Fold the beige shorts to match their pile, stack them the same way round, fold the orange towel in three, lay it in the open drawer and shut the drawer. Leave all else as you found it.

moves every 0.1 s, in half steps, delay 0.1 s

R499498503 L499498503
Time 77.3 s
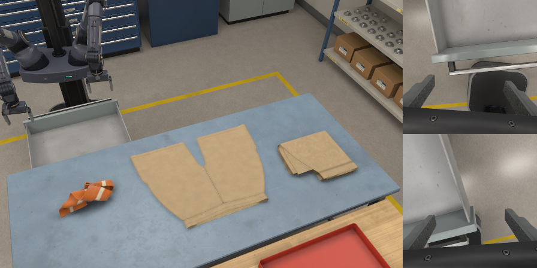C545 R258866621500600500402500481110e231761679 L356859682500600500402500481110e359742735

R499494503 L499494503
R498484501e501488497 L498484501e501486497
R500470500e501472497 L500470500e501472496
R500456500e501460497 L501458502e499460498
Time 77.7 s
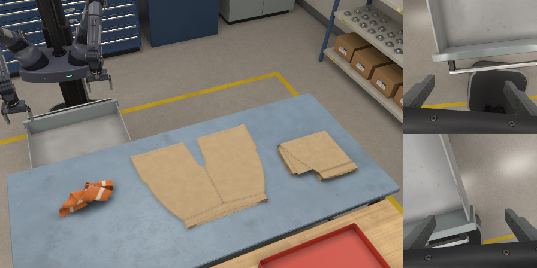C545 R258862621500600500402500481110e231757679 L356855682500600500402500481110e359739736

R499448503e499456503 L499448503e499456504
R499448503e499456503 L499448503e499456504
R501454502e500458500 L498454501e500458500
R501460502e501462497 L500460500e501460496
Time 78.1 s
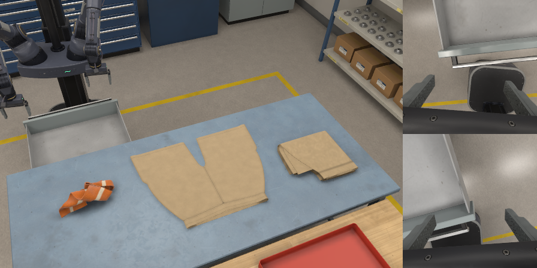C545 R258852621500600500402500481110e231748679 L356845682500600500402500481110e359730737

R498460501e501462497 L500458500e501460496
R499456503e499460498 L499456503e499458498
R499458503e501460497 L499458503e499460498
R499458503e501460497 L499458503e501460497
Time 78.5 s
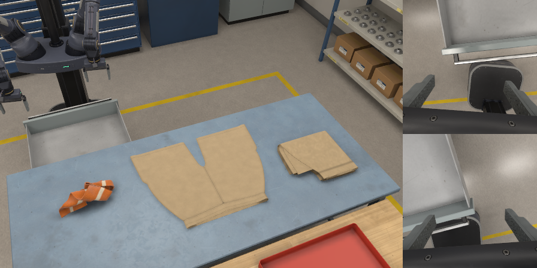C545 R258843621500600500402500481110e231739679 L356836682500600500402500481110e358721737

R501460502e501462497 L501460502e501460497
R500458500e501462497 L501458502e501460496
R498462501e501462496 L498462501e499460492
R499474503e502470493 L498474501e502468487
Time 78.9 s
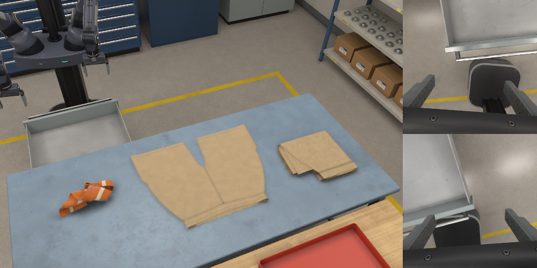C545 R258834621500600500402500481110e231730679 L356827682500600500402500481110e359712736

hold
hold
hold
L499496503
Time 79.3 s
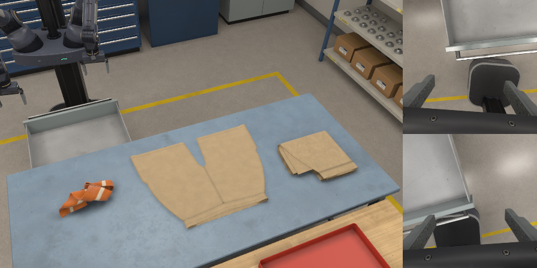C545 R258833621500600500402500481110e231728679 L356826682500600500402500481110e359710735

hold
hold
B501502500
B502506499
B504510498
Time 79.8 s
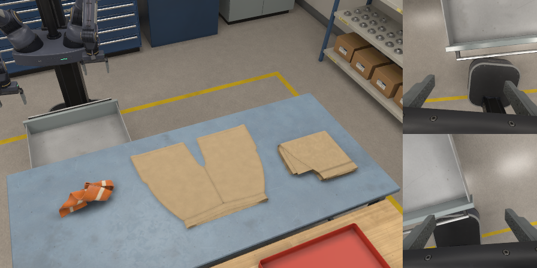C545 R258833621500600500402500481110e232728679 L356826682500600500402500481110e360710735

B506514498
B507518498
B509522497
B510525497
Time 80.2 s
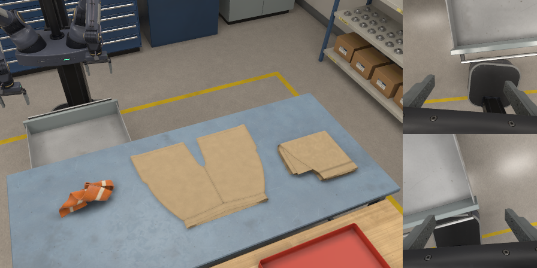C545 R264833620500600500402500481110e240728677 L363826680500600500402500481110e368710733

B512529496
B513533495
B514536495
B516540495
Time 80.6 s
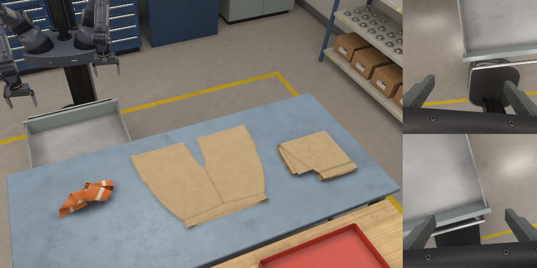C545 R276833617500600500402500483110e253728675 L376826676500600500402500483110e382710729

B518544494
B518546494
B519548494
B521552493
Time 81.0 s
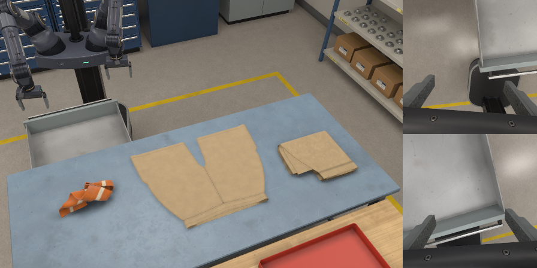C545 R294833613500600500401500484110e272728671 L394826671500600500401500484110e402710723

B523555492
B523557492
B524560492
B524560492
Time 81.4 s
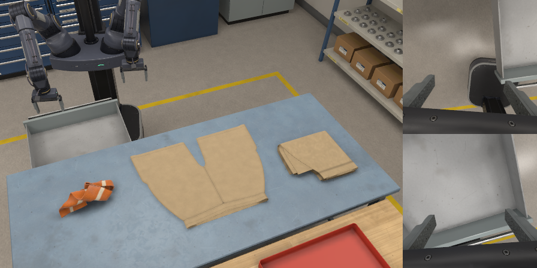C545 R316833608500600500401500487110e296728666 L418826663500600500401500487110e427710715

B525563491
B527566491
B527567491
B528568491
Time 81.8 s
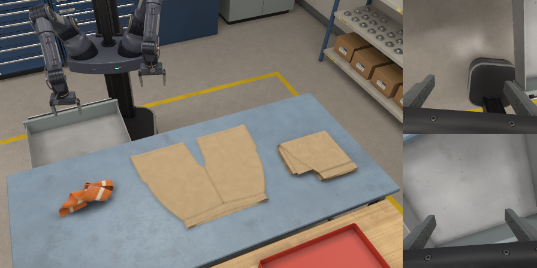C545 R341833601500600500401500489110e323728660 L444826653500600500401500489110e455710705

B528568491
B528568491
B528570490
B528570490
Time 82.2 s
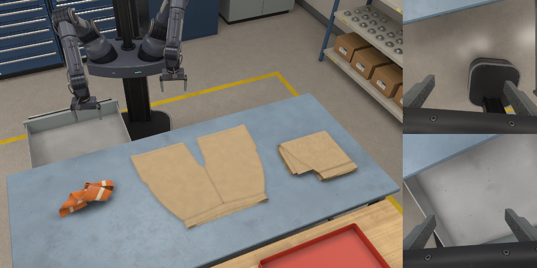C545 R371833592500600500400500492110e351728652 L476826641500600500400500492110e485710693

B529571490
B530572490
B529570491
B528570491
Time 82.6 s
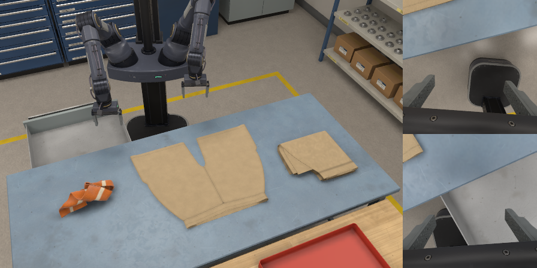C545 R395833583500600500400500495110e381728643 L501826630500600500400500495110e515710681

B527569491
B528569490
B527567491
B526564491
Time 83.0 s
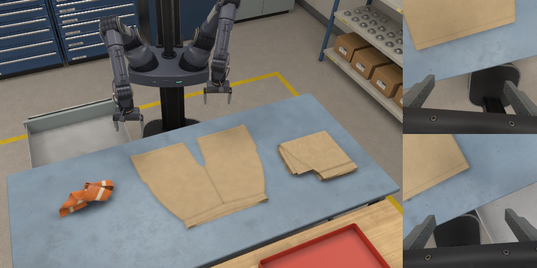C545 R422833574500600500400500498110e409728634 L529826617500600500400500498110e544710668

B526563491
B525562491
B525562492
B523557493
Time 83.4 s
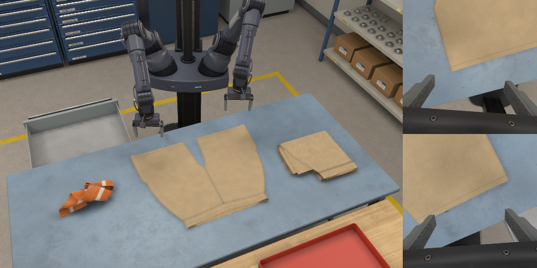C545 R445833564500600500400500501110e433728625 L554826605500600500400500500110e570710655

B523556492
B522553492
B521551493
B519547494
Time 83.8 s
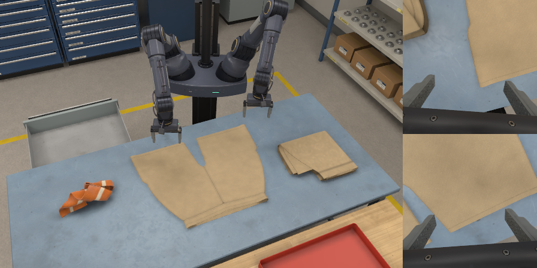C545 R466833555500600500400500503110e455728617 L575826593500600500400500503110e592710644

B517545494
B516541494
B515538495
B514535496
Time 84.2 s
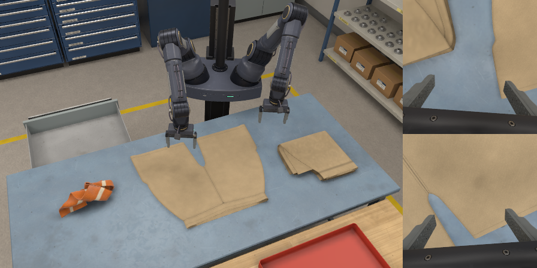C545 R482833549500600500400500504110e471728610 L592826584500600500400500504110e609710635

B513532496
B511527496
B509523496
B508519497
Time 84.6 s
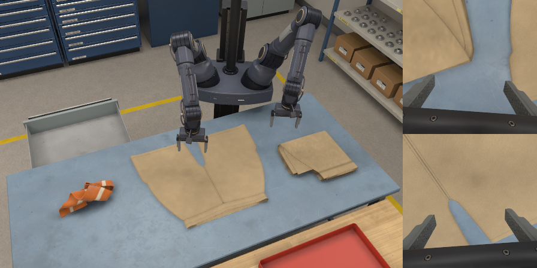C545 R493833543500600500400500506110e483728605 L604826578500600500400500506110e620710628

B506516498
B505512499
B503508499
B502504499
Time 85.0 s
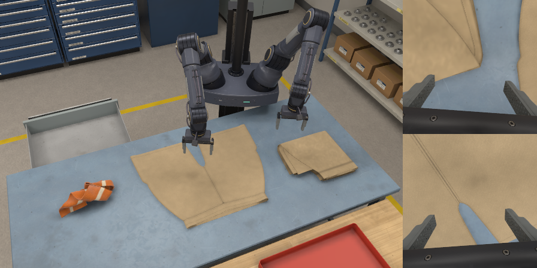C545 R499833540500600500400500506110e488728603 L609826575500600500400500506110e625710625

hold
hold
hold
hold
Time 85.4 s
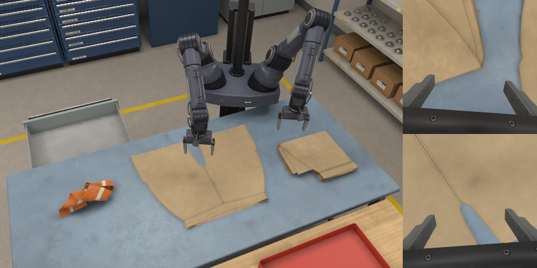C545 R499833540500600500400500506110e488728603 L609826574500600500400500506110e626710625

R504500507 L499498496
R507500515500498500496 L497498490498498501496
R514500525500496500500 L493500479496496499500
R522502537502494499491 L490500468496494499491
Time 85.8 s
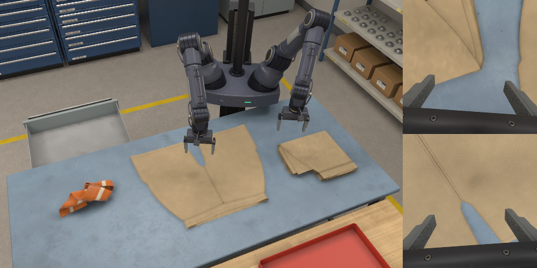C545 R500833543500600500400500505110e488727604 L609826571500600499400500505110e625710624

R532504549503492501500 L486500456494492500500
R538504559504490501495 L483502445492492501486
R541504565504490499500 L479504441491490499500
R541508565504490499495 L478506442491490499495
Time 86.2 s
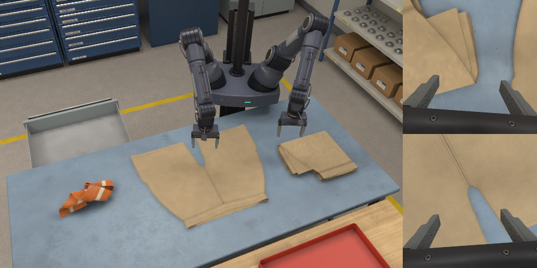C545 R508835554500600503400500498096e491722608 L605827560501600494400501499096e622713617

R542508560503490501500 L478506442491490499500
R541508558503490501495 L478506444492490501495
R541508558504490499500 L476508443492490501500
R539508557504490499495 L474508445491490499496
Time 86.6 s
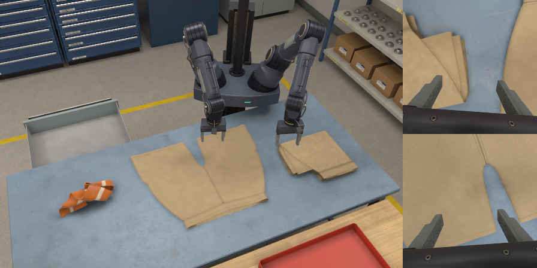C545 R518837569499600505401500490081e495719611 L600829546502599488401501490082e617717609

R540508554504490501500 L472508446491490499500
R542510554504490501496 L472510446491490499495
R542510552504490499500 L473510448492490501500
R542510552504492499494 L470510446490492501494
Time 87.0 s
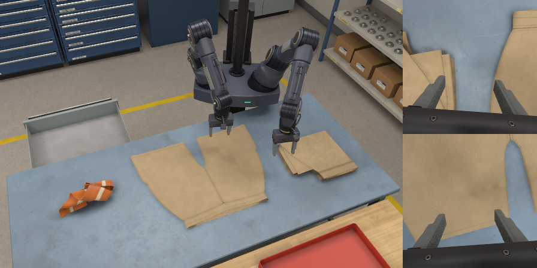C545 R526839578498600508401500483077e500718613 L594831535503598483401501483077e611722602

R543510551503492501500 L469512447492492501500
R543512549503490501495 L467514450496490499495
R541514550504490501500 L465518450496490499500
R542514547504492501494 L465520450496492499494
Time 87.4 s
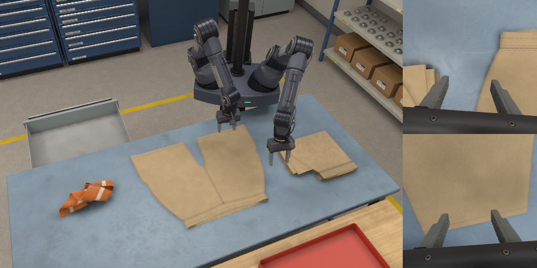C545 R536842589497599510403499477066e507717613 L587835523505598479403500476066e603729595

R542514546504492501500 L465522450497492499500
R542514547504492501495 L463524451497492499495
R541514544504492501500 L462530451496492499500
R541516544504492501494 L460530452496492499494
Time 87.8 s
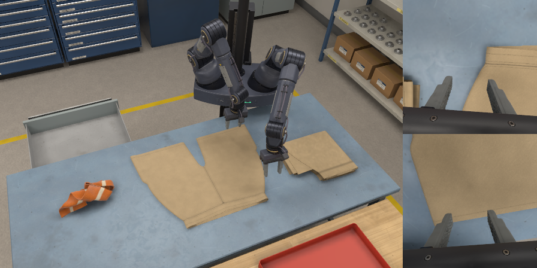C545 R545845598495599513404499471055e516719613 L580841512507597478404500470055e595740588

R542518541504492501500 L460532452497492499500
R540518540504492501497 L458532454497492499497
R536514535504492499500 L463530461496494499500
R529510526502494499500 L469522470496496499500
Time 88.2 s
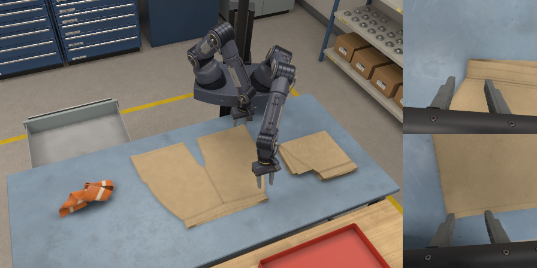C545 R554849607494599516407500464046e524722613 L570848501509597476406500465046e587753582

R518508517 L481512481498496501500
R510504512500498500500 L488508489
R504502507
L498500501
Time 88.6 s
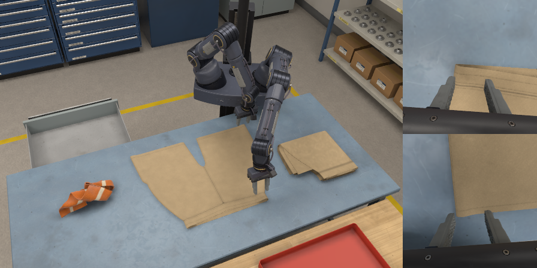C545 R556850609494599516407500463046e527723614 L568850499509597476407500463046e585759580

hold
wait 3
R499498503 L499496503
hold
hold
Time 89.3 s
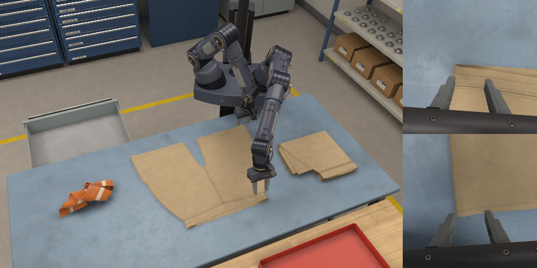C545 R556850609494599516407500463046e527722614 L568850499509597476407500463046e585759580

hold
R501500502 L503500503
R503502503501500502500 L508502504498500501500
R506506506499500504500 L512506505497500503500
R508512506497500505500 L516510505
R506518506497500505500 L514518506497500505500
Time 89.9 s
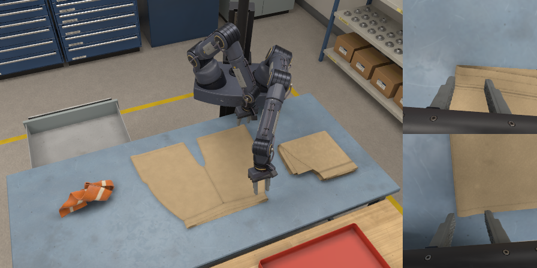C545 R557851610492598516407498463046e530724614 L570851499508596475407498463046e587758580

R504524505497500505500 L512524505497500505500
R503524503499500504500 L507524502
R501520502 L501520502499500503500
R499514503 L499514503
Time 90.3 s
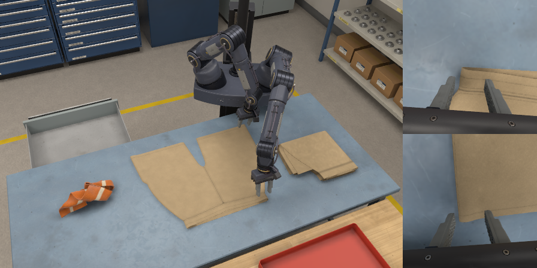C545 R558857610488598515407494463046e535727613 L572857500505596474407495463046e589759580

R499508503 L499508503500500500500
hold
hold
hold
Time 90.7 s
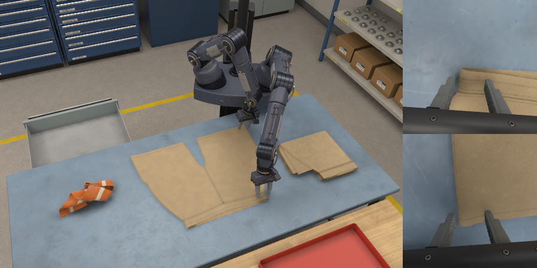C545 R558858610488598515407494463046e536728613 L572858500505596474407495463046e589760579

R499500503 L499500503
R499504503 L501502502
L500504500
R499504503 L500504500
R499504503 L498504501
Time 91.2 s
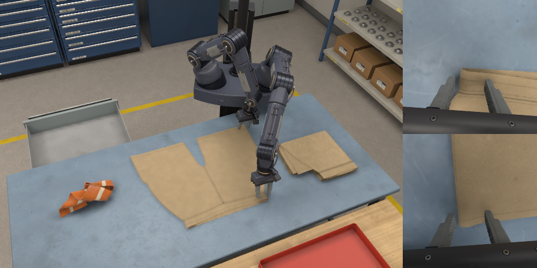C545 R558859610488598515407495463046e536729613 L572859499505596474407495463046e589761579

R499504503 L500504500
R499504503 L500504500
R499504503 L500504500
R499504503 L498504501
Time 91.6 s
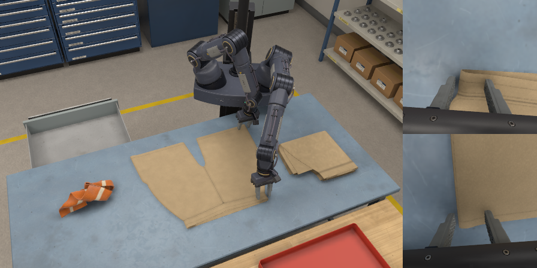C545 R558860610488598515407494464046e537730612 L572860499505596474407495463046e589763579

R499504503 L499504503
R499504503 L499504503
R499504503 L500504500
R497504503 L500504500
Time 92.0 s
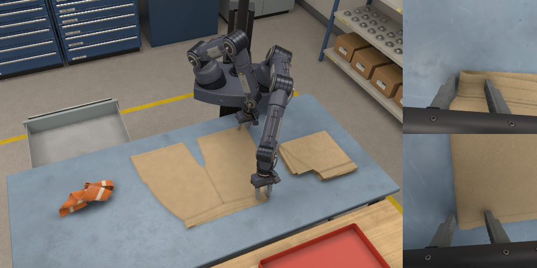C545 R558861611488598515407494464046e538730612 L572862499505596474407495463046e588764579

R499504503 L500504500
R499504503
R498502501500500500497
hold
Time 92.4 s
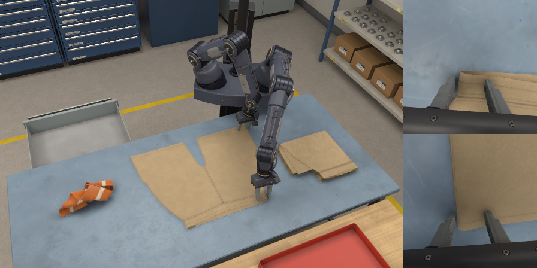C545 R558862611488598515407495463046e538731611 L572862499505596474407495464046e589764578

R498500501500500500508
hold
hold
hold
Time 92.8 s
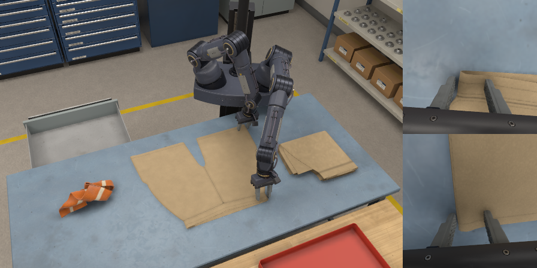C545 R557862611488598515407495463044e538731611 L572862499505596474407495463046e589764578

hold
R501500502
R501502502
hold
R501504502
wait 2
R499504503500500500497 L498504501500500500495
R498502501
R496502501498500501490 L496502499500500500491
R494504500498500501490 L494502500
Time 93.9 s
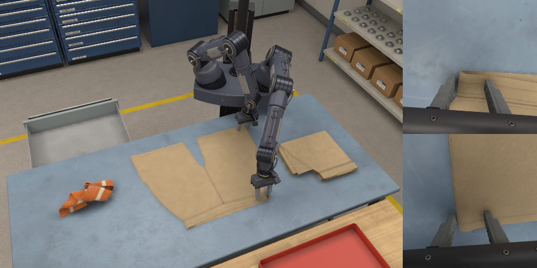C545 R557862611489598515407495463044e538731611 L572862499505596474407495463044e588765578

L496502501499500498494
R491502499500500500497 L496504499
R492502501500500500493 L496504499500500500497
R494504500
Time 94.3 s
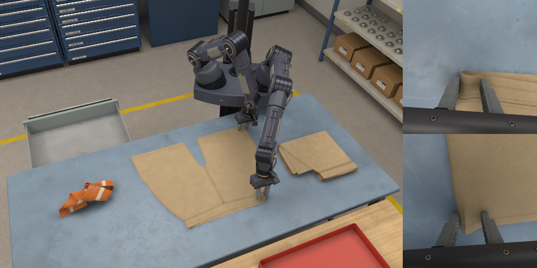C545 R556862610489598514407495463029e537731611 L571862498505596474407495464029e588765578

R496504501500500500497 L496504501500500500496
R496504501 L494504502
R496504499500500500495 L496504501499500498496
R494504500 L496504499
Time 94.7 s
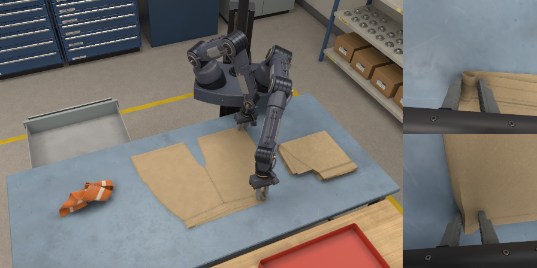C545 R555862610489598514407495463022e537731611 L570862498504596474407494464022e587766578

R494504502500500500497 L496504501500500500496
R494502500 L494504502
R494504500502500499496 L496504501500500500497
L494504500
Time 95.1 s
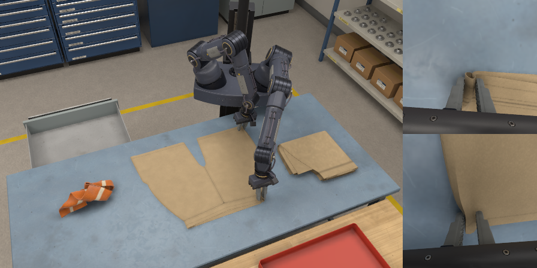C545 R555862610488598514407494464015e536731611 L569861497504596473407494464015e587766578

R494504502500500500496 L496504501499500498495
R494504500 L494504502
R494504502500500500496 L496506501502500499497
R494502500 L496504499
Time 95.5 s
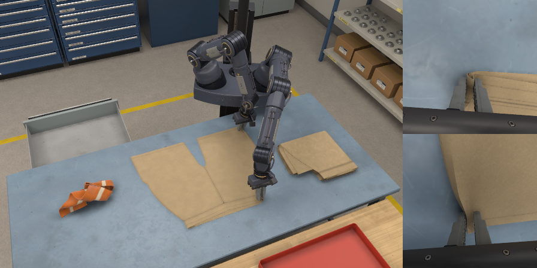C545 R554862609488598514407494464010e536730611 L569861497505596473407495464010e586767578

R494504502500500500497 L496504501500498500495
L496506501500498500495
L499506503500500500500
R497504503 L499504504
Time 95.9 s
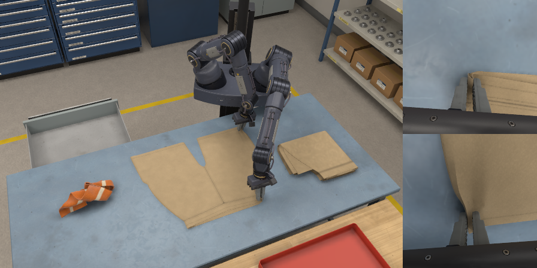C545 R554862609489598514407495464008e535730611 L568861497505596474407495463008e586768578

L499504504
hold
hold
L499506503
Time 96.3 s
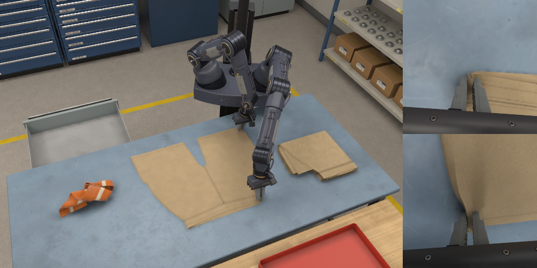C545 R553862609489598514407494464005e535730611 L568861497505596474407495464008e586767578

hold
hold
hold
L499504504
hold
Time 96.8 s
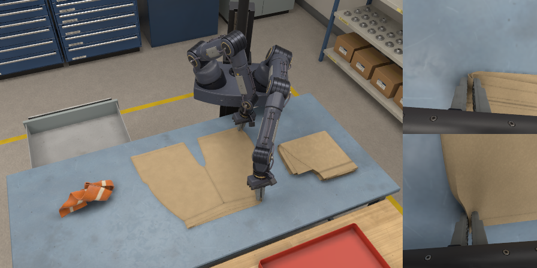C545 R553862609488598514407494464005e535730611 L568861497505596474407495464008e586767578

hold
L501506502
hold
hold
hold
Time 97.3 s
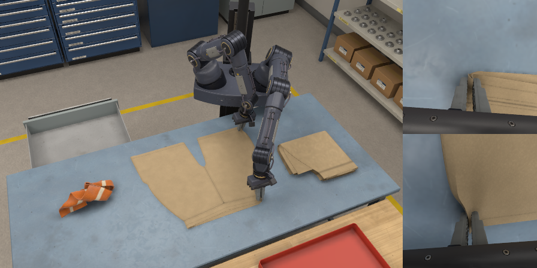C545 R553862609489598514407494464005e536730611 L568861497505596474407495464008e586768578

L499504504
hold
hold
L501506502
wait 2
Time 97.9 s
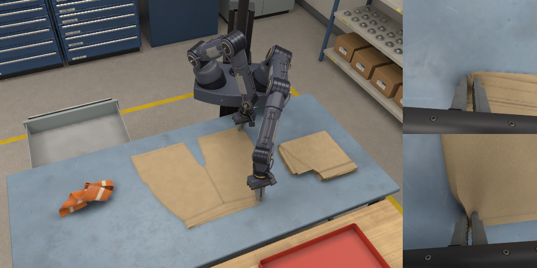C545 R553862609489598514407494464005e536730611 L568861497505596474407495464008e586768578

L501504504
hold
hold
L501506502
hold
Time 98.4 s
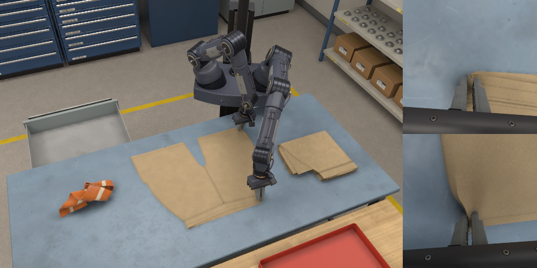C545 R553862609489598514407494464005e535730611 L568861497505596474407495464008e586767578

hold
L501504504
R497506505
R497504505 L501506502
hold
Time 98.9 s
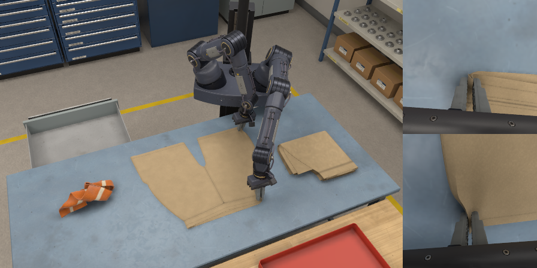C545 R553862609489598514407494464005e535730611 L568861497505596474407495464008e586767578

hold
hold
L501504504
hold
hold
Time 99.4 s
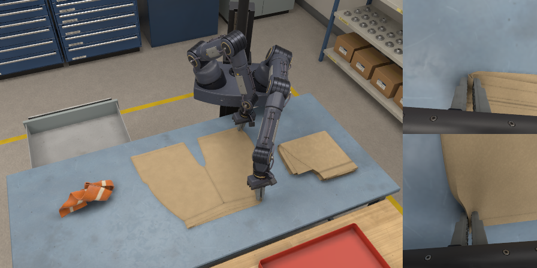C545 R553862609489598514407494464005e535730611 L568861497505596474407495464008e586767578

hold
L501506502
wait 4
L501504504
hold
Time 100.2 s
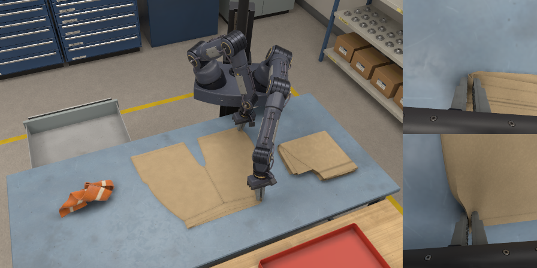C545 R553862609489598514407494464005e535730611 L568861497505596474407495464008e586767578

hold
L501506502
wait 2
L501504504
hold
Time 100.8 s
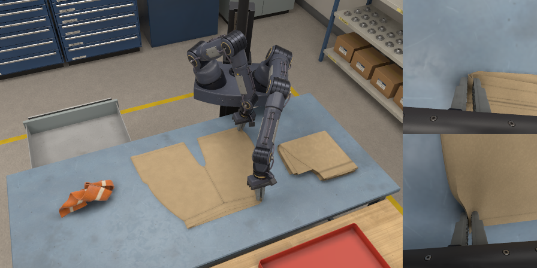C545 R553862609489598514407494464005e535730611 L568861497505596474407495464008e586767578

L501506502
hold
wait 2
L501504504
hold
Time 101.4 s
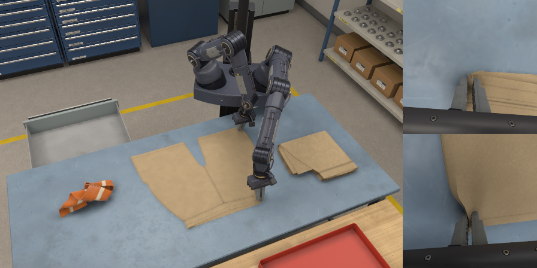C545 R553862609489598514407494464005e535730611 L568861497505596474407495464008e586767578

hold
R497500505502500499500 L499502503
R497494503 L499500503499500498500
R494484502503500497500 L499496503499500496500
R492472501503500495500 L497492503499500496500
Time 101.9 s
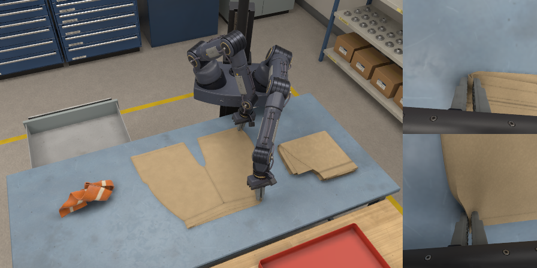C545 R553861609489598515407495463005e533729610 L568861497505596474407495464008e585767578

R489460497502500493500 L494486502499500496500
R486450494502500493500 L494480502498500494500
R482448495504500492500 L494478502496498493500
R481450493504500492500 L496478501496498493500
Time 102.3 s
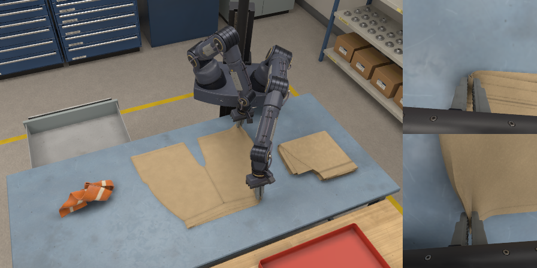C545 R550852608494598516407500463005e522722612 L567858497509596473407498464008e583765579

R481452491504500492500 L494480502498500492500
R479454492503500491500 L496480499498500492500
R479456492503500491500 L494480500498500492500
R476454489503500491500 L494480502498500492500
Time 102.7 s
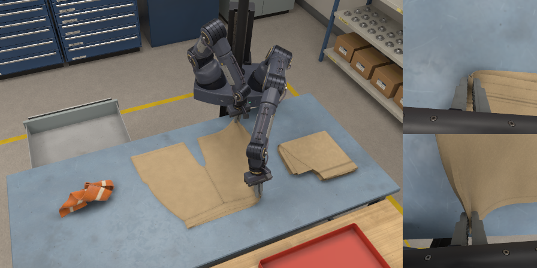C545 R545841605501598519407509464005e508716615 L566854497515594471407503463008e579763581

R474456489503500489500 L494480502498500492500
R472456490501502489500 L496482499498500492500
R469458489501500489500 L494482500497502490500
R469460487503500491500 L494482502497500490500
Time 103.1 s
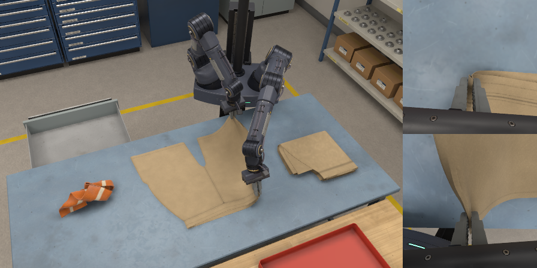C545 R539831602509597520408516464005e495712620 L565850496520593469407508464008e576762582

R469460487503500491500 L494482500498500492500
R468462485503500491500 L494484500498500492500
R470468486501500491500 L496486501498500494500
R476476491502500493500 L496488501498500494500
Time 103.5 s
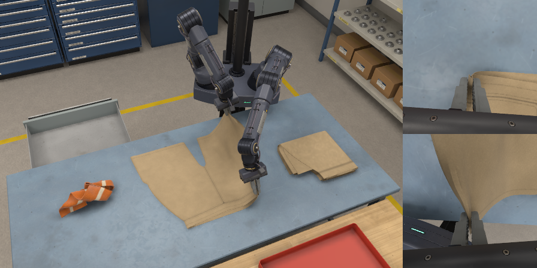C545 R532823599517596522410524464005e484711625 L563847496525591467408513463008e573762583

R484484497503500495500 L498492501
R491490497
R496494499 L501498502
hold
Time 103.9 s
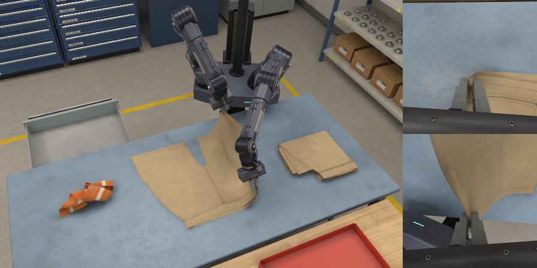C545 R530821598519595523410526465005e482710627 L563846496527591467408514463008e572762583

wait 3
L503498501
R503500503
L503498503
hold
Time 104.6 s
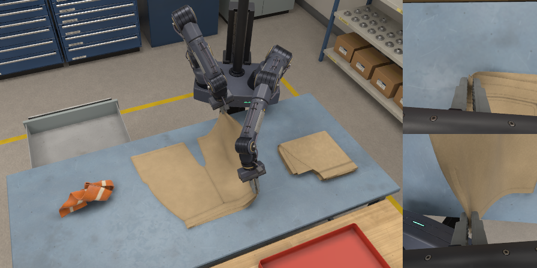C545 R530821598519595523410526465005e482710627 L563846496527591467408514463008e572762583

hold
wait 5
B501498500
B504492500
B509482500
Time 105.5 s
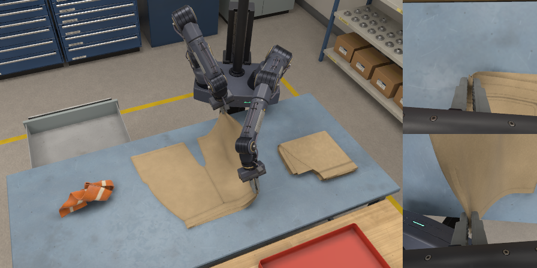C545 R530821598519595523410526465005e481710626 L562846496527591467408514463008e571762582

L498500501499500498500 B514470500
L496500499 B519460499
B523453499
B525447500
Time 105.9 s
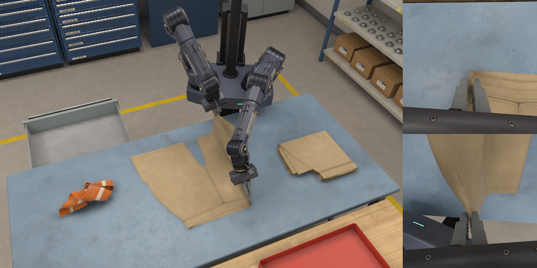C545 R515821592519595523410526465005e464710620 L548846490527590467408514463008e554762576

B527442500
B528442499
B528442499
B526444500
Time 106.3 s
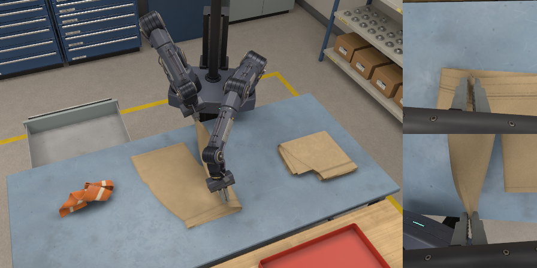C545 R490821582519595523410526465005e439710609 L522846480527590467408514464008e529762566

B524449500
B520458499
B516466499
B511476500
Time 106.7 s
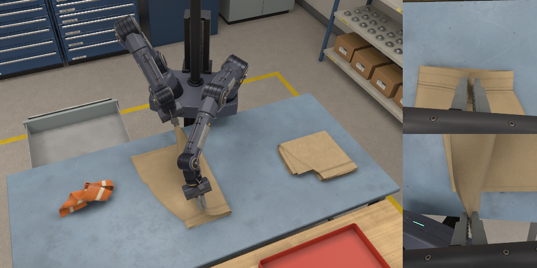C545 R468821574519595523410526465005e419710602 L500846471527590467408515464008e509762558

B506487500
hold
L503498503
hold
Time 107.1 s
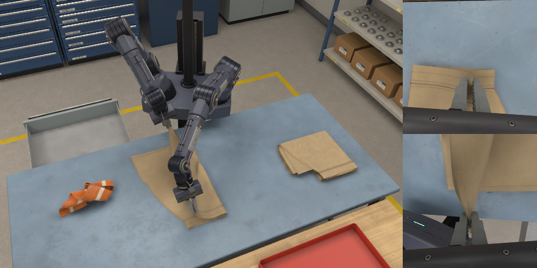C545 R464821572519595523410526465005e416710601 L496846470527590467408514464008e506762557

hold
hold
hold
hold
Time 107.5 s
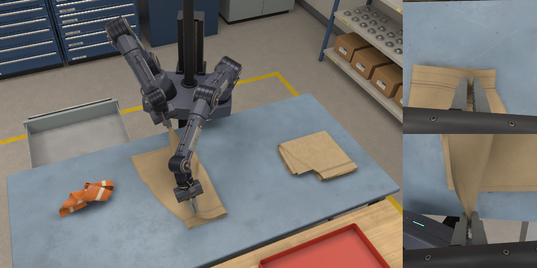C545 R463821572519595523410526465005e415710601 L496846469527590467408514464008e505762557

hold
hold
R496500501
R491500499501500497500
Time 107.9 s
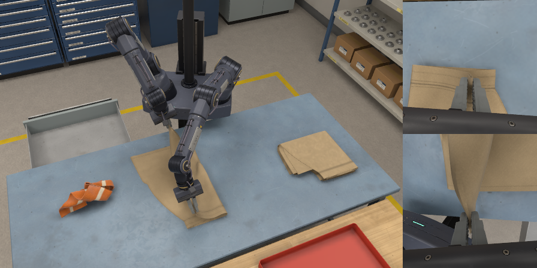C545 R463821572519595523410526465005e415710601 L496846470527590467408514464008e505762557

R483502493500500494500 L501498502499500498500
R476504489501502489500 L501498502499500496500
R466508486500502487500 L499500503501500496500
R459512484502502485500 L499500503501500496500
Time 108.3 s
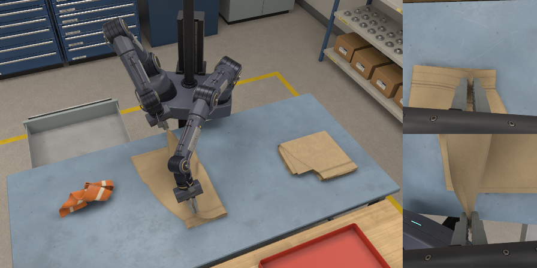C545 R457823569527593524412534466005e410712601 L495846470529590467408517464008e504763557

R459514484502502485500 L501500502500502494500
R460516485502502485500 L500500500500502494500
R464518484502502485500 L500502500501500496500
R464518484502502485500 L501504502499500496500
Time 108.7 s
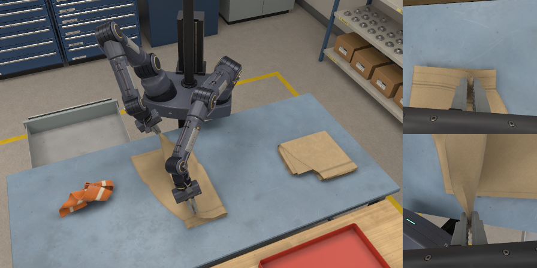C545 R449826565537590524416544468005e402716599 L495847469532589467409520464008e503766557

R466520486501502483500 L501504502498500494500
R469522487499502484500 L501504502500500494500
R471524488500502485500 L500504500500500494500
R474524489502502487500 L503504501501502496500
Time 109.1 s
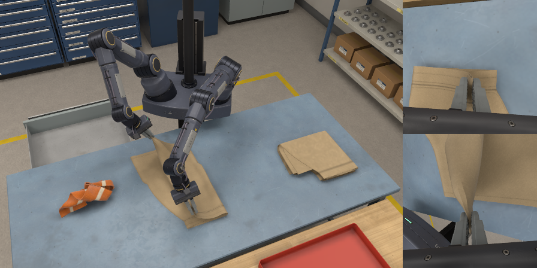C545 R441832562549584524422555470005e395722596 L495848469537587467410525465008e501769557

R474528491503502489500 L501506502501502496500
R474530491501502491500 L501506502500500494500
R476534491501502491500 L500508500500500494500
R478536490501502491500 L502510499501500496500
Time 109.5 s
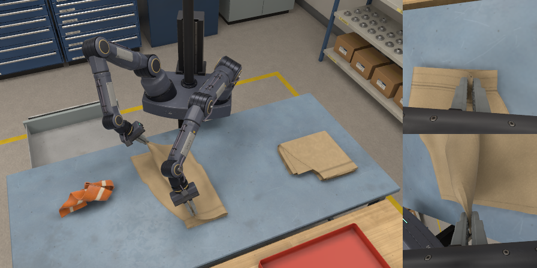C545 R436838559555580525426560471005e389730592 L495850469540586467410528465008e500774557

R479540492501502489500 L503512501501500496500
R479542494501500489500 L503512501498500494500
R481544493501500491500 L502512499498500494500
R483546493501502491500 L502514499501502496500
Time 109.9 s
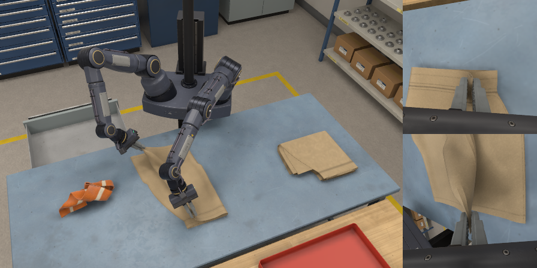C545 R431847557561575526430566473005e383740588 L495853468543584467412531465008e499780557

R488540495501502491500 L503514501501502496500
R491532499500502494500 L501510502
R496520499 L501504502499500498500
R498512501501500497500 L503502503
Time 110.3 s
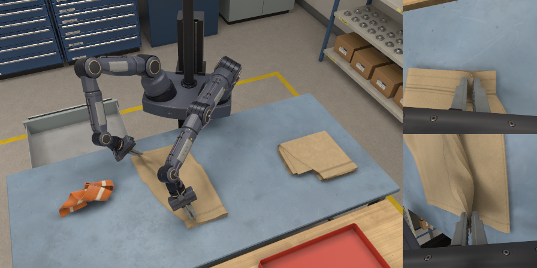C545 R429855556565571525434570474005e379748585 L494855468545583467412534466008e499787557

R500504500
R503500501500500500500
R503498501
hold
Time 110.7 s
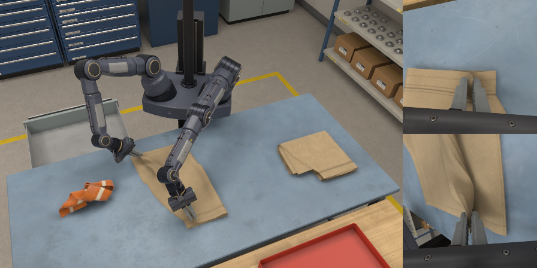C545 R428856556566571526434571474005e379749585 L494856468545583467412534466008e499788557

hold
hold
L504498505
hold
L504496505
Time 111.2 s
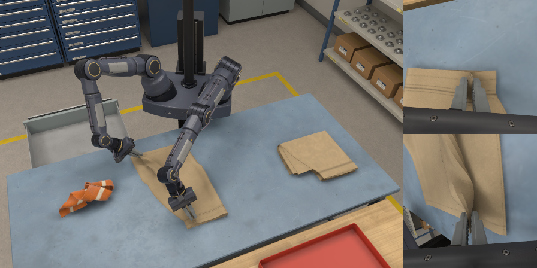C545 R428856556566571526434571474005e379749585 L494856468545583467412534466008e499787557

hold
hold
L503498503
hold
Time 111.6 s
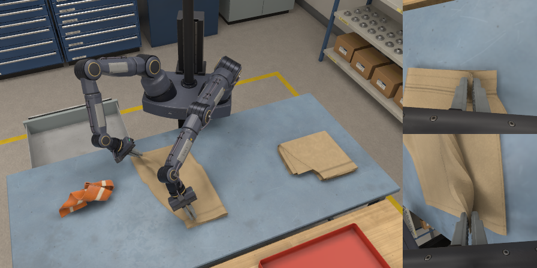C545 R428856556566571526434571474005e379749585 L494855468545583467412534466008e499786557

R501500502 L503500503
R496500501501500497500 L501500502498500501500
R494500500501500496500 L501502502494500502500
R491498499501500496506 L499500504494502502504
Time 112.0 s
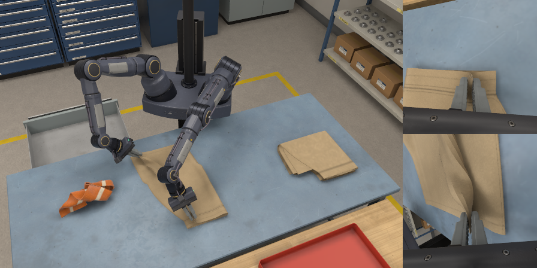C545 R427856556567570526435572474005e378751585 L494856467544583466412533465008e498785557

R489494499501500497500 L497496505494502502500
R489492497501500497518 L495494506496500501517
R489488497500500500500 L494490506499500503500
R489488497499500503508 L494488506
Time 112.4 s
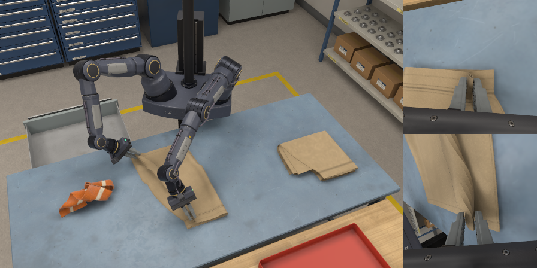C545 R425855555568568526437573475023e377751586 L493855468543582463411531465024e497780558

R489486497 L494488506499500503500
R491488497499500503500 L494488506497500505500
R491488497 L494488506
R491486497499500504500 L494486506499500503500
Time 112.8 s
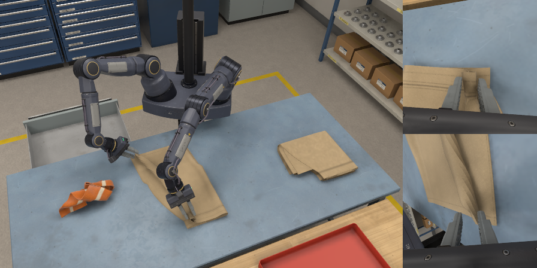C545 R422852554567570526435572474024e378749587 L491853469541583462411528465025e497776558

R489486497499500504503 L494488506499500504503
R491486499499500503500 L494486506
R491486497499500503500 L495484506499500504500
R491486497499500503500 L494484506497500505500
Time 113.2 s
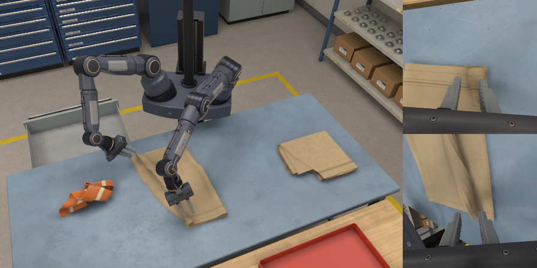C545 R419849553565571525434570474027e378746588 L489850469539584462410526465028e496772559

R491486499499500504500 L495486506
R491486499499500504503 L494484506499500503500
R493484498499500503500 L494484506499500504500
R493486498499500503500 L494484506497500505503
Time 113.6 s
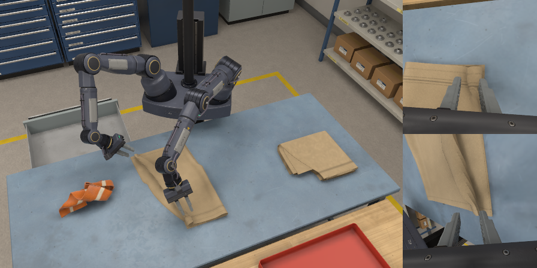C545 R417847552564573525432568474030e379744589 L487847470537584461409523465028e496768560

R495488497499500503500 L497486505
R496490499 L499490504
R498492501 L501492504
L501494504501500502500
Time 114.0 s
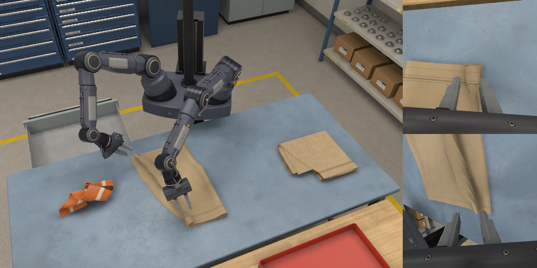C545 R416845552563574525431567473030e379742590 L487845471536584460409522464031e496765560

R503498501498500501500
hold
R501498502
hold
L501498502
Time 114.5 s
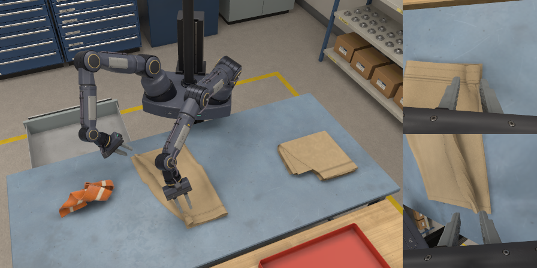C545 R416845552563574524431567473030e379742590 L486845471535585460409521464031e496765560

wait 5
R503498501
hold
hold
R505496503499498503500 L503498503500502500500
R507496502499496503505 L504498505500504500504
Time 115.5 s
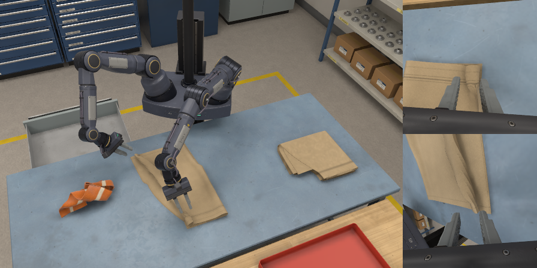C545 R416845552562575524431567472030e379742590 L486845471535585460409521465031e496765560

R511496501495490504500 L505496509501508502500
R515496500493486504511 L506496511501512502510
R521492500489480506500 L509496514503516503500
R523492499487476506509 L507496517505520503506
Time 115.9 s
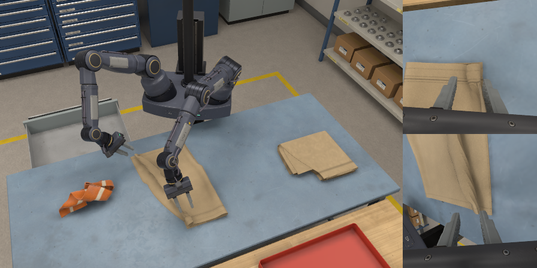C545 R418844552558577526432564464041e382740589 L487845472531585458406521471041e498758561

R525494498486474509500 L509494516503520503500
R525496498486474509506 L507496517504520505506
R525494498486476509500 L507496517506522505500
R524494497485474507506 L507496517505522503506
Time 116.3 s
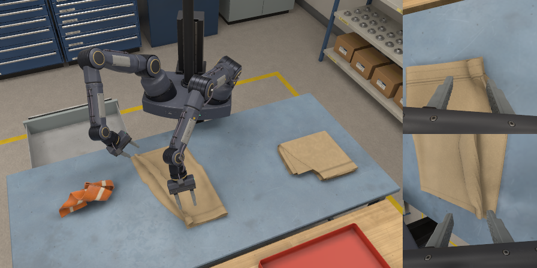C545 R424843551547584528438554443053e386737588 L488844476521588457402518489053e503750562

R525496498485474507500 L507498517503520503500
R525496498486474509506 L507498517504520505506
R525496498486474509500 L509496516504520505500
R524498497486474509506 L507496515503520503506
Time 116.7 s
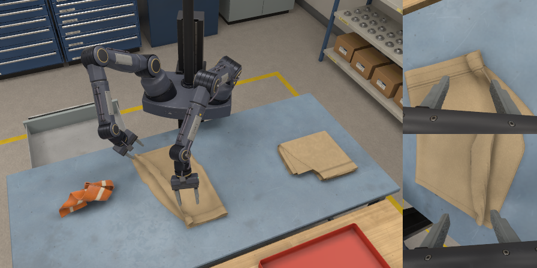C545 R428842550538588528447545429065e391734586 L489844478513589457401516503065e509745562

R522498497488476508500 L507500515505520503500
R522498497488476508506 L505500515506522505506
R523498499485474507500 L507498515504522505500
R523498499485474507506 L505498515503520503506
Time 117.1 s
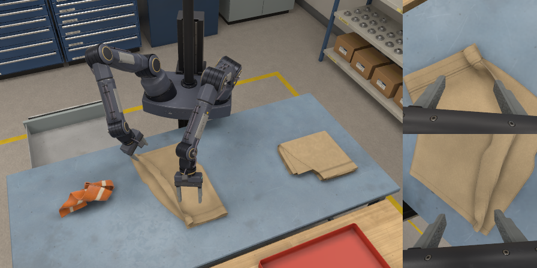C545 R433842549528593525459535416077e395731585 L491844481504591459403513519077e516742562

R524498497486474509500 L505498515505520503500
R524498497486474509506 L504498513505522503506
R523498499486474509500 L506498513503522503500
R523498499485474507506 L504498513504520505506
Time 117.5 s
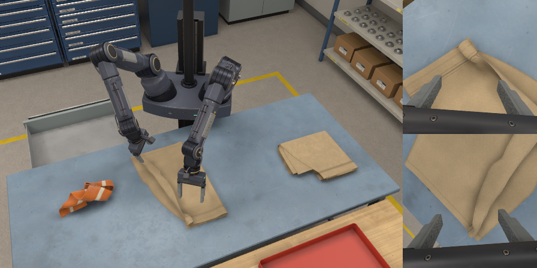C545 R437842548518596519475523406089e401728584 L491844484496592461407510535089e524741561

R524500497485474507500 L502498514504520505500
R524500497486474509506 L502498512503520503506
R522500497488476508500 L504500511505520503500
R522500497488476508500 L504500513505522503500
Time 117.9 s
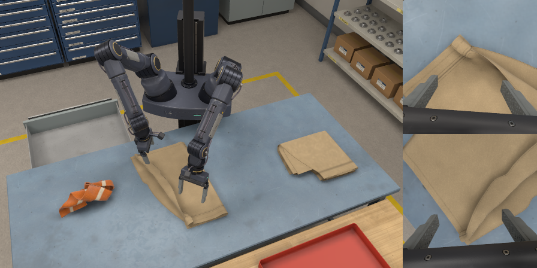C545 R442842547509599512493512401101e406726583 L492844486488593465413507549101e532741560

R525500498488474510500 L504498511503522503500
R525500498490474509503 L502500512503520501503
R527502500493472511500 L502500512502520499500
R527502500493474511500 L502502512502522499500
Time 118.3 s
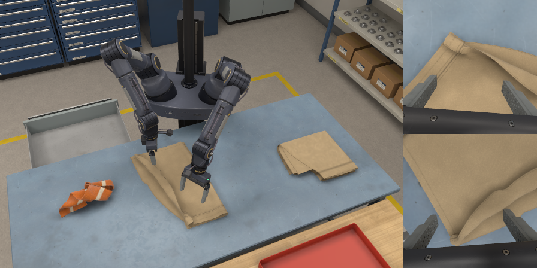C545 R447843546501600505512505401104e414725582 L492844489481594470422504562104e539743559

R531504499491472511500 L504504511503522501500
R529506499493474513503 L504504511504520501503
R529508499493474513500 L502506512504522499500
R527508498491474511500 L502508512502522499500
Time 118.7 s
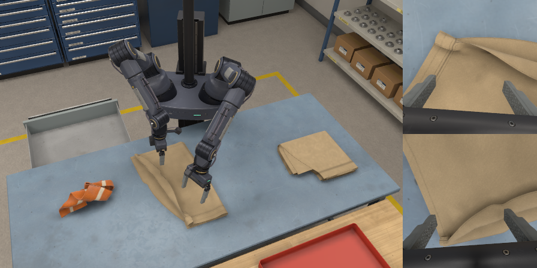C545 R454844546491600499532502405107e423725579 L493845491477594476433502574107e544746558

R525512500491472511500 L501510510502520499500
R521512500493472511500 L501510510502520499500
R516514499493474511500 L501512508502522499500
R512516498493474511503 L500514506502520499503
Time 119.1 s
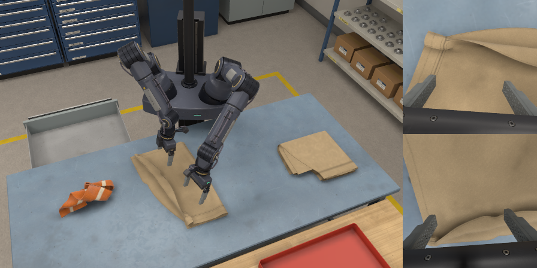C545 R459847545484598491550500414107e432726578 L493848493474595481445502584107e547750557

R508524499493478511500 L500520506502518499500
R504530501494484508500 L499526504502514499500
R501538502497490503500 L499536503
R499542503 L499542503
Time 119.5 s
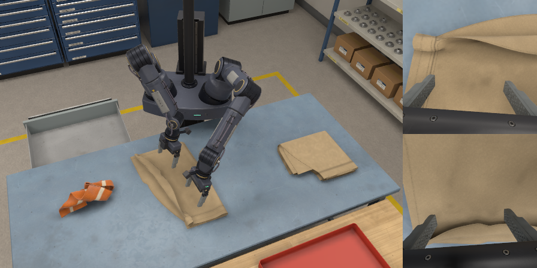C545 R461853545479597484563500422110e439729575 L493853493472595486456500590110e548756555

R499532503500500500500 L501532502
R501520502 L501520502
R499508503
R498502501 L499502503
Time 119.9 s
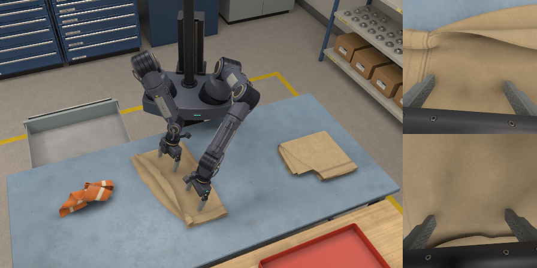C545 R461859545480597484563501422110e442733573 L493859493472595486456500590110e547759554

hold
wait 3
R499498503
L496496501
hold
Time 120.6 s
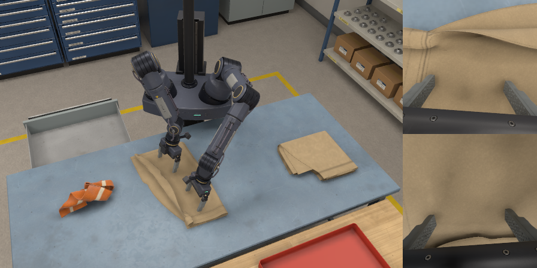C545 R460859545480597484563500422110e442733573 L493859493472595486456500590110e547759554

R498500501
hold
hold
R499498503 L498498501
R496498501 L496498499
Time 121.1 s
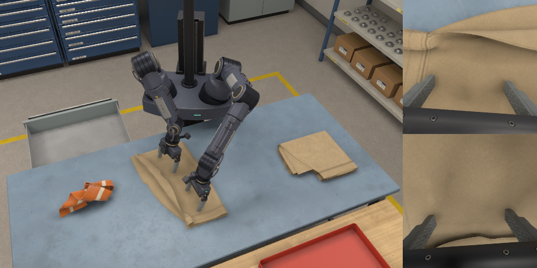C545 R460859545480597484563500422110e442733573 L493859493472595486456500590110e547759554

R492498501 L491498499499498503500
R487498498500502500500 L487498498
R484498497 L484496497501496502500
R480498496500502500500 L480496496501494502500
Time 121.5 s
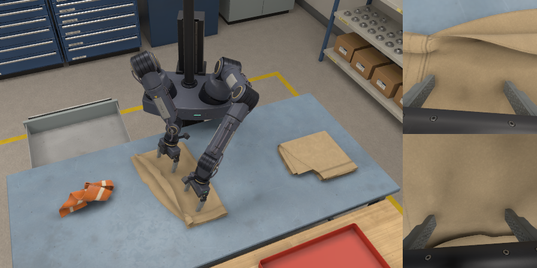C545 R458859544479597484562500422110e440732573 L491859492471595485455500589110e546759553

R479498494500504500500 L480498496499494503500
R479498494 L480498496498494501500
R479498494498504501500 L482498495498494501500
R477498495 L479498494498494501500
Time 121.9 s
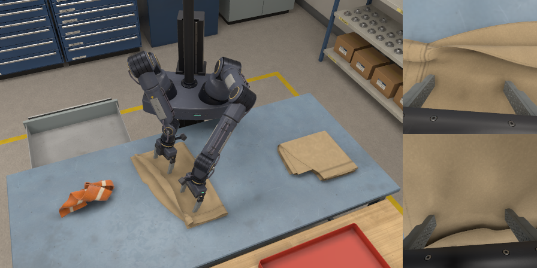C545 R454859542479597485561500421110e437732573 L486859491471594484450500587110e542760553

R479498494500504500500 L481498493499494503500
R479498494 L482498495499494503500
R479498494500504500500 L482498495498492501500
R480500496 L482498495498492501500
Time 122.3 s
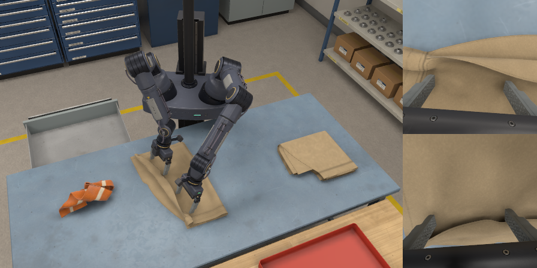C545 R449859541479597485559500419110e434732573 L482859489471594482446500584110e539760552

R479500494500504500500 L480498496499494503500
R481498493 L482498495499494503500
R479498494500504500500 L482498495498494501500
R479498494 L484498497498494501500
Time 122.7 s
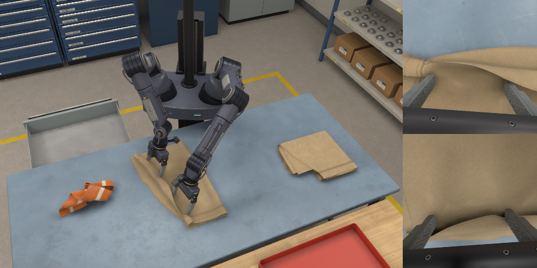C545 R445859539478597486557500418110e431733572 L478859488471593479442500582110e535761552

R479500494500504500500 L484498497499494503500
R479500494 L484498497499494503500
R482498495498504501500 L486498496500494500500
R486498496 L489498497500496500500
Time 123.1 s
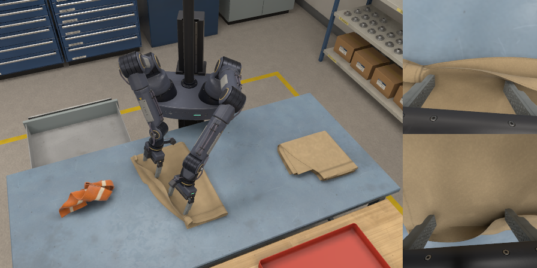C545 R441859538478597486554500416110e428733572 L475859487471593477439500579110e532761552

R493500498 L494498500
R496500499 L496498501498498501500
hold
hold
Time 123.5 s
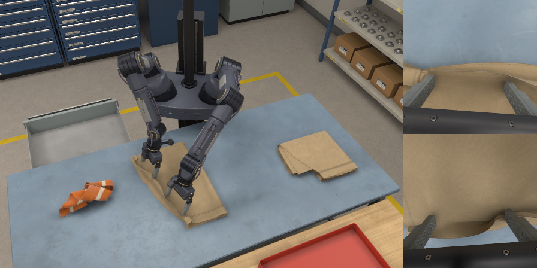C545 R439859537478596486554500416110e428733572 L473859486471593476437500578110e531761552

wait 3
R499498503 L500498500
R495498504500502500500 L497498499501498502500
R491498505 L494498500501494502500
R487500506500504500500 L489498499498492501500
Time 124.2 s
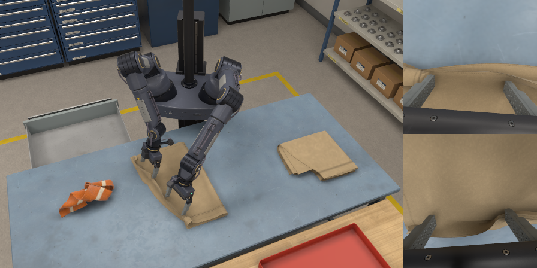C545 R438859537478596486553500415110e427733573 L473859486471593476435499576110e530761552

R483498507 L485498498498492501500
R480498509501504497500 L484498497499488503500
R477498507501506497500 L484496495499486503500
R477500507500506500500 L482498495497488503500
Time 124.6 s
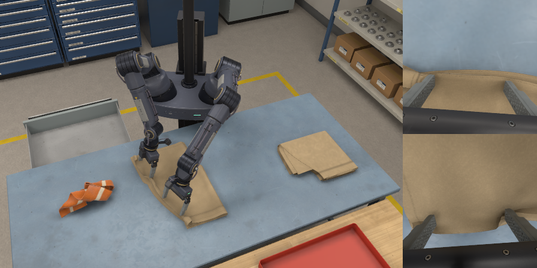C545 R434859538478597487550500414110e424732573 L470859485472592473430499572110e526761552

R477498507500504500500 L482498495497488503500
R478498505500504500500 L484498497499488503500
R478498505500506500500 L482494497496490501500
R478496505500506500500 L482494497496490501500
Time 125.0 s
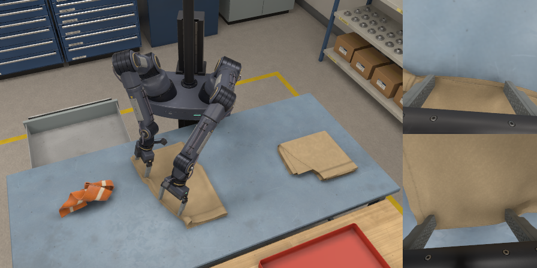C545 R429859539478597488547500412110e422731574 L466859483472591469424499565110e521760553

R480496504500504500500 L487496500499490503500
R486498502500504500500 L491496499499492503500
R490498503 L496496499e497506499
R494496502 L496496501498498501500e499506498
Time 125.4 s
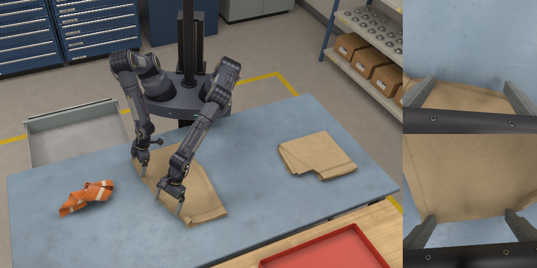C545 R426859539478597489544500410110e419731575 L463858483474590466420499560110e519760554

hold
hold
L501498502
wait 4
R503500501
hold
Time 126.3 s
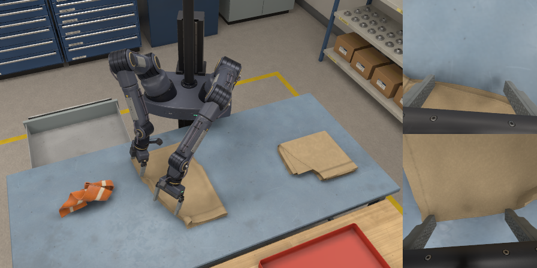C545 R425858539478597489544500410110e419731575 L463858483474590465420500560110e519760554

hold
hold
R501492502 L503492501
R501486502 L504486501500502500500
R501474502501500497500 L506476498503504501500
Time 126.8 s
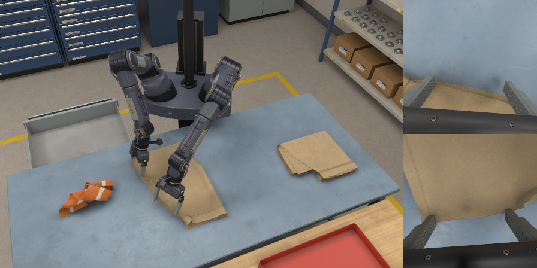C545 R425858539478597489544500410110e419730576 L463857482474590465420500560110e519759554

R501466502 L510470497505506503500
R502464499503500495500 L520470496505508503500
R504466499504502492494 L529476497505508503500
R509472495504502492500 L541486496503508501500
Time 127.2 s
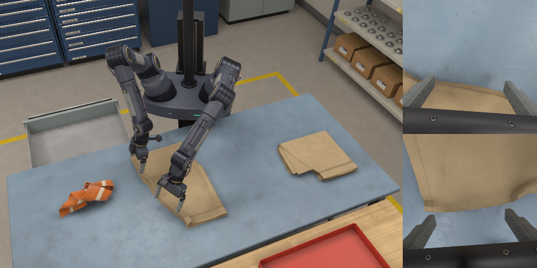C545 R425851539481598491544500410110e413727580 L466852481471591469423497564110e526758553

R515478493502502493490 L553496496503508501500
R520482491502504493500 L564500497503508501500
R522486491504504492486 L566498498503506501500
R524488488504504492500 L565498498503506501500
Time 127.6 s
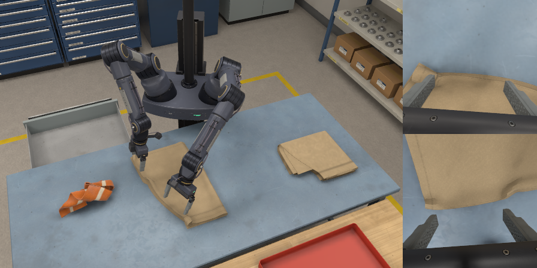C545 R429847537486599493542500409096e411726582 L477851480468591473427494568110e537759553

R522492489504504492494 L557500501503506501500
R520494491502502493500 L541502504503506501500
R517498495501502496496 L526508504503506501500
R513498496501502497500 L513520502
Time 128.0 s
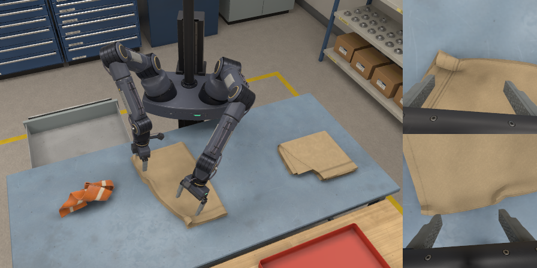C545 R433845535491599496540500408086e410728581 L488851480466591476430493571110e545760553

R510498497 L509530501
L503526503
R503498501 L501516504
L501508502
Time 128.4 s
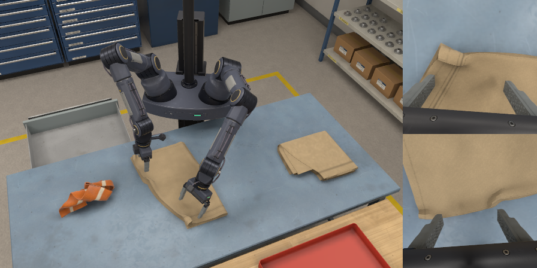C545 R435845534491600497539500408086e411728580 L490857480466591477431492572110e545764552

hold
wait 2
L499498503
L496498501
L491498499
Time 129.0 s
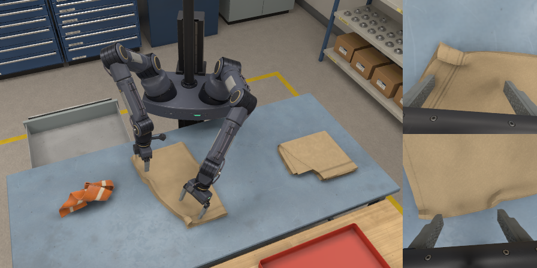C545 R435845534491600497539500408086e411728580 L490857480466591477431492571110e545764552

L489498497
L484498497
L482498495498500501500
L480498496
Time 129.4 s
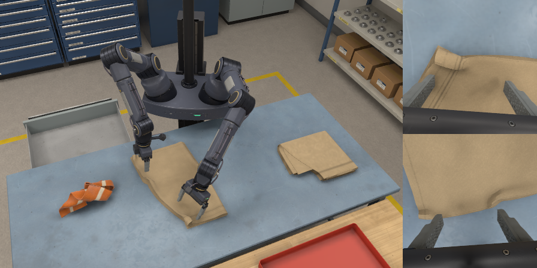C545 R435845534491600497539500408086e411728580 L487857479466591477431492572110e542765551

L480498496
L479498494
L479498494
L480498496499500503500
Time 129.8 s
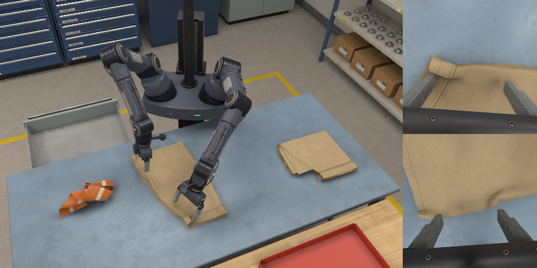C545 R435845534491600497539500408086e411728580 L482857477466591476431492572110e538767551

L481496493
L481498493
L479498494
L479498494498500501500
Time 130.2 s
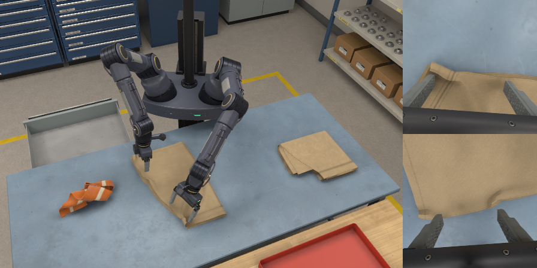C545 R435845534491600497539500408086e411728580 L478857476465590476431492572110e535769550

L482496495
L482498495
L480498496499500503500
L484496495
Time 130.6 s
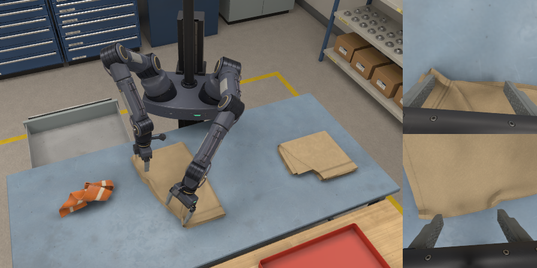C545 R435845534491600497539500408086e411728580 L474857474464590475431492572110e531771550

L488496495
L491496499
L494498502
hold
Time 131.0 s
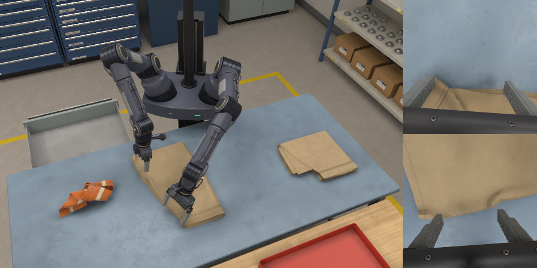C545 R435845534491600497539500408086e411728580 L471857473464590475431492572110e529772550

hold
hold
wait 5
L506502500
L511504501498500501500
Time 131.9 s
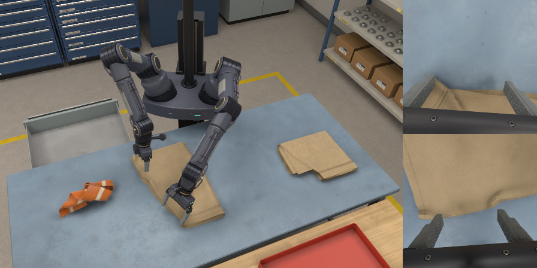C545 R435845534491600497539500408086e411728580 L471857473464590475431492572110e529772550

L515502502
L517498501
L517498501
L517500501
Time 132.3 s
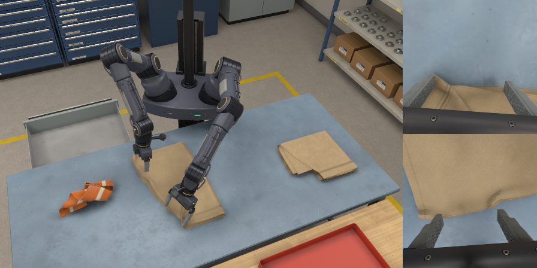C545 R435845534491600497539500408086e411728580 L475857473463589474431492572110e532772550

L513498502
L510496505
L508492506
L508488504
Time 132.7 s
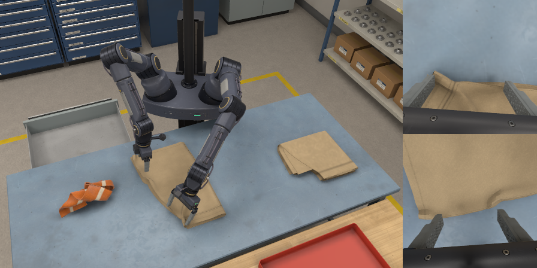C545 R435845534491600497539500408086e411728580 L477857473463589474431492572110e534771550

L505482503
L503480503
L501486504
hold
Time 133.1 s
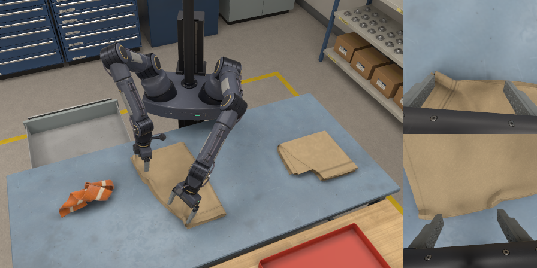C545 R435845534491600497539500408086e411728580 L478854473463589474431492572110e535768550

hold
hold
L504494507499502498500
R502500499500500500497 L510488512501502496497
R505500496499500498500 L519478519502504493500
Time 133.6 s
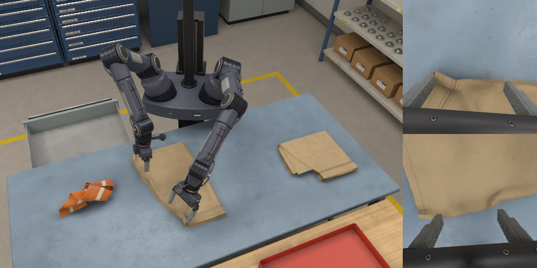C545 R435845534491600497539500408086e411728580 L479853474464590474431493572110e536766551

R506498494 L524470528503506491493
R508498493501498496500 L531462538504508486500
R510500491503498495496 L534460548505510482496
R511500488501500496500 L532472555505510482500e516452516
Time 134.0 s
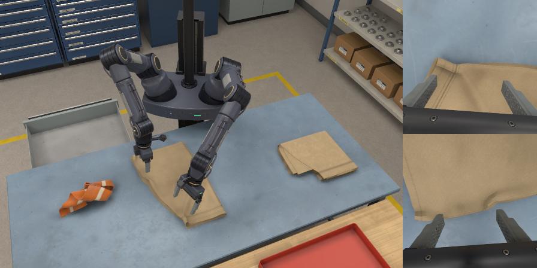C545 R437845532494600497540500408079e410730579 L485846482472594479435498576099e538755554

R513498488 L529484560505512484496e517460515
R513498488501502497500 L526496561507512487500e513466515
R515498487501502497500 L522498562507514487496e509470514
R515500487 L519500567507514487500e507470515
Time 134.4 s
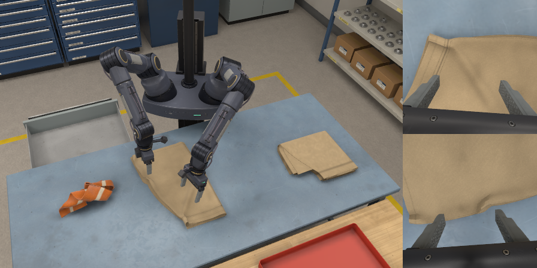C545 R439845529496600498539500408079e410732577 L490844494480597485442501581091e542747558

R517498486499500498497 L518500572508514487496
R517498486501502497497 L517500572509512489500
R518498484501502497500 L513500574507512489496
R520500483 L510500577507514489500
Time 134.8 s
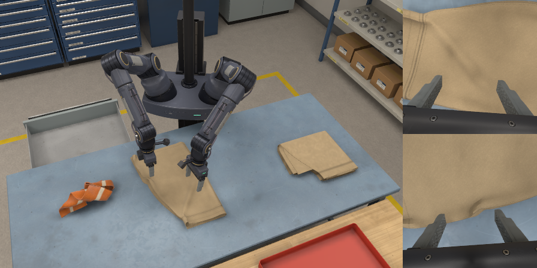C545 R443845525498600499538500407076e412734575 L494844510488599491450501587083e543739562

R520498485499502498500 L508500579507514487496
R522498485 L505500582507512487500
R522498483501502497500 L501500582507512489497
R519498486 L500500573507512489500
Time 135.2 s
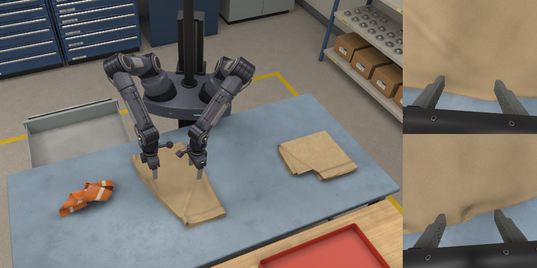C545 R448845521499600500537500407076e414736572 L495845526496600497459501591076e541732566

R515500489 L498502559506508492500
R510498493499500498500 L498500540503506495500
R507498496 L500500525
L500500513502502499500
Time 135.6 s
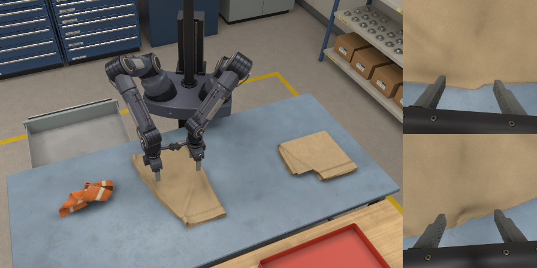C545 R450845519500600500537500407076e416738571 L494845536500600499464501593076e538729568

L499500504502500499500
hold
L501498502
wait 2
R501506502 L501506502
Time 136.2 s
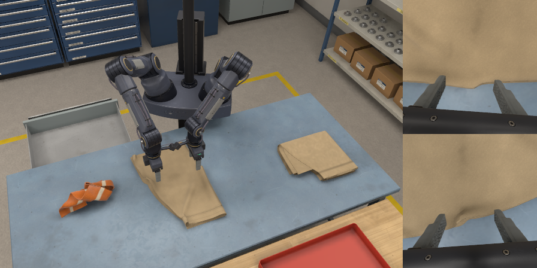C545 R450845519500600500537500407076e416738571 L494845536500600500464500593076e538729568

R503516501 L500516500
R504530501 L500530500
R504542501 L500542500
R504548501 L500548500
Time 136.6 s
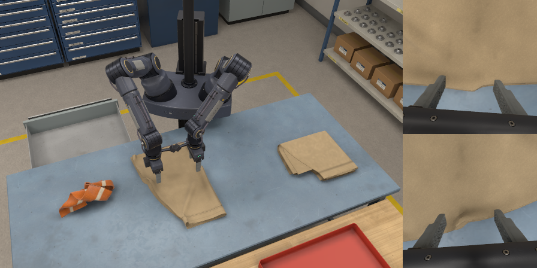C545 R451850519500600500537500407076e417742568 L494850536500600500464500593076e536733565

R503546501 L501548502
R501534502 L501534502
R499522503 L499520503
L501508502
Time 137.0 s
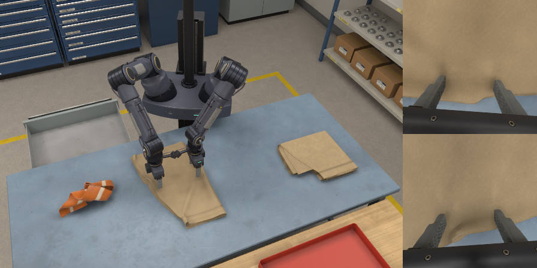C545 R451859519500600500537500407076e418746566 L494859536500600500464500593076e534738562

R501500502
L501498502500500500497
hold
hold
L500498500500500500509
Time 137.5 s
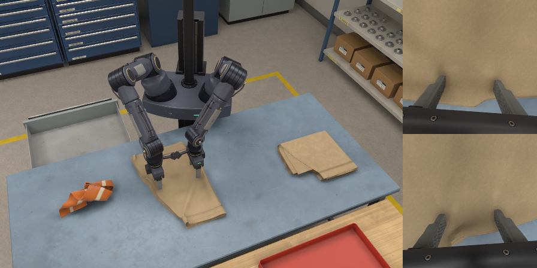C545 R451860519500600500537500407076e418747566 L494860536500600500464500593076e533738562

hold
hold
hold
hold
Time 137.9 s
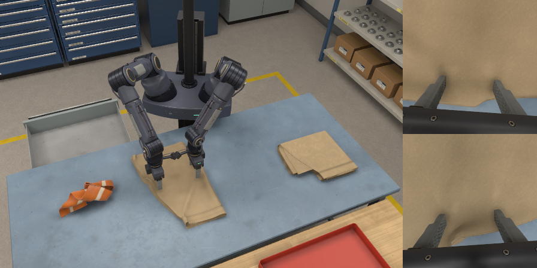C545 R451860519500600500537500407076e418747566 L494860536500600500464500593075e534738562

hold
R501500502 L501502502
R501504502 L501504502
R501506502 L501506502
R501506502 L501506502
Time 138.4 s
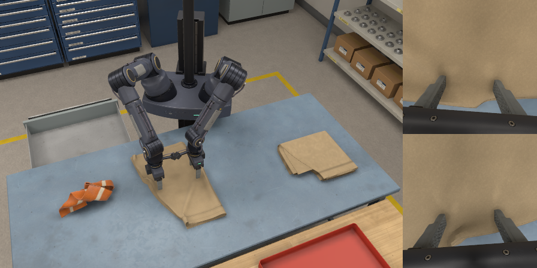C545 R451861519500600500537500407076e418747565 L495861536500600501464500593075e533739561

R500506500 L499506503
R498506501500502500497 L499506503
R499508503 L501506502
L501506502
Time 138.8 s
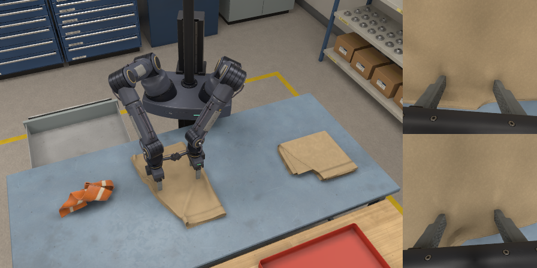C545 R451862519500600500536500407076e419748565 L494861536500600500464500593075e533739561

R501506502500500500496
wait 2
R501506502500500500503
R499506503500500500497 L499506503500500500495
hold
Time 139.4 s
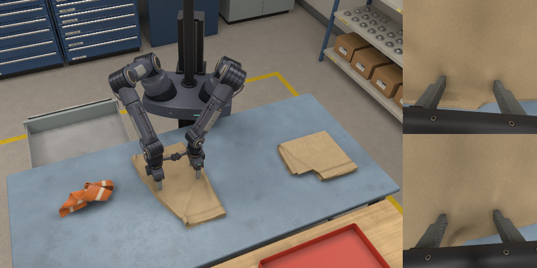C545 R451862519500600500536500407074e419748565 L494862536500600500464500593075e533739561

hold
hold
R501504502 L501504504
hold
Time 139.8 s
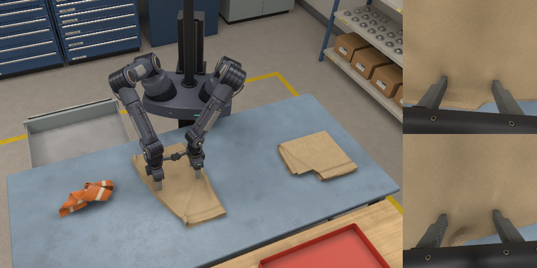C545 R451862519500600500536500407071e419748565 L494862536500600500464500593070e533739561

R499506503500500500496 L501506504500500500497
hold
hold
hold
R499506503500500500495 L501506504500500500494
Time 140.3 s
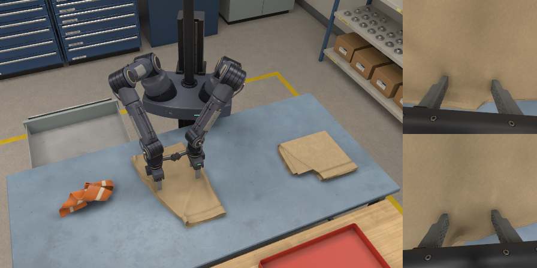C545 R451862519500600500536500407067e419748565 L494862536500600500464500593068e533739561

hold
hold
hold
R501506502501500502496 L501506504500500500496
hold
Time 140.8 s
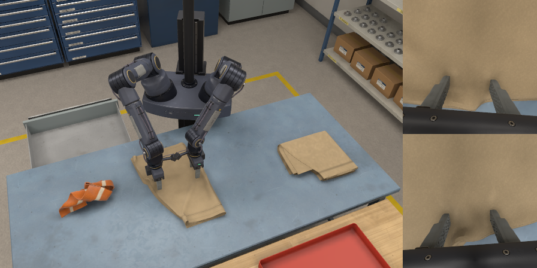C545 R451862518500600500536500407060e419748565 L494862536500600500464500593059e533739561

R499506504
hold
R499506504500498500496 L501506502502500499496
hold
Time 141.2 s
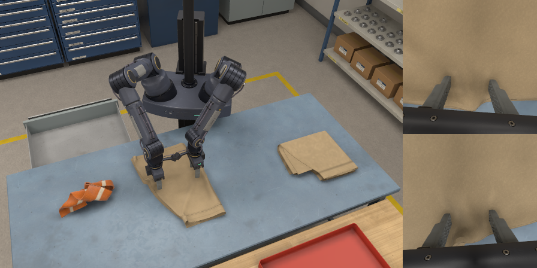C545 R451862518500600500536500407056e419748565 L494862536500600500464500593056e533739561

R499506503500500500500
L501506504
R501506504500500500495 L501506504500500500495
hold
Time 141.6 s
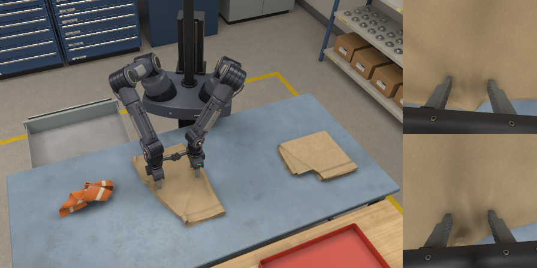C545 R451862519500600500536500407052e419748565 L494862536500600500464500593052e533739561

hold
hold
R499506503500500500496 L501506504500500500496
hold
hold
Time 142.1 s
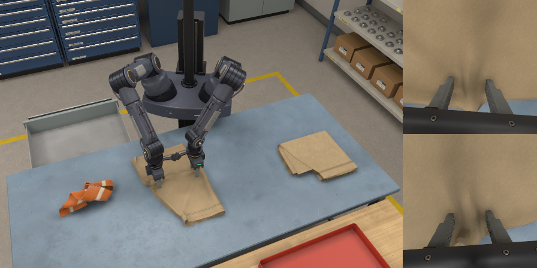C545 R451862519500600500536500407049e419748565 L494862536500600500464500593049e533739561

hold
R499506503500500500495 L501506504500500500495
hold
hold
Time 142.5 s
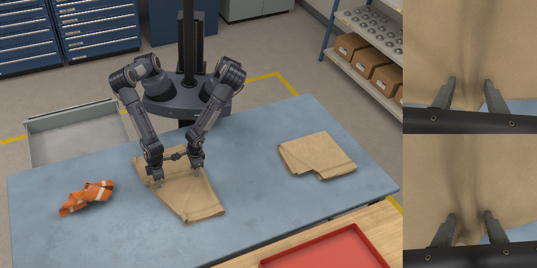C545 R451862519500600500536500407044e419748565 L494862536500600499464501593045e533739561

hold
R501506504500500500496 L501506504502500499496
hold
hold
hold
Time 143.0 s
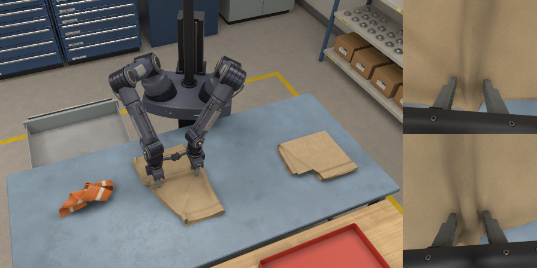C545 R451862519500600499536500407041e419748565 L494862536500600500464500593042e533739561

R499506503500500500495 L501506504500500500495
hold
hold
hold
R499506503500500500495 L501506504500500500495
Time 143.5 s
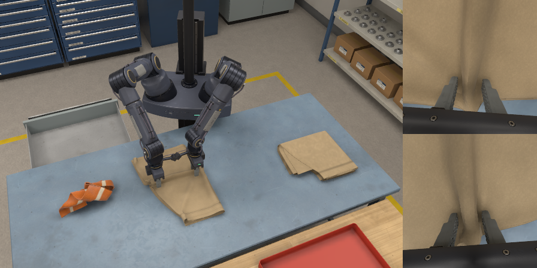C545 R451862519500600499536499407037e419748565 L494862536500600500464500593038e533739561

hold
R499506504
hold
R499506504502500499496 L501506504502500499495
hold
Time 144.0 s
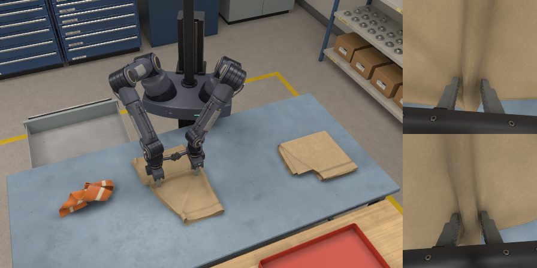C545 R451862519500600499536499407030e419748565 L494861536500600500464500593030e533739561

hold
hold
R499506503501500502494 L501508504500500500495
hold
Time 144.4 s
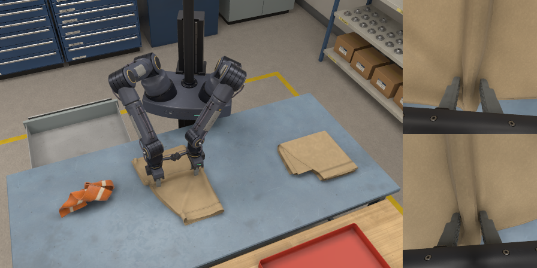C545 R451861518500600500536500407026e419748565 L494861536500600500464500593027e533739561

L503506503
hold
R499506504500498500496 L501506504500498500494
hold
hold
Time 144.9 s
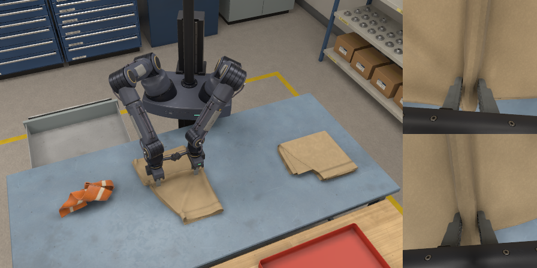C545 R451861518500600499536499407023e419748565 L494861536500600499464500593023e533739561

hold
R499506504502500499494 L501506504502500499494
hold
hold
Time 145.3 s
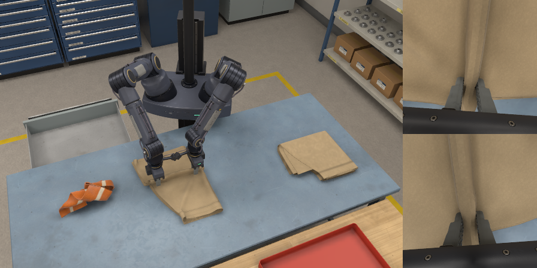C545 R451861519500600500536499407019e419748565 L494861536500600500464500593019e533739561

hold
R499506503501500502494 L501506502500500500494
hold
hold
R499506503500500500492
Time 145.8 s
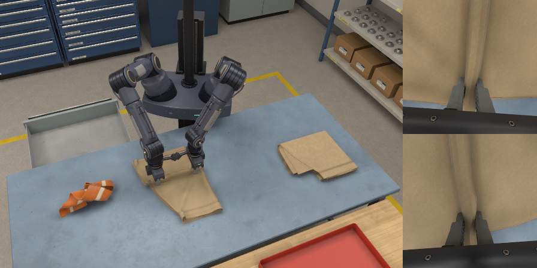C545 R451861519500600500536500407015e419748565 L494861536500600500464500593016e533739561

R499506503500500500494 L503506503500500500494
hold
hold
R501498502 L501498502500500500500
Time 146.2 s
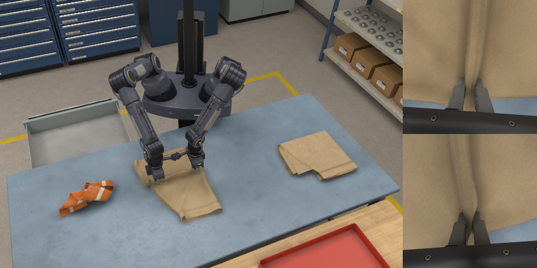C545 R451861519500600500536500407011e419748565 L494861536499600500464500593014e533739561

hold
R501500502500500500503 L501502502500500500507
hold
R499500503500500500497
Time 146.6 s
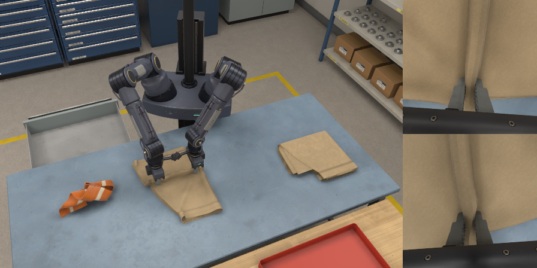C545 R451861519500600500536500407014e419748565 L494861535499600499463500593014e533739561

hold
R500500500500500500496
hold
hold
R499500503498500501494 L501502502500500500490
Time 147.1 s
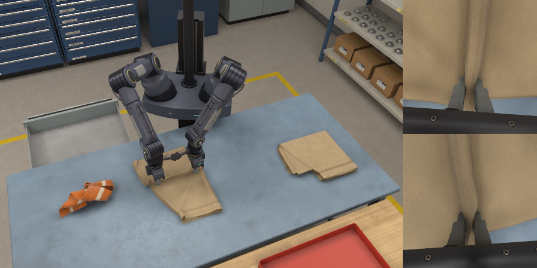C545 R451861518500600500536500407012e419748565 L494861535499600499464500593014e533739561

R501500502498500501494
hold
hold
hold
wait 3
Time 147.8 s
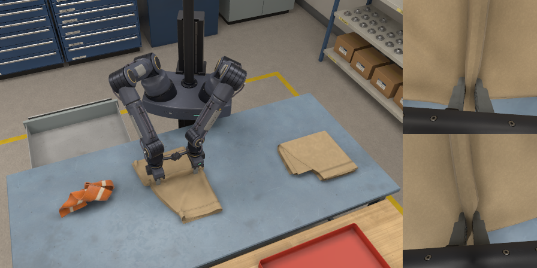C545 R451861519500600499537499407009e419748565 L494861535499600499464500593013e533739561

hold
L501502504500500500494
L501502504500500500494
L501502502500500500494
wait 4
R499496503 L501498502
R499490503 L501492502
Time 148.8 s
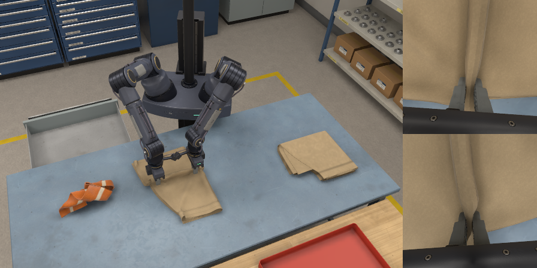C545 R451861519500600499537499407009e419747565 L494861535499600499464501593012e533738562

R501482502 L501484504
R501472502 L501474504502500499500
R499460503502500499500 L501462502
R499452503 L501454502
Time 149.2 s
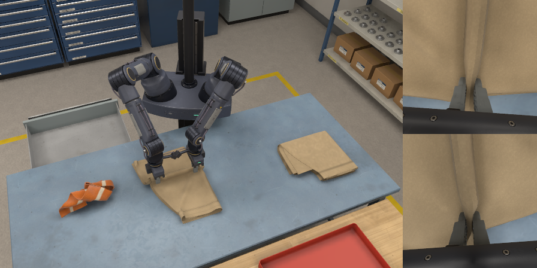C545 R451857519500600499537499407009e418744567 L494856536500600500464500593011e535735564

R501448502 L501450502
R501448504 L501450502
R501448502 L501450502
R500448500 L501450502499500498500
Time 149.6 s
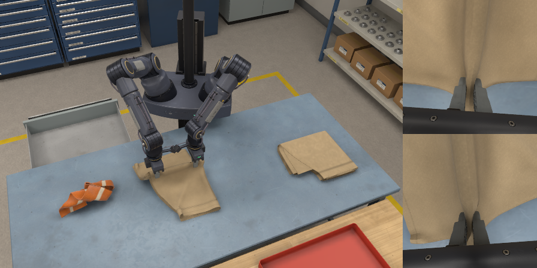C545 R451846519500600500537500407009e417738571 L494846535500600500463500593011e538729568

R500446500497500499500 L501448502
R501446502 L501446502497500499500
R501448502497500499500 L502448499
R500448500 L502448499497500499500
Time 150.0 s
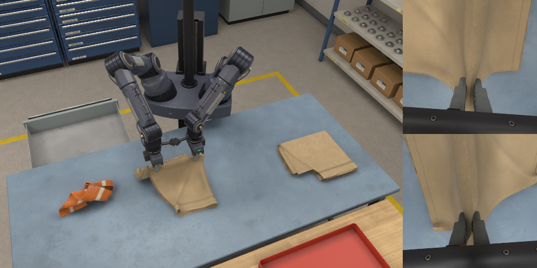C545 R451835519501600499537498407009e415732575 L494835535501600499464501593011e540723574

R500448500498502501500 L502450499
R502448499497500499500 L500448500497500499500
R502448499497500499500 L500448500
R500450500 L500450500497500499500
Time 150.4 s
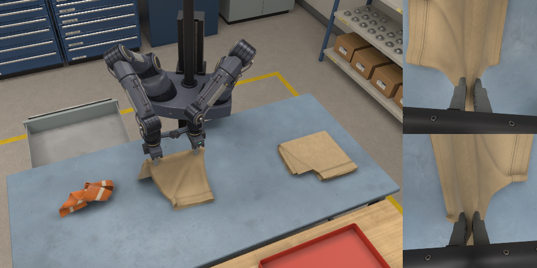C545 R452824518502600497537497407009e414727580 L495824535501600497463503593010e542719579

R501450497497500499500 L501450497
R501450497496500499500 L501450497497502499500
R501450497496504499500 L503450497495504497500
R503448497493506498500 L506448492493506498500
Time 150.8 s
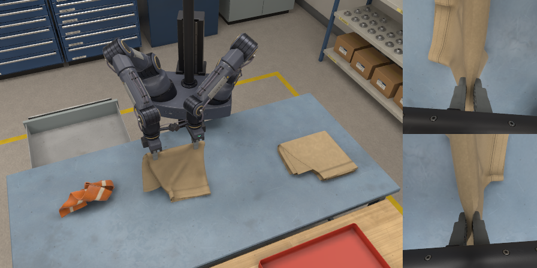C545 R452813517502600495536495407009e414723583 L495813534502600495464505593010e544715584

R505450494491508497500 L508450485491508497500
R506450492491510497500 L510450480491508497500
R507450487491510497500 L511450476491508497500
R508450487491508497500 L514452472491508497500
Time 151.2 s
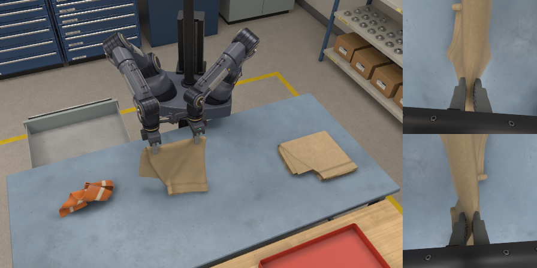C545 R453801515504599487529487405008e414719588 L497801529504599488471513595010e546713588

R508458487491508499500 L516458470491510497500
R508462487489510499500 L515462468489510497500
R510468486489510497500 L514468466489510497500
R510472484489512497500 L513472469487512498500
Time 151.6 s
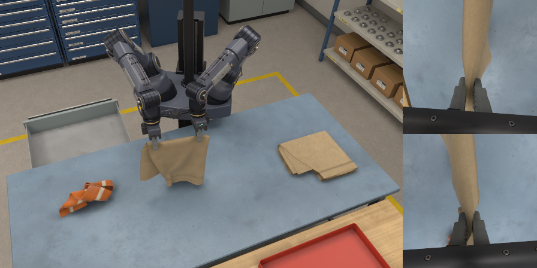C545 R455794512504598481523481405008e415717590 L499794523505598481477519595010e547712589

R509474482487514498500 L514476466487512498500
R512476484485514498500 L514478464485514498500
R514478483485514498500 L515478462485514498500
R513480481485516500500 L516478457485516500500
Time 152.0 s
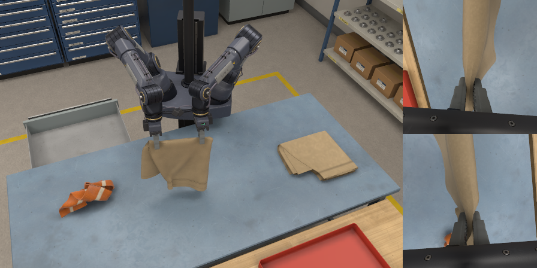C545 R457789508504596471513471405008e417715592 L502790515504596471487529595010e549712590

R515480481485516500500 L516480457485516500500
R513484481487514498500 L518484457485514498500
R514486479485514498500 L517484453485514498500
R514488479485514498500 L517488453487514498500
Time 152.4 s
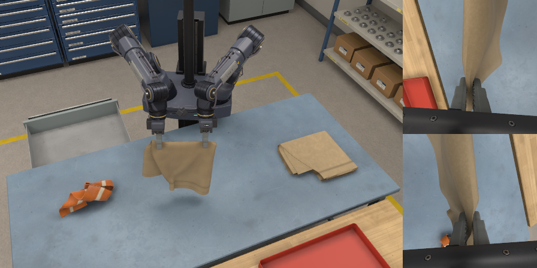C545 R460785503500592460502460408008e421714592 L506786504500592460498540592008e551713589

R515490481487512500500 L515492460487512500500
R510492486491510499500 L511494467489510499500
R506496492494508500500 L508496479494506500500
R503498497496504499500 L505496488496504499500
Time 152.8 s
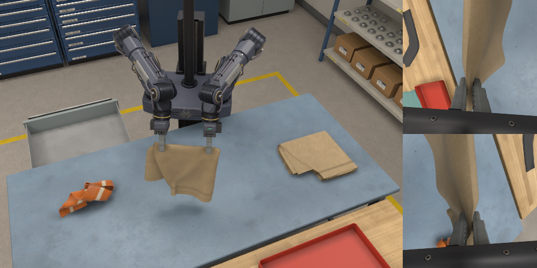C545 R463784499498589454495454411008e425714591 L509785496497589455505546589008e552714587

hold
R499498503
hold
hold
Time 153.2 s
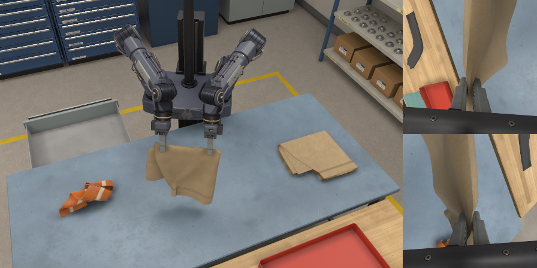C545 R463784499497588453494453412008e425714591 L509785495497589454506547588008e552714587

hold
hold
R497496503
hold
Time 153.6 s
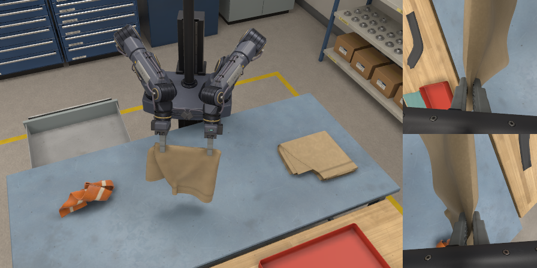C545 R463784499497588453494453412008e425714591 L509785495497589454506547588008e552714587

hold
hold
hold
hold
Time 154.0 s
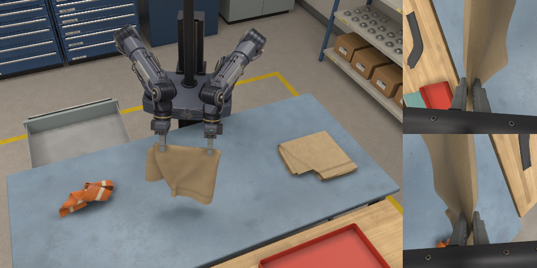C545 R463784499497588453494453412008e425714592 L509785495497588454506547588008e552714587

hold
hold
hold
hold
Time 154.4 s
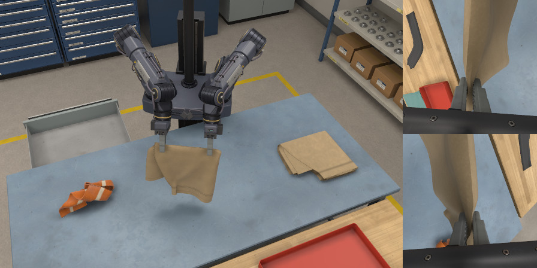C545 R463784499497588453494453412008e425714592 L509785495497589454506547588008e552714587

hold
hold
hold
hold
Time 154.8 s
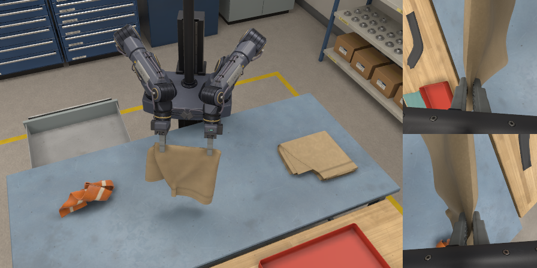C545 R463784499497588453494453412008e425714592 L509785495497589454506547588008e552714587

hold
hold
hold
hold
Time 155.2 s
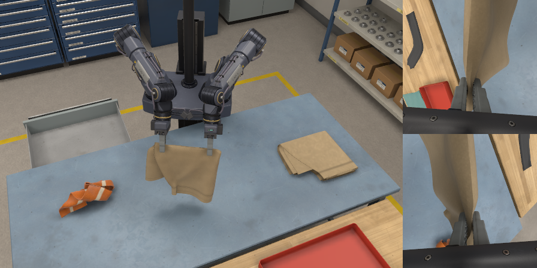C545 R463784499497588453494453412008e425714592 L509785495497589454506547588008e552714587

hold
hold
hold
hold
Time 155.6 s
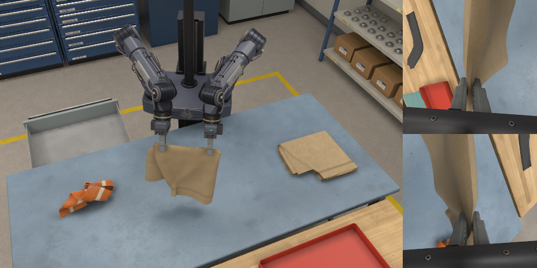C545 R463784499497588453494453412008e425714592 L509785495497589454506547588008e552714587

hold
hold
hold
hold
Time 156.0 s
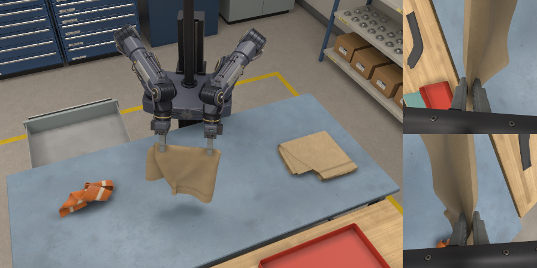C545 R463784499497588453494453412008e425714592 L509785495497589454506547588008e552714587

hold
hold
hold
hold
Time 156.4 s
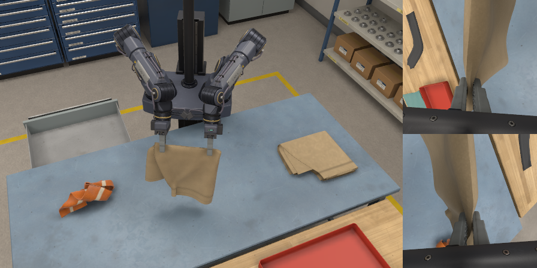C545 R463784499497588453494453412008e425714592 L509785495497589454506547588008e552714587

hold
hold
hold
hold
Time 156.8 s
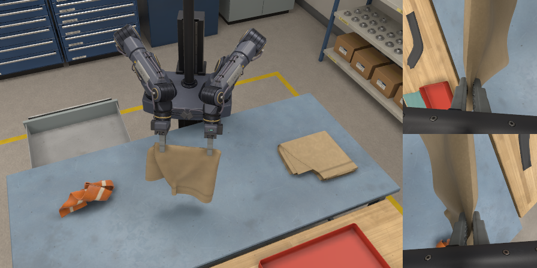C545 R463784499497588453494453412008e425714592 L509785495497589454506547588008e552714587

hold
hold
hold
hold
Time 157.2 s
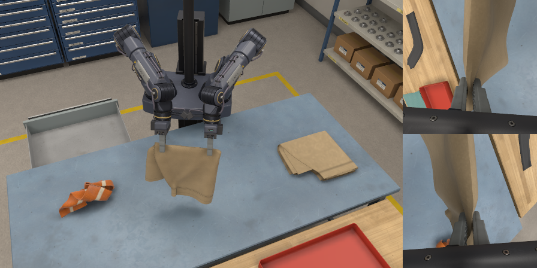C545 R463784499497588453494453412008e425714592 L509785495497589454506547588008e552714587

hold
hold
hold
B499501501
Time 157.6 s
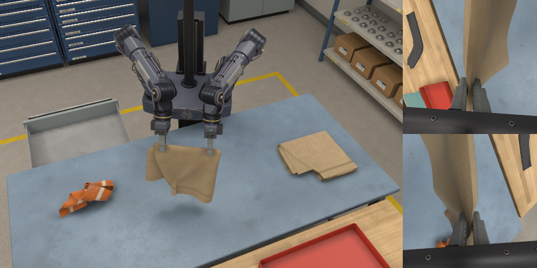C545 R463784499497588453494453412008e425714592 L509785495497589454506547588008e552714587

B497506504
B493514509
B488522515
B484530521
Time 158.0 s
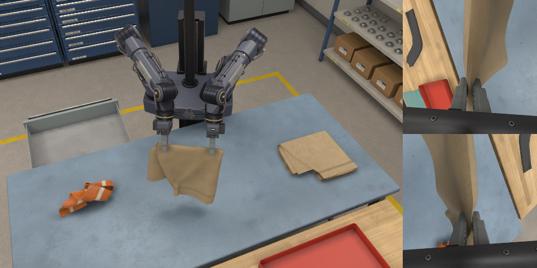C545 R469784500498589453495453412008e431714593 L515785497498589454505546588008e559714592

B479538527
B475545531
R503498503 B472551535
B470555538
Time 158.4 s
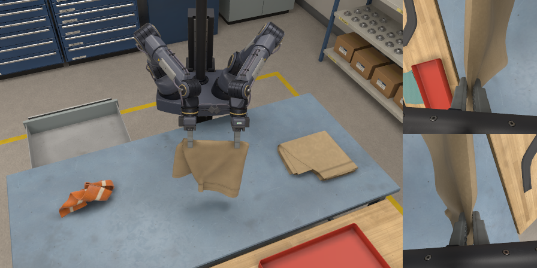C545 R499784508502588453503453412008e456714597 L546785509502589454497547588008e583714608

B468558541
B466560542
B465561542
B466560542
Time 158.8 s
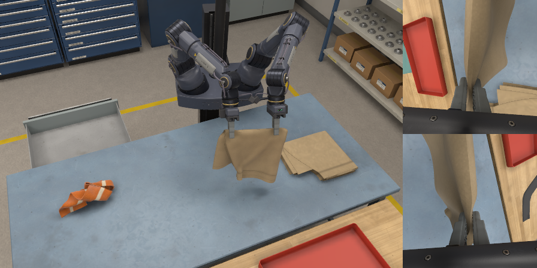C545 R543784524508588454513453413008e490714608 L589785531507589454486546588008e615714634

B468557541
B469556539
B471551535
B474547533
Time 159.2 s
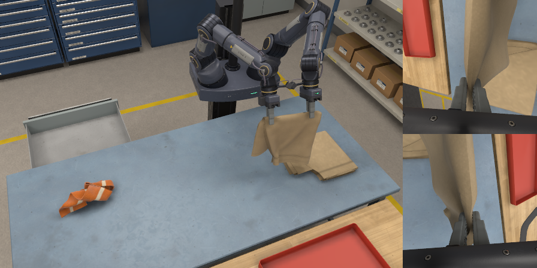C545 R584784544513588455524453415008e519714620 L629785557513589455476547585008e640714661

B477541529
B482534523
B487525517
B491517512
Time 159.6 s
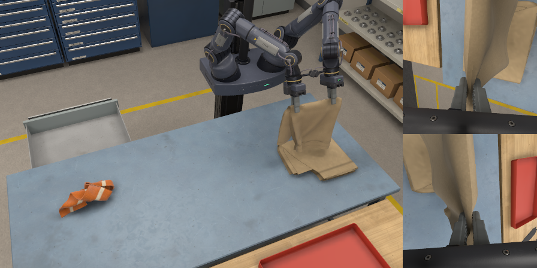C545 R609784561516588456531453417008e537714630 L653784577516588456469547583008e655714680

B495509507
hold
hold
hold
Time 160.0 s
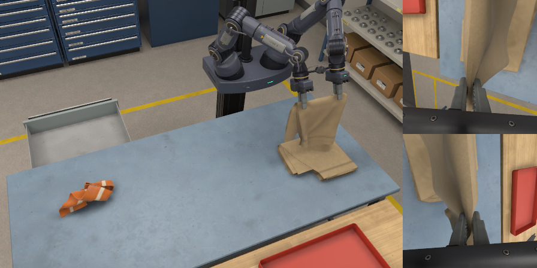C545 R614784565517588457532453417008e540714632 L657785581517588457468547582008e657714683

hold
L499498504
hold
hold
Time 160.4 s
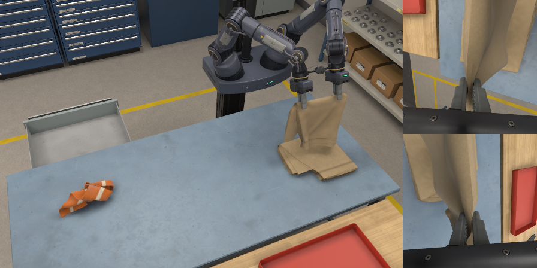C545 R614784565517588457532453418008e540714632 L657785581517588457468547582008e657714683

hold
hold
hold
hold
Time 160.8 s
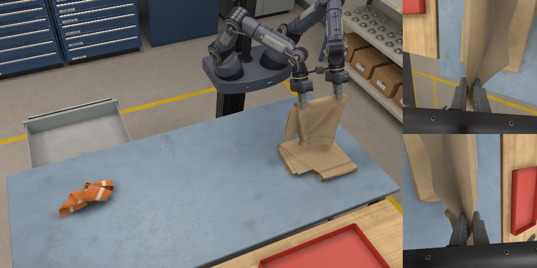C545 R614784565517588457532453417008e540714632 L657785581517588457468547582008e657714683

hold
hold
hold
hold
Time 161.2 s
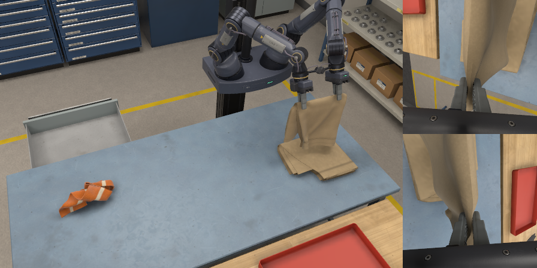C545 R614784565517588457532453417008e540714632 L657785581517588457468547582008e657714683

hold
hold
hold
hold
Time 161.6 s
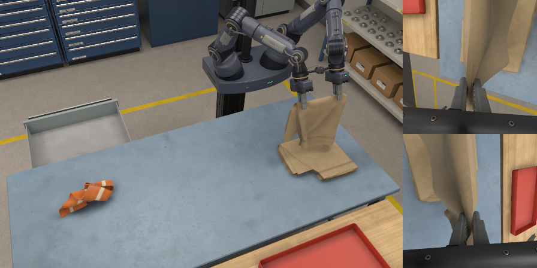C545 R614784565517588457532453417008e540714632 L657785581517588457468547582008e657714683

hold
hold
hold
R498498501
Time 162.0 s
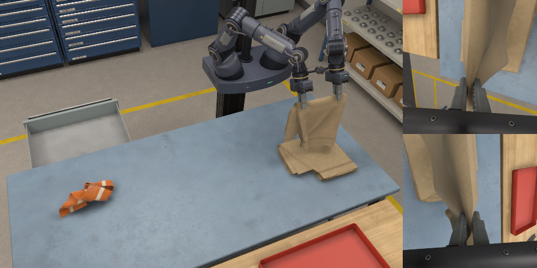C545 R614784565517588457532453417008e540714632 L657785581517588457468547582008e657714683

R499498498 L502496499
R503498495497500499500 L505496494497500499500
R508498491 L507498489
R512496484496500499500 L512498484496500499500
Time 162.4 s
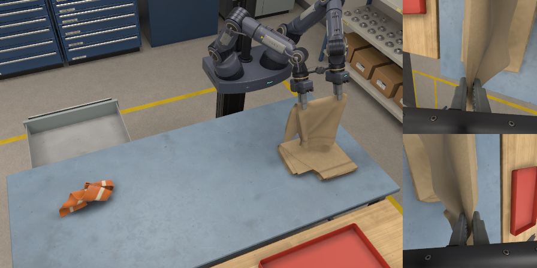C545 R615784564518588456532453418008e540715631 L658785580517588456468547582008e657715682

R517496476493500498500 L517496476493500498500
R522496470493500498500 L522496470492500496500
R522496470493502498500 L521496468492500496500
R521496468491502497500 L521496466493500498500
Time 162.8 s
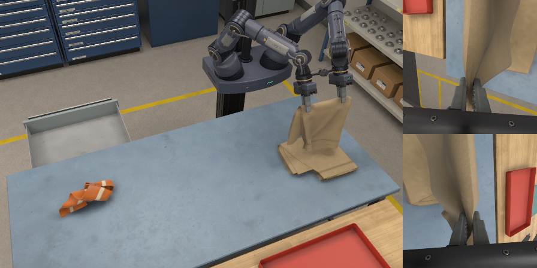C545 R619784558518586453531449420008e545718629 L662784574519586452469551580008e658717678

R519496469491500497500 L521496466493500498500
R519498469491500497500 L519496467491500497500
R519496467493500498500 L517496467491500497500
R519496469493500498500 L517496467492500496500
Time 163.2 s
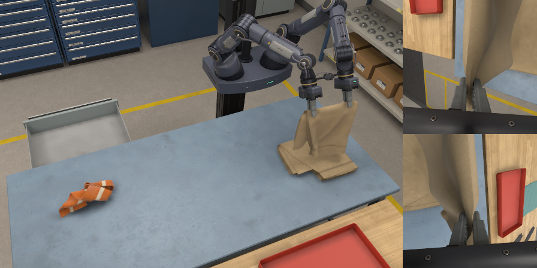C545 R624784550520583447529444423008e550722626 L667784567520583448470556577008e658720674

R517498467491500497500 L517496467492500496500
R514496466491500497500 L516496465491502497500
R512496465491500497500 L514494464491502497500
R513496462491500497500 L513496462491500497500
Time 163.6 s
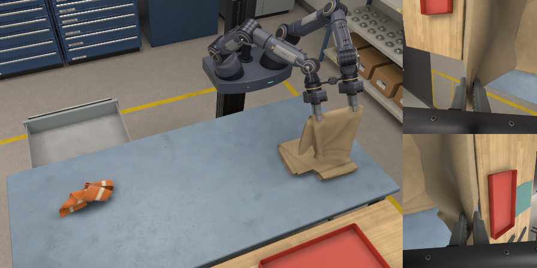C545 R628784542521579442528439426008e554726624 L671784558521579443473561574008e659724669

R515498460491500497500 L515498460491500497500
R515500460490500495500 L515500460490500495500
R514502458488500495500 L516500457488500495500
R513502456488500495500 L515500455488500495500
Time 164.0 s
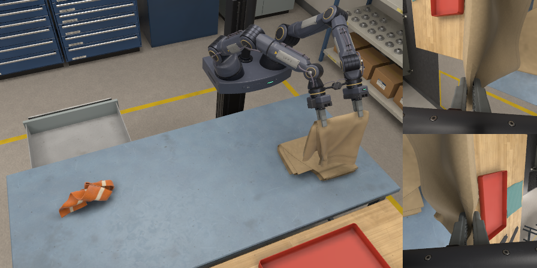C545 R631784534523575438526434430008e558732621 L674784550523575438474566570008e658729663

R514504458488500495500 L516504457488498495500
R513504460488500495500 L513504460488500495500
R512506465488500495500 L510506465488500495500
R510508472489500497500 L511508474489500497500
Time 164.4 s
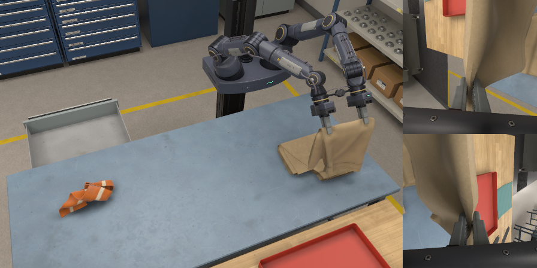C545 R635786524525569432524427436008e563739618 L678786540525569432476572565008e658735658

R507510481491500497500 L507510481489500497500
R505514488491500497500 L505516488491500497500
R501526491491500497500 L501524491492500496500
R501536496492500496500 L501534496492500496500
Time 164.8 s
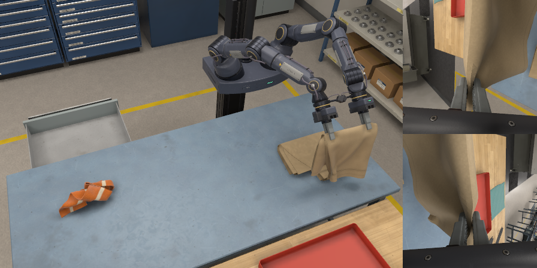C545 R636789519527564428523423441008e565742617 L679789536527564428478577560008e657738655

R497536503495500497500 L497536503
R495532512496500499500 L495532512496500499500
R492526521496500499500 L492526521495500497500
R488524529495500497500 L488526527
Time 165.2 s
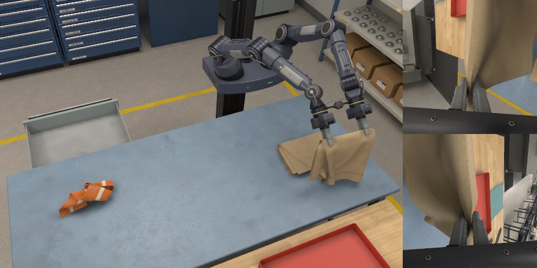C545 R636797520528561425522420443008e566740618 L679797536528561425479580557008e656736655

R487524531 L486524530496500499500
R487526531497500499500 L487526531
R488526529497498499500 L488526529496500499500
R488526527497498497500 L488526527496502499500
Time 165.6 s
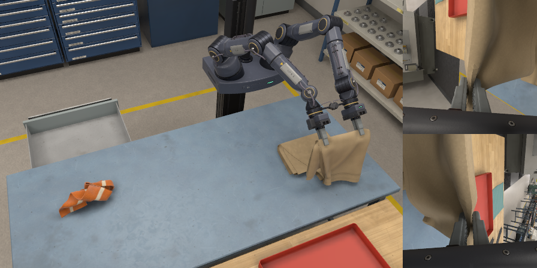C545 R634803526529559424521419445008e568735624 L677803542528558424479581555008e648731656

R489524526497498497500 L488526527
R489522526 L489526526498502501500
R491520524497498499500 L491522524498502501500
R491516518497498497500e529502526 L494514521
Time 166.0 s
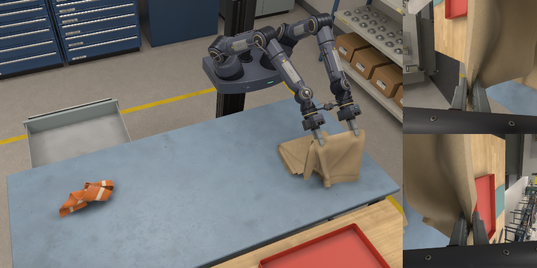C545 R632809532531557424520418447008e574733631 L674810548526557422480582553008e632730652

R494512514e523504520 L497508516497500499500
R495506510e519506515 L499504511
R496502508e511504509
Re504504501 L499500504
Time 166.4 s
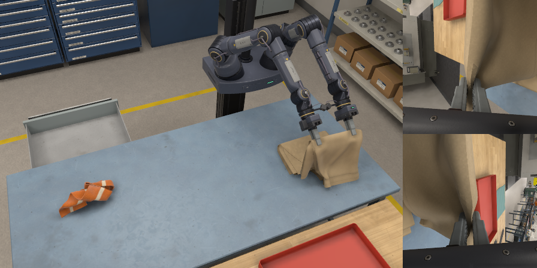C545 R631811534532556424520417448008e578734635 L674811550526556421481583553008e626731650

L499500503498500501500
L499498503
hold
hold
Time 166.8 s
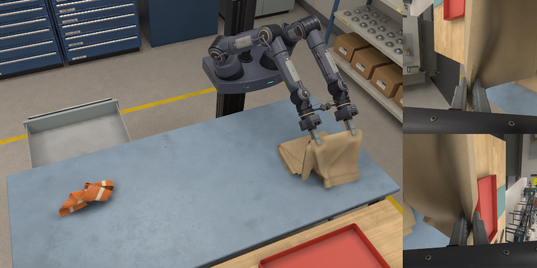C545 R631811534532556424520417448008e579734635 L674811550526556421480583552008e625731650

hold
hold
hold
hold
hold
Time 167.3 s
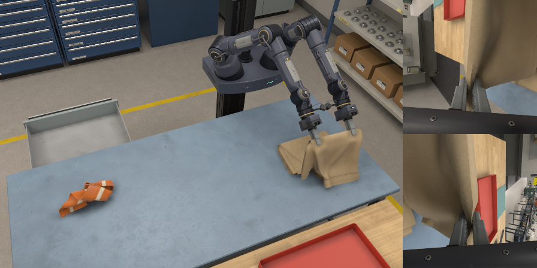C545 R631811534532556423520417448008e579734635 L674811550526556421480583552008e625731650

hold
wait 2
Le525496505
Le541492510
Le538494509
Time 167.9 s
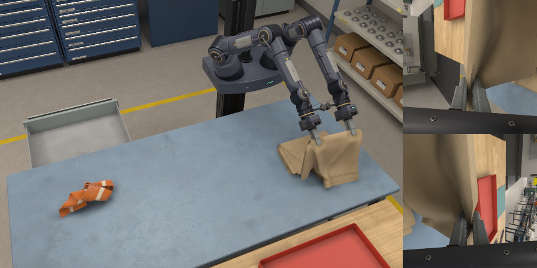C545 R631811534532556423520417448008e579734635 L674811550526556421480583552008e629730651

Le532498507
Le527500506
hold
Le520502502
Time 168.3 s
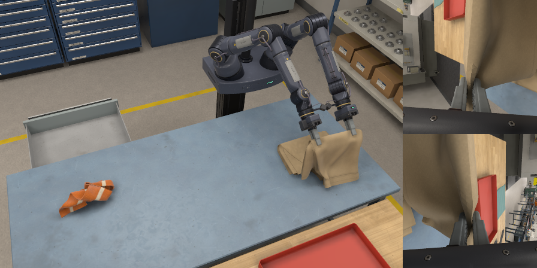C545 R631811534532556423520417448008e578734635 L674811550526556421480583552008e634729653

hold
R497498503 L497500505
R494502508 L494500508
R492508515 L493502513e503498501
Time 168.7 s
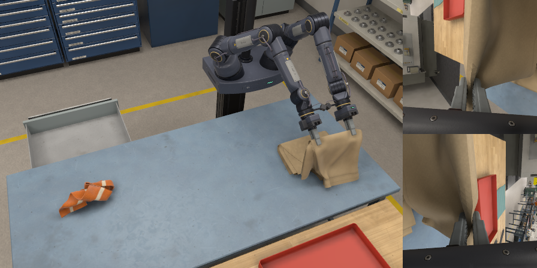C545 R631812534532556423520417448008e580734636 L674812551526556421480583552008e635729653

R491510519499498498500 L493504519e503498501
R491508524e574542567 L493508523498502501500e494498502
R489508526497498499500 L489512526e489498499
R484510524497500499500 L488514527497502499500e489498499
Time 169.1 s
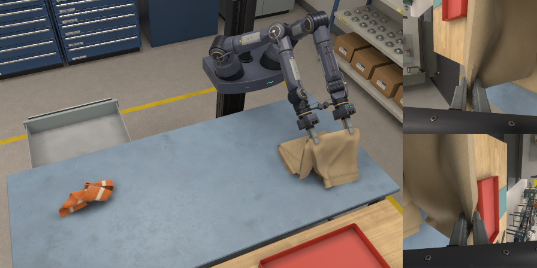C545 R629814539534555424520417448008e594741650 L672814555525555420481583552008e634727654

R487514525497500499500 L488516527e489500497
R489516524497500499500 L489516524498500501500e491502497
R489518524497498499500 L489516524498500501500e495502497
R489518524 L489518524e497504497
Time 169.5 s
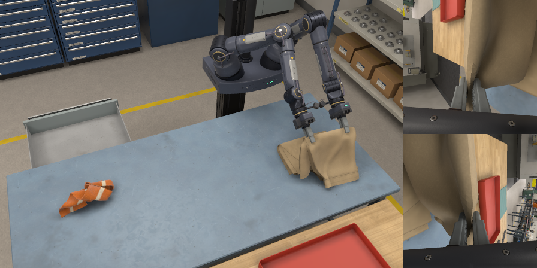C545 R627818544535554423519416450008e601749659 L670818560524554420481584551008e632727654

R488518523499500498500 L491518524498502501500e496506495
R490520522499500498500 L490520522e496508493
R490522522 L490520522e505506494
R490522522497498499500 L491522524497500499500e511506496
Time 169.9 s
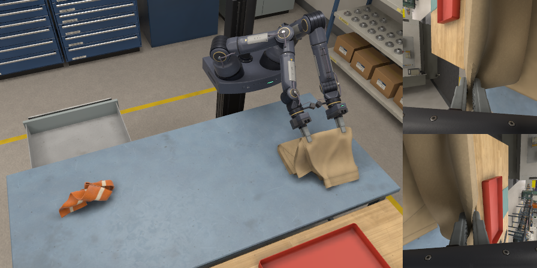C545 R625823549536553423519416450008e605755664 L668823565523554419481584550008e631728653

R490520522 L491520524e509508495
R488522523 L491522524498502501500e504510492
R490520522499500498500 L492520521498502501500e511508494
R490522522497498499500 L492522521498502501500e520510496
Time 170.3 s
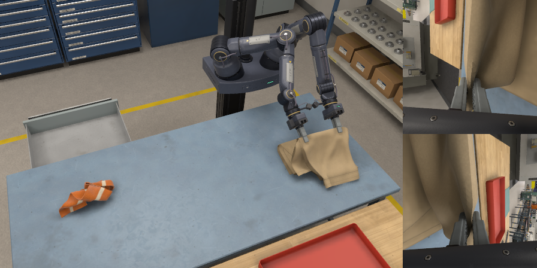C545 R623828554537552423518415451008e608762669 L667828570523552418482585549008e633729653

R490522522497498499500 L490522522497502499500e517510495
R490522522 L490522522497502499500e520512496
R490522522499498496500 L490522522498502501500e524512497
R490524522 L492520521e522512495
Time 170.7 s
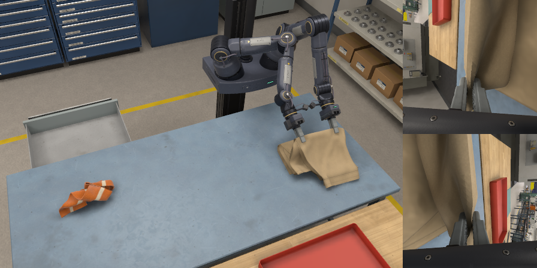C545 R622832558538551423518414452008e610770674 L665832574522551417482586548008e637731652

R490522520497498499500 L490520522498502501500e523514495
R490520522 L492520521496502499500e526516496
R490520522497498499500 L490520522e522516495
R490520522e501516510 L490520522e524516497
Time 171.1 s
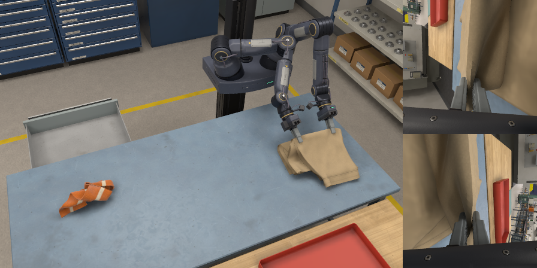C545 R620837562540550423518413453008e611777678 L663837578521550416483587547008e641734651

R488520523497500499500e500502506 L491520524498500501500e529516497
R490520522e500500506 L491520524497500499500e531518499
R491520524497500499500e500502506 L491518524497500499500e534520500
R489520524497500499500e500502506 L491518524497500499500e536522501
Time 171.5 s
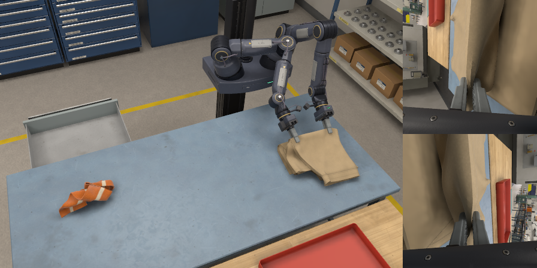C545 R618842567540548422517413455008e611777680 L662842583521549415483587546008e648737651

R488516523497500499500e500502506 L490516522e534522502
R490514520497500499500e499504504 L490514520497502499500e527520500
R492510515e501502502 L493510517e521516500
R495506510e499498498 L495506512497500499500e520512502
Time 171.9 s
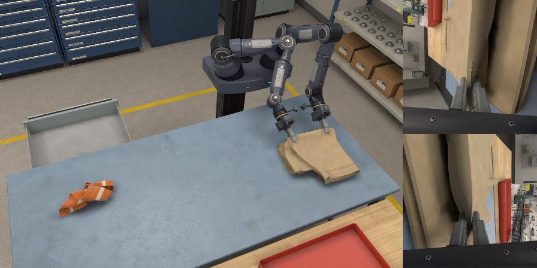C545 R617845571541547421517412456008e611778682 L660845587521547414484588545008e654741651

R496504508e501496496 L496502508e518510503
Re499496498
R496498501
hold
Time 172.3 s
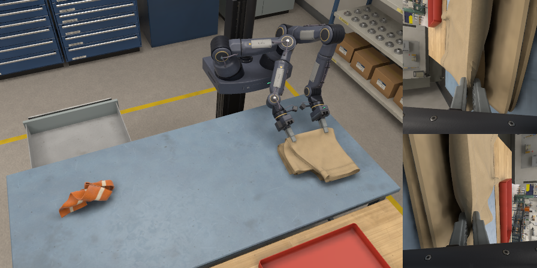C545 R617846572540547422517412456008e611777682 L660846588521547414484588544008e656742652

L498496501
hold
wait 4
Le534508514
Le561516527
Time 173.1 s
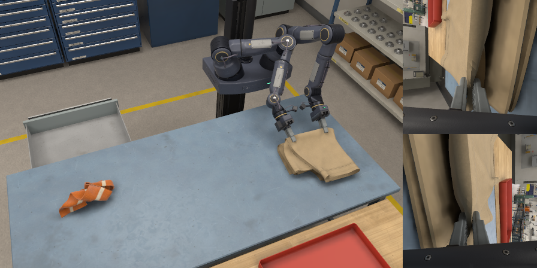C545 R616846572540547422517412456008e611777682 L660846588521547414484588544008e658743653

R498498501 L501498502e569522533
Le565526534
Le566530536
Le561534535
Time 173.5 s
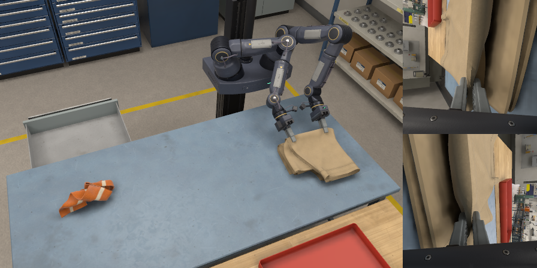C545 R617846572541547422517412456008e611777681 L660846588521547414484588544008e672748661

Le558538536
R496500501 Le556542537
hold
R497500503 L497500505e516514510
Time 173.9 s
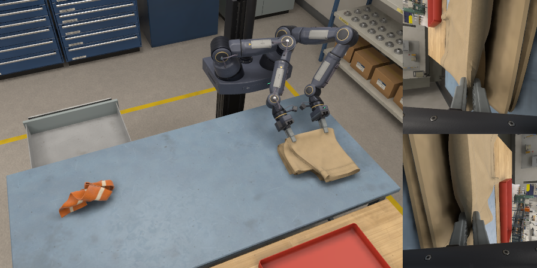C545 R617846572541547422517412456008e611777681 L660846588521547414484588544008e682755667

R495502506 L496502508
R497504509499498498500 L497504511500498500500
R497506511 L496506514
R496508514498496501500e500502500 L495508516500498500500
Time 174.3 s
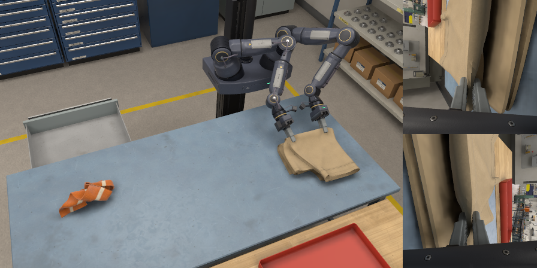C545 R616847573541547422516412456008e611778683 L660847589522547414483588544008e683756667

R496508514498496501500e499498498 L495508518498496501500
R495508512497496499500e500500494 L495508516498496501500
R496508508e501504496 L494508514497496499500
R495508506497498499500e501498489 L495506512
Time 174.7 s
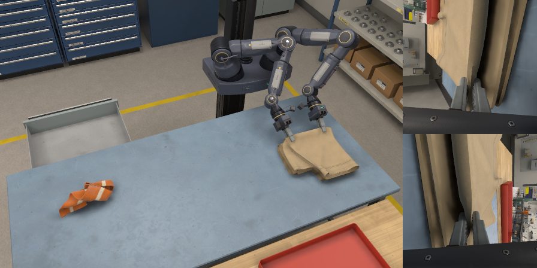C545 R616849575543545422517411458008e611778682 L659849593524546414482589543008e684759667

R497506505 L497506509
L497500505
R499502503500498500500e500496494 L497502505
Re499496492
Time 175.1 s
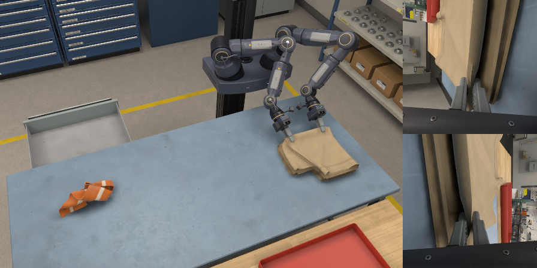C545 R616850576544545422518411459008e611777681 L658850594524545414482589542008e684760666

hold
hold
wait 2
R498496501
R498496501500500500510 L498496501500498500510
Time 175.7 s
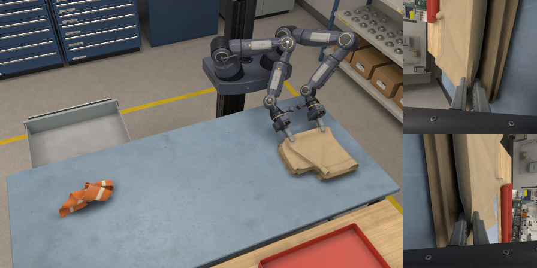C545 R616851576544545423518411458008e611777680 L658850594524545414482589542008e684760666

R497494503 L499492503
R497490503499500498517 L499490503497500499517
R496490508 L496490508
R495492510502500499500 L495492510500500500500
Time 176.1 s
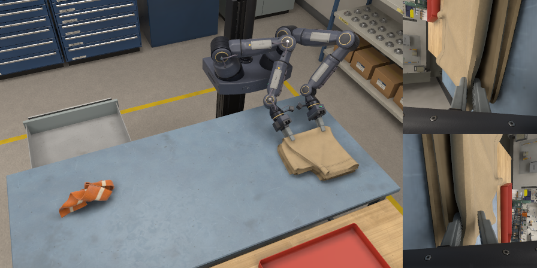C545 R616849576545545422517411459025e611776681 L658849594525545414482589541008e684760667

R493494513 L493492513503500501500
R493494513 L492494513503500501518
R492496515501500502500 L492496515
R492496515503500501500 L492496515502500499500
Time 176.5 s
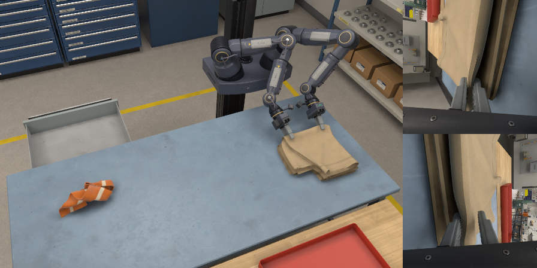C545 R615848579545546423518411458025e610774683 L658848597525546415481589543021e684758667

R492496515503500501500 L492496515
R494496514503500501500 L492494515503500501500
R493496513504500501500 L492496515505500503500
R492496513504500501500 L493496513e504494507
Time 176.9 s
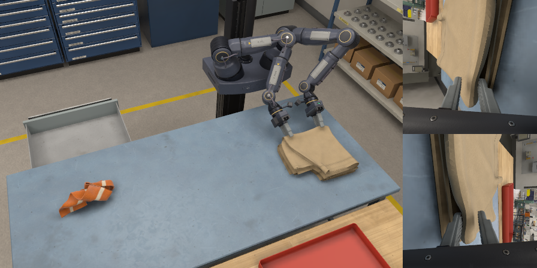C545 R614848582544548424519412456025e610771684 L656848600525548416481588544026e683756668

R492496513504500501500 L493494513503500501500
R494494514503500501500 L492494515503500501500
R494494514503500501500 L492494513504500501500
R492494513504500501500 L492494513504500501500
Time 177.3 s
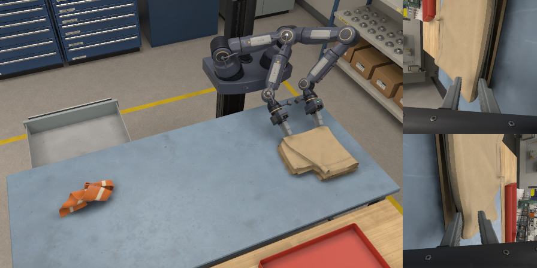C545 R613847585543550425520414453025e609768685 L655847603524550417480586546026e684754669

R492494513505500503500 L492494513503500501500
R492494513 L493494513503500501500
R495496512503500501500 L495494510503500501500
R495496510 L494494508503500501500
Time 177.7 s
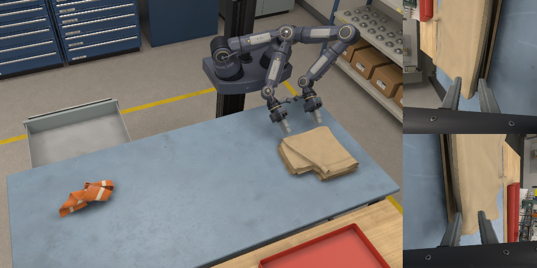C545 R612846587543553427521415451025e609764686 L654846605523553418479585549026e683752670

L494496506
R497498503502500499500
L499498503
hold
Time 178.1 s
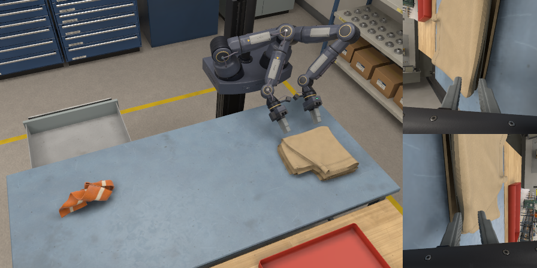C545 R611846588543554427521416450025e608763686 L654846606523554419479584549026e683751670

hold
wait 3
L496498499
hold
L496498499
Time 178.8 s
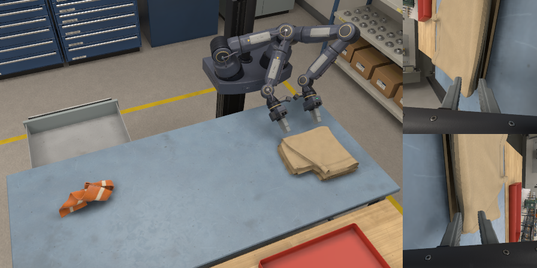C545 R611846588543554427521416450025e608763686 L654846606523554419479584549026e683751670

hold
hold
R497494503501500502500 L498494501503500501500
R497490503503502503503 L498490501505500503500
R495484506508502504500 L496484501509502503500
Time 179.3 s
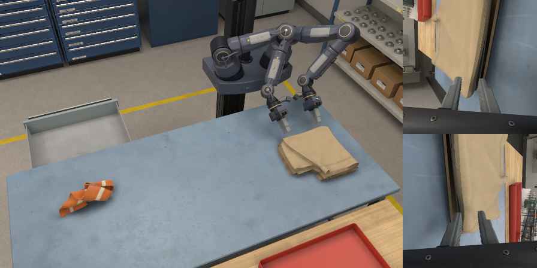C545 R611845588542555428522417449025e608761686 L654845606523555419478583550026e682749671

R495476506512504505505 L496478501514504504504
R493468504517506507500 L497468499518506505500e481436531
R491466505521506508504 L497464499521506508506
R490464501524504509500 L499462496524504509500
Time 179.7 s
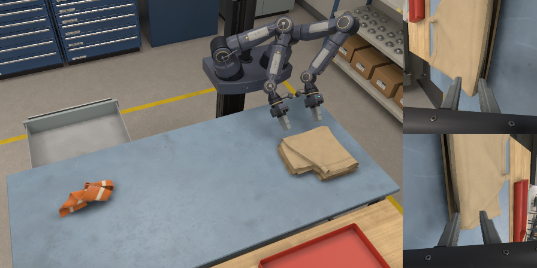C545 R610840589537564432523423440033e601743680 L653840606518564426477576560032e678736677

R489464497524502509500 L498464494525500507503
R487462492524502509500 L499464492525500507500
R485462486522502510505 L501466489525500507500
R487470485517500507500 L499476492519498507500
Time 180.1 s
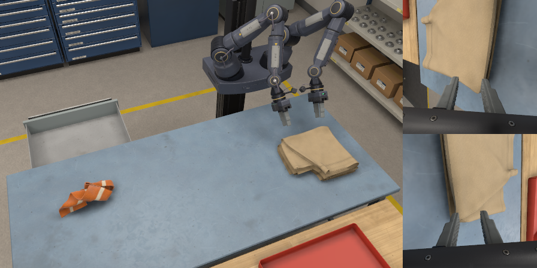C545 R608831588530579446527439426038e580721663 L654832604513579440473561575035e663721680

R489482491510500505500 L497484497512498505500
R492488494508500504500 L501490497507498502500e439476488
R494490495508500504500 L496502499508500504503e421482470
R492490494507500502500 L494510500510500505500
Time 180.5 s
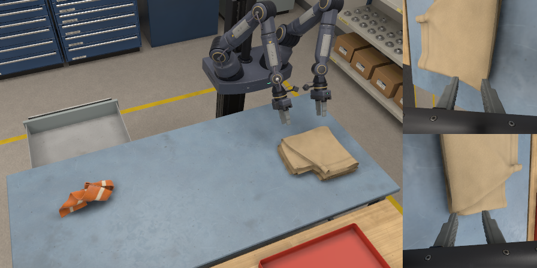C545 R607828586527583451529444422038e567715652 L654830602511583445471555578035e648715676

R492490494507500502500 L499494498509498501500
R489488493510502505503 L504472492508498499505
R481486487515502508500 L502466493513500502500
R478486484519500507500 L502474499518494505500
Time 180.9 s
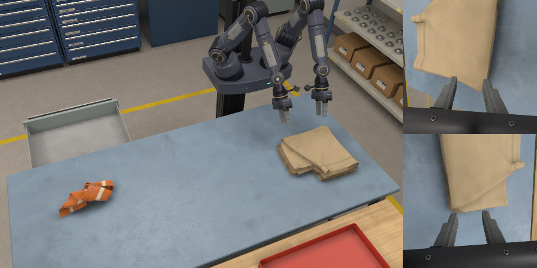C545 R605826584524587456531451418038e554714642 L654827601509587451470549582040e618714668

R479492486516496503500 L501484502514486506500
R477494488513494500500 L496488501509480508500
R478496490510494497500 L492490502507478508500e454520487
R477496488510494497500 L488490502506476511500e456520487
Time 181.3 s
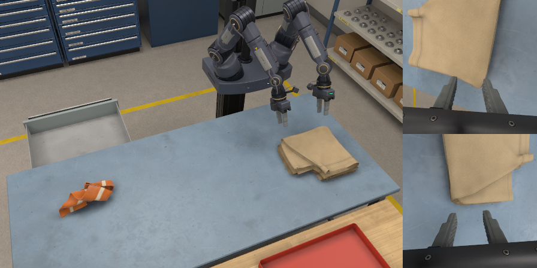C545 R600825580523592467534461414041e541715633 L653824601509592461458539582040e606718665

R475496487510492497500 L485490498505476509500e461518489
R477498486510492497503 L482492497505476509500e466518492
R475498487510494497500 L478492496505476509500
R475496487510494497504 L475492495505476509500
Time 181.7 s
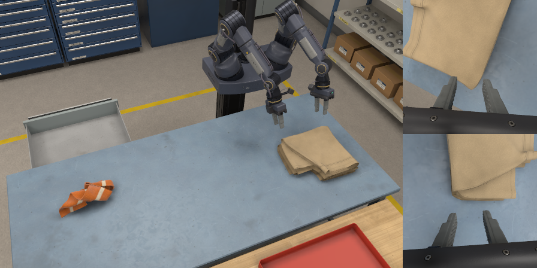C545 R595824577526593475537466414041e531718627 L650822600509594466441532574040e597722664

R473496488510494497500 L474492496503476510500
R473498488510494497500 L471492494503476510500
R474498489510494497500 L468492493505478509500
R473498488510492497500 L464492492505478509500
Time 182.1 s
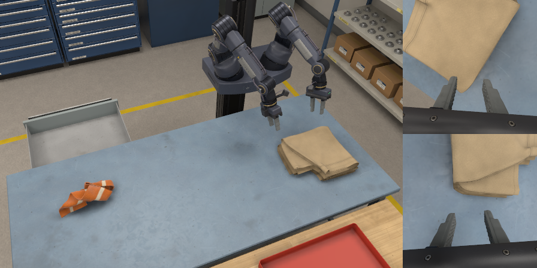C545 R589824574529594483541472413045e523721623 L644821598508595471427525563040e591725664

R470496486510492497500 L460492494505476509500e465522496
R470496486510494497503 L458494492505476509500e466522498
R471498488510494497500 L455494491503476510500e470520499
R469498487510494497500 L453494492504476511500e473520500
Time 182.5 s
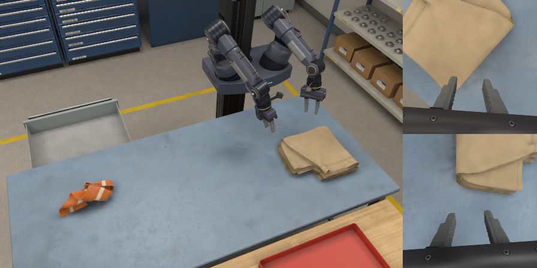C545 R582824571532594492545477414045e516725620 L635819596506597476416518550040e583729664

R467498487510494497500 L451494492506478511500
R467498487510492497500 L447494492505476509500
R467496487508492498500 L444494490503476510500
R467496487508494498500 L443496491503476510500
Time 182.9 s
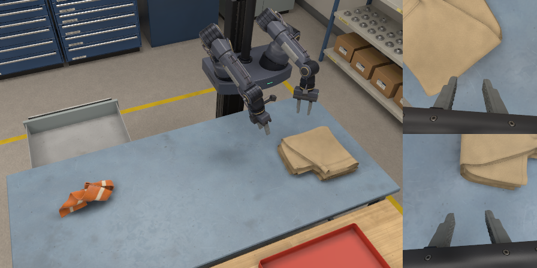C545 R575823567535594500549482415048e510729618 L623818594503598480407510535040e577733665

R465498488510494497503 L441496491506478511500e475520502
R465498488510494497500 L436496491506478511500e473524500
R462498487510494499500 L434494489505476509500
R462496487510494499504 L434494489503476510500
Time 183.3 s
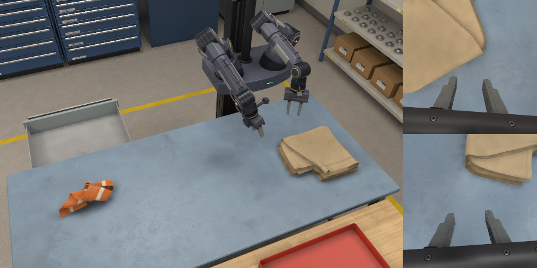C545 R566823564536593509553488416048e506732616 L608817591499599484401502516040e572737666

R462496487510494497500 L432496490503476510500
R460498487510492497500 L426496492506476511500
R458498488510492497500 L422496491506478511500e478522503
R458498488510494497500 L422498491503476510500e478524503
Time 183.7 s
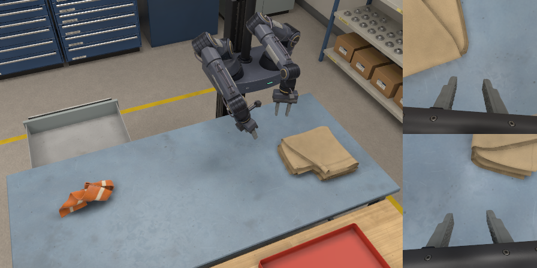C545 R559823561537591517557492418052e503737614 L594817589495599487400495500040e567740667

R458496486508494498500 L422498491503476510500e480522504
R457498489508494498503 L418498492504476511500e484520501
R458496488510494497500 L415496491505478509500e487520498
R458498488510494499500 L418498492505478509500e489520497
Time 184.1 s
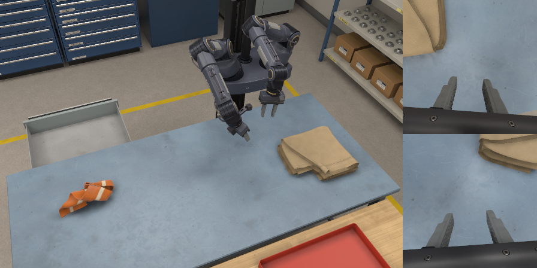C545 R549823557539589525560496420052e500743611 L577817586491599488402489482040e563745668

R465498490508494499500 L433498494502482508500e489518499
R475498495504496499500 L451498499502486506500e493514498
R485498498502498499500 L466498500501492504500e497510497
R492498501 L482498502501496504500e499508496
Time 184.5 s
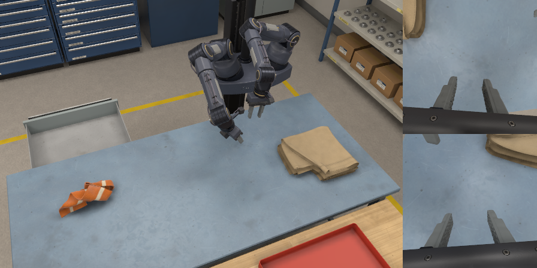C545 R542823555539587531563499422055e500747609 L563816585488599490406485470040e561748668

Le499504498
R499498503500500500500
hold
hold
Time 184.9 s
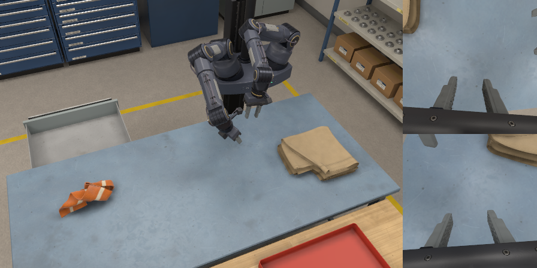C545 R541823555539587531563500423055e500747609 L562817585487599490406484469040e561748668

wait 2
R505496503 L504498505
R506496505
L503498503
hold
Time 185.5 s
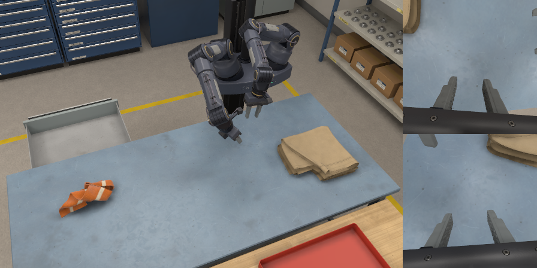C545 R542822555539587531563500423055e500747609 L562816585487599490406484469040e561748668

hold
hold
B501498499
B502493498
B504487496
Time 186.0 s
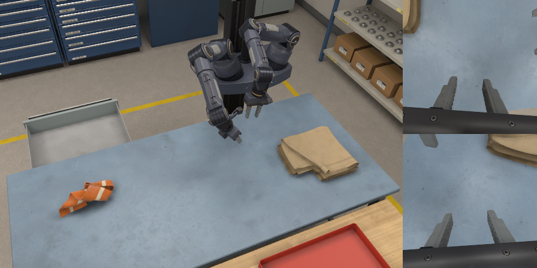C545 R541822555539587531563500422055e498747608 L561816584486599490406484469040e560748667

B507480495
R500498500 B510474493
B511468491
B513462489
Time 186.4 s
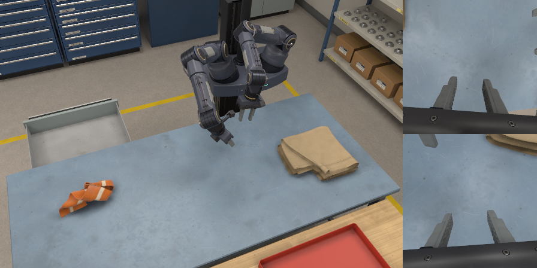C545 R529822547539587530561500421055e488747602 L550817577486599490406484471040e551748660

B514457487
B516451485
B517447485
B519444484
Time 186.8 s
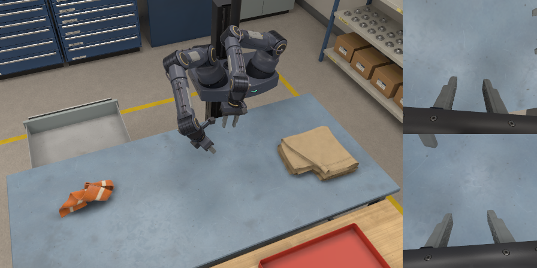C545 R501822534541587528558500418055e467747592 L524817562486599491404484476040e532748647

B520441483
B521438482
B521435481
B522432480
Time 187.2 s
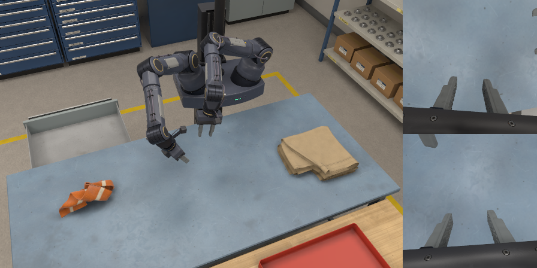C545 R474822521542587526554500416055e439747580 L498817549485599492403484480040e507748632

B523430480
B524429479
B523430479
B522431480
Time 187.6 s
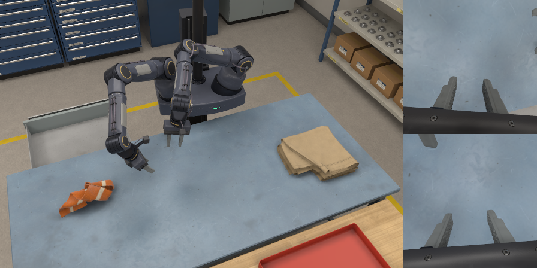C545 R437823507544587524548500412055e406747568 L462817533485599493402484487040e477748616

L504496505498500501500 B522431480
B522434481
B521437482
B521438482
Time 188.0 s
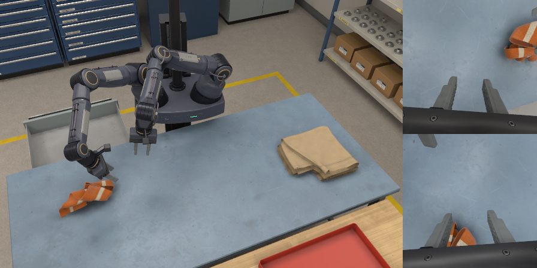C545 R398822495545587521543500410055e374747559 L425816519484599493402484493040e447747603

B519442483
B518445484
B517449485
B515455487
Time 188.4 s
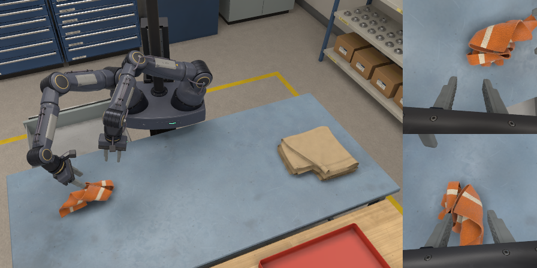C545 R372822489546587519539500408055e347747553 L400817512484599494401484497040e423747593

B514460488
B512465490
B510471491
B508477493
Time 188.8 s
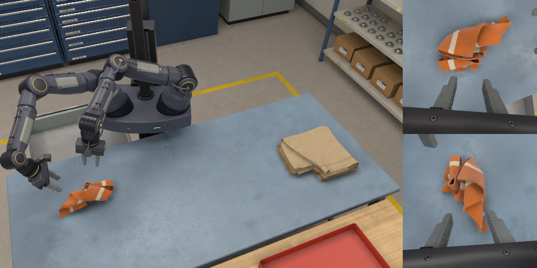C545 R351822484547587517535500406055e330747549 L379817506484599494401484501040e406747587

B506484495
B503490497
hold
hold
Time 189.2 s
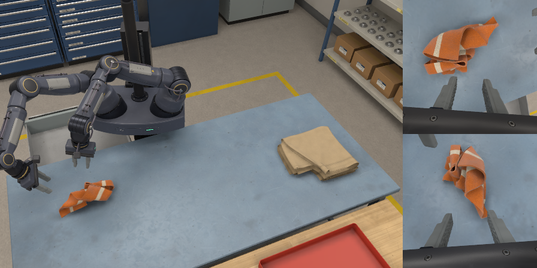C545 R346822484547587517535500406055e324746549 L375816505484599494401484501040e401747585

hold
hold
hold
hold
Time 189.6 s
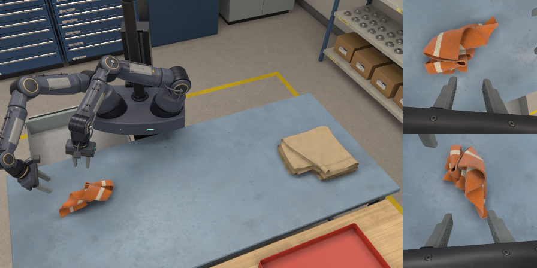C545 R346822484547587517535500406055e324747548 L375817505484599494401484501040e401748585

hold
R503504501
R502512499
R503526495501500497500
R503540491501500496500
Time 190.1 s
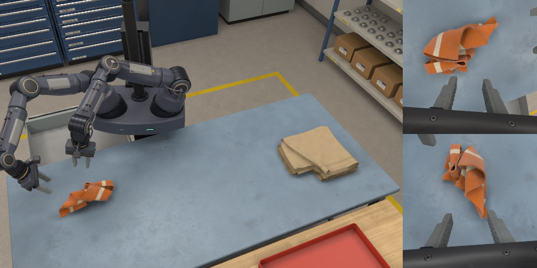C545 R346824483547587517535500406055e324749547 L375816506484599494401484501040e401748585

R504556486501500496500
R503566484503500495500
R503570484503500495500
R505570482502500493500
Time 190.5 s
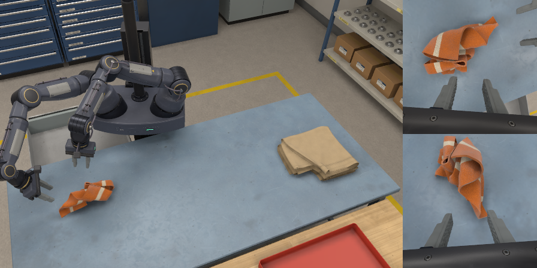C545 R347837480550584519535500406055e325761541 L375816505484599494401484501040e401748585

R504560486
R503546491501500497500
R502530493
R503518497499502498500
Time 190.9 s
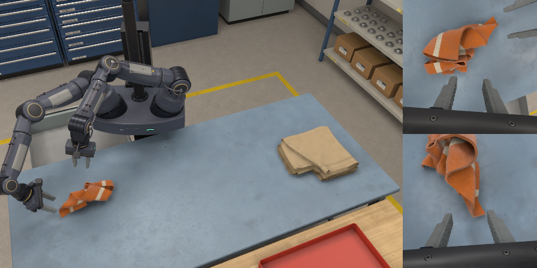C545 R347850477553582520535500406055e327773537 L375816506484599494401484501040e401747585

hold
R503500501
hold
hold
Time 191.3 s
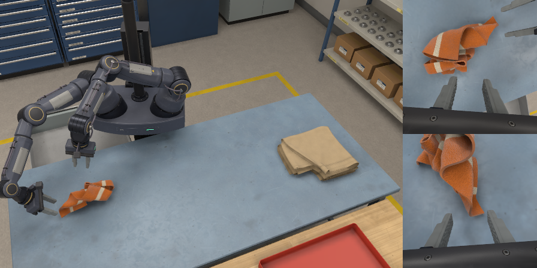C545 R347851476554582519534500406055e327774537 L375816506484599494401484501040e401747585

R503500501
R506504500
R511510501
R517516501
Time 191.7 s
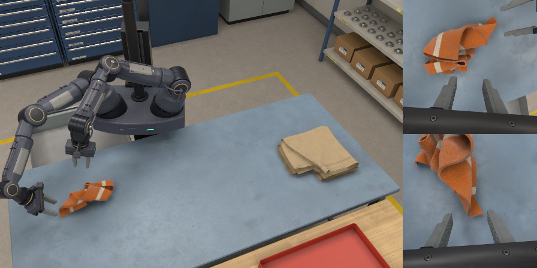C545 R348853476554582519534500406055e327774536 L375816505484599494401484501040e401747585

R522524504
R523530505
R519526507
R517520507500498500500
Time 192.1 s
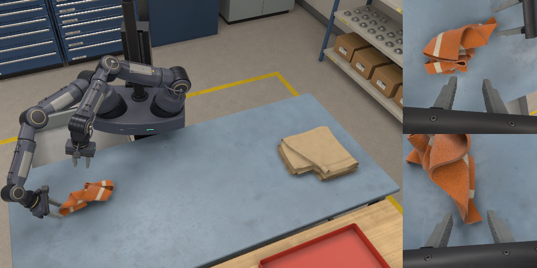C545 R352859476554582520534500406055e328777536 L375816505484599494401484501040e401747585

R513514507
R509508503
hold
hold
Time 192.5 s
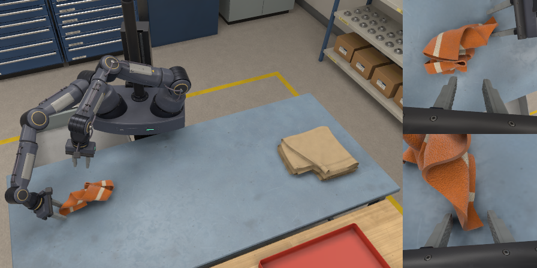C545 R354861477554582520535500406055e329778535 L375816506484599494401484501040e401747585

hold
R501498502501500502492
hold
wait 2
R501496504500500500493
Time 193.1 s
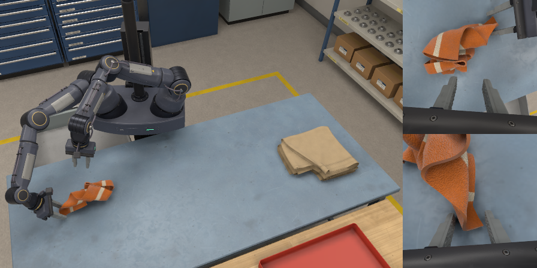C545 R354861477553582520535501406047e329778535 L375816505484599494401484501040e401747585

hold
hold
R503498501
hold
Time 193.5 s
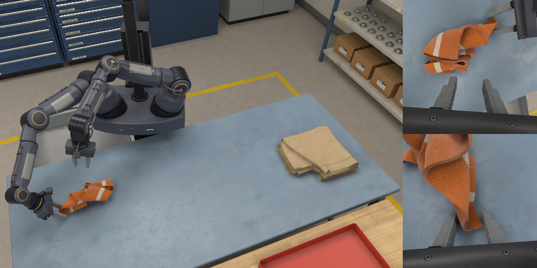C545 R354861477553582520535501406040e329778535 L375816506484599494401484501040e401747585

hold
hold
hold
R503498503498500501492
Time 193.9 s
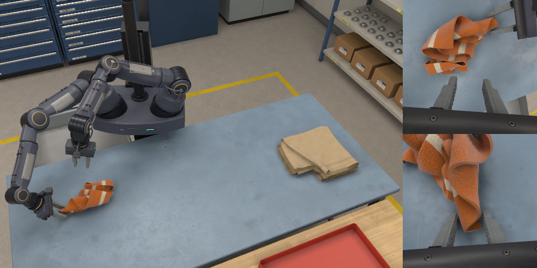C545 R354861477553582521535501406040e329778535 L375816506484599494401484501040e401747585

hold
R501498502
hold
hold
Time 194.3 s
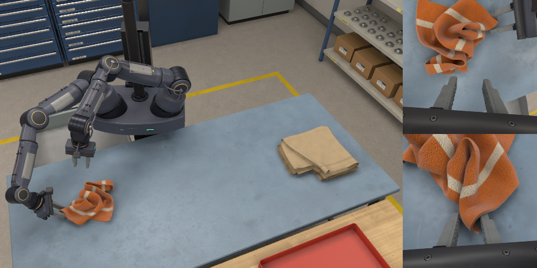C545 R354861477553582520535500406032e329777535 L375816505484599494401484501040e401747585

hold
R503498503500500500490
R503498503500500500490
hold
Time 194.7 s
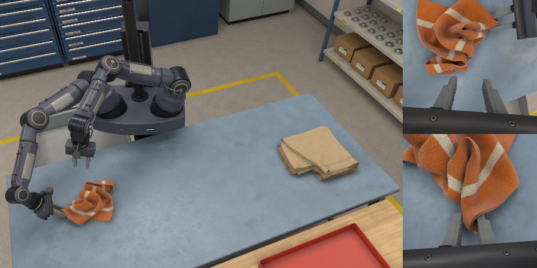C545 R354861477553582520535500406022e329777535 L375816506484599494401484501040e401747585

hold
R501496502500500500492
hold
R503498501500500500492
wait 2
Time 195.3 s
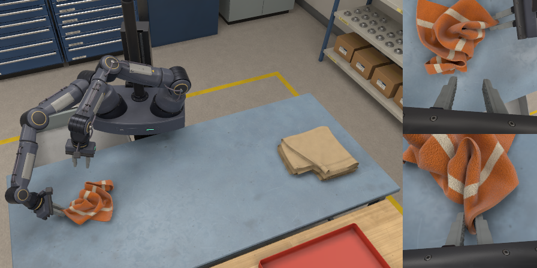C545 R354861477553582520535500406014e329778535 L375816505484599494401484501040e401747585

hold
R501498502500500500494
hold
hold
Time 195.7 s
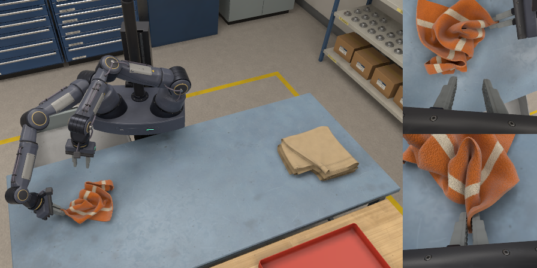C545 R354861477554582520535500406007e329778535 L375816506484599494401484501040e401747585

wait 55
L504500501500502500500
L510500497498506501500
L517500493497512499500
L522502491496516499500
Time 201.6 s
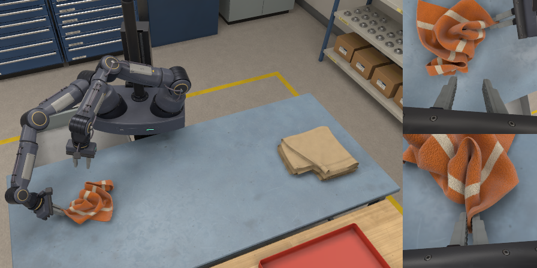C545 R354861477554582520535500406007e329778535 L377817504484599494401484506040e402747584

L529506487496522499500
L534506483493528498500
L536508480493530498500
L534510481493530498500
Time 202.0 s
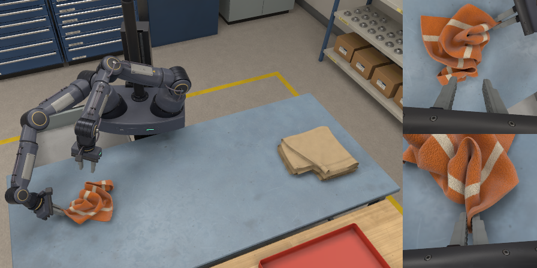C545 R354861477554582520535500406007e329778535 L383819501484598493404486525040e404745581

L534512481493530498500e508504479
L533512479493530498500e506506479
L529514480493530498500
L527516479493530498500
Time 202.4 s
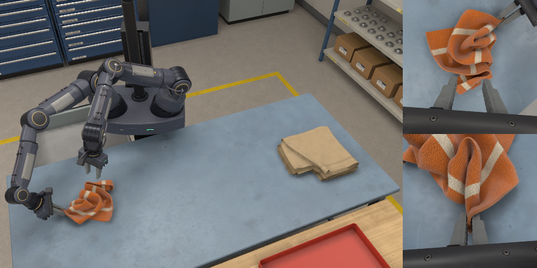C545 R354861477554582520535500406007e329778535 L390822496484598492412489547040e406746577

L527516479493530498500
L524516478493530498500
L522518478493530498500
L522518476491530499500
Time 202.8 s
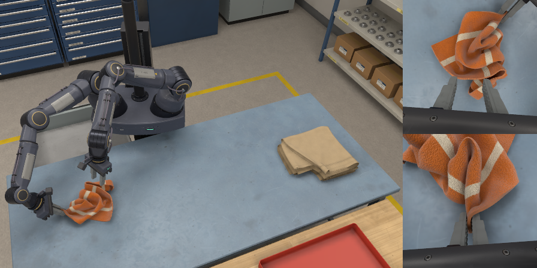C545 R354861477554582520535500406007e329778535 L395826491483598491425493566040e409746571

L518516478494530500500e509514476
L514518479494530500500e509518474
L514520477495530497500
L512520477497530497500
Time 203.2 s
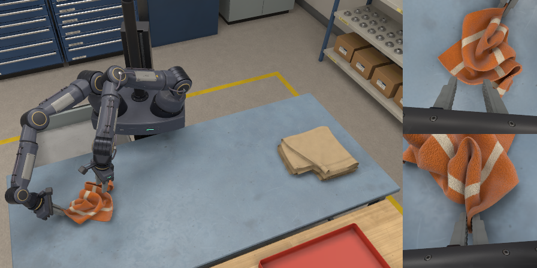C545 R354861477554582520535500406007e329778535 L398830485482598491442497582040e411749566

L512522477499530498500
L510524480502530499500
L510528478502530499500
L510528478501530497500
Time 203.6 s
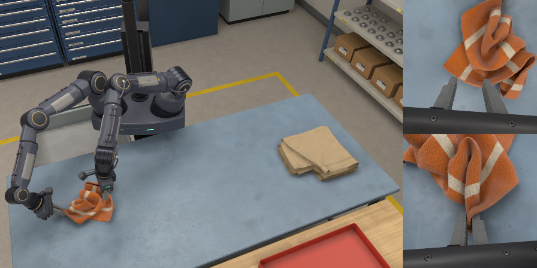C545 R354861477554582520535500406007e329778535 L400837479482598496465497594040e415753557

L510530480501530497500
L509530481502530499500
L506534479504530499500
L505534477501530497500
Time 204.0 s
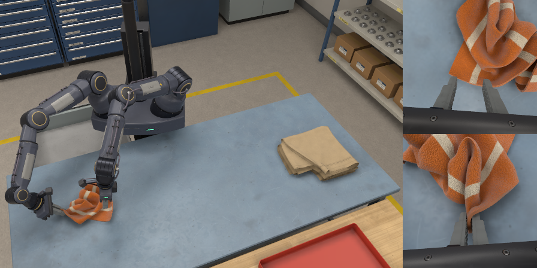C545 R354861477554582520535500406007e329778535 L401844474484599502487495599040e421762549

L505536477501530497500
L504534478501530497500
L503532482502526499500
L500526487502520499500
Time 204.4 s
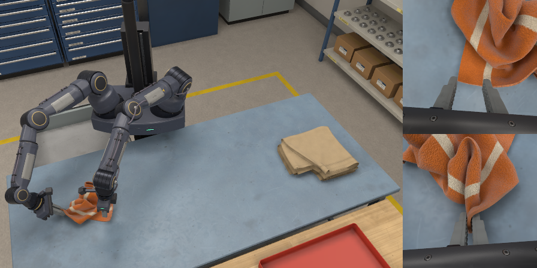C545 R354861476554582520535500406007e329778535 L402851470486599507506494600040e428774541

L499516492500514500500
L501508496500508500500
hold
L503500503
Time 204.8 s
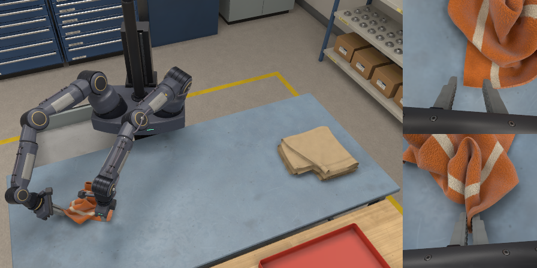C545 R354861477554582520535500406007e329778535 L401853468487599508513493599040e433781537

L501498504498500501500
hold
hold
L502502506
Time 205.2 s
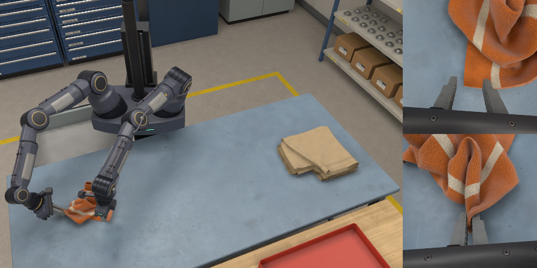C545 R354861477554582520535500406007e329778535 L401853468487599507513494599040e432780538

L501506508
L499514511
L500522513
L499526511
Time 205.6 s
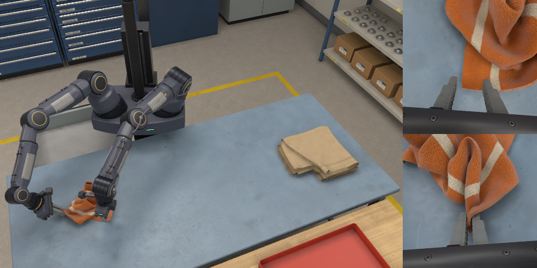C545 R354861477554582520535500406007e329778535 L401857470487599508513494599040e430780539

L500524506
L503518501500500500500
L503510501
L503504503
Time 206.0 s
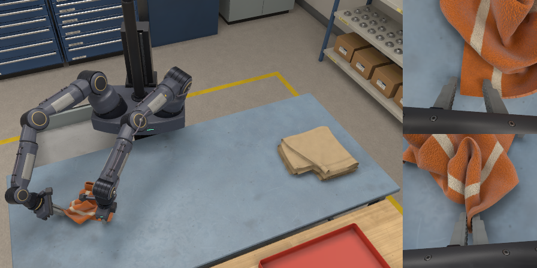C545 R354861477554582520535500406007e329778535 L400861470487599508513494599040e431784538

hold
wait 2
L501500504
L501502504
L503504503
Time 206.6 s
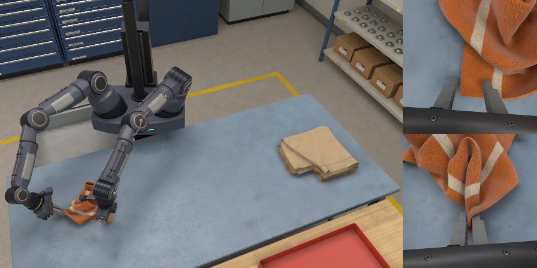C545 R354861477554582520535500406007e329778535 L400862470487599508513494599040e431784538

L504504505
L502506506
hold
hold
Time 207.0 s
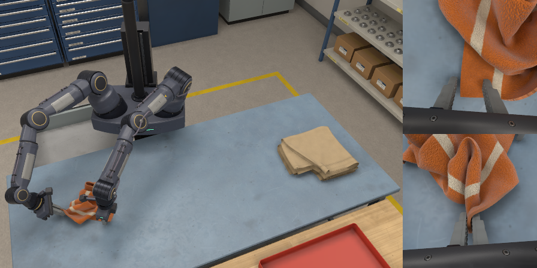C545 R354861477554582520535500406007e329778535 L400862470487599508513494599040e431784538

L501504504500500500496
L502504506
L502504508500500500492
L503504510
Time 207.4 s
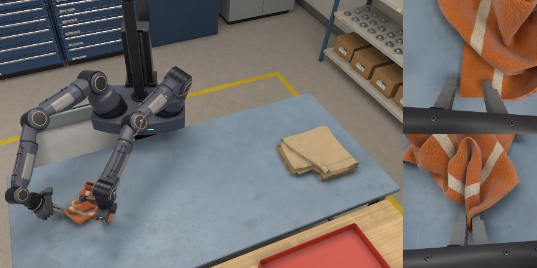C545 R354861477554582520535500406007e329778535 L400862470487599508513494599034e431784538

L502504508500500500495
L503504510
L503502510501500502496
L503504510
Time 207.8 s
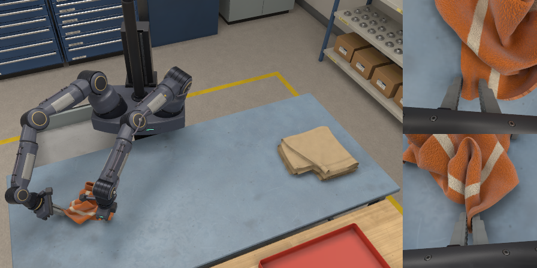C545 R354861477554582520535500406007e329778535 L400862471487599508513493599023e429782539

L502504508498500501496
L503504510
L503504510500500500496
L503504510
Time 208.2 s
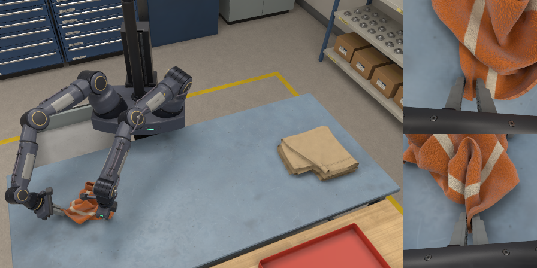C545 R354861477554582520535500406007e329778535 L401862472487599508513494599015e428780540

L502504508500500500496
L503504510
L503504510500500500497
hold
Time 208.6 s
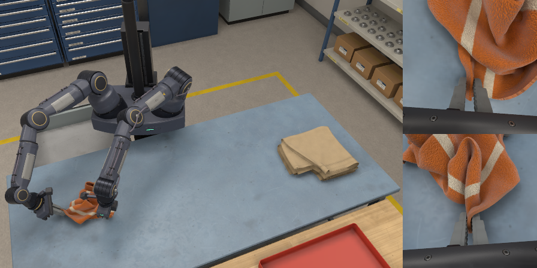C545 R354861477554582520535500406007e329778535 L401862473487599508513494599009e426779541

L502504508500500500497
L503504510
L503504510
hold
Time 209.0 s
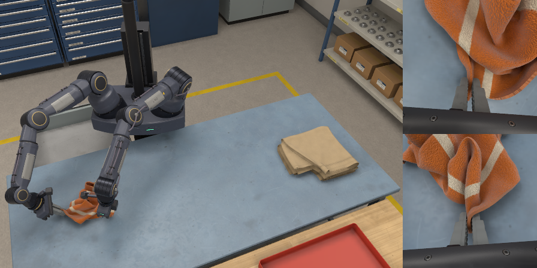C545 R354861477554582520535500406007e329778535 L401862474487599508513494599006e426777542

hold
hold
hold
hold
L502506506
hold
L502504506
hold
hold
hold
hold
hold
hold
hold
L502506506
hold
hold
L502504506
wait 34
R501498504498502501500
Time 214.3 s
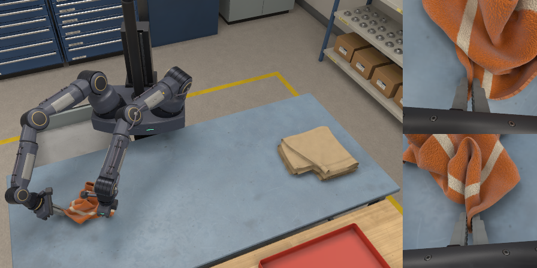C545 R354861477554582520535500406007e329778535 L401862474487599508513494599006e425777542

R501496504499504503500
R503492501499508503500 L504500505498498501500
R503490501497510505500 L504494505496496499500
R501484502497514505495 L504488505496496499500
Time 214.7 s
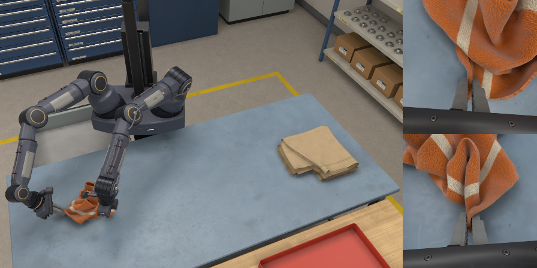C545 R354860476553583516530500405006e327774537 L401861474487599506512495599006e424776543

R501480502496518508500 L504480505496496499490
R503476501496518508500 L505476503494494500500
R503472503496518508500 L505472503494494500500
R503470503496518508500 L508468504493496498500
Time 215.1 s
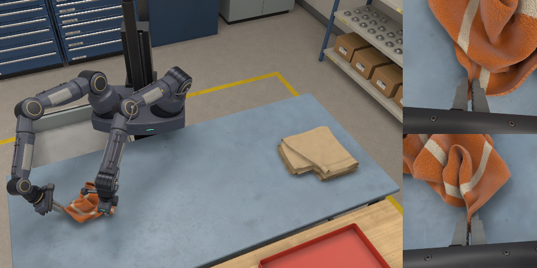C545 R354855477550586508517499402003e324765540 L402857475487599502508499600005e422770546

R503470503496518508500 L508466504495496497500
R505468503496518508500 L508466504495494497500
R504466501494518508500 L508466504494494500500
R505462503495518510500 L510464505494496500500
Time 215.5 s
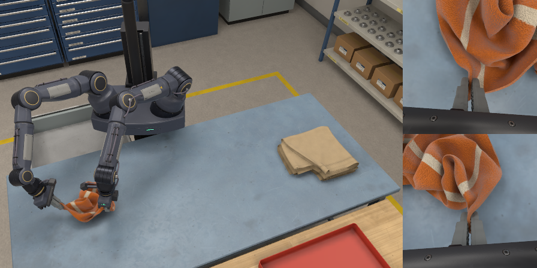C545 R354848477544590497502495400003e324754544 L403849475489599497504504600005e420763549

R504462505497516509500 L511462507493496498500
R506460505495508510500 L513460507493496498500e488474523
R506456505493502511500 L515454508493496498500
R508448506492500513500 L520448510493498498500
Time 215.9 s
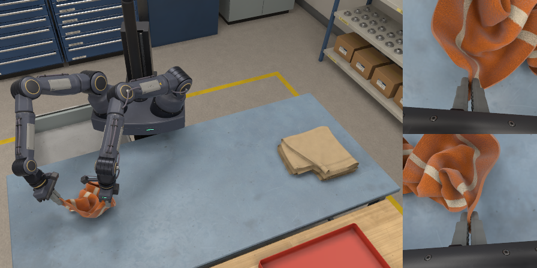C545 R355841477538592492498492400003e327744548 L405841476490599492502508600005e417756554

R509444510492500513500 L526444511492498496500
R511440509492500513500 L526442511491498497500
R511440509492500513500 L529440512491498497500e497460530
R513438508493500513500 L531440511493498498500e500462532
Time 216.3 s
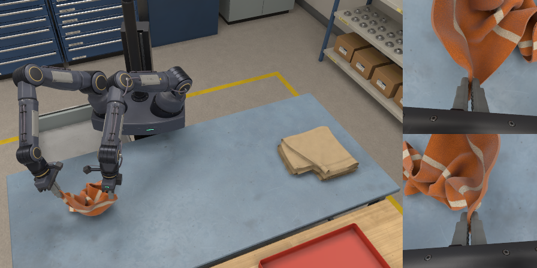C545 R357828479529595486499485401003e331732554 L411829478492599486501514599005e417745561

R515438508493500513500 L529440512493498498500e502464527
R515438508493500513500 L529438512492498496500e505462528
R515438508492500513500 L531438511491498497500e505464528
R515442508491500511500 L528442510491498499500e506468525
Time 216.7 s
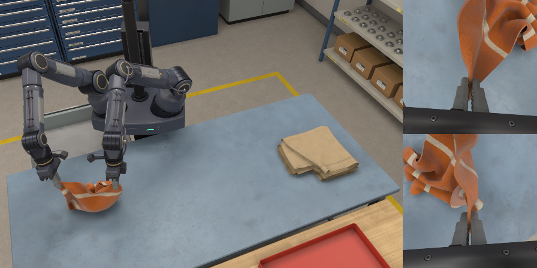C545 R360815480520596481500480402003e336723561 L417816480494598480500520598005e418737568

R516442505490500509500 L528442508491496499500e506470525
R518442505490502507500 L525442507491496497500e506472525
R520442504489502506500 L525442507489498497500e507474527
R520442504489500506500 L527442506489498497500e508476527
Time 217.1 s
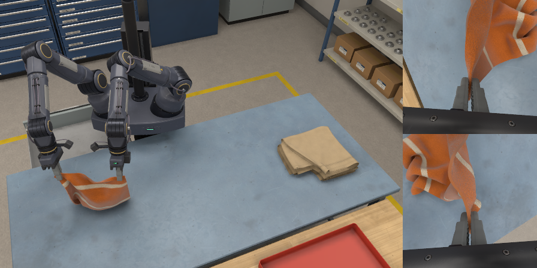C545 R363803481514595473500473404003e340716567 L422804482496596474498526596005e419730574

R521440502489500506500 L527442506489498497500e510476524
R523442501489502506500 L526444504491498497500e509476522
R523442501489502506500 L526444504489498499500e509478520
R523442501489500506500 L526442504489498499500
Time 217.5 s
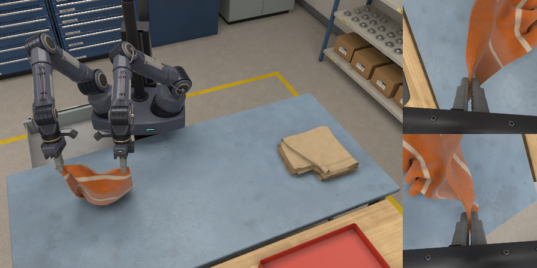C545 R368791481510593466501466406003e343712573 L427792482498594466497534594005e422725580

R521442502489500506500 L526442504489498497500
R523440501489500506500 L526440502489498497500
R523440501489502506500 L526442502489498497500
R525440498489502506500 L528442502489498497500e509486516
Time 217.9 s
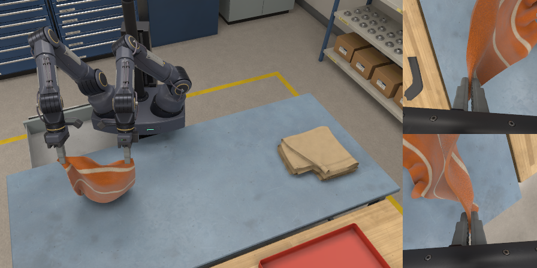C545 R373777480505591458502458409003e345709578 L433778482501591458496542591005e424720585

R523440499490500507500 L526440502489498499500e507488517
R523442499489500506500 L526440502489498499500
R523442499489502504500 L526442502489498497500
R523442499489502504500 L525444500489500499500
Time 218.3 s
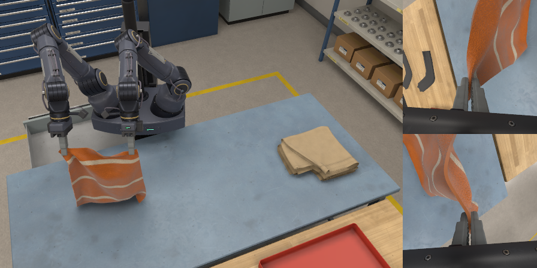C545 R377766480502588452503452412003e347707581 L438767483502588452496548588004e427717589

R525440498489502504500 L525442498489500499500
R524442497488502502500 L524442497489500499500e513490508
R524442497488502502500 L524442497487500500500e511492507
R523440495488502502500 L524442497487500500500e514488506
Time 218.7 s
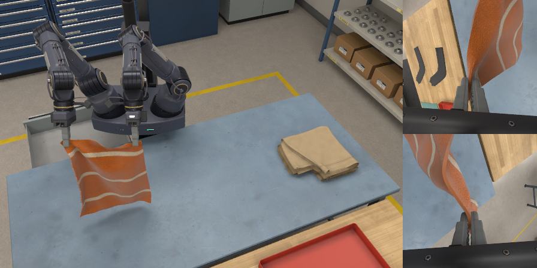C545 R381754479499583445503445417003e349706582 L443755481502584445496555584004e430714591

R523440495489502504500 L525440494487500500500e516488503
R523442493489502504500 L527440493489500499500
R525442492488502502500 L527442493489500499500
R525442492488502502500 L525442492487500500500
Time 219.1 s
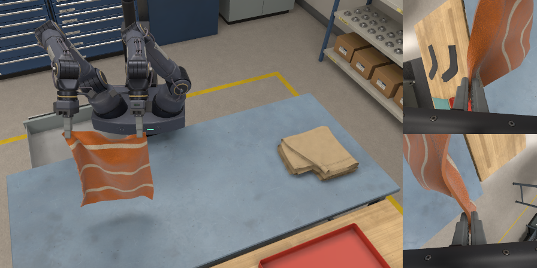C545 R387740476497578437503438422003e351706582 L449741479502579438497562578004e434711592

R525440492488502502500 L524440490487500500500
R525440492488502502500 L526440490487500500500
R524442490488502502500 L526442490487500500500e513496489
R520450491490502503500 L520450491489500499500e509498489
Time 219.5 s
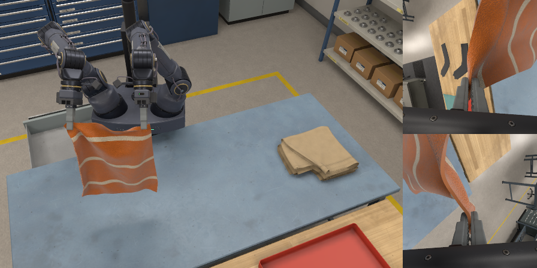C545 R391729474495573432502432427003e355706579 L453730477502574432497568573004e438709591

R515460495492500502500 L515462493491500499500
R510474497494500500500 L511474496
R506484500 L508482499
R504490501498500501500 L503490501498500501500
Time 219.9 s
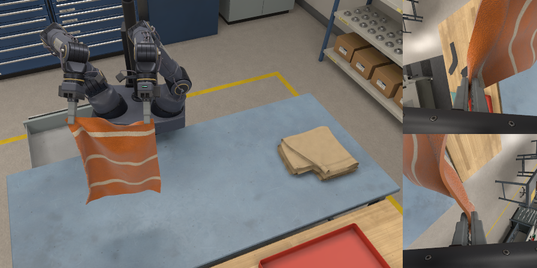C545 R393723473494571429502429429003e357706578 L456724476503571430497570571004e440709590

hold
R501498504498500501500
hold
hold
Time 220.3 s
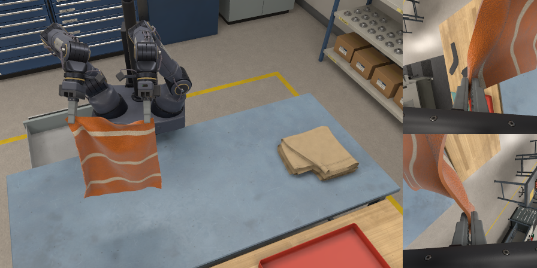C545 R394723473494570429503429430003e357706578 L456724476503571429497571571004e440709590

hold
hold
hold
R499500503 L501500502
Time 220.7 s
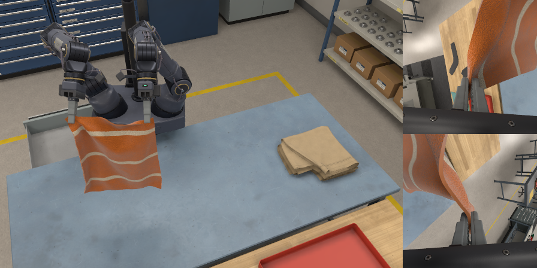C545 R394723473494570429503429430003e357706578 L456724476503571429497571571004e440709590

hold
hold
L501498504
hold
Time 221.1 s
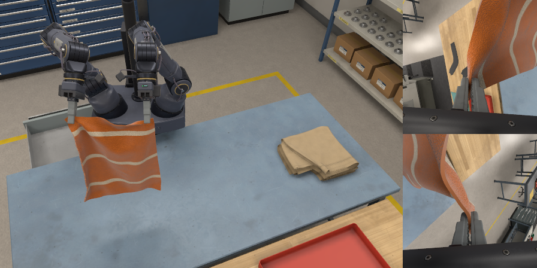C545 R393723473494570429503429430003e357706578 L456724476503571429497571571004e440709590

hold
hold
hold
hold
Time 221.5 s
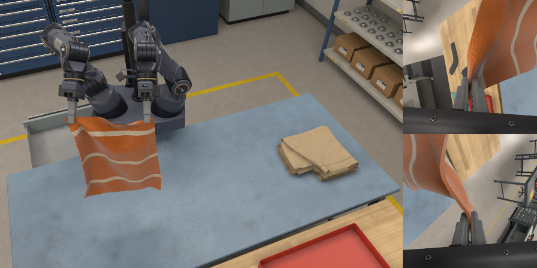C545 R393723473494570429503429430003e357706578 L456724476503571429497571571004e440709590

hold
hold
hold
hold
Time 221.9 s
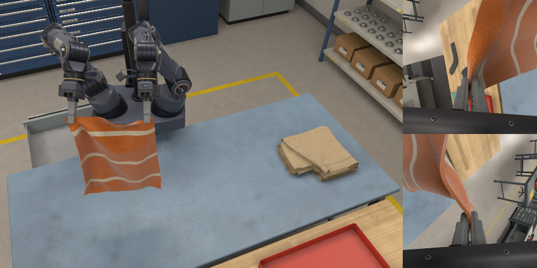C545 R393723473494570429503429430003e357706578 L456724476503571429497571571004e440709590

hold
hold
hold
hold
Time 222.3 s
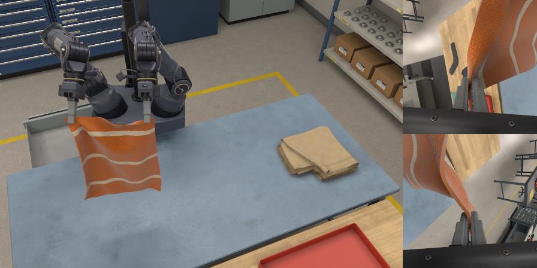C545 R393723473494570429503429430003e357706578 L456724476503571429497571571004e440709590

hold
hold
hold
hold
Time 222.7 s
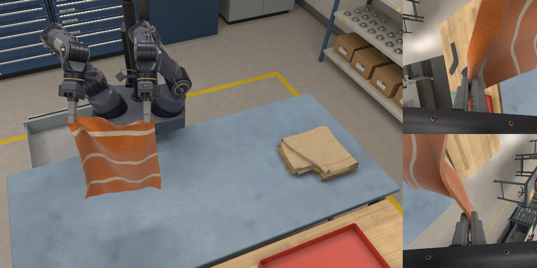C545 R393723473494570429503429430003e357706578 L456724476503571429497571571004e440709590

hold
hold
hold
hold
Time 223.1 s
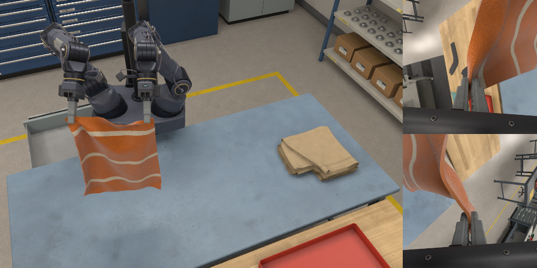C545 R393723473494570429503429430003e357706578 L456724476503571429497571571004e440709590

hold
hold
hold
hold
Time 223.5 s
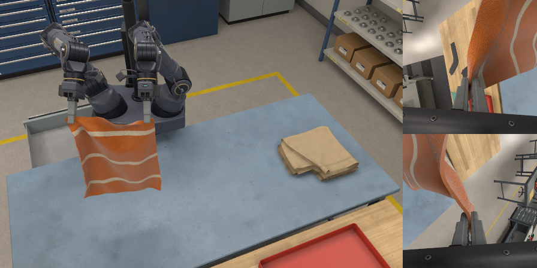C545 R393723473494570429503429430003e357706578 L456724476503571429497571571004e440709590

hold
hold
hold
hold
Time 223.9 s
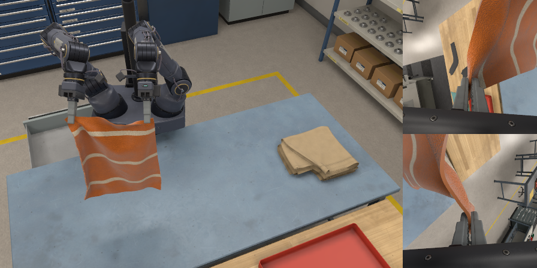C545 R393723473494570429503429430003e357706578 L456724476503571429497571571004e440709590

hold
hold
hold
hold
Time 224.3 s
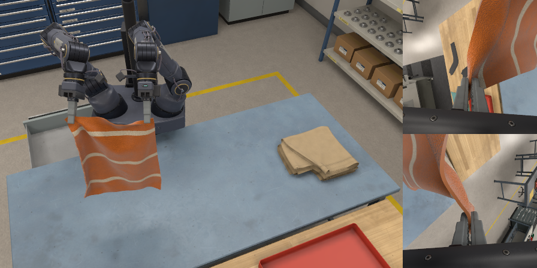C545 R393723473494570429503429430003e357706578 L456724476503571429497571571004e440709590

hold
hold
hold
hold
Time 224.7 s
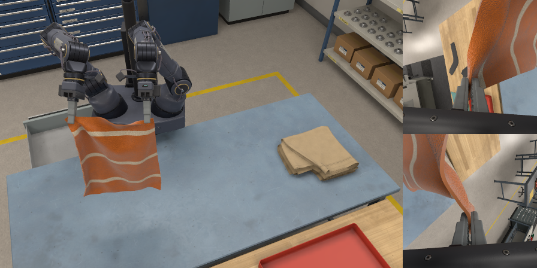C545 R393723473494570429503429430003e357706578 L456724476503571429497571571004e440709590

hold
hold
hold
hold
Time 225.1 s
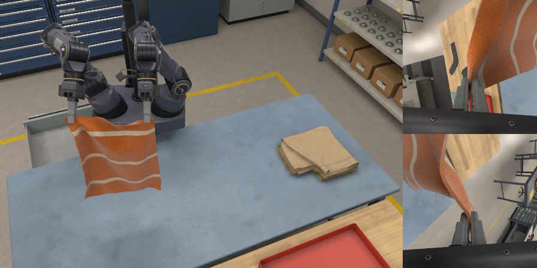C545 R393723473494570429503429430003e357706578 L456724476503571429497571571004e440709590

hold
hold
R502500499 L502502499
R503504495 L503506495
R500512487 L504512486
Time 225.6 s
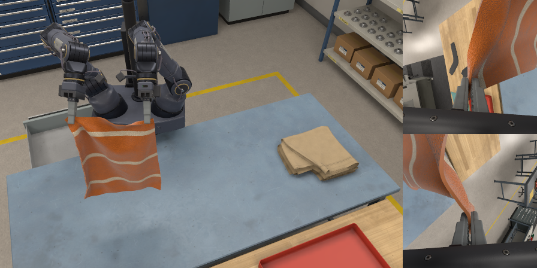C545 R394723472494570429503429430003e357706577 L456725475503571429497571571004e440709589

R500520479 L504518480
R501528470 L506526473
R502534466 L509532468
R502538466 L508536466
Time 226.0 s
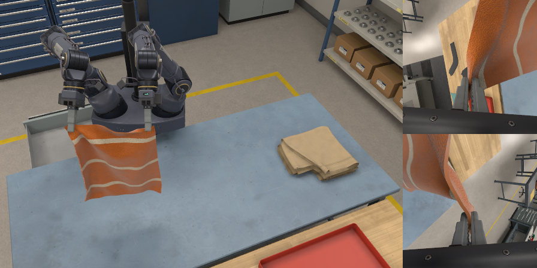C545 R394729466494570429503429430003e358707573 L457730469503571430497570571004e441710584

R500540466500500500500 L509536468
R499540471 L506538471
R502540472 L506540473e491518471
R502540474 L507540475e489518472
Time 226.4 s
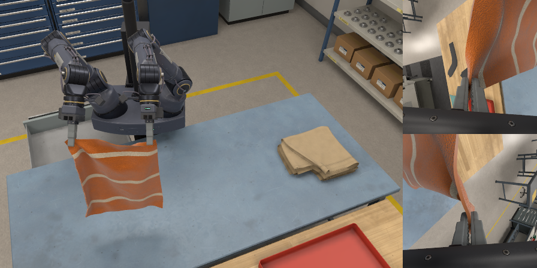C545 R394739459494570429503429429003e360710568 L458739462503571430497571571004e440713578

R501542477 L505542477e494514475
R500542481 L504542480e498512480
R501544483 L503544482
R502546485500500500500 L503544484500498500500
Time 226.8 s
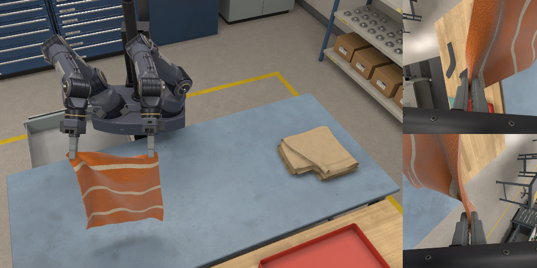C545 R394748454494570429503429429003e360712564 L459749456503571430497571571004e439716574

R502548485502500499500 L502546487502498499500
R502550487504500501500 L501548489504500499500
R501550489504500501500 L503552489
R502550493504500501500 L502552493504500501500
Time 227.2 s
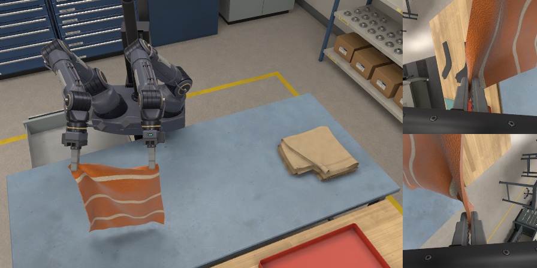C545 R394760450494573431503432427003e361714560 L459760453503572431497569572004e439718570

R501548497504500499500 L501550497504500501500
R501550504504500501500 L501548502504500501500e491514484
R499548511504500501500 L499546511504500501500e488512489
R500548521506500500500 L500548521506500500500
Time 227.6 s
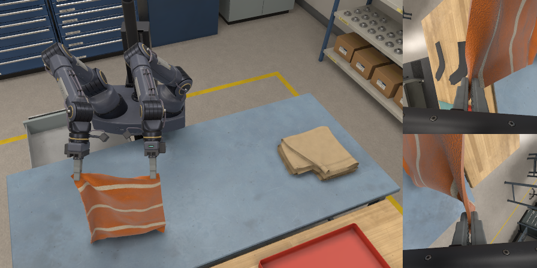C545 R394771450494575434503434425003e361715558 L459771453503575434496566575004e437721568

R500544527506500500500 L499546530506500500500
R500544534506500500500 L498544534508500499500
R499542538508500499500 L499544536508500499500
R497540539509500501500 L499540538508500499500
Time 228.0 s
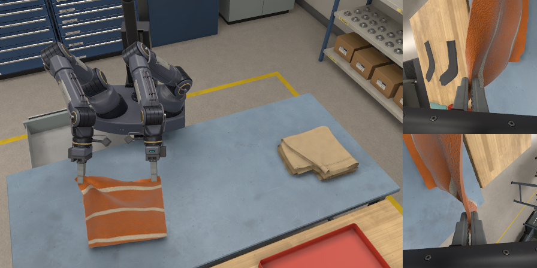C545 R393782457494579439503439421003e360715560 L459782460503579439497561579004e436720570

R500536540509500501500 L500536540507500502500
R501534544508500499500 L499536544509500501500e492498513
R500532546508500499500 L500534546508500499500
R498532547509500501500 L497532545508500499500
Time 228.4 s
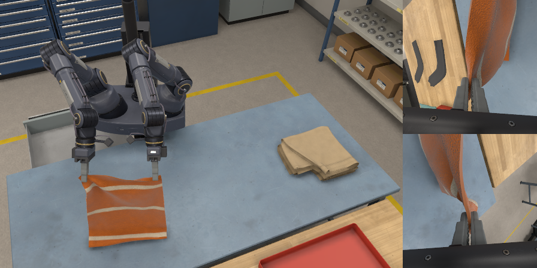C545 R393789465494582443503443418003e359713562 L459789468503582443496557582004e434719574

R497532545509500501500 L497530545509500501500
R499534544508500499500 L500532546509500501500
R499534544508500499500 L500534546508500499500
R499534544511500501500 L499536544510500499500
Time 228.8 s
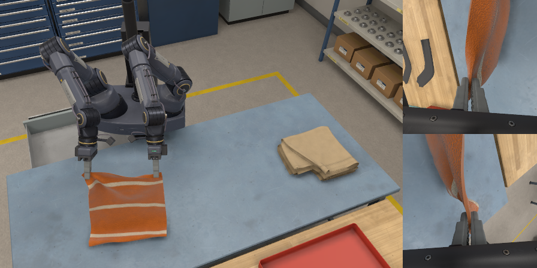C545 R393796474493585448503448415003e358712565 L458796477503585447496553585004e434717577

R499534544511500501500 L499536544513500500500e490504503
R499536544511500501500 L499534542511500501500e490504503
R499536544511500501500 L499534542511500501500
R499534544511500501500 L499536544511500501500
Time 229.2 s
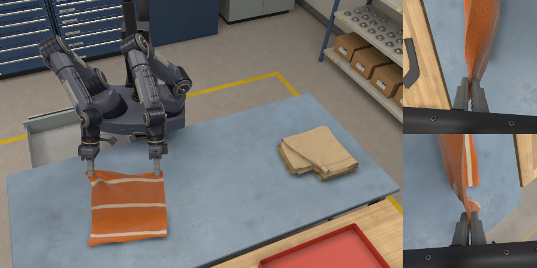C545 R392804483493589454504454411003e358712565 L458804486502589454496546589004e433716579

R499534544513500500500 L499536544513500500500
R499534544513500500500 L499534544513500500500
R499536544511500501500 L499534544513500500500
R499534544511500501500 L500534546511500501500e494504502
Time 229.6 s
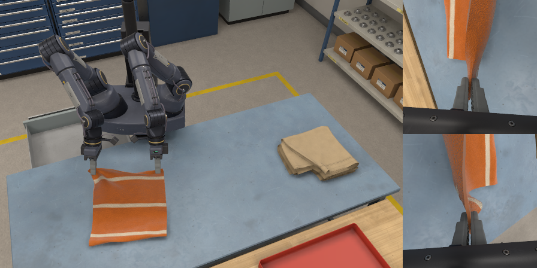C545 R392812493493592462504462408003e358712565 L457812495502593462496538593004e433716580

R500532546513500500500 L498534547513500500500
R499534549515500500500 L498534547513500502500
R498532547513500500500 L498532547513500502500
R500532546513500500500 L501532548513500500500
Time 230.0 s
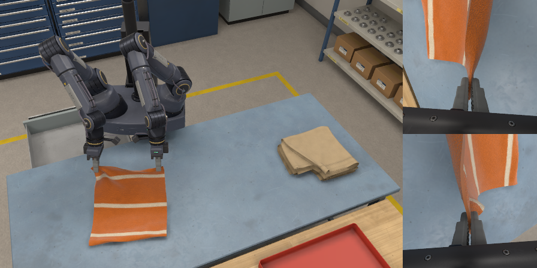C545 R392819502493595470504470405003e357712565 L457820505501596471496529595004e433716580

R499532549513500500500 L499532549513500500500e491506499
R499530549513500500500e494508489 L498530547513500500500e491506497
R498528547513500500500 L500528546513500500500e494504495
R499528549513500500500 L501528548513500500500e497504497
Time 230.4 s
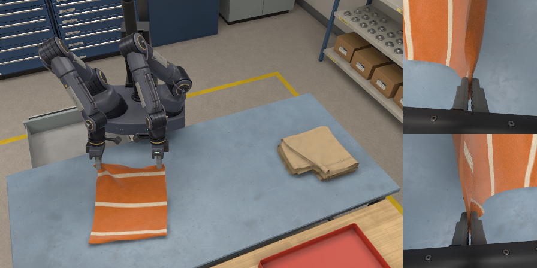C545 R391826512492597479504479402003e357713563 L456827515501598479496521598004e431717580

R501528548513500500500 L499528549513500500500e497504497
R501528548513500500500 L499528549513500500500e497504497
R499528549511500501500 L499528549511500501500e499502496
R497526549511500501500 L499526549511500501500e499502496
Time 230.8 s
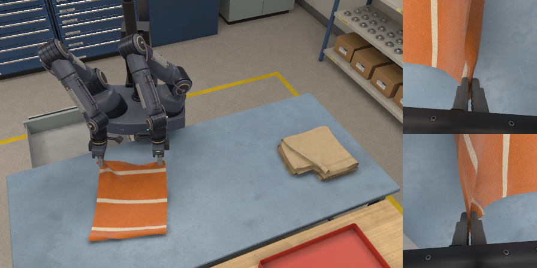C545 R391833522492599488504488401003e357714562 L456833525501599488496512599004e431718580

R497524551511500501500 L499526551511500501500e498502494
R499526551513500500500 L499526551511500501500e496504495
R499526551513500500500 L499524551511500501500e498504494
R499520542511500501500 L499520542511500501500e498504494
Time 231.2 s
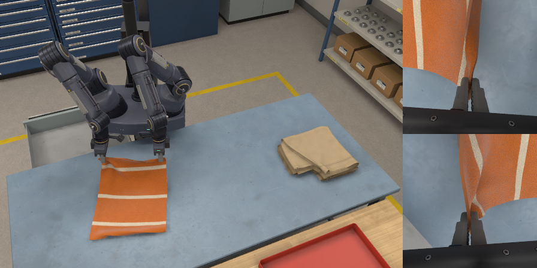C545 R390839534492600497504497400003e358715559 L455839537500600496496504600004e431718579

R499514536507500502500 L499516536509500501500e498504494
R501510523504500501500 L499510523506500500500
R500506515 L500504515
R501502508502500499500 L501502508
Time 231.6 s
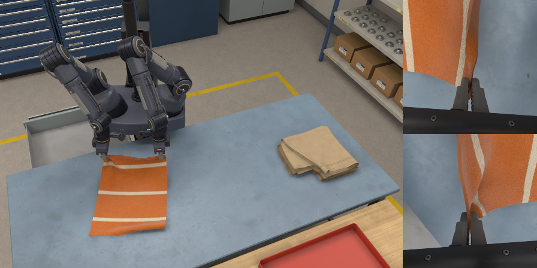C545 R390841538491600499504500400003e359716558 L455841540500600500496500600004e430719579

hold
hold
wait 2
B493500500
B478500500
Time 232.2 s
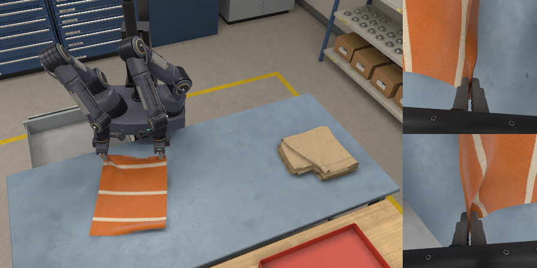C545 R390841538491600500504501400003e359716559 L455842541500600500496500600004e430719580

B463500500
B455500499
B455500499
B465500500
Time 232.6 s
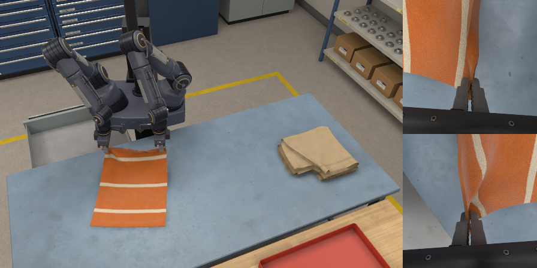C545 R389841555491600500504500400003e358716577 L454841557500600500496500600004e429718597

B482500500
hold
hold
hold
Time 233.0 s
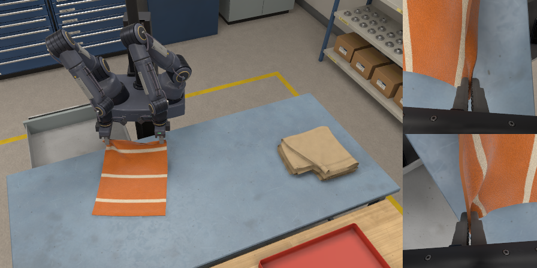C545 R389841561491600500504500400003e358716581 L454841563500600500496500600004e429719601

hold
hold
hold
hold
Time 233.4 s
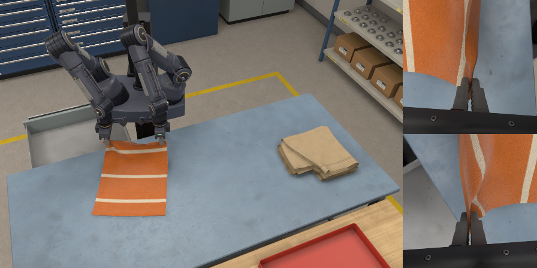C545 R389841561491600500504500400003e358716581 L454841564500600500496500600004e429719601

R501500504 L501500504
R501500508 L501500510
R502500514500498500500 L502500518500498500500
R502500518 L503500522
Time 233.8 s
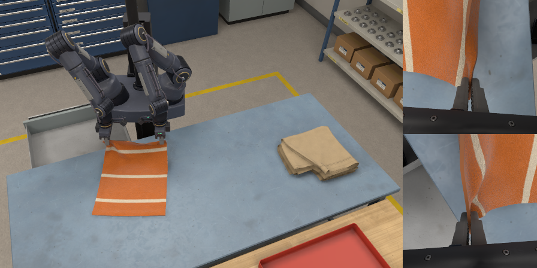C545 R389841562491600500504500400003e358716581 L454842565500600500495500600004e430718602

R502502520500498500500 L504500526
R504502518500498500500 L503500524501498502500
R503500516 L502502518
R501500510500498500500 L502502512
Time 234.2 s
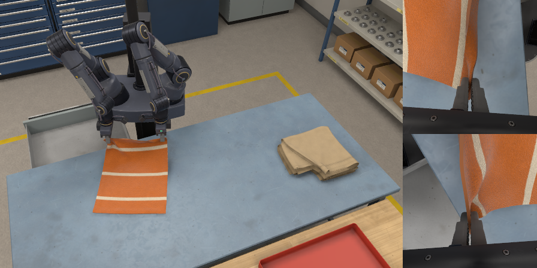C545 R389842566491600500505500400003e359715582 L455842570500600500494500600004e432716603

R500500506
hold
hold
hold
R502498499503500501500 L502498499502500499500
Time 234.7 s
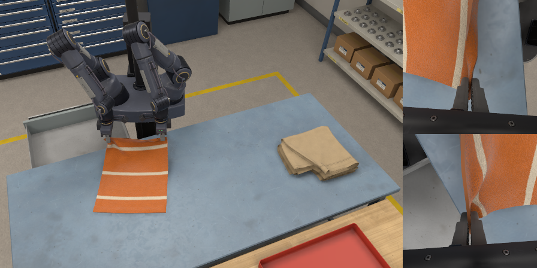C545 R389842566492600499506500400003e359715582 L455842570500600500494500600004e432716603

R501496496504500501500 L501496496504500499500
R499494492506500500500 L501494489506500500500
R500492485509500501500 L502492485511500501500
R502490479513500502500 L504488478513500500500e484520482
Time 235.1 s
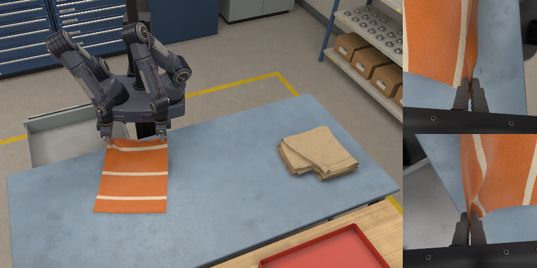C545 R389841564491600504506504400003e357716581 L455841568500600505494495600004e430718602

R502488474517502501500 L502488474515500502500e485522478
R500490475517502501500 L502490472517500501500
R500492475517500501500 L504494472519500500500
R502496472517500501500 L504496472517500501500
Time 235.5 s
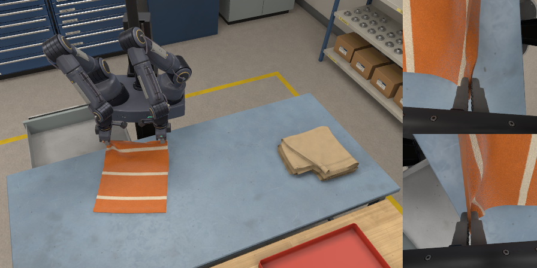C545 R389839558490598516505517402003e355720577 L455839561500599517494483598004e428723596

R502498472517502501500 L503498470517500501500
R502498472517502501500 L502498468517500501500
R501498470517500501500 L503500470520502502500
R503500470517500501500 L501500470518502503500e503536455
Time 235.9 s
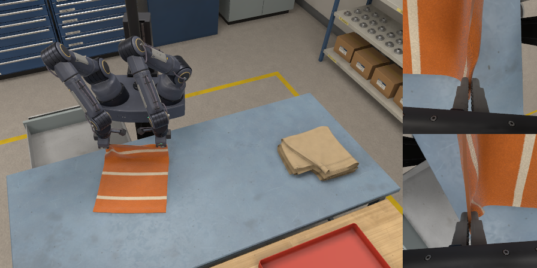C545 R390839552490596528504528404003e354727570 L456839555499596528495472596004e429729587

R503500470520500502500 L501500470517500501500
R502500472518500503500 L501500470517500501500
R502502474517500501500 L504502472517500501500
R500504475517502501500 L504504472517500501500
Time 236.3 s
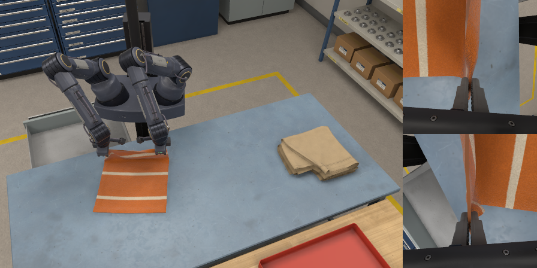C545 R390839545489591540504541409003e356734563 L456839548498591541495459591004e431736578

R500508473515502502500 L502508472517500501500
R502512472515500500500 L502512472515500502500
R502516474515500500500 L502516472515500502500
R500518475515500502500 L502518474515502502500
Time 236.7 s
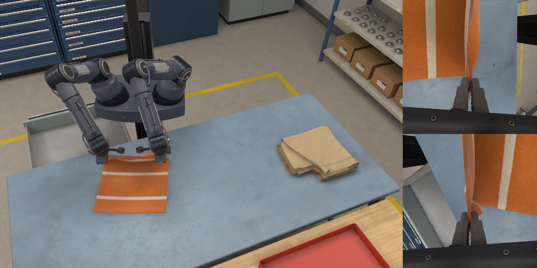C545 R390842538489585552503553415003e359743557 L456842541498585553496447585004e434745569

R500520475515500502500 L502520474515502502500
R501520477515500502500 L501520477515500502500e516558465
R502518479515502502500 L501518477515500500500
R502520480513502500500 L501520477513500500500
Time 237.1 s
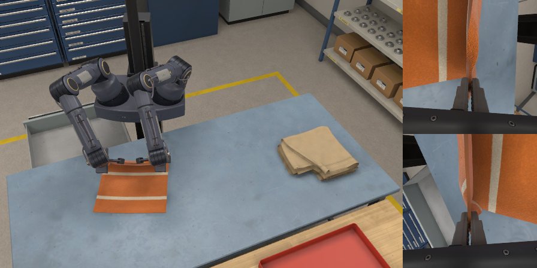C545 R390846533488579560503561421003e363755551 L456846536498579561497439579004e438757562

R502522480511500501500 L502522479511500501500
R500524481511500501500 L502524480511500501500
R500526481509500501500 L503526482511500501500
R500522485508500499500 L502522485508500499500
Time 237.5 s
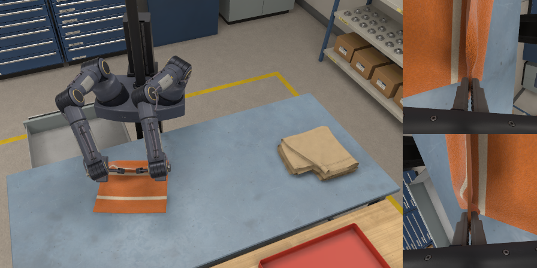C545 R390852528489573568502568427003e367766547 L457851530498573568497432573004e444768556

R501516489506500500500 L501518489506500500500
R500512494504500501500 L500512494
R501508497 L501506497503500501500
hold
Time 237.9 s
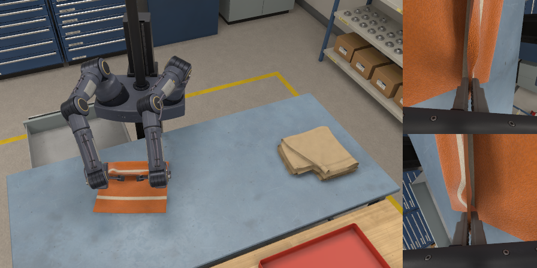C545 R390855526489570570502571429003e369773546 L457854528498571570497429571004e447774554

L501500502
hold
hold
L500500500
R500500500 L501500497498500501500
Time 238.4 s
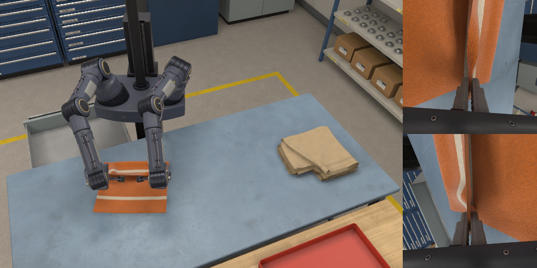C545 R391855526489571570502571429003e369773546 L457855528498571571497429571004e447775554

R499502496499500498500 L501504491496500499500
R500502494497500499500 L500504487496500499500
R499502492 L500506485496500499500
R499502492496500499500 L502506485496500499500
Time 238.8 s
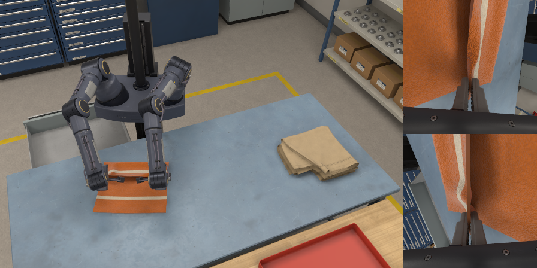C545 R390855524489571569502570428003e370774546 L457856525498572569497431572004e448776553

R498502494 L501504489496500501500
R499500498 L501500496496500501500
L501500497
hold
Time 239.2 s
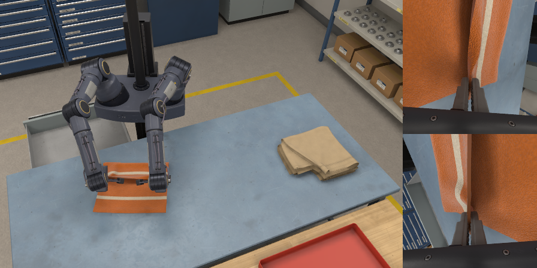C545 R390856523489573568502569427003e370774546 L457857522498575567497433575004e449777553

hold
hold
R500498500498500501510 L501496502500500500510
R501496496496500501515 L500494500497500499514
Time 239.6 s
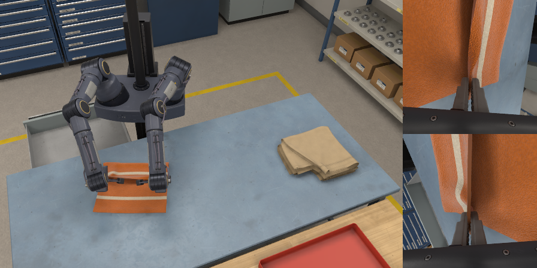C545 R390856523489573568502568427003e370774546 L457857522498575567497433574004e450777553

R501494491494500500500 L501492496494500500500
R500492485491500499517 L501490489492500501510
R500492479487500498500 L502492480487500500500
R502492472482502497506 L502492474483500499500
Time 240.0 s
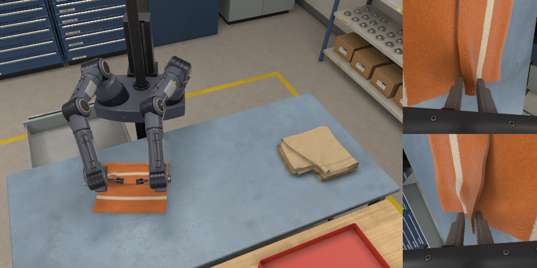C545 R390855519490577563503563422020e370772546 L457855519498579562497438578020e449774553

R502492472482502497500 L501490470483500499500
R500492473482502497500 L501492470483500499504e496498501
R499492471482502495500 L501494470481500500500
R499492471482502495505 L499492471481500500500
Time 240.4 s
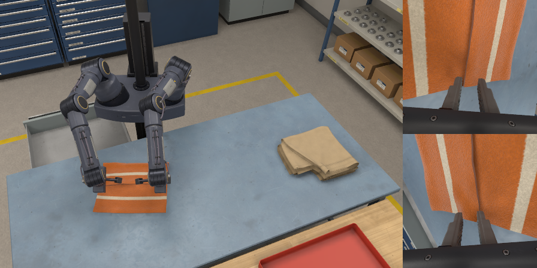C545 R390854512493585552503552415022e368768547 L457854512498586551497449586024e448772554

R500492473482502497500 L502490472483500499500
R499492471482502497500 L502490472483500499505
R499492471482500495500 L502492472483500499500
R498492473482500495505 L500492473483500499503
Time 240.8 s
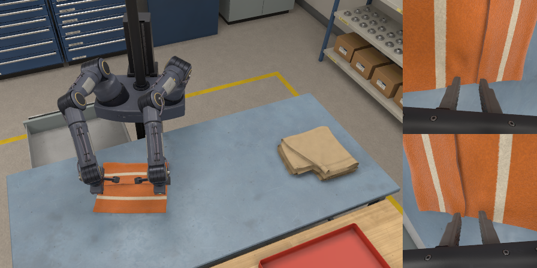C545 R390852506496591540504540409027e366764548 L457852506499592540497460592029e448768555

R498492473482502497500 L502492472483500499500
R500494473482502497503 L502492472483500499503
R499496471482502497500 L502496472483500499500
R499498469482502497500 L501498470485502500500
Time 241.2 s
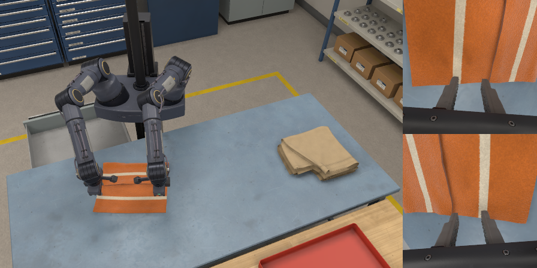C545 R390851499499596528503528404035e364761549 L457851499499596528496472596035e447766555

R499500469485502498500 L500500468485502500500
R499500471487502500503 L501502470485502500503
R500502468487504500500 L501502470487502500500
R500502466487504500500 L500502468487502500500
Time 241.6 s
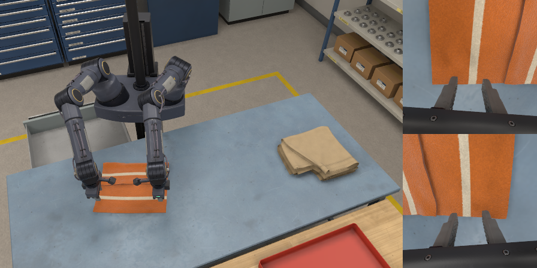C545 R390852492500598518501518402038e365761549 L457852492500598518498482598038e449767555

R500502466487504500500 L502504468487502500500
R498502467485502500503 L500502466485502500503
R500502473488502502500 L500502473487502500500
R500502479492502501500 L502502479491502499500
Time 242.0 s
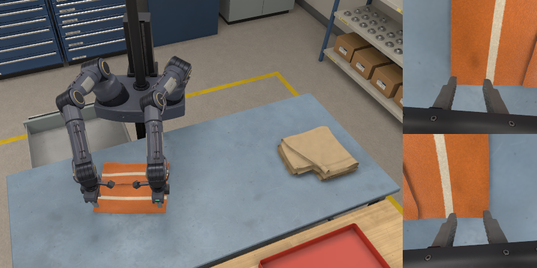C545 R389853485500600509499509400041e366763548 L457853485500600509500491600041e450769554

R502502487494502500500 L502502485494502500500
R500500494 L502500493
hold
R500498500 L501500502
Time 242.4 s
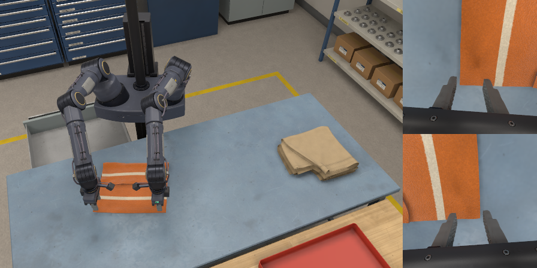C545 R389853482500600506498506400041e367764548 L458853482500600506500494600041e451770553

hold
hold
R501502504 L501502504
R501508502 L503506503500498500500
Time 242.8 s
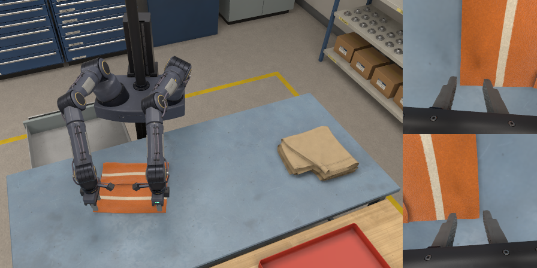C545 R390854482500600506498506400041e367765548 L458854482500600507500493600041e451771553

R499516503499502498500 L504514501
R499522503497504499500 L506522500498496501500
R501526502 L505526503
R501524502 L501522504e501524496
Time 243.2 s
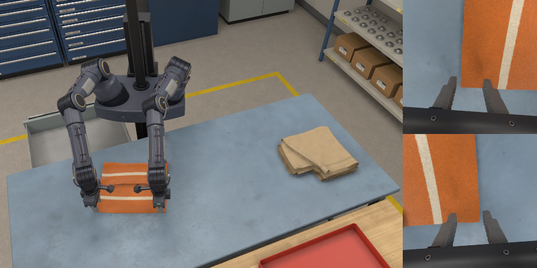C545 R389858482501600506497506400041e367767547 L459858482500600506498494600041e452773553

R501516502 L501516502e501526496
R499510503 L501510502
L501504502
hold
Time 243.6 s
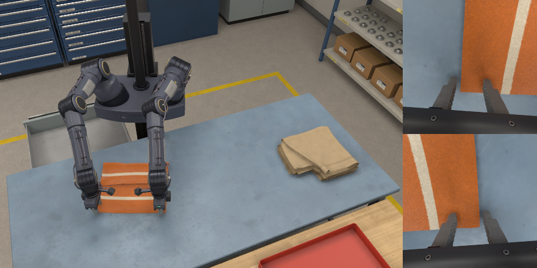C545 R389861482501600505497505400041e367769547 L459861482500600506498494600041e452776552

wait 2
L501500504
R501502502 L501502504
R501504502 L499504504
R501504504 L501504504
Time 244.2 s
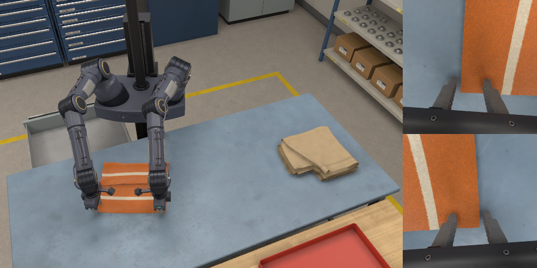C545 R389862482501600505497505400041e367770547 L459861482500600506498494600041e452777552

R501504504 L501504504
R501504502 L501504504
R501504502 L501506504
R501504504
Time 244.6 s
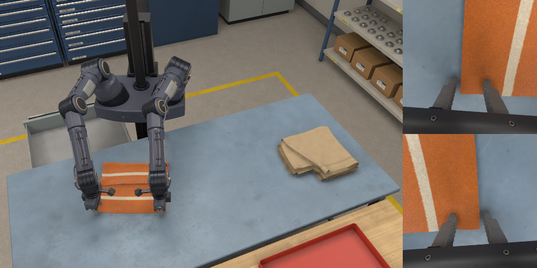C545 R389862482501600505497505400041e367770547 L459862482500600506498494600041e452777552

R499504504500500500496 L499504504500500500496
R500504506 L500504506
R501504508500500500493 L501504508500500500493
R501504508 L501504508
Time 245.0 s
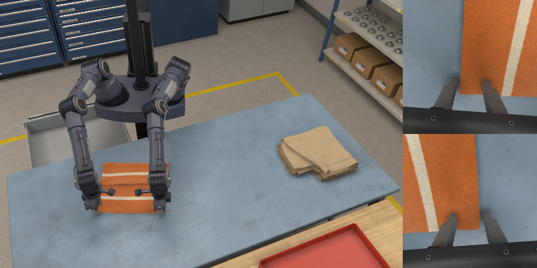C545 R389862483501600506497506400034e367770547 L459862482500600506498494600035e452777553

R500504506500500500494 L501504508500500500494
R501504508 L501504508
R500504506500500500496 L500504506500500500496
R501504508 L501504508
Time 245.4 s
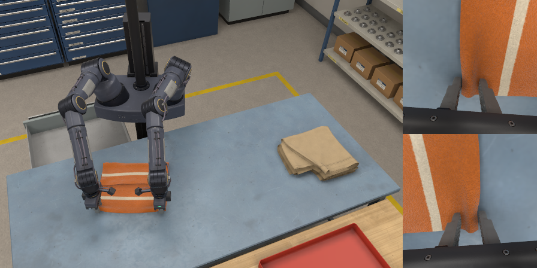C545 R389862483501600506497506400024e366769547 L459862483500600507498493600025e451776553

R501504508498500501496 L501504508498500501496
R501504510 L501502508
R501504508500500500496 L501502508500500500496
R501502508 L501504508
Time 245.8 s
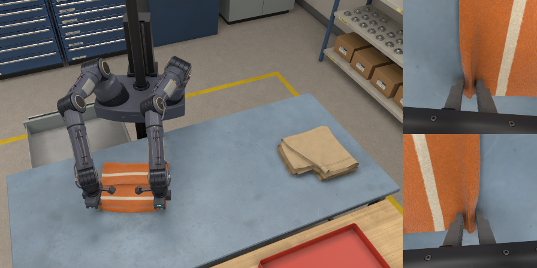C545 R389862485500600506497506400016e366768547 L459862484500600506498494600016e450774553

R501504508500500500495 L501504508500500500496
R501504508 L501502510
R501504508500500500497 L501504508500500500497
R501502510 L501502508
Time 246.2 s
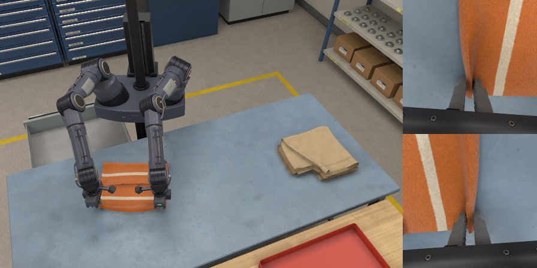C545 R389862485501600506497506400008e365767548 L459862485500600506498494600009e449773554

R501504508500500500497 L501502508500500500497
R501504508 L501504508
L500504506
R500504506
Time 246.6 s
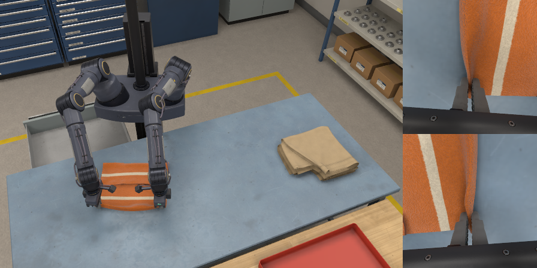C545 R390862486501600506496506400006e365766548 L459862486500600506498494600006e448772554

hold
R500504506500500500490 L502502506500500500490
hold
L501504504
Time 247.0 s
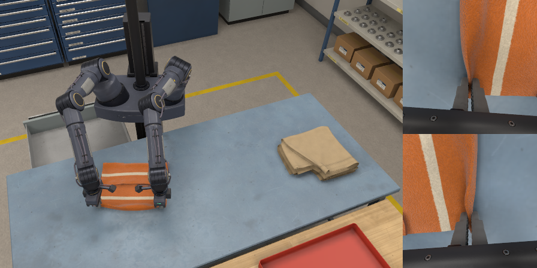C545 R390862486501600505496505400005e365765548 L459862486500600506498494600005e448771554

hold
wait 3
R499502504 L501500504498500501500
R499496504498500501500 L501496504
R500490506496500501500 L500488506496500499500
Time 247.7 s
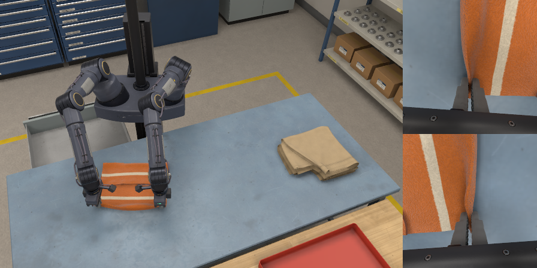C545 R389862487500600505496505400005e365765548 L459862487500600506498494600004e448771554

R501482508494498500500 L501480508491500499500
R501472510492498501500 L501470510489500499500
R499464511489498499500 L500466513487500500500
R500464513487498500500 L500466515487500500500
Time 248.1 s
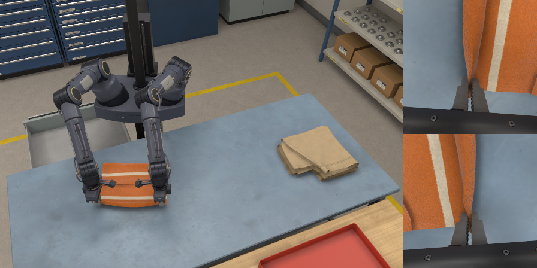C545 R389856489500600498498498400004e363757551 L459856489500600497498503600004e444761558

R500468515488498502500 L501468516487500500500
R501470516488498502500 L502470518487500500500
R500470519485500500500 L500470519487500500500
R501470523485500500500 L498472521485500500500
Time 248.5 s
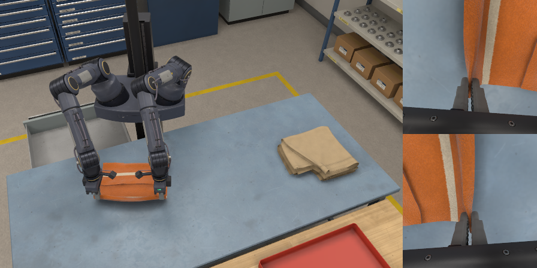C545 R389850491500599490498490401004e361746555 L459850492500599489498511599004e441750563

R502472525485500500500 L500474525485500500500e484458528
R500474527485500500500 L501474529485500498500
R499478530485500500500 L501476529485500498500
R501482531485500500500 L501480529485500500500
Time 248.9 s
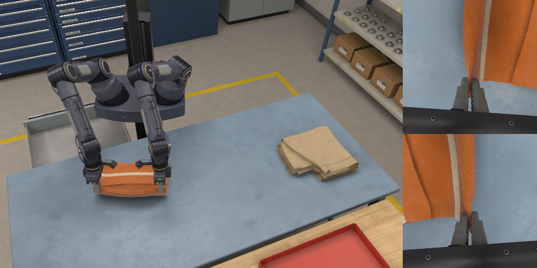C545 R389844498500597478498478403004e361736561 L458844498500597477498523597004e438740570

R501484531485500500500 L501484531485500500500
R501486529484500501500 L500486532483500499500
R499488530484500501500 L499490530483500499500
R500490534484500501500 L500490532483500499500
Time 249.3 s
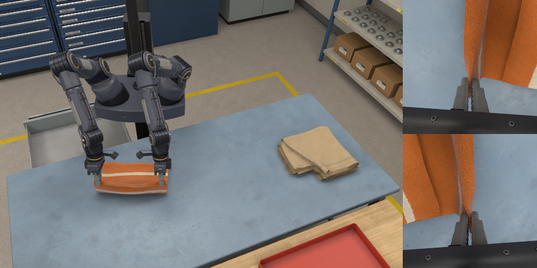C545 R389842503499595468499468405004e364727567 L458842504501594467499533594004e440731576

R502490533482500502500 L500492534484500501500
R503492535481500500500 L501492535482500502500
R503494535483500499500 L503494535483500499500
R501498537484500501500 L501496535483500499500
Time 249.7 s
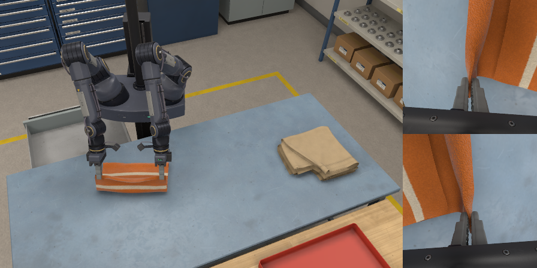C545 R389841510500590456499456410004e380720575 L458841511501589455499545589004e451723580

R501498535484500501500 L500498534484500501500
R500496532484500501500 L502498533485500500500
R499498530484502501500 L500502532485500500500e589504491
R496504528485502500500 L497508530485500500500e575514485
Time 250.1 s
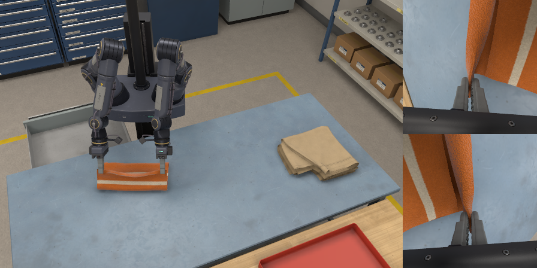C545 R390841518499584446498446416004e414726585 L458841518501584446499554584004e471720578

R497510530485500500500 L497510530485500500500e555520481
R500514532485500500500 L497512530485500500500e539522477
R500516532485500500500 L498516532485500500500e528528476
R499516530487500500500 L499518530487500500500e519530475
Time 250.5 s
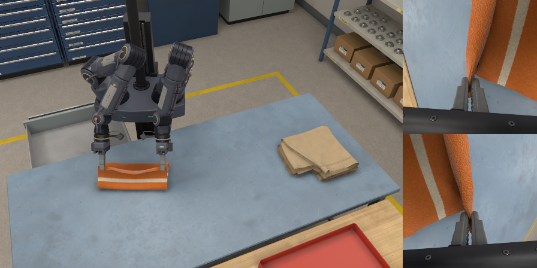C545 R390844524499578438498438422004e431738591 L458844524501578437499563578004e481725574

R496518528488500502500 L498518528487500500500e511532474
R498518526490500501500 L498518526489500499500e504532472
R500522527490500501500 L498520526489500499500e501534470
R500524527489500499500 L500522525489500499500e498540467
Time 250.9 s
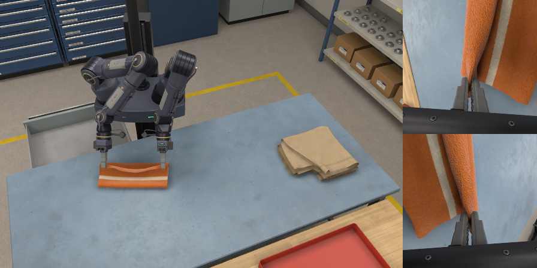C545 R390849530498572431499431428004e441751595 L458849530501572431499569572004e482731569

R500524525491500499500 L500524525491500499500e496542468
R498522520494500500500 L498522521492500501500
R498518515494500500500 L498518515494500500500
R499510511 L499512511496500499500
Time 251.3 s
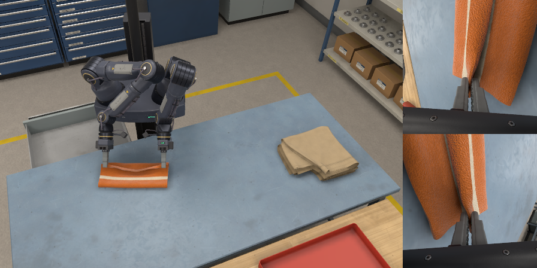C545 R389853534499569428499428431004e446761597 L458853534501569427499573569004e482740563

R499506509 L498506507
R499502504498500501500
L499500503
R498500501
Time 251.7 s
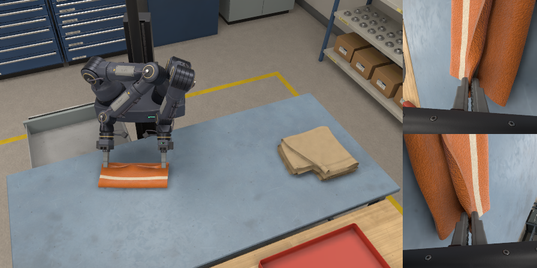C545 R390854535498568427499427432004e447764598 L458854535501568427499573568004e481741562

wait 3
L498498501
R498498501
L496498501
hold
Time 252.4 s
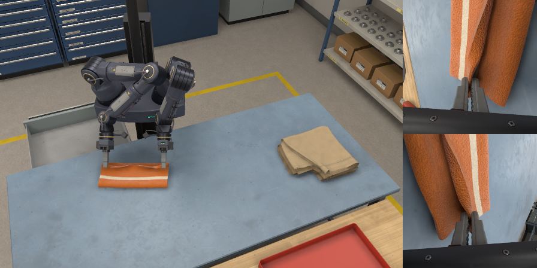C545 R389854534498568427499427432004e447764597 L458854535501568427499573568004e481741562

L498498501
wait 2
R499500503 L499498504
R497502505502500499500 L500500506502500499500
R499502509506500498500 L501500508506500500500
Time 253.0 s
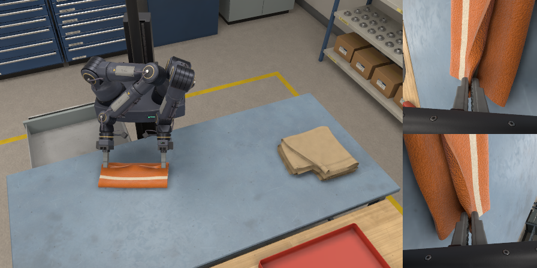C545 R389854535499569428499428431004e447764597 L458854535501569427499573569004e481741562

R499502511508500499514 L501500510508500499514
R499500511512500498500 L500498513511500501500
R499496511515500500519e479460488 L499496511515500500519
R499494511516500499500e477454488 L499492509516502499500
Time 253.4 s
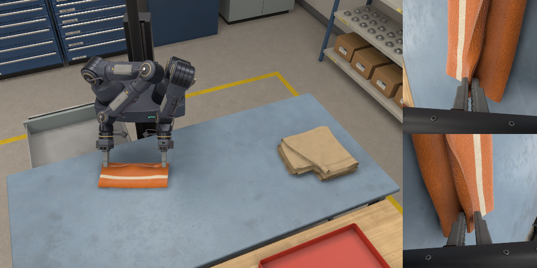C545 R389854537499576435499435424023e444757595 L458854537501576435499565576023e481737564

R499492511516500499504e474450489 L497492509516502499510
R499492511515500500500e469446489 L495492512515500500500
R502492512515500500505e465444490 L495490512515500502504
R502492512516500499500e461444489 L496490514517500501500
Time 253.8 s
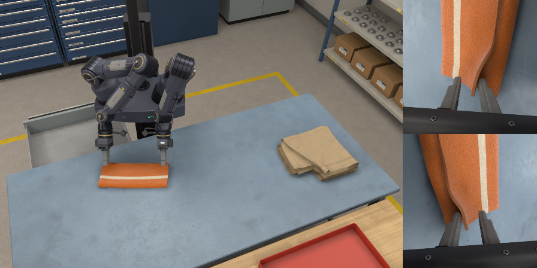C545 R389853539499582443498443418032e437746593 L457852539500582443499557582031e481730569

R502490512516500499504 L497490511516500499505
R502492512517500501500 L495492512516500499500
R504494511517500501504 L497494509516500499504
R505496509516500499500 L497496509515500500500
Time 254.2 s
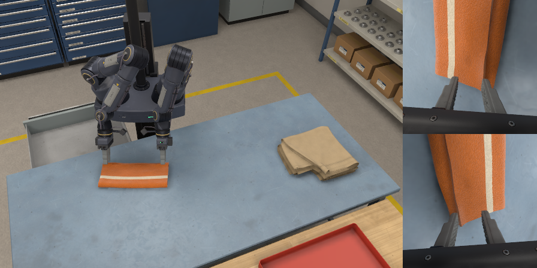C545 R390851541499589455498455411040e427734591 L457851541501589455500545589040e477724575

R505496509516500499503 L497496509515500502503
R503498510516500499500 L498498507517500501500
R504500507516500499504 L497498503516502499503
R505502509516500499500 L495502506516502499500
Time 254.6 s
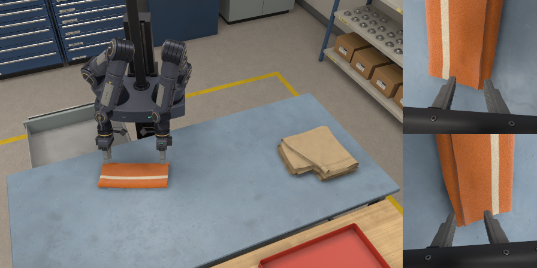C545 R391851542500594465498465406047e412724586 L456851542500593464500536593046e469720579

R504500505516498499503 L493500504516500499504
R506504505517498501500 L493500504517500501500
R505498496515500500503 L491496499515500502503e377518528
R505494494513500500500 L493498498515500500500e398526522
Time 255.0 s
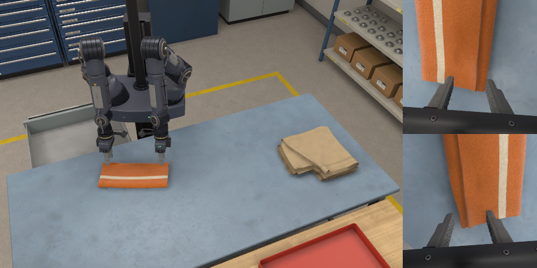C545 R392852542500597477499477403053e381719576 L455851542499597476500524597053e446721584

R506494498515500500500 L493496498515500500500
R509498501515500500500e433518479 L498498501513500500500e445524507
R509498501510500499503e455516485 L500500500510500499503
R507500502506500498500e478512490 L501500502508500498500
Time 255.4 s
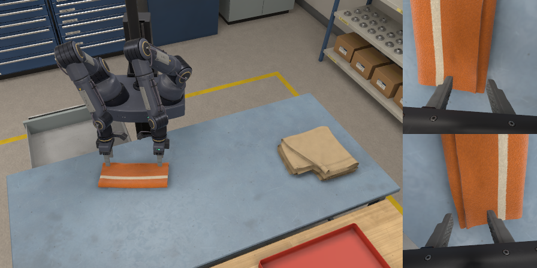C545 R394851541500599486499486401056e366723572 L454851542500599485500515599056e432726587

R503500503504500499500 L501498502
hold
L501500502501500502500
hold
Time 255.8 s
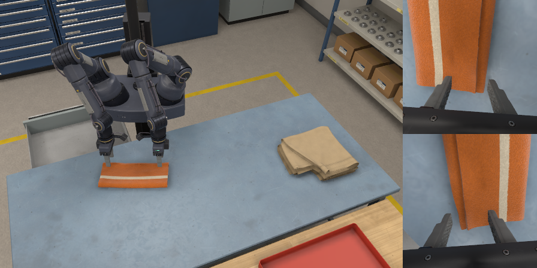C545 R394851542500599488499488401056e364723571 L453851542500599488501512599056e431727587

hold
hold
hold
R503498501
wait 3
R503504503 L501504504
R503510503500498500500 L499508504500498500500
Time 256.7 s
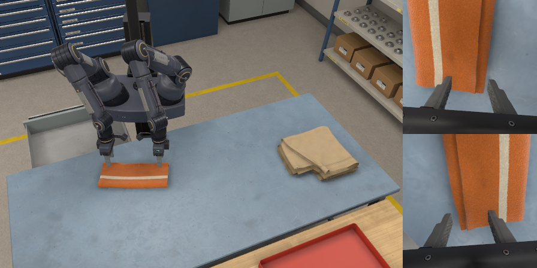C545 R394851542500599487499488401056e365724571 L453851542500599488501512599056e432727586

R504518501501496502500 L498518507
R502524499501496502500 L496526508500496500500
R503530501 L498530507
R501528502500498500500 L499530504
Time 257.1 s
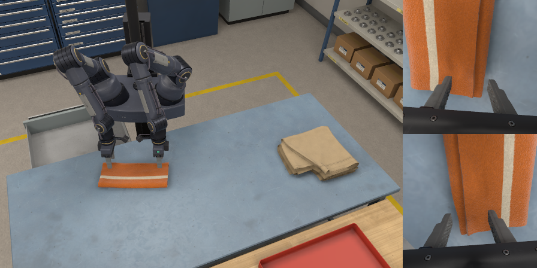C545 R395855541500599488501488401056e368727568 L453855543500599488498512599056e432730583

R501520502 L501522502
R501514502 L500512500
L501504502
hold
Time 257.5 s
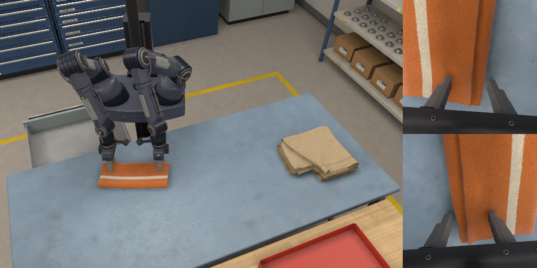C545 R395860541500599488502488401056e371729566 L453860543500599488498512599057e434731580

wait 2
R501500502 L500500500
R501502502 L500502500
R501504502 L501504502
R501504502 L501504502
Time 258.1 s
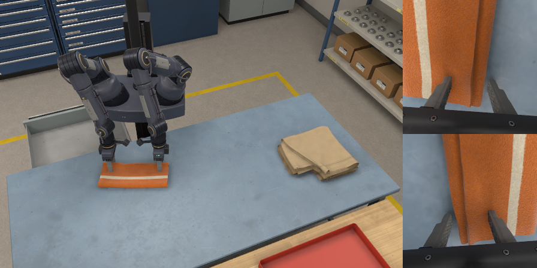C545 R395860541500599488502488401056e371729565 L453860543500599488498512599056e434732579

R500504500 L501504502
L500504500
R501502502
R501502502 L501502502
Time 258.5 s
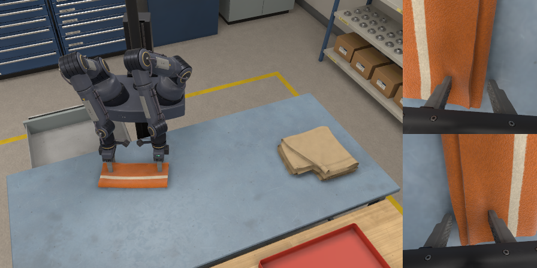C545 R395861541500599488502488401056e372730565 L453861543500599488498512599056e434732579

R500502500500500500496 L500502500500500500495
R501502497 L501502497
R501502497500500500491 L501502497500500500491
R501502497 L501502497
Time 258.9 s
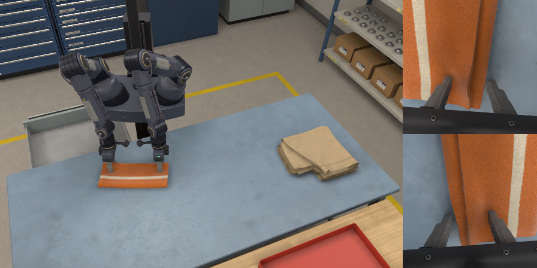C545 R395861541500599488502488401056e372730565 L453861542500599487498513599048e434733579

R501500497500500500487 L501502497502500499494
R499500498
R499502498502500499494 L500502500500500500496
R499502496 L501502497
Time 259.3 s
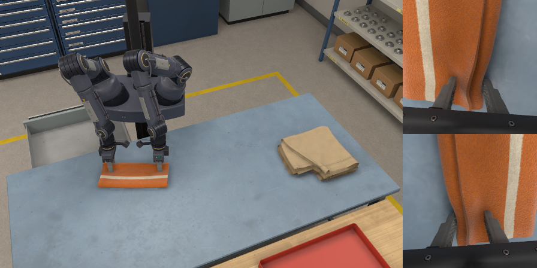C545 R395861540500599487502487401038e371730565 L453861541500599487498513599038e434733579

R499504498501500502496 L501502497500500500495
R501502496 L501502496
R501502497500500500495 L501502497502500499496
R499502496 L501502496
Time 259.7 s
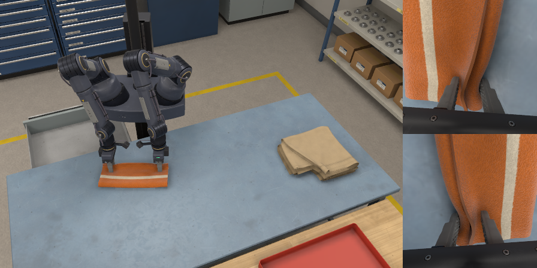C545 R395861538500599487502487401029e370731564 L453861540501599487498513599029e433733578

R499504498502500499495 L501504496500500500495
R501504496 L501502496500500500500
R499502498503500501496 L501502497502500499496
R499502496500500500500 L501502496
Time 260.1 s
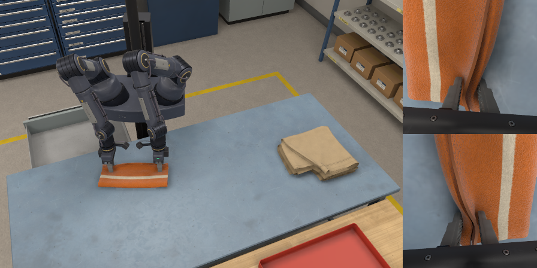C545 R395861537500599488502488401022e369731564 L453861539501599487498513599021e432734578

R499504498500500500494 L501502497500500500495
R501504497 L501504497
R499504498500500500493 L501502497501500502495
R501502496500500500500 L501502496
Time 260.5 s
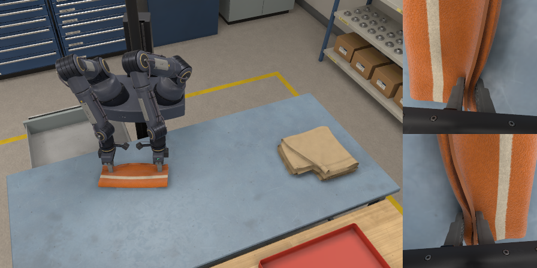C545 R395861536500599488502488401015e369732564 L453861538500599487498513599014e433734578

R499504498502500499492 L501504497500500500495
R499504498502500499493
L501502502
hold
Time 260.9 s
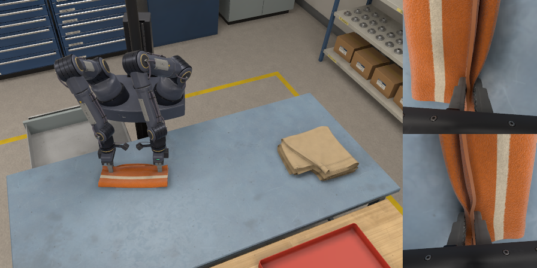C545 R395861536500599488502488401013e367732563 L453861537500599487498513599012e433735578

hold
L500504500502500499490
hold
L501504502500502500496
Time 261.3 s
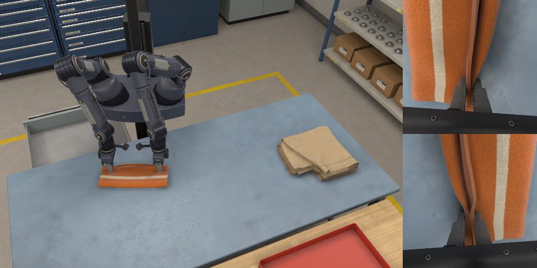C545 R395861536500599488502488401013e367732563 L453861537501599488498512599010e432735578

L501504502500502500495
L501502502500500500495
R500502500
L501504502
R500504500
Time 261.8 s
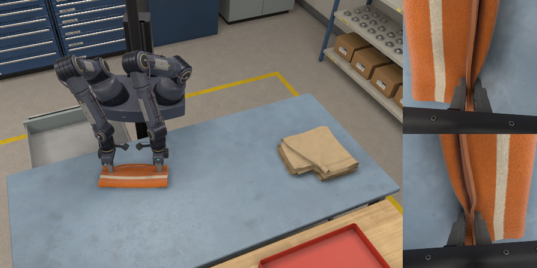C545 R395861536500599488502488401013e367732563 L453861537500599487498513599010e432735578

hold
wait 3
R500500500498500501500 L501498502
R500492500 L502492499498500501500
R499482498496500501500 L501482497
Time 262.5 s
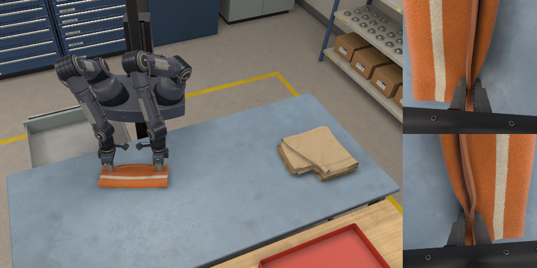C545 R395860536500599488502488401012e368731564 L453860537500599487498513599010e433734578

R499470496494500500500 L501470497496500499500
R500458494491498499500 L500456494491500499500
R501450489489498499500 L501448489489498499500
R502446485488500502500 L502446485489498499500e498472532
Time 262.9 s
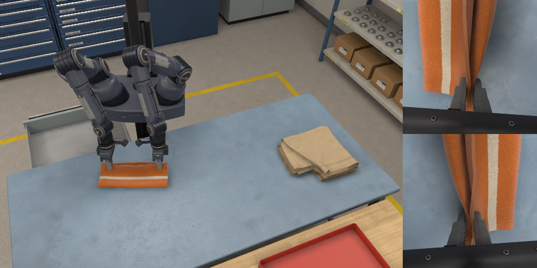C545 R395852534501598482502482402012e366725569 L453852535501598482498518598010e433728584

R502448480488500502500 L503448482487500500500e497476530
R503448476487498500500 L503448476487500500500
R502448472487498500500 L502448472487500500500
R502448466487500500500 L502450466485500500500
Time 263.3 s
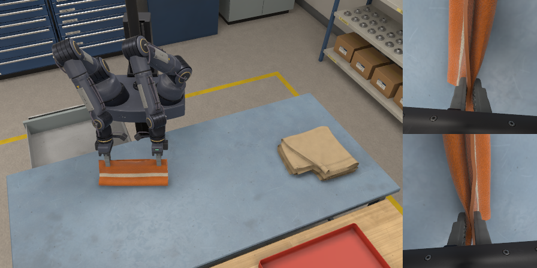C545 R395841528500596473503473404012e365719576 L453841530501597474498526597009e432723591

R504450461485500500500 L503452463485498500500
R504460461485500500490 L505458463485498500500
R504462459485500498500 L504462459485500498500
R503470457487500500500 L505470456487500498500e497502499
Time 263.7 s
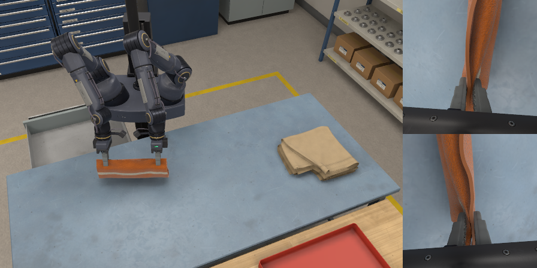C545 R396831520501593463503463407009e364716580 L454831521501593464497536593009e434720593

R503476455489500499500 L503476457487500500500e498508492
R504478453489500499500 L502478453487500500500e502508487
R503478451489500499500 L505480448489500499500e505508484
R504482446489500499500 L504482446489500499500e505512477
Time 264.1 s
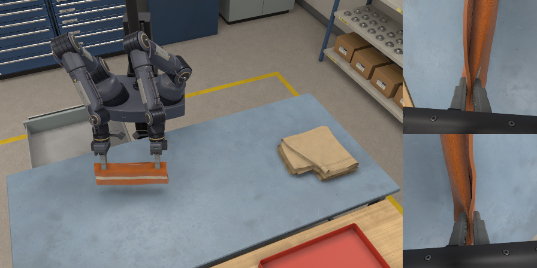C545 R397827509501590457503457410009e364717578 L455827511502590457497543590009e433722591

R503486444489500499500 L504486446489500499500e505516475
R503488451490500501500 L504490453490500501500e504516478
R503492463492500501500 L503492461492500501500e504514480
R502494474494500500500 L502494474494500500500
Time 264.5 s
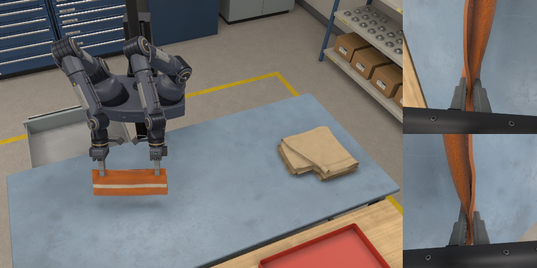C545 R397825498501587451503451413009e365720575 L455825500502588452497548588009e434725587

R502496485 L500496485
R500498494 L500498494
hold
R501498502 L501498502498500501500
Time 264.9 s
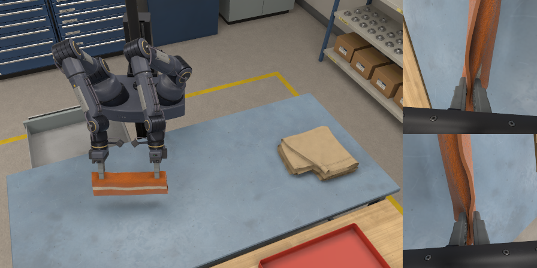C545 R397825496501587450503450413009e365721574 L455825498502587451497549587009e434726586

hold
hold
hold
hold
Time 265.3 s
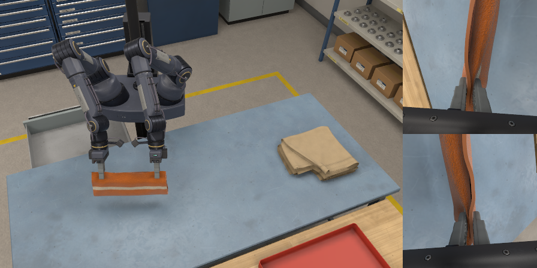C545 R397825496501587450503450413009e365721574 L455825498501587451497550587009e435725586

hold
hold
hold
hold
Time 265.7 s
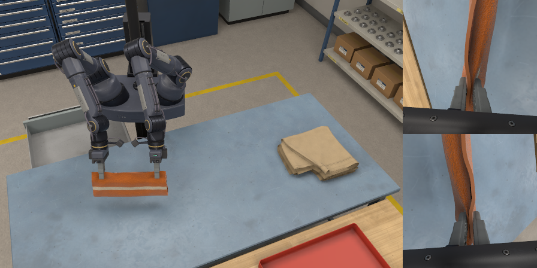C545 R397825496501587450503450413009e365721574 L455825498501587451497549587009e435725586

hold
hold
hold
hold
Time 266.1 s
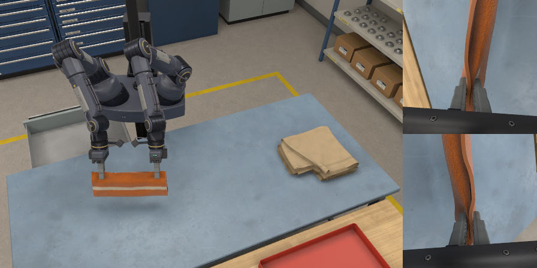C545 R397825496501587450503450413009e365721574 L455825498501587451497549587009e435725586

hold
hold
hold
B496499500
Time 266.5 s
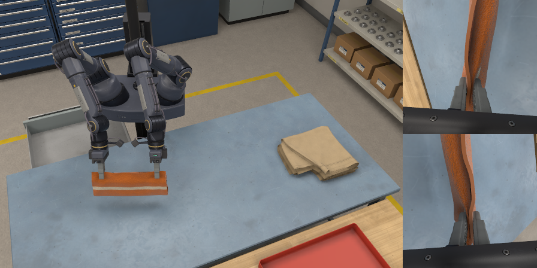C545 R397825496501587450503450413009e365721574 L455825498501587451497549587009e435725586

B487498501
B476497503
B466496504
B456494505
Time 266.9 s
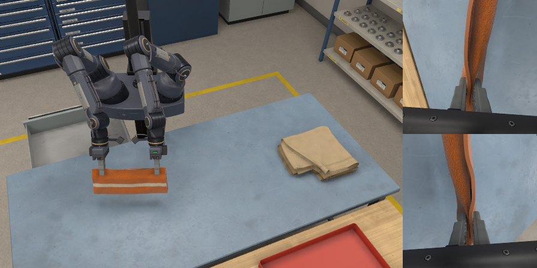C545 R397825505502587450504450413009e364720583 L455825507502587451497549587009e433725595

B449492505
B442491506
L501498502 B438491507
R500500500498500501500 B433491508
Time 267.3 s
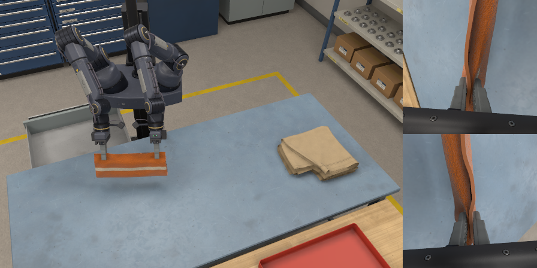C545 R395825528503587451505450413009e361720606 L452825531503587451495549587009e430725619

B432491507
B435491507
B438491507
R501502497 B441491507
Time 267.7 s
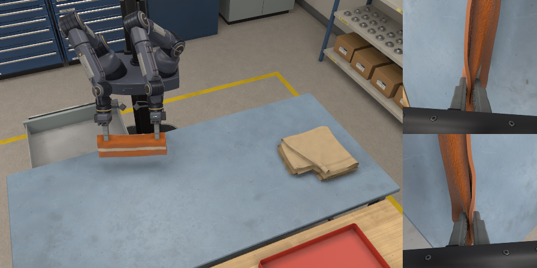C545 R392825556503587450507450414009e357720633 L450825561504587451493550587009e425725648

B446492506
B454493505
B463495504
B472496503
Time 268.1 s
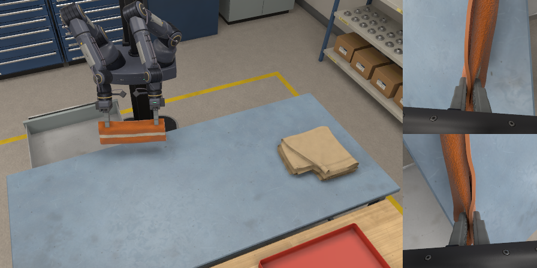C545 R390825576504586450508450414009e353721652 L447825582505587451492550586009e421726668

B483498501
B494499501
B498495502
B496487504
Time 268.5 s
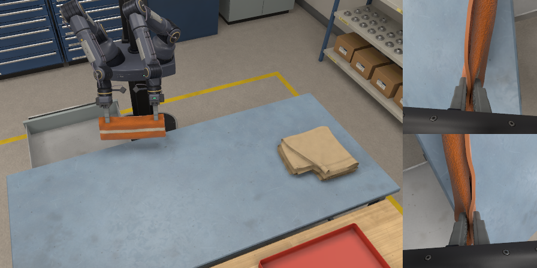C545 R389825580504587450509450414009e352721656 L447825586505587451491549586009e420726672

B492478507
B489470510
B487462512
R498500501500498500500 B485454515
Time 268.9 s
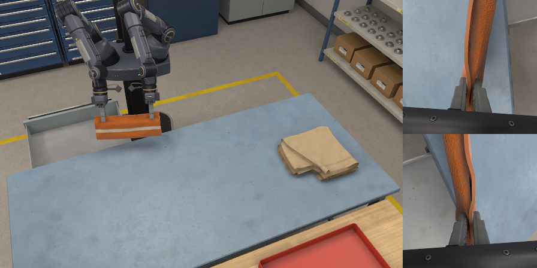C545 R379824584506586450512450414009e341720658 L436825591506587451489550586009e409725676

B483448517
B481443518
B480440519
R501498502 B478436521
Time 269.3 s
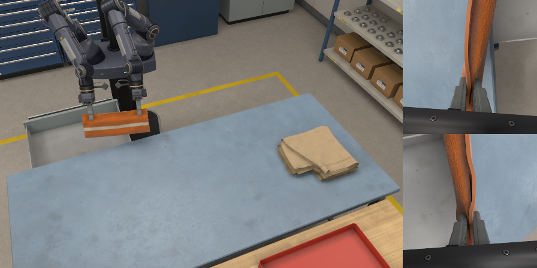C545 R364825587509587451516450415009e320720660 L421825597509587451485550585009e387725681

L499498503500498500500 B478435522
L499498503 B478434522
B478434522
B479436521
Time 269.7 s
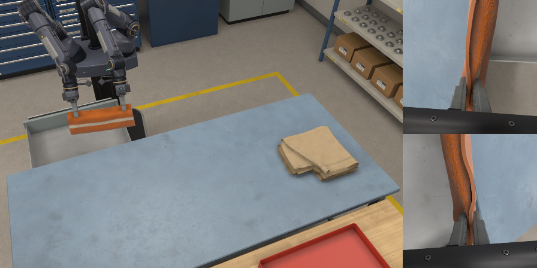C545 R341825591513587451522450416009e296720661 L397825606513587452478550584009e361725687

B480439519
B480442519
B482448517
B485455515
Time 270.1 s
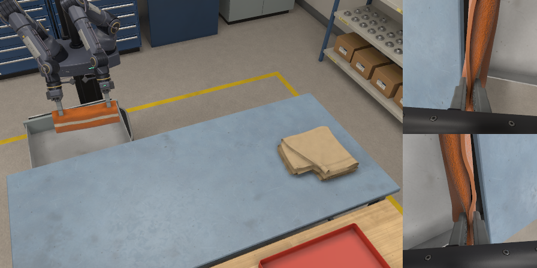C545 R326825593515587452526450418009e275720660 L381824611515587453474550583009e338725690

B487460513
B489469510
B492477507
B495486505
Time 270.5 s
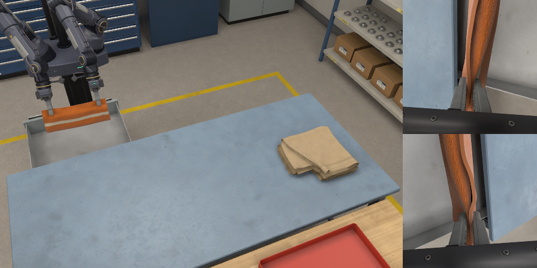C545 R316825594516587453529450418009e262721659 L370825613517587453472550582009e325725691

hold
hold
hold
B500499500
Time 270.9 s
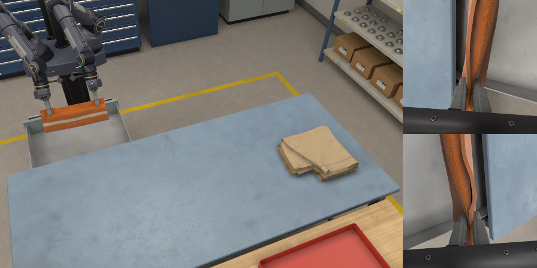C545 R316825594516587453529450419009e261721659 L370825613517587453471550582009e324725691

hold
hold
hold
hold
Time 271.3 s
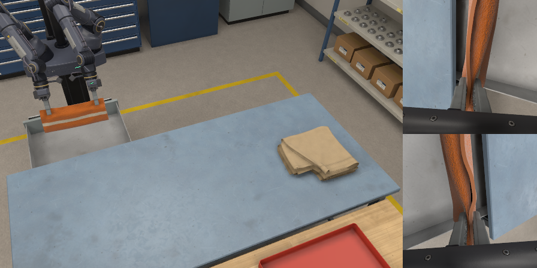C545 R315825594517587453529450419009e261720659 L370825613517587453471550582009e323725691

hold
hold
hold
hold
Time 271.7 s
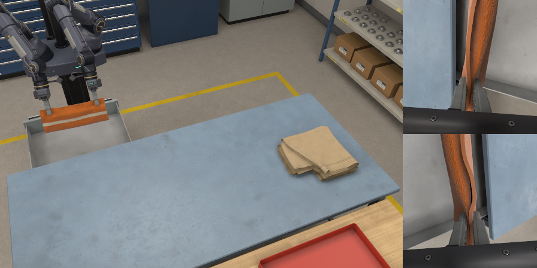C545 R315825594516587453529450419009e261720659 L370825613517587453471550582009e323725691

hold
hold
hold
R501502502 L501502502
R500506500 L500506500
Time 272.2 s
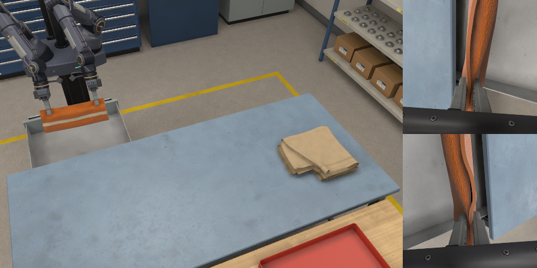C545 R315825594516587453529450419009e261721659 L370825613517587453471550582009e323725691

R501512496 L501512496
R501518491 L500518494498498501500
R501526489497498499500 L501526491
R503534489 L501534491497498499500
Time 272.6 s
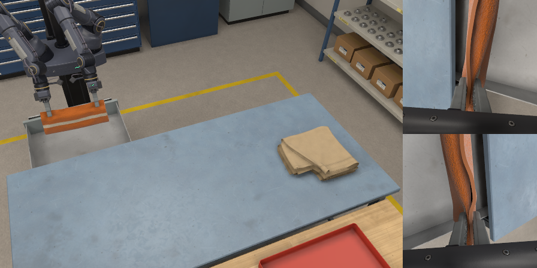C545 R315828592517586453529450419009e263723657 L370828612517587453471550581009e325728688

R503536489 L501536489
R502534487498498501500 L501534489496498499500
R500534487496498499500 L501536491
R501536489 L501536491
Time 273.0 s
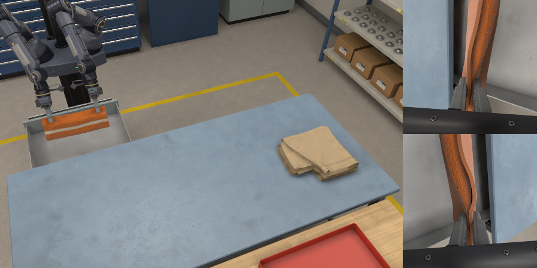C545 R316837589518585451530448420009e269727654 L370837609518586452471552580009e329732684

R501536491498498501500 L499536492496498501500e516524478
R499538490498498501500 L499536492e521524479
R499536490496498499500 L500538494497498499500e527522479
R501536489 L499536492496498499500e531520480
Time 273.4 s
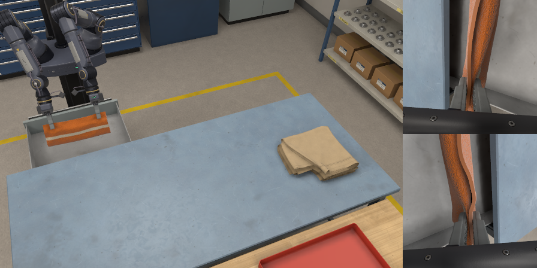C545 R316845586518585451530447420009e276732652 L370845607518585451470553580009e333736679

R501536491496498499500 L499536492496498499500e538520482
R499540490 L499538492496498499500e545522482
R499538490496498499500 L499538492e551524484
R497536490496500499500e588550527 L498536492496500499500e558524484
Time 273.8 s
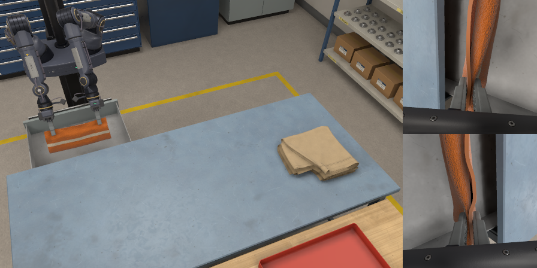C545 R316854584519584449530446422009e294740656 L370853605520584449469555578009e342740676

R501532489493498498500e562552516 L498536492e558528486
R497536490e549554508 L496536493496498499500e555532487
R499536492496498499500e545554509 L498536494495498497500
R501536496496500499500e540554508 L499536496
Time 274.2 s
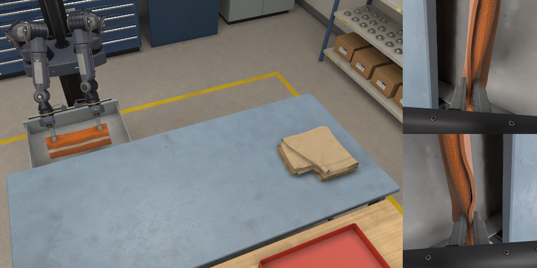C545 R315862582521582447530443424009e305751659 L369862603521582447470557576009e353746673

R499536498493500498500e542558514 L500536500493500498500
R497536503493500498500e546564519 L499536503491498499500
R496534508491498497500e546564527 L498534507491498497500
R493534513488498495500e546570532 L495534512491500497500
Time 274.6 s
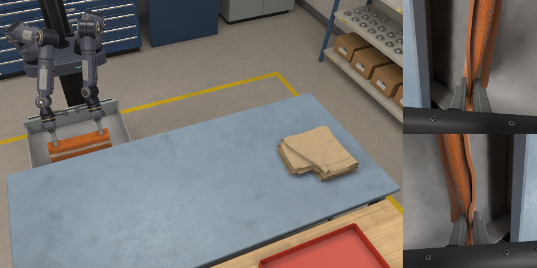C545 R316870581522580444530440426009e314763663 L370870603522580444470561574009e363754671

R493534517488500495500e542572535 L493534517489500497500
R493534519488500495500e536568535 L493532519488500495500
R493532519489500497500e529564533 L491532519490500495500
R491532519491500497500e525564532 L491530518491500497500
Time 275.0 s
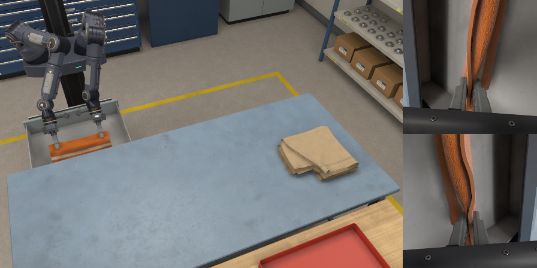C545 R314878585525574438528433431009e322777670 L368878606525575438472567569009e369763670

R493530519491500497500e520558529 L491530519491500497500e510524497
R492530521491500497500e514554525 L492532521491500497500e513542496
R490530522492500496500e508548518 L493532523491500497500
R490528522492500496500e504534511 L493528523491500497500
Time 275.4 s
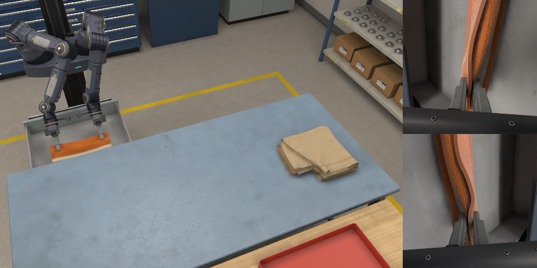C545 R313885589526570434526428435009e325788676 L367885610526570434473571565009e372772669

R489528526492500496500e499530504 L489526526492500496500
R489526526492500496500e499526503 L489524526492500496500
R493520523493500498500e498520501 L493520523492500496500
R493516519e498516501 L493516519
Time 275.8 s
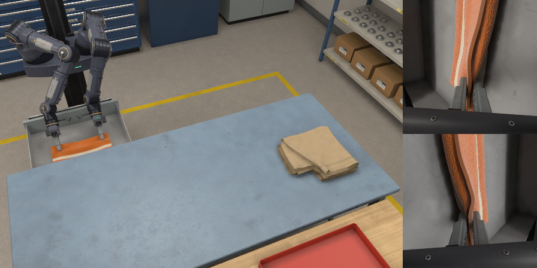C545 R311891594528566430525425439009e325793677 L365891615528566430475575561009e372779668

R494510514496500499500e497510497 L496510514497500499500
R495506510 L497506509497500499500
hold
hold
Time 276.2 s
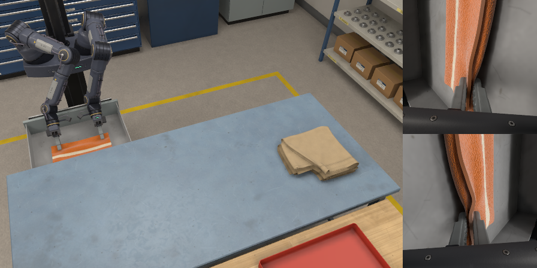C545 R310893597528564429524423441009e325794677 L364893618528564429476577560009e372781668

hold
hold
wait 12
R499498503e498490492 L499498503
R497498505500500500500e493488483 L498498507500500500500
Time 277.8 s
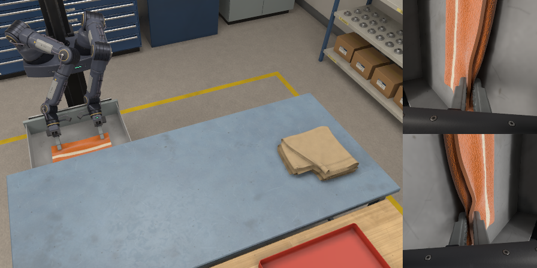C545 R310893597528564429524424440009e325794676 L364893618528564429476577560009e372781668

R495498510502500499500e492484482 L495498512503502501500
R494498514504500501500e496480489 L495498516
R493498517504500501500e498484492 L493498519504500501500
R493498517504502501500 L495496516504500501500
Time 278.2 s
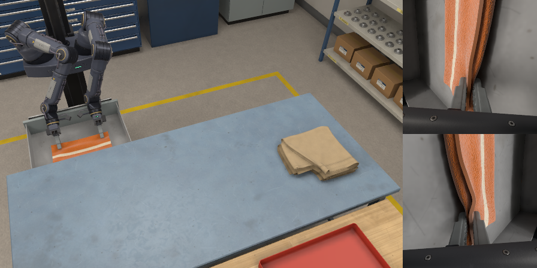C545 R309893599528567431525425438009e324790673 L363893621527566430476575562009e372780668

R493500513 L495498512503500501500
R496498508503500501500 L497500509
R497498505 L497498505500500500500
hold
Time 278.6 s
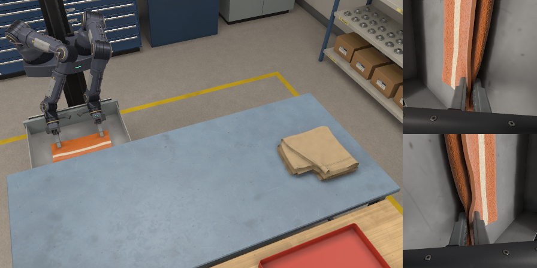C545 R308893601527568432525427436009e324788673 L362893623527568431475574563009e372779669

hold
hold
R498496501 L499498503502500499509
R498494501502500499514 L499496503504500501513
R497492503504500501500 L499492504507498502500
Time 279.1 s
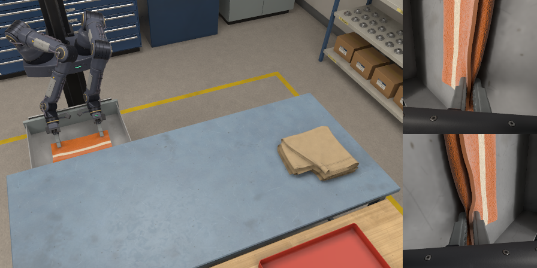C545 R308892601527569433525427436009e324788673 L362893623526569433475572564009e372778669

R495492506508500504520 L498492507508498504519
R495492512510500505500 L495492512510500505500
R495492516514500506515 L493492517514500506500
R491494524516500505500 L492492521516500505500
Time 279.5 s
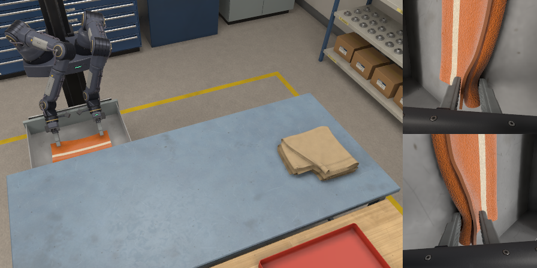C545 R307891603524575438527434430030e322781670 L362891625524575439472566570028e372773669

R490496528516500505500 L490494528516500505500
R489496531514500506500 L489496531516500505500
R490494528514498506500 L488494529514500506503
R490492528516498505500 L488492529514500506500e502476506
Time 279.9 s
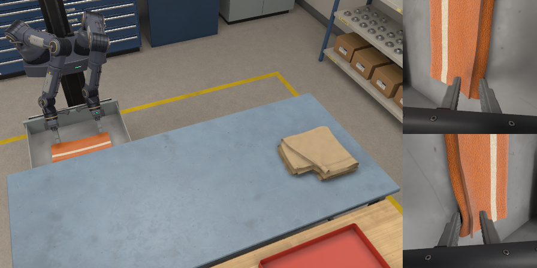C545 R305890609521582447530443424030e320774668 L360890631521583448469556577028e370767669

R488490529517500507503 L491490530516500505500
R490488528517500507500 L492488528517500507500
R493486523514500506500 L492486521514500506500
R494486514512500505500 L494484514512500505500
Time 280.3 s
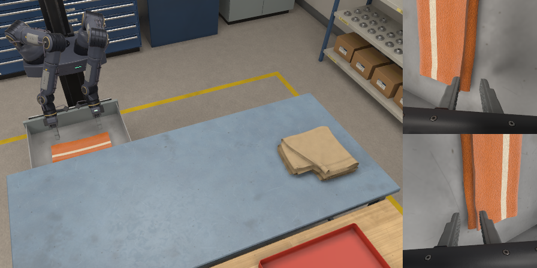C545 R303888615517589457533454417030e315764664 L358888636517589458467545583031e369761671

R496484508509500503500 L497484509509500503500
R498480507509500503500 L498480507509500503500
R498478507508500504500 L497478505508500504500
R497476505507500502500 L497476503507500502500
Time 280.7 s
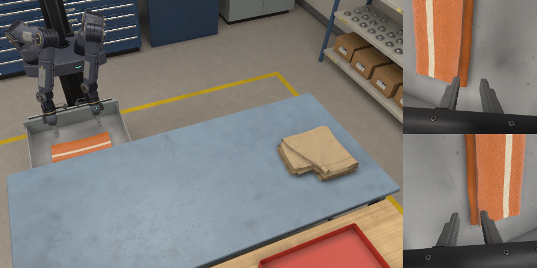C545 R303884616514592463534461415033e309757660 L357884638514592464466539586031e365754672

R497474505507500502500 L499476504507500502503
R497472503507500502500 L499472504507500502500
R499472504507500502500 L499472504508500504500
R499474504507500502500 L497474503507500502500
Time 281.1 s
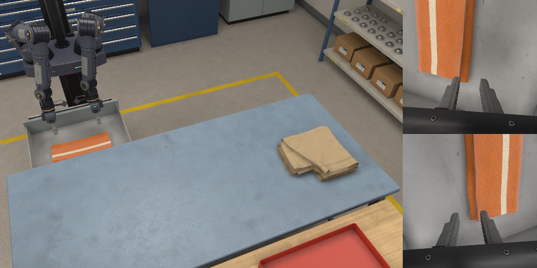C545 R303879617513594468535466413033e301748657 L357879638512594469465533588034e358747673

R499480503505500503500 L499478503504500501500
R499486503 L499484503503500501500
R501490502503500501500 L501490504
hold
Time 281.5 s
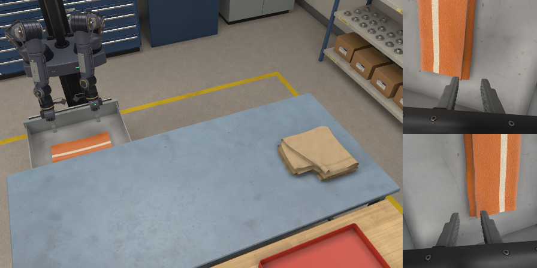C545 R303875617512595471535469412033e296744655 L357875638511595471465531588034e351743674

hold
hold
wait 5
R499494504 L501496504503500501503
R500488506 L500492506507500502512
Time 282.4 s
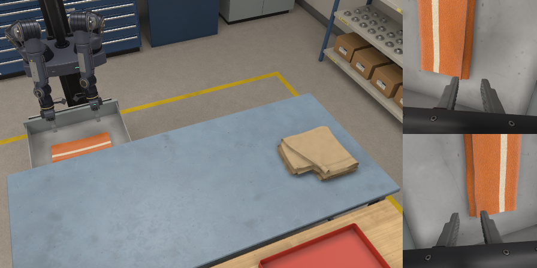C545 R303875617512595471535469412033e295743655 L357875639511595472465530588034e350743674

R501480510503500501500 L500482506509500503500e390498503
R500472515505500503496 L501470504512500505524e369504510
R500464521507500502500 L504458505517502507500e385510515
R501462529507500502492 L507454510521502508518e421510515
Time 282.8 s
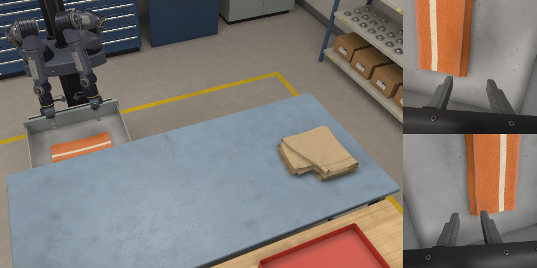C545 R303870619510596474535472411033e290737655 L357870639508598479464522591062e326743677

R501462535508500504500 L511456513524500509500e457508509
R502468539508500504494 L511460515524500509511e482504504
R500478540509500503500 L514466517519500507500e498500501
R497486545509500503496 L516470516512500505503e507492502
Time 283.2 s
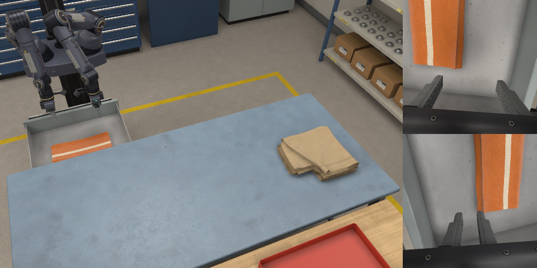C545 R303863627508598480536479409022e283731657 L360861642501600497464503593087e320743678

R495490552509500503500 L519474519e510486505
R495492558509500503496 L519478526503500501504
R493492563509500503500 L520478531
R490494568510500505497 L523480535500500500504
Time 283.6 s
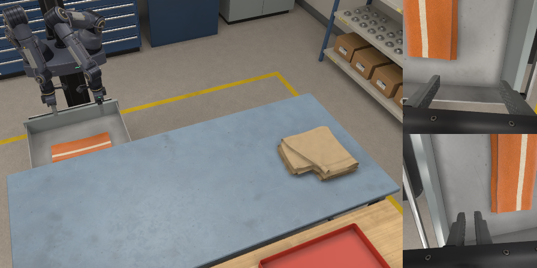C545 R302861638506599486537485408014e283727660 L364856646500600500464500593094e323739680

R490496568510500505500 L523482535
R490496568509500503500 L524482536500500500504
R489496566509500503500 L522480537
R489498566509500503496 L523480535500500500504e512480511
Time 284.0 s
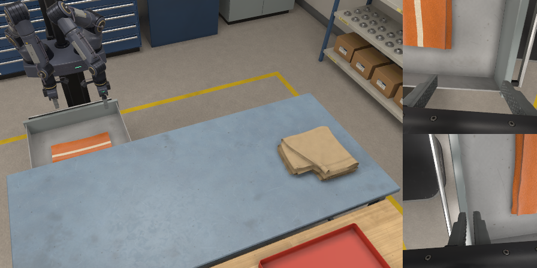C545 R300860652503600493537493407011e285725665 L369852654500600500464500593102e327733683

R491504566507500502500 L523478535
R492512568504500501495 L523478535500500500503
R493522565503500501500 L525478534
R495528556503500503500 L522480529
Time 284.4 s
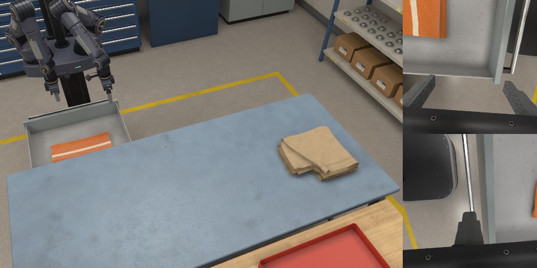C545 R298862666501600498537497407000e295726672 L374848661500600500464500593109e331728686

R496534535 L512486519
R497540516502500499500 L505490509
R497548505502500499500
R499552503 L498496501
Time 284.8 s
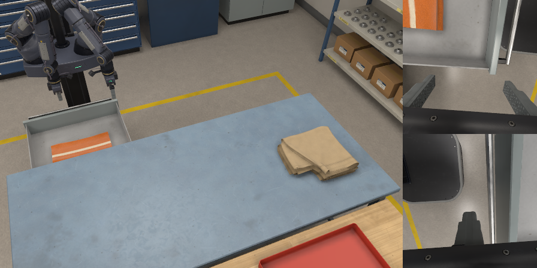C545 R297870672500600499537499407000e306735673 L377845664500600500464500593109e332726688

R501550502 Le509494503
R500542500
R498530501 Le509496503
R498518501
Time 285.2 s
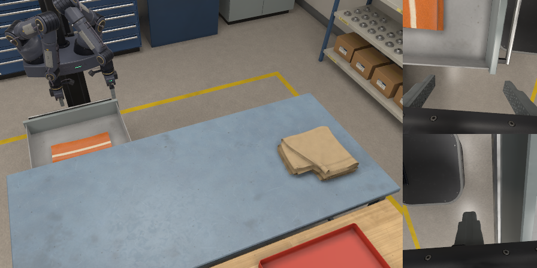C545 R298881672500600500537500407000e313746673 L377845664500600500464500593109e334725688

R499508503
hold
hold
hold
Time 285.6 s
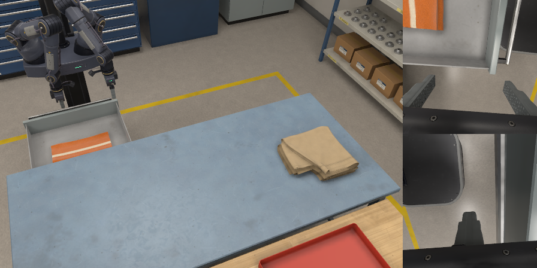C545 R297882672500600500537500407000e314747673 L376845664500600500464500593109e334725689

hold
L498498501
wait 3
R499500498
R502500493
R505498488
R507498483 L498498501
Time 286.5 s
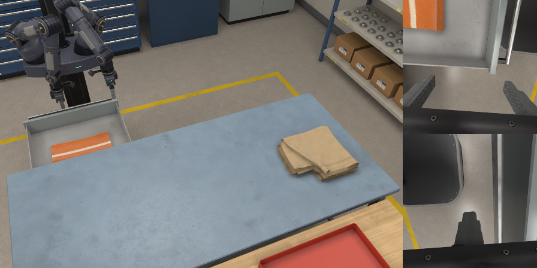C545 R298882671500600500537500407000e313747671 L376845664500600500464500593109e334725689

R509498474
R509498470
R511500467499500498500
R513500467497500499500
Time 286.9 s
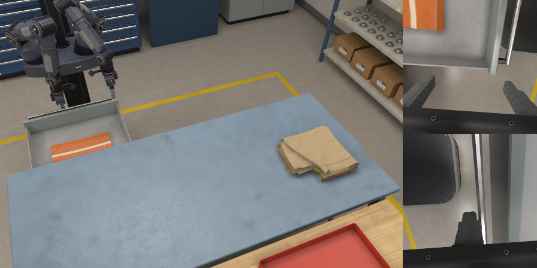C545 R300882665500600500537500407000e307745665 L376845664500600500464500593109e334725689

R516500464495500497500
R513500462493500498500
R513500462493500498500
R513498462493502498500
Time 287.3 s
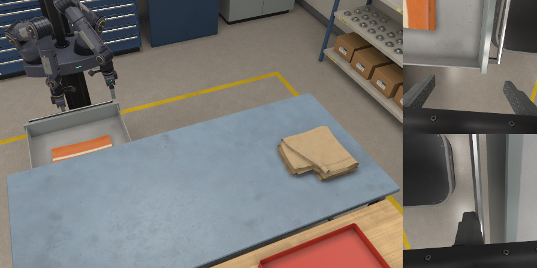C545 R303882657501600496537496407000e305745663 L376845664500600500464500593109e334725689

R514498464495502497500
R514498464495500497500
R513498462495500497500
R513498462493500498500
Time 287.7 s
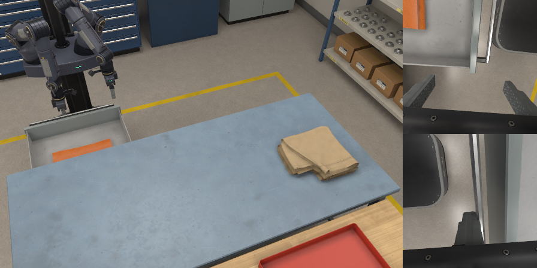C545 R307882649503600493537492407000e302746660 L376845664500600500464500593109e334725689

R513498462493500498500
R513498462492500496500
R513498462
R512498465495502497500
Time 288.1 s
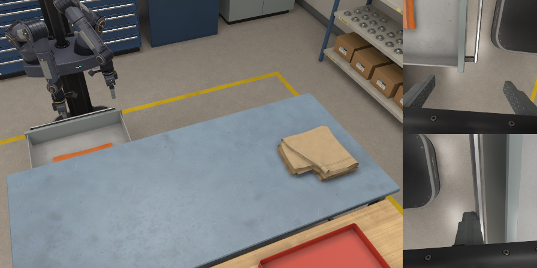C545 R310882642505599490537489408000e300746657 L376845664500600500464500593109e334725689

R513498462493502498500
R513498462493500498500
R513496462493500498500
R513496462493500498500
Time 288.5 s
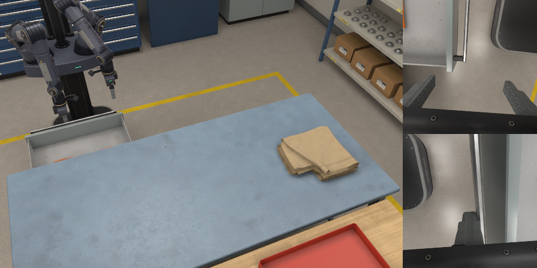C545 R312882635506599486537485408000e299748655 L376845664500600500464500593109e334725689

R513496462493500498500
R513496462492500496500
R513496462492502496500
R513496462493502498500
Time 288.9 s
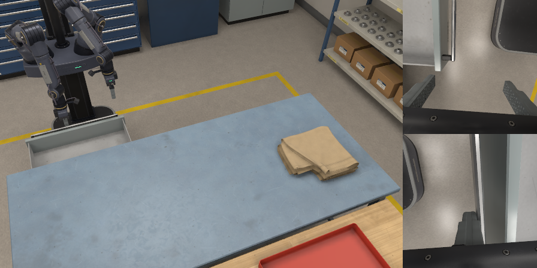C545 R315882628507598482536481409000e298749654 L376845664500600500464500593109e334725689

R513496460493500498500
R513496462492500496500
R511496463
R513496462493502498500
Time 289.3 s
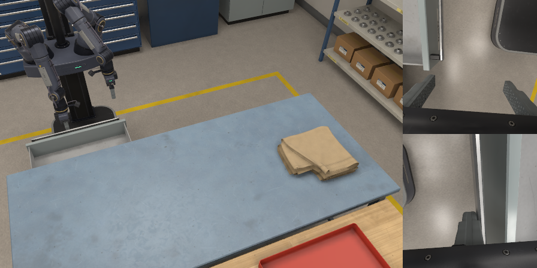C545 R318883620509597479536477410000e296751651 L376845664500600500464500593109e334725689

R513494460493500498500
R513494462492500496500
R513494462492500496500
R513494462493500498500
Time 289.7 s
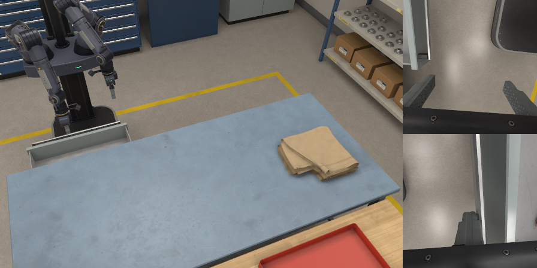C545 R321882613510596475536473411000e295753650 L376845664500600500464500593109e334725689

R513494462493500498500
R513494462492502496500
R513494462492502496500
R513494460492500496500
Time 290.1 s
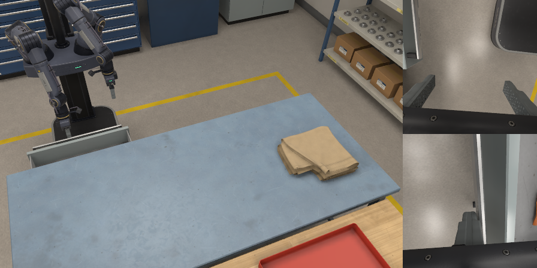C545 R324882605512595471535469412000e294756648 L376845664500600500464500593109e334725689

R513494462
R513494462495502497500
R513494462493502498500
R513494462493500498500
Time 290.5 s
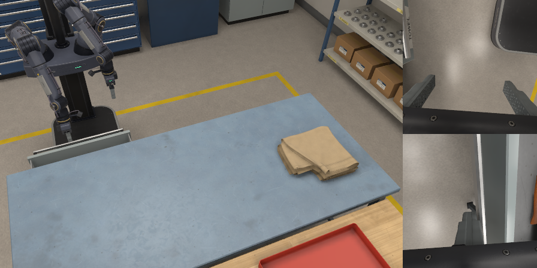C545 R327882598513594468535466413000e293759645 L376845664500600500464500593109e334725689

R513494460493500498500
R513494462492500496500
R513492462
R513492460495502497500
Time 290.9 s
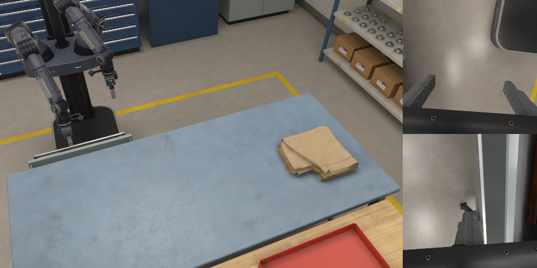C545 R330883590514593465535463414000e291763643 L376845664500600500464500593109e334725689

R513492460493502498500
R511492463492500496500
R511492467
R509492474495500497500
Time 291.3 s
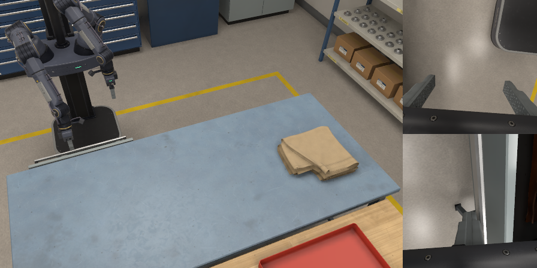C545 R333882583515592463534460415000e289768641 L376845664500600500464500593109e334725689

R507492481
R505494488
R502494493
hold
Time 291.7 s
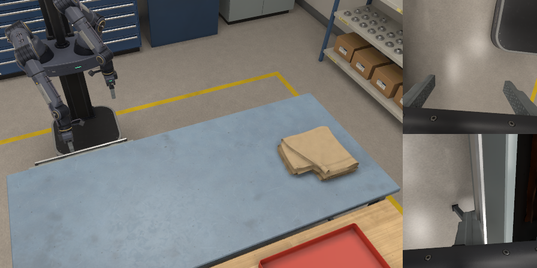C545 R334882580515591462534459415000e289770640 L376845664500600500464500593109e334725689

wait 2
R502494493
R503492489496502499500
R504492486
R505492488
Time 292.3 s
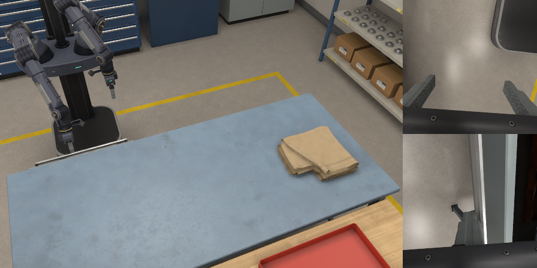C545 R334882579515591461534458416000e289771640 L376845664500600500464500593109e334725689

R504492486
R504492486497500497500
R504492486
R504492486
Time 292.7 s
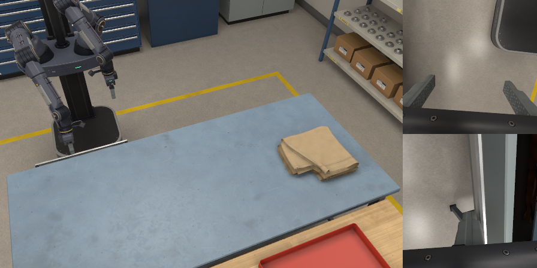C545 R335882577516591461533458416000e288772639 L376845664500600500464500593109e334725689

R504492486496500499500
R504490486
R505490488
R506490486
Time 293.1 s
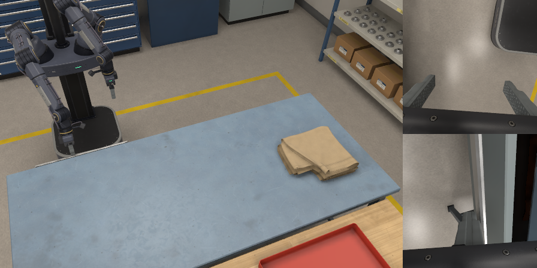C545 R336882575516590460534457416000e288774639 L376845664500600500464500593109e334725689

R506490486
R506490486495500497500
R506490486
R506490486
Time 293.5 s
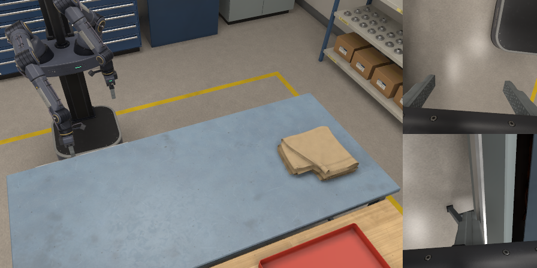C545 R337882572516590459534456417000e288777639 L376845664500600500464500593109e334725689

R506490486
R504488486
R505490488495502497500
R504496492
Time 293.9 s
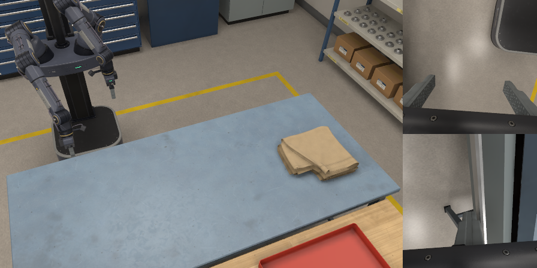C545 R338881569517589458533455417000e288778639 L376845664500600500464500593109e334725689

R506500494
R504500492
R504498492
R505498488
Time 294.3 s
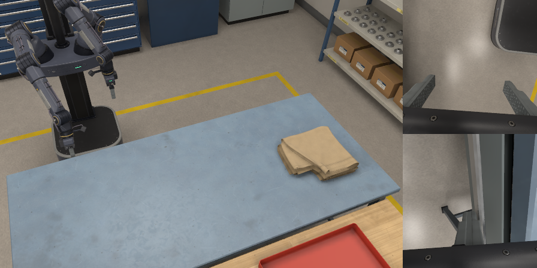C545 R339881568517589458533454417000e288780639 L376845664500600500464500593109e334725689

R505498484497500499500
R500500500500500500500
R501498502497500499500
hold
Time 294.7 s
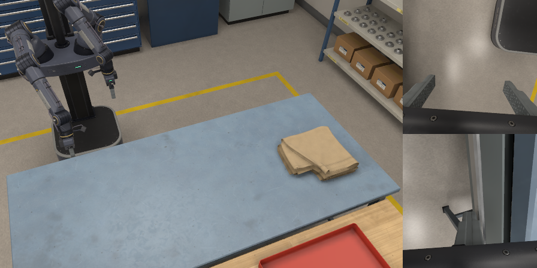C545 R339881568516590459533456417000e287780638 L376845664500600500464500593109e334725689

hold
hold
hold
R502498499497500499500
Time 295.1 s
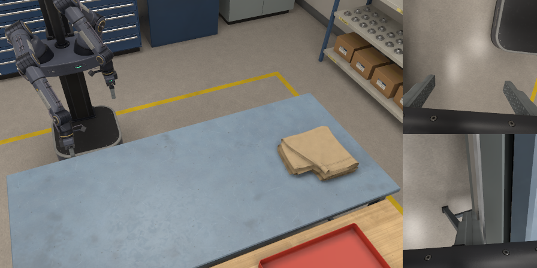C545 R339881568517589458533455417000e288780638 L376845664500600500464500593109e334725689

hold
R503498497
R505498494
R504498492
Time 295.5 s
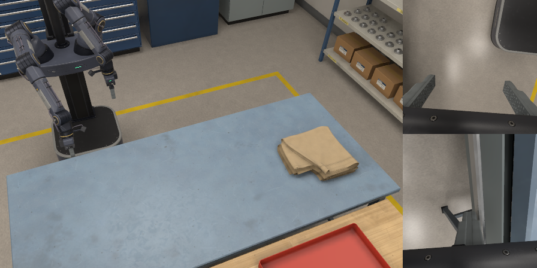C545 R339881568517589458533454417000e288780639 L376845664500600500464500593109e334725689

R506498492
R505498490
R507498487
hold
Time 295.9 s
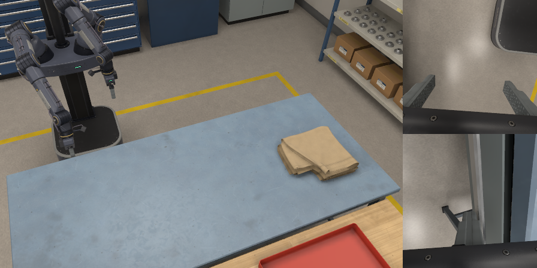C545 R339881568516589458533455417000e287781638 L376845664500600500464500593109e334725689

R508498485
R509498482
R500498500497500499500
hold
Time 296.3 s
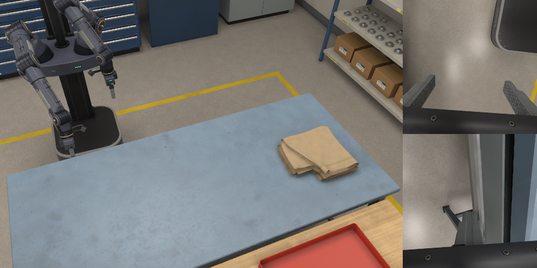C545 R339881568516590459533456417000e287781638 L376845664500600500464500593109e334725688

hold
hold
hold
hold
R500498506497500499500
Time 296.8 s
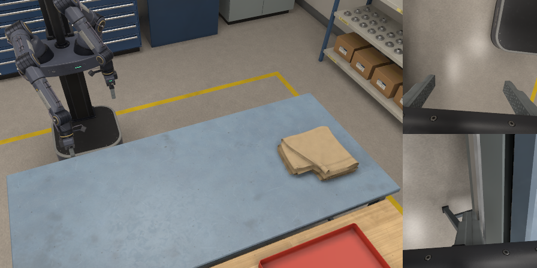C545 R339881568517589458533455417000e287780638 L376845664500600500464500593109e334725689

R498498513
R493498530
R485498545502500499510
R477494560504502501507
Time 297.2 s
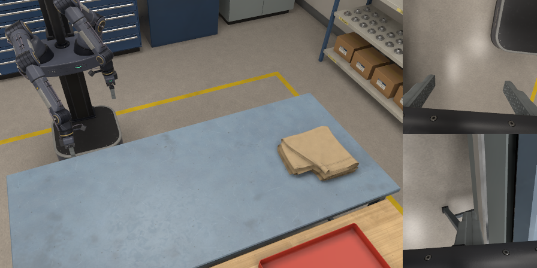C545 R338881572517589457533454417000e289774640 L376845664500600500464500593109e334725689

R472492565505502503522
R465488570508500504500
R460482567510500505530
R456474560512500505500
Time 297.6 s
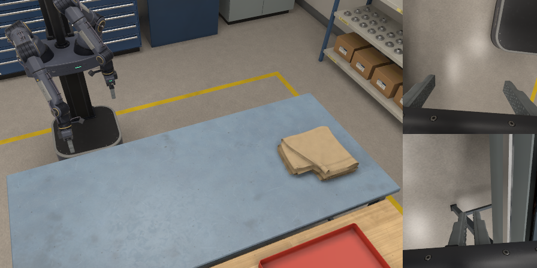C545 R331879585515591461533459415010e290761643 L376845664500600500464500593109e334725689

R454468559512500505540
R449464556512500505535
R449462556512500505535
R450462554512500505500
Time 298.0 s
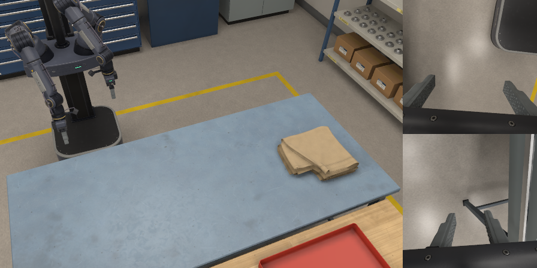C545 R321872598512594469534467412058e284748646 L376845664500600500464500593109e334725689

R452464553512500505516
R454464552512500505500
R452460553510500505510
R453458550510500505500
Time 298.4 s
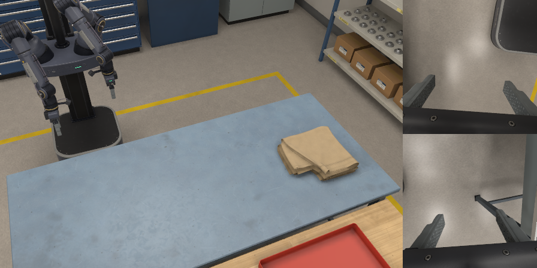C545 R311864609509597477535475410088e276737648 L376845664500600500464500593109e334725689

R452458549512500505510
R452458547512500505500
R452458547512500505506
R460460540509500503500
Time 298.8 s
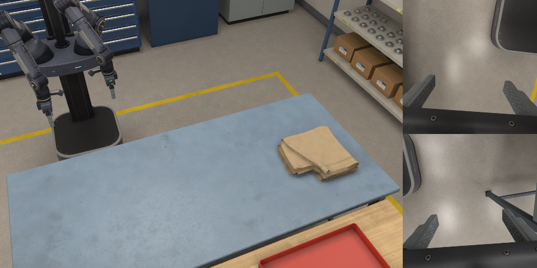C545 R300855619506599485536484408107e264728652 L376845664500600500464500593109e334725689

R468468531507500502500
R479480519505500503500
R487486512505500503500
hold
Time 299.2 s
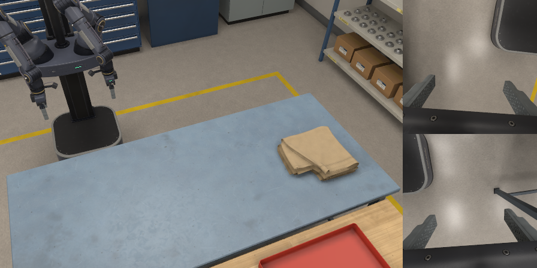C545 R294849624504599490536489407108e258724655 L376845664500600500464500593109e334725689

R497498503
hold
hold
hold
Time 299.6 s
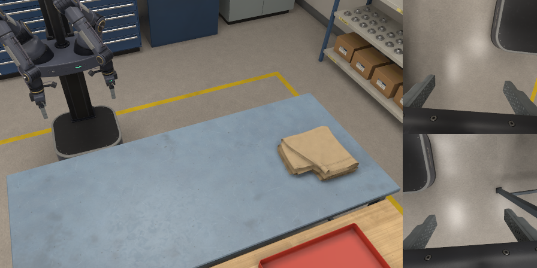C545 R294849625504599491536490407108e257724655 L376845664500600500464500593109e334725689

hold
hold
hold
hold
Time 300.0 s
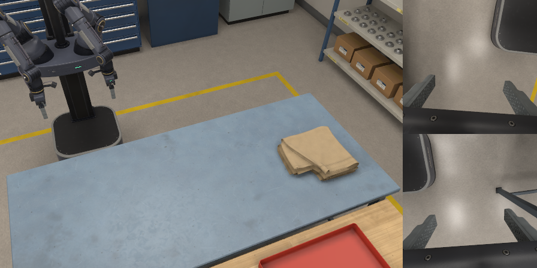C545 R294849625504599491536490407108e257724655 L376845664500600500464500593109e334725689

hold
hold
hold
hold
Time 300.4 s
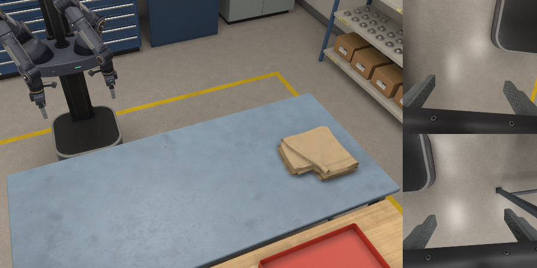C545 R294849625504599491536490407108e257724655 L376845664500600500464500593109e334725689

done
